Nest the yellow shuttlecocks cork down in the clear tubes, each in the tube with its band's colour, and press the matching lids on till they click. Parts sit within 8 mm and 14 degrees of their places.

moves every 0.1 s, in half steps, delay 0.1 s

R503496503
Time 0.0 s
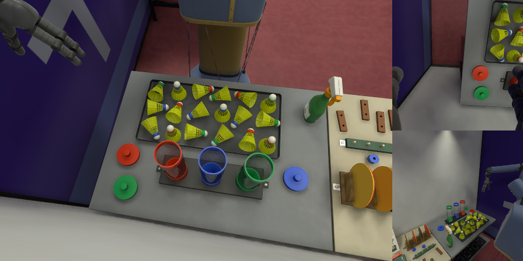C568 R386629364500600501599500484153t500408677i515590678m485590678e370531474

R503494503
R503486501e497492497
R503474501e496480495
R505460502e496468495
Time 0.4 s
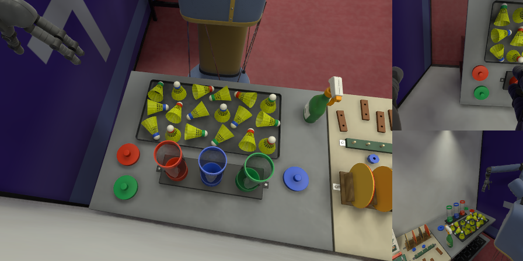C568 R386627364501600501599500484153t500408677i515590678m485590678e370530474

R505452502e497462497
R503444503e501456497
R503446503e501458497
R503452501e499462496
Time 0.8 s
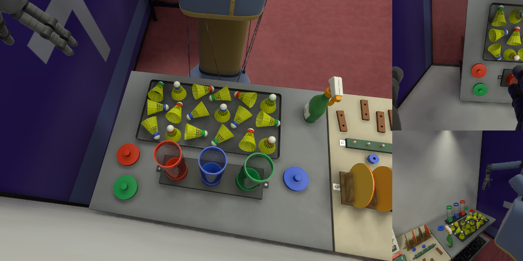C568 R386617364500600501599500484153t500408677i515590678m485590678e370521474

R503456501e496462495
R503456501e496462495
R503454503e497462497
R503458503e497464497
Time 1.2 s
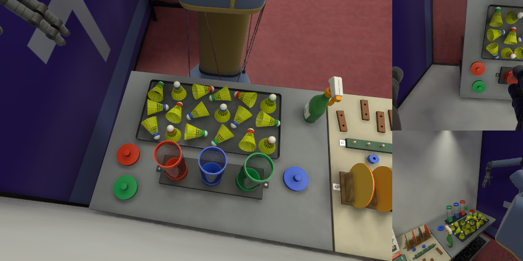C568 R386608364501600501599500484153t500408677i515590678m485590678e370512474

R503456503e497464497
R503458503e496464495
R504458500e496464495
R504458500e496464495
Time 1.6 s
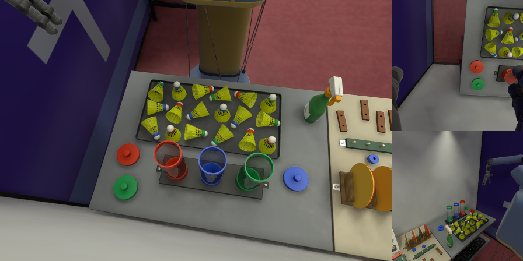C568 R386599364501600501599500484153t500408677i515590678m485590678e370503474

R503456503e497462497
R503454503e497462497
R503454503e497462497
R503456503e496462495
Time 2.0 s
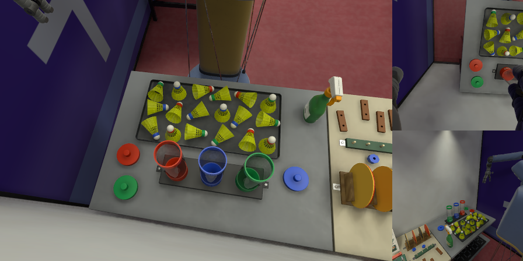C568 R386590364501600501599500484153t500408677i515590678m485590678e370494474

R503460503e494464496
R503468503e492468495
R503478503e492480495
hold
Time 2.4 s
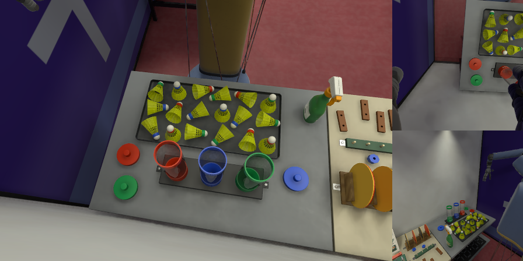C568 R386583364501600501599500484153t500408677i515590678m485590678e370486474

hold
hold
R504494500
hold
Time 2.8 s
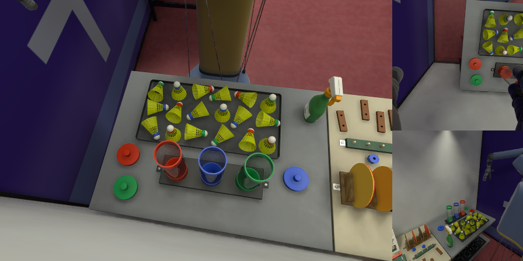C568 R386582364501600501599500484153t500408677i515590678m485590678e369485474

B500501500
B498508500
B494521500
B490534500
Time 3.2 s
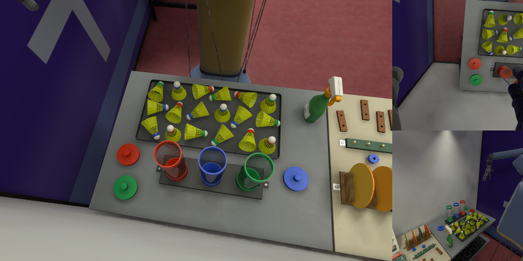C568 R388583364501600501599499484153t500408677i515590678m485590678e371485474

B487545500
B484553501
B483557501
B483558501
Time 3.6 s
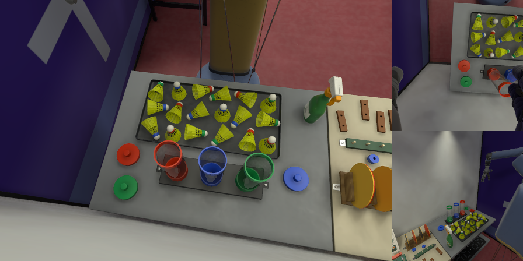C568 R411582367500600501599500485153t500408677i515590678m485590678e390484476

B484555500
B485549500
B488539501
B492526501
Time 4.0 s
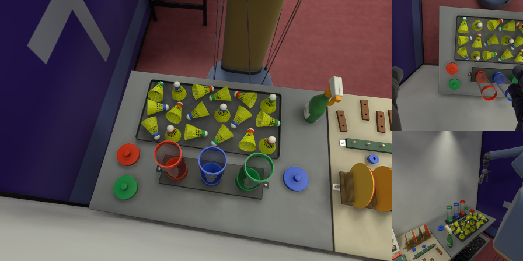C568 R433582370500600501599500485153t500408677i515590678m485590678e414485479

B496513500
hold
hold
hold
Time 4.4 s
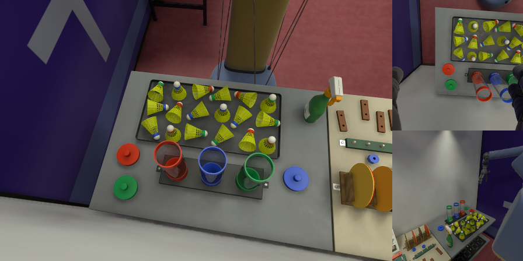C568 R438583370501600501599500485153t500408677i515590678m485590678e421485480

hold
hold
hold
hold
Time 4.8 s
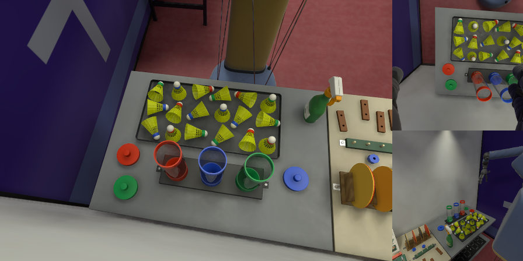C568 R439582370500600501599500485153t500408677i515590678m485590678e421485480

hold
R506498526499496496500t500502500i500498500m500498500
R515500552495488493500t500511500i500489500m500489500
R520516574491478486500t500512500i500488500m500488500
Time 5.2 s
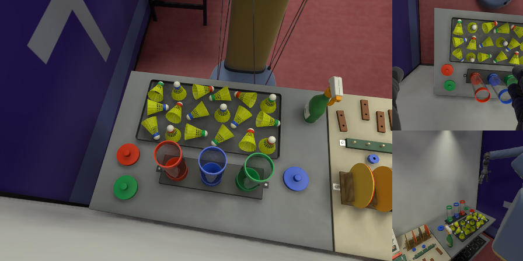C568 R439582373502600500599498487153t500410677i515588678m485588678e420485482

R521542582488468481500t500510499i500490499m500490499
R515578567484462476500t500508499i500490499m500490499e425574591
R510610548482458475500t500506500i500489500m500489500e451554585
R508622533480458476500t500506500i500488500m500488500e466544573
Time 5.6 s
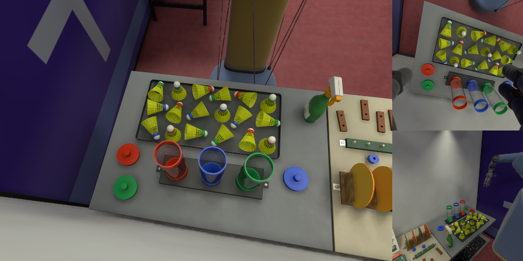C568 R442595388517598492598484512126t500424676i515573678m485573678e405498502

R508624527476458477500t500507500i500488500m500488500e448574560
R507622523473460478500t500507500i500488500m500488500e424616554
R502622523473462478500t500508500i500488500m500488500
R499614520474468482500t500508500i500495500m500495500
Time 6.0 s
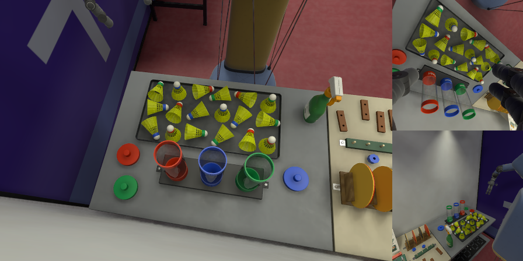C568 R445622393537591484585473545103t500432677i515558678m485558678e395512515

R501600515475472484500t500509500i500495500m500495500
R505588513476476488500t500509500i500496500m500496500
R507576512477478491500t500510500i500496500m500496500e472586528
R506574511477480491500t500499500e481570522
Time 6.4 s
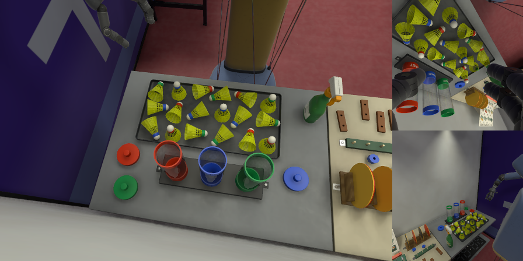C568 R444643396552583477570474566086t500443677i515551678m485551678e382539522

R504582511477478490500t500503500i500494500m500494500e483566517
R502598512472476487500t500501500i500499500m500499500e485566512
R502612512465474488500t500505500i500498500m500498500e486564508
R505622513461472487500t500503500i500502500m500502500e485572495
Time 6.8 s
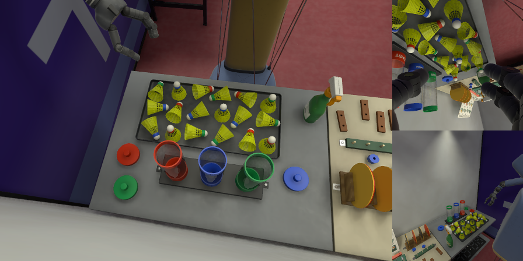C568 R446662398563572472555483582079t500446677i515548678m485548678e378554526

R508628514459472488500
R511632513456476487500
R514628510455478487500
R515612507458482490500
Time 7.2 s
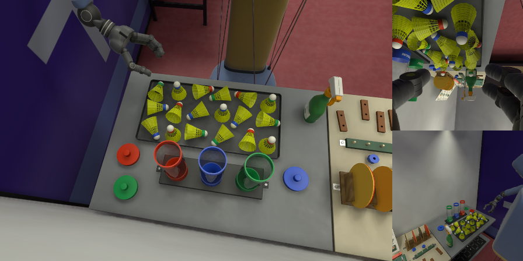C568 R448690400576555466537506593078t500449677i515549678m485549678e375573524

R517594504465486492500
R517566500474490495500
R516542498482494498500
R510518498
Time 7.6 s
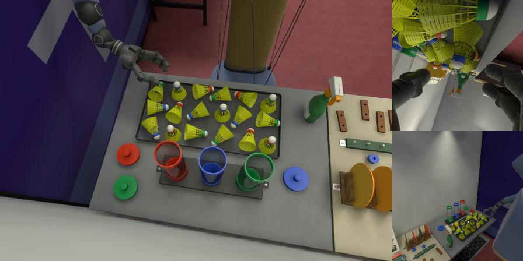C568 R451708400583542463528526592078t500449677i515549678m485549678e375597523

R504504500498500501500
hold
hold
hold
hold
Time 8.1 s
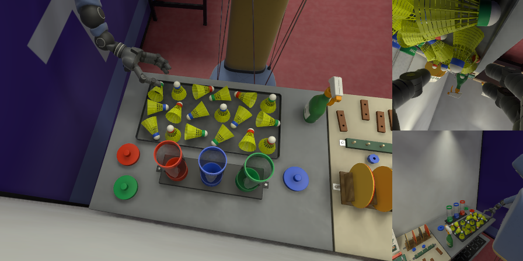C568 R451709400583541462528528592078t500449677i515549678m485549678e375601523

R503494501
hold
hold
R503496503
hold
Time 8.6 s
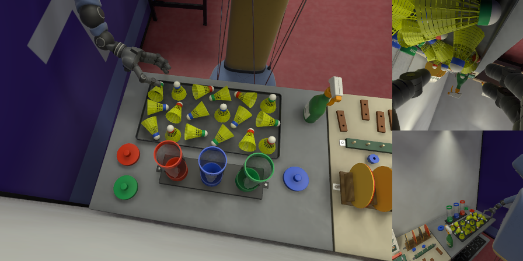C568 R451709400583541462528528592078t500449677i515549678m485549678e375601523

hold
R521512494497500493500
R542528486492500486500
R557540481492500484500
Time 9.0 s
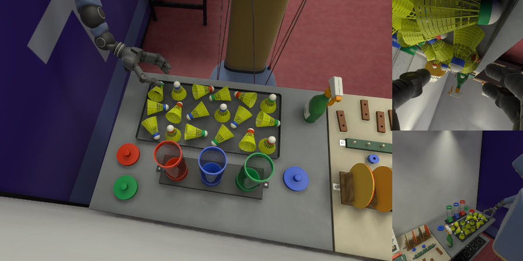C568 R453710399584539462528528592078t500449677i515549678m485549678e375603523

R559540480494500485500
R551532483496500491500
R536520488
R519508495
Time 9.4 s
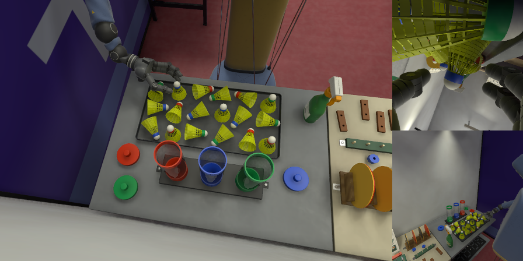C568 R464718395588528461531529591078t500449677i515549678m485549678e379623522

hold
hold
hold
Rt500508500m500495500
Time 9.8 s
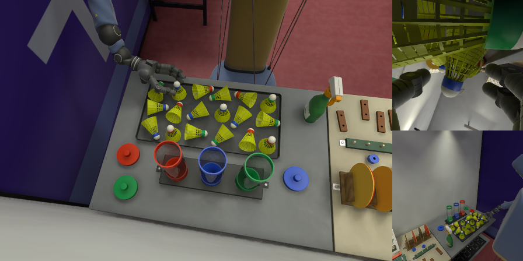C568 R466719394588528461531529590078t500449677i515549678m485549678e379625521

Rt500507500m500493499
Rt500507500
Rt500506500m500493499
Rt500506500m500493499
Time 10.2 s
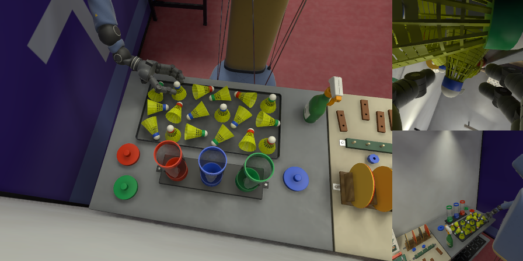C568 R466719394588528461531529590067t500456677i515549678m485543677e379625521

R503498501t500506500m500493499
Rt500506500m500493499
Rt500505500m500494499
Rt500505500m500494499
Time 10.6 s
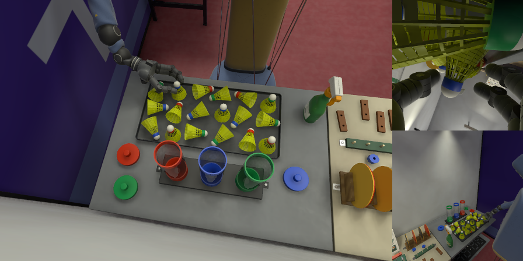C568 R466719394588528461531529590056t500464677i515549678m485534676e379625521

Rt500505500m500494498
Rt500506500m500494498
Rt500506500m500494498
Rm500494499
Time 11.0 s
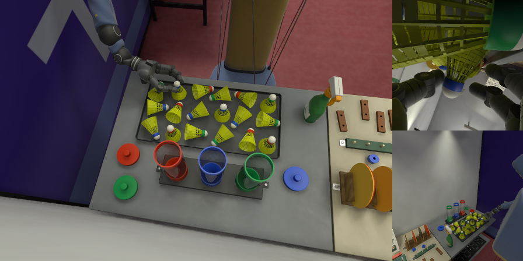C568 R466719394588528461531529590046t500470677i515549678m485527674e379625521

Rm500495499
Rm500495499
Rm500495499
Rm500495499
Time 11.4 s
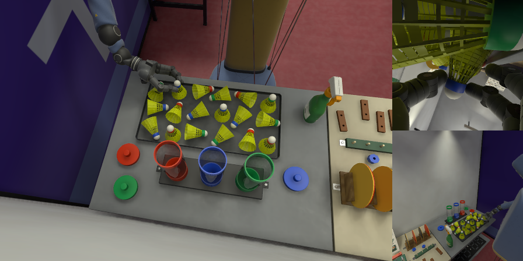C568 R466719394588528461531529590040t500473677i515549678m485521673e379625521

Rt500501500m500495499
Rt500502499
R501482502t500503499
R496458501t500504498
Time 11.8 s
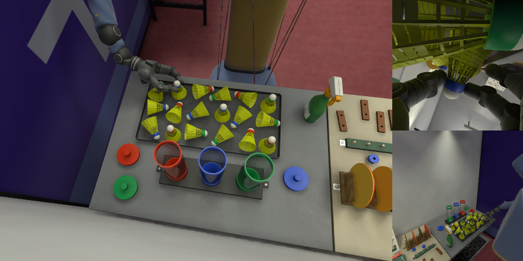C568 R466719394588528461531529590039t500473677i515549678m485519673e379625521

R496434500511506494500t500505498
R500420494526518484500
R503414486538526475500
R507410478544530468500
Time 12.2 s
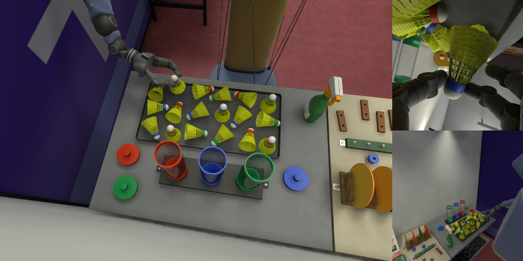C568 R465705393586527457541515590038t500474676i515549678m485520673e377616523

R512410470546532463500
R518410463547534461500
R520414458546532459500
R523418455544530458500
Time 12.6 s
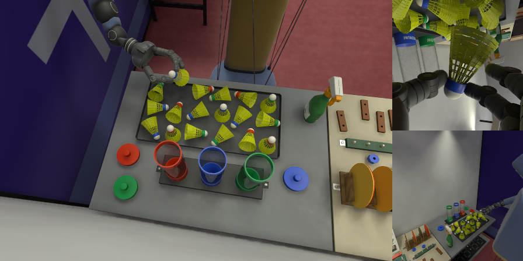C568 R468686385581523446559471576038t500475676i515549678m485520673e375604525

R526420451543530456500
R530422450541530455500
R531424447540528453500
R532426443539528451500
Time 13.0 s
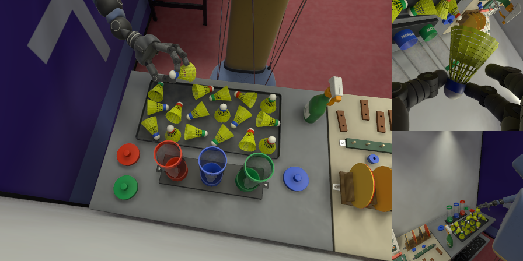C568 R473670374575517435556432547038t500475676i515549678m485520673e375603524

R533430440539526451500
R532434439538524449500
R533440436536524448500
R536446431535524446500
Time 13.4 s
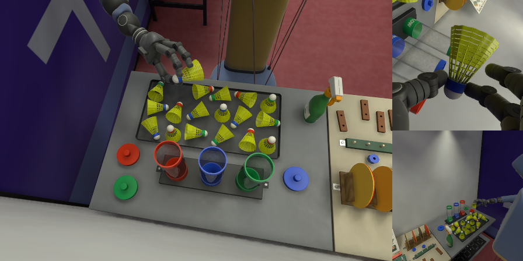C568 R479656361567511426531406514038t500475676i515549678m485520673e377617522

R536450426534522444500
R537456422532522443500
R538464419529520442500e544610436
R539474417529520442500
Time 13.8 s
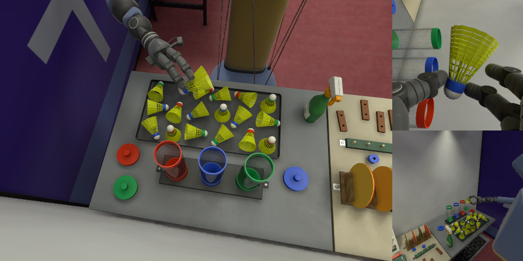C568 R486646344558505418490401488038t500475676i515549678m485520673e384641512

R536484414527518441500
R536496414526518439500
R536504414524516439500
R536508414521516438500
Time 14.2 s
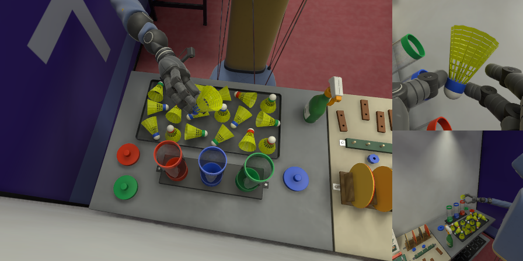C568 R493643325547498412447420473038t500475676i515549678m485520673e398665495

R533516413521514436500
R534524414521514436500e602590436
R531532424516512440500e600580449
R526538439512510448500
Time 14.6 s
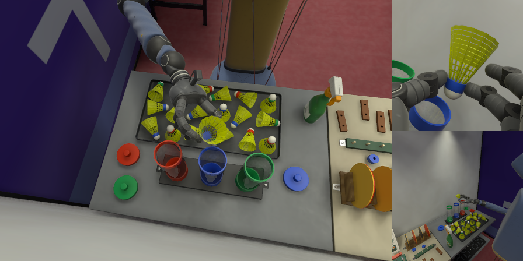C568 R499647305537493407415457469038t500475676i515549678m485520673e418685480

R519540461508508465500
R512538481504504483500
R505528492
R502512499500502500500
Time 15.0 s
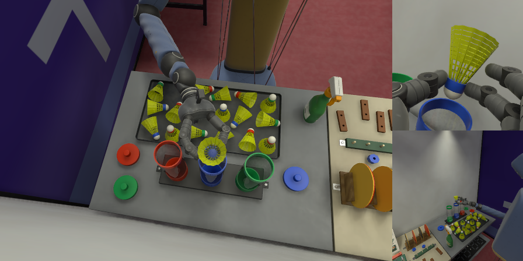C568 R502655297531490406407479471038t500475676i515549678m485520673e433696475

hold
hold
R503498501
hold
R503500501
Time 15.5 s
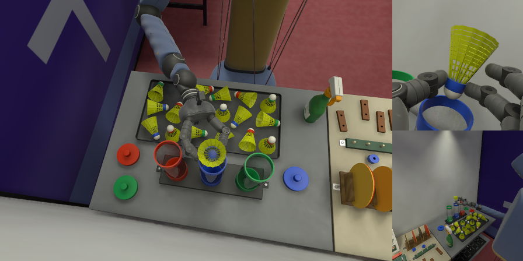C568 R502656297531490405406479472038t500475676i515549678m485520673e435697475

R503512503
R503526503
R506528504
R506522504
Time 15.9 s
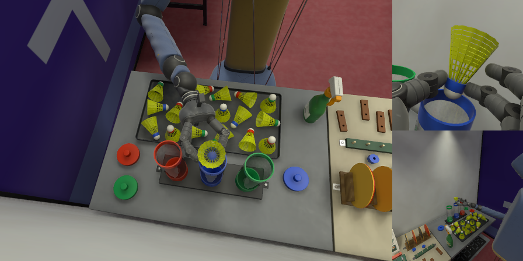C568 R502660297531490405406479472038t500475676i515549678m485520673e435698476

R503510503
R503502501
hold
hold
hold
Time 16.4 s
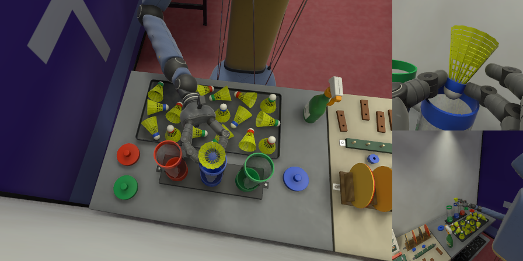C568 R502662297531490405406479472038t500475676i515549678m485520673e436699477

hold
hold
R503496503
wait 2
Rt500499501
Rm500498499
Rt500501500m500501500
Rt500500499i500502500m500502500
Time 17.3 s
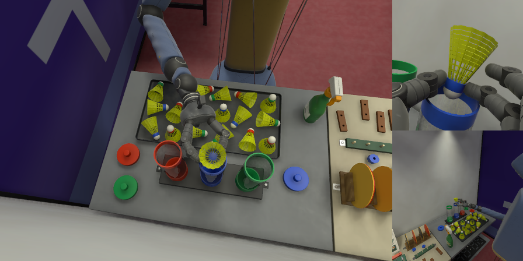C568 R502662298531490405406479472039t500473677i515549678m485519673e436699477

Rt500498499i500504500m500503500
Rt500496499i500505500m500504500
Rt500486500i500509500m500514502
Rt500478501i500514500m500523504
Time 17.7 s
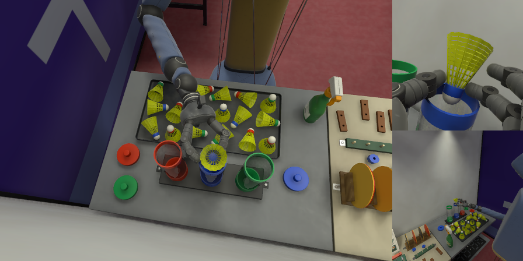C568 R502662298531490405406479472044t500471676i515552678m485523673e436699477

Ri500509500m500522504
Ri500503500
Ri500497500m500507501
Ri500494500
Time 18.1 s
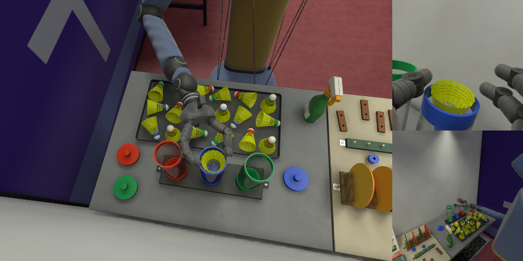C568 R502662298531490405406479472082t500450677i515563678m485546677e436699477

Ri500493500
Ri500493500
Ri500493500m500501500
Ri500494500
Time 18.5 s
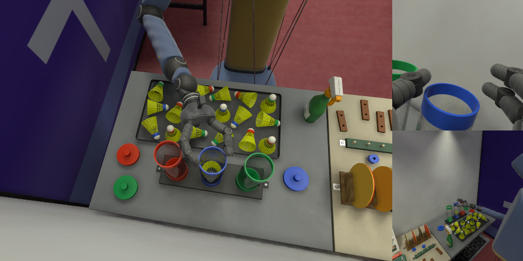C568 R502662298531490405406479472081t500449677i515556678m485549678e436699477

hold
hold
R501494504
R492480512502496499500i500498500
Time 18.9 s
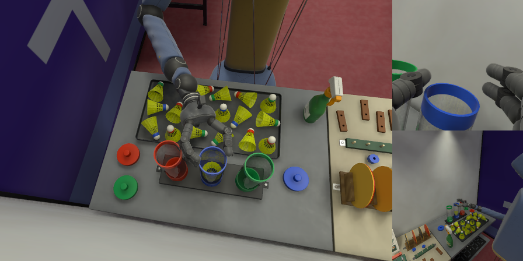C568 R502662298531490405406479472078t500449677i515551678m485549678e436699477

R478466526504490499500e445464512
R453460546507482497500e408436529
R434464564512474498500e391420546
R420470576516468496500e413434559
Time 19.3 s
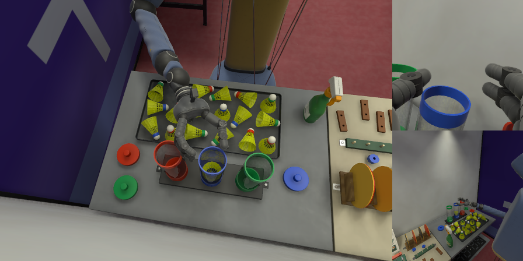C568 R497657303537493407408481465078t500449677i515549678m485549678e426693481

R410476584518464497500e424434563
R407490587520462497500e413414563
R406500585520462497500e406396557
R406520579521462498500
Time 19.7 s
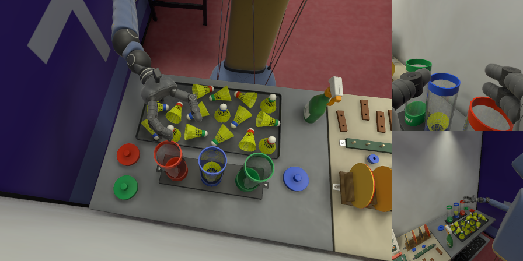C568 R479653320558502418419489442078t500449677i515549678m485549678e408677494

R407540572523464500500
R413564559523464500500
R423580546523464500500
R437584532522468500500
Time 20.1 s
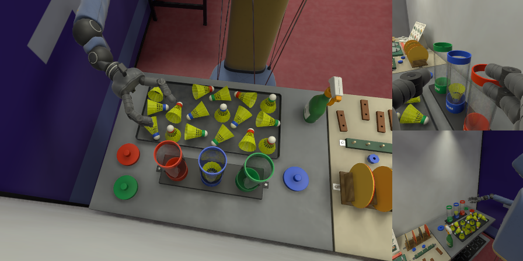C568 R460663335577513437436501423078t500449677i515549678m485549678e393658501

R452580520520472501500
R465576515518474502500
R473570513516478502500
R478568510516480502500
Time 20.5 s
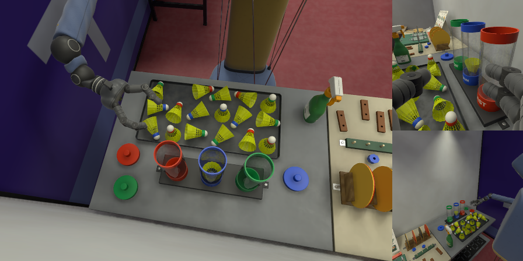C568 R449681340588520457454513412078t500449677i515549678m485549678e390650490

R484568508517480504500
R492566507515480505500
R500564504513480506500e514466401
R507558502512482504500e516462402
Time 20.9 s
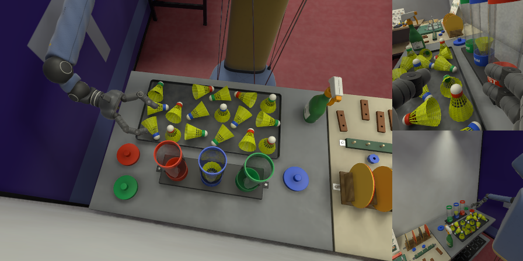C568 R444696342593525472466523409078t500449677i515549678m485549678e391645474

R511544500510486505500e515464415
R511528502508490505500e513472437
R510514503e507482457
R507504502e506492472
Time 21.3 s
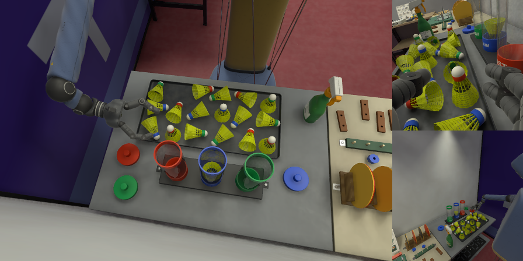C568 R445707343594528483475529408078t500449677i515549678m485549678e393639460

Re507494478
R505498502
hold
R513506501e504498483
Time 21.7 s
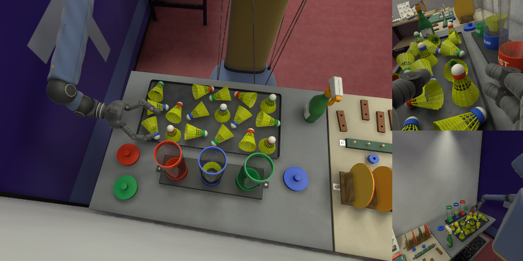C568 R446708342594529484475529408078t500449677i515549678m485549678e393638458

R529520498502498499500e509498479
R545534494e515512477
R557544493e520530480
R555544494
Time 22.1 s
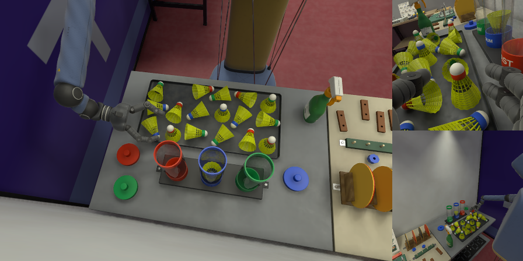C568 R451712341595529485477530408078t500449677i515549678m485549678e394639456

R545532496
R527518498
R513506501
hold
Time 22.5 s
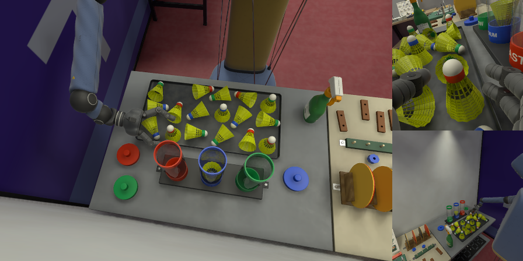C568 R460720340595529485477530408078t500449677i515549678m485549678e398645455

hold
hold
Rt500508500i500494500
hold
Rt500507500i500493499
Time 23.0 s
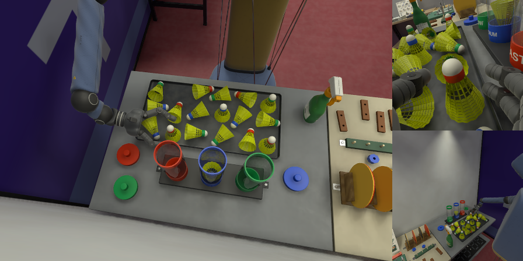C568 R460720340595529485476530408075t500451677i515548678m485549678e398645455

Rt500506500i500493499
Rt500506500i500493499
Rt500506500i500493499
Rt500506500i500493499
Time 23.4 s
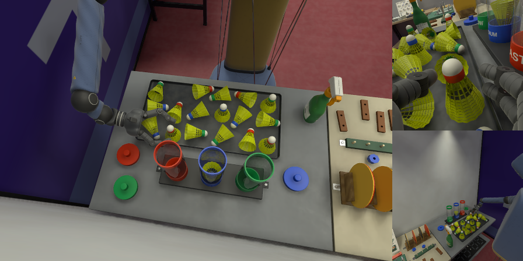C568 R460720340595529485476530408062t500460677i515539677m485549678e398645455

Rt500506500i500493499
Rt500506500i500494499
Rt500506500i500494499
Rt500506499i500494498
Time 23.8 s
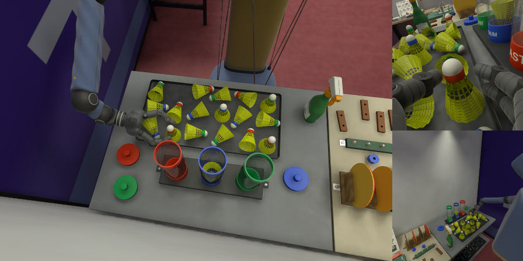C568 R460720340595529485476530408050t500467677i515531676m485549678e398645455

Ri500494498
Rt500503500i500494498
Ri500494498
Ri500494498
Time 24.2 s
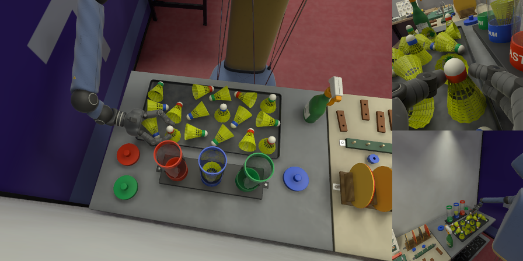C568 R460720340595529485476530408041t500473676i515524674m485549678e398645455

Ri500495499
Ri500495499
Rt500501499i500495498
Rt500502499
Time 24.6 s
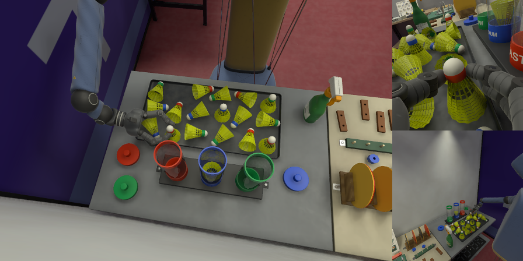C568 R460720340595529485476530408039t500473677i515519673m485549678e398645455

R500480504t500504499i500496499
R496456506t500505498
R494436507485494501500t500506498
R495426508466486500500
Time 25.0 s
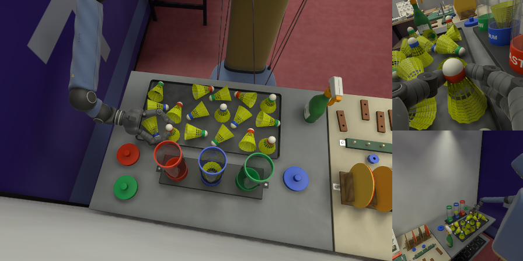C568 R459716340595529485476530408038t500473677i515519673m485549678e396644457

R495420510449480500500
R496414512438478500500
R499412515434476500500
R503412518434476500500e478442500
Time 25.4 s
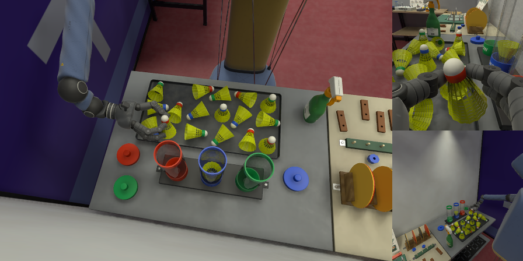C568 R458700342596525488488497401038t500474676i515519673m485549678e392635460

R505412519433478498500e478442504
R503414520433480498500
R507414523432480496500
R509414524432480496500
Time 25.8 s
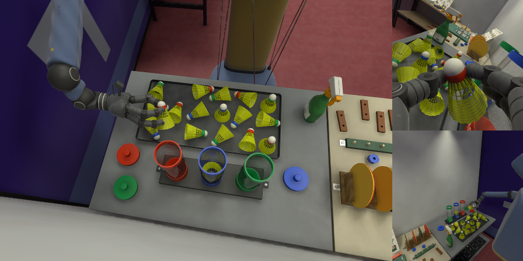C568 R458682346598519492503449414038t500474676i515519673m485549678e386624463

R511414524431482494500
R513414518431484494500
R514414508431484494500
R516414496433484491500
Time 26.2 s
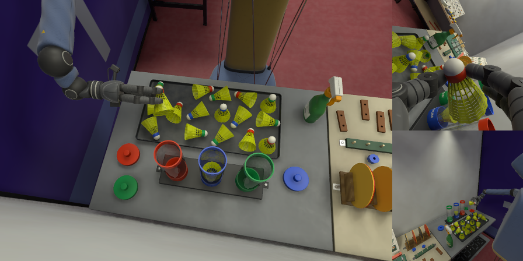C568 R459664350599513497510413451038t500474676i515519673m485549678e383616468

R518424474433486491500
R518440451430488490500
R517460432430490490500
R514480420432492490500
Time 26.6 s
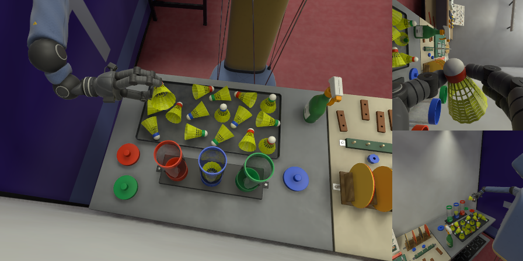C568 R462648345600507502507400502038t500474676i515519673m485549678e383609461

R513496416432492490500
R511506417432492490500
R511512417431494488500
R512518418430496486500
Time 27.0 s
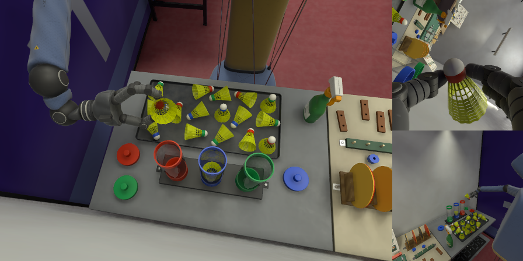C568 R464647327600501507497414550038t500474676i515519673m485549678e392604442

R512524420430498486500
R511530423432500485500
R510536432437502486500
R509540445446502486500
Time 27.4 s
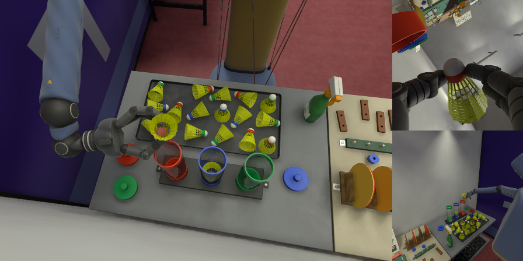C568 R465652309599495512487451586038t500474676i515519673m485549678e405609423

R506540466464502490500
R506536483485502495500
R503526497
hold
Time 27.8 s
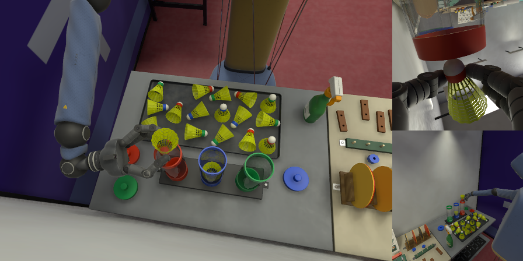C568 R466660300599492514484478596038t500474676i515519673m485549678e416618413

R501500504500502500500
hold
Rt500500501
Ri500498499
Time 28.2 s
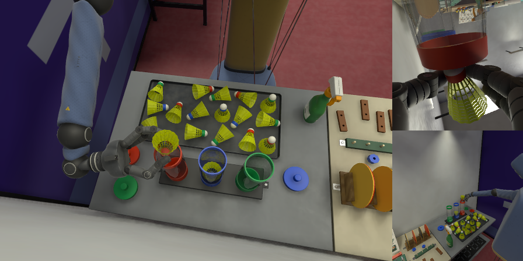C568 R466662300599491513485478596038t500474676i515519673m485549678e416619413

Rt500501500i500501500
Rt500500499i500502500m500502500
R503496503t500498499i500503500m500504500
Rt500496499i500504500m500505500
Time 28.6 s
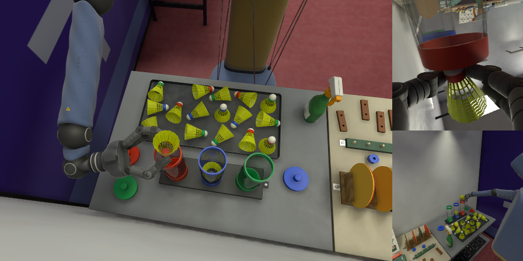C568 R466662300599491513485478596040t500473677i515520673m485550678e416619413

Rt500486500i500515503m500509500
Rt500478500i500524504m500514500
Ri500522504m500509500
Ri500514502m500503500
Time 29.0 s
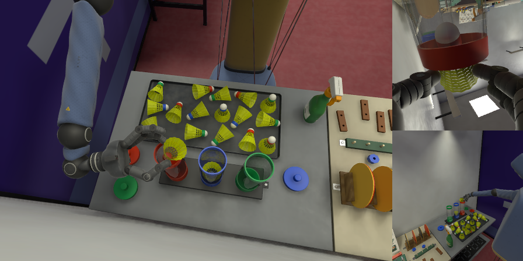C568 R466662300599491513485478596065t500460677i515534676m485559678e416619413

Ri500507501m500497500
Rm500494500
Rm500493500
Ri500501500m500493500
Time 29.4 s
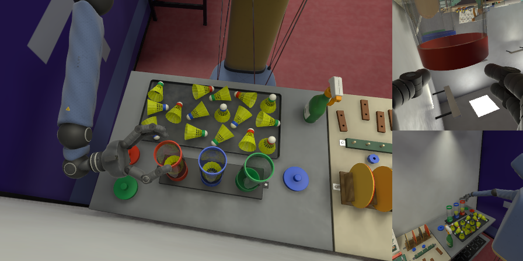C568 R466662300599491513485478596083t500449676i515548678m485561678e416619413

Ri500501500m500493500
Rm500493500
hold
hold
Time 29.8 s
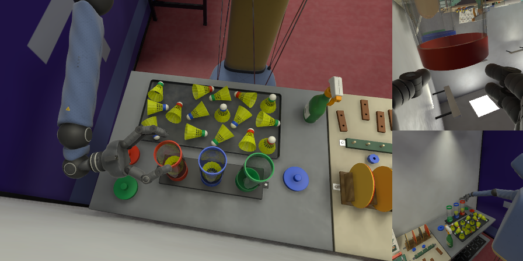C568 R466662300599491513485478596079t500449676i515549678m485552678e416619413

Rm500499500
hold
hold
hold
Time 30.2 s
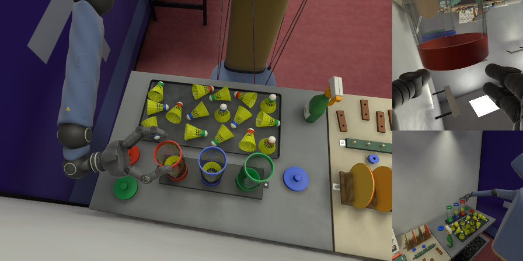C568 R466662300599491513485478596078t500449676i515549678m485550678e416619413

hold
hold
hold
hold
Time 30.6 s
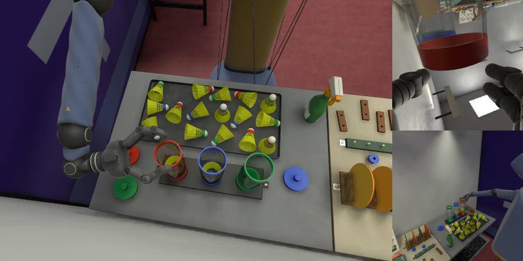C568 R466662300599491513485478596078t500449676i515549678m485550678e416619413

hold
hold
R506482511501500502500t500506500i500494500m500494500
R512470521500500506500t500512500i500488500m500488500
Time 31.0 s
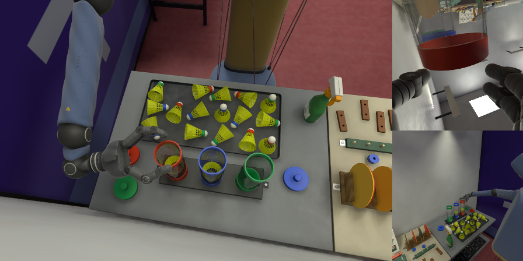C568 R466662300599491513485478596078t500449676i515549678m485550678e416619413

R519462538499502515500t500512500i500488500m500488500
R526464557500502522500t500501500i500499500m500499500
R530468568499502526500t500504500i500497500m500497500
R534476573499504530500t500501500i500499500m500499500
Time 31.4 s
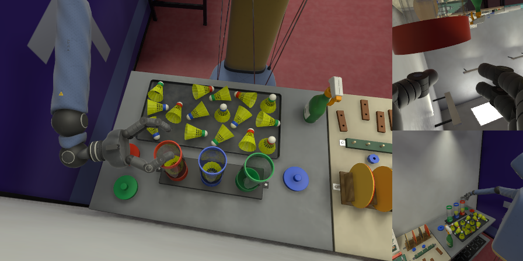C568 R470656307599500512488476596057t500460676i515539678m485539678e405609422

R536482578499504532500t500504500i500496500m500496500
R538486582499504532500t500501500i500498500m500498500e459406554
R542498589499504537500t500502500e468422555
R547514600499504543500t500505499i500496499m500496499e469428559
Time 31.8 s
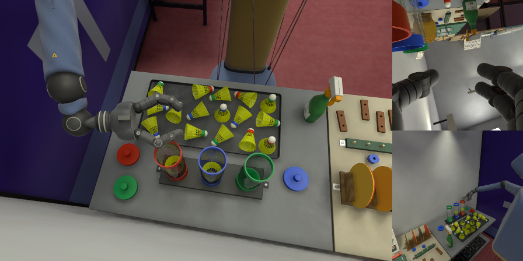C568 R477653323597521509496475597053t500462676i515537678m485538678e394588436

R546546592501504547500t500501500i500499500m500499500
R539584569500504549500t500504500i500496500m500496500
R529610536500504549500t500499501i500500501m500500501
R517624511500506549500e524478457
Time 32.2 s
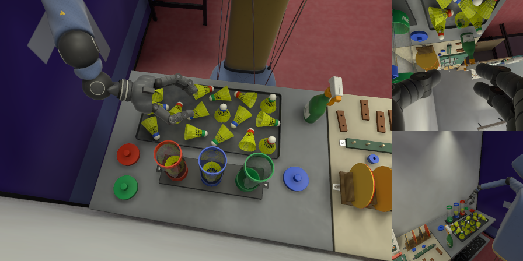C568 R486663341586550504509477597048t500465676i515535678m485535678e388576446

R512628498498508550500i500501500e531484446
R513626495498508550500t500499500e539492434
R514614497498508546500e536506437
R517598500496508540500e531528447
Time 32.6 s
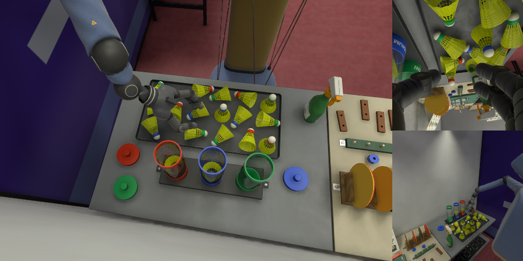C568 R488692341564576500521483596049t500464677i515535678m485535679e395573435

R513576501497508531500e524534461
R511552500498506522500
R509528501499502513500
R507508502498500507500
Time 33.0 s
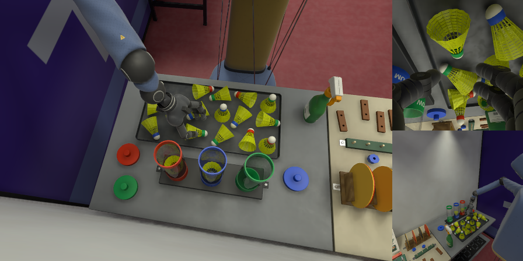C568 R490710341546589496529490595049t500464677i515535678m485535679e400578427

R503498501
hold
hold
hold
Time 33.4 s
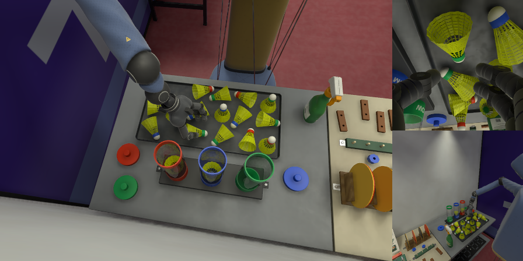C568 R490711341543590495529491595049t500464677i515535678m485535679e401578425

hold
hold
hold
hold
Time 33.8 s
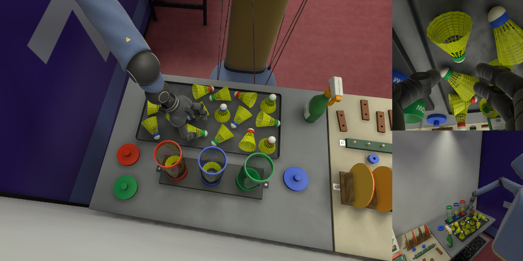C568 R490712341543590496529491595049t500464677i515535678m485535679e401578425

hold
hold
hold
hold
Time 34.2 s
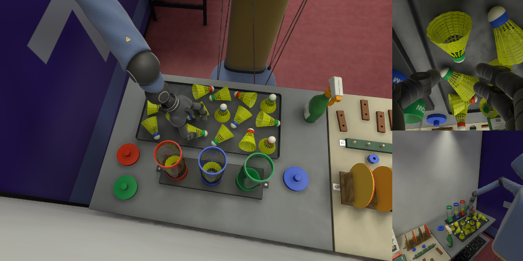C568 R490711341543590496529491595049t500464677i515535678m485535679e401578425

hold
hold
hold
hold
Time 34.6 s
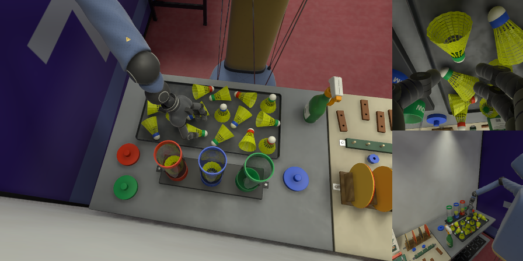C568 R490711341543590496529491595049t500464677i515535678m485535679e401578425

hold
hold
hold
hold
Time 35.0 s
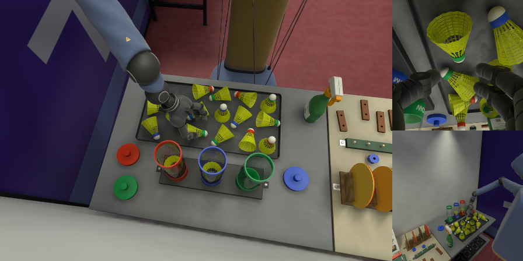C568 R490711341543590496529491595049t500464677i515535678m485535679e401578425

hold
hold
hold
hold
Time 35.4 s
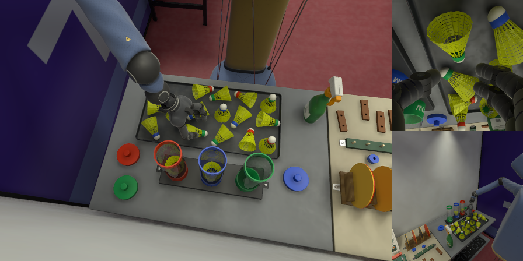C568 R490711341543590496529491595049t500464677i515535678m485535679e401578425

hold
R514518503
R525540503
R527556503502502499500
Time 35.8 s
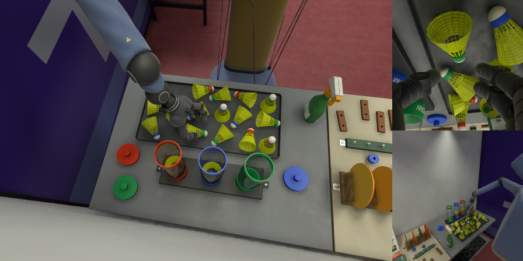C568 R491713341543590496529491595049t500464677i515535678m485535679e402579425

R522560500
R515554501e516534479
R511542502
R507524502
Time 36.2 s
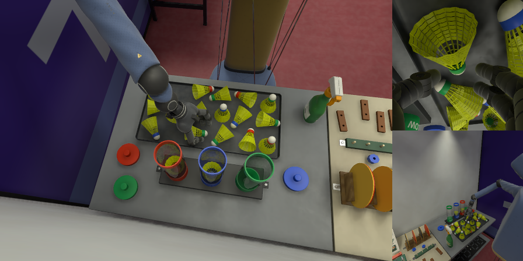C568 R495726341543590496530489595049t500464677i515535678m485535679e405586420

R503512503
hold
hold
hold
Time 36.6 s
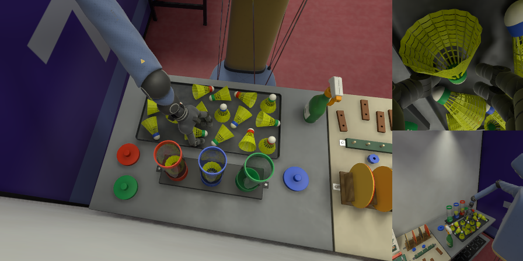C568 R496729341543590496530490595049t500464677i515535678m485535679e406589419

Rt500509500i500492500m500491500
Rt500512500i500488500m500487500
Rt500512500i500488500m500487500
Rt500513500i500488500m500487500
Rt500502499i500499499m500498499
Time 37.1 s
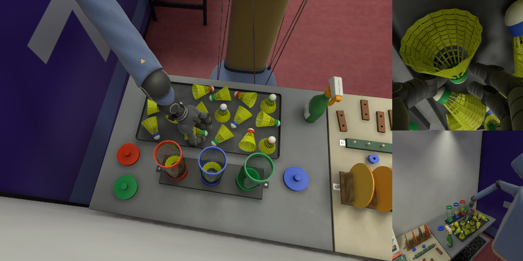C568 R496729341543590496530490595028t500475677i515525678m485524679e406589419

Rt500503498i500497498m500498498
Rt500503498i500496498m500499499
Rt500505499i500495499m500497499
Rt500504499
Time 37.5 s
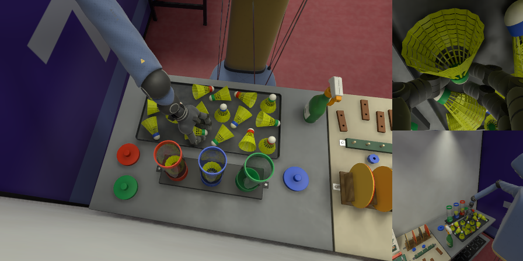C568 R496729341543590496530490595021t500478676i515523678m485519677e406589419

hold
Ri500494499
R503484501
R502460499
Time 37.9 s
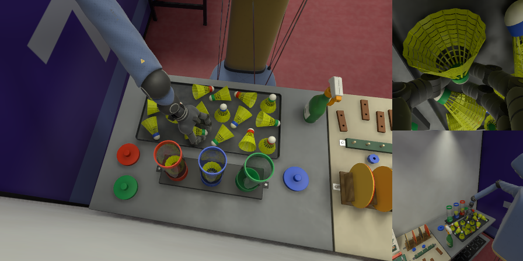C568 R496729341543590496530490595020t500479676i515524678m485518677e406589419

R503430497494494507500
R510404492482482515500e501432502
R521386483474472523500e515412490
R531378473470468528500e527404481
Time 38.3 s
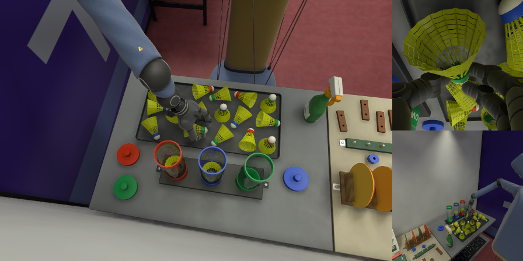C568 R496716340539592492524497597020t500478676i515523679m485517677e405580420

R540376464470466533500e545400468
R546378457471464537500
R552382452474462538500
R555386449476464539500
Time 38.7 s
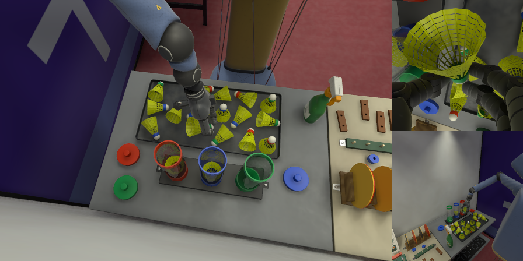C568 R503691332522595479497522597020t500478676i515523679m485517677e413558415

R558390446478464543500e607398444
R564394443480464544500e625398442
R569398439483464545500e621432441
R573404434485466546500e605480439
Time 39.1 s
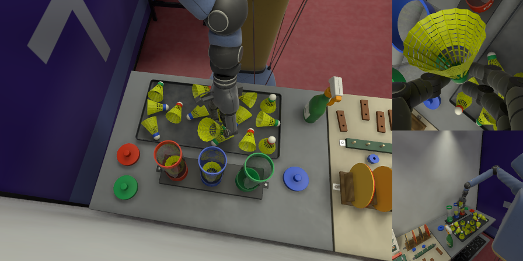C568 R514668320501594466464532587020t500478676i515523679m485517677e435536404

R574426429487468545500e607510432
R575454427490470542500e626504433
R575480427492474541500i500493498
R570512437493476539500
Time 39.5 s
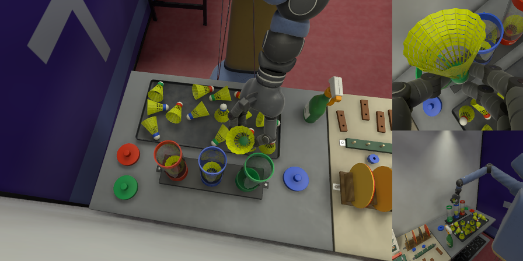C568 R528652304482588456434523572020t500478676i515523679m485517677e459532391

R558536450494480534500
R534546472496488523500
R513538489
R500522500
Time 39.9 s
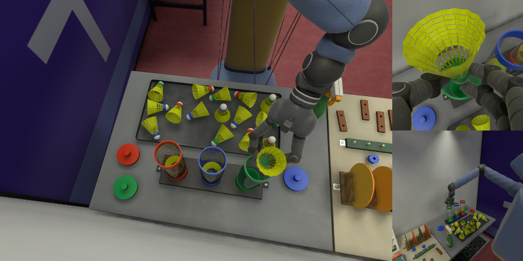C568 R539658293469581450421508561020t500478676i515523679m485517677e483535382

hold
R503498503
hold
hold
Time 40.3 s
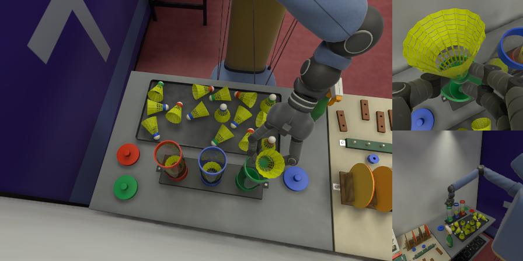C568 R539661292469580449421508561020t500478676i515523679m485517677e484537381

hold
hold
R501498502
hold
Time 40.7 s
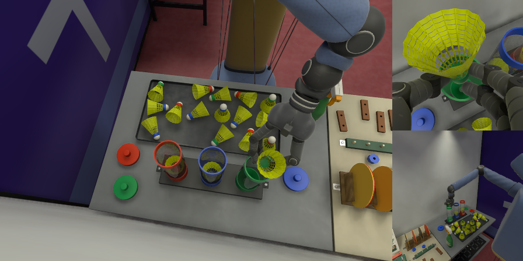C568 R539661292469580449421508561020t500478676i515523679m485517677e484537381

hold
hold
Rt500502499i500495498
Rt500501500i500499500
Rt500499500i500501500m500501500
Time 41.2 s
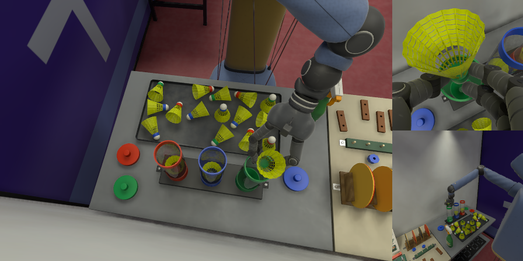C568 R539661292469580449421508561020t500478676i515523678m485517677e484537381

Rt500498500i500503500m500503500
Rt500497500i500503500m500504500
Rt500496500i500504500m500506500
Rt500488500i500511500m500514501
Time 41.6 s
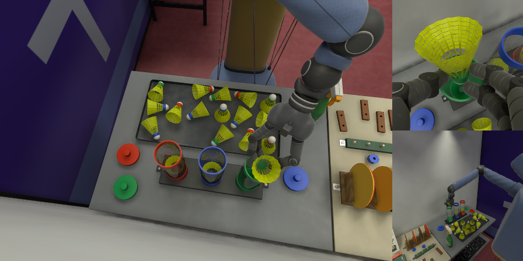C568 R539661292469580449421508561026t500475676i515526679m485520677e484537381

Rt500480500i500518499m500522501
Rt500478500i500520499m500524501
hold
Rt500492500m500509500
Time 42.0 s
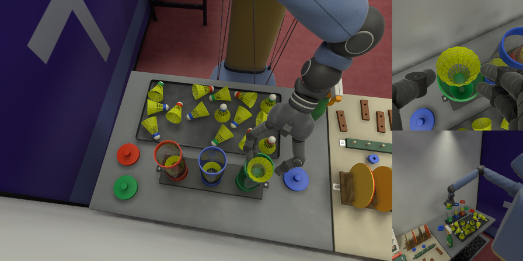C568 R539661292469580449421508561068t500454677i515545678m485543678e484537381

Ri500503500m500504500
hold
hold
hold
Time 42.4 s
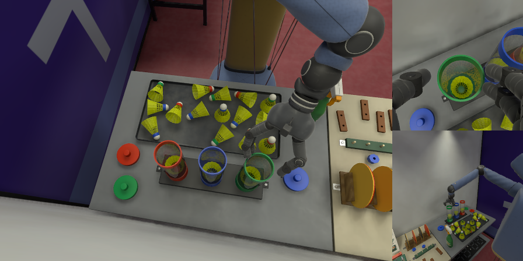C568 R539661292469580449421508561078t500449677i515549678m485549678e484537381

hold
hold
hold
hold
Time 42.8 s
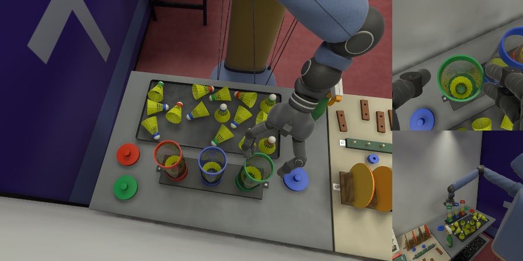C568 R539661292469580449421508561078t500449677i515549678m485549678e484537381

hold
R494480513500506496500t500502500i500498500m500498500
R480462527501512491500t500510500i500490500m500490500
R457462551504524481500t500512500i500488500m500488500
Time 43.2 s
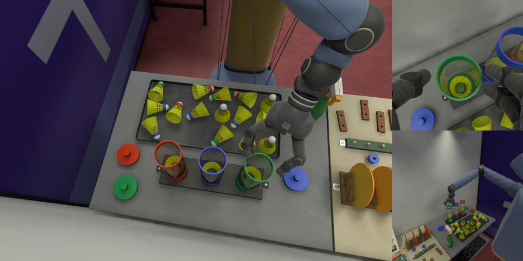C568 R538659294469581450423509563076t500450677i515548678m485548678e483536381

R436482574505536474500t500512500i500488500m500488500e409494530
R421502586508546469500t500501500i500499500m500499500e403494537
R416518590509552469500t500505499i500497499m500496499e408488544
R416530594510554470500t500505500i500495500m500495500e403504543
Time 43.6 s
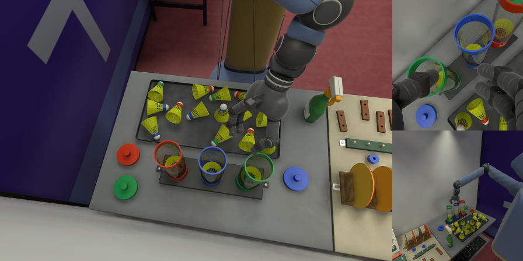C568 R524656309473588461446520582055t500461677i515538678m485538678e465532388

R419534595511556472500t500505500i500496500m500495500e392526543
R418538593513556473500i500496500m500497500e392542543
R415540592514558475500t500503500i500499500m500498500e393546549
R415542592514558480500t500501500i500498500m500499500e398546552
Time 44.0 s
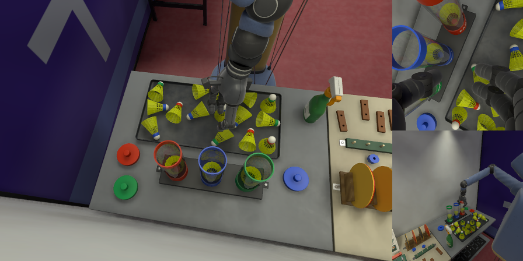C568 R506664329479595478487520597045t500466677i515533678m485533678e444535398

R414542595514558482500e402548557
R416542594517560483500t500499500e407550559
R418544593518560487500e412550561
R417546591517560489500e419550563
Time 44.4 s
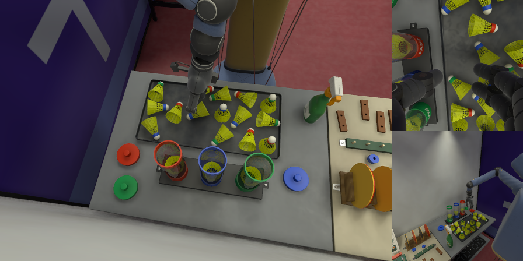C568 R488673349486599495532509594043t500467677i515532678m485532678e422544411

R417548591519560493500e424552563
R417548591521558494500e432552562
R421550590522558496500e436552563
R420552588522558500500e444550560
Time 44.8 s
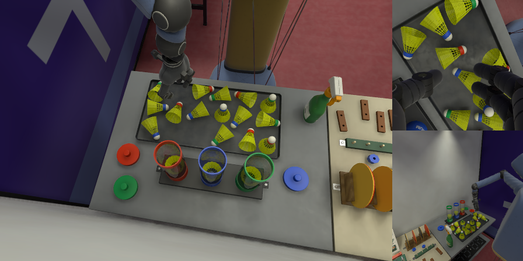C568 R470684369494599513569494572043t500466677i515532678m485532678e406554425

R422556587522558502500e452552555
R426562586524558506500e457550551
R431568584524556508500
R443568569523548509500
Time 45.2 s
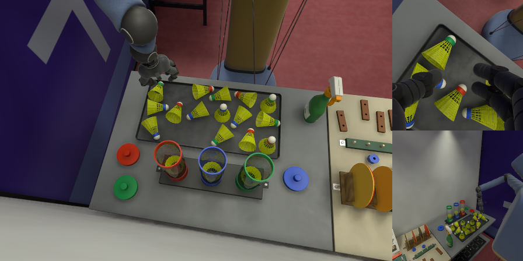C568 R453697388501595531593488534043t500466677i515532678m485532678e395564438

R459564554520540507500
R477552535514528508500
R492538518508518505500
R500518506503510503500
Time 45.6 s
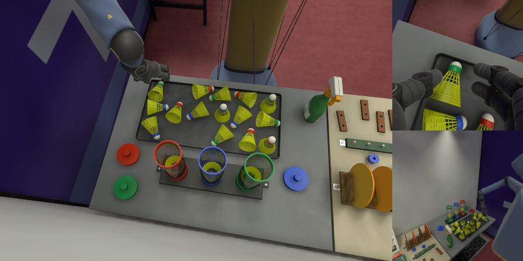C568 R445710398507591542599490507043t500466677i515532678m485532678e391574442

hold
hold
hold
hold
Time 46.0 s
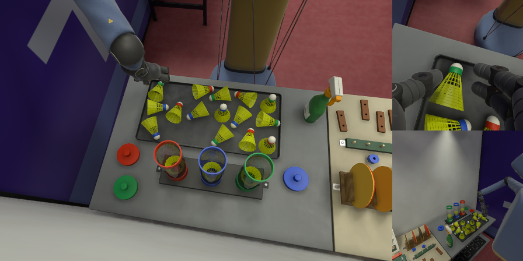C568 R445711398507590542599490504043t500466677i515532678m485532678e391576441

R504518509500498500500e503504492
R507540519
R508556521500498500500
R505560519500498500500
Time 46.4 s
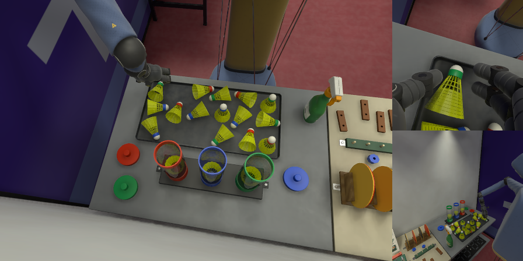C568 R445717401507590543599490505043t500466677i515532678m485532678e392577440

R504554516500498500500
R504538509
R504522505
R503510503
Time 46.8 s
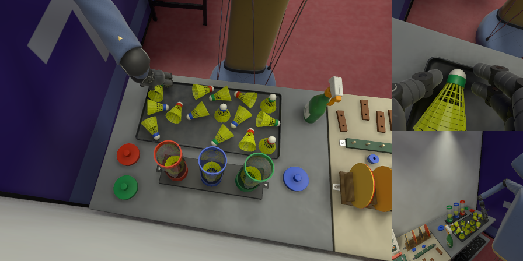C568 R446728403507590543599490506043t500466677i515532678m485532678e392584438

R503502503
hold
hold
hold
hold
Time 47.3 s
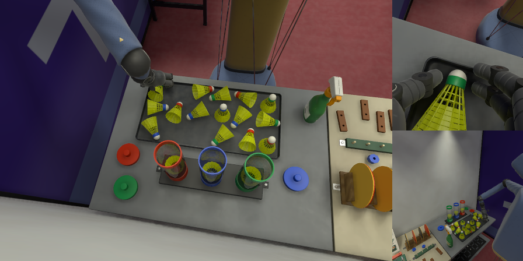C568 R446729403507590543599490506043t500466677i515532678m485532678e392585438

hold
R501496502
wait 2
R503496501
hold
Rt500504500i500497500m500496500
Rt500512500i500489500m500488500
Rt500512500i500489500m500488500
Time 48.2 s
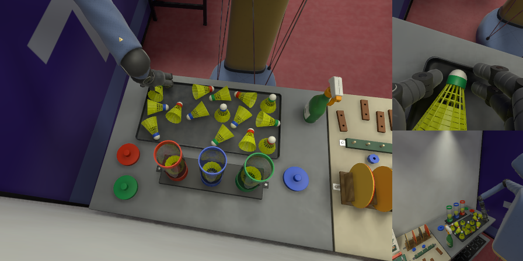C568 R446729403507590543599490506042t500467677i515531678m485531678e392585438

Rt500512500i500489500m500488500
Rt500502500i500494500m500499500
Rt500502499i500501500m500498499
Rt500504497i500501499m500495497
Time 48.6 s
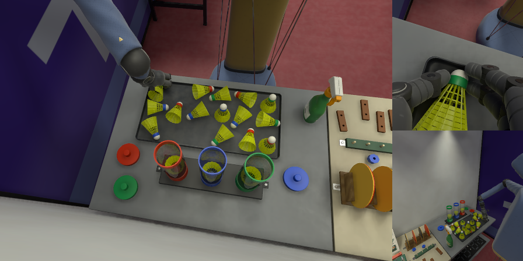C568 R446729403507590543599490506021t500478677i515519678m485523679e392585438

Rt500504498m500495498
Rt500506498i500498499m500493498
Rt500505499
hold
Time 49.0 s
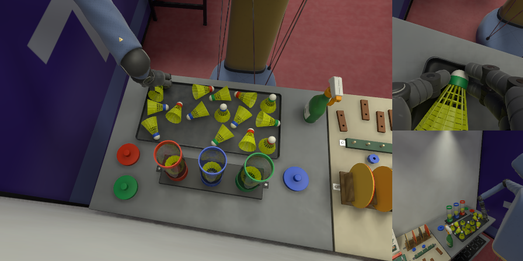C568 R446729403507590543599490506021t500478676i515520677m485523678e392585438

R503492501i500499500
R505472496
R509448490498500501500e499470503
R520424475490498497500
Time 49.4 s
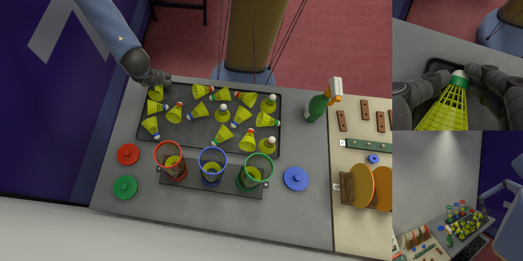C568 R446727403507590543599490506020t500479676i515518677m485523678e392584439

R533408462482494492500
R546404446477492490500
R556406434474492488500e491464523
R563412425472492487500e500466511
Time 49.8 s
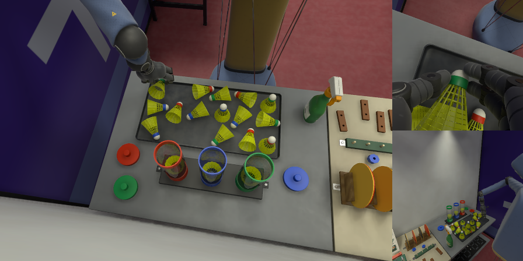C568 R452710394509594532599487511020t500479676i515518677m485523678e390575444

R566418421472492489500
R571424417472492489500
R574430418470492490500
R572432415469492491500e506484493
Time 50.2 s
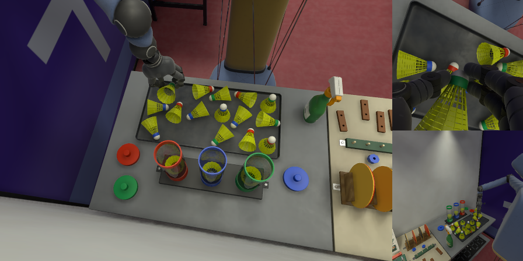C568 R466692377516598513596482520020t500479676i515518677m485523678e390568444

R574434414469492491500e510480488
R576438413469492491500
R578440413469492491500
R577442411469492492500
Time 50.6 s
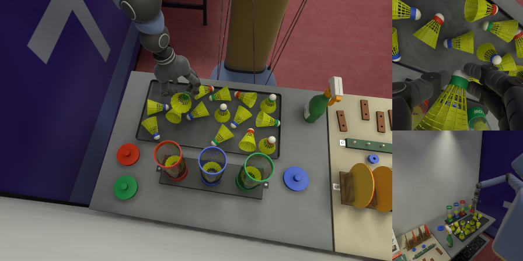C568 R482679357522597493594482530020t500479676i515518677m485523678e393563440

R575442411468494495500e517492472
R577442411468494495500e520492469
R580444412466492496500e523496465
R580448412466492496500e526502462
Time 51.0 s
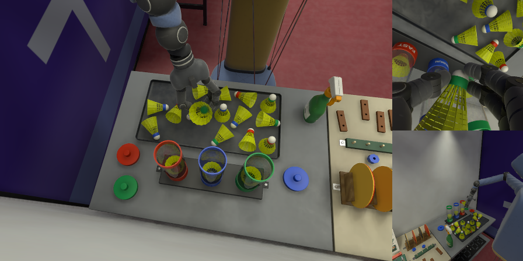C568 R498667337526593473591485539020t500479676i515518677m485523678e399561432

R579448410466494496500e526502462
R578452408467494498500e532506456
R580456407465494498500e535512452
R583468404465494498500e538518449
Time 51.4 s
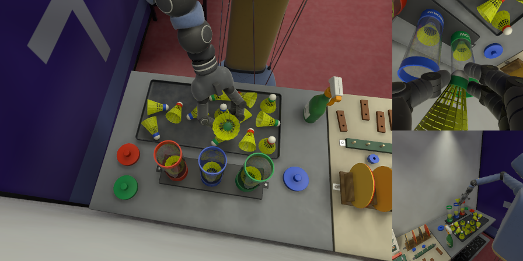C568 R514656317530584454588493546020t500479676i515518677m485523678e406559423

R580484407468496499500e541528446
R569514422470496501500e538542449
R553540441474498499500
R528546468483498500500
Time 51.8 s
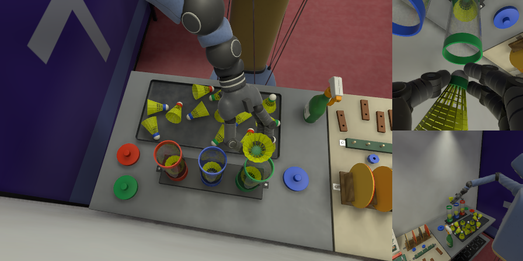C568 R531653298532572439587504550020t500479676i515518677m485523678e416563411

R511540489491500499500
R503524501
hold
hold
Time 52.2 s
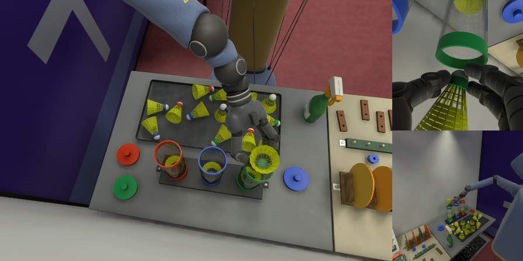C568 R535661293533567433586507550020t500479676i515518677m485523678e418571407

hold
hold
hold
R503498501
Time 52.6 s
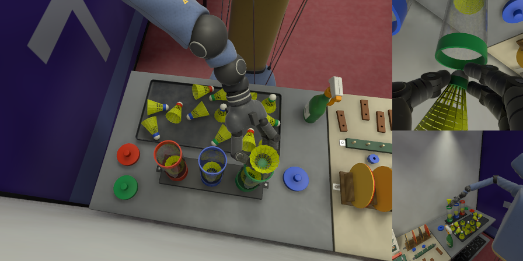C568 R535661293533567433586507550020t500479676i515518677m485523678e418571407

R503498501
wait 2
Rt500502500m500496499
Rt500499500m500499500
Rt500499500i500502500m500502500
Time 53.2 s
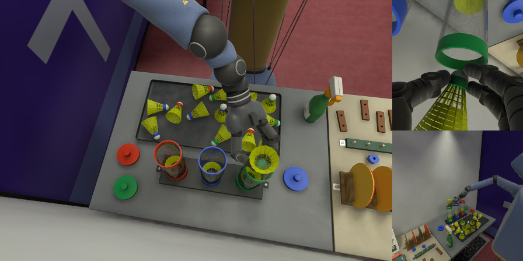C568 R535661293533567433586507550020t500478677i515518677m485523678e418571407

Rt500498500i500503500m500503500
Rt500497500i500505500m500504500
Rt500492500i500509501m500507500
Rt500484500i500517501m500514500
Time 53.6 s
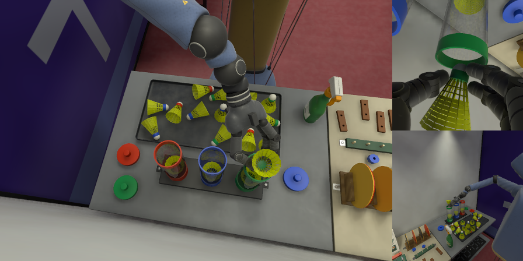C568 R535661293533567433586507550027t500475677i515522677m485527679e418571407

Rt500478500i500523501m500521500
Rt500480499i500521500m500518499
Ri500514500m500511499
Rt500495500
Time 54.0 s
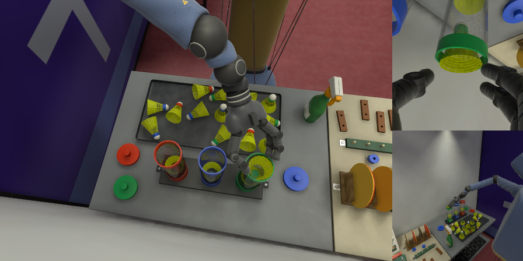C568 R535661293533567433586507550072t500452677i515545678m485548678e418571407

Rm500501500
hold
hold
hold
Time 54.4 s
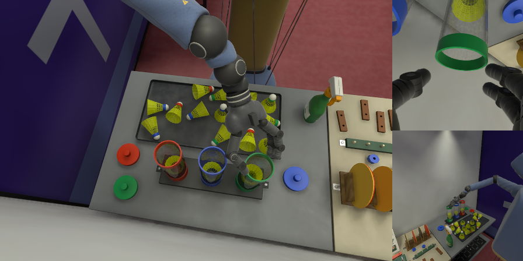C568 R535661293533567433586507550078t500449677i515549678m485550678e418571407

hold
hold
R503496503
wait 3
R494478511501498504500t500508500i500492500m500492500
R481462522502494506500t500512500i500488500m500488500e484470521
R459462545505490509500t500512500i500488500m500488500
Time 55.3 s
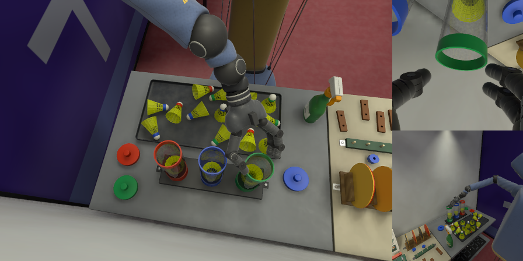C568 R534660293533567434586507550075t500451677i515548678m485548678e417570408

R438478567509486514500t500502500i500499500m500498500
R420500577512482515500t500505499i500496500m500496500e446480566
R414520582515480516500t500502500i500499500m500499500e447488567
R414532582515480516500t500505499i500496499m500496499e447496569
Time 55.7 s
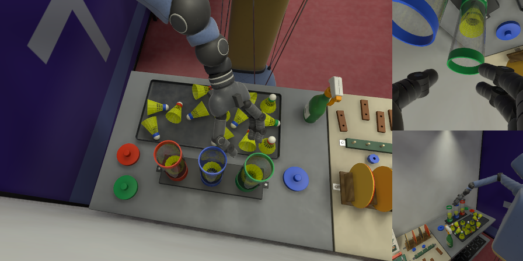C568 R521656306533573440580512559057t500460677i515539678m485539678e408563419

R415538581515480516500t500501500i500497500m500497500e454500565
R419540580515478516500t500502500i500498500m500498500
R417544581515478516500t500500501
R415546581516478513500
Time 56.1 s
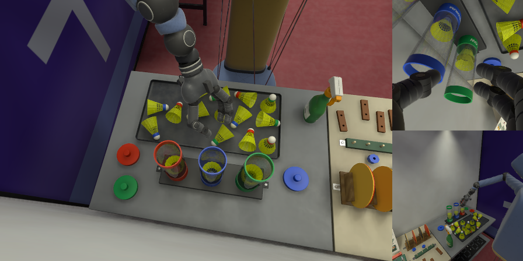C568 R503663323533582453569514571049t500464676i515535678m485535678e397562434

R417546581516478513500t500499500e463510561
R417550581516476513500e468508557
R418550578515476511500e473508553
R418552578515476511500e473512553
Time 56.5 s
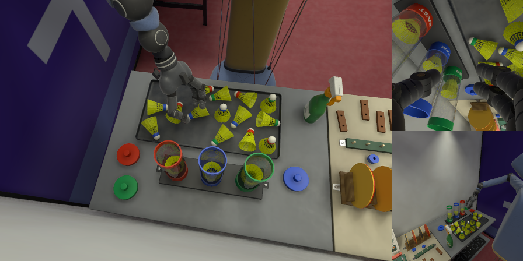C568 R485674340532589466554512583050t500464677i515535678m485535678e389564448

R418554578515476511500e477514547
R422558577515476511500e481516539
R421562575514476510500e485516534
R425568573516476509500
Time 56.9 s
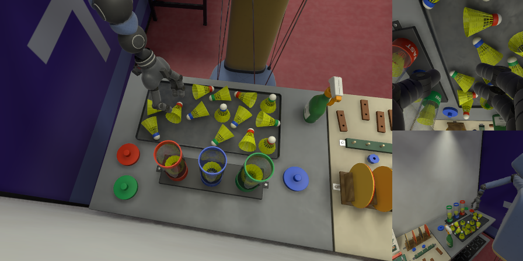C568 R467686357530593481538507592050t500463677i515535678m485535678e384567458

R434572568516476509500
R448572554514480508500
R464568540510482505500
R481554524508486503500
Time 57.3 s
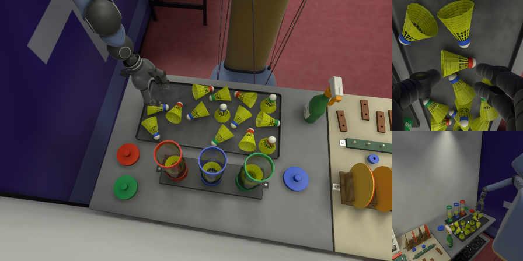C568 R452701371528596495522499598050t500463677i515535678m485535678e382571462

R494540513506492504500e504528481
R502520506e501528491
hold
hold
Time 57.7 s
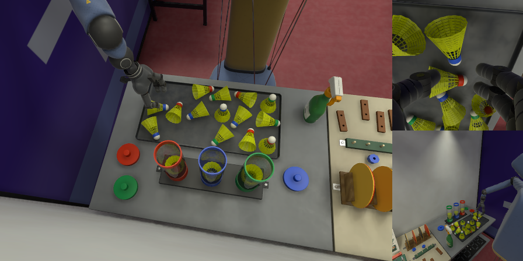C568 R450711374526596501515495599050t500463677i515535678m485535678e383576459

hold
R509518501e502526493
R515542501e500542489
R517560500
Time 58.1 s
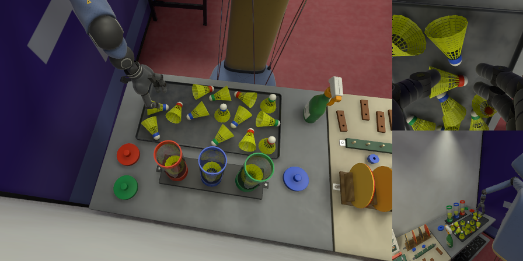C568 R450712374526597501515495599050t500463677i515535678m485535678e383578459

R515562501499502498500
R511554502
R508540503
R505522502
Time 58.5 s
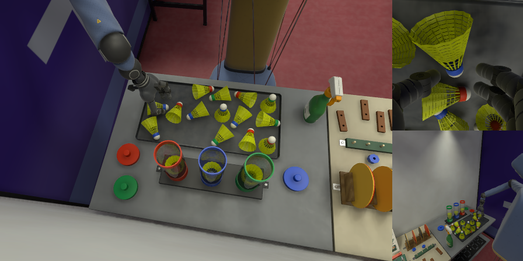C568 R453726374527596502516494599050t500463677i515535678m485535678e384586455

R503512503
hold
hold
hold
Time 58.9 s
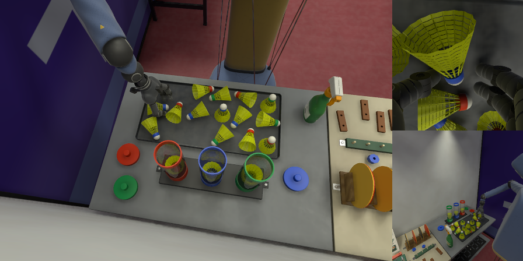C568 R453729374527596501516495599050t500463677i515535678m485535678e384588454

hold
Rt500504500i500496500m500496500
Rt500512500i500489500m500488500
Rt500512500i500489500m500488500
Rt500512500i500489500m500488500
Rt500511500i500489500m500488500
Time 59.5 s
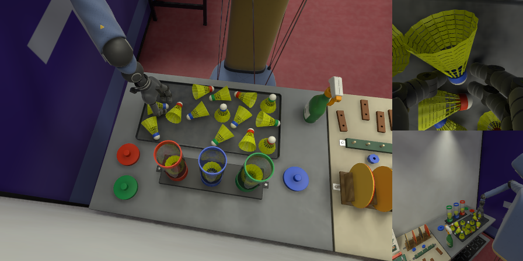C568 R453729374527596501516495599028t500474677i515525678m485525678e384588454

Rt500502500i500499500m500499500
Rt500502498i500498499m500500499
Rt500503498i500497498
Rt500506498i500493498m500497499
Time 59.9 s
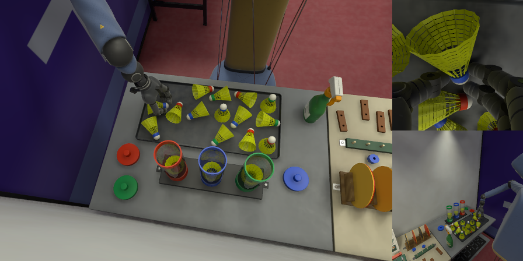C568 R453729374527596501516495599022t500478676i515524678m485520678e384588454

hold
hold
hold
R504472499
R505444496498498501500
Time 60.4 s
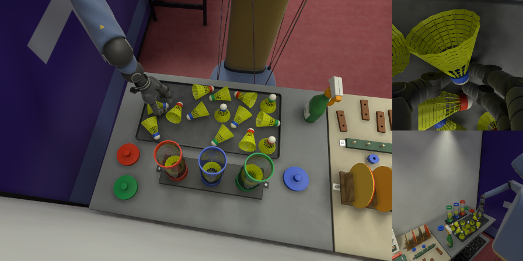C568 R453729374527596501516495599020t500479676i515523678m485518677e384588454

R512414487486486503500
R519398476477472507500e492460524
R530388461469460510500e497450514
R540386446464456514500
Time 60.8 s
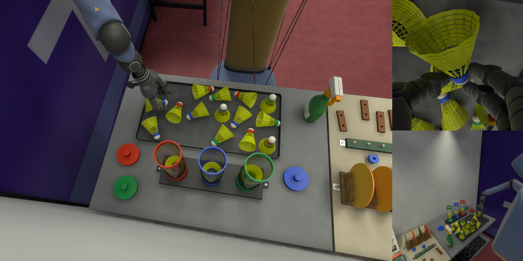C568 R455714371525597494506504600020t500479676i515523678m485518677e383581459

R549388437463454516500
R552396433464454518500
R556402427465456522500e518458468
R558406422466458524500e524454457
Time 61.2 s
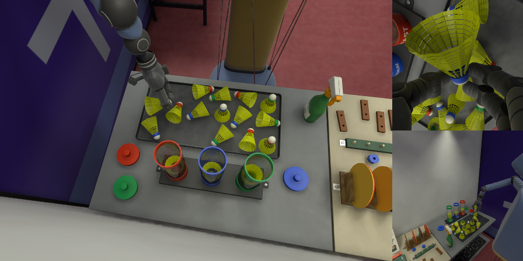C568 R464691357519595476471529591020t500479676i515523678m485518677e384572458

R561408419467458525500e528456451
R561410419468458527500e530462450
R564414420468458529500e537460445
R565418418469460531500e542458441
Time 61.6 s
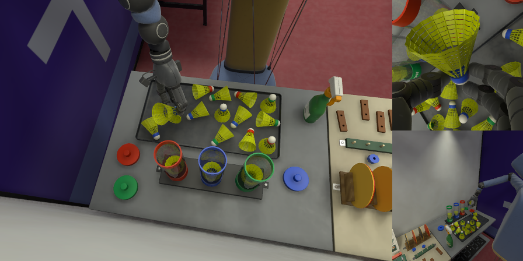C568 R476671339512590459438540568020t500479676i515523678m485518677e390562446

R567422412469462536500e548458435
R568430410469462537500e558464427
R573450404472464539500e566470419
R573472404473466540500e570482415
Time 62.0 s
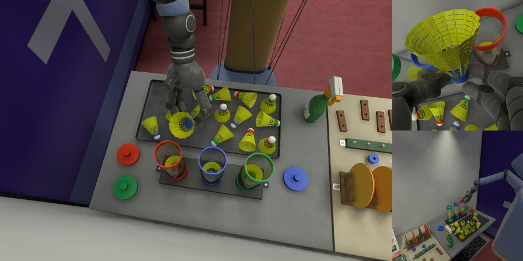C568 R489655320505581442413532537020t500479676i515523678m485518677e402552431

R562506416476472537500e564502422
R549534437480478531500
R528544466488486519500
R511540489
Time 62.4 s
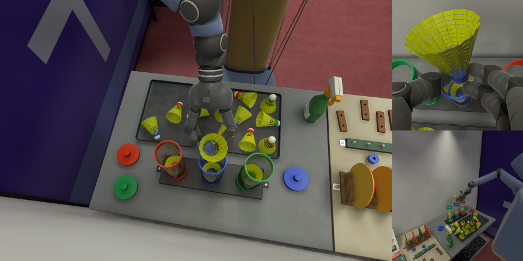C568 R502655301499571430402511513020t500479676i515523678m485518677e417549414

R501522502496500501500
hold
R503500503
hold
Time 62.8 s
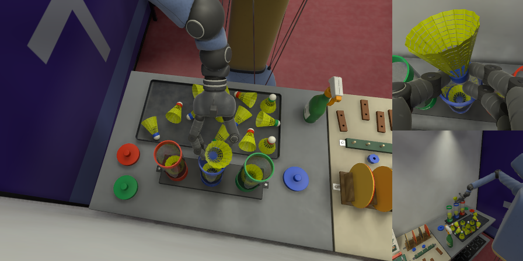C568 R503661299498569428401508510020t500479676i515523678m485518677e418553411

hold
hold
Rt500502499i500496499m500499500
Rt500499500i500499500m500499500
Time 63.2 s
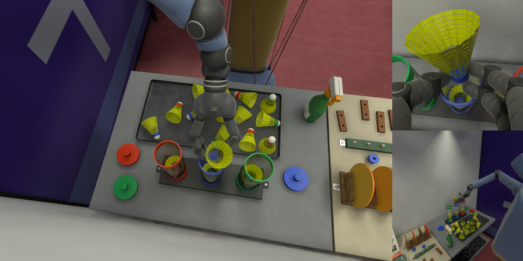C568 R503661299498569428401508510020t500479676i515523678m485518677e418553411

R503496503t500498500i500502500m500502500
Rt500498500i500503500m500503500
Rt500497500i500504500m500505500
Rt500492500i500507500m500509500
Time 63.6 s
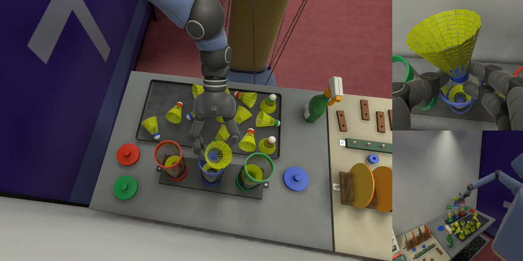C568 R503661299498569428401508510024t500476677i515525678m485520677e418553411

Rt500484500i500515500m500517501
Rt500478500i500521500m500523501
Rt500481500i500518500m500521501
Ri500510500
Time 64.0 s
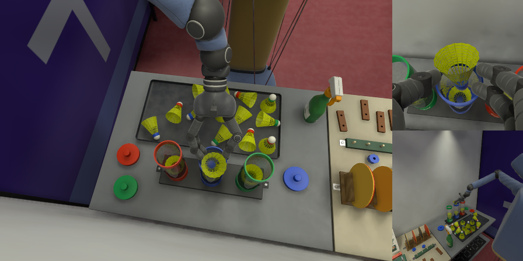C568 R503661299498569428401508510055t500461677i515539679m485536678e418553411

hold
hold
hold
hold
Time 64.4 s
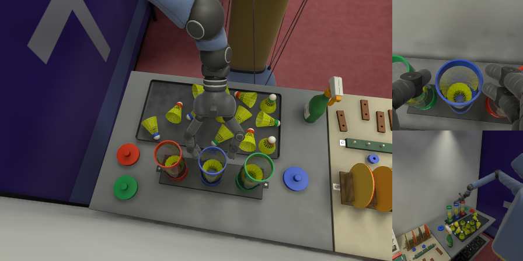C568 R503661299498569428401508510077t500450677i515549679m485549679e418553411

hold
R498478511504500499500t500508500i500492500m500492500
R488462526511502494500t500512500i500488500m500488500
R475462552520504490500t500512500i500488500m500488500
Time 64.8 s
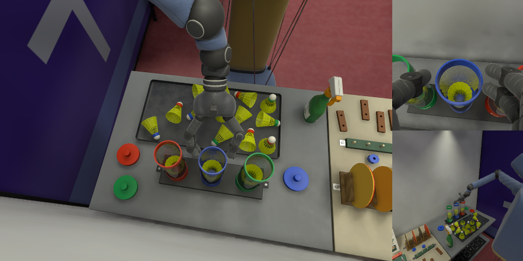C568 R503660300498570429401508511074t500451677i515548679m485548679e418552412

R461478577530506489500t500503499i500497499m500497499e464476550
R453500591537508486500t500506499i500495499m500495499e460484554
R449522596542510486500t500501500i500498500m500498500e459500550
R448544595544512485500t500504500i500496500m500496500e461514543
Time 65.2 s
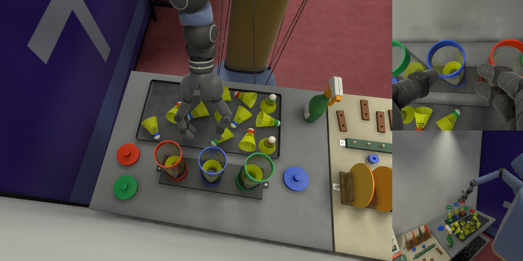C568 R495656314502582443402514517054t500461676i515538678m485538678e410547422

R451554591544512487500t500499500i500500501m500499500e469520531
R454564586543512490500t500500501i500499500e477524519
R457568583543512490500
R457572583544512492500
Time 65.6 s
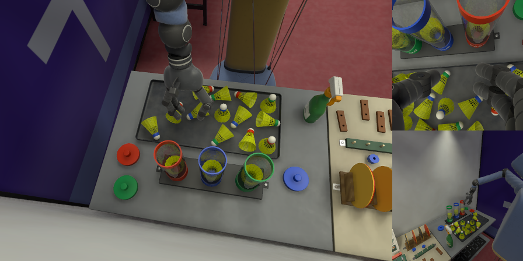C568 R484667334507595470406517530050t500463676i515535679m485535678e403550430

R457574583545512494500t500501500
R458578580545512494500
R462582574545512494500e505538479
R465588571545514496500e513544467
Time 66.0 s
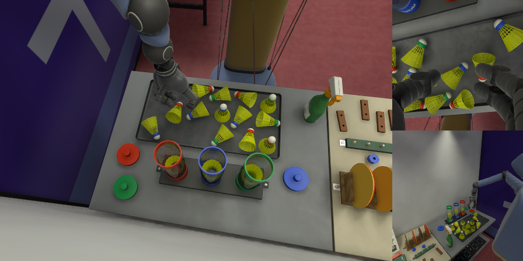C568 R475683352512599499410511542049t500464677i515535678m485535678e400557431

R469590565544512498500e523548455
R478588553539510500500
R487576539532508501500
R497558525524506502500
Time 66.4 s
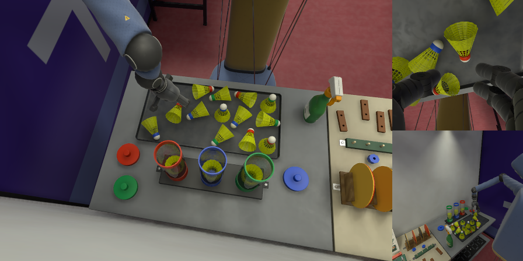C568 R468702366515595528414498552049t500464677i515535678m485535678e404567423

R501538515516504502500
R502518506507502502500
hold
hold
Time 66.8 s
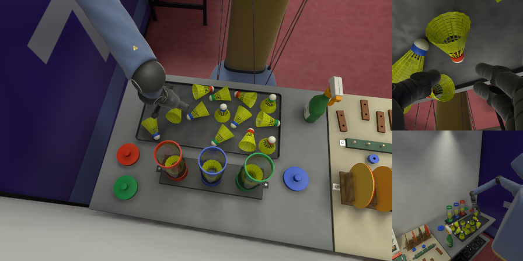C568 R467712370516590540416491554049t500464677i515535678m485535678e409573417

hold
R503496501
hold
R505508507
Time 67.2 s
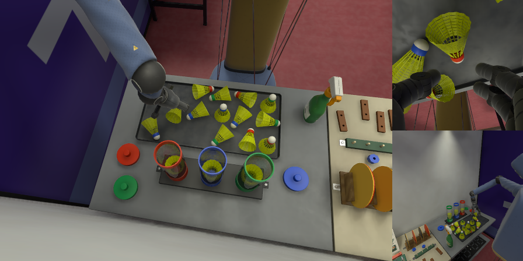C568 R467711370516590540416491554049t500464677i515535678m485535678e409573416

R506526517
R509546522
R509558524e505536492
R509558518
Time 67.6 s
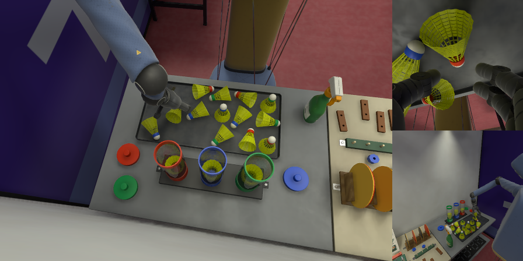C568 R468719373516590540416491554049t500464677i515535678m485535678e408577416

R506548511500500500500
R503532507
R502516506
R503506503
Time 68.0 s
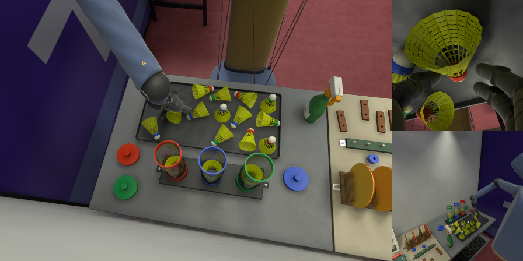C568 R469728375516590541416491554049t500464677i515535678m485535678e410583414

hold
hold
hold
Rt500509500i500491500m500492500
Rt500513500i500488500m500488500
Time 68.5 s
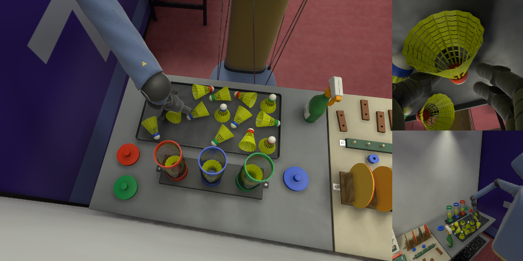C568 R469729375516590540416491554048t500464677i515534678m485535678e410583414

Rt500513500i500488500m500488500
Rt500513500i500487500m500488500
Rt500506500i500494500m500490500
Rt500500499i500500499m500495500
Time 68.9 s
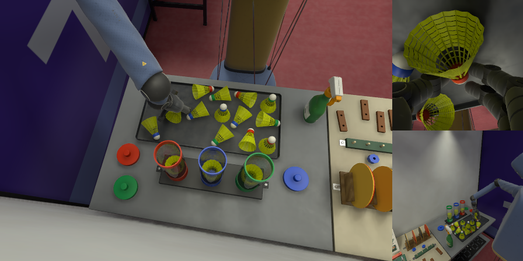C568 R469729375516590540416491554021t500478678i515523679m485520678e410583415

Rt500505498i500495498m500500499
Rt500508497i500492498m500499499
Rt500509498m500498499
Ri500491498
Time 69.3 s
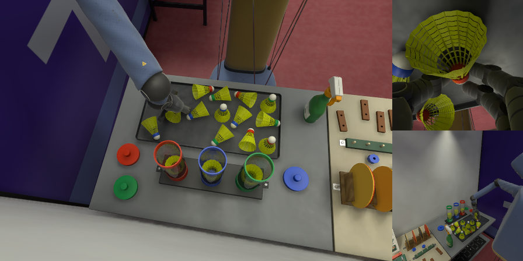C568 R469729375516590540416491554019t500479677i515523679m485518678e410583415

hold
Ri500491497
hold
hold
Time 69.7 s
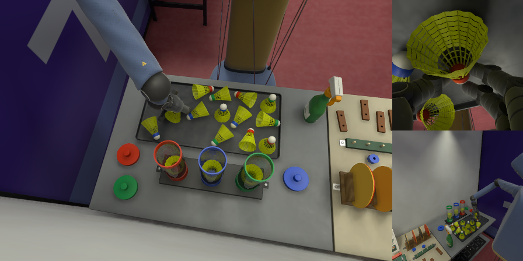C568 R469729375516590540416491554019t500480677i515524679m485517678e410583415

R502472499
R500442496498500501500
R501412485484498504500
R502394476472496506500e465432550
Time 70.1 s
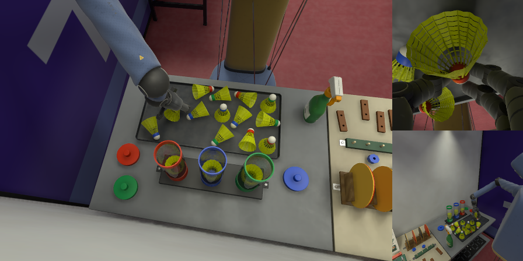C568 R469722374515591539416491554019t500480677i515524679m485517678e408580416

R504380464462494508500e468424555
R505376451457492512500
R507378440456492513500
R507382433456492513500
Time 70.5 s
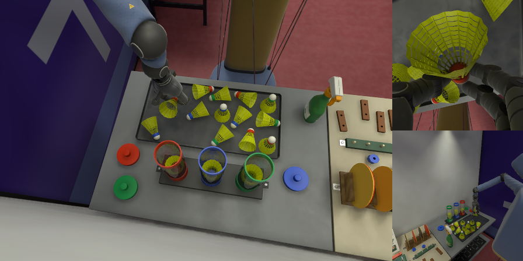C568 R469697364507599511414501551019t500480677i515524679m485517678e401564428

R505388428457492512500e488448537
R505390423456492515500e498450524
R506396421457492516500e500460517
R507400416457492516500e502468512
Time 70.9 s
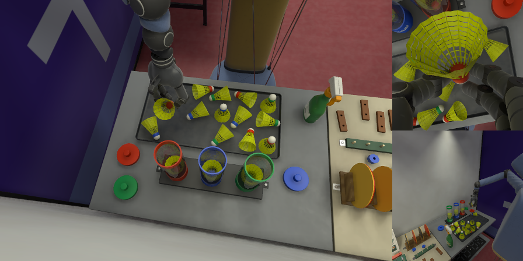C568 R469674347498598479411507544019t500480677i515524679m485517678e399552435

R506406410455492517500e506474504
R506414404455494517500e511482494
R506436393456494519500e516496479
R508466386458494518500e519514465
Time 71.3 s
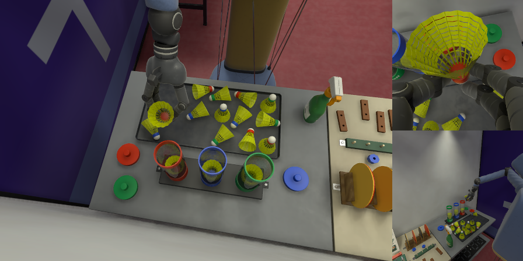C568 R469654326489586450407509537019t500480677i515524679m485517678e401545436

R507506399461494517500e517536459
R505536423467496515500
R501548457478498510500
R501542485
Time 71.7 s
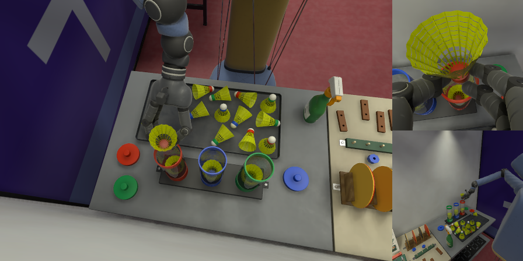C568 R470657305482569430405507532019t500480677i515524679m485517678e406549427

R503524501
hold
R505498502
R504498500498500501500
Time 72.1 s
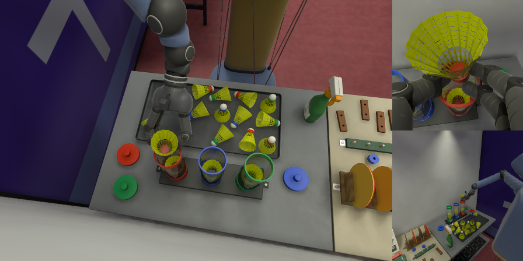C568 R470661304481568429405506531019t500480677i515524679m485517678e406554425

hold
hold
Rt500505498i500493498m500499500
Rt500502500i500498500
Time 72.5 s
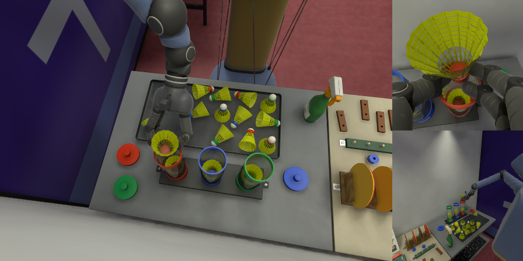C568 R470661304481567428405506531019t500480677i515524679m485517678e406554425

Rt500499500i500501500m500501500
Rt500498500i500502500m500502500
Rt500497500i500503500m500504500
Rt500496500i500504500m500505500
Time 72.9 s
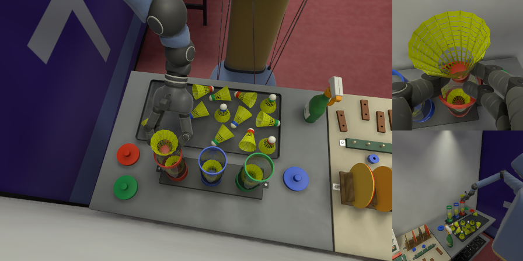C568 R470661304481567428405506531022t500478678i515526680m485519678e406554425

Rt500488499i500510499m500512500
Rt500482499i500516498m500519500
Rt500477499i500521498m500525500
Rt500482499i500515499m500519500
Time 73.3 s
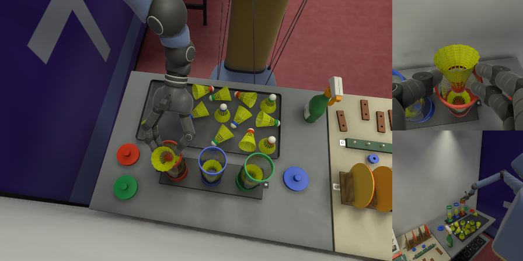C568 R470661304481567428405506531051t500463677i515538679m485534678e406554425

hold
Rt500496500
Rm500502500
hold
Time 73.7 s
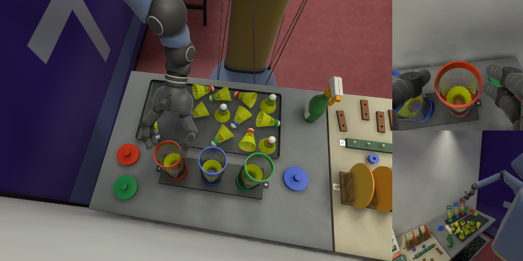C568 R470661304481567428405506531078t500449676i515550678m485549678e406554425

hold
hold
hold
hold
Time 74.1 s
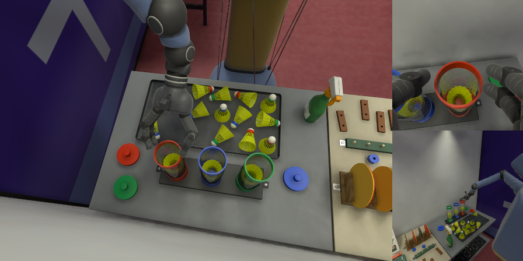C568 R470661304481567428405506531079t500449677i515550678m485549678e406554425

hold
hold
hold
hold
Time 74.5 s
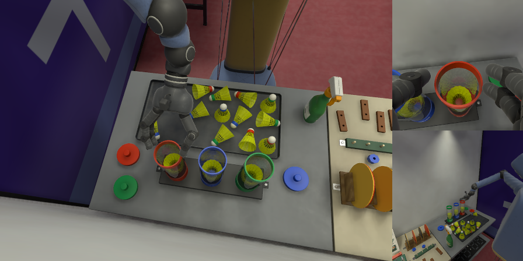C568 R470661304481567428405506531079t500449677i515550678m485549678e406554425

hold
hold
hold
hold
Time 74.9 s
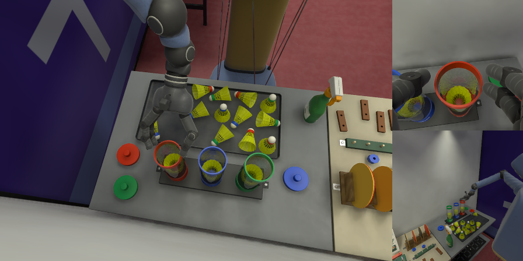C568 R470661304481567428405506531079t500449677i515550678m485549678e406554425

hold
hold
hold
R505480513502502499500t500505500i500495500m500495500
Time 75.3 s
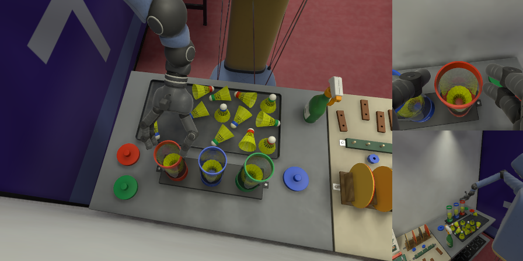C568 R470661304481567428405506531079t500449677i515550678m485549678e406554425

R509462529505504496500t500512500i500488500m500488500
R519462557510508492500t500512500i500488500m500488500e501468513
R526480584517514489500t500501500i500499500m500499500e507466506
R530504600522518490500t500504500i500497500m500497500e511476496
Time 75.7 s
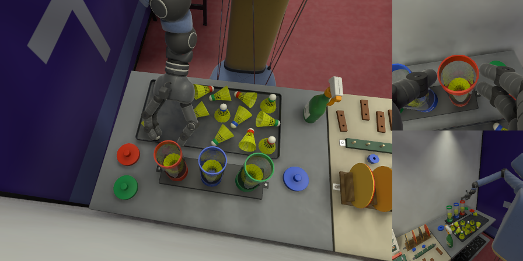C568 R472656312481571432407509535058t500459677i515539678m485539678e406550427

R531530604522520490500t500504500i500497500m500496500e513490489
R531552597522520490500i500495500e516502479
R527568593524520491500t500501500i500499500m500499500e517512472
R524578585524522491500t500505499i500497499m500497499e518520468
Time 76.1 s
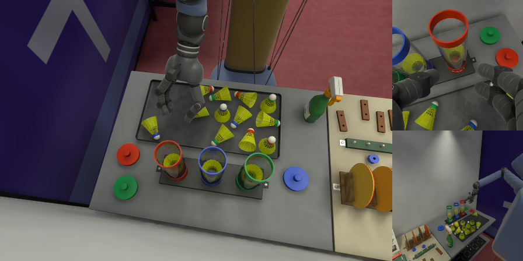C568 R478663334479582447413510549052t500462677i515537678m485536678e408546425

R524586581524522491500t500502500i500499500m500499500
R523590577523522493500t500504499i500497499m500496499
R521592571523522493500t500499500i500499500m500500501
R518598564523522493500m500501500e518552463
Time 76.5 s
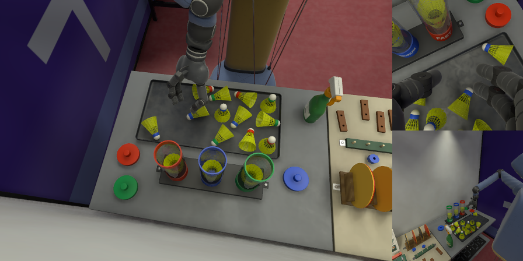C568 R482682351477591464423506564047t500466676i515535677m485534678e413551417

R514600554521522494500i500500501e520556462
R510592539519520495500e516558468
R506580526516516496500e510556477
R503560514512512498500e505546485
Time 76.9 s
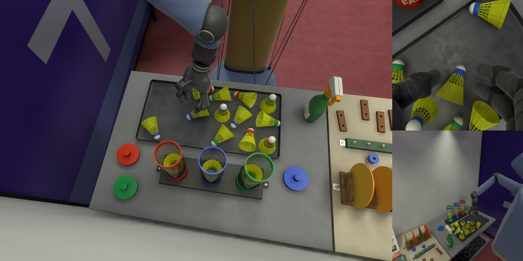C568 R484703361477596482434498575049t500464676i515535678m485535678e418562409

R502538506508508499500e503530490
R501516504e502516495
R503502501e498506501
R503498501
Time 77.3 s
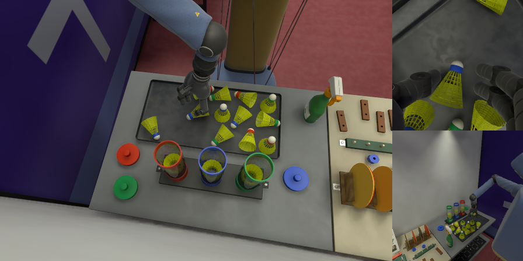C568 R484711363476596488438495578049t500464676i515535678m485535678e420569405

hold
R501500502
R497520499
R492542497499500498500
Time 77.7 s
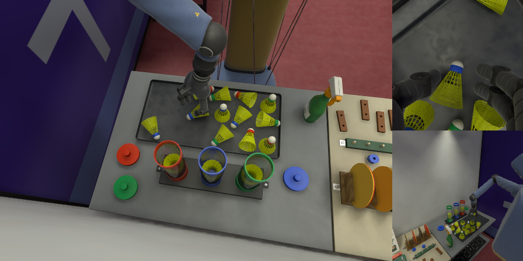C568 R484712362477596488437495578049t500464676i515535678m485535678e420569405

R490558497
R490562497
R496556500500498500500e502536495
R498540501e501526497
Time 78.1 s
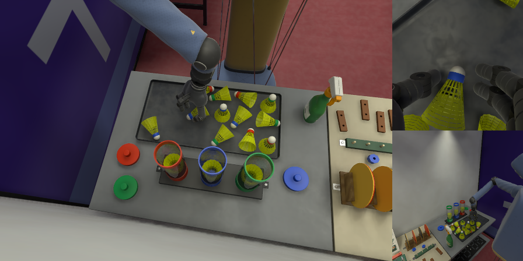C568 R481725361477597488437495578049t500464676i515535678m485535678e419577405

R502522499e493528505
R501512502e488530509
Re490520508
hold
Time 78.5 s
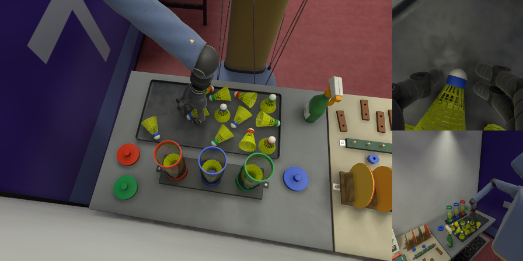C568 R481730361478597488437495577049t500464676i515535678m485535678e419583405

hold
hold
Rt500503500i500496500m500496500
Rt500511500i500488500m500489500
Rt500511500i500488500m500488500
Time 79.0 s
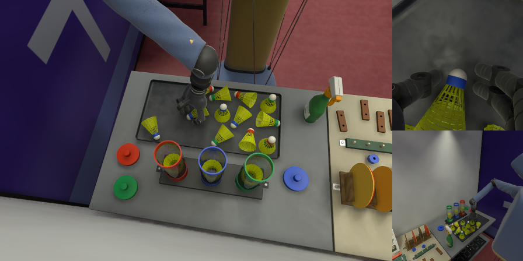C568 R481730361478597488437495577045t500466676i515533678m485533678e419583405

Rt500511500i500487500m500488500
Rt500511500i500489500m500488500
Rt500501500i500498500m500499500
Rt500502498i500500498m500498498
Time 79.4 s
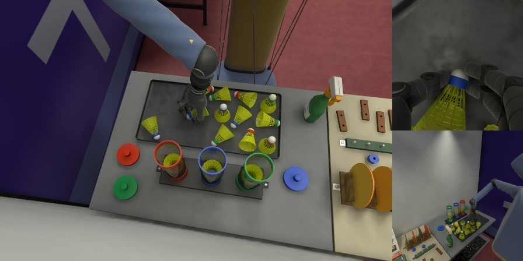C568 R481730361478597488437495577020t500478677i515518679m485522679e419583405

Rm500497498
Rt500506499i500496499m500494499
Rm500494499
hold
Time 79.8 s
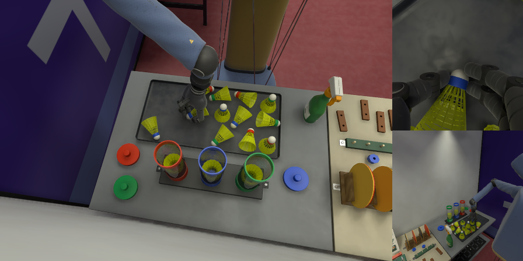C568 R481730361478597488437495577020t500478676i515518677m485523678e419583405

Rm500494498
Rt500503499i500499500m500495499
R503494501
R504472500
R506446498499502498500
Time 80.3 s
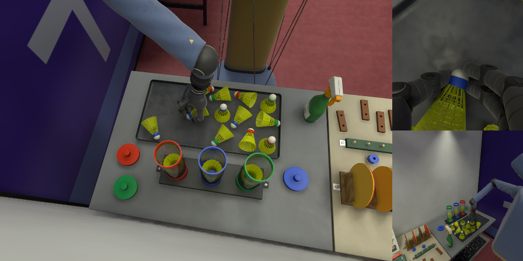C568 R481730361478597488437495577020t500478677i515518678m485523679e419583405

R506414489499508485500
R506394481499512470500
R507380467500516460500e420454595
R511376455499520453500t500505498i500498499
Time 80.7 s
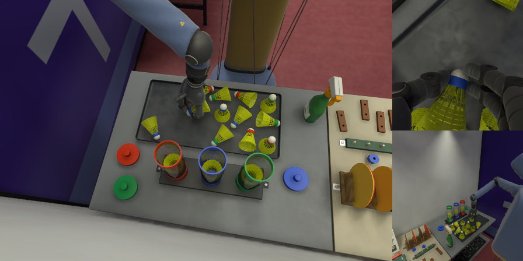C568 R482714359487598488441502581020t500478677i515518678m485523679e411575414

R515376443501522452500m500494498
R516382434505520451500
R519386426507520450500e470496546
R520390422507520452500e478498532
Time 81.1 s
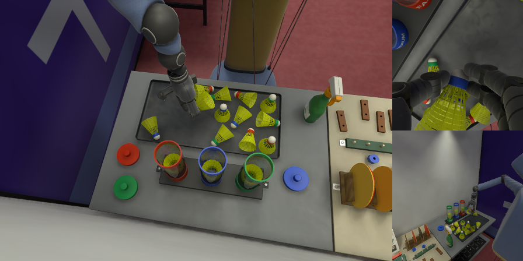C568 R485689347518598489457518588020t500478677i515518677m485523679e398570430

R520392418509518451500e489504515
R521398415511518451500
R523404410514518452500
R525416403514516452500
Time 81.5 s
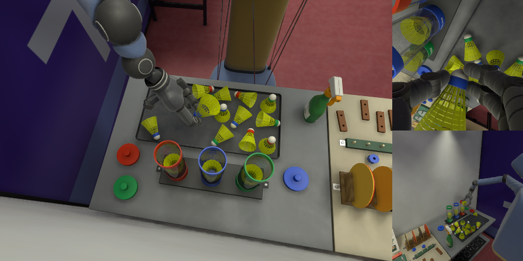C568 R490666330549587491478523595020t500478676i515518677m485523679e396569433

R529438391516514451500
R533466385516514453500
R530506399516512458500
R522538423514510465500
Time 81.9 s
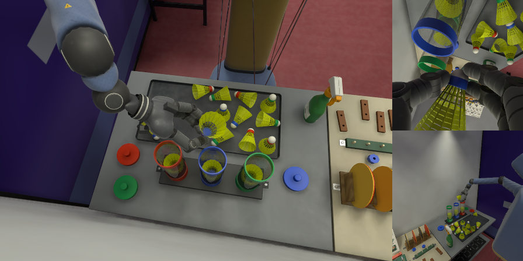C568 R496652307574567494495515599020t500478676i515518677m485523679e403577422

R513548456509506477500
R508538482
R504520499t500504499
R503506503t500503499m500495498
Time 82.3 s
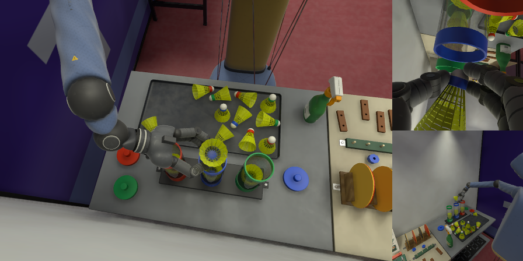C568 R499660295584554496500508600020t500478676i515518677m485523679e410589414

hold
Ri500499500
hold
hold
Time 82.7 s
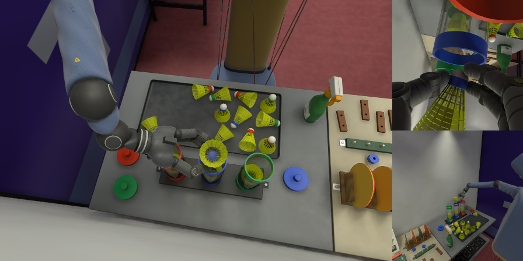C568 R499661296584553495501508600020t500477677i515517677m485522678e410590414

Rt500502500m500498500
Rt500499500i500500499m500499500
Rt500498500i500502500m500501500
Rt500497500i500503500m500503500
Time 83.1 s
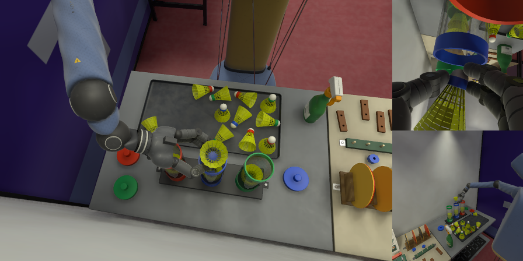C568 R499661295584553495501508600021t500477677i515518677m485523679e410590414

Rt500497500i500505501m500504500
Rt500493500i500510501m500508500
Rt500486499i500518500m500515499
Rt500479499i500524500m500521499
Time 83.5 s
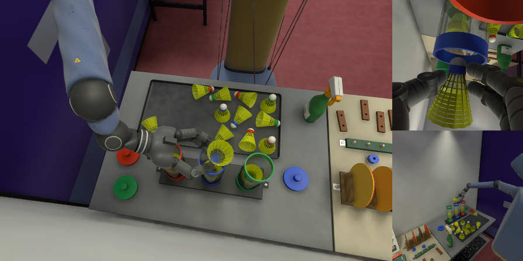C568 R499661295584553495501508600031t500472677i515523678m485527679e410590414

Rt500481500i500521500m500518500
Rm500511500
hold
hold
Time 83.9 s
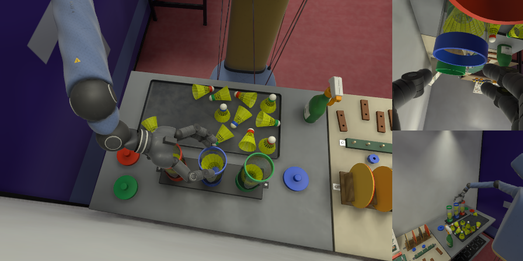C568 R499661295584553495501508600075t500450677i515547678m485548678e410590414

hold
hold
hold
hold
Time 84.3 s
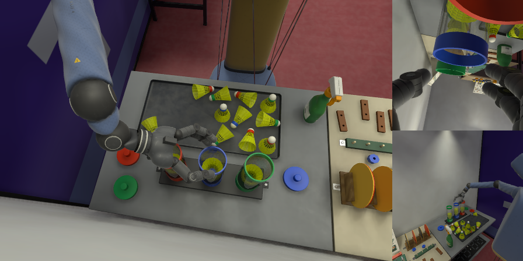C568 R499661295584553495501508600078t500449677i515549678m485549678e410590414

hold
hold
R510480509497496503500t500506500i500494500m500494500
R522464519493492509500t500512500i500488500m500488500
R544460537487484518500t500512500i500488500m500488500
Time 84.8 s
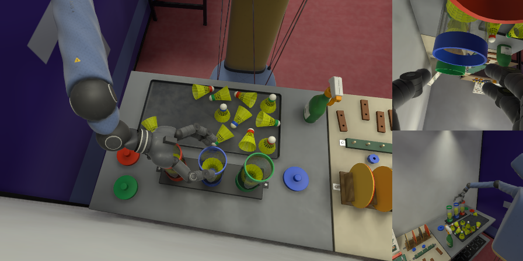C568 R500660296584554495500509600076t500450677i515548678m485548678e410589414

R561474554482476526500t500502500i500499500m500499500e515432490
R575494561480468531500t500505499i500496499m500496499
R578516564478464532500t500502500i500499500m500499500
R575538563481460533500t500505499i500496499m500496499
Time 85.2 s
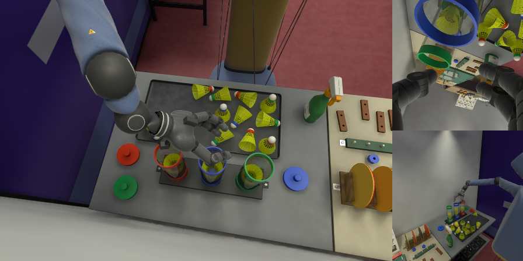C568 R511656306574567501481520596058t500459677i515539678m485540678e411576413

R570552559482460532500t500502500i500497500m500497500
R568560555484458532500t500502500i500499500m500499500
R563568553486456531500t500505499i500497500m500497500
R562570549487456528500t500501500i500499500m500499500
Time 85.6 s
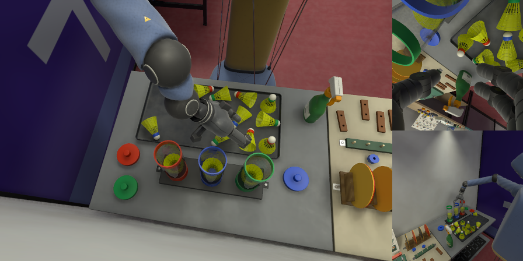C568 R525667319556583509449525583050t500464676i515536678m485536678e421566405

R558574546491456527500t500499500e594472437
R556578545494454528500e605474434
R553580544494454528500
R547584540497454527500
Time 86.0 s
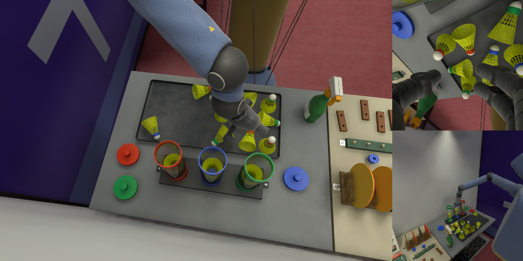C568 R536684329534593518421517559048t500464676i515535678m485535678e440560392

R541586536499454526500
R532580528502458523500
R521568522503464518500
R512552515501474513500
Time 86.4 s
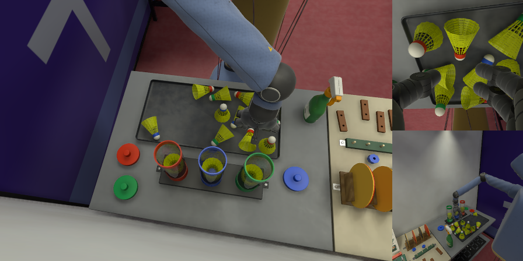C568 R544703336510596524404502529048t500464676i515535678m485535678e465561379

R505534509501484508500
R504516505500492504500
hold
hold
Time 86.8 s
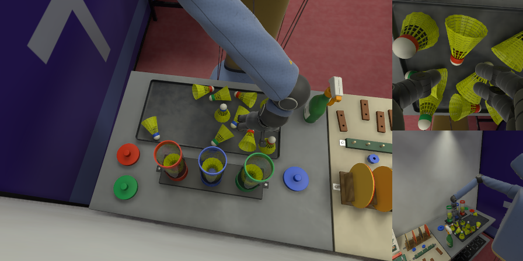C568 R545711338500596526401496515048t500464676i515535678m485535678e476564375

R503496501501500502500
hold
R503498501500500500500
R501500504
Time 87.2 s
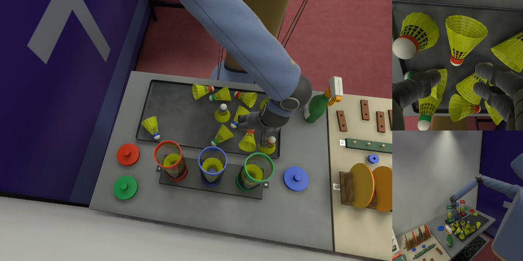C568 R545711338499596526401495515048t500464676i515535678m485535678e477563375

R502518510
R501540515e492548495
R500558517502502499500e489574494
R499564515e492572495
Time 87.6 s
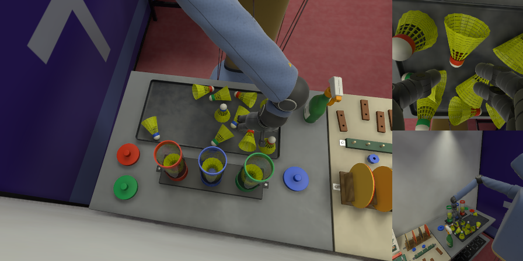C568 R545716340499596526401495515048t500464676i515535678m485535678e476568375

R502556512
R503542507
R501522504
R501512504
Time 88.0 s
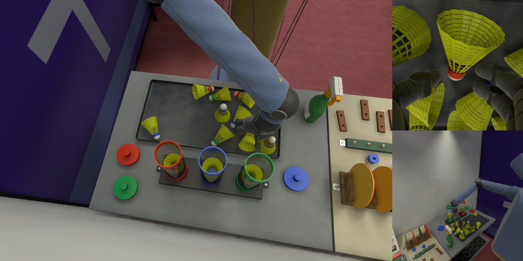C568 R545728342500596527401496516048t500464676i515535678m485535678e475579374

hold
hold
hold
hold
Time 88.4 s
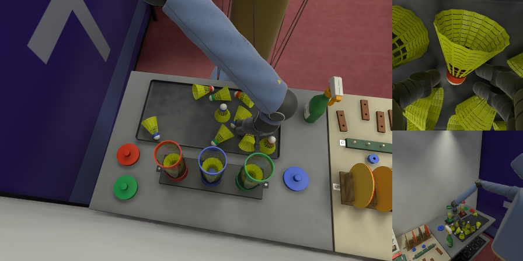C568 R545730342500596527401496516048t500464676i515535678m485535678e475580374

Rt500503500i500497500m500497500
Rt500511500i500489500m500489500
Rt500511500i500489500
Rt500511500i500489500m500489500
Rt500511500i500489500m500489500
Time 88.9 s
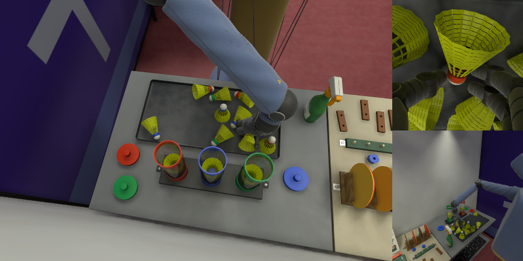C568 R545730342500596527401496516029t500474676i515525678m485526678e475580374

Rt500499500i500501500m500501500
Rt500501499i500498499m500502500
Rt500502498i500497498m500502499
Rt500506498i500495498m500497499
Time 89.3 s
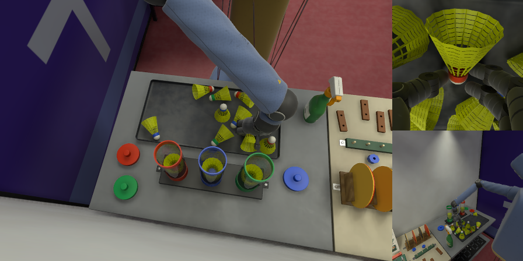C568 R545730342500596527401496516026t500476676i515524678m485523678e475580374

Ri500495499
Rt500504499m500498500
hold
Ri500494498
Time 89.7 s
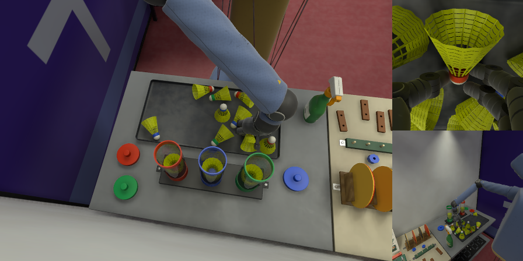C568 R545730342500596527401496516023t500477676i515524678m485520677e475580374

R503494501
R500474500
R497446497498500501500
R486418492487500501500
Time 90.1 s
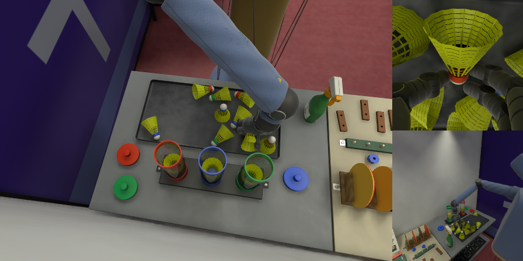C568 R545726342500596527401496516023t500477676i515524678m485520677e475579374

R475400490475498501500
R458388486466498500500
R447384478461498500500e415410552
R435388471460498500500e413416559
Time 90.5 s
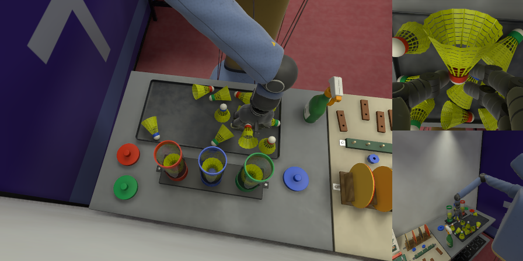C568 R537705338500600507401499515022t500477676i515524678m485520677e462563380

R430396469460498500500e413426565
R423402467460500500500e412434572
R421404466460500500500e411450575
R418408465460498502500e410464577
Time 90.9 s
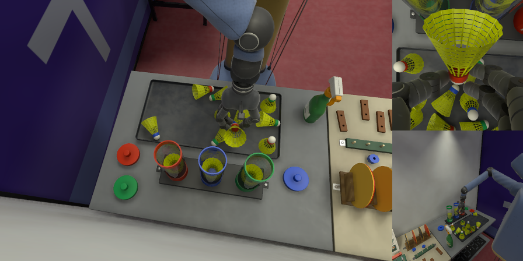C568 R522683330500597477401503514022t500477676i515524678m485520677e444545394

R416410464460498502500e409474582
R413416463460498500500e409484586
R410418461458498501500e406500589
R405424459458500503500e403516593
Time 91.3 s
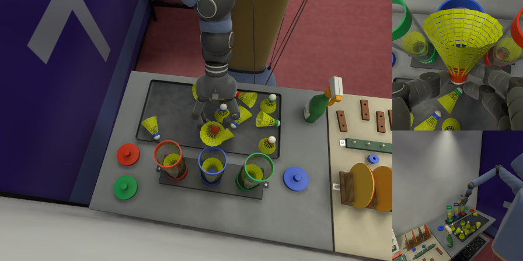C568 R503665321500586449401507511022t500477676i515524678m485520677e424537412

R403432458458500501500e405534594
R397452454458498501500e404552596
R394476453458498503500
R409512458462500502500
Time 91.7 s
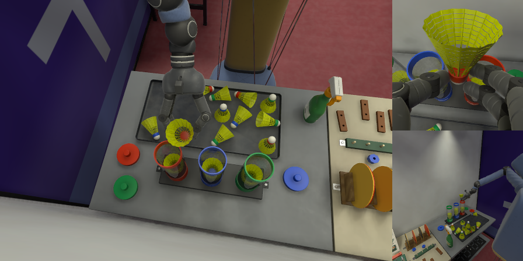C568 R481652310500567426401508508022t500477676i515524678m485520677e405542432

R433540470470500501500
R462548485481500501500e459586533
R487538494e474576516
R500522500e485548510
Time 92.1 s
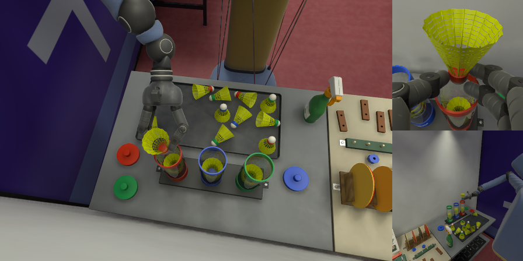C568 R468659304499554416401509507022t500477676i515524678m485520677e393559442

R505506502
hold
hold
hold
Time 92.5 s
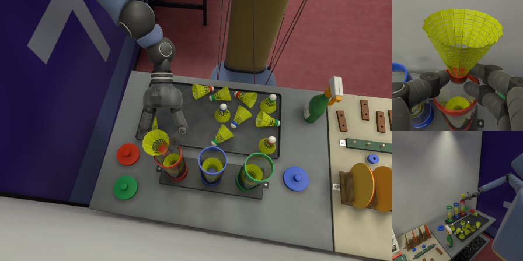C568 R468661304499553415401509507022t500477676i515524678m485520677e392564443

hold
hold
R504498500
hold
hold
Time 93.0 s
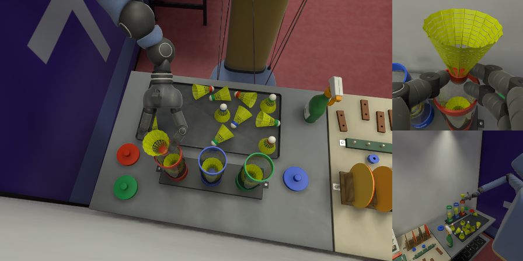C568 R468661304499553415401509507022t500477676i515524678m485520677e392564443

hold
Rt500502500i500497500
Rt500501500i500499500
Rt500499500i500501500m500502500
Rt500497500i500503500m500503500
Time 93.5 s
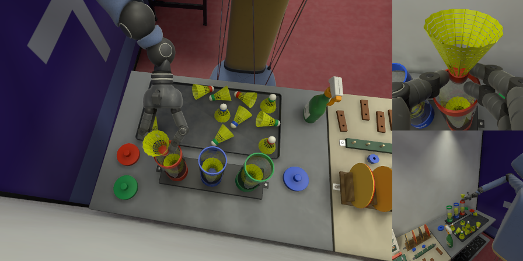C568 R468661304499553415401509507023t500477677i515525678m485520677e392564443

Rt500496499i500504499m500505500
Rt500492500i500508500m500509501
Rt500484500i500515500m500517501
Rt500478501i500521500m500523501
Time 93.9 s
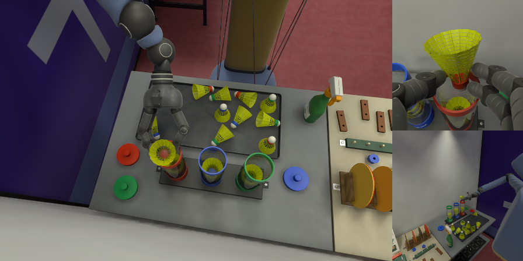C568 R468661304499553415401509507037t500470676i515531678m485527678e392564443

Rt500482500i500516500m500519500
Rm500512500
hold
hold
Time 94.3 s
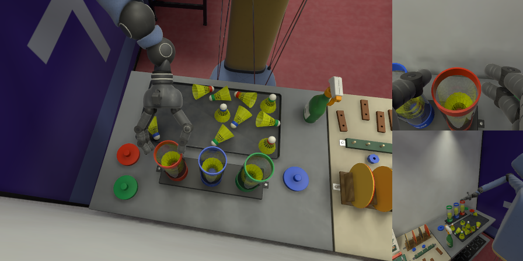C568 R468661304499553415401509507077t500450676i515549678m485548678e392564443

hold
hold
hold
hold
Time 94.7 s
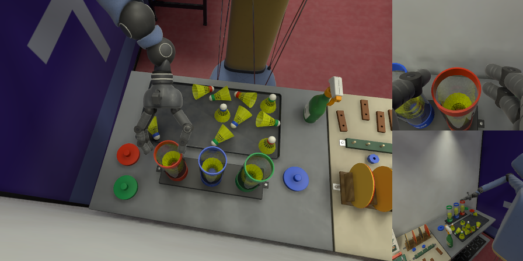C568 R468661304499553415401509507078t500449676i515549678m485549678e392564443

R501496504
hold
hold
hold
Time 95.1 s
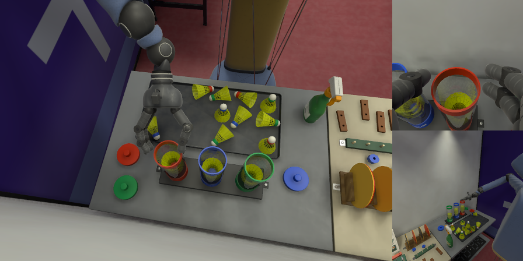C568 R468661304499553415401509507078t500449676i515549678m485549678e392564443

hold
hold
hold
hold
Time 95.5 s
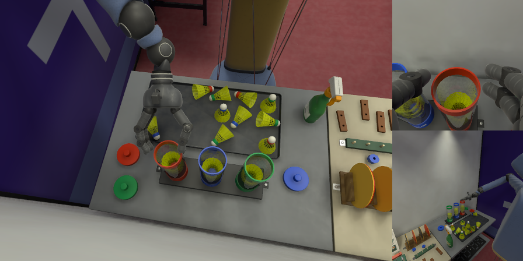C568 R468661304499553415401509507078t500449676i515549678m485549678e392564443

hold
hold
hold
R514476510502502499500t500506500i500494500m500494500e496508506
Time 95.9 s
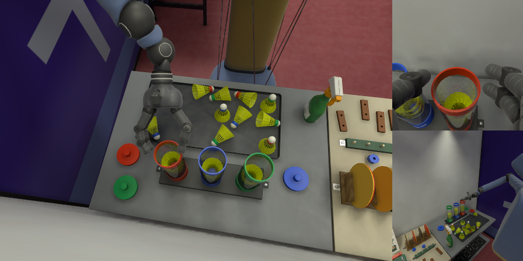C568 R468661304499553415401509507078t500449676i515549678m485549678e392564443

R527460520506504500500t500512500i500488500m500488500e497506503
R552464536513506501500t500512500i500488500m500488500e517480477
R578480552520510501500t500512500i500488500m500488500
R594510562524514502500t500501500i500499500m500499500
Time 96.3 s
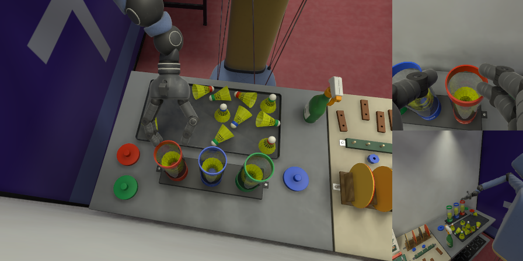C568 R475656309497558419401509510056t500460677i515538678m485538678e393563442

R600538565527516503500t500504499i500496499m500496499e590454387
R594570561529518502500t500503500i500496500m500496500e601470378
R583588554529518502500t500504500i500495500m500495500e611490376
R573604551531518503500t500504500i500495500m500495500e612510383
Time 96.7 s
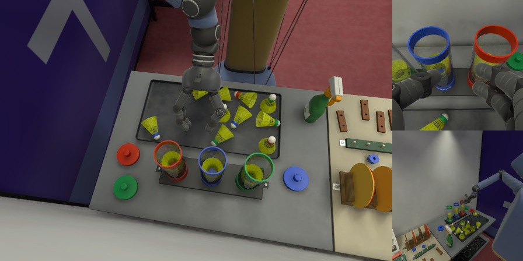C568 R494667323489572432403506523045t500465676i515533678m485533678e410554420

R567608547531520503500t500501500i500499500m500499500e609528392
R561614541529520504500t500504499i500497499m500497499e604546403
R553616533527518505500t500501500i500499500m500499500e595558417
R538608522525516503500t500503500i500497500m500497500e576564437
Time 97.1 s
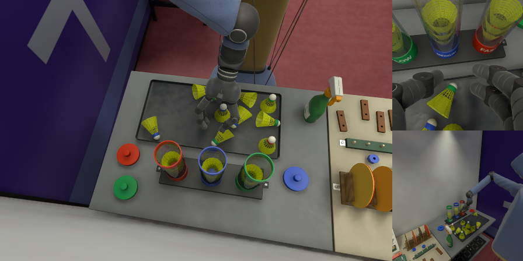C568 R506691332479584450407498536038t500469676i515529678m485530678e432559397

R524594512522514502500t500500501i500500501m500500501e556562455
R510568505516510502500t500502500i500498500m500498500
R505544502509506501500t500500501i500501500m500501500
R503520503504504500500
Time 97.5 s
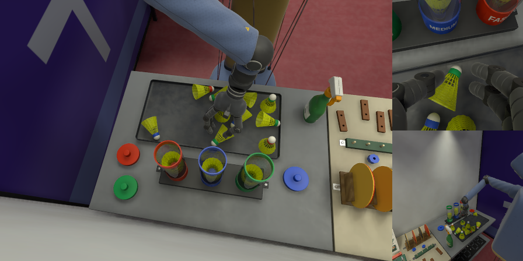C568 R511709334473590465410490543036t500470676i515528678m485528678e446571387

R503504501t500499500m500501500
hold
hold
hold
hold
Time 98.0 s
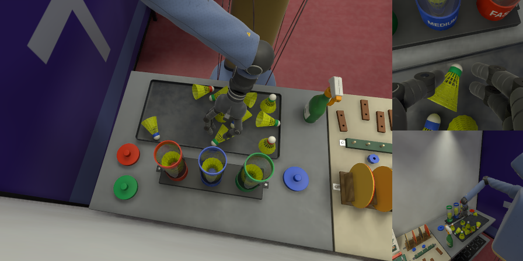C568 R511711334473590466411490544038t500469677i515529678m485529678e448573385

R501498502
hold
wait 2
R494522489
R487550482500498500500
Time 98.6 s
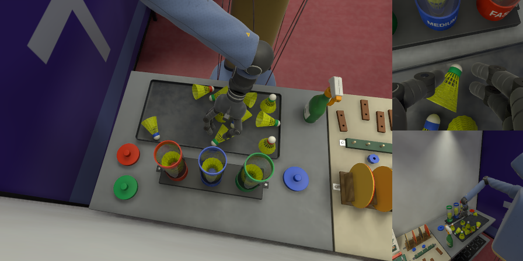C568 R510712334473590466411490544038t500469677i515529678m485529678e447573386

R487566483
R492562490
R493540503
R492516512
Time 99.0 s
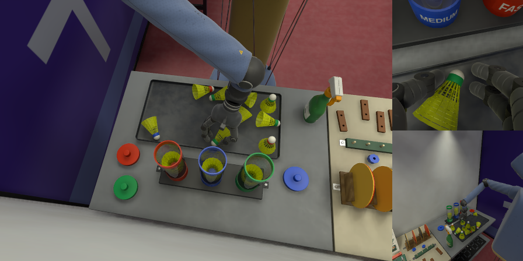C568 R508724331473590466411490544038t500469677i515529678m485529678e447582385

R493510515e491506504
R494514513
R498512507
R501508504
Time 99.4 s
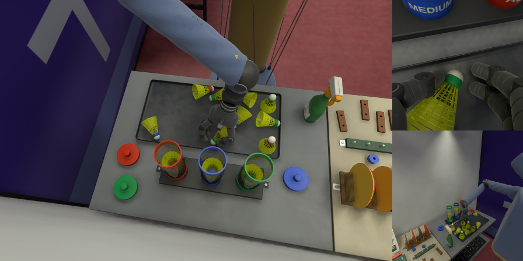C568 R506728333473590466411490544038t500469677i515529678m485529678e446584386

hold
hold
R503496501
hold
Rt500504500i500496500m500496500
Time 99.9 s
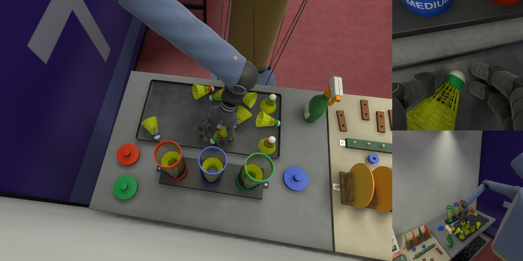C568 R506729333473590466411490544038t500469677i515529678m485529678e446585386

Rt500512500i500488500m500488500
Rt500512500i500488500m500488500
Rt500502500i500499500m500499500
Rt500501498i500501499m500498498
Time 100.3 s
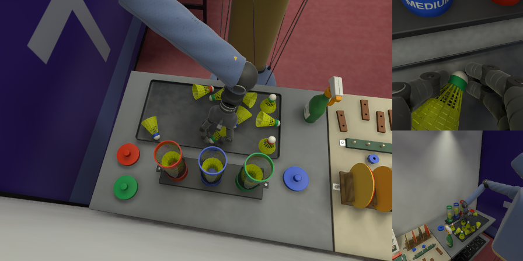C568 R506729333473590466411490544022t500477677i515519678m485524679e446585386

Rt500502498m500496497
Rt500505498i500497499m500493498
Rm500494499
hold
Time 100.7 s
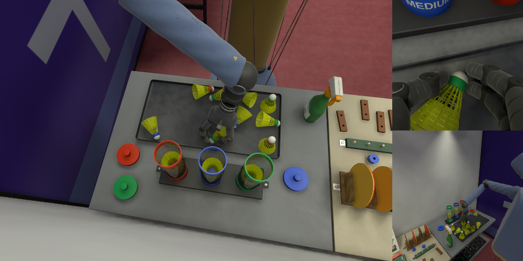C568 R505730333473590466411490544023t500477676i515520677m485523678e446585386

hold
hold
R503474503
R505446502499502498500
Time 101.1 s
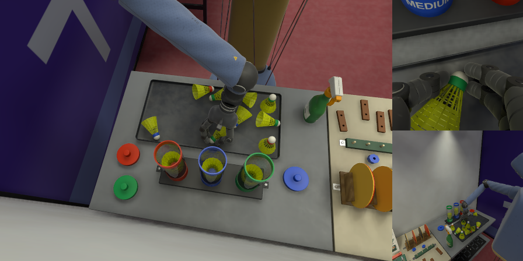C568 R505729333473590466411490544022t500477676i515519677m485524679e446585386

R507418497499510487500
R509402495499518475500
R510386488501526463500e418450559
R512380481503530458500e421452562
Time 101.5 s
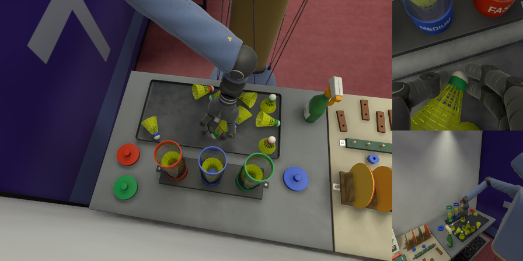C568 R507712332482593467414501552022t500477676i515519677m485524679e438576391

R517376472504534456500
R521378466506534455500
R524382461509534456500
R526384456511534457500e464486535
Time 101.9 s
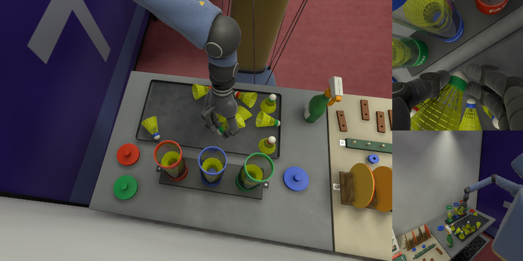C568 R511686326504596472434523571022t500477676i515519677m485524679e423567403

R529386453514534458500e477488524
R531390447517532459500e486494514
R535396440519532459500e500502500
R542410430521532460500e512508487
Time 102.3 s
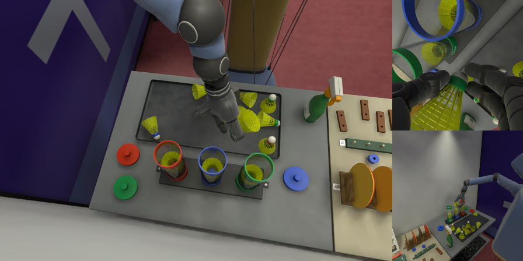C568 R518663315527594479462530587022t500477676i515519677m485524679e418564408

R552438416522530462500
R557470408524530463500
R550510419524526467500
R537538439520522473500
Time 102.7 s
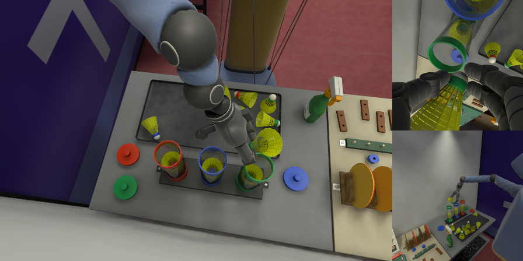C568 R529652297548587487490520598021t500477676i515519677m485524679e425567401

R520546469509514484500
R509536490
R503518503
R503506503500500500500
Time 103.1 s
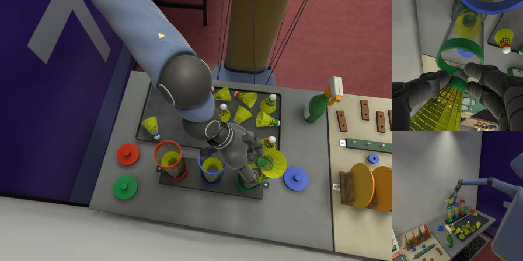C568 R532661290555583489500513599021t500477676i515519677m485524679e430578396

R503500503500500500500
Rt500503500m500493498
hold
Rm500495498
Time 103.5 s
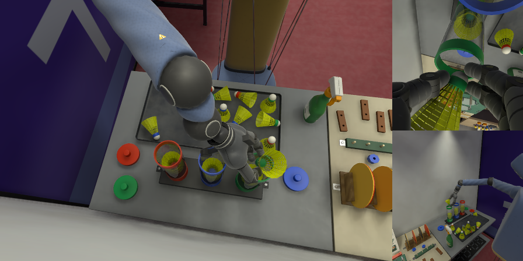C568 R533661291555583489500513599022t500477676i515519677m485523678e430578396

Rt500501499m500499499
Rt500500499i500501500m500501500
Rt500498499i500503500m500502500
Rt500497500i500504500m500503500
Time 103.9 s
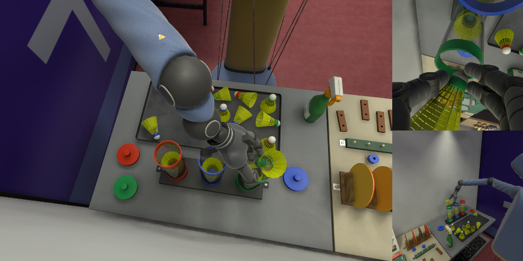C568 R532661291555583489500513599023t500476676i515519677m485525678e430578396

Rt500496500i500505500m500505500
Rt500488501i500514501m500511500
Rt500480501i500521501m500518500
Rt500478501i500524501m500520500
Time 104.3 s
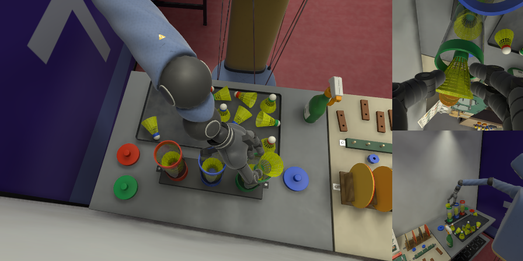C568 R532661291555583489500513599041t500468677i515529678m485533679e430578396

Rt500485500
hold
hold
hold
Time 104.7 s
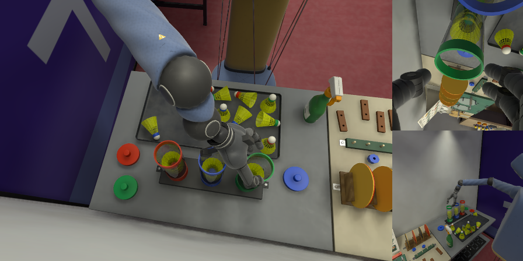C568 R532661291555583489500513599078t500449677i515549678m485549678e430578396

hold
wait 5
R509478514501502502500t500508500i500492500m500492500
R518462532503506501500t500512500i500488500m500488500
R534464560505510502500t500512500i500488500m500488500
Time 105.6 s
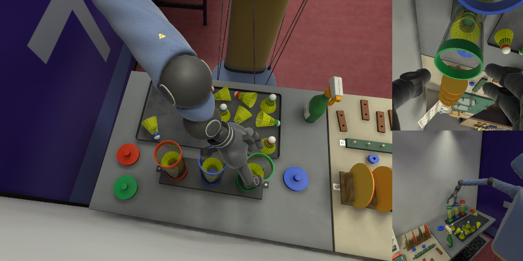C568 R533660291555583489500513599075t500450677i515548678m485548679e430578396

R545482585510514503500t500502499i500498499m500498499e477502517
R556510601510518503500t500506499i500496499m500495499e475516518
R557536605510520505500t500502500i500499500m500498500e478526515
R556558601512522504500t500505500i500496500m500496500
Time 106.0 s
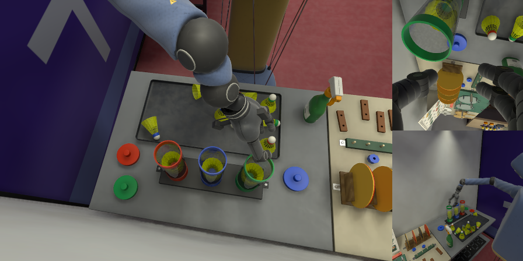C568 R541657308552584487511508599056t500460676i515538678m485539678e424578401

R551570594511522502500t500501500i500498500
R549574590511520502500t500503500
R547584589511520502500t500499500
R547586585510520503500t500499500e509554495
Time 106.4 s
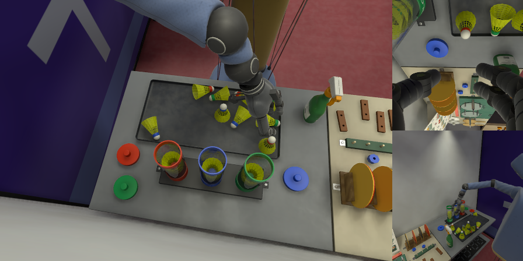C568 R552671328548587486527501596049t500464676i515536678m485535678e422587402

R546590581510522503500e511552494
R545594573510522503500
R539600564510520503500
R534594549507518502500
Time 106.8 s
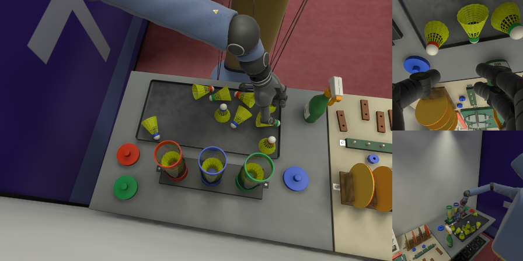C568 R561691345543589485542495591050t500463676i515535678m485535678e426598400

R525582533505516502500
R519562516505512502500e519538493
R513542506503508501500e511522496
R506520504e503514501
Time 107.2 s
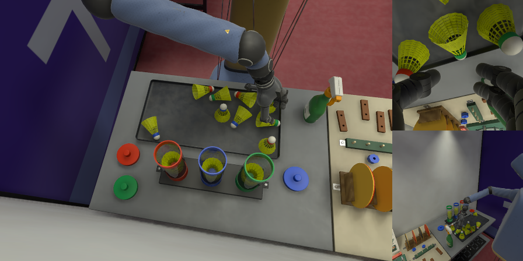C568 R566709352540590484553491585050t500463676i515535678m485535678e431610398

R501506504500502500500
hold
R503496501
hold
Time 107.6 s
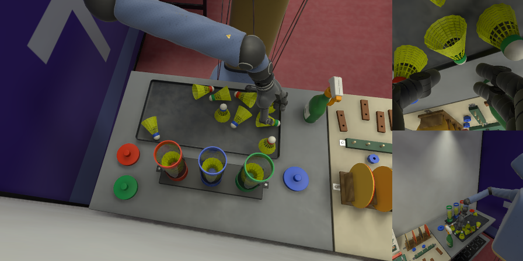C568 R567712353540590484554491583050t500463676i515535678m485535678e431612398

hold
R514516497
R525538493
R529556493
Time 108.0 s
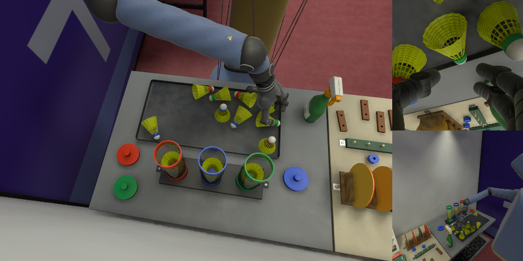C568 R568714352540590484554491584050t500463676i515535678m485535678e432613397

R524560495500498500500
R516552498
R508540499e511522500
R504524500
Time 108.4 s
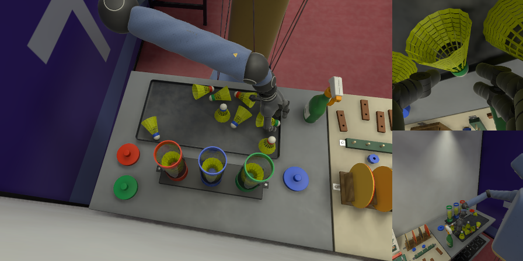C568 R573726351540590485553490584050t500463676i515535678m485535678e438621396

R503512501
R503504501
hold
hold
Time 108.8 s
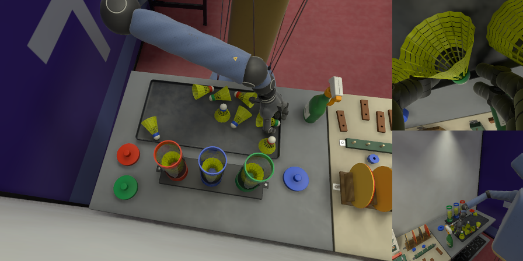C568 R573729351540590485554491584050t500463676i515535678m485535678e438623396

hold
Rt500508500i500492500m500492500
Rt500512500i500489500m500488500
Rt500512500i500489500m500488500
Rt500512500i500489500m500488500
Rt500510500i500489500m500489500
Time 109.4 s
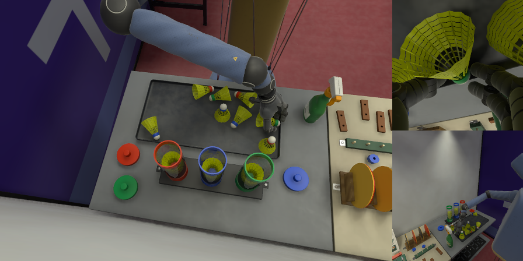C568 R573729351540590484554491584029t500474676i515526678m485525678e438623396

Rt500501499i500499499m500499499
Rt500502498i500497498m500501499
Rm500502499
Rt500505499i500495499m500498500
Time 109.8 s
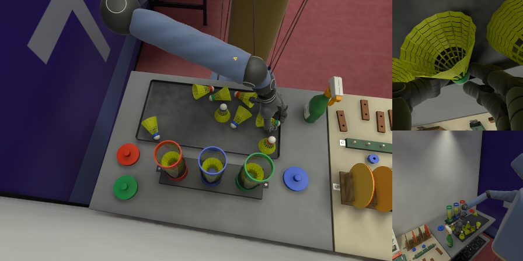C568 R573729351540590485554491584022t500477676i515524678m485520678e438623396

hold
Ri500494499
hold
hold
R500474500
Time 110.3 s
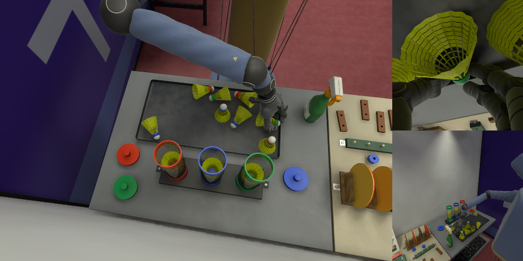C568 R573729351540590484554491584021t500478677i515524679m485519678e438623396

R497444499499498503500
R493414492490488512500
R490396485481476522500m500498499e517402466
R486382473475466531500t500505499i500493498
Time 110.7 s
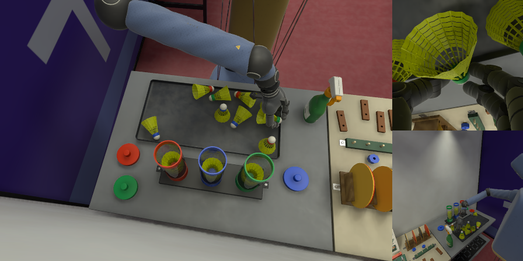C568 R571716349536591482549498587021t500478677i515524679m485519678e438616394

R481376462474460538500
R476378454475458542500t500505498
R473380446478458543500e551366470
R468384439480458544500
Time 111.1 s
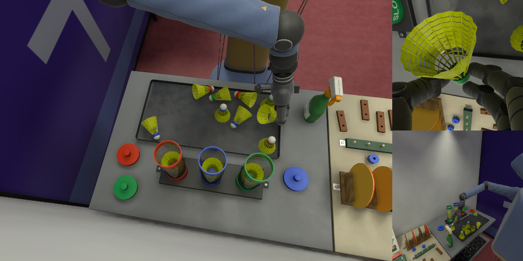C568 R565692340519594472519524595020t500479677i515524679m485518678e445590386

R467388436483458545500
R467390429485458546500
R463394426488460547500
R461402421491460550500e564400493
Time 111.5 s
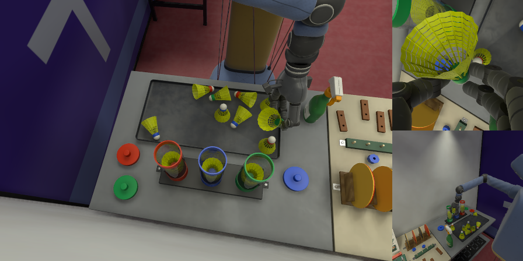C568 R557669325500593463480536591020t500479676i515524679m485518678e456565383

R457412416493460550500e564412495
R455436410495462549500e565426497
R452464407497464548500e582414501
R456496414499468543500e594422499
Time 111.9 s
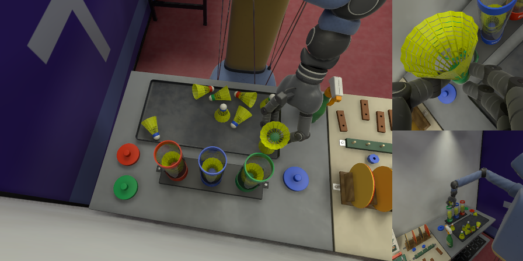C568 R547654306480588457444526579020t500479676i515524679m485518678e468546382

R464522428500474539500e581468488
R477540455500482528500
R490540480
R496526495
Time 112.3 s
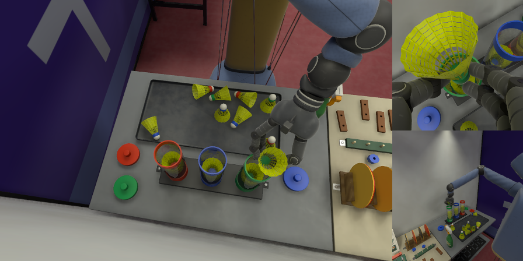C568 R540659293468582453427510568020t500479676i515524679m485518677e484536381

hold
hold
hold
hold
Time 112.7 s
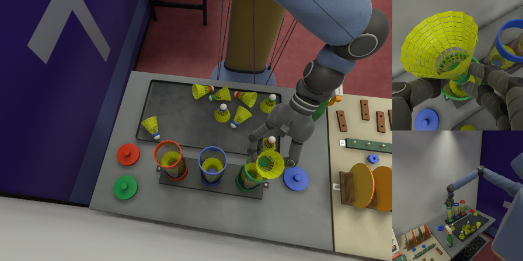C568 R539661293468582453427510568020t500479676i515524679m485518677e484539380

hold
hold
R502500499
hold
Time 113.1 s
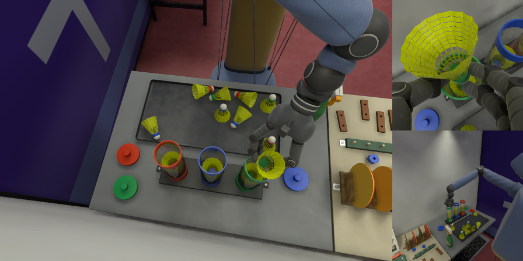C568 R539661292468582453427510568020t500479676i515524679m485518677e485539380

hold
R503496503
hold
Rt500503500i500495499m500499500
Rt500501500i500499500m500499500
Rt500499500i500501500m500501500
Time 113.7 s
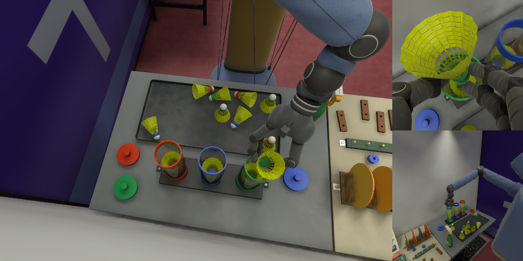C568 R539662292468582453427510568021t500478677i515524679m485519678e485539379

Rt500498500i500503500m500503500
Rt500496500i500504500m500504500
Rt500494499i500506499m500508500
Rt500486499i500512499m500515500
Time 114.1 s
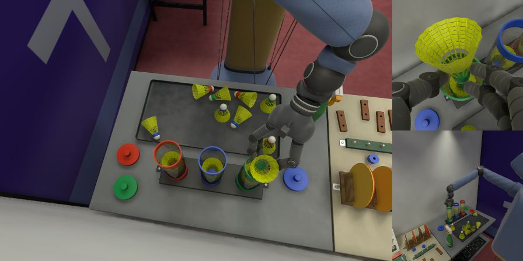C568 R539662292468582453427510568027t500475677i515527679m485522678e485539379

Rt500479500i500519500m500522501
Rt500479500i500519500m500522500
Ri500512500m500515500
hold
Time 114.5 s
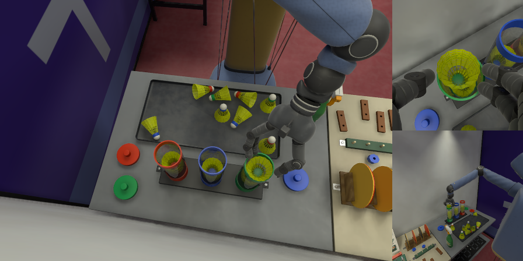C568 R539662292468582453427510568071t500453677i515547678m485545678e485539379

hold
hold
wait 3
R501496504
hold
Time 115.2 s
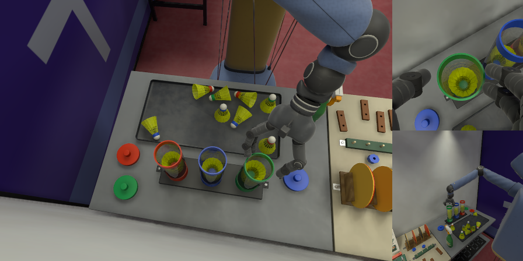C568 R539662292468582453427510568078t500449676i515549678m485549678e485539379

R503496503
hold
hold
R502482510499500496500
R502468523495502487500
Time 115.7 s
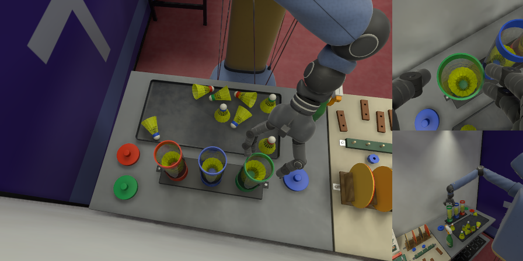C568 R539661293468582453427510568078t500449676i515549678m485549678e485539380

R500466540491504476500
R498474556488506464500
R498486567487508456500
R500500573490510450500e357532552
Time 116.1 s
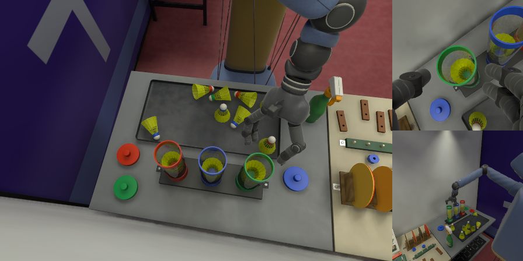C568 R539655302483583448434530569078t500449676i515549678m485549678e469536385

R502518572493510447500
R502530566495508446500
R501544559496508446500
R499554554499506447500
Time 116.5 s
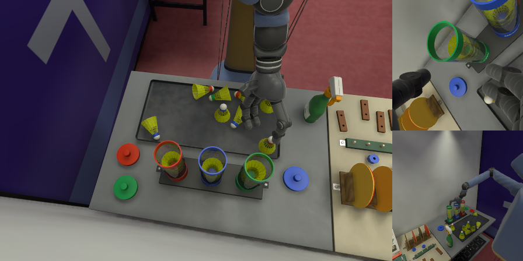C568 R540660316510582443455555571078t500449676i515549678m485549678e440546396

R499560548501506446500e375622576
R497564544503506445500e384628583
R499568541505504447500e395630589
R496570536507504446500e410628590
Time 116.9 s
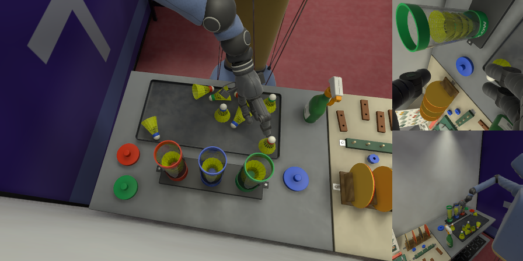C568 R540673326536574443483565574078t500449676i515549678m485549678e415569411

R499572532509502445500
R501572530512502446500
R503574525512500448500
R506576521514498447500
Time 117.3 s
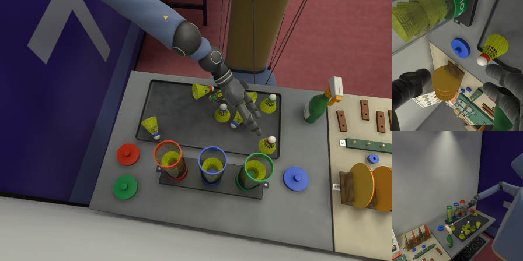C568 R540687332560560447510560579078t500449676i515549678m485549678e400594426

R509578518516496447500e491596538
R512576515518496451500
R515568507518496457500
R516556502516494464500
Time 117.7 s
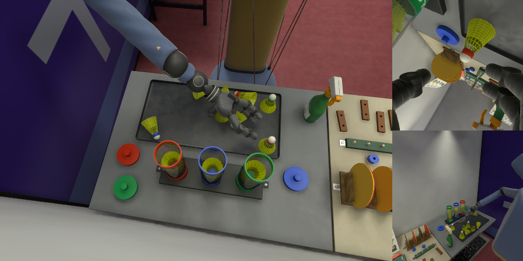C568 R543703336579542455527542587078t500449676i515549678m485549678e398613434

R515540501511496472500
R511526500506498483500
R506512500503498490500
hold
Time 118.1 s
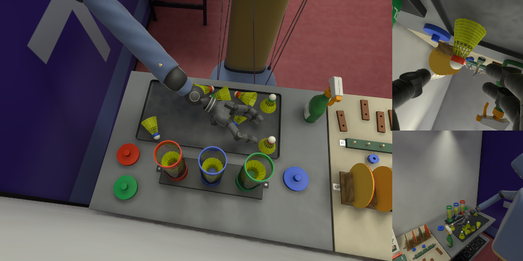C568 R545710335587530460531530590078t500449676i515549678m485549678e401625434

hold
R503496501
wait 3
R504498499
hold
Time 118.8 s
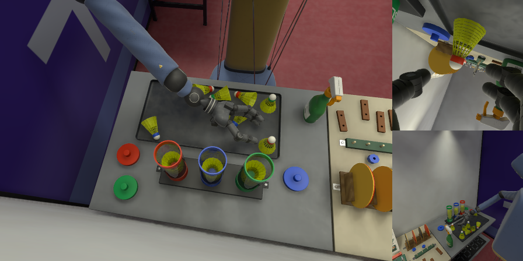C568 R545710335587529461531530590078t500449676i515549678m485549678e402626434

hold
hold
R521508492
R540522482
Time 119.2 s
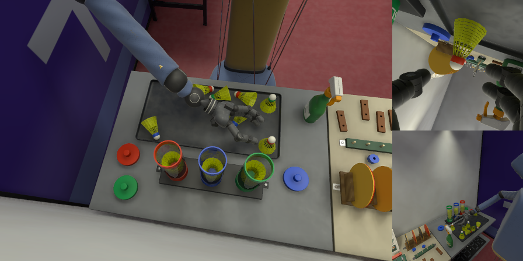C568 R546710335587529461531530590078t500449676i515549678m485549678e402627434

R557532476e542530458
R557534476e546530457
R549530481
R532520490
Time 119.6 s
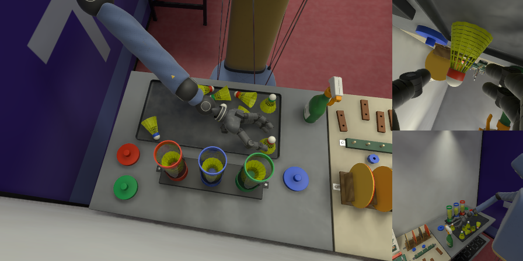C568 R557718329587529461530530591078t500449676i515549678m485549678e410632426

R518506495
hold
hold
hold
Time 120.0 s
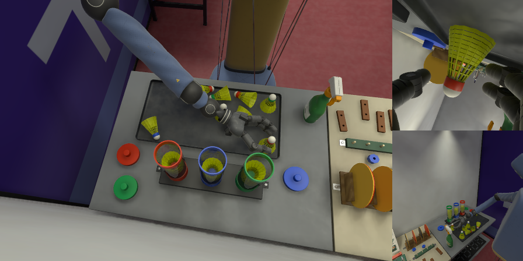C568 R560720328587529461530530590078t500449676i515549678m485549678e413635423

Rt500507500m500494500
Rt500506501m500497502
Rt500506501m500493500
Rt500506501m500493500
Rt500506500m500493499
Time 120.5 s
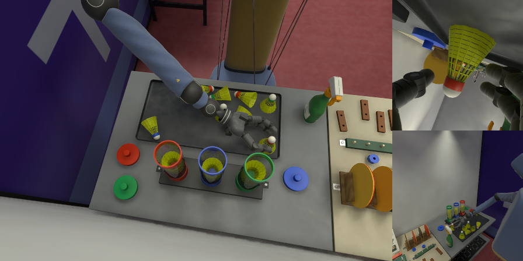C568 R560720328587529461530530590070t500455677i515549678m485545679e414635423

Rt500507500m500493499
Rt500507500m500493499
Rt500506500m500493499
Rt500506500m500493499
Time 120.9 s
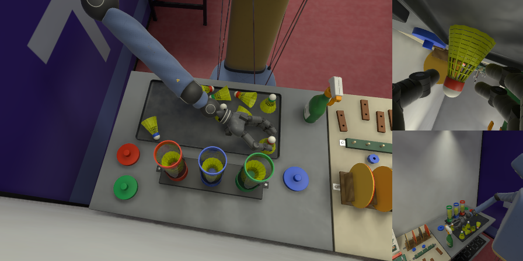C568 R560720328587529461531530590057t500463677i515549678m485536678e413635423

Rt500506500m500493499
Rt500506500m500494499
Rt500505499m500494498
Rm500494498
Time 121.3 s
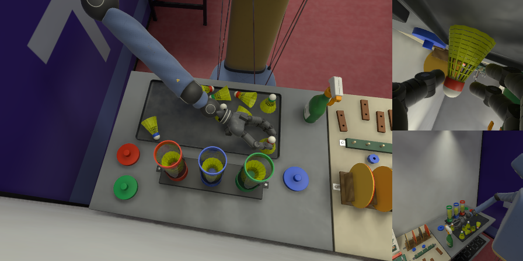C568 R560720328587529461531530590046t500471677i515549678m485528677e413635423

Rm500494498
R501498504t500501500m500494498
Rm500494498
Rm500494498
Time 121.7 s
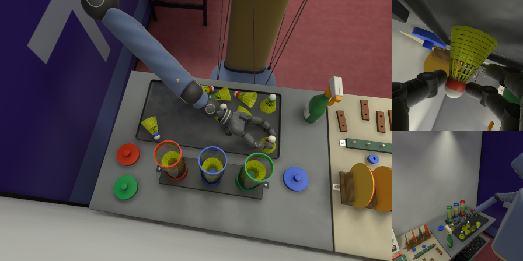C568 R560720328587529461531530590040t500473676i515549678m485521674e413635423

Rm500494498
Rt500503500m500494498
hold
R499486503t500505499
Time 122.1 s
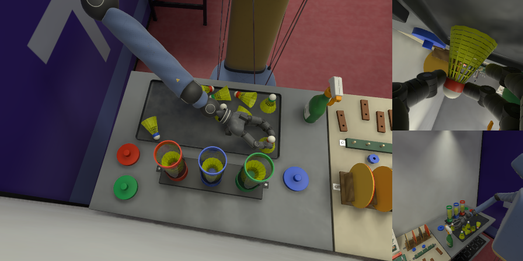C568 R560720329587529461531530590039t500472677i515549678m485518673e413635423

R493462505t500507498
R485438506511502494500t500507497
R479424506530504482500e469468520
R471418502546506474500e469470525
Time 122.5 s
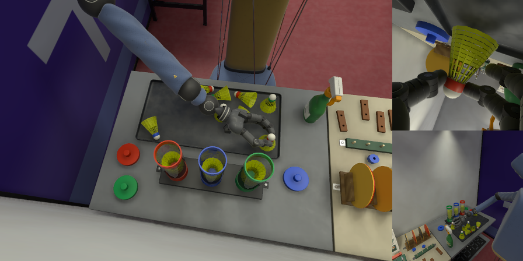C568 R558713329587529461532527591037t500474677i515549678m485518673e410631425

R466412500557506470500e468474529
R459412499561506468500e469476531
R454416498563504468500e470480533
R451416495563504468500e473482532
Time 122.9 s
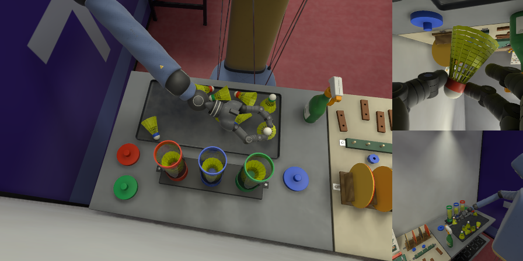C568 R550695329591525467538483591037t500475676i515549678m485519674e403625431

R450418493561504470500
R448420492562502472500
R446422493565500473500
R441424490565500475500
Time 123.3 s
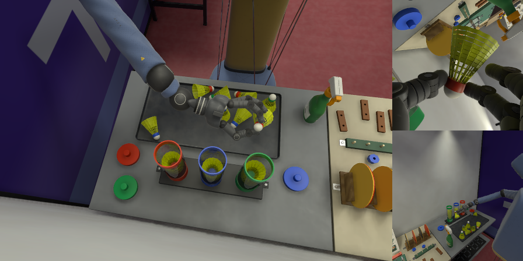C568 R539678328595518474531436571037t500475676i515549678m485519674e397621438

R437428487565498475500
R434432484566498477500e490490512
R432438483565496480500
R428442478565496480500
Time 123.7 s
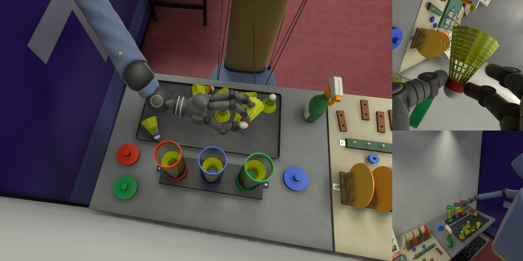C568 R525663325598512482517406531037t500475676i515549678m485519674e394619443

R424452475566496481500
R421462472568494483500
R420470469566492483500
R418480465567492485500
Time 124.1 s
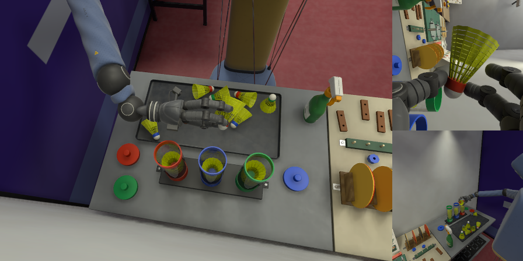C568 R508652320599506490504402482037t500475676i515549678m485519674e394619443

R417490461568490487500
R419500460566490488500
R420508460567488490500
R420516460567486491500
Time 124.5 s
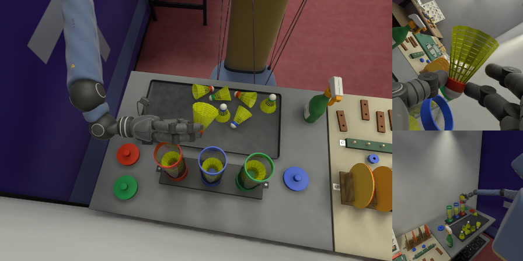C568 R489650312600499497497422437037t500475676i515549678m485519674e399620436

R423522461566486494500e562460406
R433528465561486496500e567466406
R445534474552488497500e577482411
R466536483535492497500e568500425
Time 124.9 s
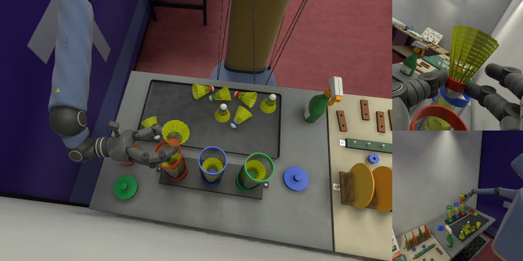C568 R471655303600492505502461408037t500475676i515549678m485519674e409614419

R485532493517496500500e551512453
R497520499503498501500e531514473
R503508503
hold
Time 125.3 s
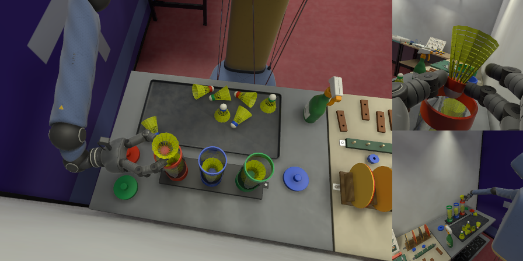C568 R466662301599490508505477403037t500475676i515549678m485519674e417614410

hold
hold
hold
Rt500499500m500496498
Rt500499500m500498500
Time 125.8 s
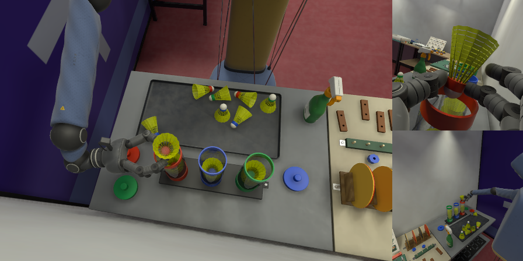C568 R466662301599490508505476403037t500475676i515549678m485519674e418614410

Ri500501500m500501500
Rt500499500i500503500m500503501
Rt500498500i500504500m500504500
Rt500496500i500505500m500504500
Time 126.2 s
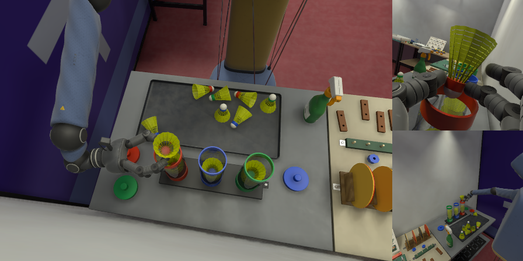C568 R466662301599490508505476403040t500473676i515550678m485520674e418614410

Rt500482500i500511500m500519503
Rt500479500i500513500m500524504
Rt500483500i500508500m500521503
Ri500501500m500512501
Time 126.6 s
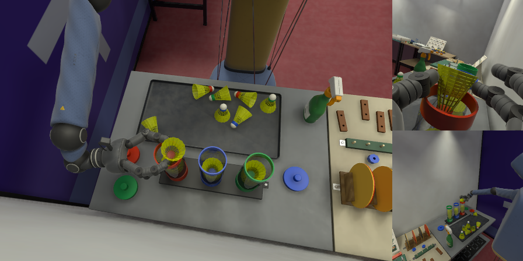C568 R466662301599490508505476403069t500457677i515561679m485537677e418614410

Ri500496500m500506500
Ri500494500
Ri500493500
Ri500493500
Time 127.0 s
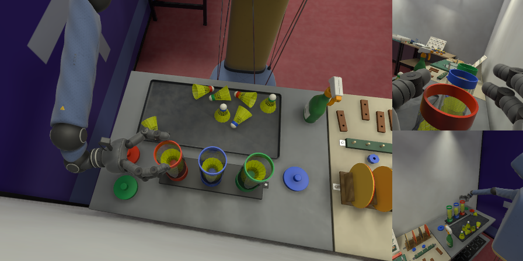C568 R466662301599490508505476403083t500449677i515560678m485549678e418614410

Ri500493500
Ri500494500
hold
hold
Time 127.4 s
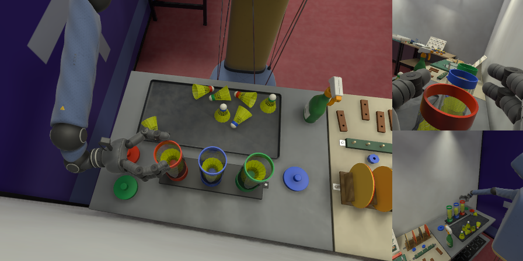C568 R466662301599490508505476403079t500449677i515552678m485549678e418614410

hold
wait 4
R509482514501498502500i500499500
R517468528504498505500
R528462551505496509500
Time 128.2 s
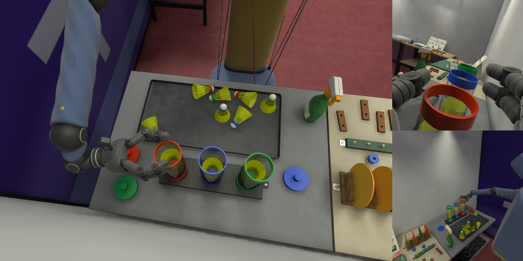C568 R466662301599490508506477403078t500449677i515550678m485549678e417613411

R536466572509494512500
R547472589513492517500
R554478602513490518500
R559486610514490520500
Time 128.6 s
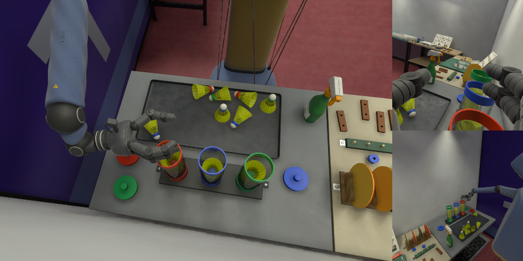C568 R473655315599498511511483402078t500449677i515550678m485549678e404607423

R559494610514490520500
R561508609517490521500
R561528605517492521500
R556558590515492522500e485498527
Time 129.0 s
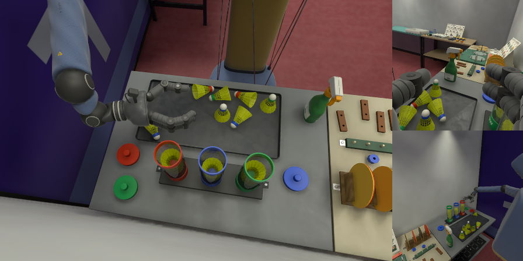C568 R485654338598511518518496402078t500449677i515550678m485549678e394606439

R547584572515492522500
R537602546515492522500
R529616525515494522500
R525618516513494523500
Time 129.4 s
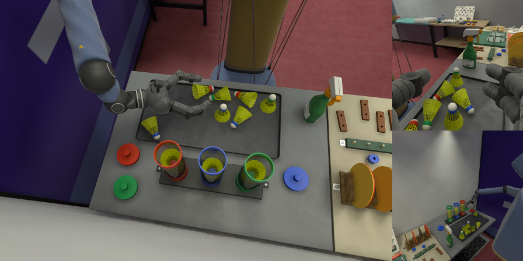C568 R494671353594524525523510403078t500449677i515550678m485549678e392608442

R525616516512496525500e533512451
R527598515511496524500e533512453
R527582513510498520500e530516461
R523560509506498515500
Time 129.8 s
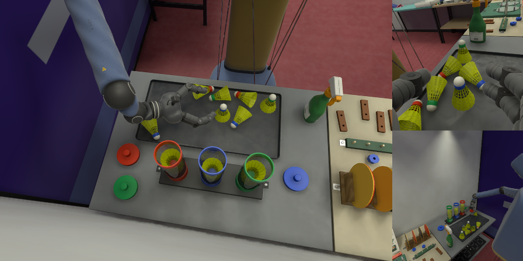C568 R499696356588535531523523406078t500449677i515550678m485549678e398612433

R515538507504500509500
R510516505500500506500
hold
hold
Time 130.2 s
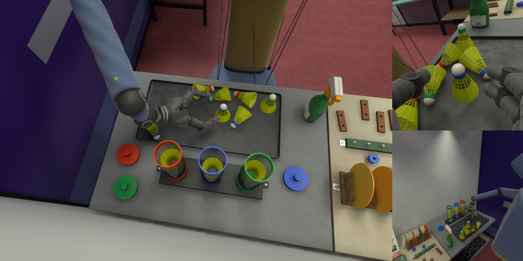C568 R502706358585541532522528407078t500449677i515550678m485549678e402615429

hold
R517518506503500492500
R532540511506500487500
R545554517507500485500
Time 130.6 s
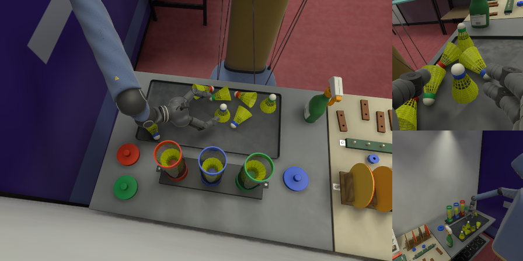C568 R503707358586539533523528407078t500449677i515550678m485549678e402616428

R549550518505500485500
R543540518503500490500
R532526516
R519512510
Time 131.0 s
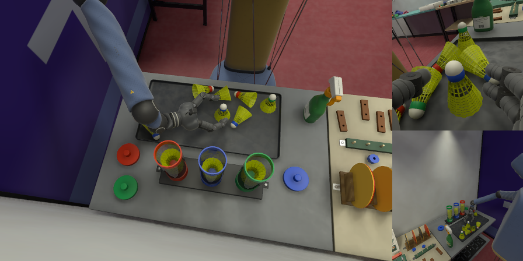C568 R512718361589529535526530408078t500449677i515550678m485549678e408627426

hold
hold
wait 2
Rt500508500i500493500
Rt500507500i500497501
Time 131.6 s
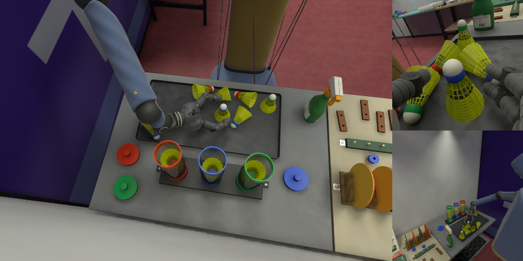C568 R515720362589529534526530408078t500449677i515550678m485549678e408629427

Rt500506500i500493499
Rt500506500i500493499
Rt500506500
Rt500505500i500493499
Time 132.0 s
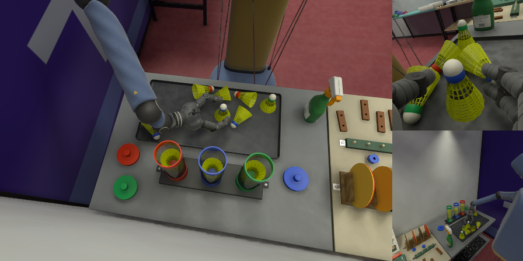C568 R515720362589529534526530408066t500457677i515542678m485549678e408629427

Rt500505500i500493499
Rt500505500i500493499
Rt500505500i500493498
Rt500505500i500494498
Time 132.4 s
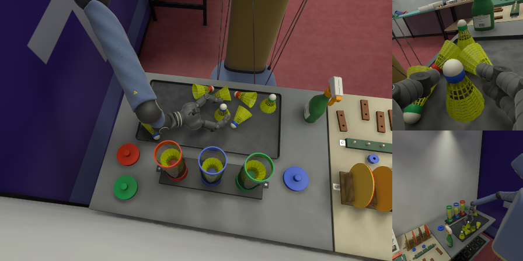C568 R514720362589529534526530408056t500464677i515534677m485549678e408629427

Rt500505500i500494498
Rt500505500i500494498
Rt500505500i500494498
Rt500504500i500494498
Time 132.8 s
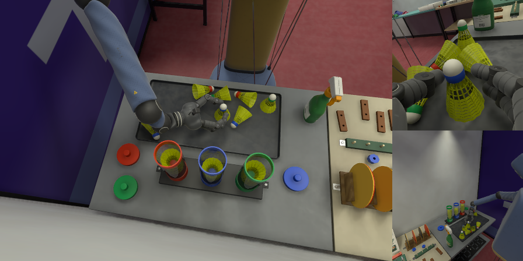C568 R514720362589529534526530408046t500470677i515527674m485549678e408629427

Ri500495499
Ri500495499
Ri500495499
R503494501i500495499
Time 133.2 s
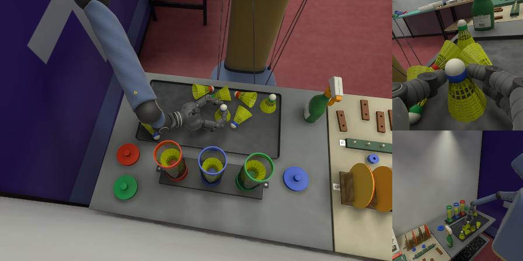C568 R515720362589529534526530408039t500473677i515521673m485549678e408629427

R497476499t500502499
R494454496497500499500t500503499e489474504
R493442494485506495500t500504499e468480534
R493442494469512491500t500505499
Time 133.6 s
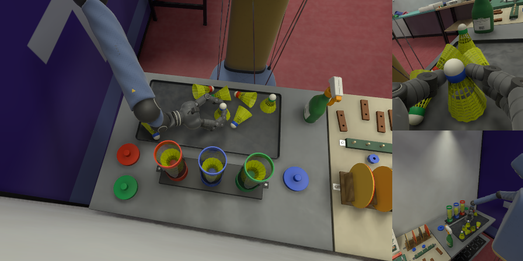C568 R514715361589529534526529408039t500473677i515519673m485549678e406627428

R489446494455516487500
R490446491448518488500
R492446486445518491500
R494446483444518493500
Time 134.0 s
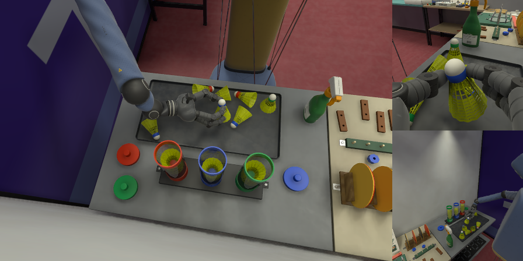C568 R512704359594530516517499402038t500474677i515520673m485549678e395626445

R495448481443520496500e462494581
R495450481444520498500e467492577
R494448479444520500500e472492568
R494452479444520504500e477492562
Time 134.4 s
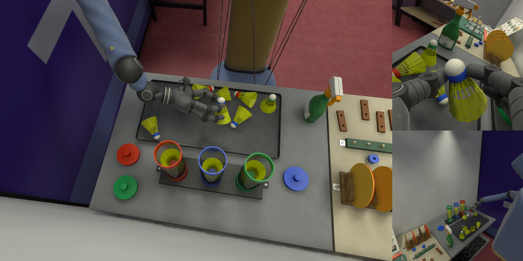C568 R510693354595529492505459409038t500474677i515520673m485549678e387625461

R495452476445522506500e482496554
R496454474446522510500e484494549
R498454473446522514500e487494539
R500454472446522516500e489496534
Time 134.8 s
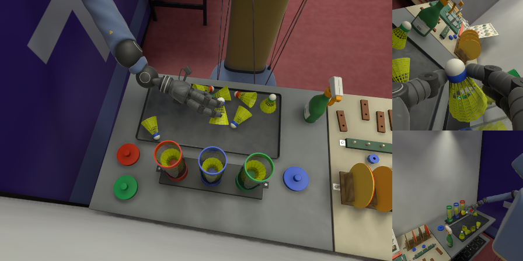C568 R509683348591525467496427432038t500474677i515520673m485549678e383623472

R498458471448522520500e494502528
R497458469448524522500e495500521
R499458468451524523500
R501458468454524526500
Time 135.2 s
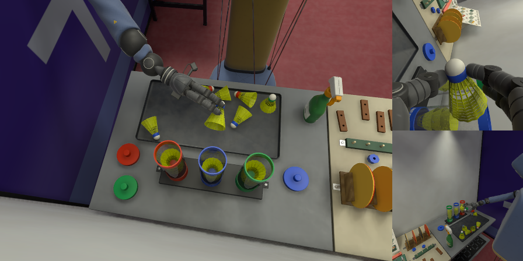C568 R508674341581520445500406466038t500474677i515520673m485549678e382622477

R501460468456526530500
R501462468456526532500
R500462466460526535500
R501462463460528536500
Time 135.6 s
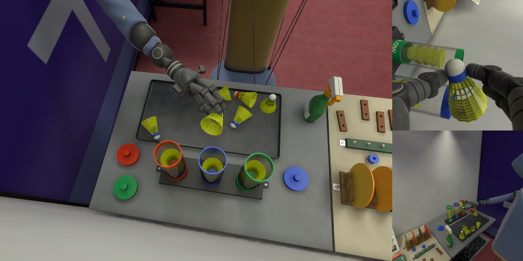C568 R507665333566514426517402496038t500474677i515520673m485549678e382624477

R500464461463530538500
R502468461466530539500e521532464
R501470457468530540500
R500472455471530541500
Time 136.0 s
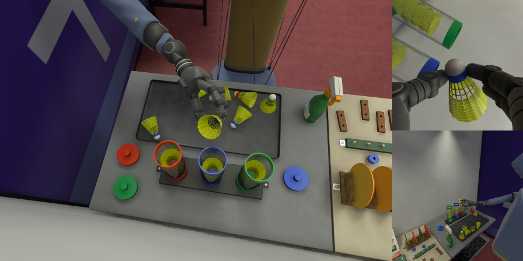C568 R506658324546508412545412516038t500474677i515520673m485549678e385629471

R501480452473532542500
R500484451476534543500
R500492449478536545500e554564434
R502500448481536546500e565568428
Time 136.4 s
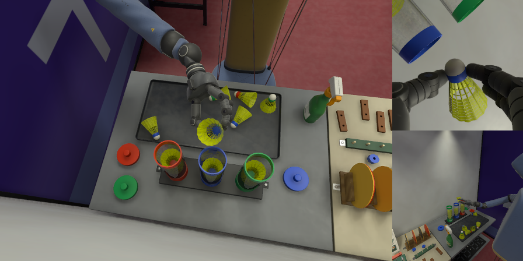C568 R504653313525501403573434518038t500474677i515520673m485549678e393639460

R502512450484536547500e575572427
R504522454487536545500
R504528464492534540500
R504532477493530533500
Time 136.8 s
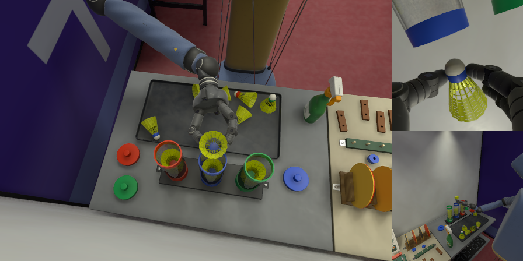C568 R503655302502493400593464504038t500474677i515520673m485549678e407653445

R504532488495520521500
R504530494
R504518499
hold
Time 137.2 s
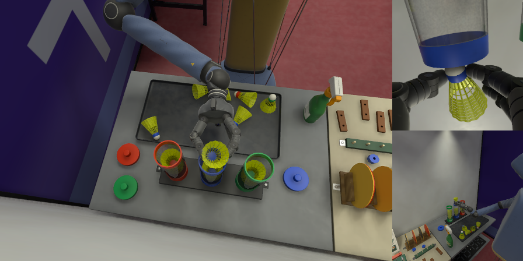C568 R503662298489490401597479491038t500475677i515520673m485549678e418663439

hold
hold
hold
Rt500499500i500498499
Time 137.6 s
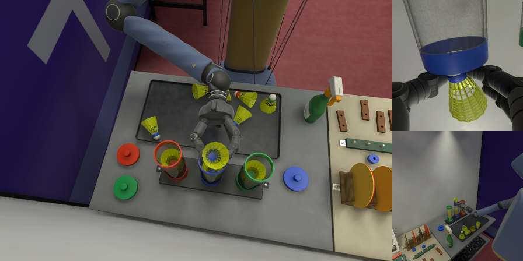C568 R503663298489489401597479491038t500475677i515520673m485549678e419663439

Rt500499500i500499500
Rt500499500i500501500m500502500
Rt500498500i500503500m500503500
Rt500497500i500504500m500505500
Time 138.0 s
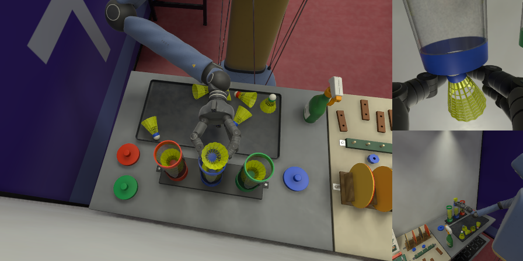C568 R503663298489490401597479491040t500473677i515520673m485550678e419663439

Rt500490500i500511502m500507500
Rt500479500i500522504m500514500
Rt500480500i500522504m500511500
Ri500516502m500505500
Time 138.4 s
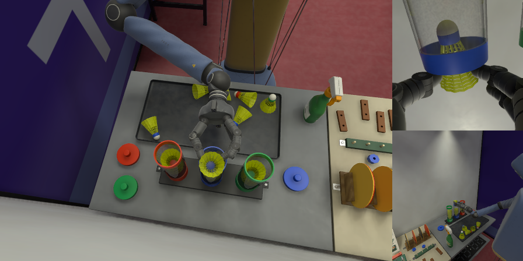C568 R503663298489490401597479491061t500462677i515532676m485558678e419663439

Ri500508501m500498500
Ri500504500m500495500
Rm500494500
Rm500493500
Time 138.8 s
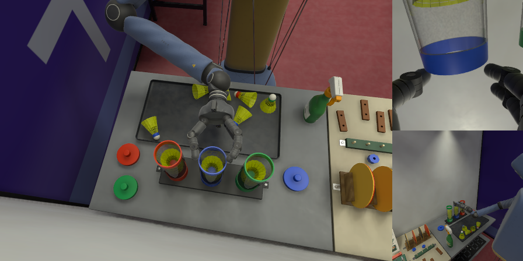C568 R503663298489490401597479491083t500449677i515548678m485561678e419663439

Ri500501500m500493500
Rm500493500
Rm500494500
hold
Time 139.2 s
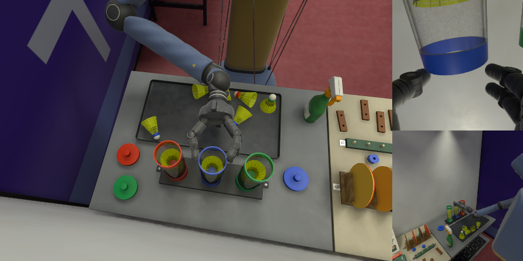C568 R503663298489490401597479491080t500449677i515549678m485553678e419663439

Rm500498500
hold
hold
R508478514501498502500t500501499m500499500
R518462530504494505500e475474507
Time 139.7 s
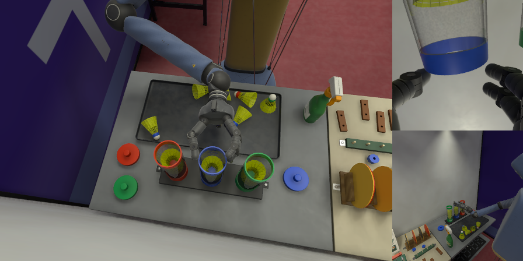C568 R503663298489490401597479491078t500449677i515549678m485550678e419663439

R533464558508490510500e464470518
R545480585509486514500e461476532
R556500601511482517500e461484543
R560520608512480519500e460486547
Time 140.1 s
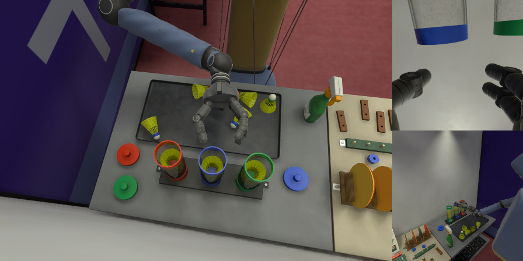C568 R510657312497495400599487498077t500450676i515549678m485549678e413659443

R561536609512478519500e464490550
R560542608509476518500e468492551
R557546605509476518500e470494550
R559552604510476520500e473494547
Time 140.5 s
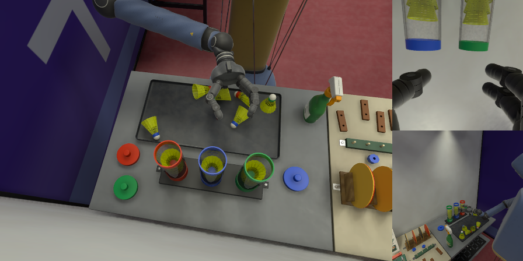C568 R522665335513504401599500513077t500450676i515549678m485549678e407658452

R557554605509476518500e477494545
R558554602507476519500e478494543
R556556601507476519500e479494540
R558558602507474519500e481496539
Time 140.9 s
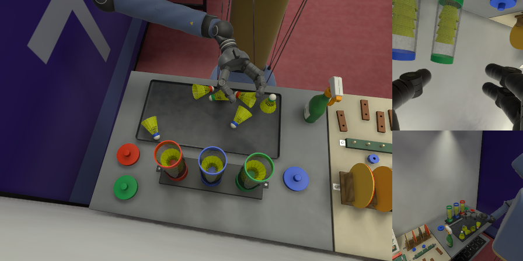C568 R534677357528513405595513530077t500450676i515549678m485549678e403659461

R559562599506474517500e484498536
R560566595506474517500e487500533
R560570591506474517500e491500527
R559574582504474516500e494502517
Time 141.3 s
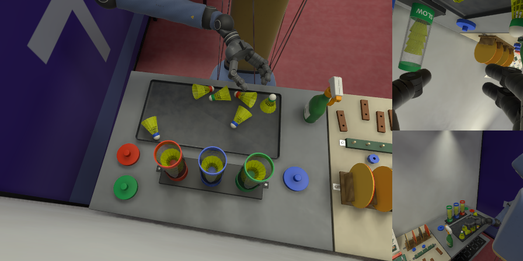C568 R546691377542522412586522546077t500450676i515549678m485549678e402661468

R553574566503474514500e497498508
R544570543502478512500e499498496
R533556519504484509500
R520540503502490506500
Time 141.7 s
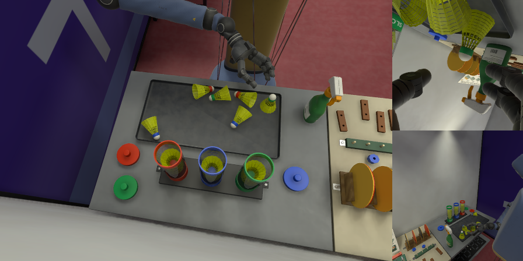C568 R556706389553528420575529560077t500450676i515549678m485549678e403664470

R510518498501494504500
hold
R503498503
hold
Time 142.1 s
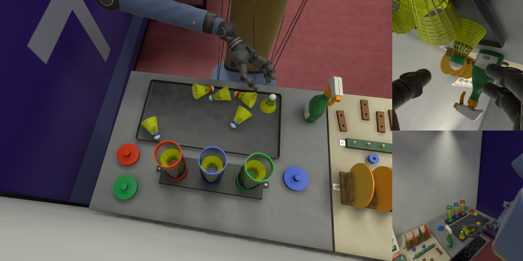C568 R558710389555529422572530563077t500450676i515549678m485549678e404664468

R503498501
hold
hold
R502500499
hold
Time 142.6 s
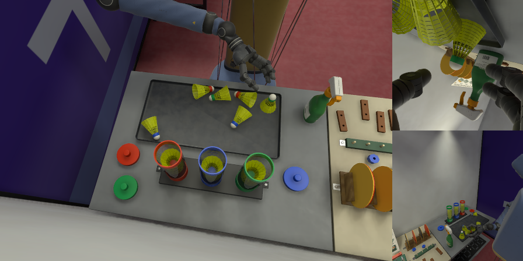C568 R558710389556530422572530563077t500450676i515549678m485549678e404664468

R503498501
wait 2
R515510484
R528522466
R537530452
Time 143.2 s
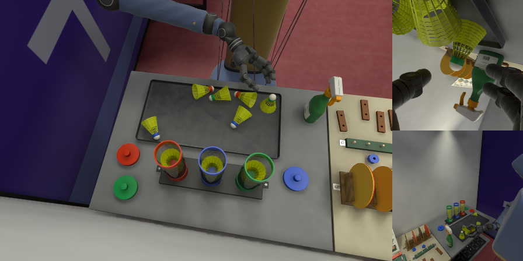C568 R559711388556529422572530563077t500450676i515549678m485549678e405664467

R536534450e532516456
R531528458500500500500
R522518474
R513508489
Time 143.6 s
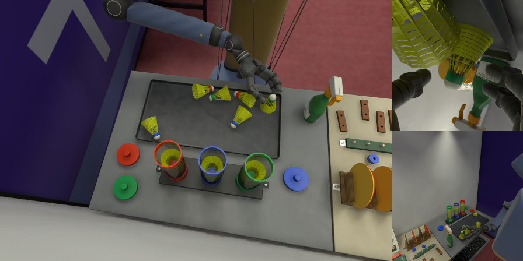C568 R566718377556529422572530563077t500450676i515549678m485549678e412669458

hold
hold
hold
Rt500506500m500494500
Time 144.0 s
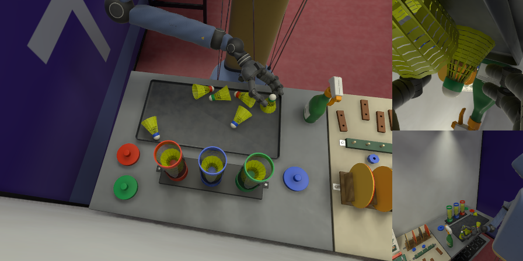C568 R567719376556529422572530563077t500450676i515549678m485549678e413670457

Rt500505501m500497501
Rt500505501m500493499
Rt500505500m500493499
Rt500506500m500493499
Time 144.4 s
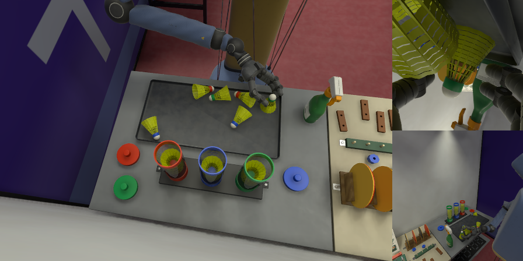C568 R568719376556529422572530563069t500455677i515549678m485543678e413670457

Rt500506500m500493499
Rt500505501m500493499
Rt500505501m500493499
Rt500506500m500494498
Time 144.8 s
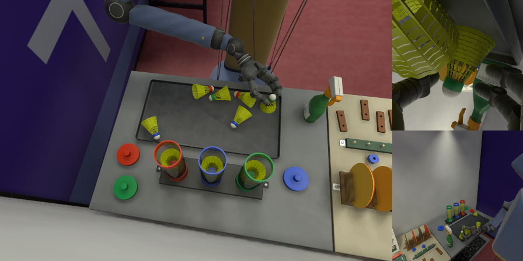C568 R568719376556529422572530563058t500462677i515549678m485535676e413670457

Rt500506499m500494498
Rt500507499m500494498
Rt500506499m500494498
Rt500505500m500494498
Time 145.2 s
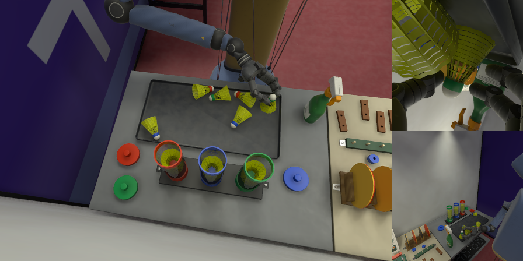C568 R568719376556529422572530563046t500470677i515549678m485528674e413670457

Rm500495499
Rm500495499
Rm500496499
Rm500496499
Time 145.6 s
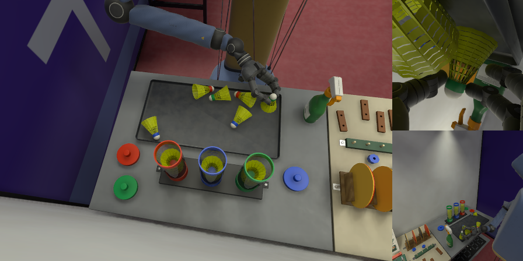C568 R568719376556529422572530563040t500474677i515549678m485522673e413670457

Rm500496499
Rt500501500m500496500
Rt500502500
Rt500503499
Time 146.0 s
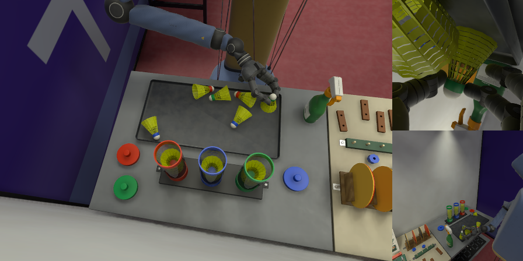C568 R568719376556529422572530563039t500473677i515549678m485519673e413670457

Rt500504499
hold
R501496502t500504498
R499478503
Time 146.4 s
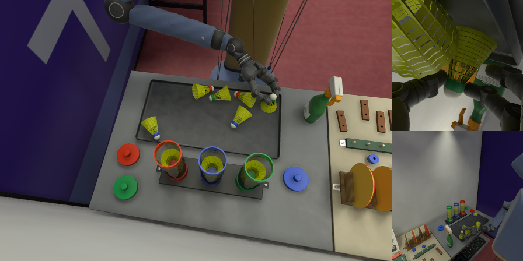C568 R568719376556529422572530563038t500474677i515549678m485519673e413670457

R495454504501500497500
R491436499509506484500
R488426492518516468500e482478503
R486424480523522453500e485480501
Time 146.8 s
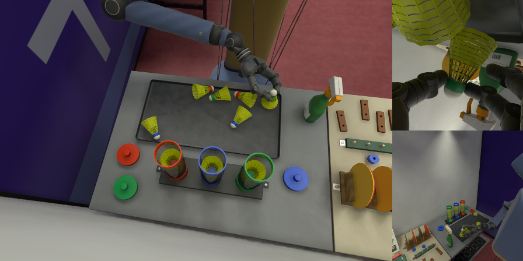C568 R566709375556529422576520562038t500475676i515549678m485520673e411667458

R484426470526524445500
R483428461527522441500
R483432455528522440500
R481434450528522438500e488478490
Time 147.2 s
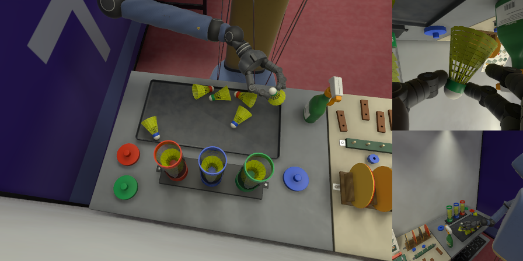C568 R561694368552523418585476547038t500475676i515549678m485520673e408664457

R481436445526522439500e491480486
R480440441525520437500e491478486
R479444439525518437500e493478488
R478446438524518435500e493480488
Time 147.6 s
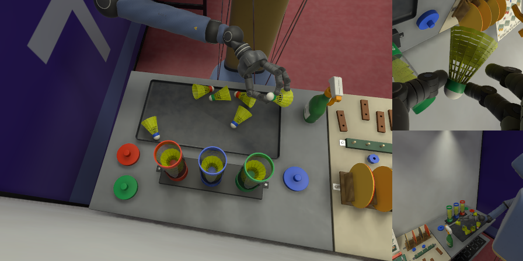C568 R557681356549517414568432526038t500475676i515549678m485520673e407660454

R480450437524516435500
R480452435524516435500
R480452435523514436500
R481452432523512436500e500488483
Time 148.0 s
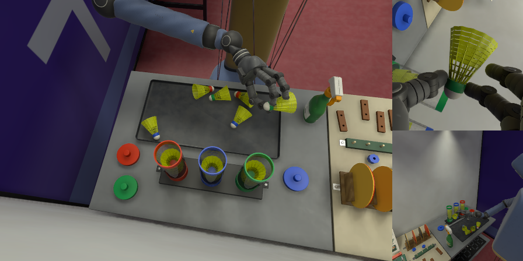C568 R552671341545511411530405504038t500475676i515549678m485520673e407657451

R481452432522512434500e503488480
R479454433519512433500e506494483
R479456433519510433500
R478460431519508433500
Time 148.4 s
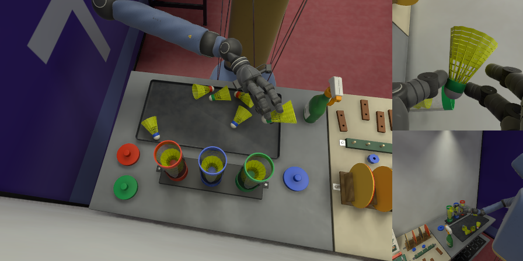C568 R547661326541504409481403487038t500475676i515549678m485520673e408656447

R477462429519508433500
R477468428517508433500e517510483
R478472425517506432500e519512482
R477486423517504432500e524520484
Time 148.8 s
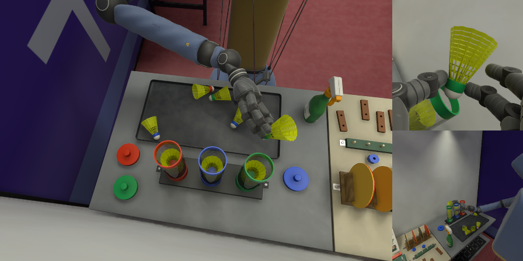C568 R541654310536498407436427477038t500475676i515549678m485520673e412657443

R476502426515504432500e530530489
R479520439513502437500e533538496
R487532456510502447500e533542502
R493538475506502466500
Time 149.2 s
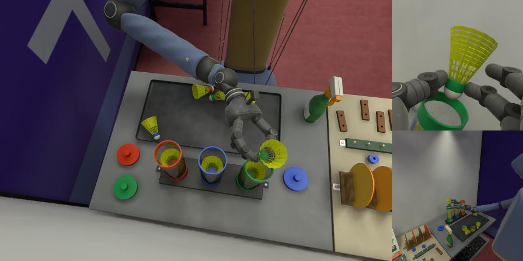C568 R536656295532492406410468472038t500475676i515549678m485520673e418663440

R500538489502500484500
R501524497
R501508502500502500500
hold
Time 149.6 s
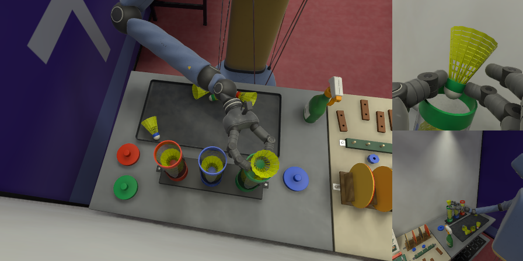C568 R535662292531490406407479471038t500475676i515549678m485520673e422669441

hold
hold
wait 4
Rt500500501m500498499
Rt500500501m500499500
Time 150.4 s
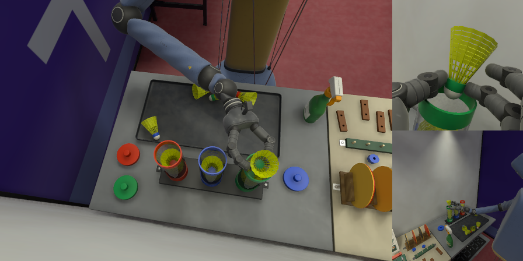C568 R535663292530490405406479472038t500475676i515549678m485520673e423669441

Rt500499500i500501500m500501500
Rt500498499i500503500m500503500
Rt500497499i500505500m500504500
Rt500491500i500507500m500510501
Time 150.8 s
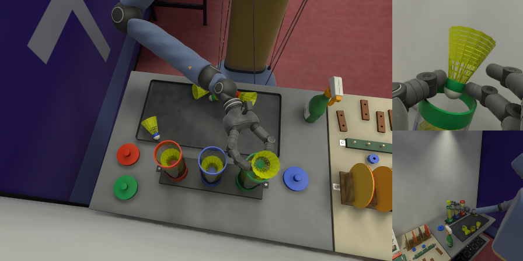C568 R535663292530490405406479472042t500472676i515551678m485522673e423669441

Rt500479500i500514500m500522503
Rt500480500i500511500m500522503
Rt500486500i500505500m500517503
Ri500498500
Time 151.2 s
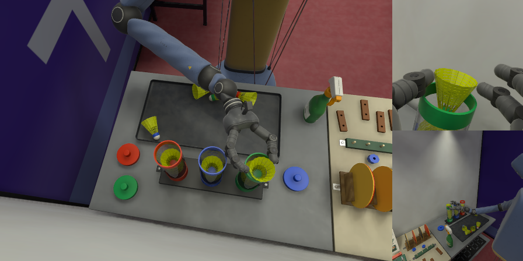C568 R535663292530490405406479472079t500452676i515564678m485543677e423669441

Ri500495500m500504501
Ri500493500m500502500
Ri500493500
Ri500493500m500501500
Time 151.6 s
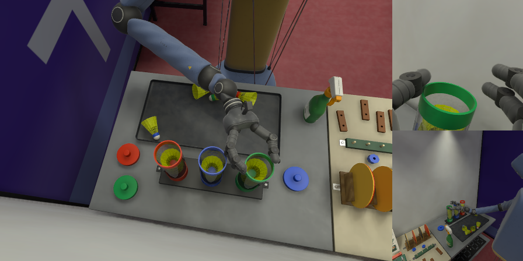C568 R535663292530490405406479472082t500449676i515558678m485549678e423669441

Ri500493500
hold
hold
hold
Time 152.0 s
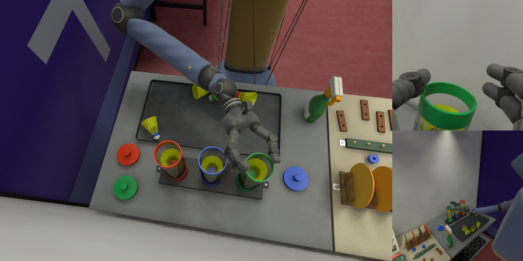C568 R535663292530490405406479472079t500449676i515551678m485549678e423669441

R494480511501500508500t500507500i500493500m500493500
R481464522503502518500t500512500i500488500m500488500
R459460537504502533500t500512500i500488500m500488500e434434519
R444466549507502547500t500501500i500499500m500499500e417414529
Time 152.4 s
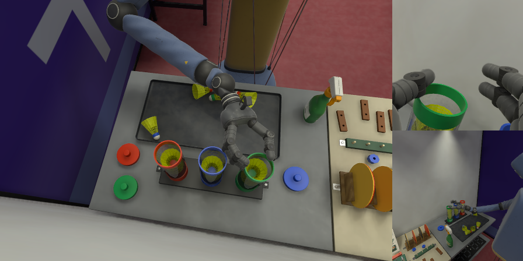C568 R532658295530494405408471473062t500457676i515542678m485541678e419666443

R432470558509500557500t500504500i500497500m500497500e409400541
R428476564510498560500t500501500i500499500m500499500e410394549
R422482564511496562500t500504500i500496500m500496500e413388557
R421488562512494564500e422388560
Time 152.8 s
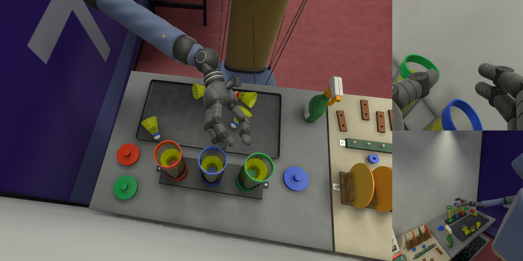C568 R517654307529511405427438471055t500461676i515539678m485538678e401647451

R421496562512490564500m500499500e432390562
R420504560513486563500t500505499i500496499m500496499
R419516557513484562500t500501500i500499500m500499500
R419524552515482561500t500504500i500497500m500497500
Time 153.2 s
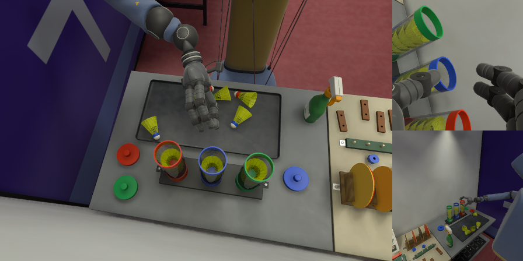C568 R499654320526531408465415461048t500465676i515535678m485535678e387625463

R422532547515480561500t500498501i500500501m500501501
R423538544516478558500
R426546541517474556500m500501500e481448539
R425550539517472556500t500499500
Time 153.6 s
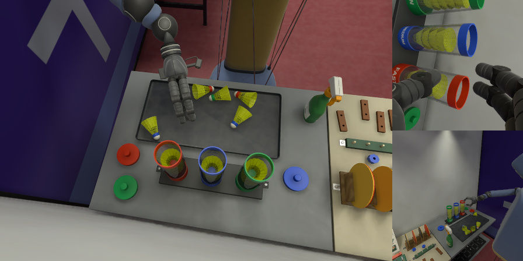C568 R482663330522549416510413452049t500464677i515535678m485535678e380613475

R428552536517470556500
R431556533518468553500
R430560531519466550500
R434564529519464550500
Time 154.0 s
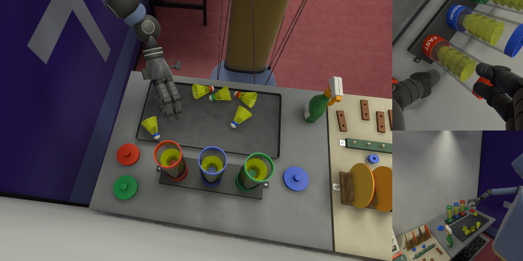C568 R466676338517566427553431451049t500464677i515535678m485535678e377606481

R435566527520462548500
R441568525520460546500
R444574521521458543500e505498479
R453576516522458541500
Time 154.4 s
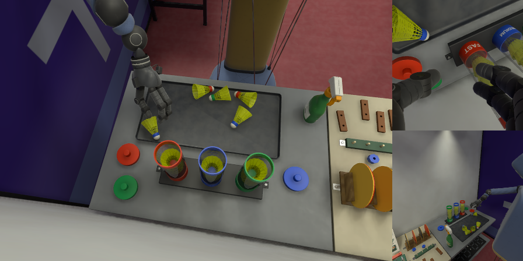C568 R451691343512580441585461465049t500463677i515535678m485535678e377604481

R463572510520462535500
R476564505517468528500
R490548502514476520500
R497530499509482514500
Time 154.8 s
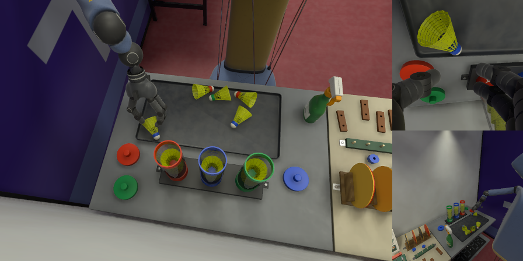C568 R444707345507589454598486487049t500463677i515535678m485535678e379606474

R502514499
hold
R503496503501500502500
hold
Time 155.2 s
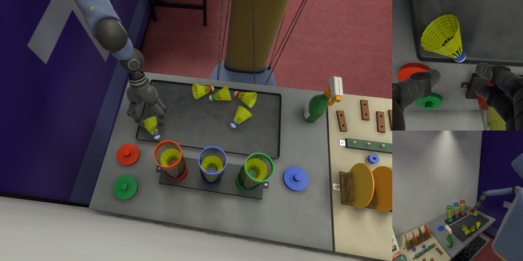C568 R443710345505590457599490492049t500463677i515535678m485535678e380608471

hold
R505514490
R507532480500502500500
R509544477e510516475
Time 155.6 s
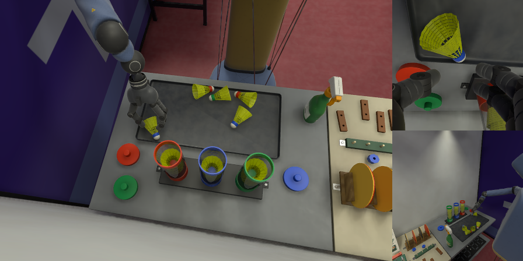C568 R444713344505590458599491492049t500463677i515535678m485535678e381608469

R507548480e510518477
R506544487
R505540496
R508526503
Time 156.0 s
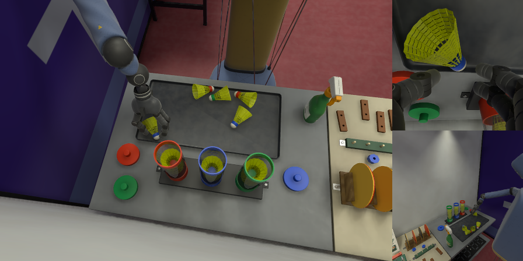C568 R445723340505591458599491492049t500463677i515535678m485535678e383612464

R515512507
R518510508
R514512508
R508512503
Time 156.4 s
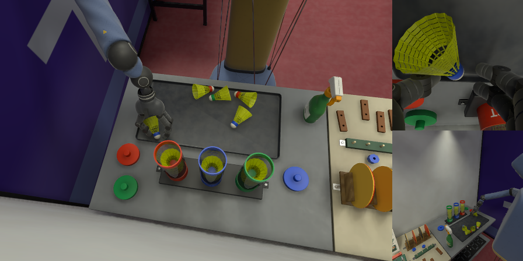C568 R447727341505590458599491492049t500463677i515535678m485535678e384615463

R504506500
hold
hold
hold
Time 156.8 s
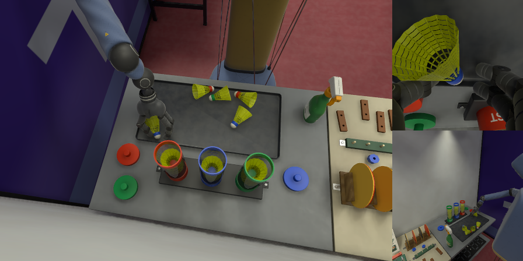C568 R448729341505590458599491492049t500463677i515535678m485535678e384616463

Rt500509500i500491500m500492500
Rt500513500i500487500m500488500
Rt500513500i500487500m500488500
Rt500513500i500487500m500488500
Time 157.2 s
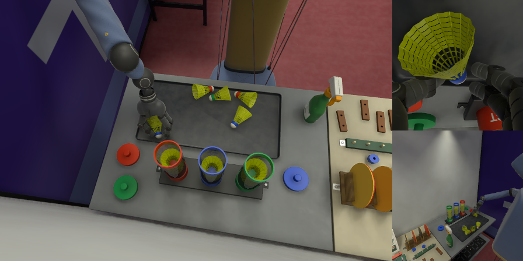C568 R448729341505590458599491492031t500473677i515526679m485527678e384616463

Rt500506500i500494500m500490500
Rt500500499i500499499m500495500
Rt500504499i500494498m500500499
Rt500508498i500492498m500499499
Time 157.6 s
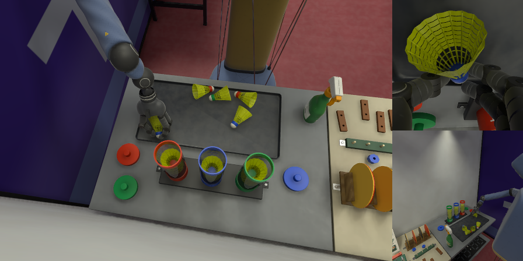C568 R448729341505590458599491492021t500477677i515523679m485517678e384616463

Rt500509498i500492498
Rt500508497i500491497
Ri500491497
hold
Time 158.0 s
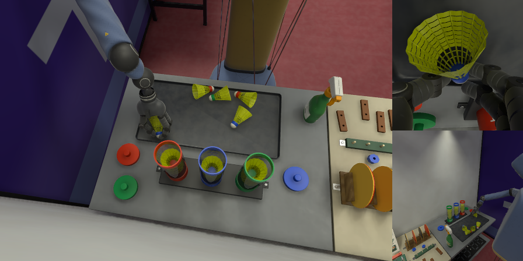C568 R448729341505590458599491492019t500479677i515523679m485517677e384616463

hold
R503472503
R504442505501502497500
R506410504505512485500
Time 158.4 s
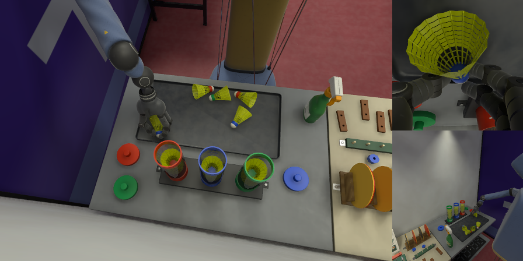C568 R448726341505590457599490491019t500479677i515524679m485517677e384615463

R510392503510524470500e489460511
R513374499515534462500e491458505
R518364495520538458500e494460500
R523364493522538457500e498464490
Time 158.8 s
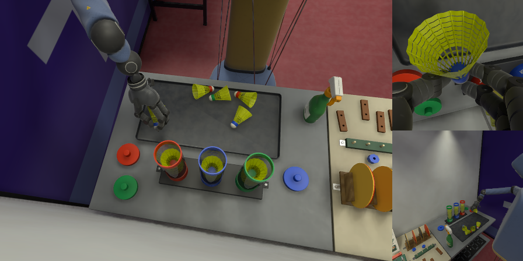C568 R450702341517591463591471472019t500479677i515524679m485517677e382607466

R528364489524538457500e501462480
R533364485529538457500
R538366481532538460500
R549374471533538462500
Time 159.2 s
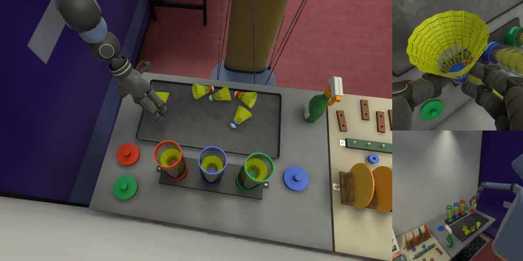C568 R456674339535589472567455442019t500479677i515524679m485517677e382599463

R560384456535536463500
R571408439536534465500
R581428426537534467500e548478396
R588460415539532468500e556460393
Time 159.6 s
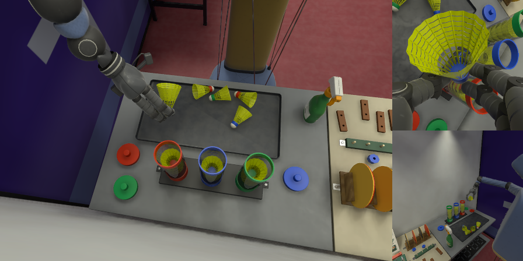C568 R469652328552584482537460416019t500479677i515524679m485517677e388596447

R590482406542532469500e565448390
R591506401542532471500e580474384
R588518405544530475500t500506498m500498499e589494385
R578536417541526478500e589512397
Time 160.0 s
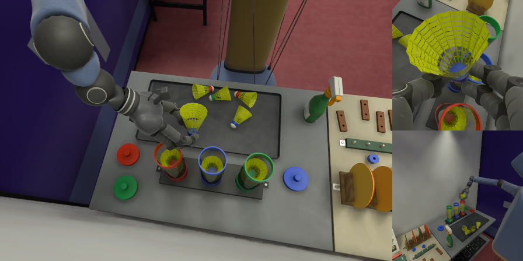C568 R488650308567574495509485402019t500479677i515524679m485517677e402587424

R561546434534522483500e580532418
R536540460519514488500e552530450
R520538486507506495500
R508522499
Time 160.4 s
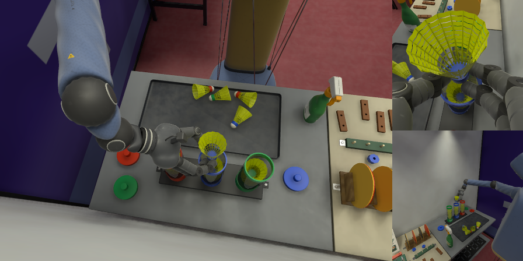C568 R499659295574567501496507400018t500479677i515524679m485516677e418591406

hold
hold
hold
hold
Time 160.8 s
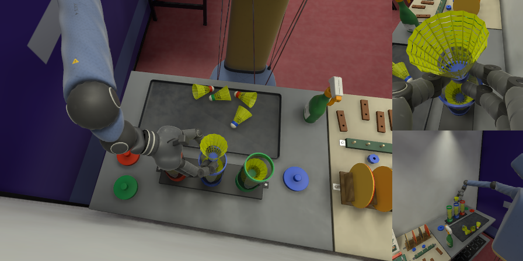C568 R499661295574567501495507400018t500479677i515524679m485516677e419593405

hold
R501498504
R501498504
hold
hold
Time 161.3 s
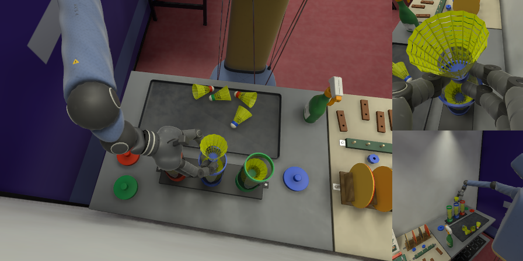C568 R499661295574567501495506400018t500479677i515524679m485516677e418593406

Rt500503499i500495499m500499500
Rt500501500i500499500m500499500
Rt500499500i500501500m500502500
Rt500497500i500503500m500503500
Rt500496500i500504500m500505500
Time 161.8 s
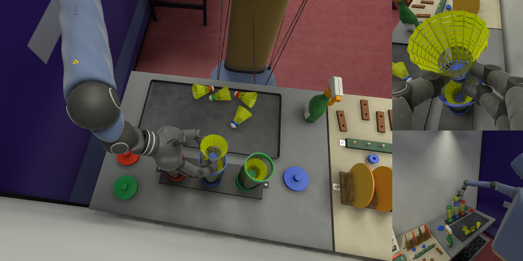C568 R499661295574567501495506400020t500478677i515525680m485516677e419593406

Rt500493499i500506499m500508500
Rt500486500i500512499m500516501
Rt500480500i500518499m500522501
Rt500479500i500519499m500524501
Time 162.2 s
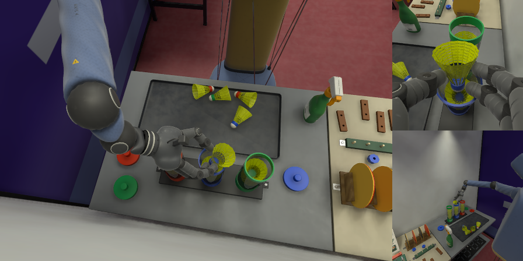C568 R499661295574567501495506400037t500470677i515532679m485526677e418593406

Ri500512499
hold
hold
hold
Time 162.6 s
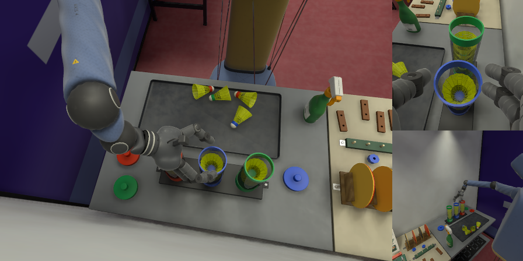C568 R499661295574567501495506400077t500450677i515549678m485548678e418593406

hold
hold
hold
hold
R503496503
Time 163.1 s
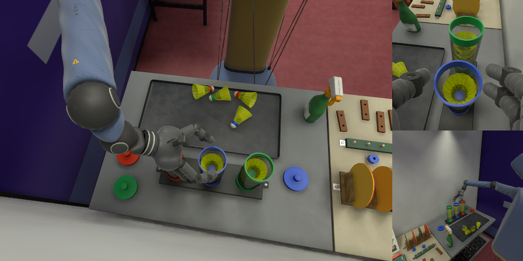C568 R499661295574567501495506400078t500449677i515549678m485549678e419593406

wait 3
R509478514497498503500t500507500i500492500m500492500
R517462528493498509500t500512500i500488500m500488500
R532462550489494517500t500512500i500488500m500488500
R542476572486490525500t500502500i500498500m500498500
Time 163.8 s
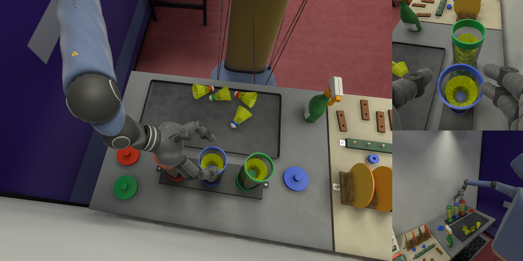C568 R501658297572569500496504400066t500455677i515543678m485543678e416591408

R554496586482488531500t500505499i500495499m500495499e469476531
R558518596479486536500t500502500i500499500m500499500
R560544597481482539500t500505499i500496499m500496499
R562562594481480541500t500502500i500498500m500498500
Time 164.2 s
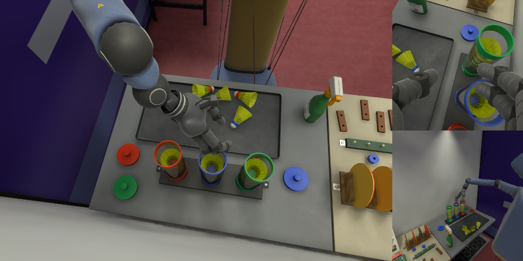C568 R510657315556583495505491401053t500462677i515537678m485537678e409587415

R560576591484478542500t500503500
R557582587484478542500t500500501i500501500m500501500e533478464
R553586583487478544500t500499500i500500501m500500501e551458448
R550590581489478545500e578452430
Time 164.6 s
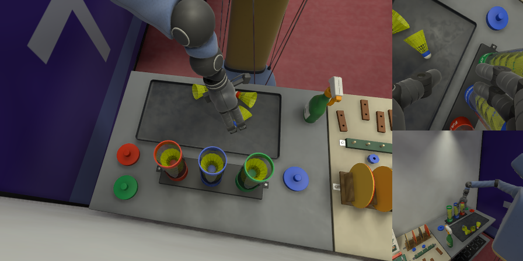C568 R522674334529595489524481405048t500465677i515535678m485535678e413585411

R547600574492478546500i500499500m500499500e597464418
R541598563493478543500e616482411
R532598550496480540500e626484416
R523584532498482535500e620490427
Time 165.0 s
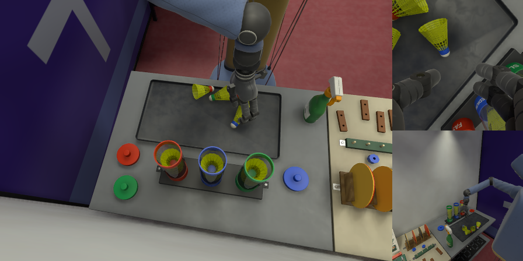C568 R530695349500599484545486412049t500463677i515535678m485535678e433577394

R512566519499488526500e600490447
R505538507498492518500e570478465
R501522504e542486482
Re515494494
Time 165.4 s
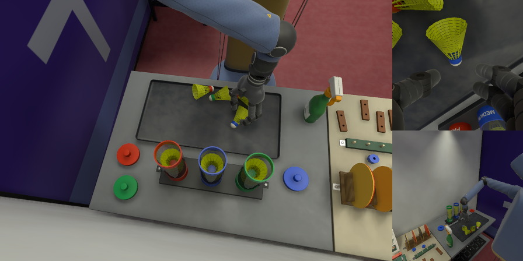C568 R532710353482597481555494417049t500463677i515535678m485535678e455573382

R501500504
hold
hold
hold
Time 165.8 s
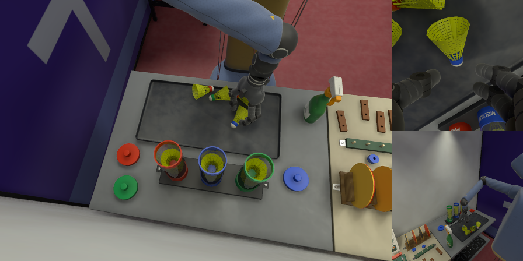C568 R532711354482596481556495417049t500463677i515535678m485535678e457572381

R497520497
R488542492
R486560490503500501500
R488562492
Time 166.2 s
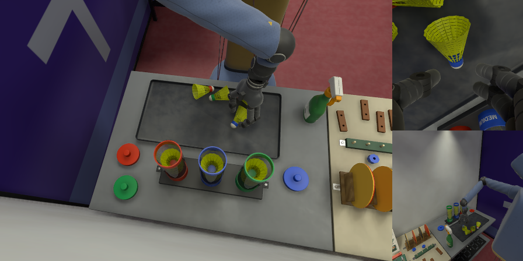C568 R531716353482597482556495417049t500463677i515535678m485535678e456576381

R494556496e499544498
R497540499e499530498
R501524502e498522501
R503512501e498514501
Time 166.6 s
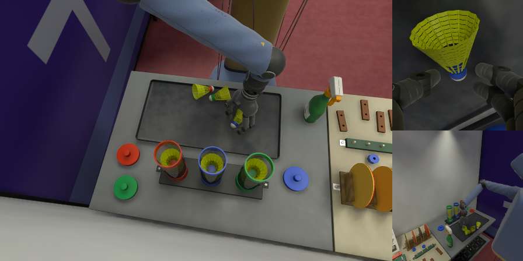C568 R529728351481597483556496417049t500463677i515535678m485535678e457584380

Re496510501
hold
hold
hold
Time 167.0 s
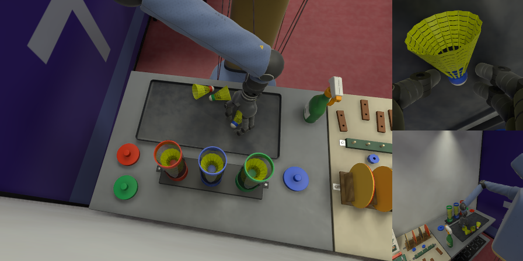C568 R529730351481597482556496417049t500463677i515535678m485535678e457585380

Rt500504500i500496500m500496500
Rt500512500i500488500m500488500
Rt500512500m500488500
Rt500512500i500488500m500488500
Rt500511500i500489500m500489500
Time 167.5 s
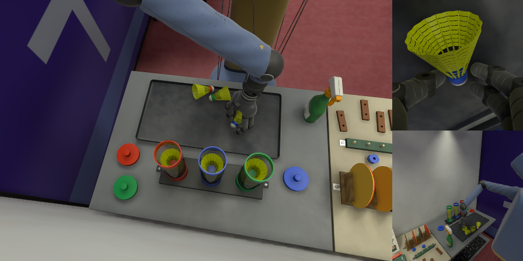C568 R529730351481597482556496417031t500473677i515526678m485526678e457586380

Rt500502499i500498499m500498499
Rt500503498i500497498m500500499
R501500502500502500500
Rt500506498i500493498m500496499
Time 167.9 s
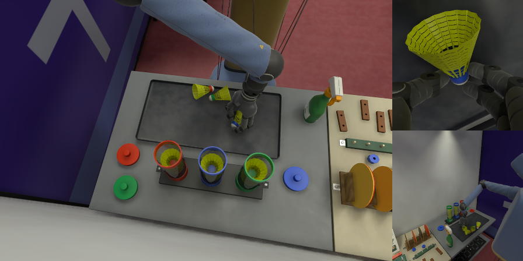C568 R529730351481597483556496417022t500477677i515523678m485519678e457585380

R503498501500500500500t500506499
hold
R503492503t500505499i500494499m500498500
R503472501t500504499m500499500
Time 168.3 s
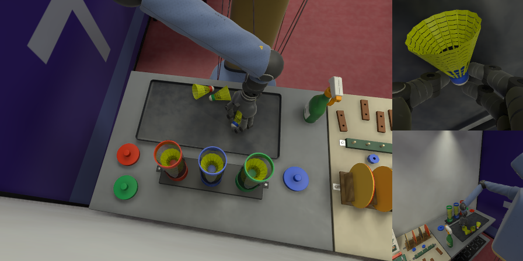C568 R528730351481597483555496417020t500478677i515522678m485518677e457586380

R502446499499502498500e484466508
R497416493501506485500e439452532
R490394485501512470500e392452560
R482384475502518461500e365456584
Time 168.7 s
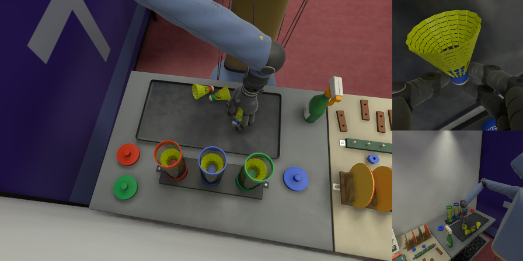C568 R528720350485597483553493416020t500478677i515523679m485518678e451579383

R477384468504518456500t500505498i500493498m500498499e367468594
R475384456506518455500t500506498e376482596
R470378445509520451500e389492596
R468382439511520451500e404500590
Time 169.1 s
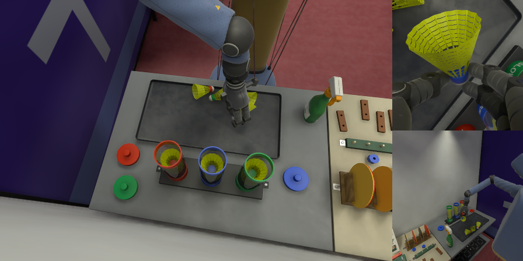C568 R525695343512598486538482409020t500478677i515522679m485518677e425570401

R465386436514520452500e422508577
R461390431516520451500e444518560
R459394426516518451500e458520546
R456402418518516452500e474522527
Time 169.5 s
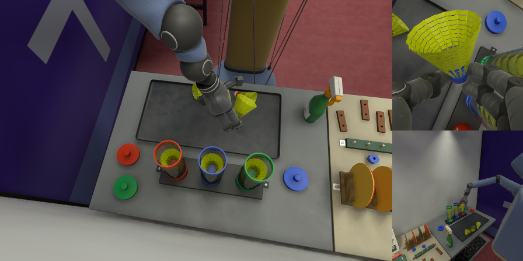C568 R518671330543590491518482403020t500478677i515522679m485518677e409570417

R452410413521516454500e493530505
R451436405523514455500e508536482
R450466401522512457500e526542462
R453506411520510462500e535558452
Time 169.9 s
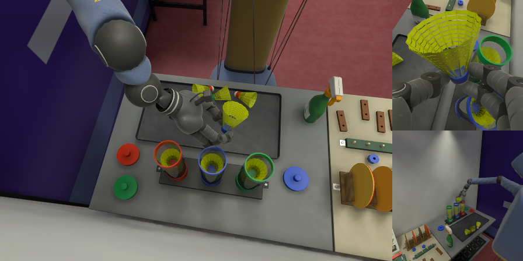C568 R508652311570572497502494400020t500478677i515522679m485518677e407574418

R461530427517510466500e537562458
R477546457513506478500e533556462
R491542482505504490500e519542478
R499524498t500505499m500499500
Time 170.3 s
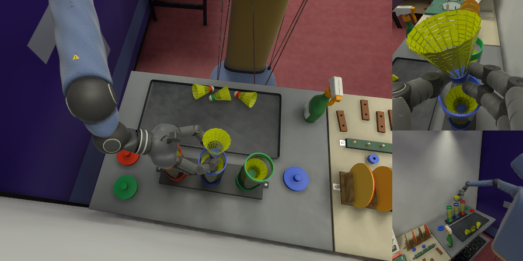C568 R500657296584554502497508400020t500478677i515522679m485518677e414585410

R501508504t500504499
Ri500494498
hold
hold
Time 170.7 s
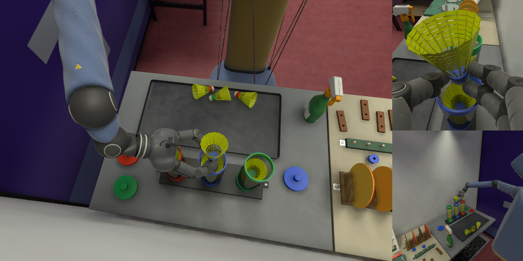C568 R500660295585553501496507400020t500478677i515522679m485518678e414588410

hold
hold
R503498501
hold
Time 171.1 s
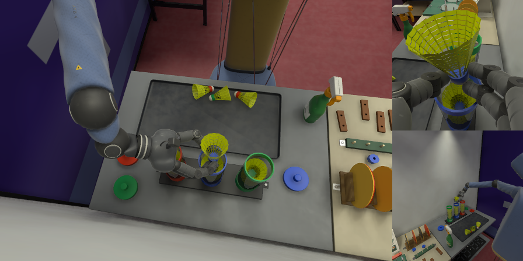C568 R500661295585553500496508400020t500478677i515522678m485518678e414588410

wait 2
Rt500503499i500496499m500499500
Rt500501500i500499500m500499500
R503496503t500499500i500501500m500501500
Rt500497500i500503500m500503500
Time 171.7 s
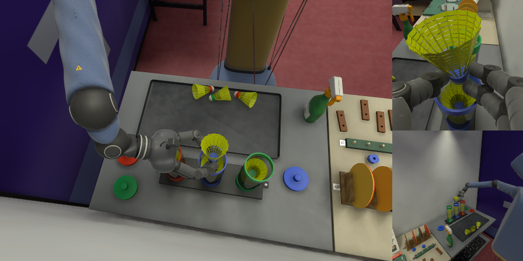C568 R500661295585553500496508400021t500477677i515523679m485518678e414588409

Rt500496500i500504500m500504500
Rt500494500i500506500m500508500
Rt500487499i500513499m500515500
Rt500481499i500519499m500522500
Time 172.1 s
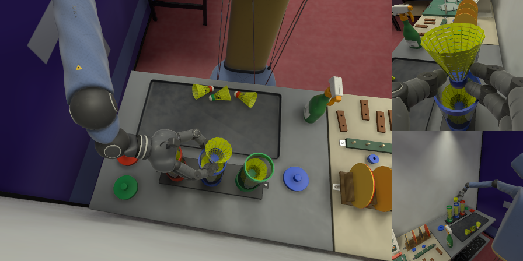C568 R500661295585553500496507400033t500472677i515529679m485524678e414588409

Rt500479499i500519499m500522500
Rt500486500i500513500m500515500
Rm500508500
hold
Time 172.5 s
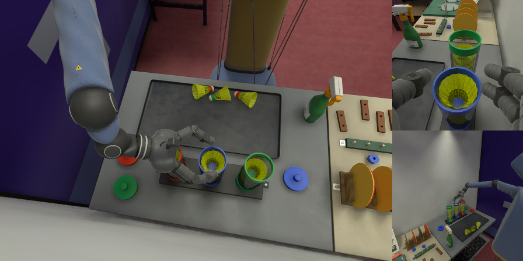C568 R500661295585553500496507400076t500450676i515548678m485547678e414588409

hold
hold
hold
hold
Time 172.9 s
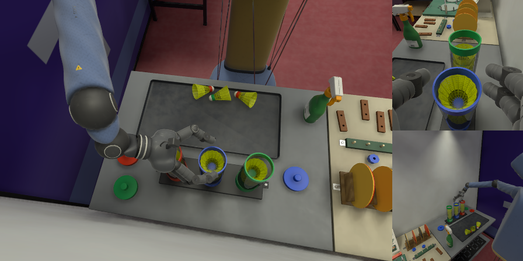C568 R500661295585553500496507400078t500449677i515550678m485549678e414588409

R503496503
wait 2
R507480512495496504500t500503500i500498500m500497500
R513464523488490509500t500511500i500489500m500489500
R522462541478480515500t500512500i500488500m500488500
R530472557469470520500t500512500i500488500m500488500
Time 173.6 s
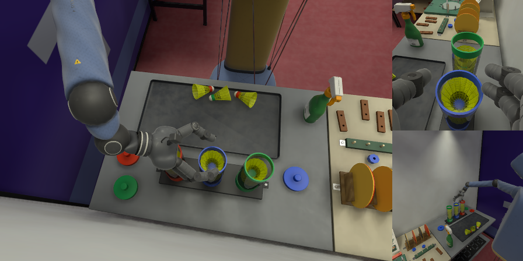C568 R501658297583555501499504400071t500453677i515547678m485546678e413585411

R537486569464462524500t500512500i500488500m500488500
R541498574462456525500t500503499i500498499m500498499e500432506
R539510575462454525500t500506499i500495499m500495499e508432503
R539518573465452526500t500501500i500499500m500499500
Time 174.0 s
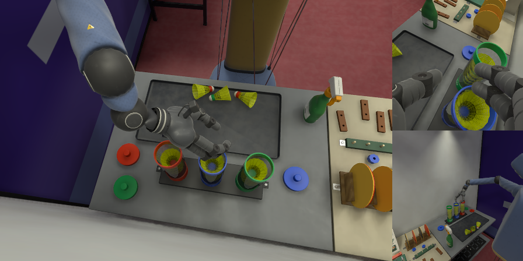C568 R507655311573569505526480406044t500467677i515533678m485532678e411572414

R538524571469450525500t500504500i500497500m500497500
R538528571471450524500t500501501
R537530569472448523500t500501500m500499500e533448481
R537532569475446524500t500504499i500496500m500497500
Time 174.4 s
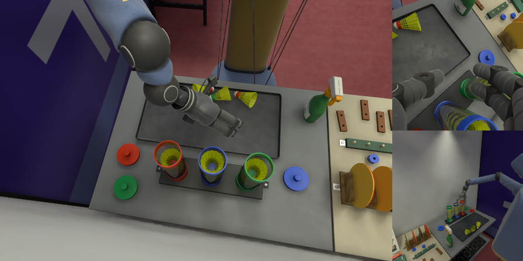C568 R514661326557582509561466428039t500469676i515531678m485531678e413560414

R539534569479444523500t500501500i500499500m500500501
R539536569481442522500t500504500i500498500m500498500
R538536567484442521500t500498500i500500501m500500501e559458463
R537538569486442520500t500498500m500499500e566458460
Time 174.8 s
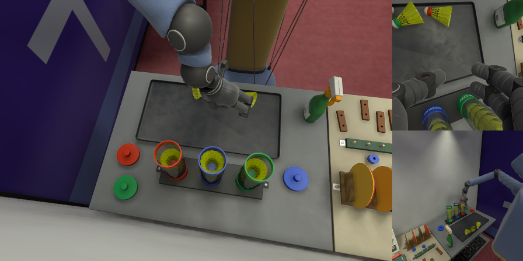C568 R521669340538592514589468466035t500472676i515529678m485529678e422549409

R536538567488442519500
R538538567493440520500
R538540565494440519500
R538544565496440519500e598478448
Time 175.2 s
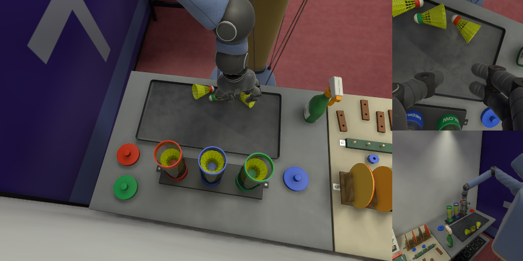C568 R528678355518597518598480510037t500470676i515529679m485529678e437541400

R535546564501440519500e593500445
R535548564505438518500e589526442
R532550561506440517500e595530445
R529554560509440518500
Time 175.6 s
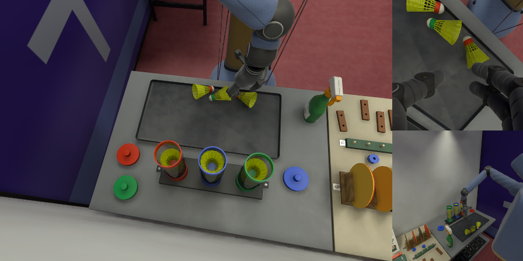C568 R534689368496598520585492553037t500470676i515529679m485529678e456541389

R528558556513440517500
R527560549515442516500
R519560540515450516500
R511554530513458512500e602534470
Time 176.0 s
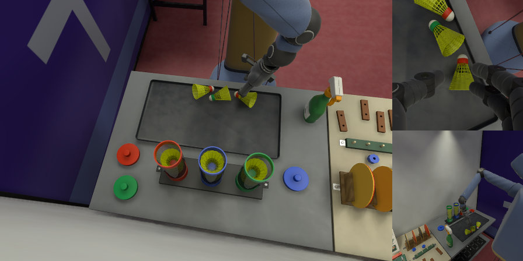C568 R539701380476594522554494584037t500470676i515529679m485529678e481546378

R505540518510468509500
R502526510507480506500
R501512504503490503500
hold
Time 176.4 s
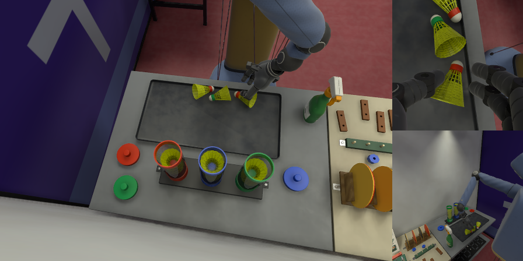C568 R540711384464590522533490594037t500470676i515529679m485529678e498552373

hold
hold
R492522512e467548493
R477548519e453576490
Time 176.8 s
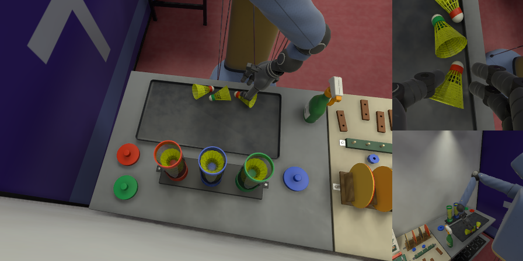C568 R540711384463590522531490594037t500470676i515529679m485529678e499552373

R475564518
R486560509
R494542500
R495518491
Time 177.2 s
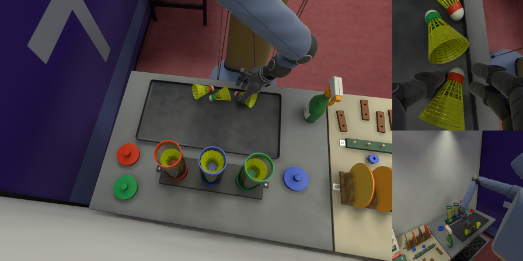C568 R535723387463590522532489594037t500470676i515529679m485529678e493566371

R494510489
R495514491
R496512495
R500506500
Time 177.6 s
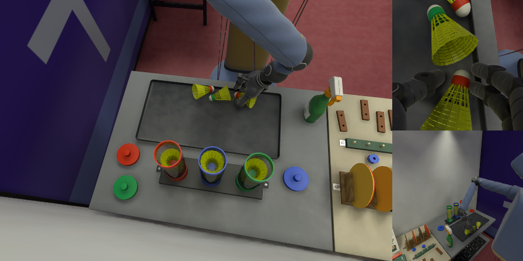C568 R534728385463590522532490594037t500470676i515529679m485529678e493570371

R503502503
hold
hold
hold
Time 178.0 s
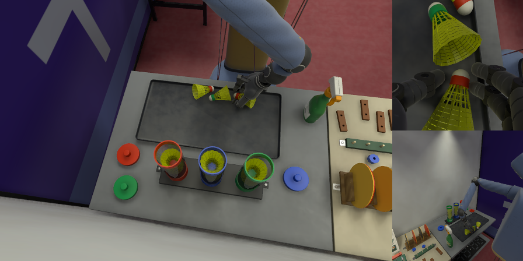C568 R534729385463590522532490594037t500470676i515529679m485529678e493571371

Rt500508501i500490500m500491500
Rt500511501i500487500m500488500
Rt500512500i500487499m500488500
Rt500502499i500498499m500498499
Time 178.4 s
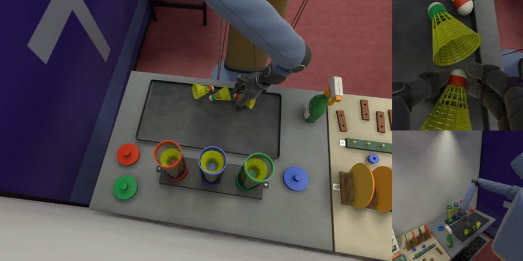C568 R534729385463590522532490594022t500477678i515520679m485522679e492571371

Rt500503497i500499498m500496497
Rm500495497
Rt500507498i500497499m500492498
Rt500506499
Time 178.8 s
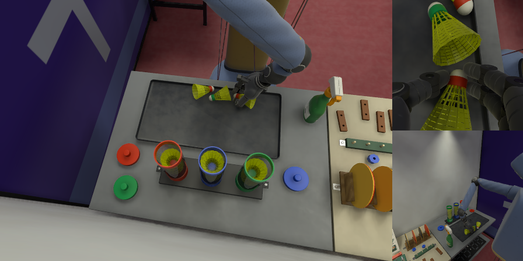C568 R534729385463590522532490594020t500477676i515517677m485522678e492571371

hold
hold
hold
R501474497
R500446494498502501500
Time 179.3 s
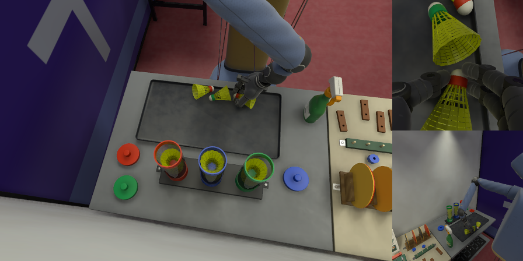C568 R534728385463590522532490594018t500478677i515515677m485523679e492571371

R492418484486510503500e480432514
R482404475472522506500e474416521
R472394459462530506500
R461394448457534506500
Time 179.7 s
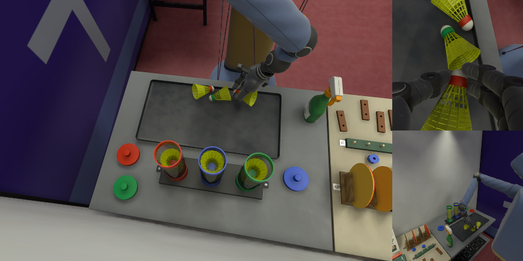C568 R531711380463592513542504591018t500478677i515515677m485523679e488557374

R451400439456536504500
R447406434456536502500e443424541
R443410430454536498500e440430544
R441414428456536496500e434440546
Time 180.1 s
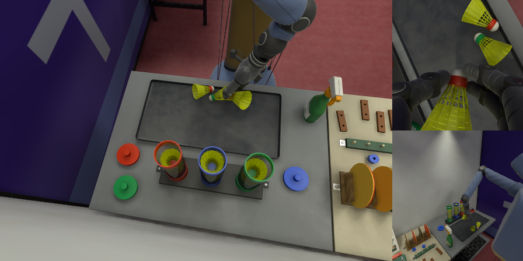C568 R520690365462592493563531571018t500478677i515515677m485523679e476539382

R439418425455534494500e429450549
R437422425453534490500e427460551
R437424424455534487500e424468553
R434426422456532485500e422476553
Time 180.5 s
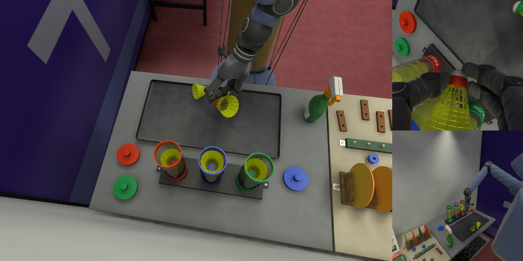C568 R506674348464589472581545538018t500478677i515515677m485523679e461527393

R433428421455532483500e418486555
R433430421454532481500e416496554
R431436419455530478500e412508555
R429444416457528476500e410518556
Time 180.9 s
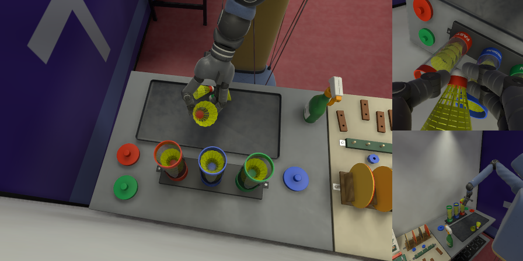C568 R491659330467582453592539503018t500478677i515515677m485523679e445522405

R424460413455528472500e407538553
R424478413457526471500
R435512426462520474500e403600533
R453538443468516478500e401634527
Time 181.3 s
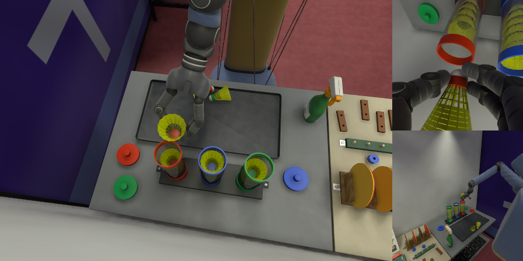C568 R475652311471571436595516474018t500478677i515515677m485523679e427528415

R473546469480508486500e427622517
R490540491490502495500e460576509
R504522499
hold
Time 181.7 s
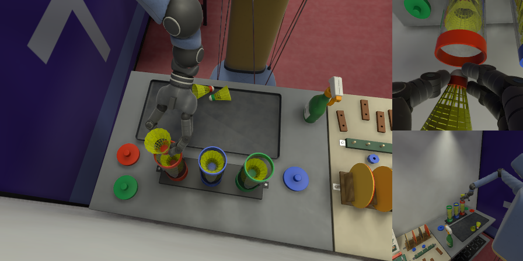C568 R470661304473566430594505467018t500478677i515515677m485523679e413549418

R506498504
hold
hold
hold
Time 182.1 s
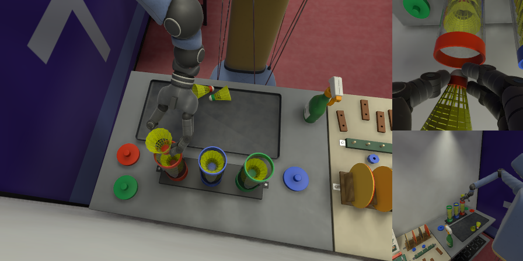C568 R470661304473565429595505468018t500478677i515515677m485523679e413550418

R503498501
R504498500
hold
hold
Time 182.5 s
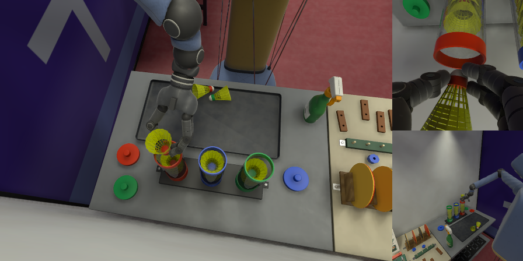C568 R470661304473565429595505468018t500478677i515515677m485523679e413550418

hold
Rt500503499m500494498
Rt500501500m500498500
Rt500499500i500501500m500501500
Rt500498500i500503500m500502500
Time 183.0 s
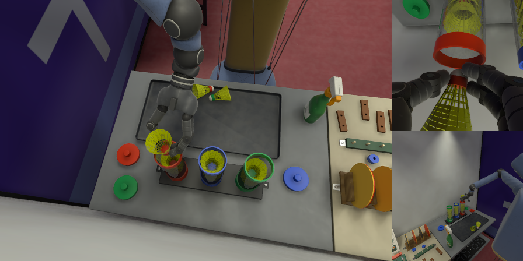C568 R470661304473565429595505468019t500477677i515515677m485523679e413550418

Rt500497500i500504500m500503500
Rt500496500i500505500m500504500
Rt500489500i500515501m500510499
Rt500482499i500522501m500517499
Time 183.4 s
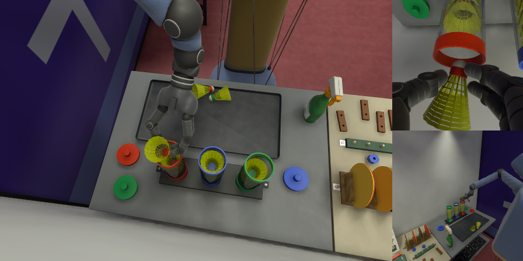C568 R470661304473565429595505468028t500473677i515520677m485527679e413550418

Rt500477499i500527501m500522499
Rt500484500m500516500
Ri500511500
hold
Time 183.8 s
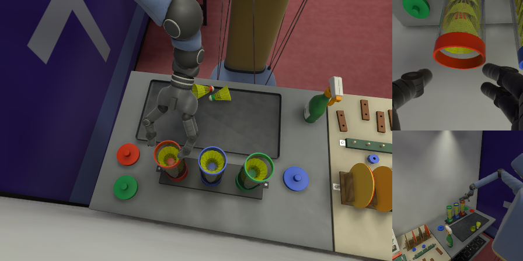C568 R470661304473565429595505468075t500450677i515547678m485548678e413550418

hold
hold
hold
hold
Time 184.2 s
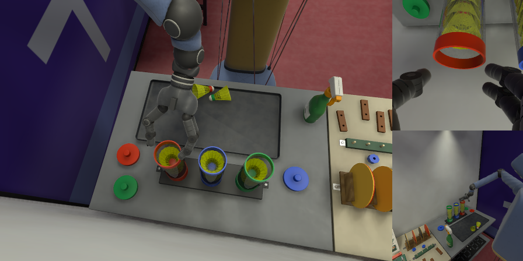C568 R470661304473565429595505468078t500449677i515549678m485550678e413550418

R503494503
hold
hold
hold
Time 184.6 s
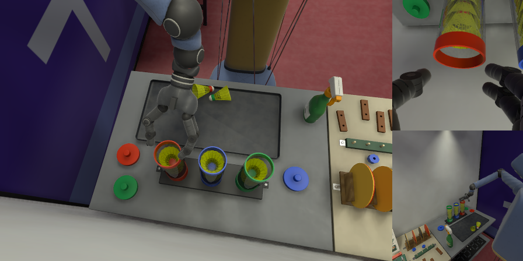C568 R470661304473565429595505468078t500449677i515549678m485550678e413550418

hold
R509480512504496505500t500508500i500492501m500492500
R516464524509492512500t500512500i500488501m500488500
R529462547519484523500t500512500i500488500m500488500
R541474568527474532500t500512500i500487500m500488500e539444485
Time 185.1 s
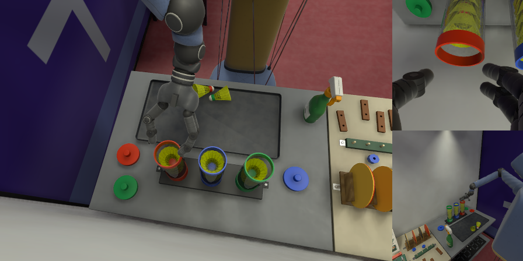C568 R471658306473566431595509471065t500456677i515543679m485544679e413547419

R548492582534468538500t500502499i500498499m500498499
R552510587537466541500t500505499i500495499m500496499
R552526587539464541500t500501500i500499500
R551536583540462538500t500504500i500496500m500496500e563476457
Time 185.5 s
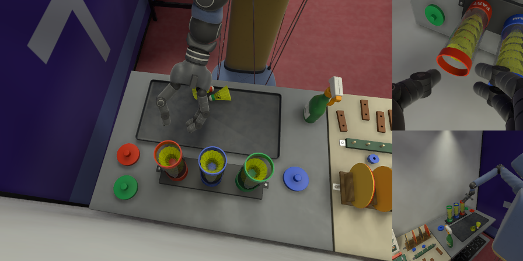C568 R480656323469573439593537498048t500464676i515534678m485535678e423536414

R549542584541462536500t500506499i500495499m500495499
R549544584543460535500t500500501i500499500m500500501
R548548582543458533500t500502500i500498500m500499500
R550550580543458529500t500500501i500500501m500498501e566500454
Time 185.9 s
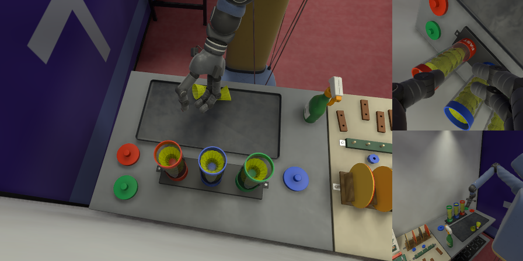C568 R490665341465580452575555537039t500469676i515529677m485531678e437532405

R550552580544456526500t500503499i500499500m500498500e588478456
R550554580544456526500t500501500m500498500e590484455
R547556578545456523500e572512458
R544558577546454521500t500499500e555534458
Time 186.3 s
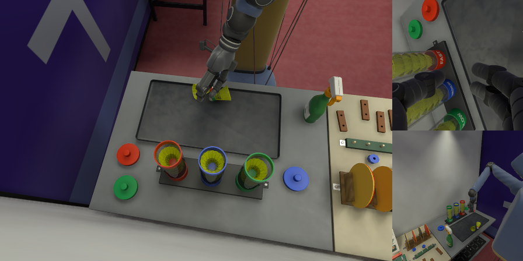C568 R499676357461585465545551573037t500470676i515529678m485530678e455529395

R541562574545454517500e548544458
R540566572544454515500e550550457
R536572567545454513500e547558461
R534574560545454511500
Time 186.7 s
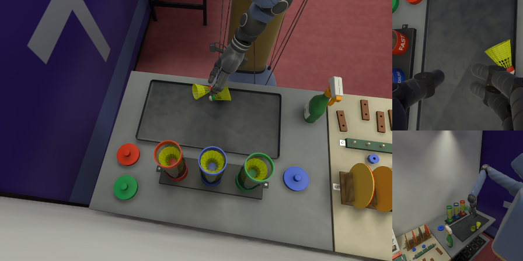C568 R507690374459589480510526596037t500469676i515529678m485529678e468537385

R524572546540458508500
R513564534534464504500
R505550518524474502500
R502534510515484501500
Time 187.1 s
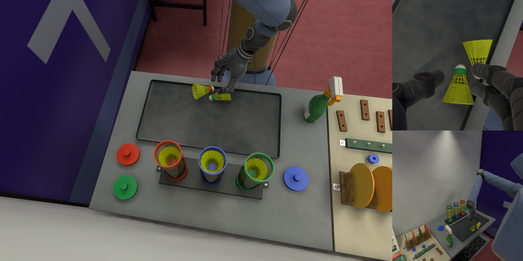C568 R512705384457590493478497598038t500469676i515529678m485529678e476550378

R501516504507492502500
hold
hold
hold
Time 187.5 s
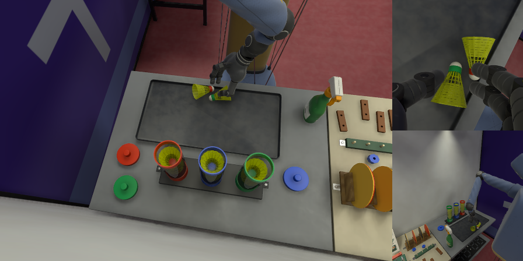C568 R512711385457590496471490595038t500469676i515529678m485529678e477554377

R494514500
R485532499e484526498
R480544499502502499500e486534497
R482546498
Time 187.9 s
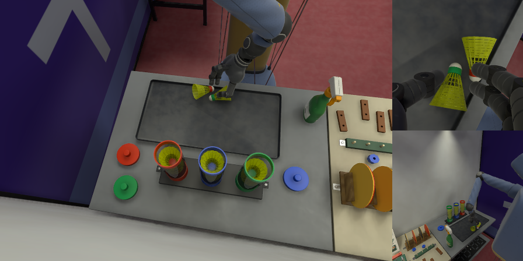C568 R510714385457590497471489595038t500469676i515529678m485529678e476557376

R488546502
R496540500
R502526495
R504512488
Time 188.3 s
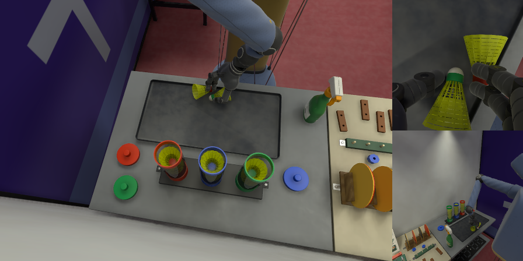C568 R507724384457590498472489595038t500469676i515529678m485529678e475565375

R503510486
R503514490
R503512497
R504506499
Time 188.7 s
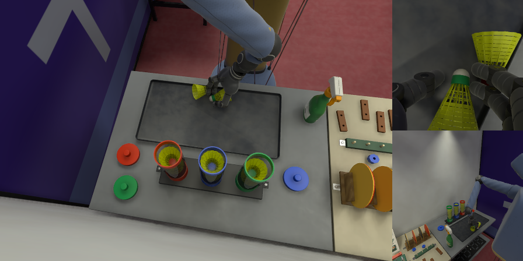C568 R508728382457590498472489595038t500469676i515529678m485529678e475568375

hold
R503498501
hold
hold
hold
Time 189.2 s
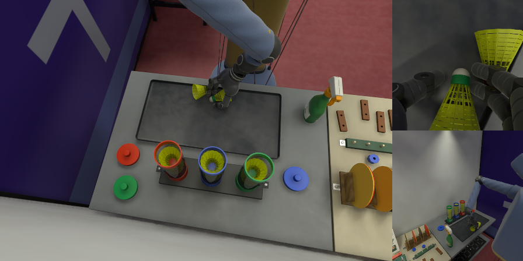C568 R508729381457590498471489595038t500469676i515529678m485529678e475569374

Rt500504500i500496500m500496500
Rt500511500i500489500m500488500
Rt500511500i500489500m500488500
Ri500493500m500493500
Rt500501499i500502500m500499499
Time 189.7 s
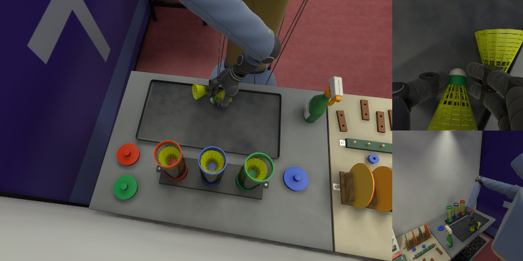C568 R508729381457590498471489595023t500477677i515521678m485523679e475569375

Rt500502498i500502499m500497497
hold
Rt500506498i500496499m500492498
Rm500493499
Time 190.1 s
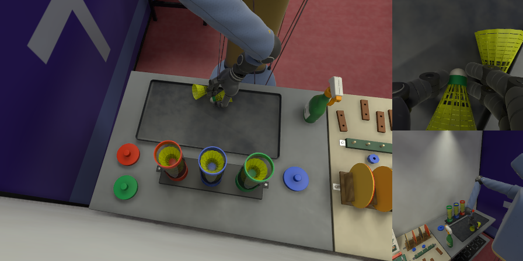C568 R508729381457590498471489595023t500477676i515520677m485523678e475569375

Rt500506499
hold
R503494501m500492498
R504472499
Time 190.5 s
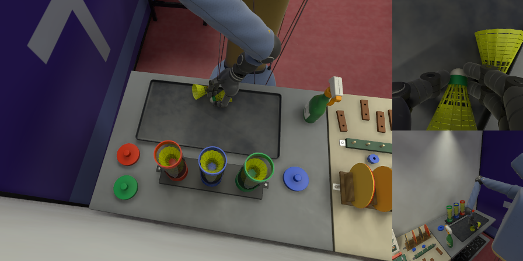C568 R508729381457590498471489595020t500478676i515517677m485523679e475569375

R507446495497502499500
R511416483486510490500e461428526
R515398471475518480500e431412543
R516388453470526473500e402410559
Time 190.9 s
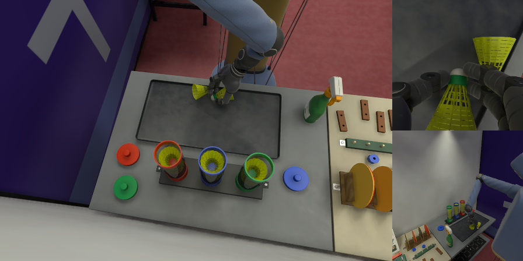C568 R509719379460591495474494596020t500478677i515517677m485523679e472560377

R519388437468530467500e393422568
R522390423468532465500
R526396417469530463500
R528402410472530461500
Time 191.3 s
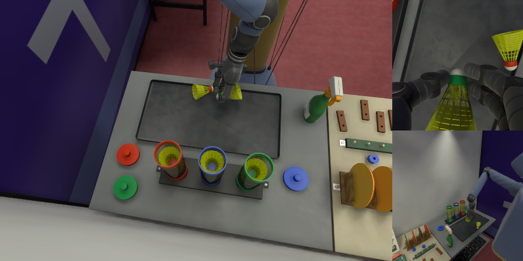C568 R513696366478595480497520598020t500478677i515517677m485523679e452542391

R526406406474530459500e401488572
R528412404475530456500e410502566
R529414401477530455500e416518560
R528418399480530454500e421534551
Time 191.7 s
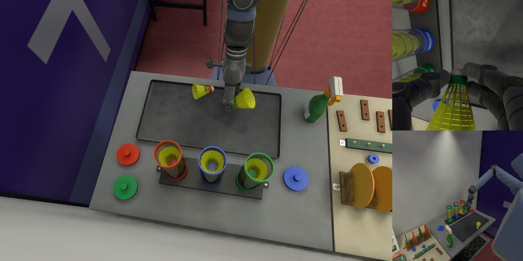C568 R519676346499593464527535590020t500478677i515517677m485523679e433537405

R527422398483528451500e430538546
R530426392485526450500
R531434390485524450500
R532452383488524447500e462574508
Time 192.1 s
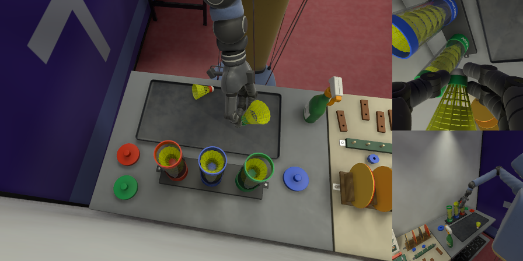C568 R526659323521585451557530577020t500478677i515517677m485523679e421543413

R532474383490522446500e471584498
R527508398492518452500e481598488
R520540422495514459500e486602486
R513548456496508474500
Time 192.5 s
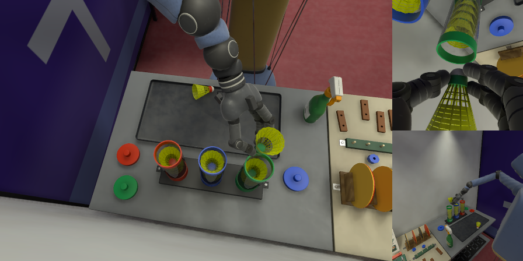C568 R533653298540571442576510564020t500478677i515517677m485523679e416557412

R509544484496504489500
R506524500
hold
R503500503
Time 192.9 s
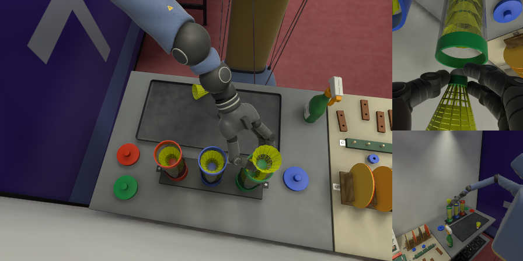C568 R534661292546565439579502561020t500478677i515517677m485523679e415568410

hold
hold
hold
R503500501
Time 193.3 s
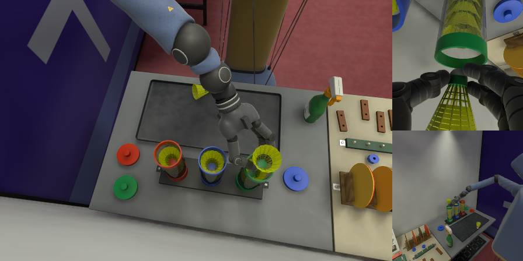C568 R534661292546565439579502561020t500478677i515517677m485523679e415569410

hold
hold
R503498503
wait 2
Rt500502499m500496499
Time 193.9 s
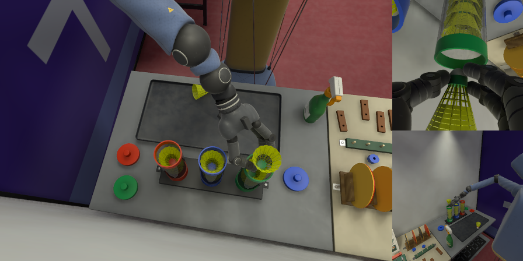C568 R534662292546565439579502561020t500478677i515517677m485523679e415569410

Rt500501500m500499500
Rt500498500i500502500m500501500
Rt500497500i500503500m500503500
Rt500496500i500505500m500504500
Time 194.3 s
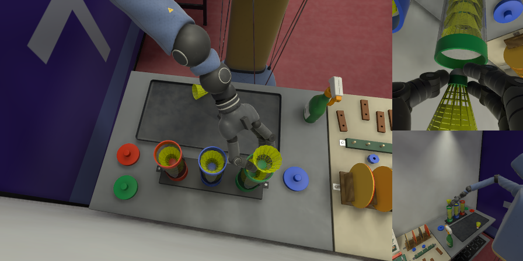C568 R534662292546565439579502561023t500476677i515517677m485524679e415569410

Rt500493500i500510501m500507500
Rt500486500i500518501m500514499
Rt500479500i500524501m500520499
Rt500481500i500522501m500518500
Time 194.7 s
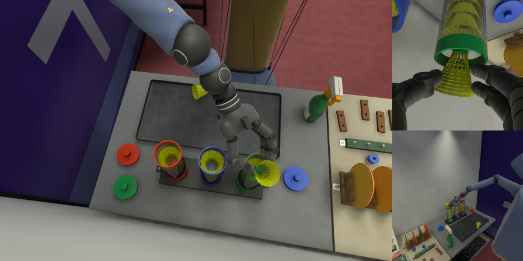C568 R534662292546565439579502561046t500465677i515531678m485535679e415569410

Ri500514500
Rm500505500
hold
hold
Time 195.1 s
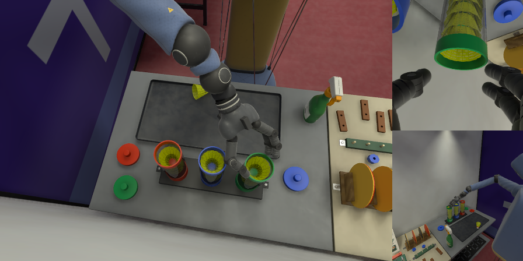C568 R534662292546565439579502561077t500450677i515549678m485549679e415569410

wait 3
R503496503
hold
hold
R503496501
hold
R501494504502500499500t500504500i500496500m500496500
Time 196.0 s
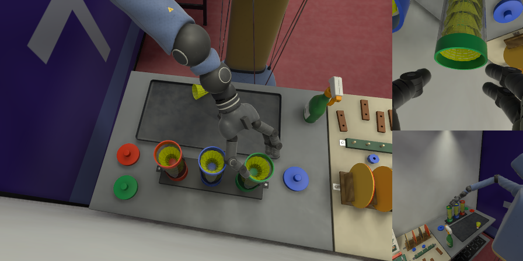C568 R534661292546565439579502561078t500449677i515549678m485550678e415569410

R498478516505504496500t500512500i500488500m500488500
R492462531512508491500i500488500
R481464563524516484500t500502499i500499500m500499499e467482538
R470480591535524478500t500504499i500497500m500496499e457488551
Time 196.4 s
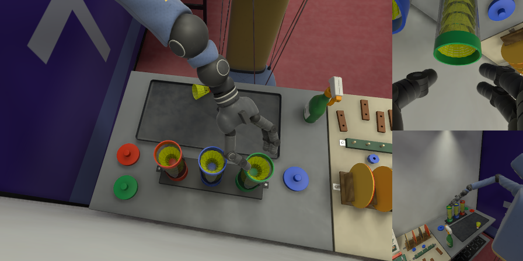C568 R533657296546566441582494557058t500459677i515539678m485540679e413567413

R462502609541530474500t500504500i500496500m500496500e450502560
R459524616548532473500t500503500i500498500m500498500e449514562
R461536616548534475500t500505499i500496499m500496499e454520558
R462544615549536477500t500501500i500499500m500499500e457520557
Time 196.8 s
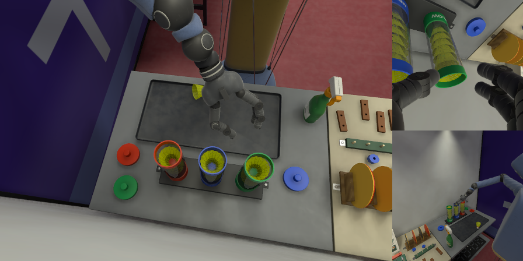C568 R524659320547574452588464531053t500462676i515538678m485538678e403566425

R462550615550538479500t500503500i500497500m500497500e461520555
R462554615550538481500t500500501i500500501m500500501e463526555
R462554615549540483500t500504500i500497500m500497500e462528557
R462556613550542485500t500499500i500499500m500499500e469526553
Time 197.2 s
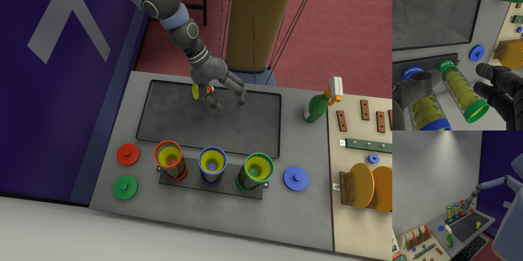C568 R515670344547581466584447490049t500465677i515536678m485536678e394571438

R463558610549542488500e471526552
R465560610550542490500e475528548
R467564609548542492500e478528545
R466568607549544494500e481526541
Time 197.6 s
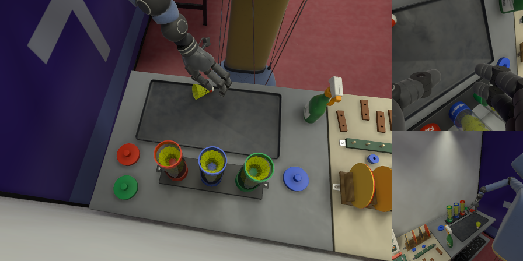C568 R507682368546586481569451446048t500464676i515534678m485535678e387576449

R468574602548544497500
R472580596547544499500
R480578576541540501500
R489574556536532504500e502526489
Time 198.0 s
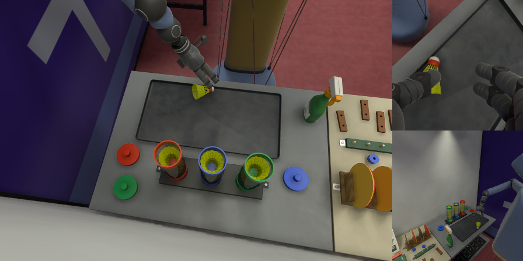C568 R500699389545589496545474414048t500464676i515534678m485535678e383583457

R498560533527524503500
R504542516516516502500
R503520507508508503500
R501504504
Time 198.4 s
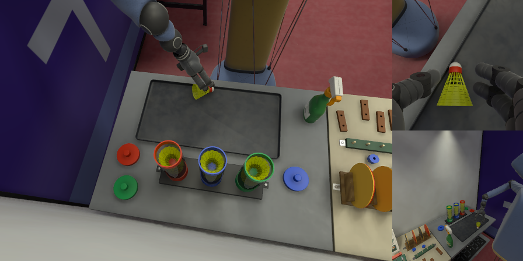C568 R499711396543590504530490405048t500464676i515534678m485535678e384588454

hold
hold
R513512501500498500500
R524530502
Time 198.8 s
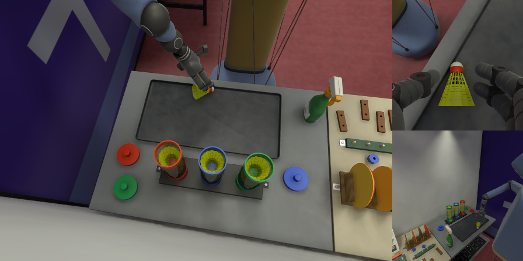C568 R499711396543590505530491405048t500464676i515534678m485535678e385588453

R528542500
R524544502500498500500e513522473
R519544504
R510538505
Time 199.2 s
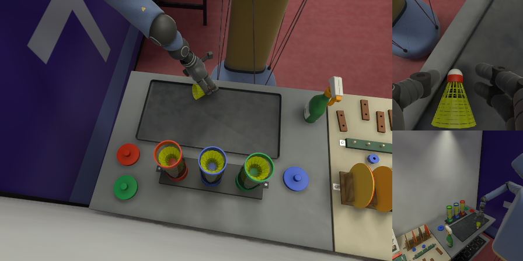C568 R504720396543590506532491406048t500464676i515534678m485535678e388592447

R502526510
R497512514
R498510516
R499514515
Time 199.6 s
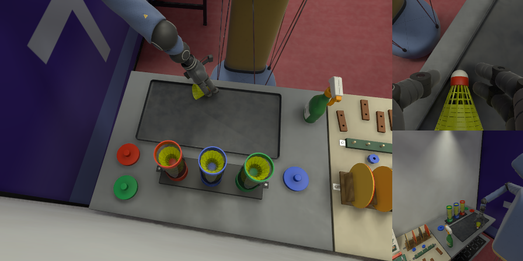C568 R504726398543590506532491406048t500464676i515534678m485535678e388596446

R501512508
R501508502
hold
hold
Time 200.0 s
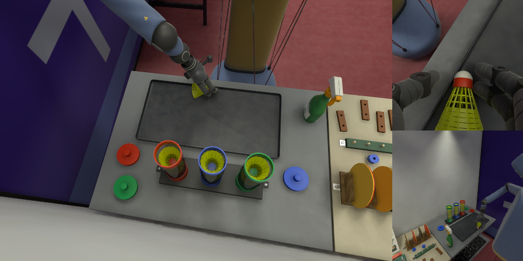C568 R504729399543590506532491406048t500464676i515534678m485535678e388598447

hold
Rt500508500i500492500m500492500
Rt500512500i500488500m500488500
Rt500512500i500488500m500488500
Rt500512500i500488500m500502500
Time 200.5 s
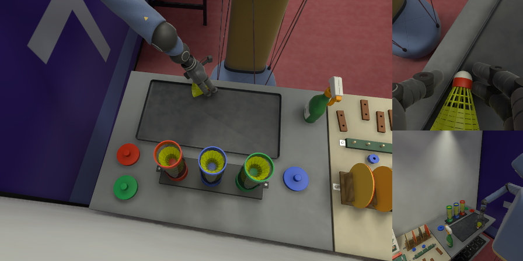C568 R503729399543590506532491406036t500470676i515528678m485530678e388598447

Rt500500499i500500499m500500499
Rt500501499i500501499m500496499
Ri500502499m500493498
Rt500503499i500498500m500494499
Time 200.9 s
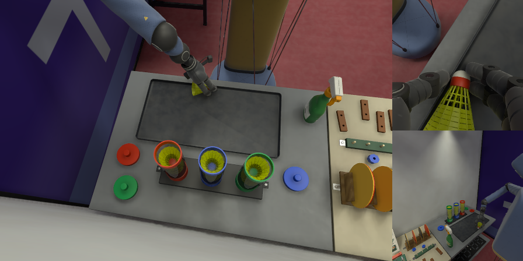C568 R503729399543590506532491406026t500476676i515522677m485527678e388598447

Rt500504499i500498500
hold
hold
Rt500504499i500499500
Rm500495499
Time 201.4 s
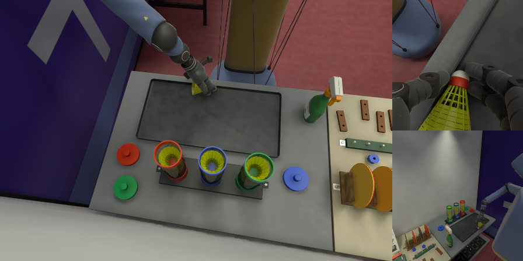C568 R503729399543590506531491406023t500477676i515520677m485525678e388598447

hold
hold
hold
hold
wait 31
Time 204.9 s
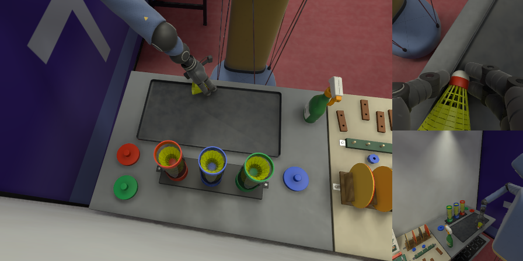C568 R503729399543590506531491406023t500477676i515519677m485525678e388598447

hold
hold
hold
Rt500504499
hold
hold
Ri500499500
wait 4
R500474500
R496448495498498501500e490470514
R492420484486492503500t500503499m500495499e487452522
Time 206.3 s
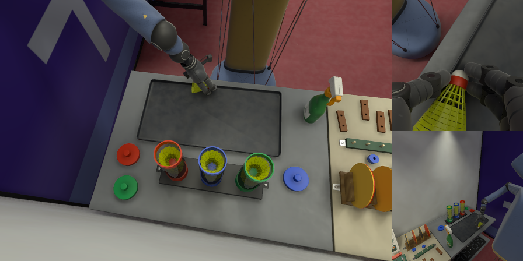C568 R503725398543590505532491406020t500479676i515519677m485524678e388597447

R489404470475484507500
R483394455468478510500
R478396442464474514500i500499500
R475400428463472516500e494448517
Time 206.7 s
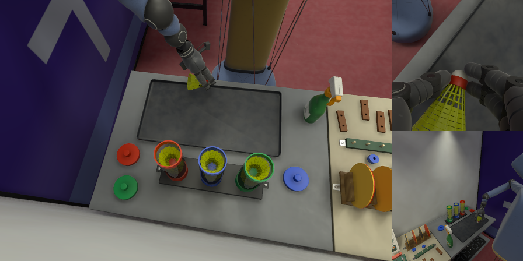C568 R499705390538592493544475414020t500479676i515519677m485523678e385586453

R474406420464472518500
R472410414463472521500
R472414414464474522500t500503499
R471416413464474524500e506464498
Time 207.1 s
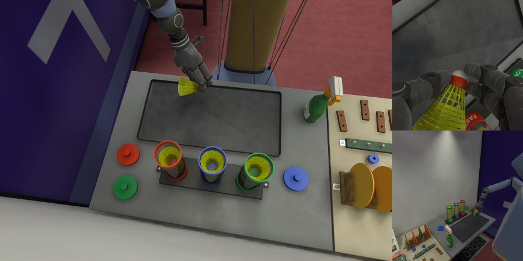C568 R493686372529592474565461434019t500479676i515518677m485523678e384576455

R470422409465474526500e508466493
R471424406468474527500e510468488
R471426406468476529500e508474488
R468428405469476531500e511474485
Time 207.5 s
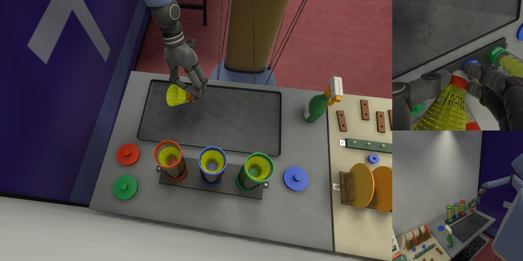C568 R485670352519588457583462459019t500479676i515518677m485523678e386568453

R467430403470476533500e513476482
R469434401470478535500e516480475
R468442399471480537500e514486475
R466458393472480539500e518494468
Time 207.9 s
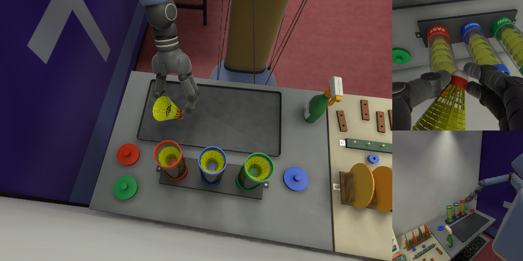C568 R477656329508581441596477481019t500479676i515518677m485523678e389562448

R464480394474480538500e517506466
R470514411479484534500e513522467
R477540434481488529500e510532470
R490546463487494518500
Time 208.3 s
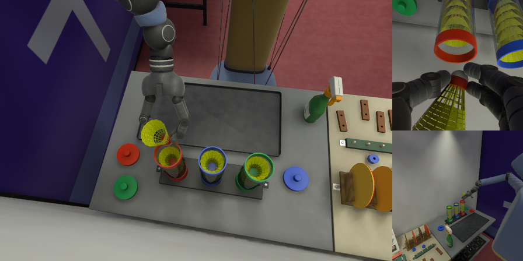C568 R470654308497571429600501497019t500479676i515518677m485523678e394561440

R498538488494498507500
R503522501
R501508504498500501500
hold
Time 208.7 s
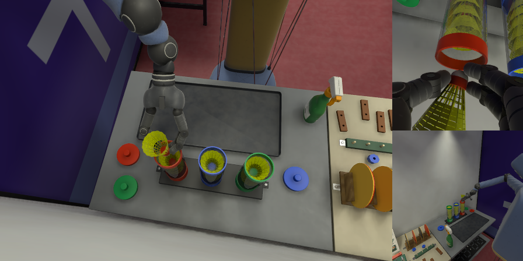C568 R469661304495567426600506499019t500479676i515518677m485523678e395566437

hold
Rm500497500
Rt500501500m500499500
Rt500499500i500501500m500501500
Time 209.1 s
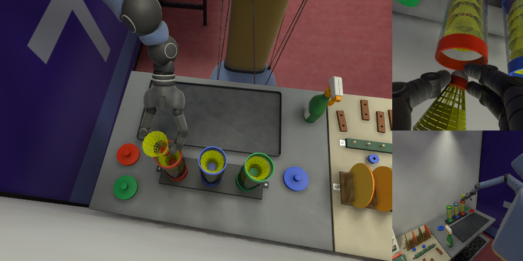C568 R468661304495567426600506499019t500479676i515518677m485524678e394566437

R503496503t500497500i500503500m500502499
Rt500496500i500504500m500503499
Rt500495500i500505500m500504500
Rt500488500i500514500m500512500
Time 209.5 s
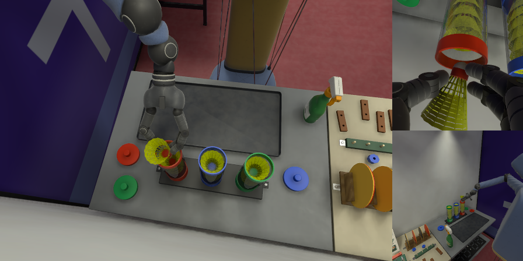C568 R469661304495567426600506499026t500475676i515521677m485526677e394566437

Rt500480501i500522501m500519501
Rt500478501i500524501m500521501
Rm500514500
Ri500509500
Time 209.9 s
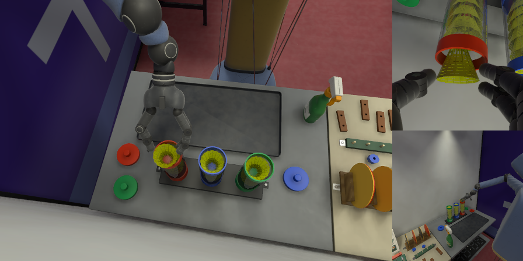C568 R469661304495567426600506499069t500454677i515544678m485546679e394566437

hold
hold
hold
Rt500499500
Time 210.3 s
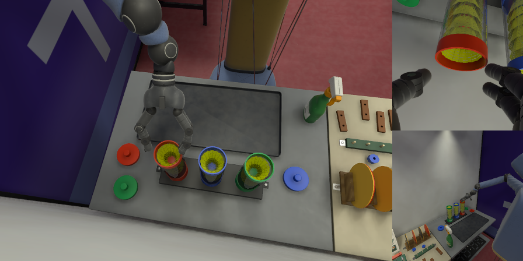C568 R469661304495567426600506499077t500450677i515549678m485550678e394566437

hold
hold
hold
hold
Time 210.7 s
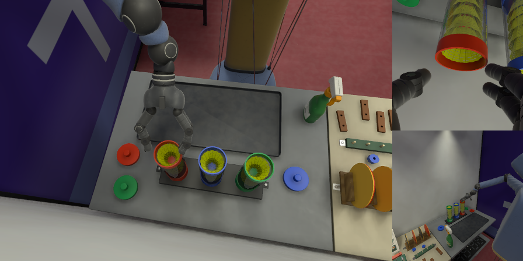C568 R469661304495567426600506499078t500449677i515549678m485550678e394566437

hold
hold
hold
hold
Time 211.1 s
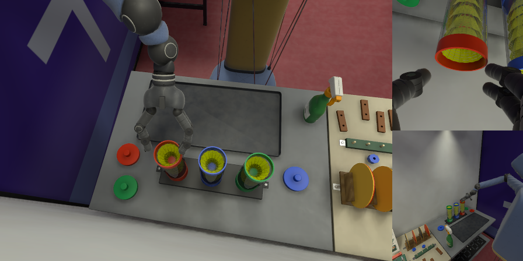C568 R469661304495567426600506499078t500449677i515549678m485550678e394566437

R501494502t500501500i500499500m500499500
R491476505504498500500t500509500i500491500m500491500
R474462510510498503500t500512500i500488500m500488500
R439464519519496506500t500512500i500488500m500488500e487472533
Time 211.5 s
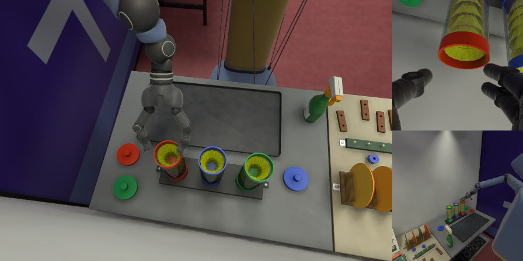C568 R467659305495569427600507500069t500454677i515545678m485545678e394565438

R410482528528492506500t500511500i500489500m500488500e483474541
R394510530534490506500t500508498i500494499m500494499e485486534
R391542529536488505500t500503500i500497500m500497500e491502516
R403568526538488505500t500506499i500496499m500496499e502508493
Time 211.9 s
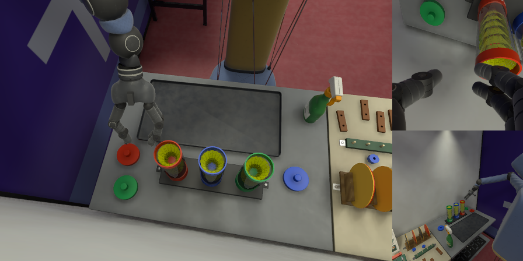C568 R447659310496582443599510508044t500467676i515533678m485533678e391560446

R410584523539488507500t500514496i500489497m500489497e512510474
R421594522538486505500t500503500i500498500m500498500e520518456
R429602521538486505500t500495501i500502501e527524443
R436604518537486503500e537528428
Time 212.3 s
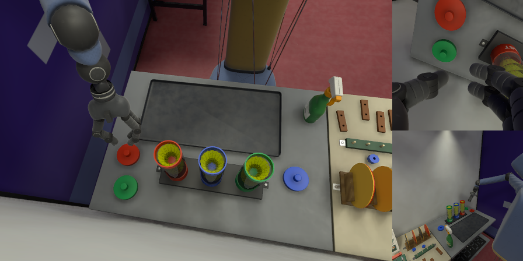C568 R428678315499594467597508521031t500474675i515527677m485528677e392562442

R446608514537486503500e547538416
R459600509533488502500e550544417
R474586506526490501500e546560425
R489562504520492501500e536558443
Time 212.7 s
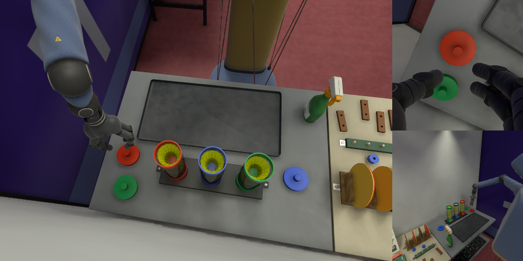C568 R417701318501600492595502532040t500468676i515530678m485530678e401569427

R498544505513496501500e533540453
R501518504505498502500e523520470
hold
hold
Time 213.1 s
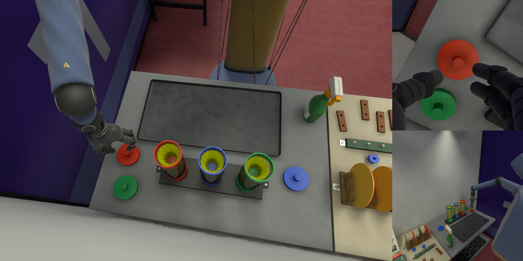C568 R416710319501600500593499536040t500468676i515530678m485530678e406576419

R503496501
hold
hold
hold
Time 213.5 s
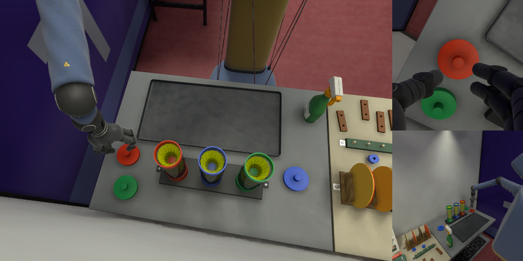C568 R416709319500600500593500536040t500468676i515530678m485530678e406577419

R503496501
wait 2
R501520504
R501544504
R502562506
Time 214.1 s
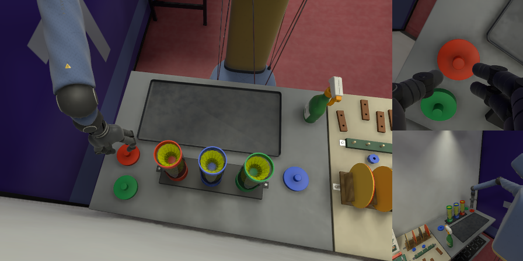C568 R416713319500600500593500535040t500468676i515530678m485530678e406577419

R501564504
R501556504
R503540503501500502500
R503522503
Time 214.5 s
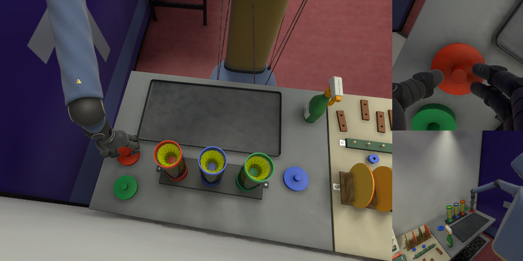C568 R415726319500600500593500536040t500468676i515530678m485530678e408586416

R503510501
hold
hold
hold
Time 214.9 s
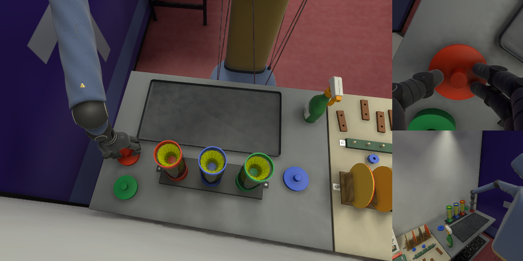C568 R415728319500600500593500536040t500468676i515530678m485530678e409588415

Rm500501501
Rt500503501i500497501m500497501
Rt500504500i500496500m500496500
Rt500505500i500495500m500495500
Rt500505500i500495500m500495500
R503496503t500505500i500496500m500496500
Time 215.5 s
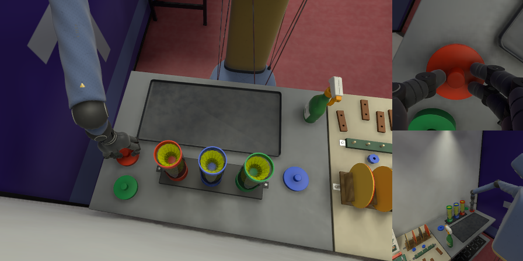C568 R416728319500600500593500536032t500472676i515526678m485526678e409588415

Rt500499500i500496500m500496500
Rt500498500i500495500m500495500
hold
Ri500496500m500496500
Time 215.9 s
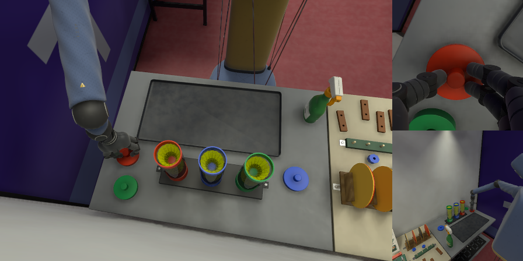C568 R416728319500600500593500536026t500472677i515521678m485521678e409588415

Ri500495500m500495500
hold
Ri500495500m500495500
Ri500495500m500495500
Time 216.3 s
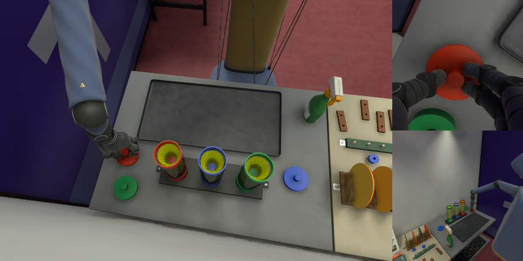C568 R416728319500600500593500536022t500472677i515516678m485516678e409588415

Ri500495500m500495500
Ri500495500m500495500
Ri500495500m500501500
Rt500502500i500499500m500499500
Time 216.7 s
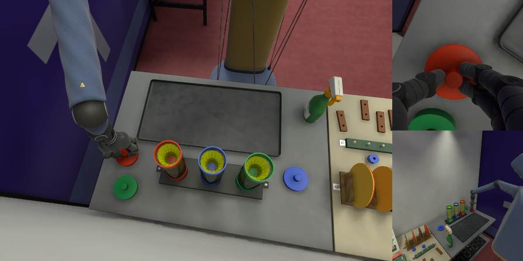C568 R416728319500600500593500536018t500471677i515510678m485512678e409588415

Rt500506499i500499499m500497499
Rt500509498i500497498m500494498
Rt500507498
Rt500507498i500495498m500493498
hold
Ri500495498
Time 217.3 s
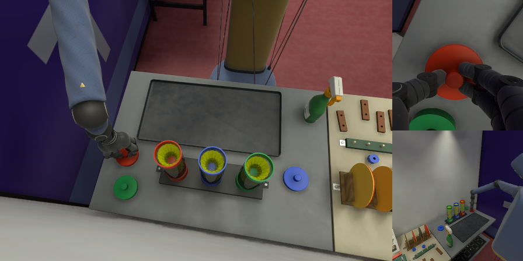C568 R416728319500600500593500536016t500473677i515510678m485512678e409588415

hold
R501494502t500508497i500495498
R503474501
R504448500m500493497e499476498
R512416498i500494498e497460503
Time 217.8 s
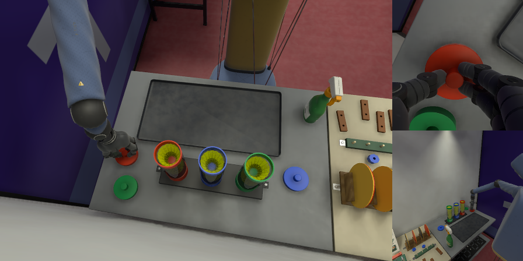C568 R416725319500600500593500535015t500473677i515510678m485512678e408587416

R519394495e501448502
R527382492t500509498m500492497e506446498
R534376489t500509497e512440493
R542376486
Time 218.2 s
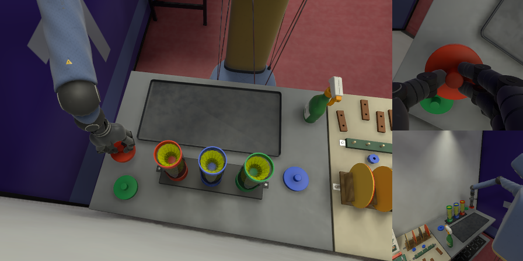C568 R419703318499600500593501535015t500473677i515509678m485511678e407575418

R547378484
R552378480
R558382478e534446476
R561386479e536450476
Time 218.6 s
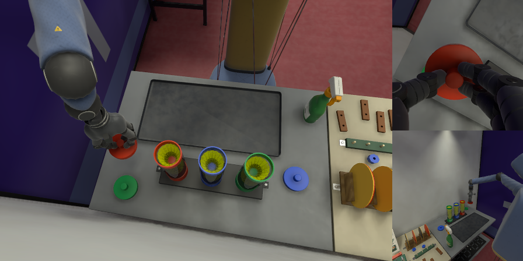C568 R429678314499600500593501536015t500473676i515509678m485511678e409562418

R564386478e543444473
R572392475e556430468
R579396470e570416465
R590414466e579428459
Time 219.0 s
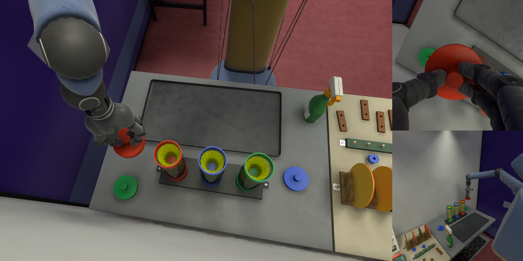C568 R443655308500600500593500535015t500473676i515509678m485511678e418548414

R598438465e575458454
R598470465e567488451
R585496470499500498500e553506454
R559514480
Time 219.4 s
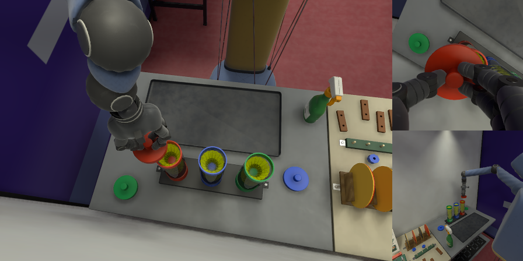C568 R463645301499600501593500535015t500473676i515509678m485511678e433536405

R534518489
R516512498
R507500502
hold
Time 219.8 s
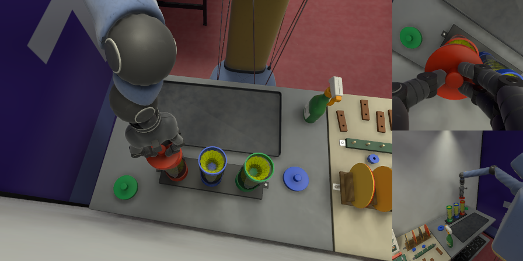C568 R469649298500600500594500535015t500473676i515509678m485511678e437538401

hold
hold
hold
R504514509
R506530517
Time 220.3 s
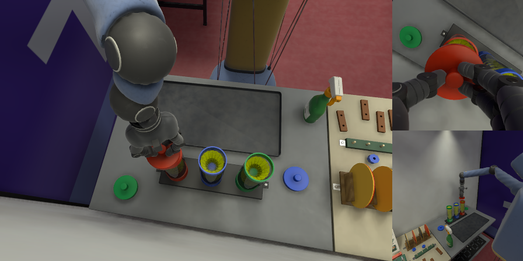C568 R469648298500600500593500535015t500473676i515509678m485511678e437538401

R507540519
R506542515
R504538509
R504528505
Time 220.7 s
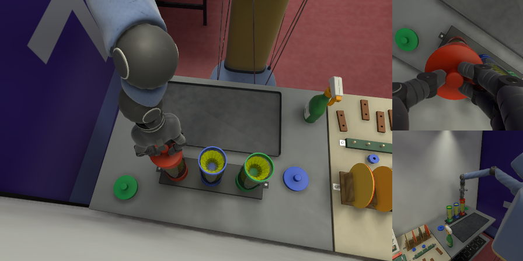C568 R470656301500600500594500535015t500473676i515509678m485511678e434543402

R503518503
R503512501
R503508501
R503508503
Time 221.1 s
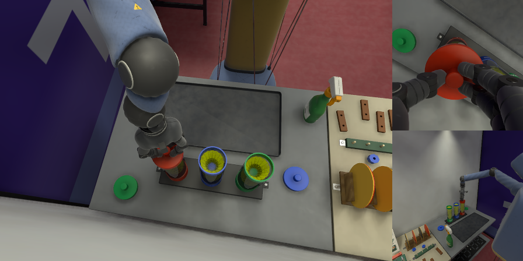C568 R470662301500600500594500535015t500473676i515509678m485511678e433546401

R503508503
R503510501
R503510501
R503514501
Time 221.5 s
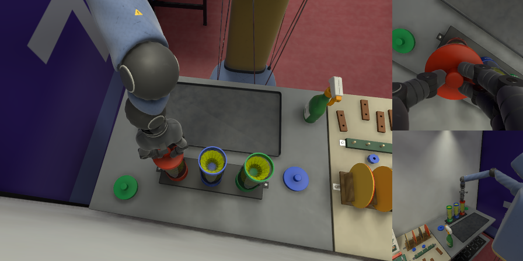C568 R470664301500600500594500535015t500473676i515509678m485511678e433547401

R503520501e508514488
R503524501e508514488
R503530501
R500534500
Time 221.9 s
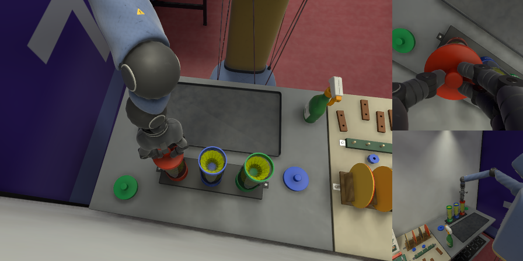C568 R470664301500600500594500535015t500472676i515509677m485511678e434547400

hold
hold
R502526499t500505499i500497499m500497499
R502518499t500499500i500499500m500499500
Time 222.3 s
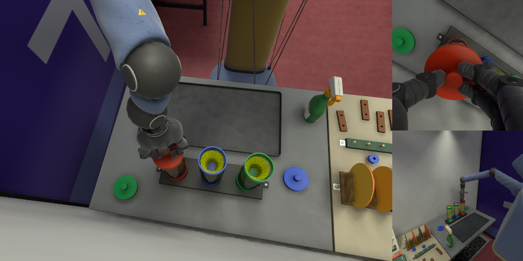C568 R470665301500600500594501535015t500472676i515509677m485511677e434547400

R502508499t500498500i500501500m500501500
R502498499t500497500i500503500m500503500
R503496501t500495500i500504500m500504500
Rt500490501i500513501m500513501
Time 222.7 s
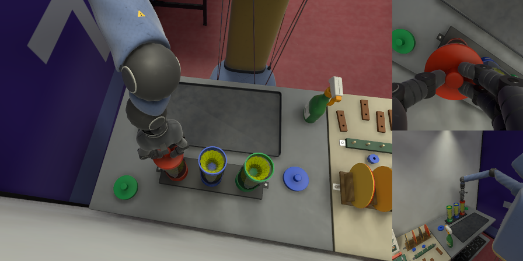C568 R470665301500600500594500535018t500471675i515510677m485512677e434547400

Rt500486501i500524501m500522501
Rt500486502i500525501m500523501
Rt500492501i500521500m500519500
R503494503t500503500i500508500m500506500
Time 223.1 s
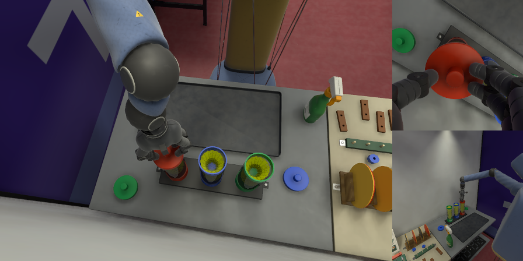C568 R470664301500600500593500535049t500458676i515529677m485530677e433547400

R501474502t500501499i500501500
R494448500t500512498i500488499m500488499
R474426495t500523494i500479496m500480496
R451424489t500504501i500497501m500496501e510470505
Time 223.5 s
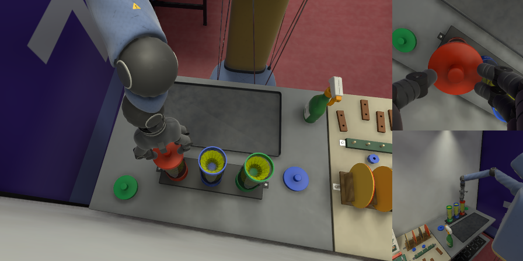C568 R469659301500600500594500535052t500460676i515535677m485535677e433544401

R419454477t500498502i500502502m500502502e511488496
R396496469t500494503i500507502m500507502e511514485
R392542468
R403572471
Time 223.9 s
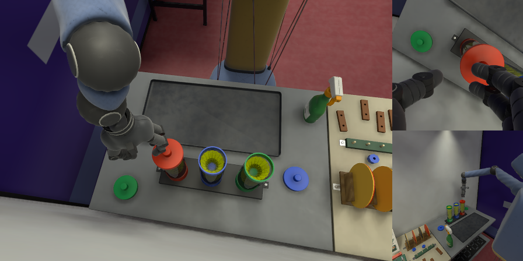C568 R453650296501600500593499535040t500467676i515529678m485529678e434541403

R414592477
R424598480
R433604483
R439610485
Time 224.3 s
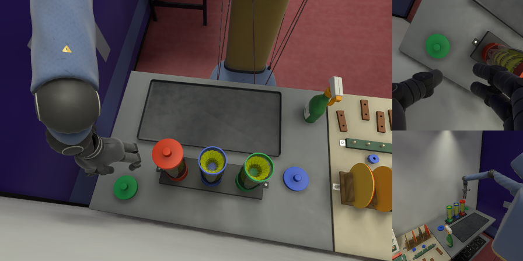C568 R433668290501600501593499535041t500467677i515531678m485531678e434554398

R445616485
R452616486
R464606490
R479592495e529608476
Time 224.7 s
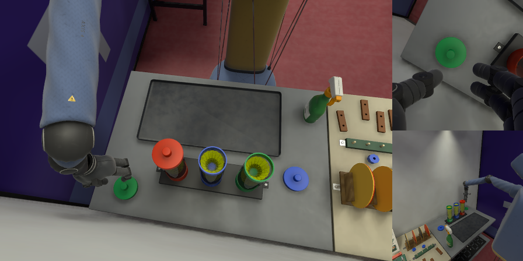C568 R420692286501600501593499535041t500467677i515531678m485531678e438572391

R490568502e525594482
R498548505499502503500e525564482
R501520504e524534484
hold
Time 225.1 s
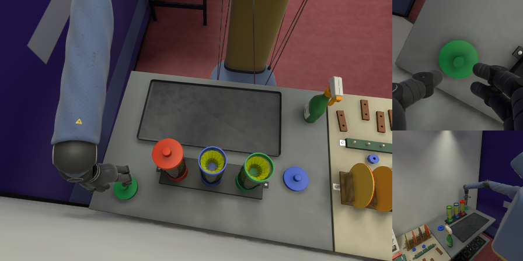C568 R416708285500600500594499535041t500467677i515531678m485531678e440587389

hold
R506498504
R504504505
R504522505
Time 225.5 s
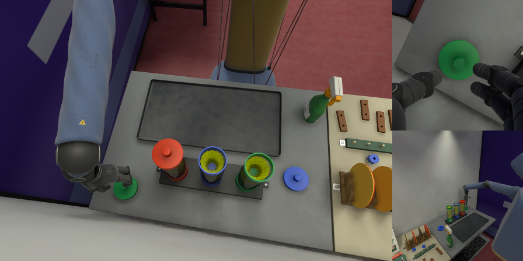C568 R416709285500600500594500535041t500467677i515531678m485531678e440587389

R506544504
R508560503500498500500
R506564504
R504556505
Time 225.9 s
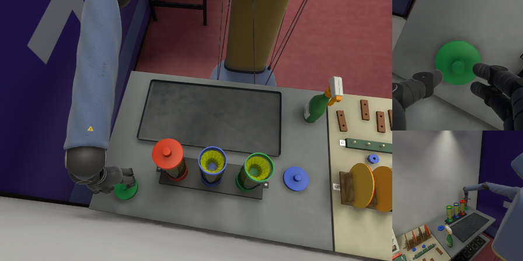C568 R417718285500600501594500535041t500467677i515531678m485531678e444594387

R502542506
R502524506
R503512507
hold
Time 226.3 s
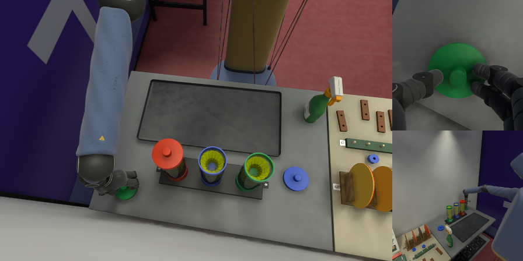C568 R417728285500600501593500536041t500467677i515531678m485531678e448603386

R503500507t500501500
Ri500500501
Rm500500501
Rt500504500i500497501m500497501
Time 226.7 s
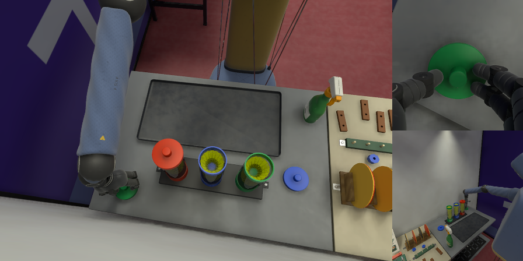C568 R417729284500600500593500536041t500467677i515531678m485531678e448603386

R503498507t500505500i500495500m500496500
R503498507t500505500i500495500m500495500
Rt500505500i500495500m500495500
Rt500501500i500495500m500495500
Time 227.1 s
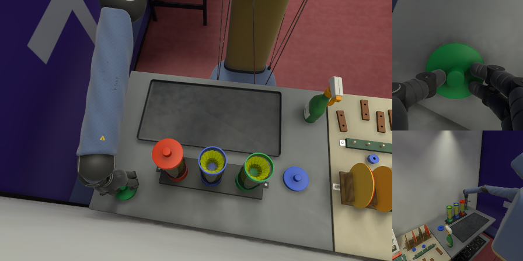C568 R417729285500600500593500536033t500472677i515527678m485527678e448603386

Ri500495500m500495500
Rt500499500i500495500m500495500
Ri500495500m500495500
Ri500495500m500495500
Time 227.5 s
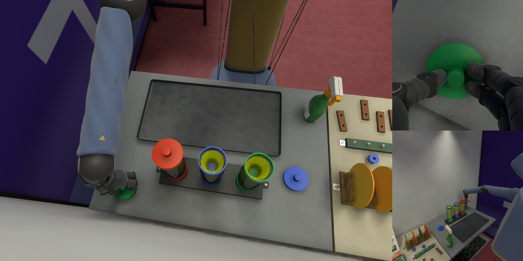C568 R417729285500600500593500536027t500472677i515522678m485521678e447603386

Ri500495500m500495500
Ri500495500m500495500
Ri500495500m500495500
Ri500495500m500495500
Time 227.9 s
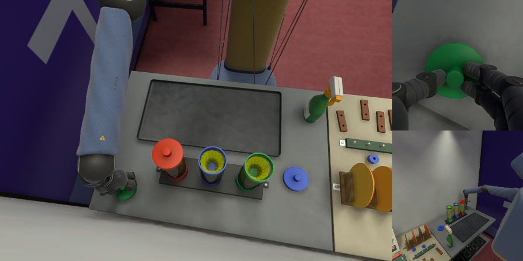C568 R417729285500600500593500536022t500472677i515517678m485516678e447603386

Ri500495500m500495500
Ri500495500m500495500
Ri500494500m500495500
Rt500503499i500499499m500499499
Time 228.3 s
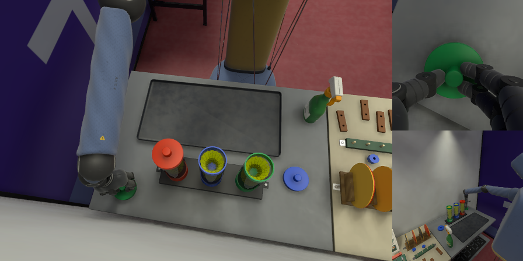C568 R417728285500600500593500536018t500471677i515512678m485510678e447603386

R503494507t500508498i500498498m500498498
R505474507t500511497i500496498m500496498
R505446509t500510497i500493497m500494497
R509414514i500492497m500493497
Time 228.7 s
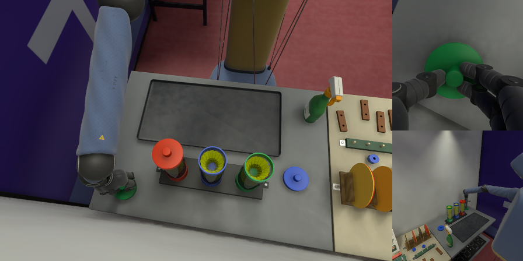C568 R417727285500600500593500536016t500473677i515512678m485510678e446601386

R517396521500500500500
R524380525
R530376529
R536374531e473418525
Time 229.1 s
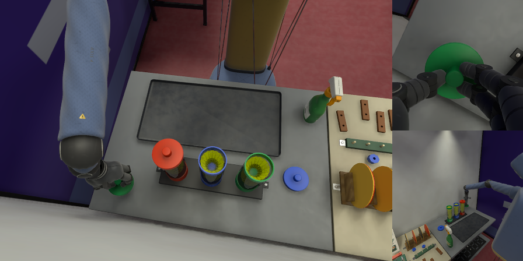C568 R420707287499600499593501536015t500473677i515512678m485509678e434584393

R539376534
R543378539
R545380541
R550382541
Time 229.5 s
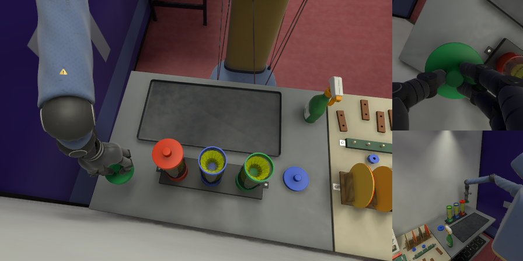C568 R427681294499600499593501536015t500473677i515512678m485509678e425565402

R557386538e499436520
R572390532e516420513
R587400527e529420504
R603414518e545424494
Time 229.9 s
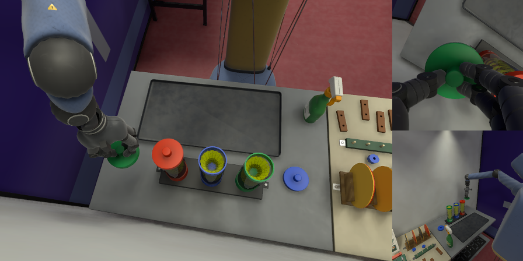C568 R439657302500600499593501536015t500473677i515512678m485509678e422549409

R613430510e549444483
R621446499502500499500e563446474
R625460491e570456465
R629476485e572478458
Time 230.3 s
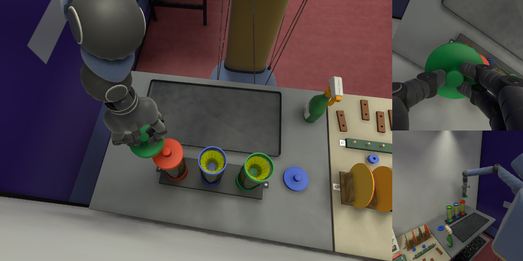C568 R462642304499600499593501536015t500473677i515512678m485509678e431533408

R630488481e570498452
R628500477e572512447
R627506475e576516446
R629512472e581518448
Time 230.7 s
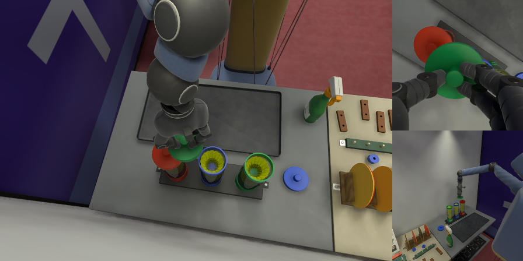C568 R489640300499600500593501536015t500473677i515512678m485509678e446530399

R629514472e587522448
R629514472e590526449
R625514474e591526452
R609516478e584528457
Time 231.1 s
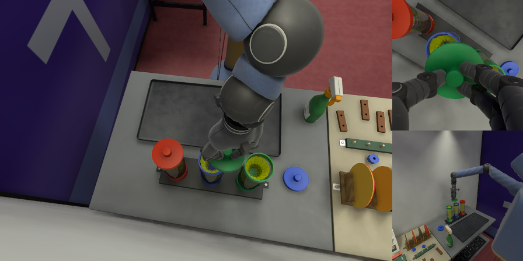C568 R516643293499600500593500536015t500473677i515512678m485509678e465533388

R591516480e573528466
R565518486e553526476
R540516493
R519508499
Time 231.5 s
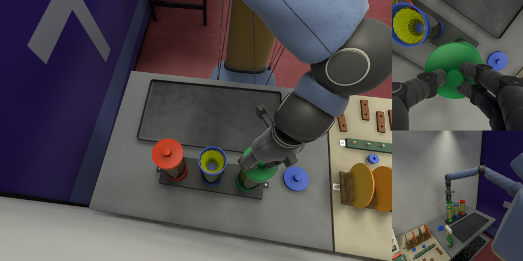C568 R535647288499600500593500536015t500473677i515512678m485509678e480537381

hold
hold
hold
hold
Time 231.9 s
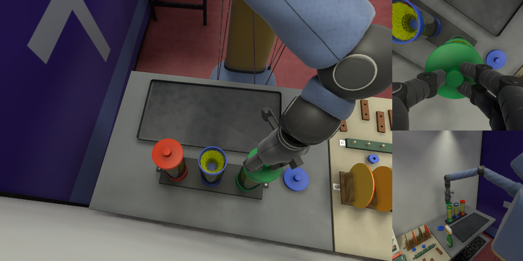C568 R537649288500600500593500536015t500473677i515512678m485509678e482538381

hold
hold
R503498503
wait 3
R503512507
R502528510
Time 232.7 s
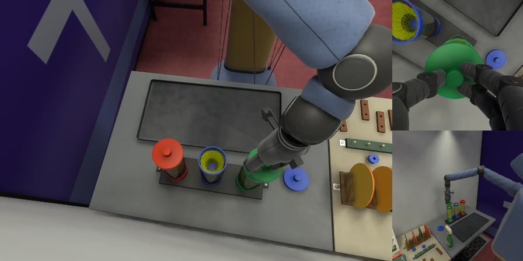C568 R538649288500600500593500536015t500473677i515512678m485509678e482538381

R502540510
R503542507
R504536505
R503526503
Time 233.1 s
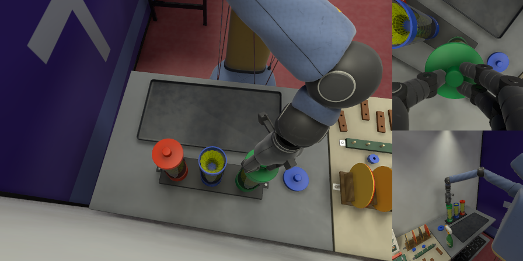C568 R538658290500600500593500536015t500473677i515512678m485509678e480543379

R503516503501500502500
R503510503
R503508503500500500500
R503510503
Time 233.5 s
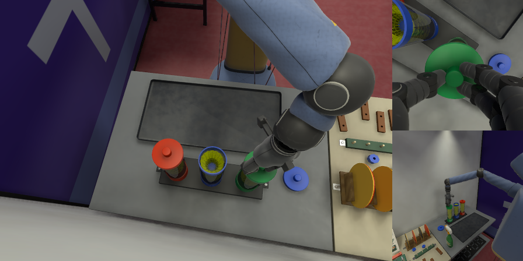C568 R538662290499600501593501536015t500473677i515512678m485509678e480546378

R501510502
R503510501
R503510503
R503514503t500509497i500492497m500494498
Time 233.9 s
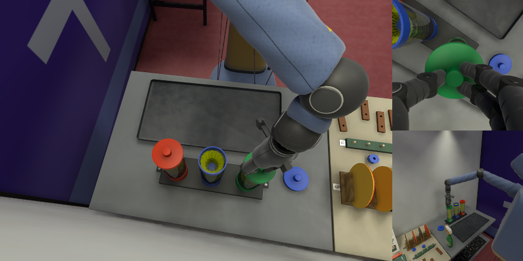C568 R538664290499600501593500536015t500473676i515511678m485509678e480547378

R503520501
R501524502
R501530502e506518493
R501534502
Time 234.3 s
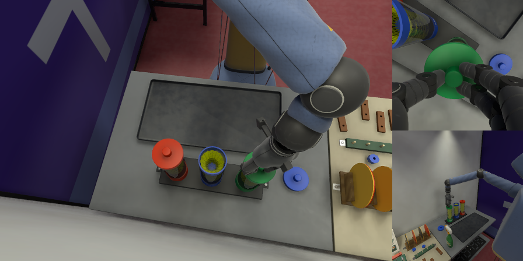C568 R538664290499600500593501536015t500473676i515511677m485509677e480548378

hold
hold
R500526500t500507499i500495499m500496499
R500518500t500503500i500498500m500499500
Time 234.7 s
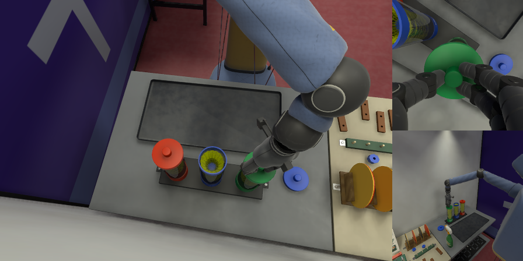C568 R538665290499600500593501536015t500472676i515511677m485508677e481547378

R500508500t500499500i500501500m500501500
R501498502t500497500i500502500m500502500
R501496502t500496500i500503500m500503500
Rt500495500i500504500m500504500
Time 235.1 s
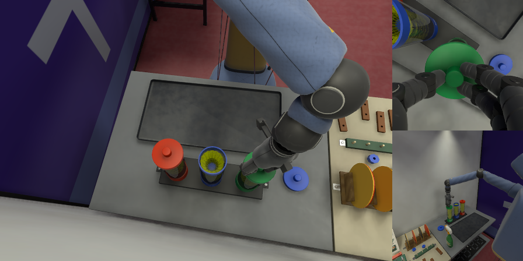C568 R538664289499600501593501536018t500471676i515513677m485510677e481547378

Rt500487501i500519501m500521501
Rt500486501i500522501m500526501
Rt500492500i500522500m500524500
Rt500501500i500515500m500516500
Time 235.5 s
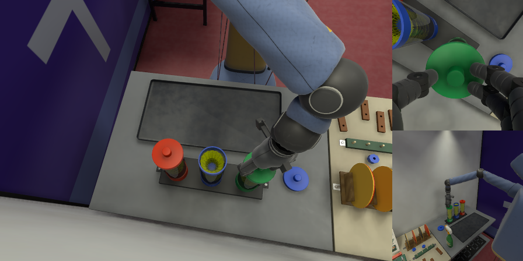C568 R537664289499600501593500536050t500458677i515530678m485530678e480547378

R505486502t500509500i500501500m500500501
R508464503t500502500m500497500
R524440508t500510497i500487498m500487498
R548424514t500522493i500478495m500478495e537462503
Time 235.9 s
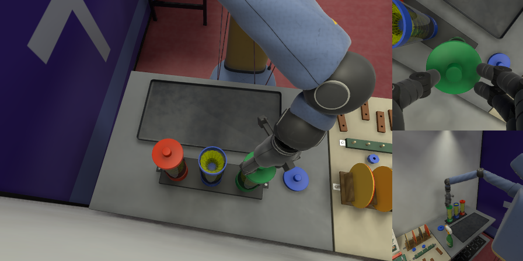C568 R539660290500600501593500536050t500463676i515535678m485535678e480545379

R577428518t500503501i500498501m500498501e564444506
R601444524t500502501i500499501m500499501e577454501
R619468525t500491504i500509503m500509503e581484493
R623492526m500505501e579508487
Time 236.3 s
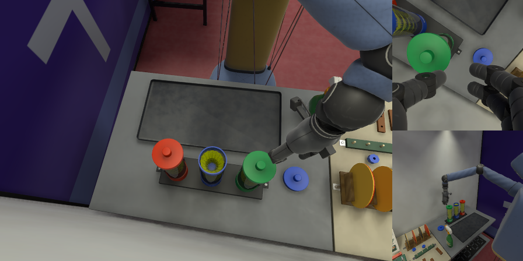C568 R556646294499600500593501536032t500472675i515526677m485526677e490534380

R614524519e576528482
R600556511e572546477
R578586502499500498500
R552606495
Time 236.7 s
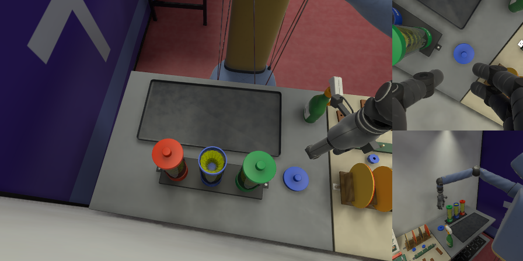C568 R579654297499600501593501536041t500468677i515531678m485531678e506537377

R528616489
R515620488
R508618488
R506620489
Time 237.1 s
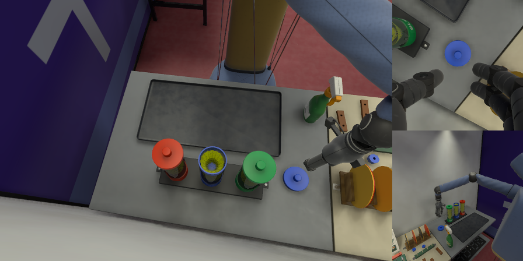C568 R585679294500600501593500536041t500468677i515531678m485531678e514554372

R503616492
R502602493
R500582496
R502556499
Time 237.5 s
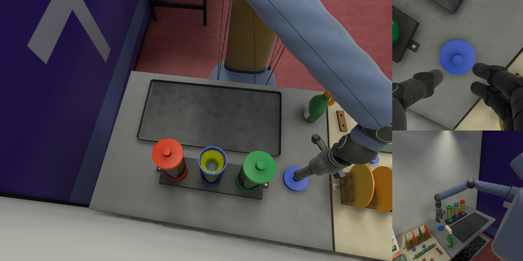C568 R586703292500600501593500536041t500468677i515531678m485531678e518572369

R501532502
R499512503
hold
hold
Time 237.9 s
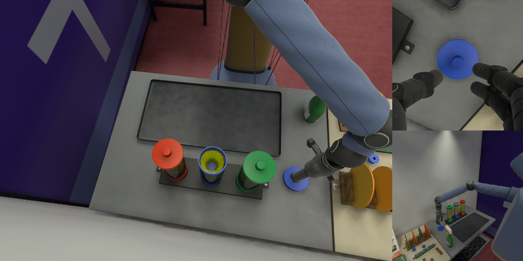C568 R586709292500600500593500536041t500468677i515531678m485531678e519578368

hold
R501520502
R500544504
R500564504
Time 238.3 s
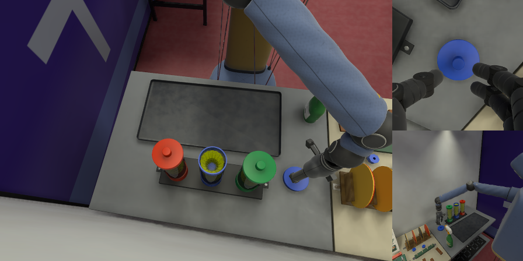C568 R585712292500600500593500536041t500468677i515531678m485531678e519580368

R501566502498502501500
R501558504e520544503
R501542504
R503524503
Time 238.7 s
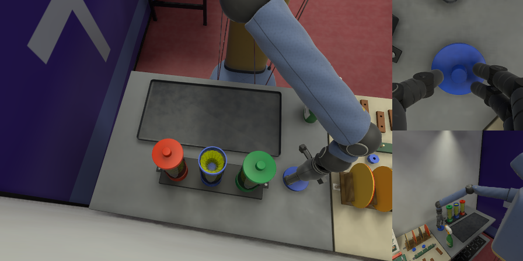C568 R585726292500600500594500535041t500468677i515531678m485531678e522589368

R501512504
hold
hold
R501500502
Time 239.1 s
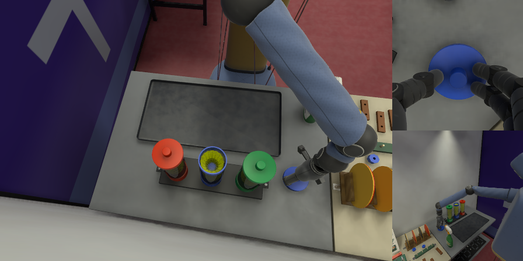C568 R585728292500600500594500535041t500468677i515531678m485531678e522591368

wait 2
R501498502t500505500i500496500m500496500
Ri500495500m500495500
Rt500506500m500495500
R501496504t500505500i500496500m500495500
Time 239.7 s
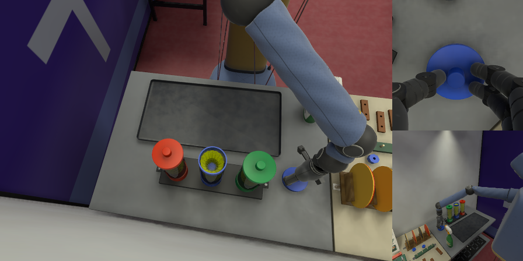C568 R585728292500600500594500535033t500472677i515527678m485527678e522591368

Rt500501500i500496500m500495500
Ri500496500m500495500
Ri500496500m500495500
Ri500496500m500495500
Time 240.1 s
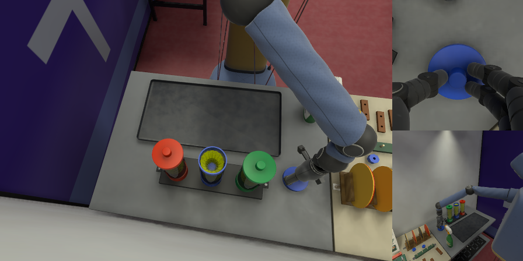C568 R585728292500600500594500535026t500474677i515522678m485522678e522591368

Ri500496500m500495500
Ri500496500m500495500
Ri500496500m500495500
Ri500495500m500495500
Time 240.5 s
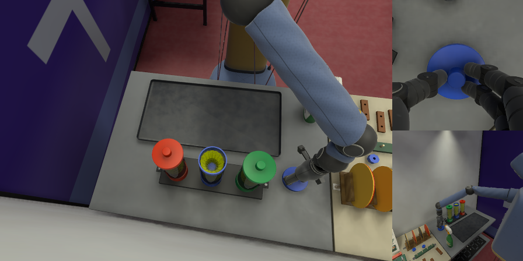C568 R585728292500600500594500535021t500473677i515518678m485516678e522591368

Ri500495500m500498500
Ri500495500m500500499
Ri500495500
Ri500495500
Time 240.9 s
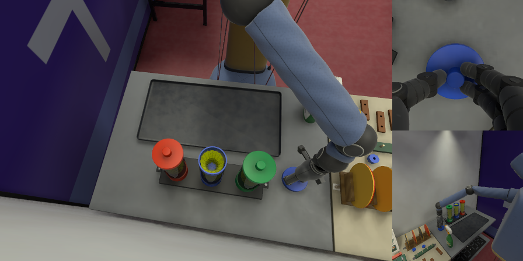C568 R585728292500600500594500535018t500473677i515513678m485514678e522591368

Rt500504499i500499499m500498500
Rt500507498i500498498m500495499
Rt500510497i500496497m500494498
Rt500507498i500496498m500495498
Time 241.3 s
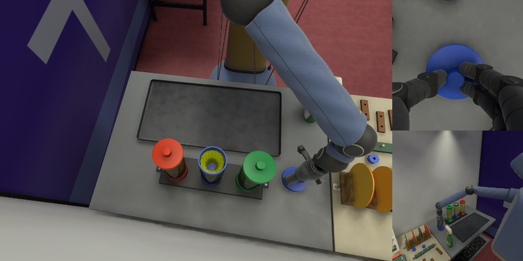C568 R585728292500600500594500535016t500474677i515512678m485513678e522591368

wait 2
R501474504
R501446504
R497414508
R495394515
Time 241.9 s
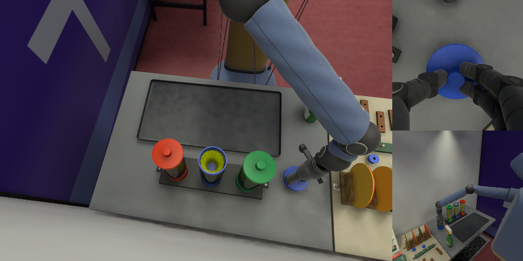C568 R585723292500600499594501535016t500475677i515512678m485513678e520588368

R491380523e467418504
R491374527t500507498i500495498m500494498e462416508
R486370531t500508497i500494498e462412512
R486372535502500499500t500509497m500493498e461416515
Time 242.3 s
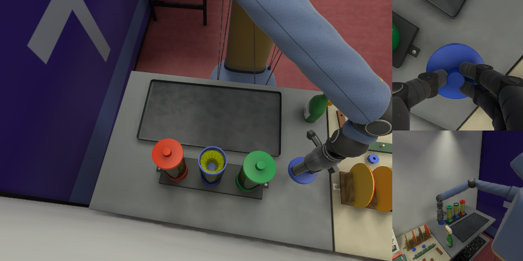C568 R583699296500600499594501535016t500475677i515512678m485513678e511570369

R485372538e458420518
R481372541e463420521
R476376543m500493497
R468378540
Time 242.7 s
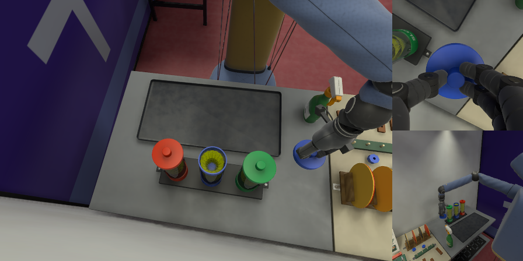C568 R579673304500600498594500535015t500475676i515512678m485513678e500550373

R452384531
R434394523e450428536
R412412510e452418544
R394430497e447434541
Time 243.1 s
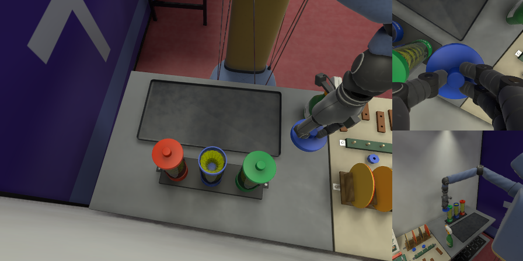C568 R569649310500600498594500535015t500475676i515512678m485513678e488534381

R382458483e440470529
R378484472t500507498i500495498m500494498e441496520
R378502465t500505498m500495498e447510514
R381510462e454516509
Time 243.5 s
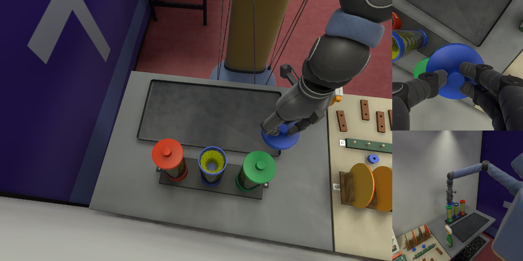C568 R544639307501600499594500535015t500475676i515512678m485513678e474524389

R383516461e459518505
R386518464t500506498
R398518468t500508498m500494498e465534498
R415518474t500507498i500496499m500495498e473536495
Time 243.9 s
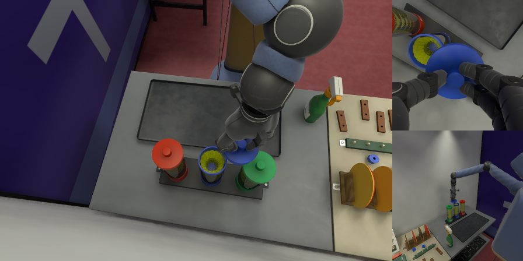C568 R518643298501600500594499535016t500474676i515511678m485513678e463527391

R440520482i500495498m500494498
R466518489i500496498
R488510496t500506498m500495498
Ri500496499
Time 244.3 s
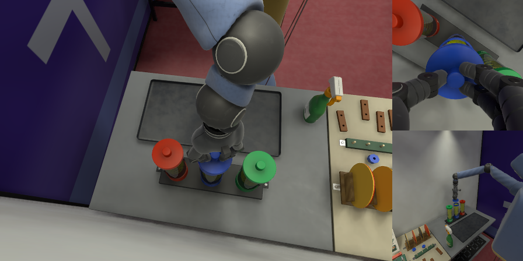C568 R504648293501600500594499535015t500475676i515512678m485513678e458532392

Rt500506499
hold
R501500504
R503514507
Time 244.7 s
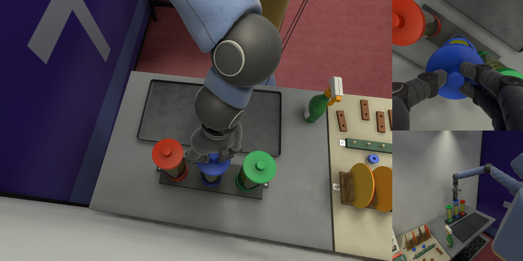C568 R503648293500600499594500535016t500474677i515512678m485513678e458533391

R504530511
R505542513
R502544512
R503538507
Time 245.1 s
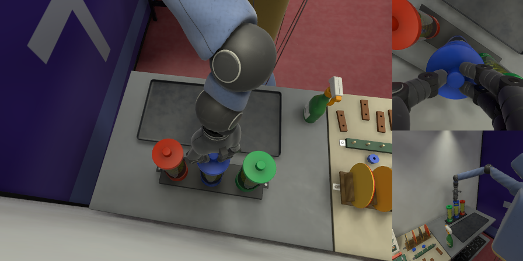C568 R503654295500600500594500535016t500474677i515512678m485513678e456536391

R503528503
R503518503
R503512503
R503510503
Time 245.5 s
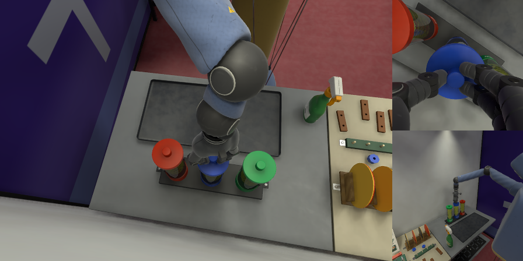C568 R503662295500600500594500535016t500474677i515512678m485513678e455540390

R503510501
R501510502
R503510501
R503512503t500507498i500495498m500494498
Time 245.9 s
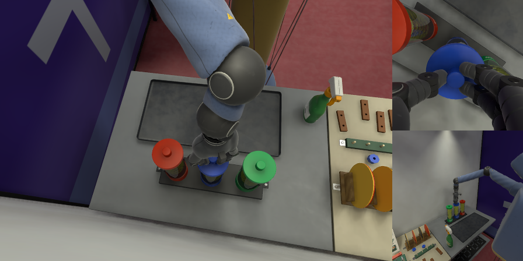C568 R503664295500600499594500535015t500475677i515512678m485513678e455542389

R503518501m500493498
R503522501t500509497i500494498m500493497
R503528501m500494498e503518492
R503532501
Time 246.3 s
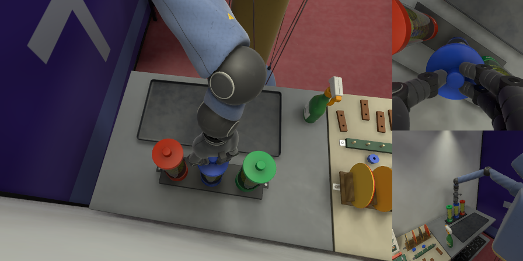C568 R503664296500600499594500535015t500474676i515511677m485512677e455542389

R503534501
R503536501
hold
hold
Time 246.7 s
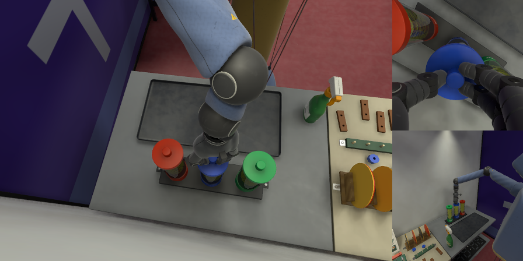C568 R503665296499600499594501535015t500474676i515511677m485512677e456542388

R503528501t500505499i500497499m500497499
R503520501t500500501i500499500m500499500
R503508501t500498500i500501500m500502500
R503498501t500497500i500503500m500503500
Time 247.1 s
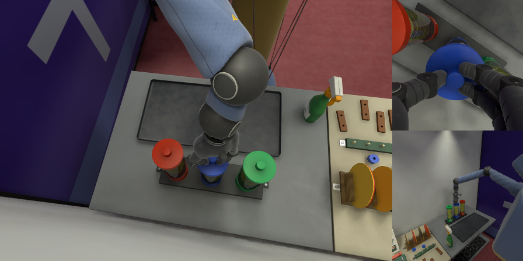C568 R503665296499600499594501535015t500474676i515511676m485512677e457542388

R503496501t500495500i500504500m500504500
Rt500490501i500514501m500513501
Rt500486501i500521501m500520501
Rt500486501i500522501
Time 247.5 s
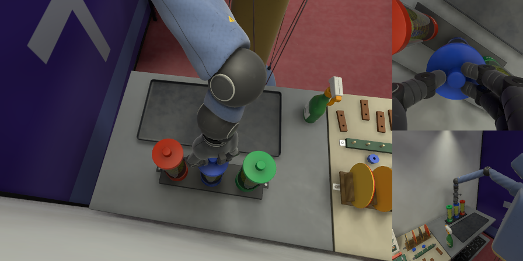C568 R503665295500600500594500535025t500470675i515516677m485518677e455542389

Rt500491501i500518501m500512501
R503494503t500494500i500519500m500514500
R503478503t500489500i500525499m500516500
R503454503t500483500i500522499m500520500
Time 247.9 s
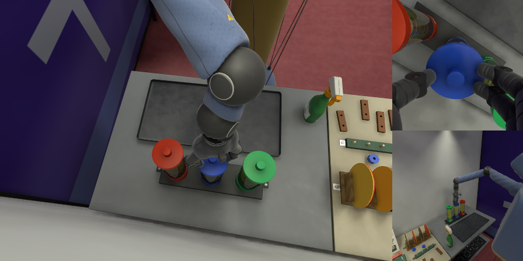C568 R503664295500600500594500535060t500456677i515540678m485537678e455541389

R504428505t500488500i500509500m500513500e510466509
R505414513t500496500i500499501m500506500e508456514
R511424545t500502500e485458527
R516446582t500502500e459466539
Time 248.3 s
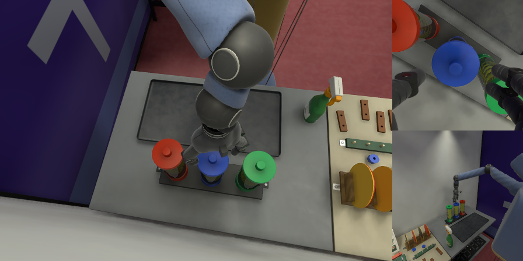C568 R504651296500600499594500535092t500442677i515557677m485554678e455534392

R518470602e446476544
R519482606e447484541
R518488598e455492534
R519492583e464494529
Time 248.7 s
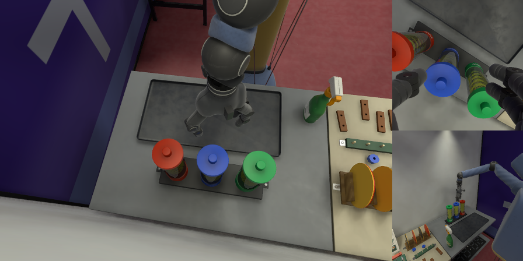C568 R507643316500600498594501535089t500444677i515555678m485554678e444526402

R515494561
R511496541
R506496521
hold
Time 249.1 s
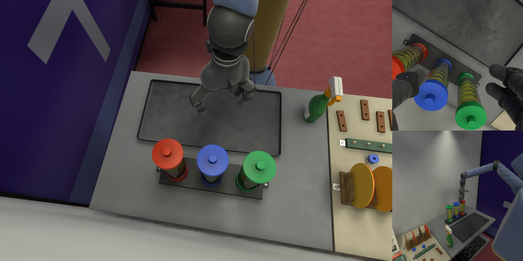C568 R509642329500600499594500535089t500444677i515555678m485554678e438525408

R503498503
hold
hold
hold
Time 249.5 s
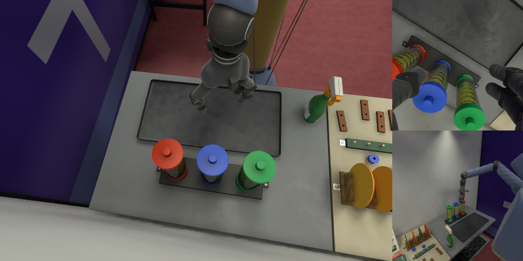C568 R509642330500600499594500535089t500444677i515555678m485554678e438525408

hold
hold
hold
hold
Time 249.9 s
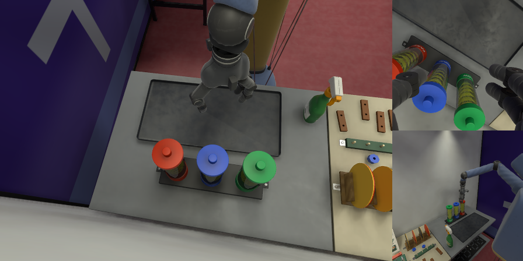C568 R509642330500600500594500535089t500444677i515555678m485554678e438525408

hold
hold
hold
hold
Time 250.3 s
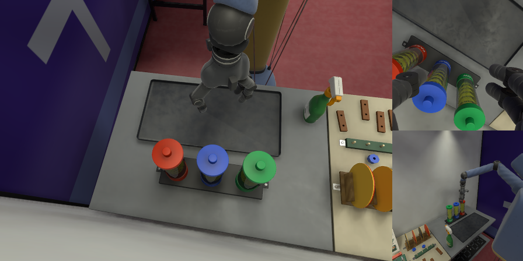C568 R509642330500600500594500535089t500444677i515555678m485554678e438525408

done
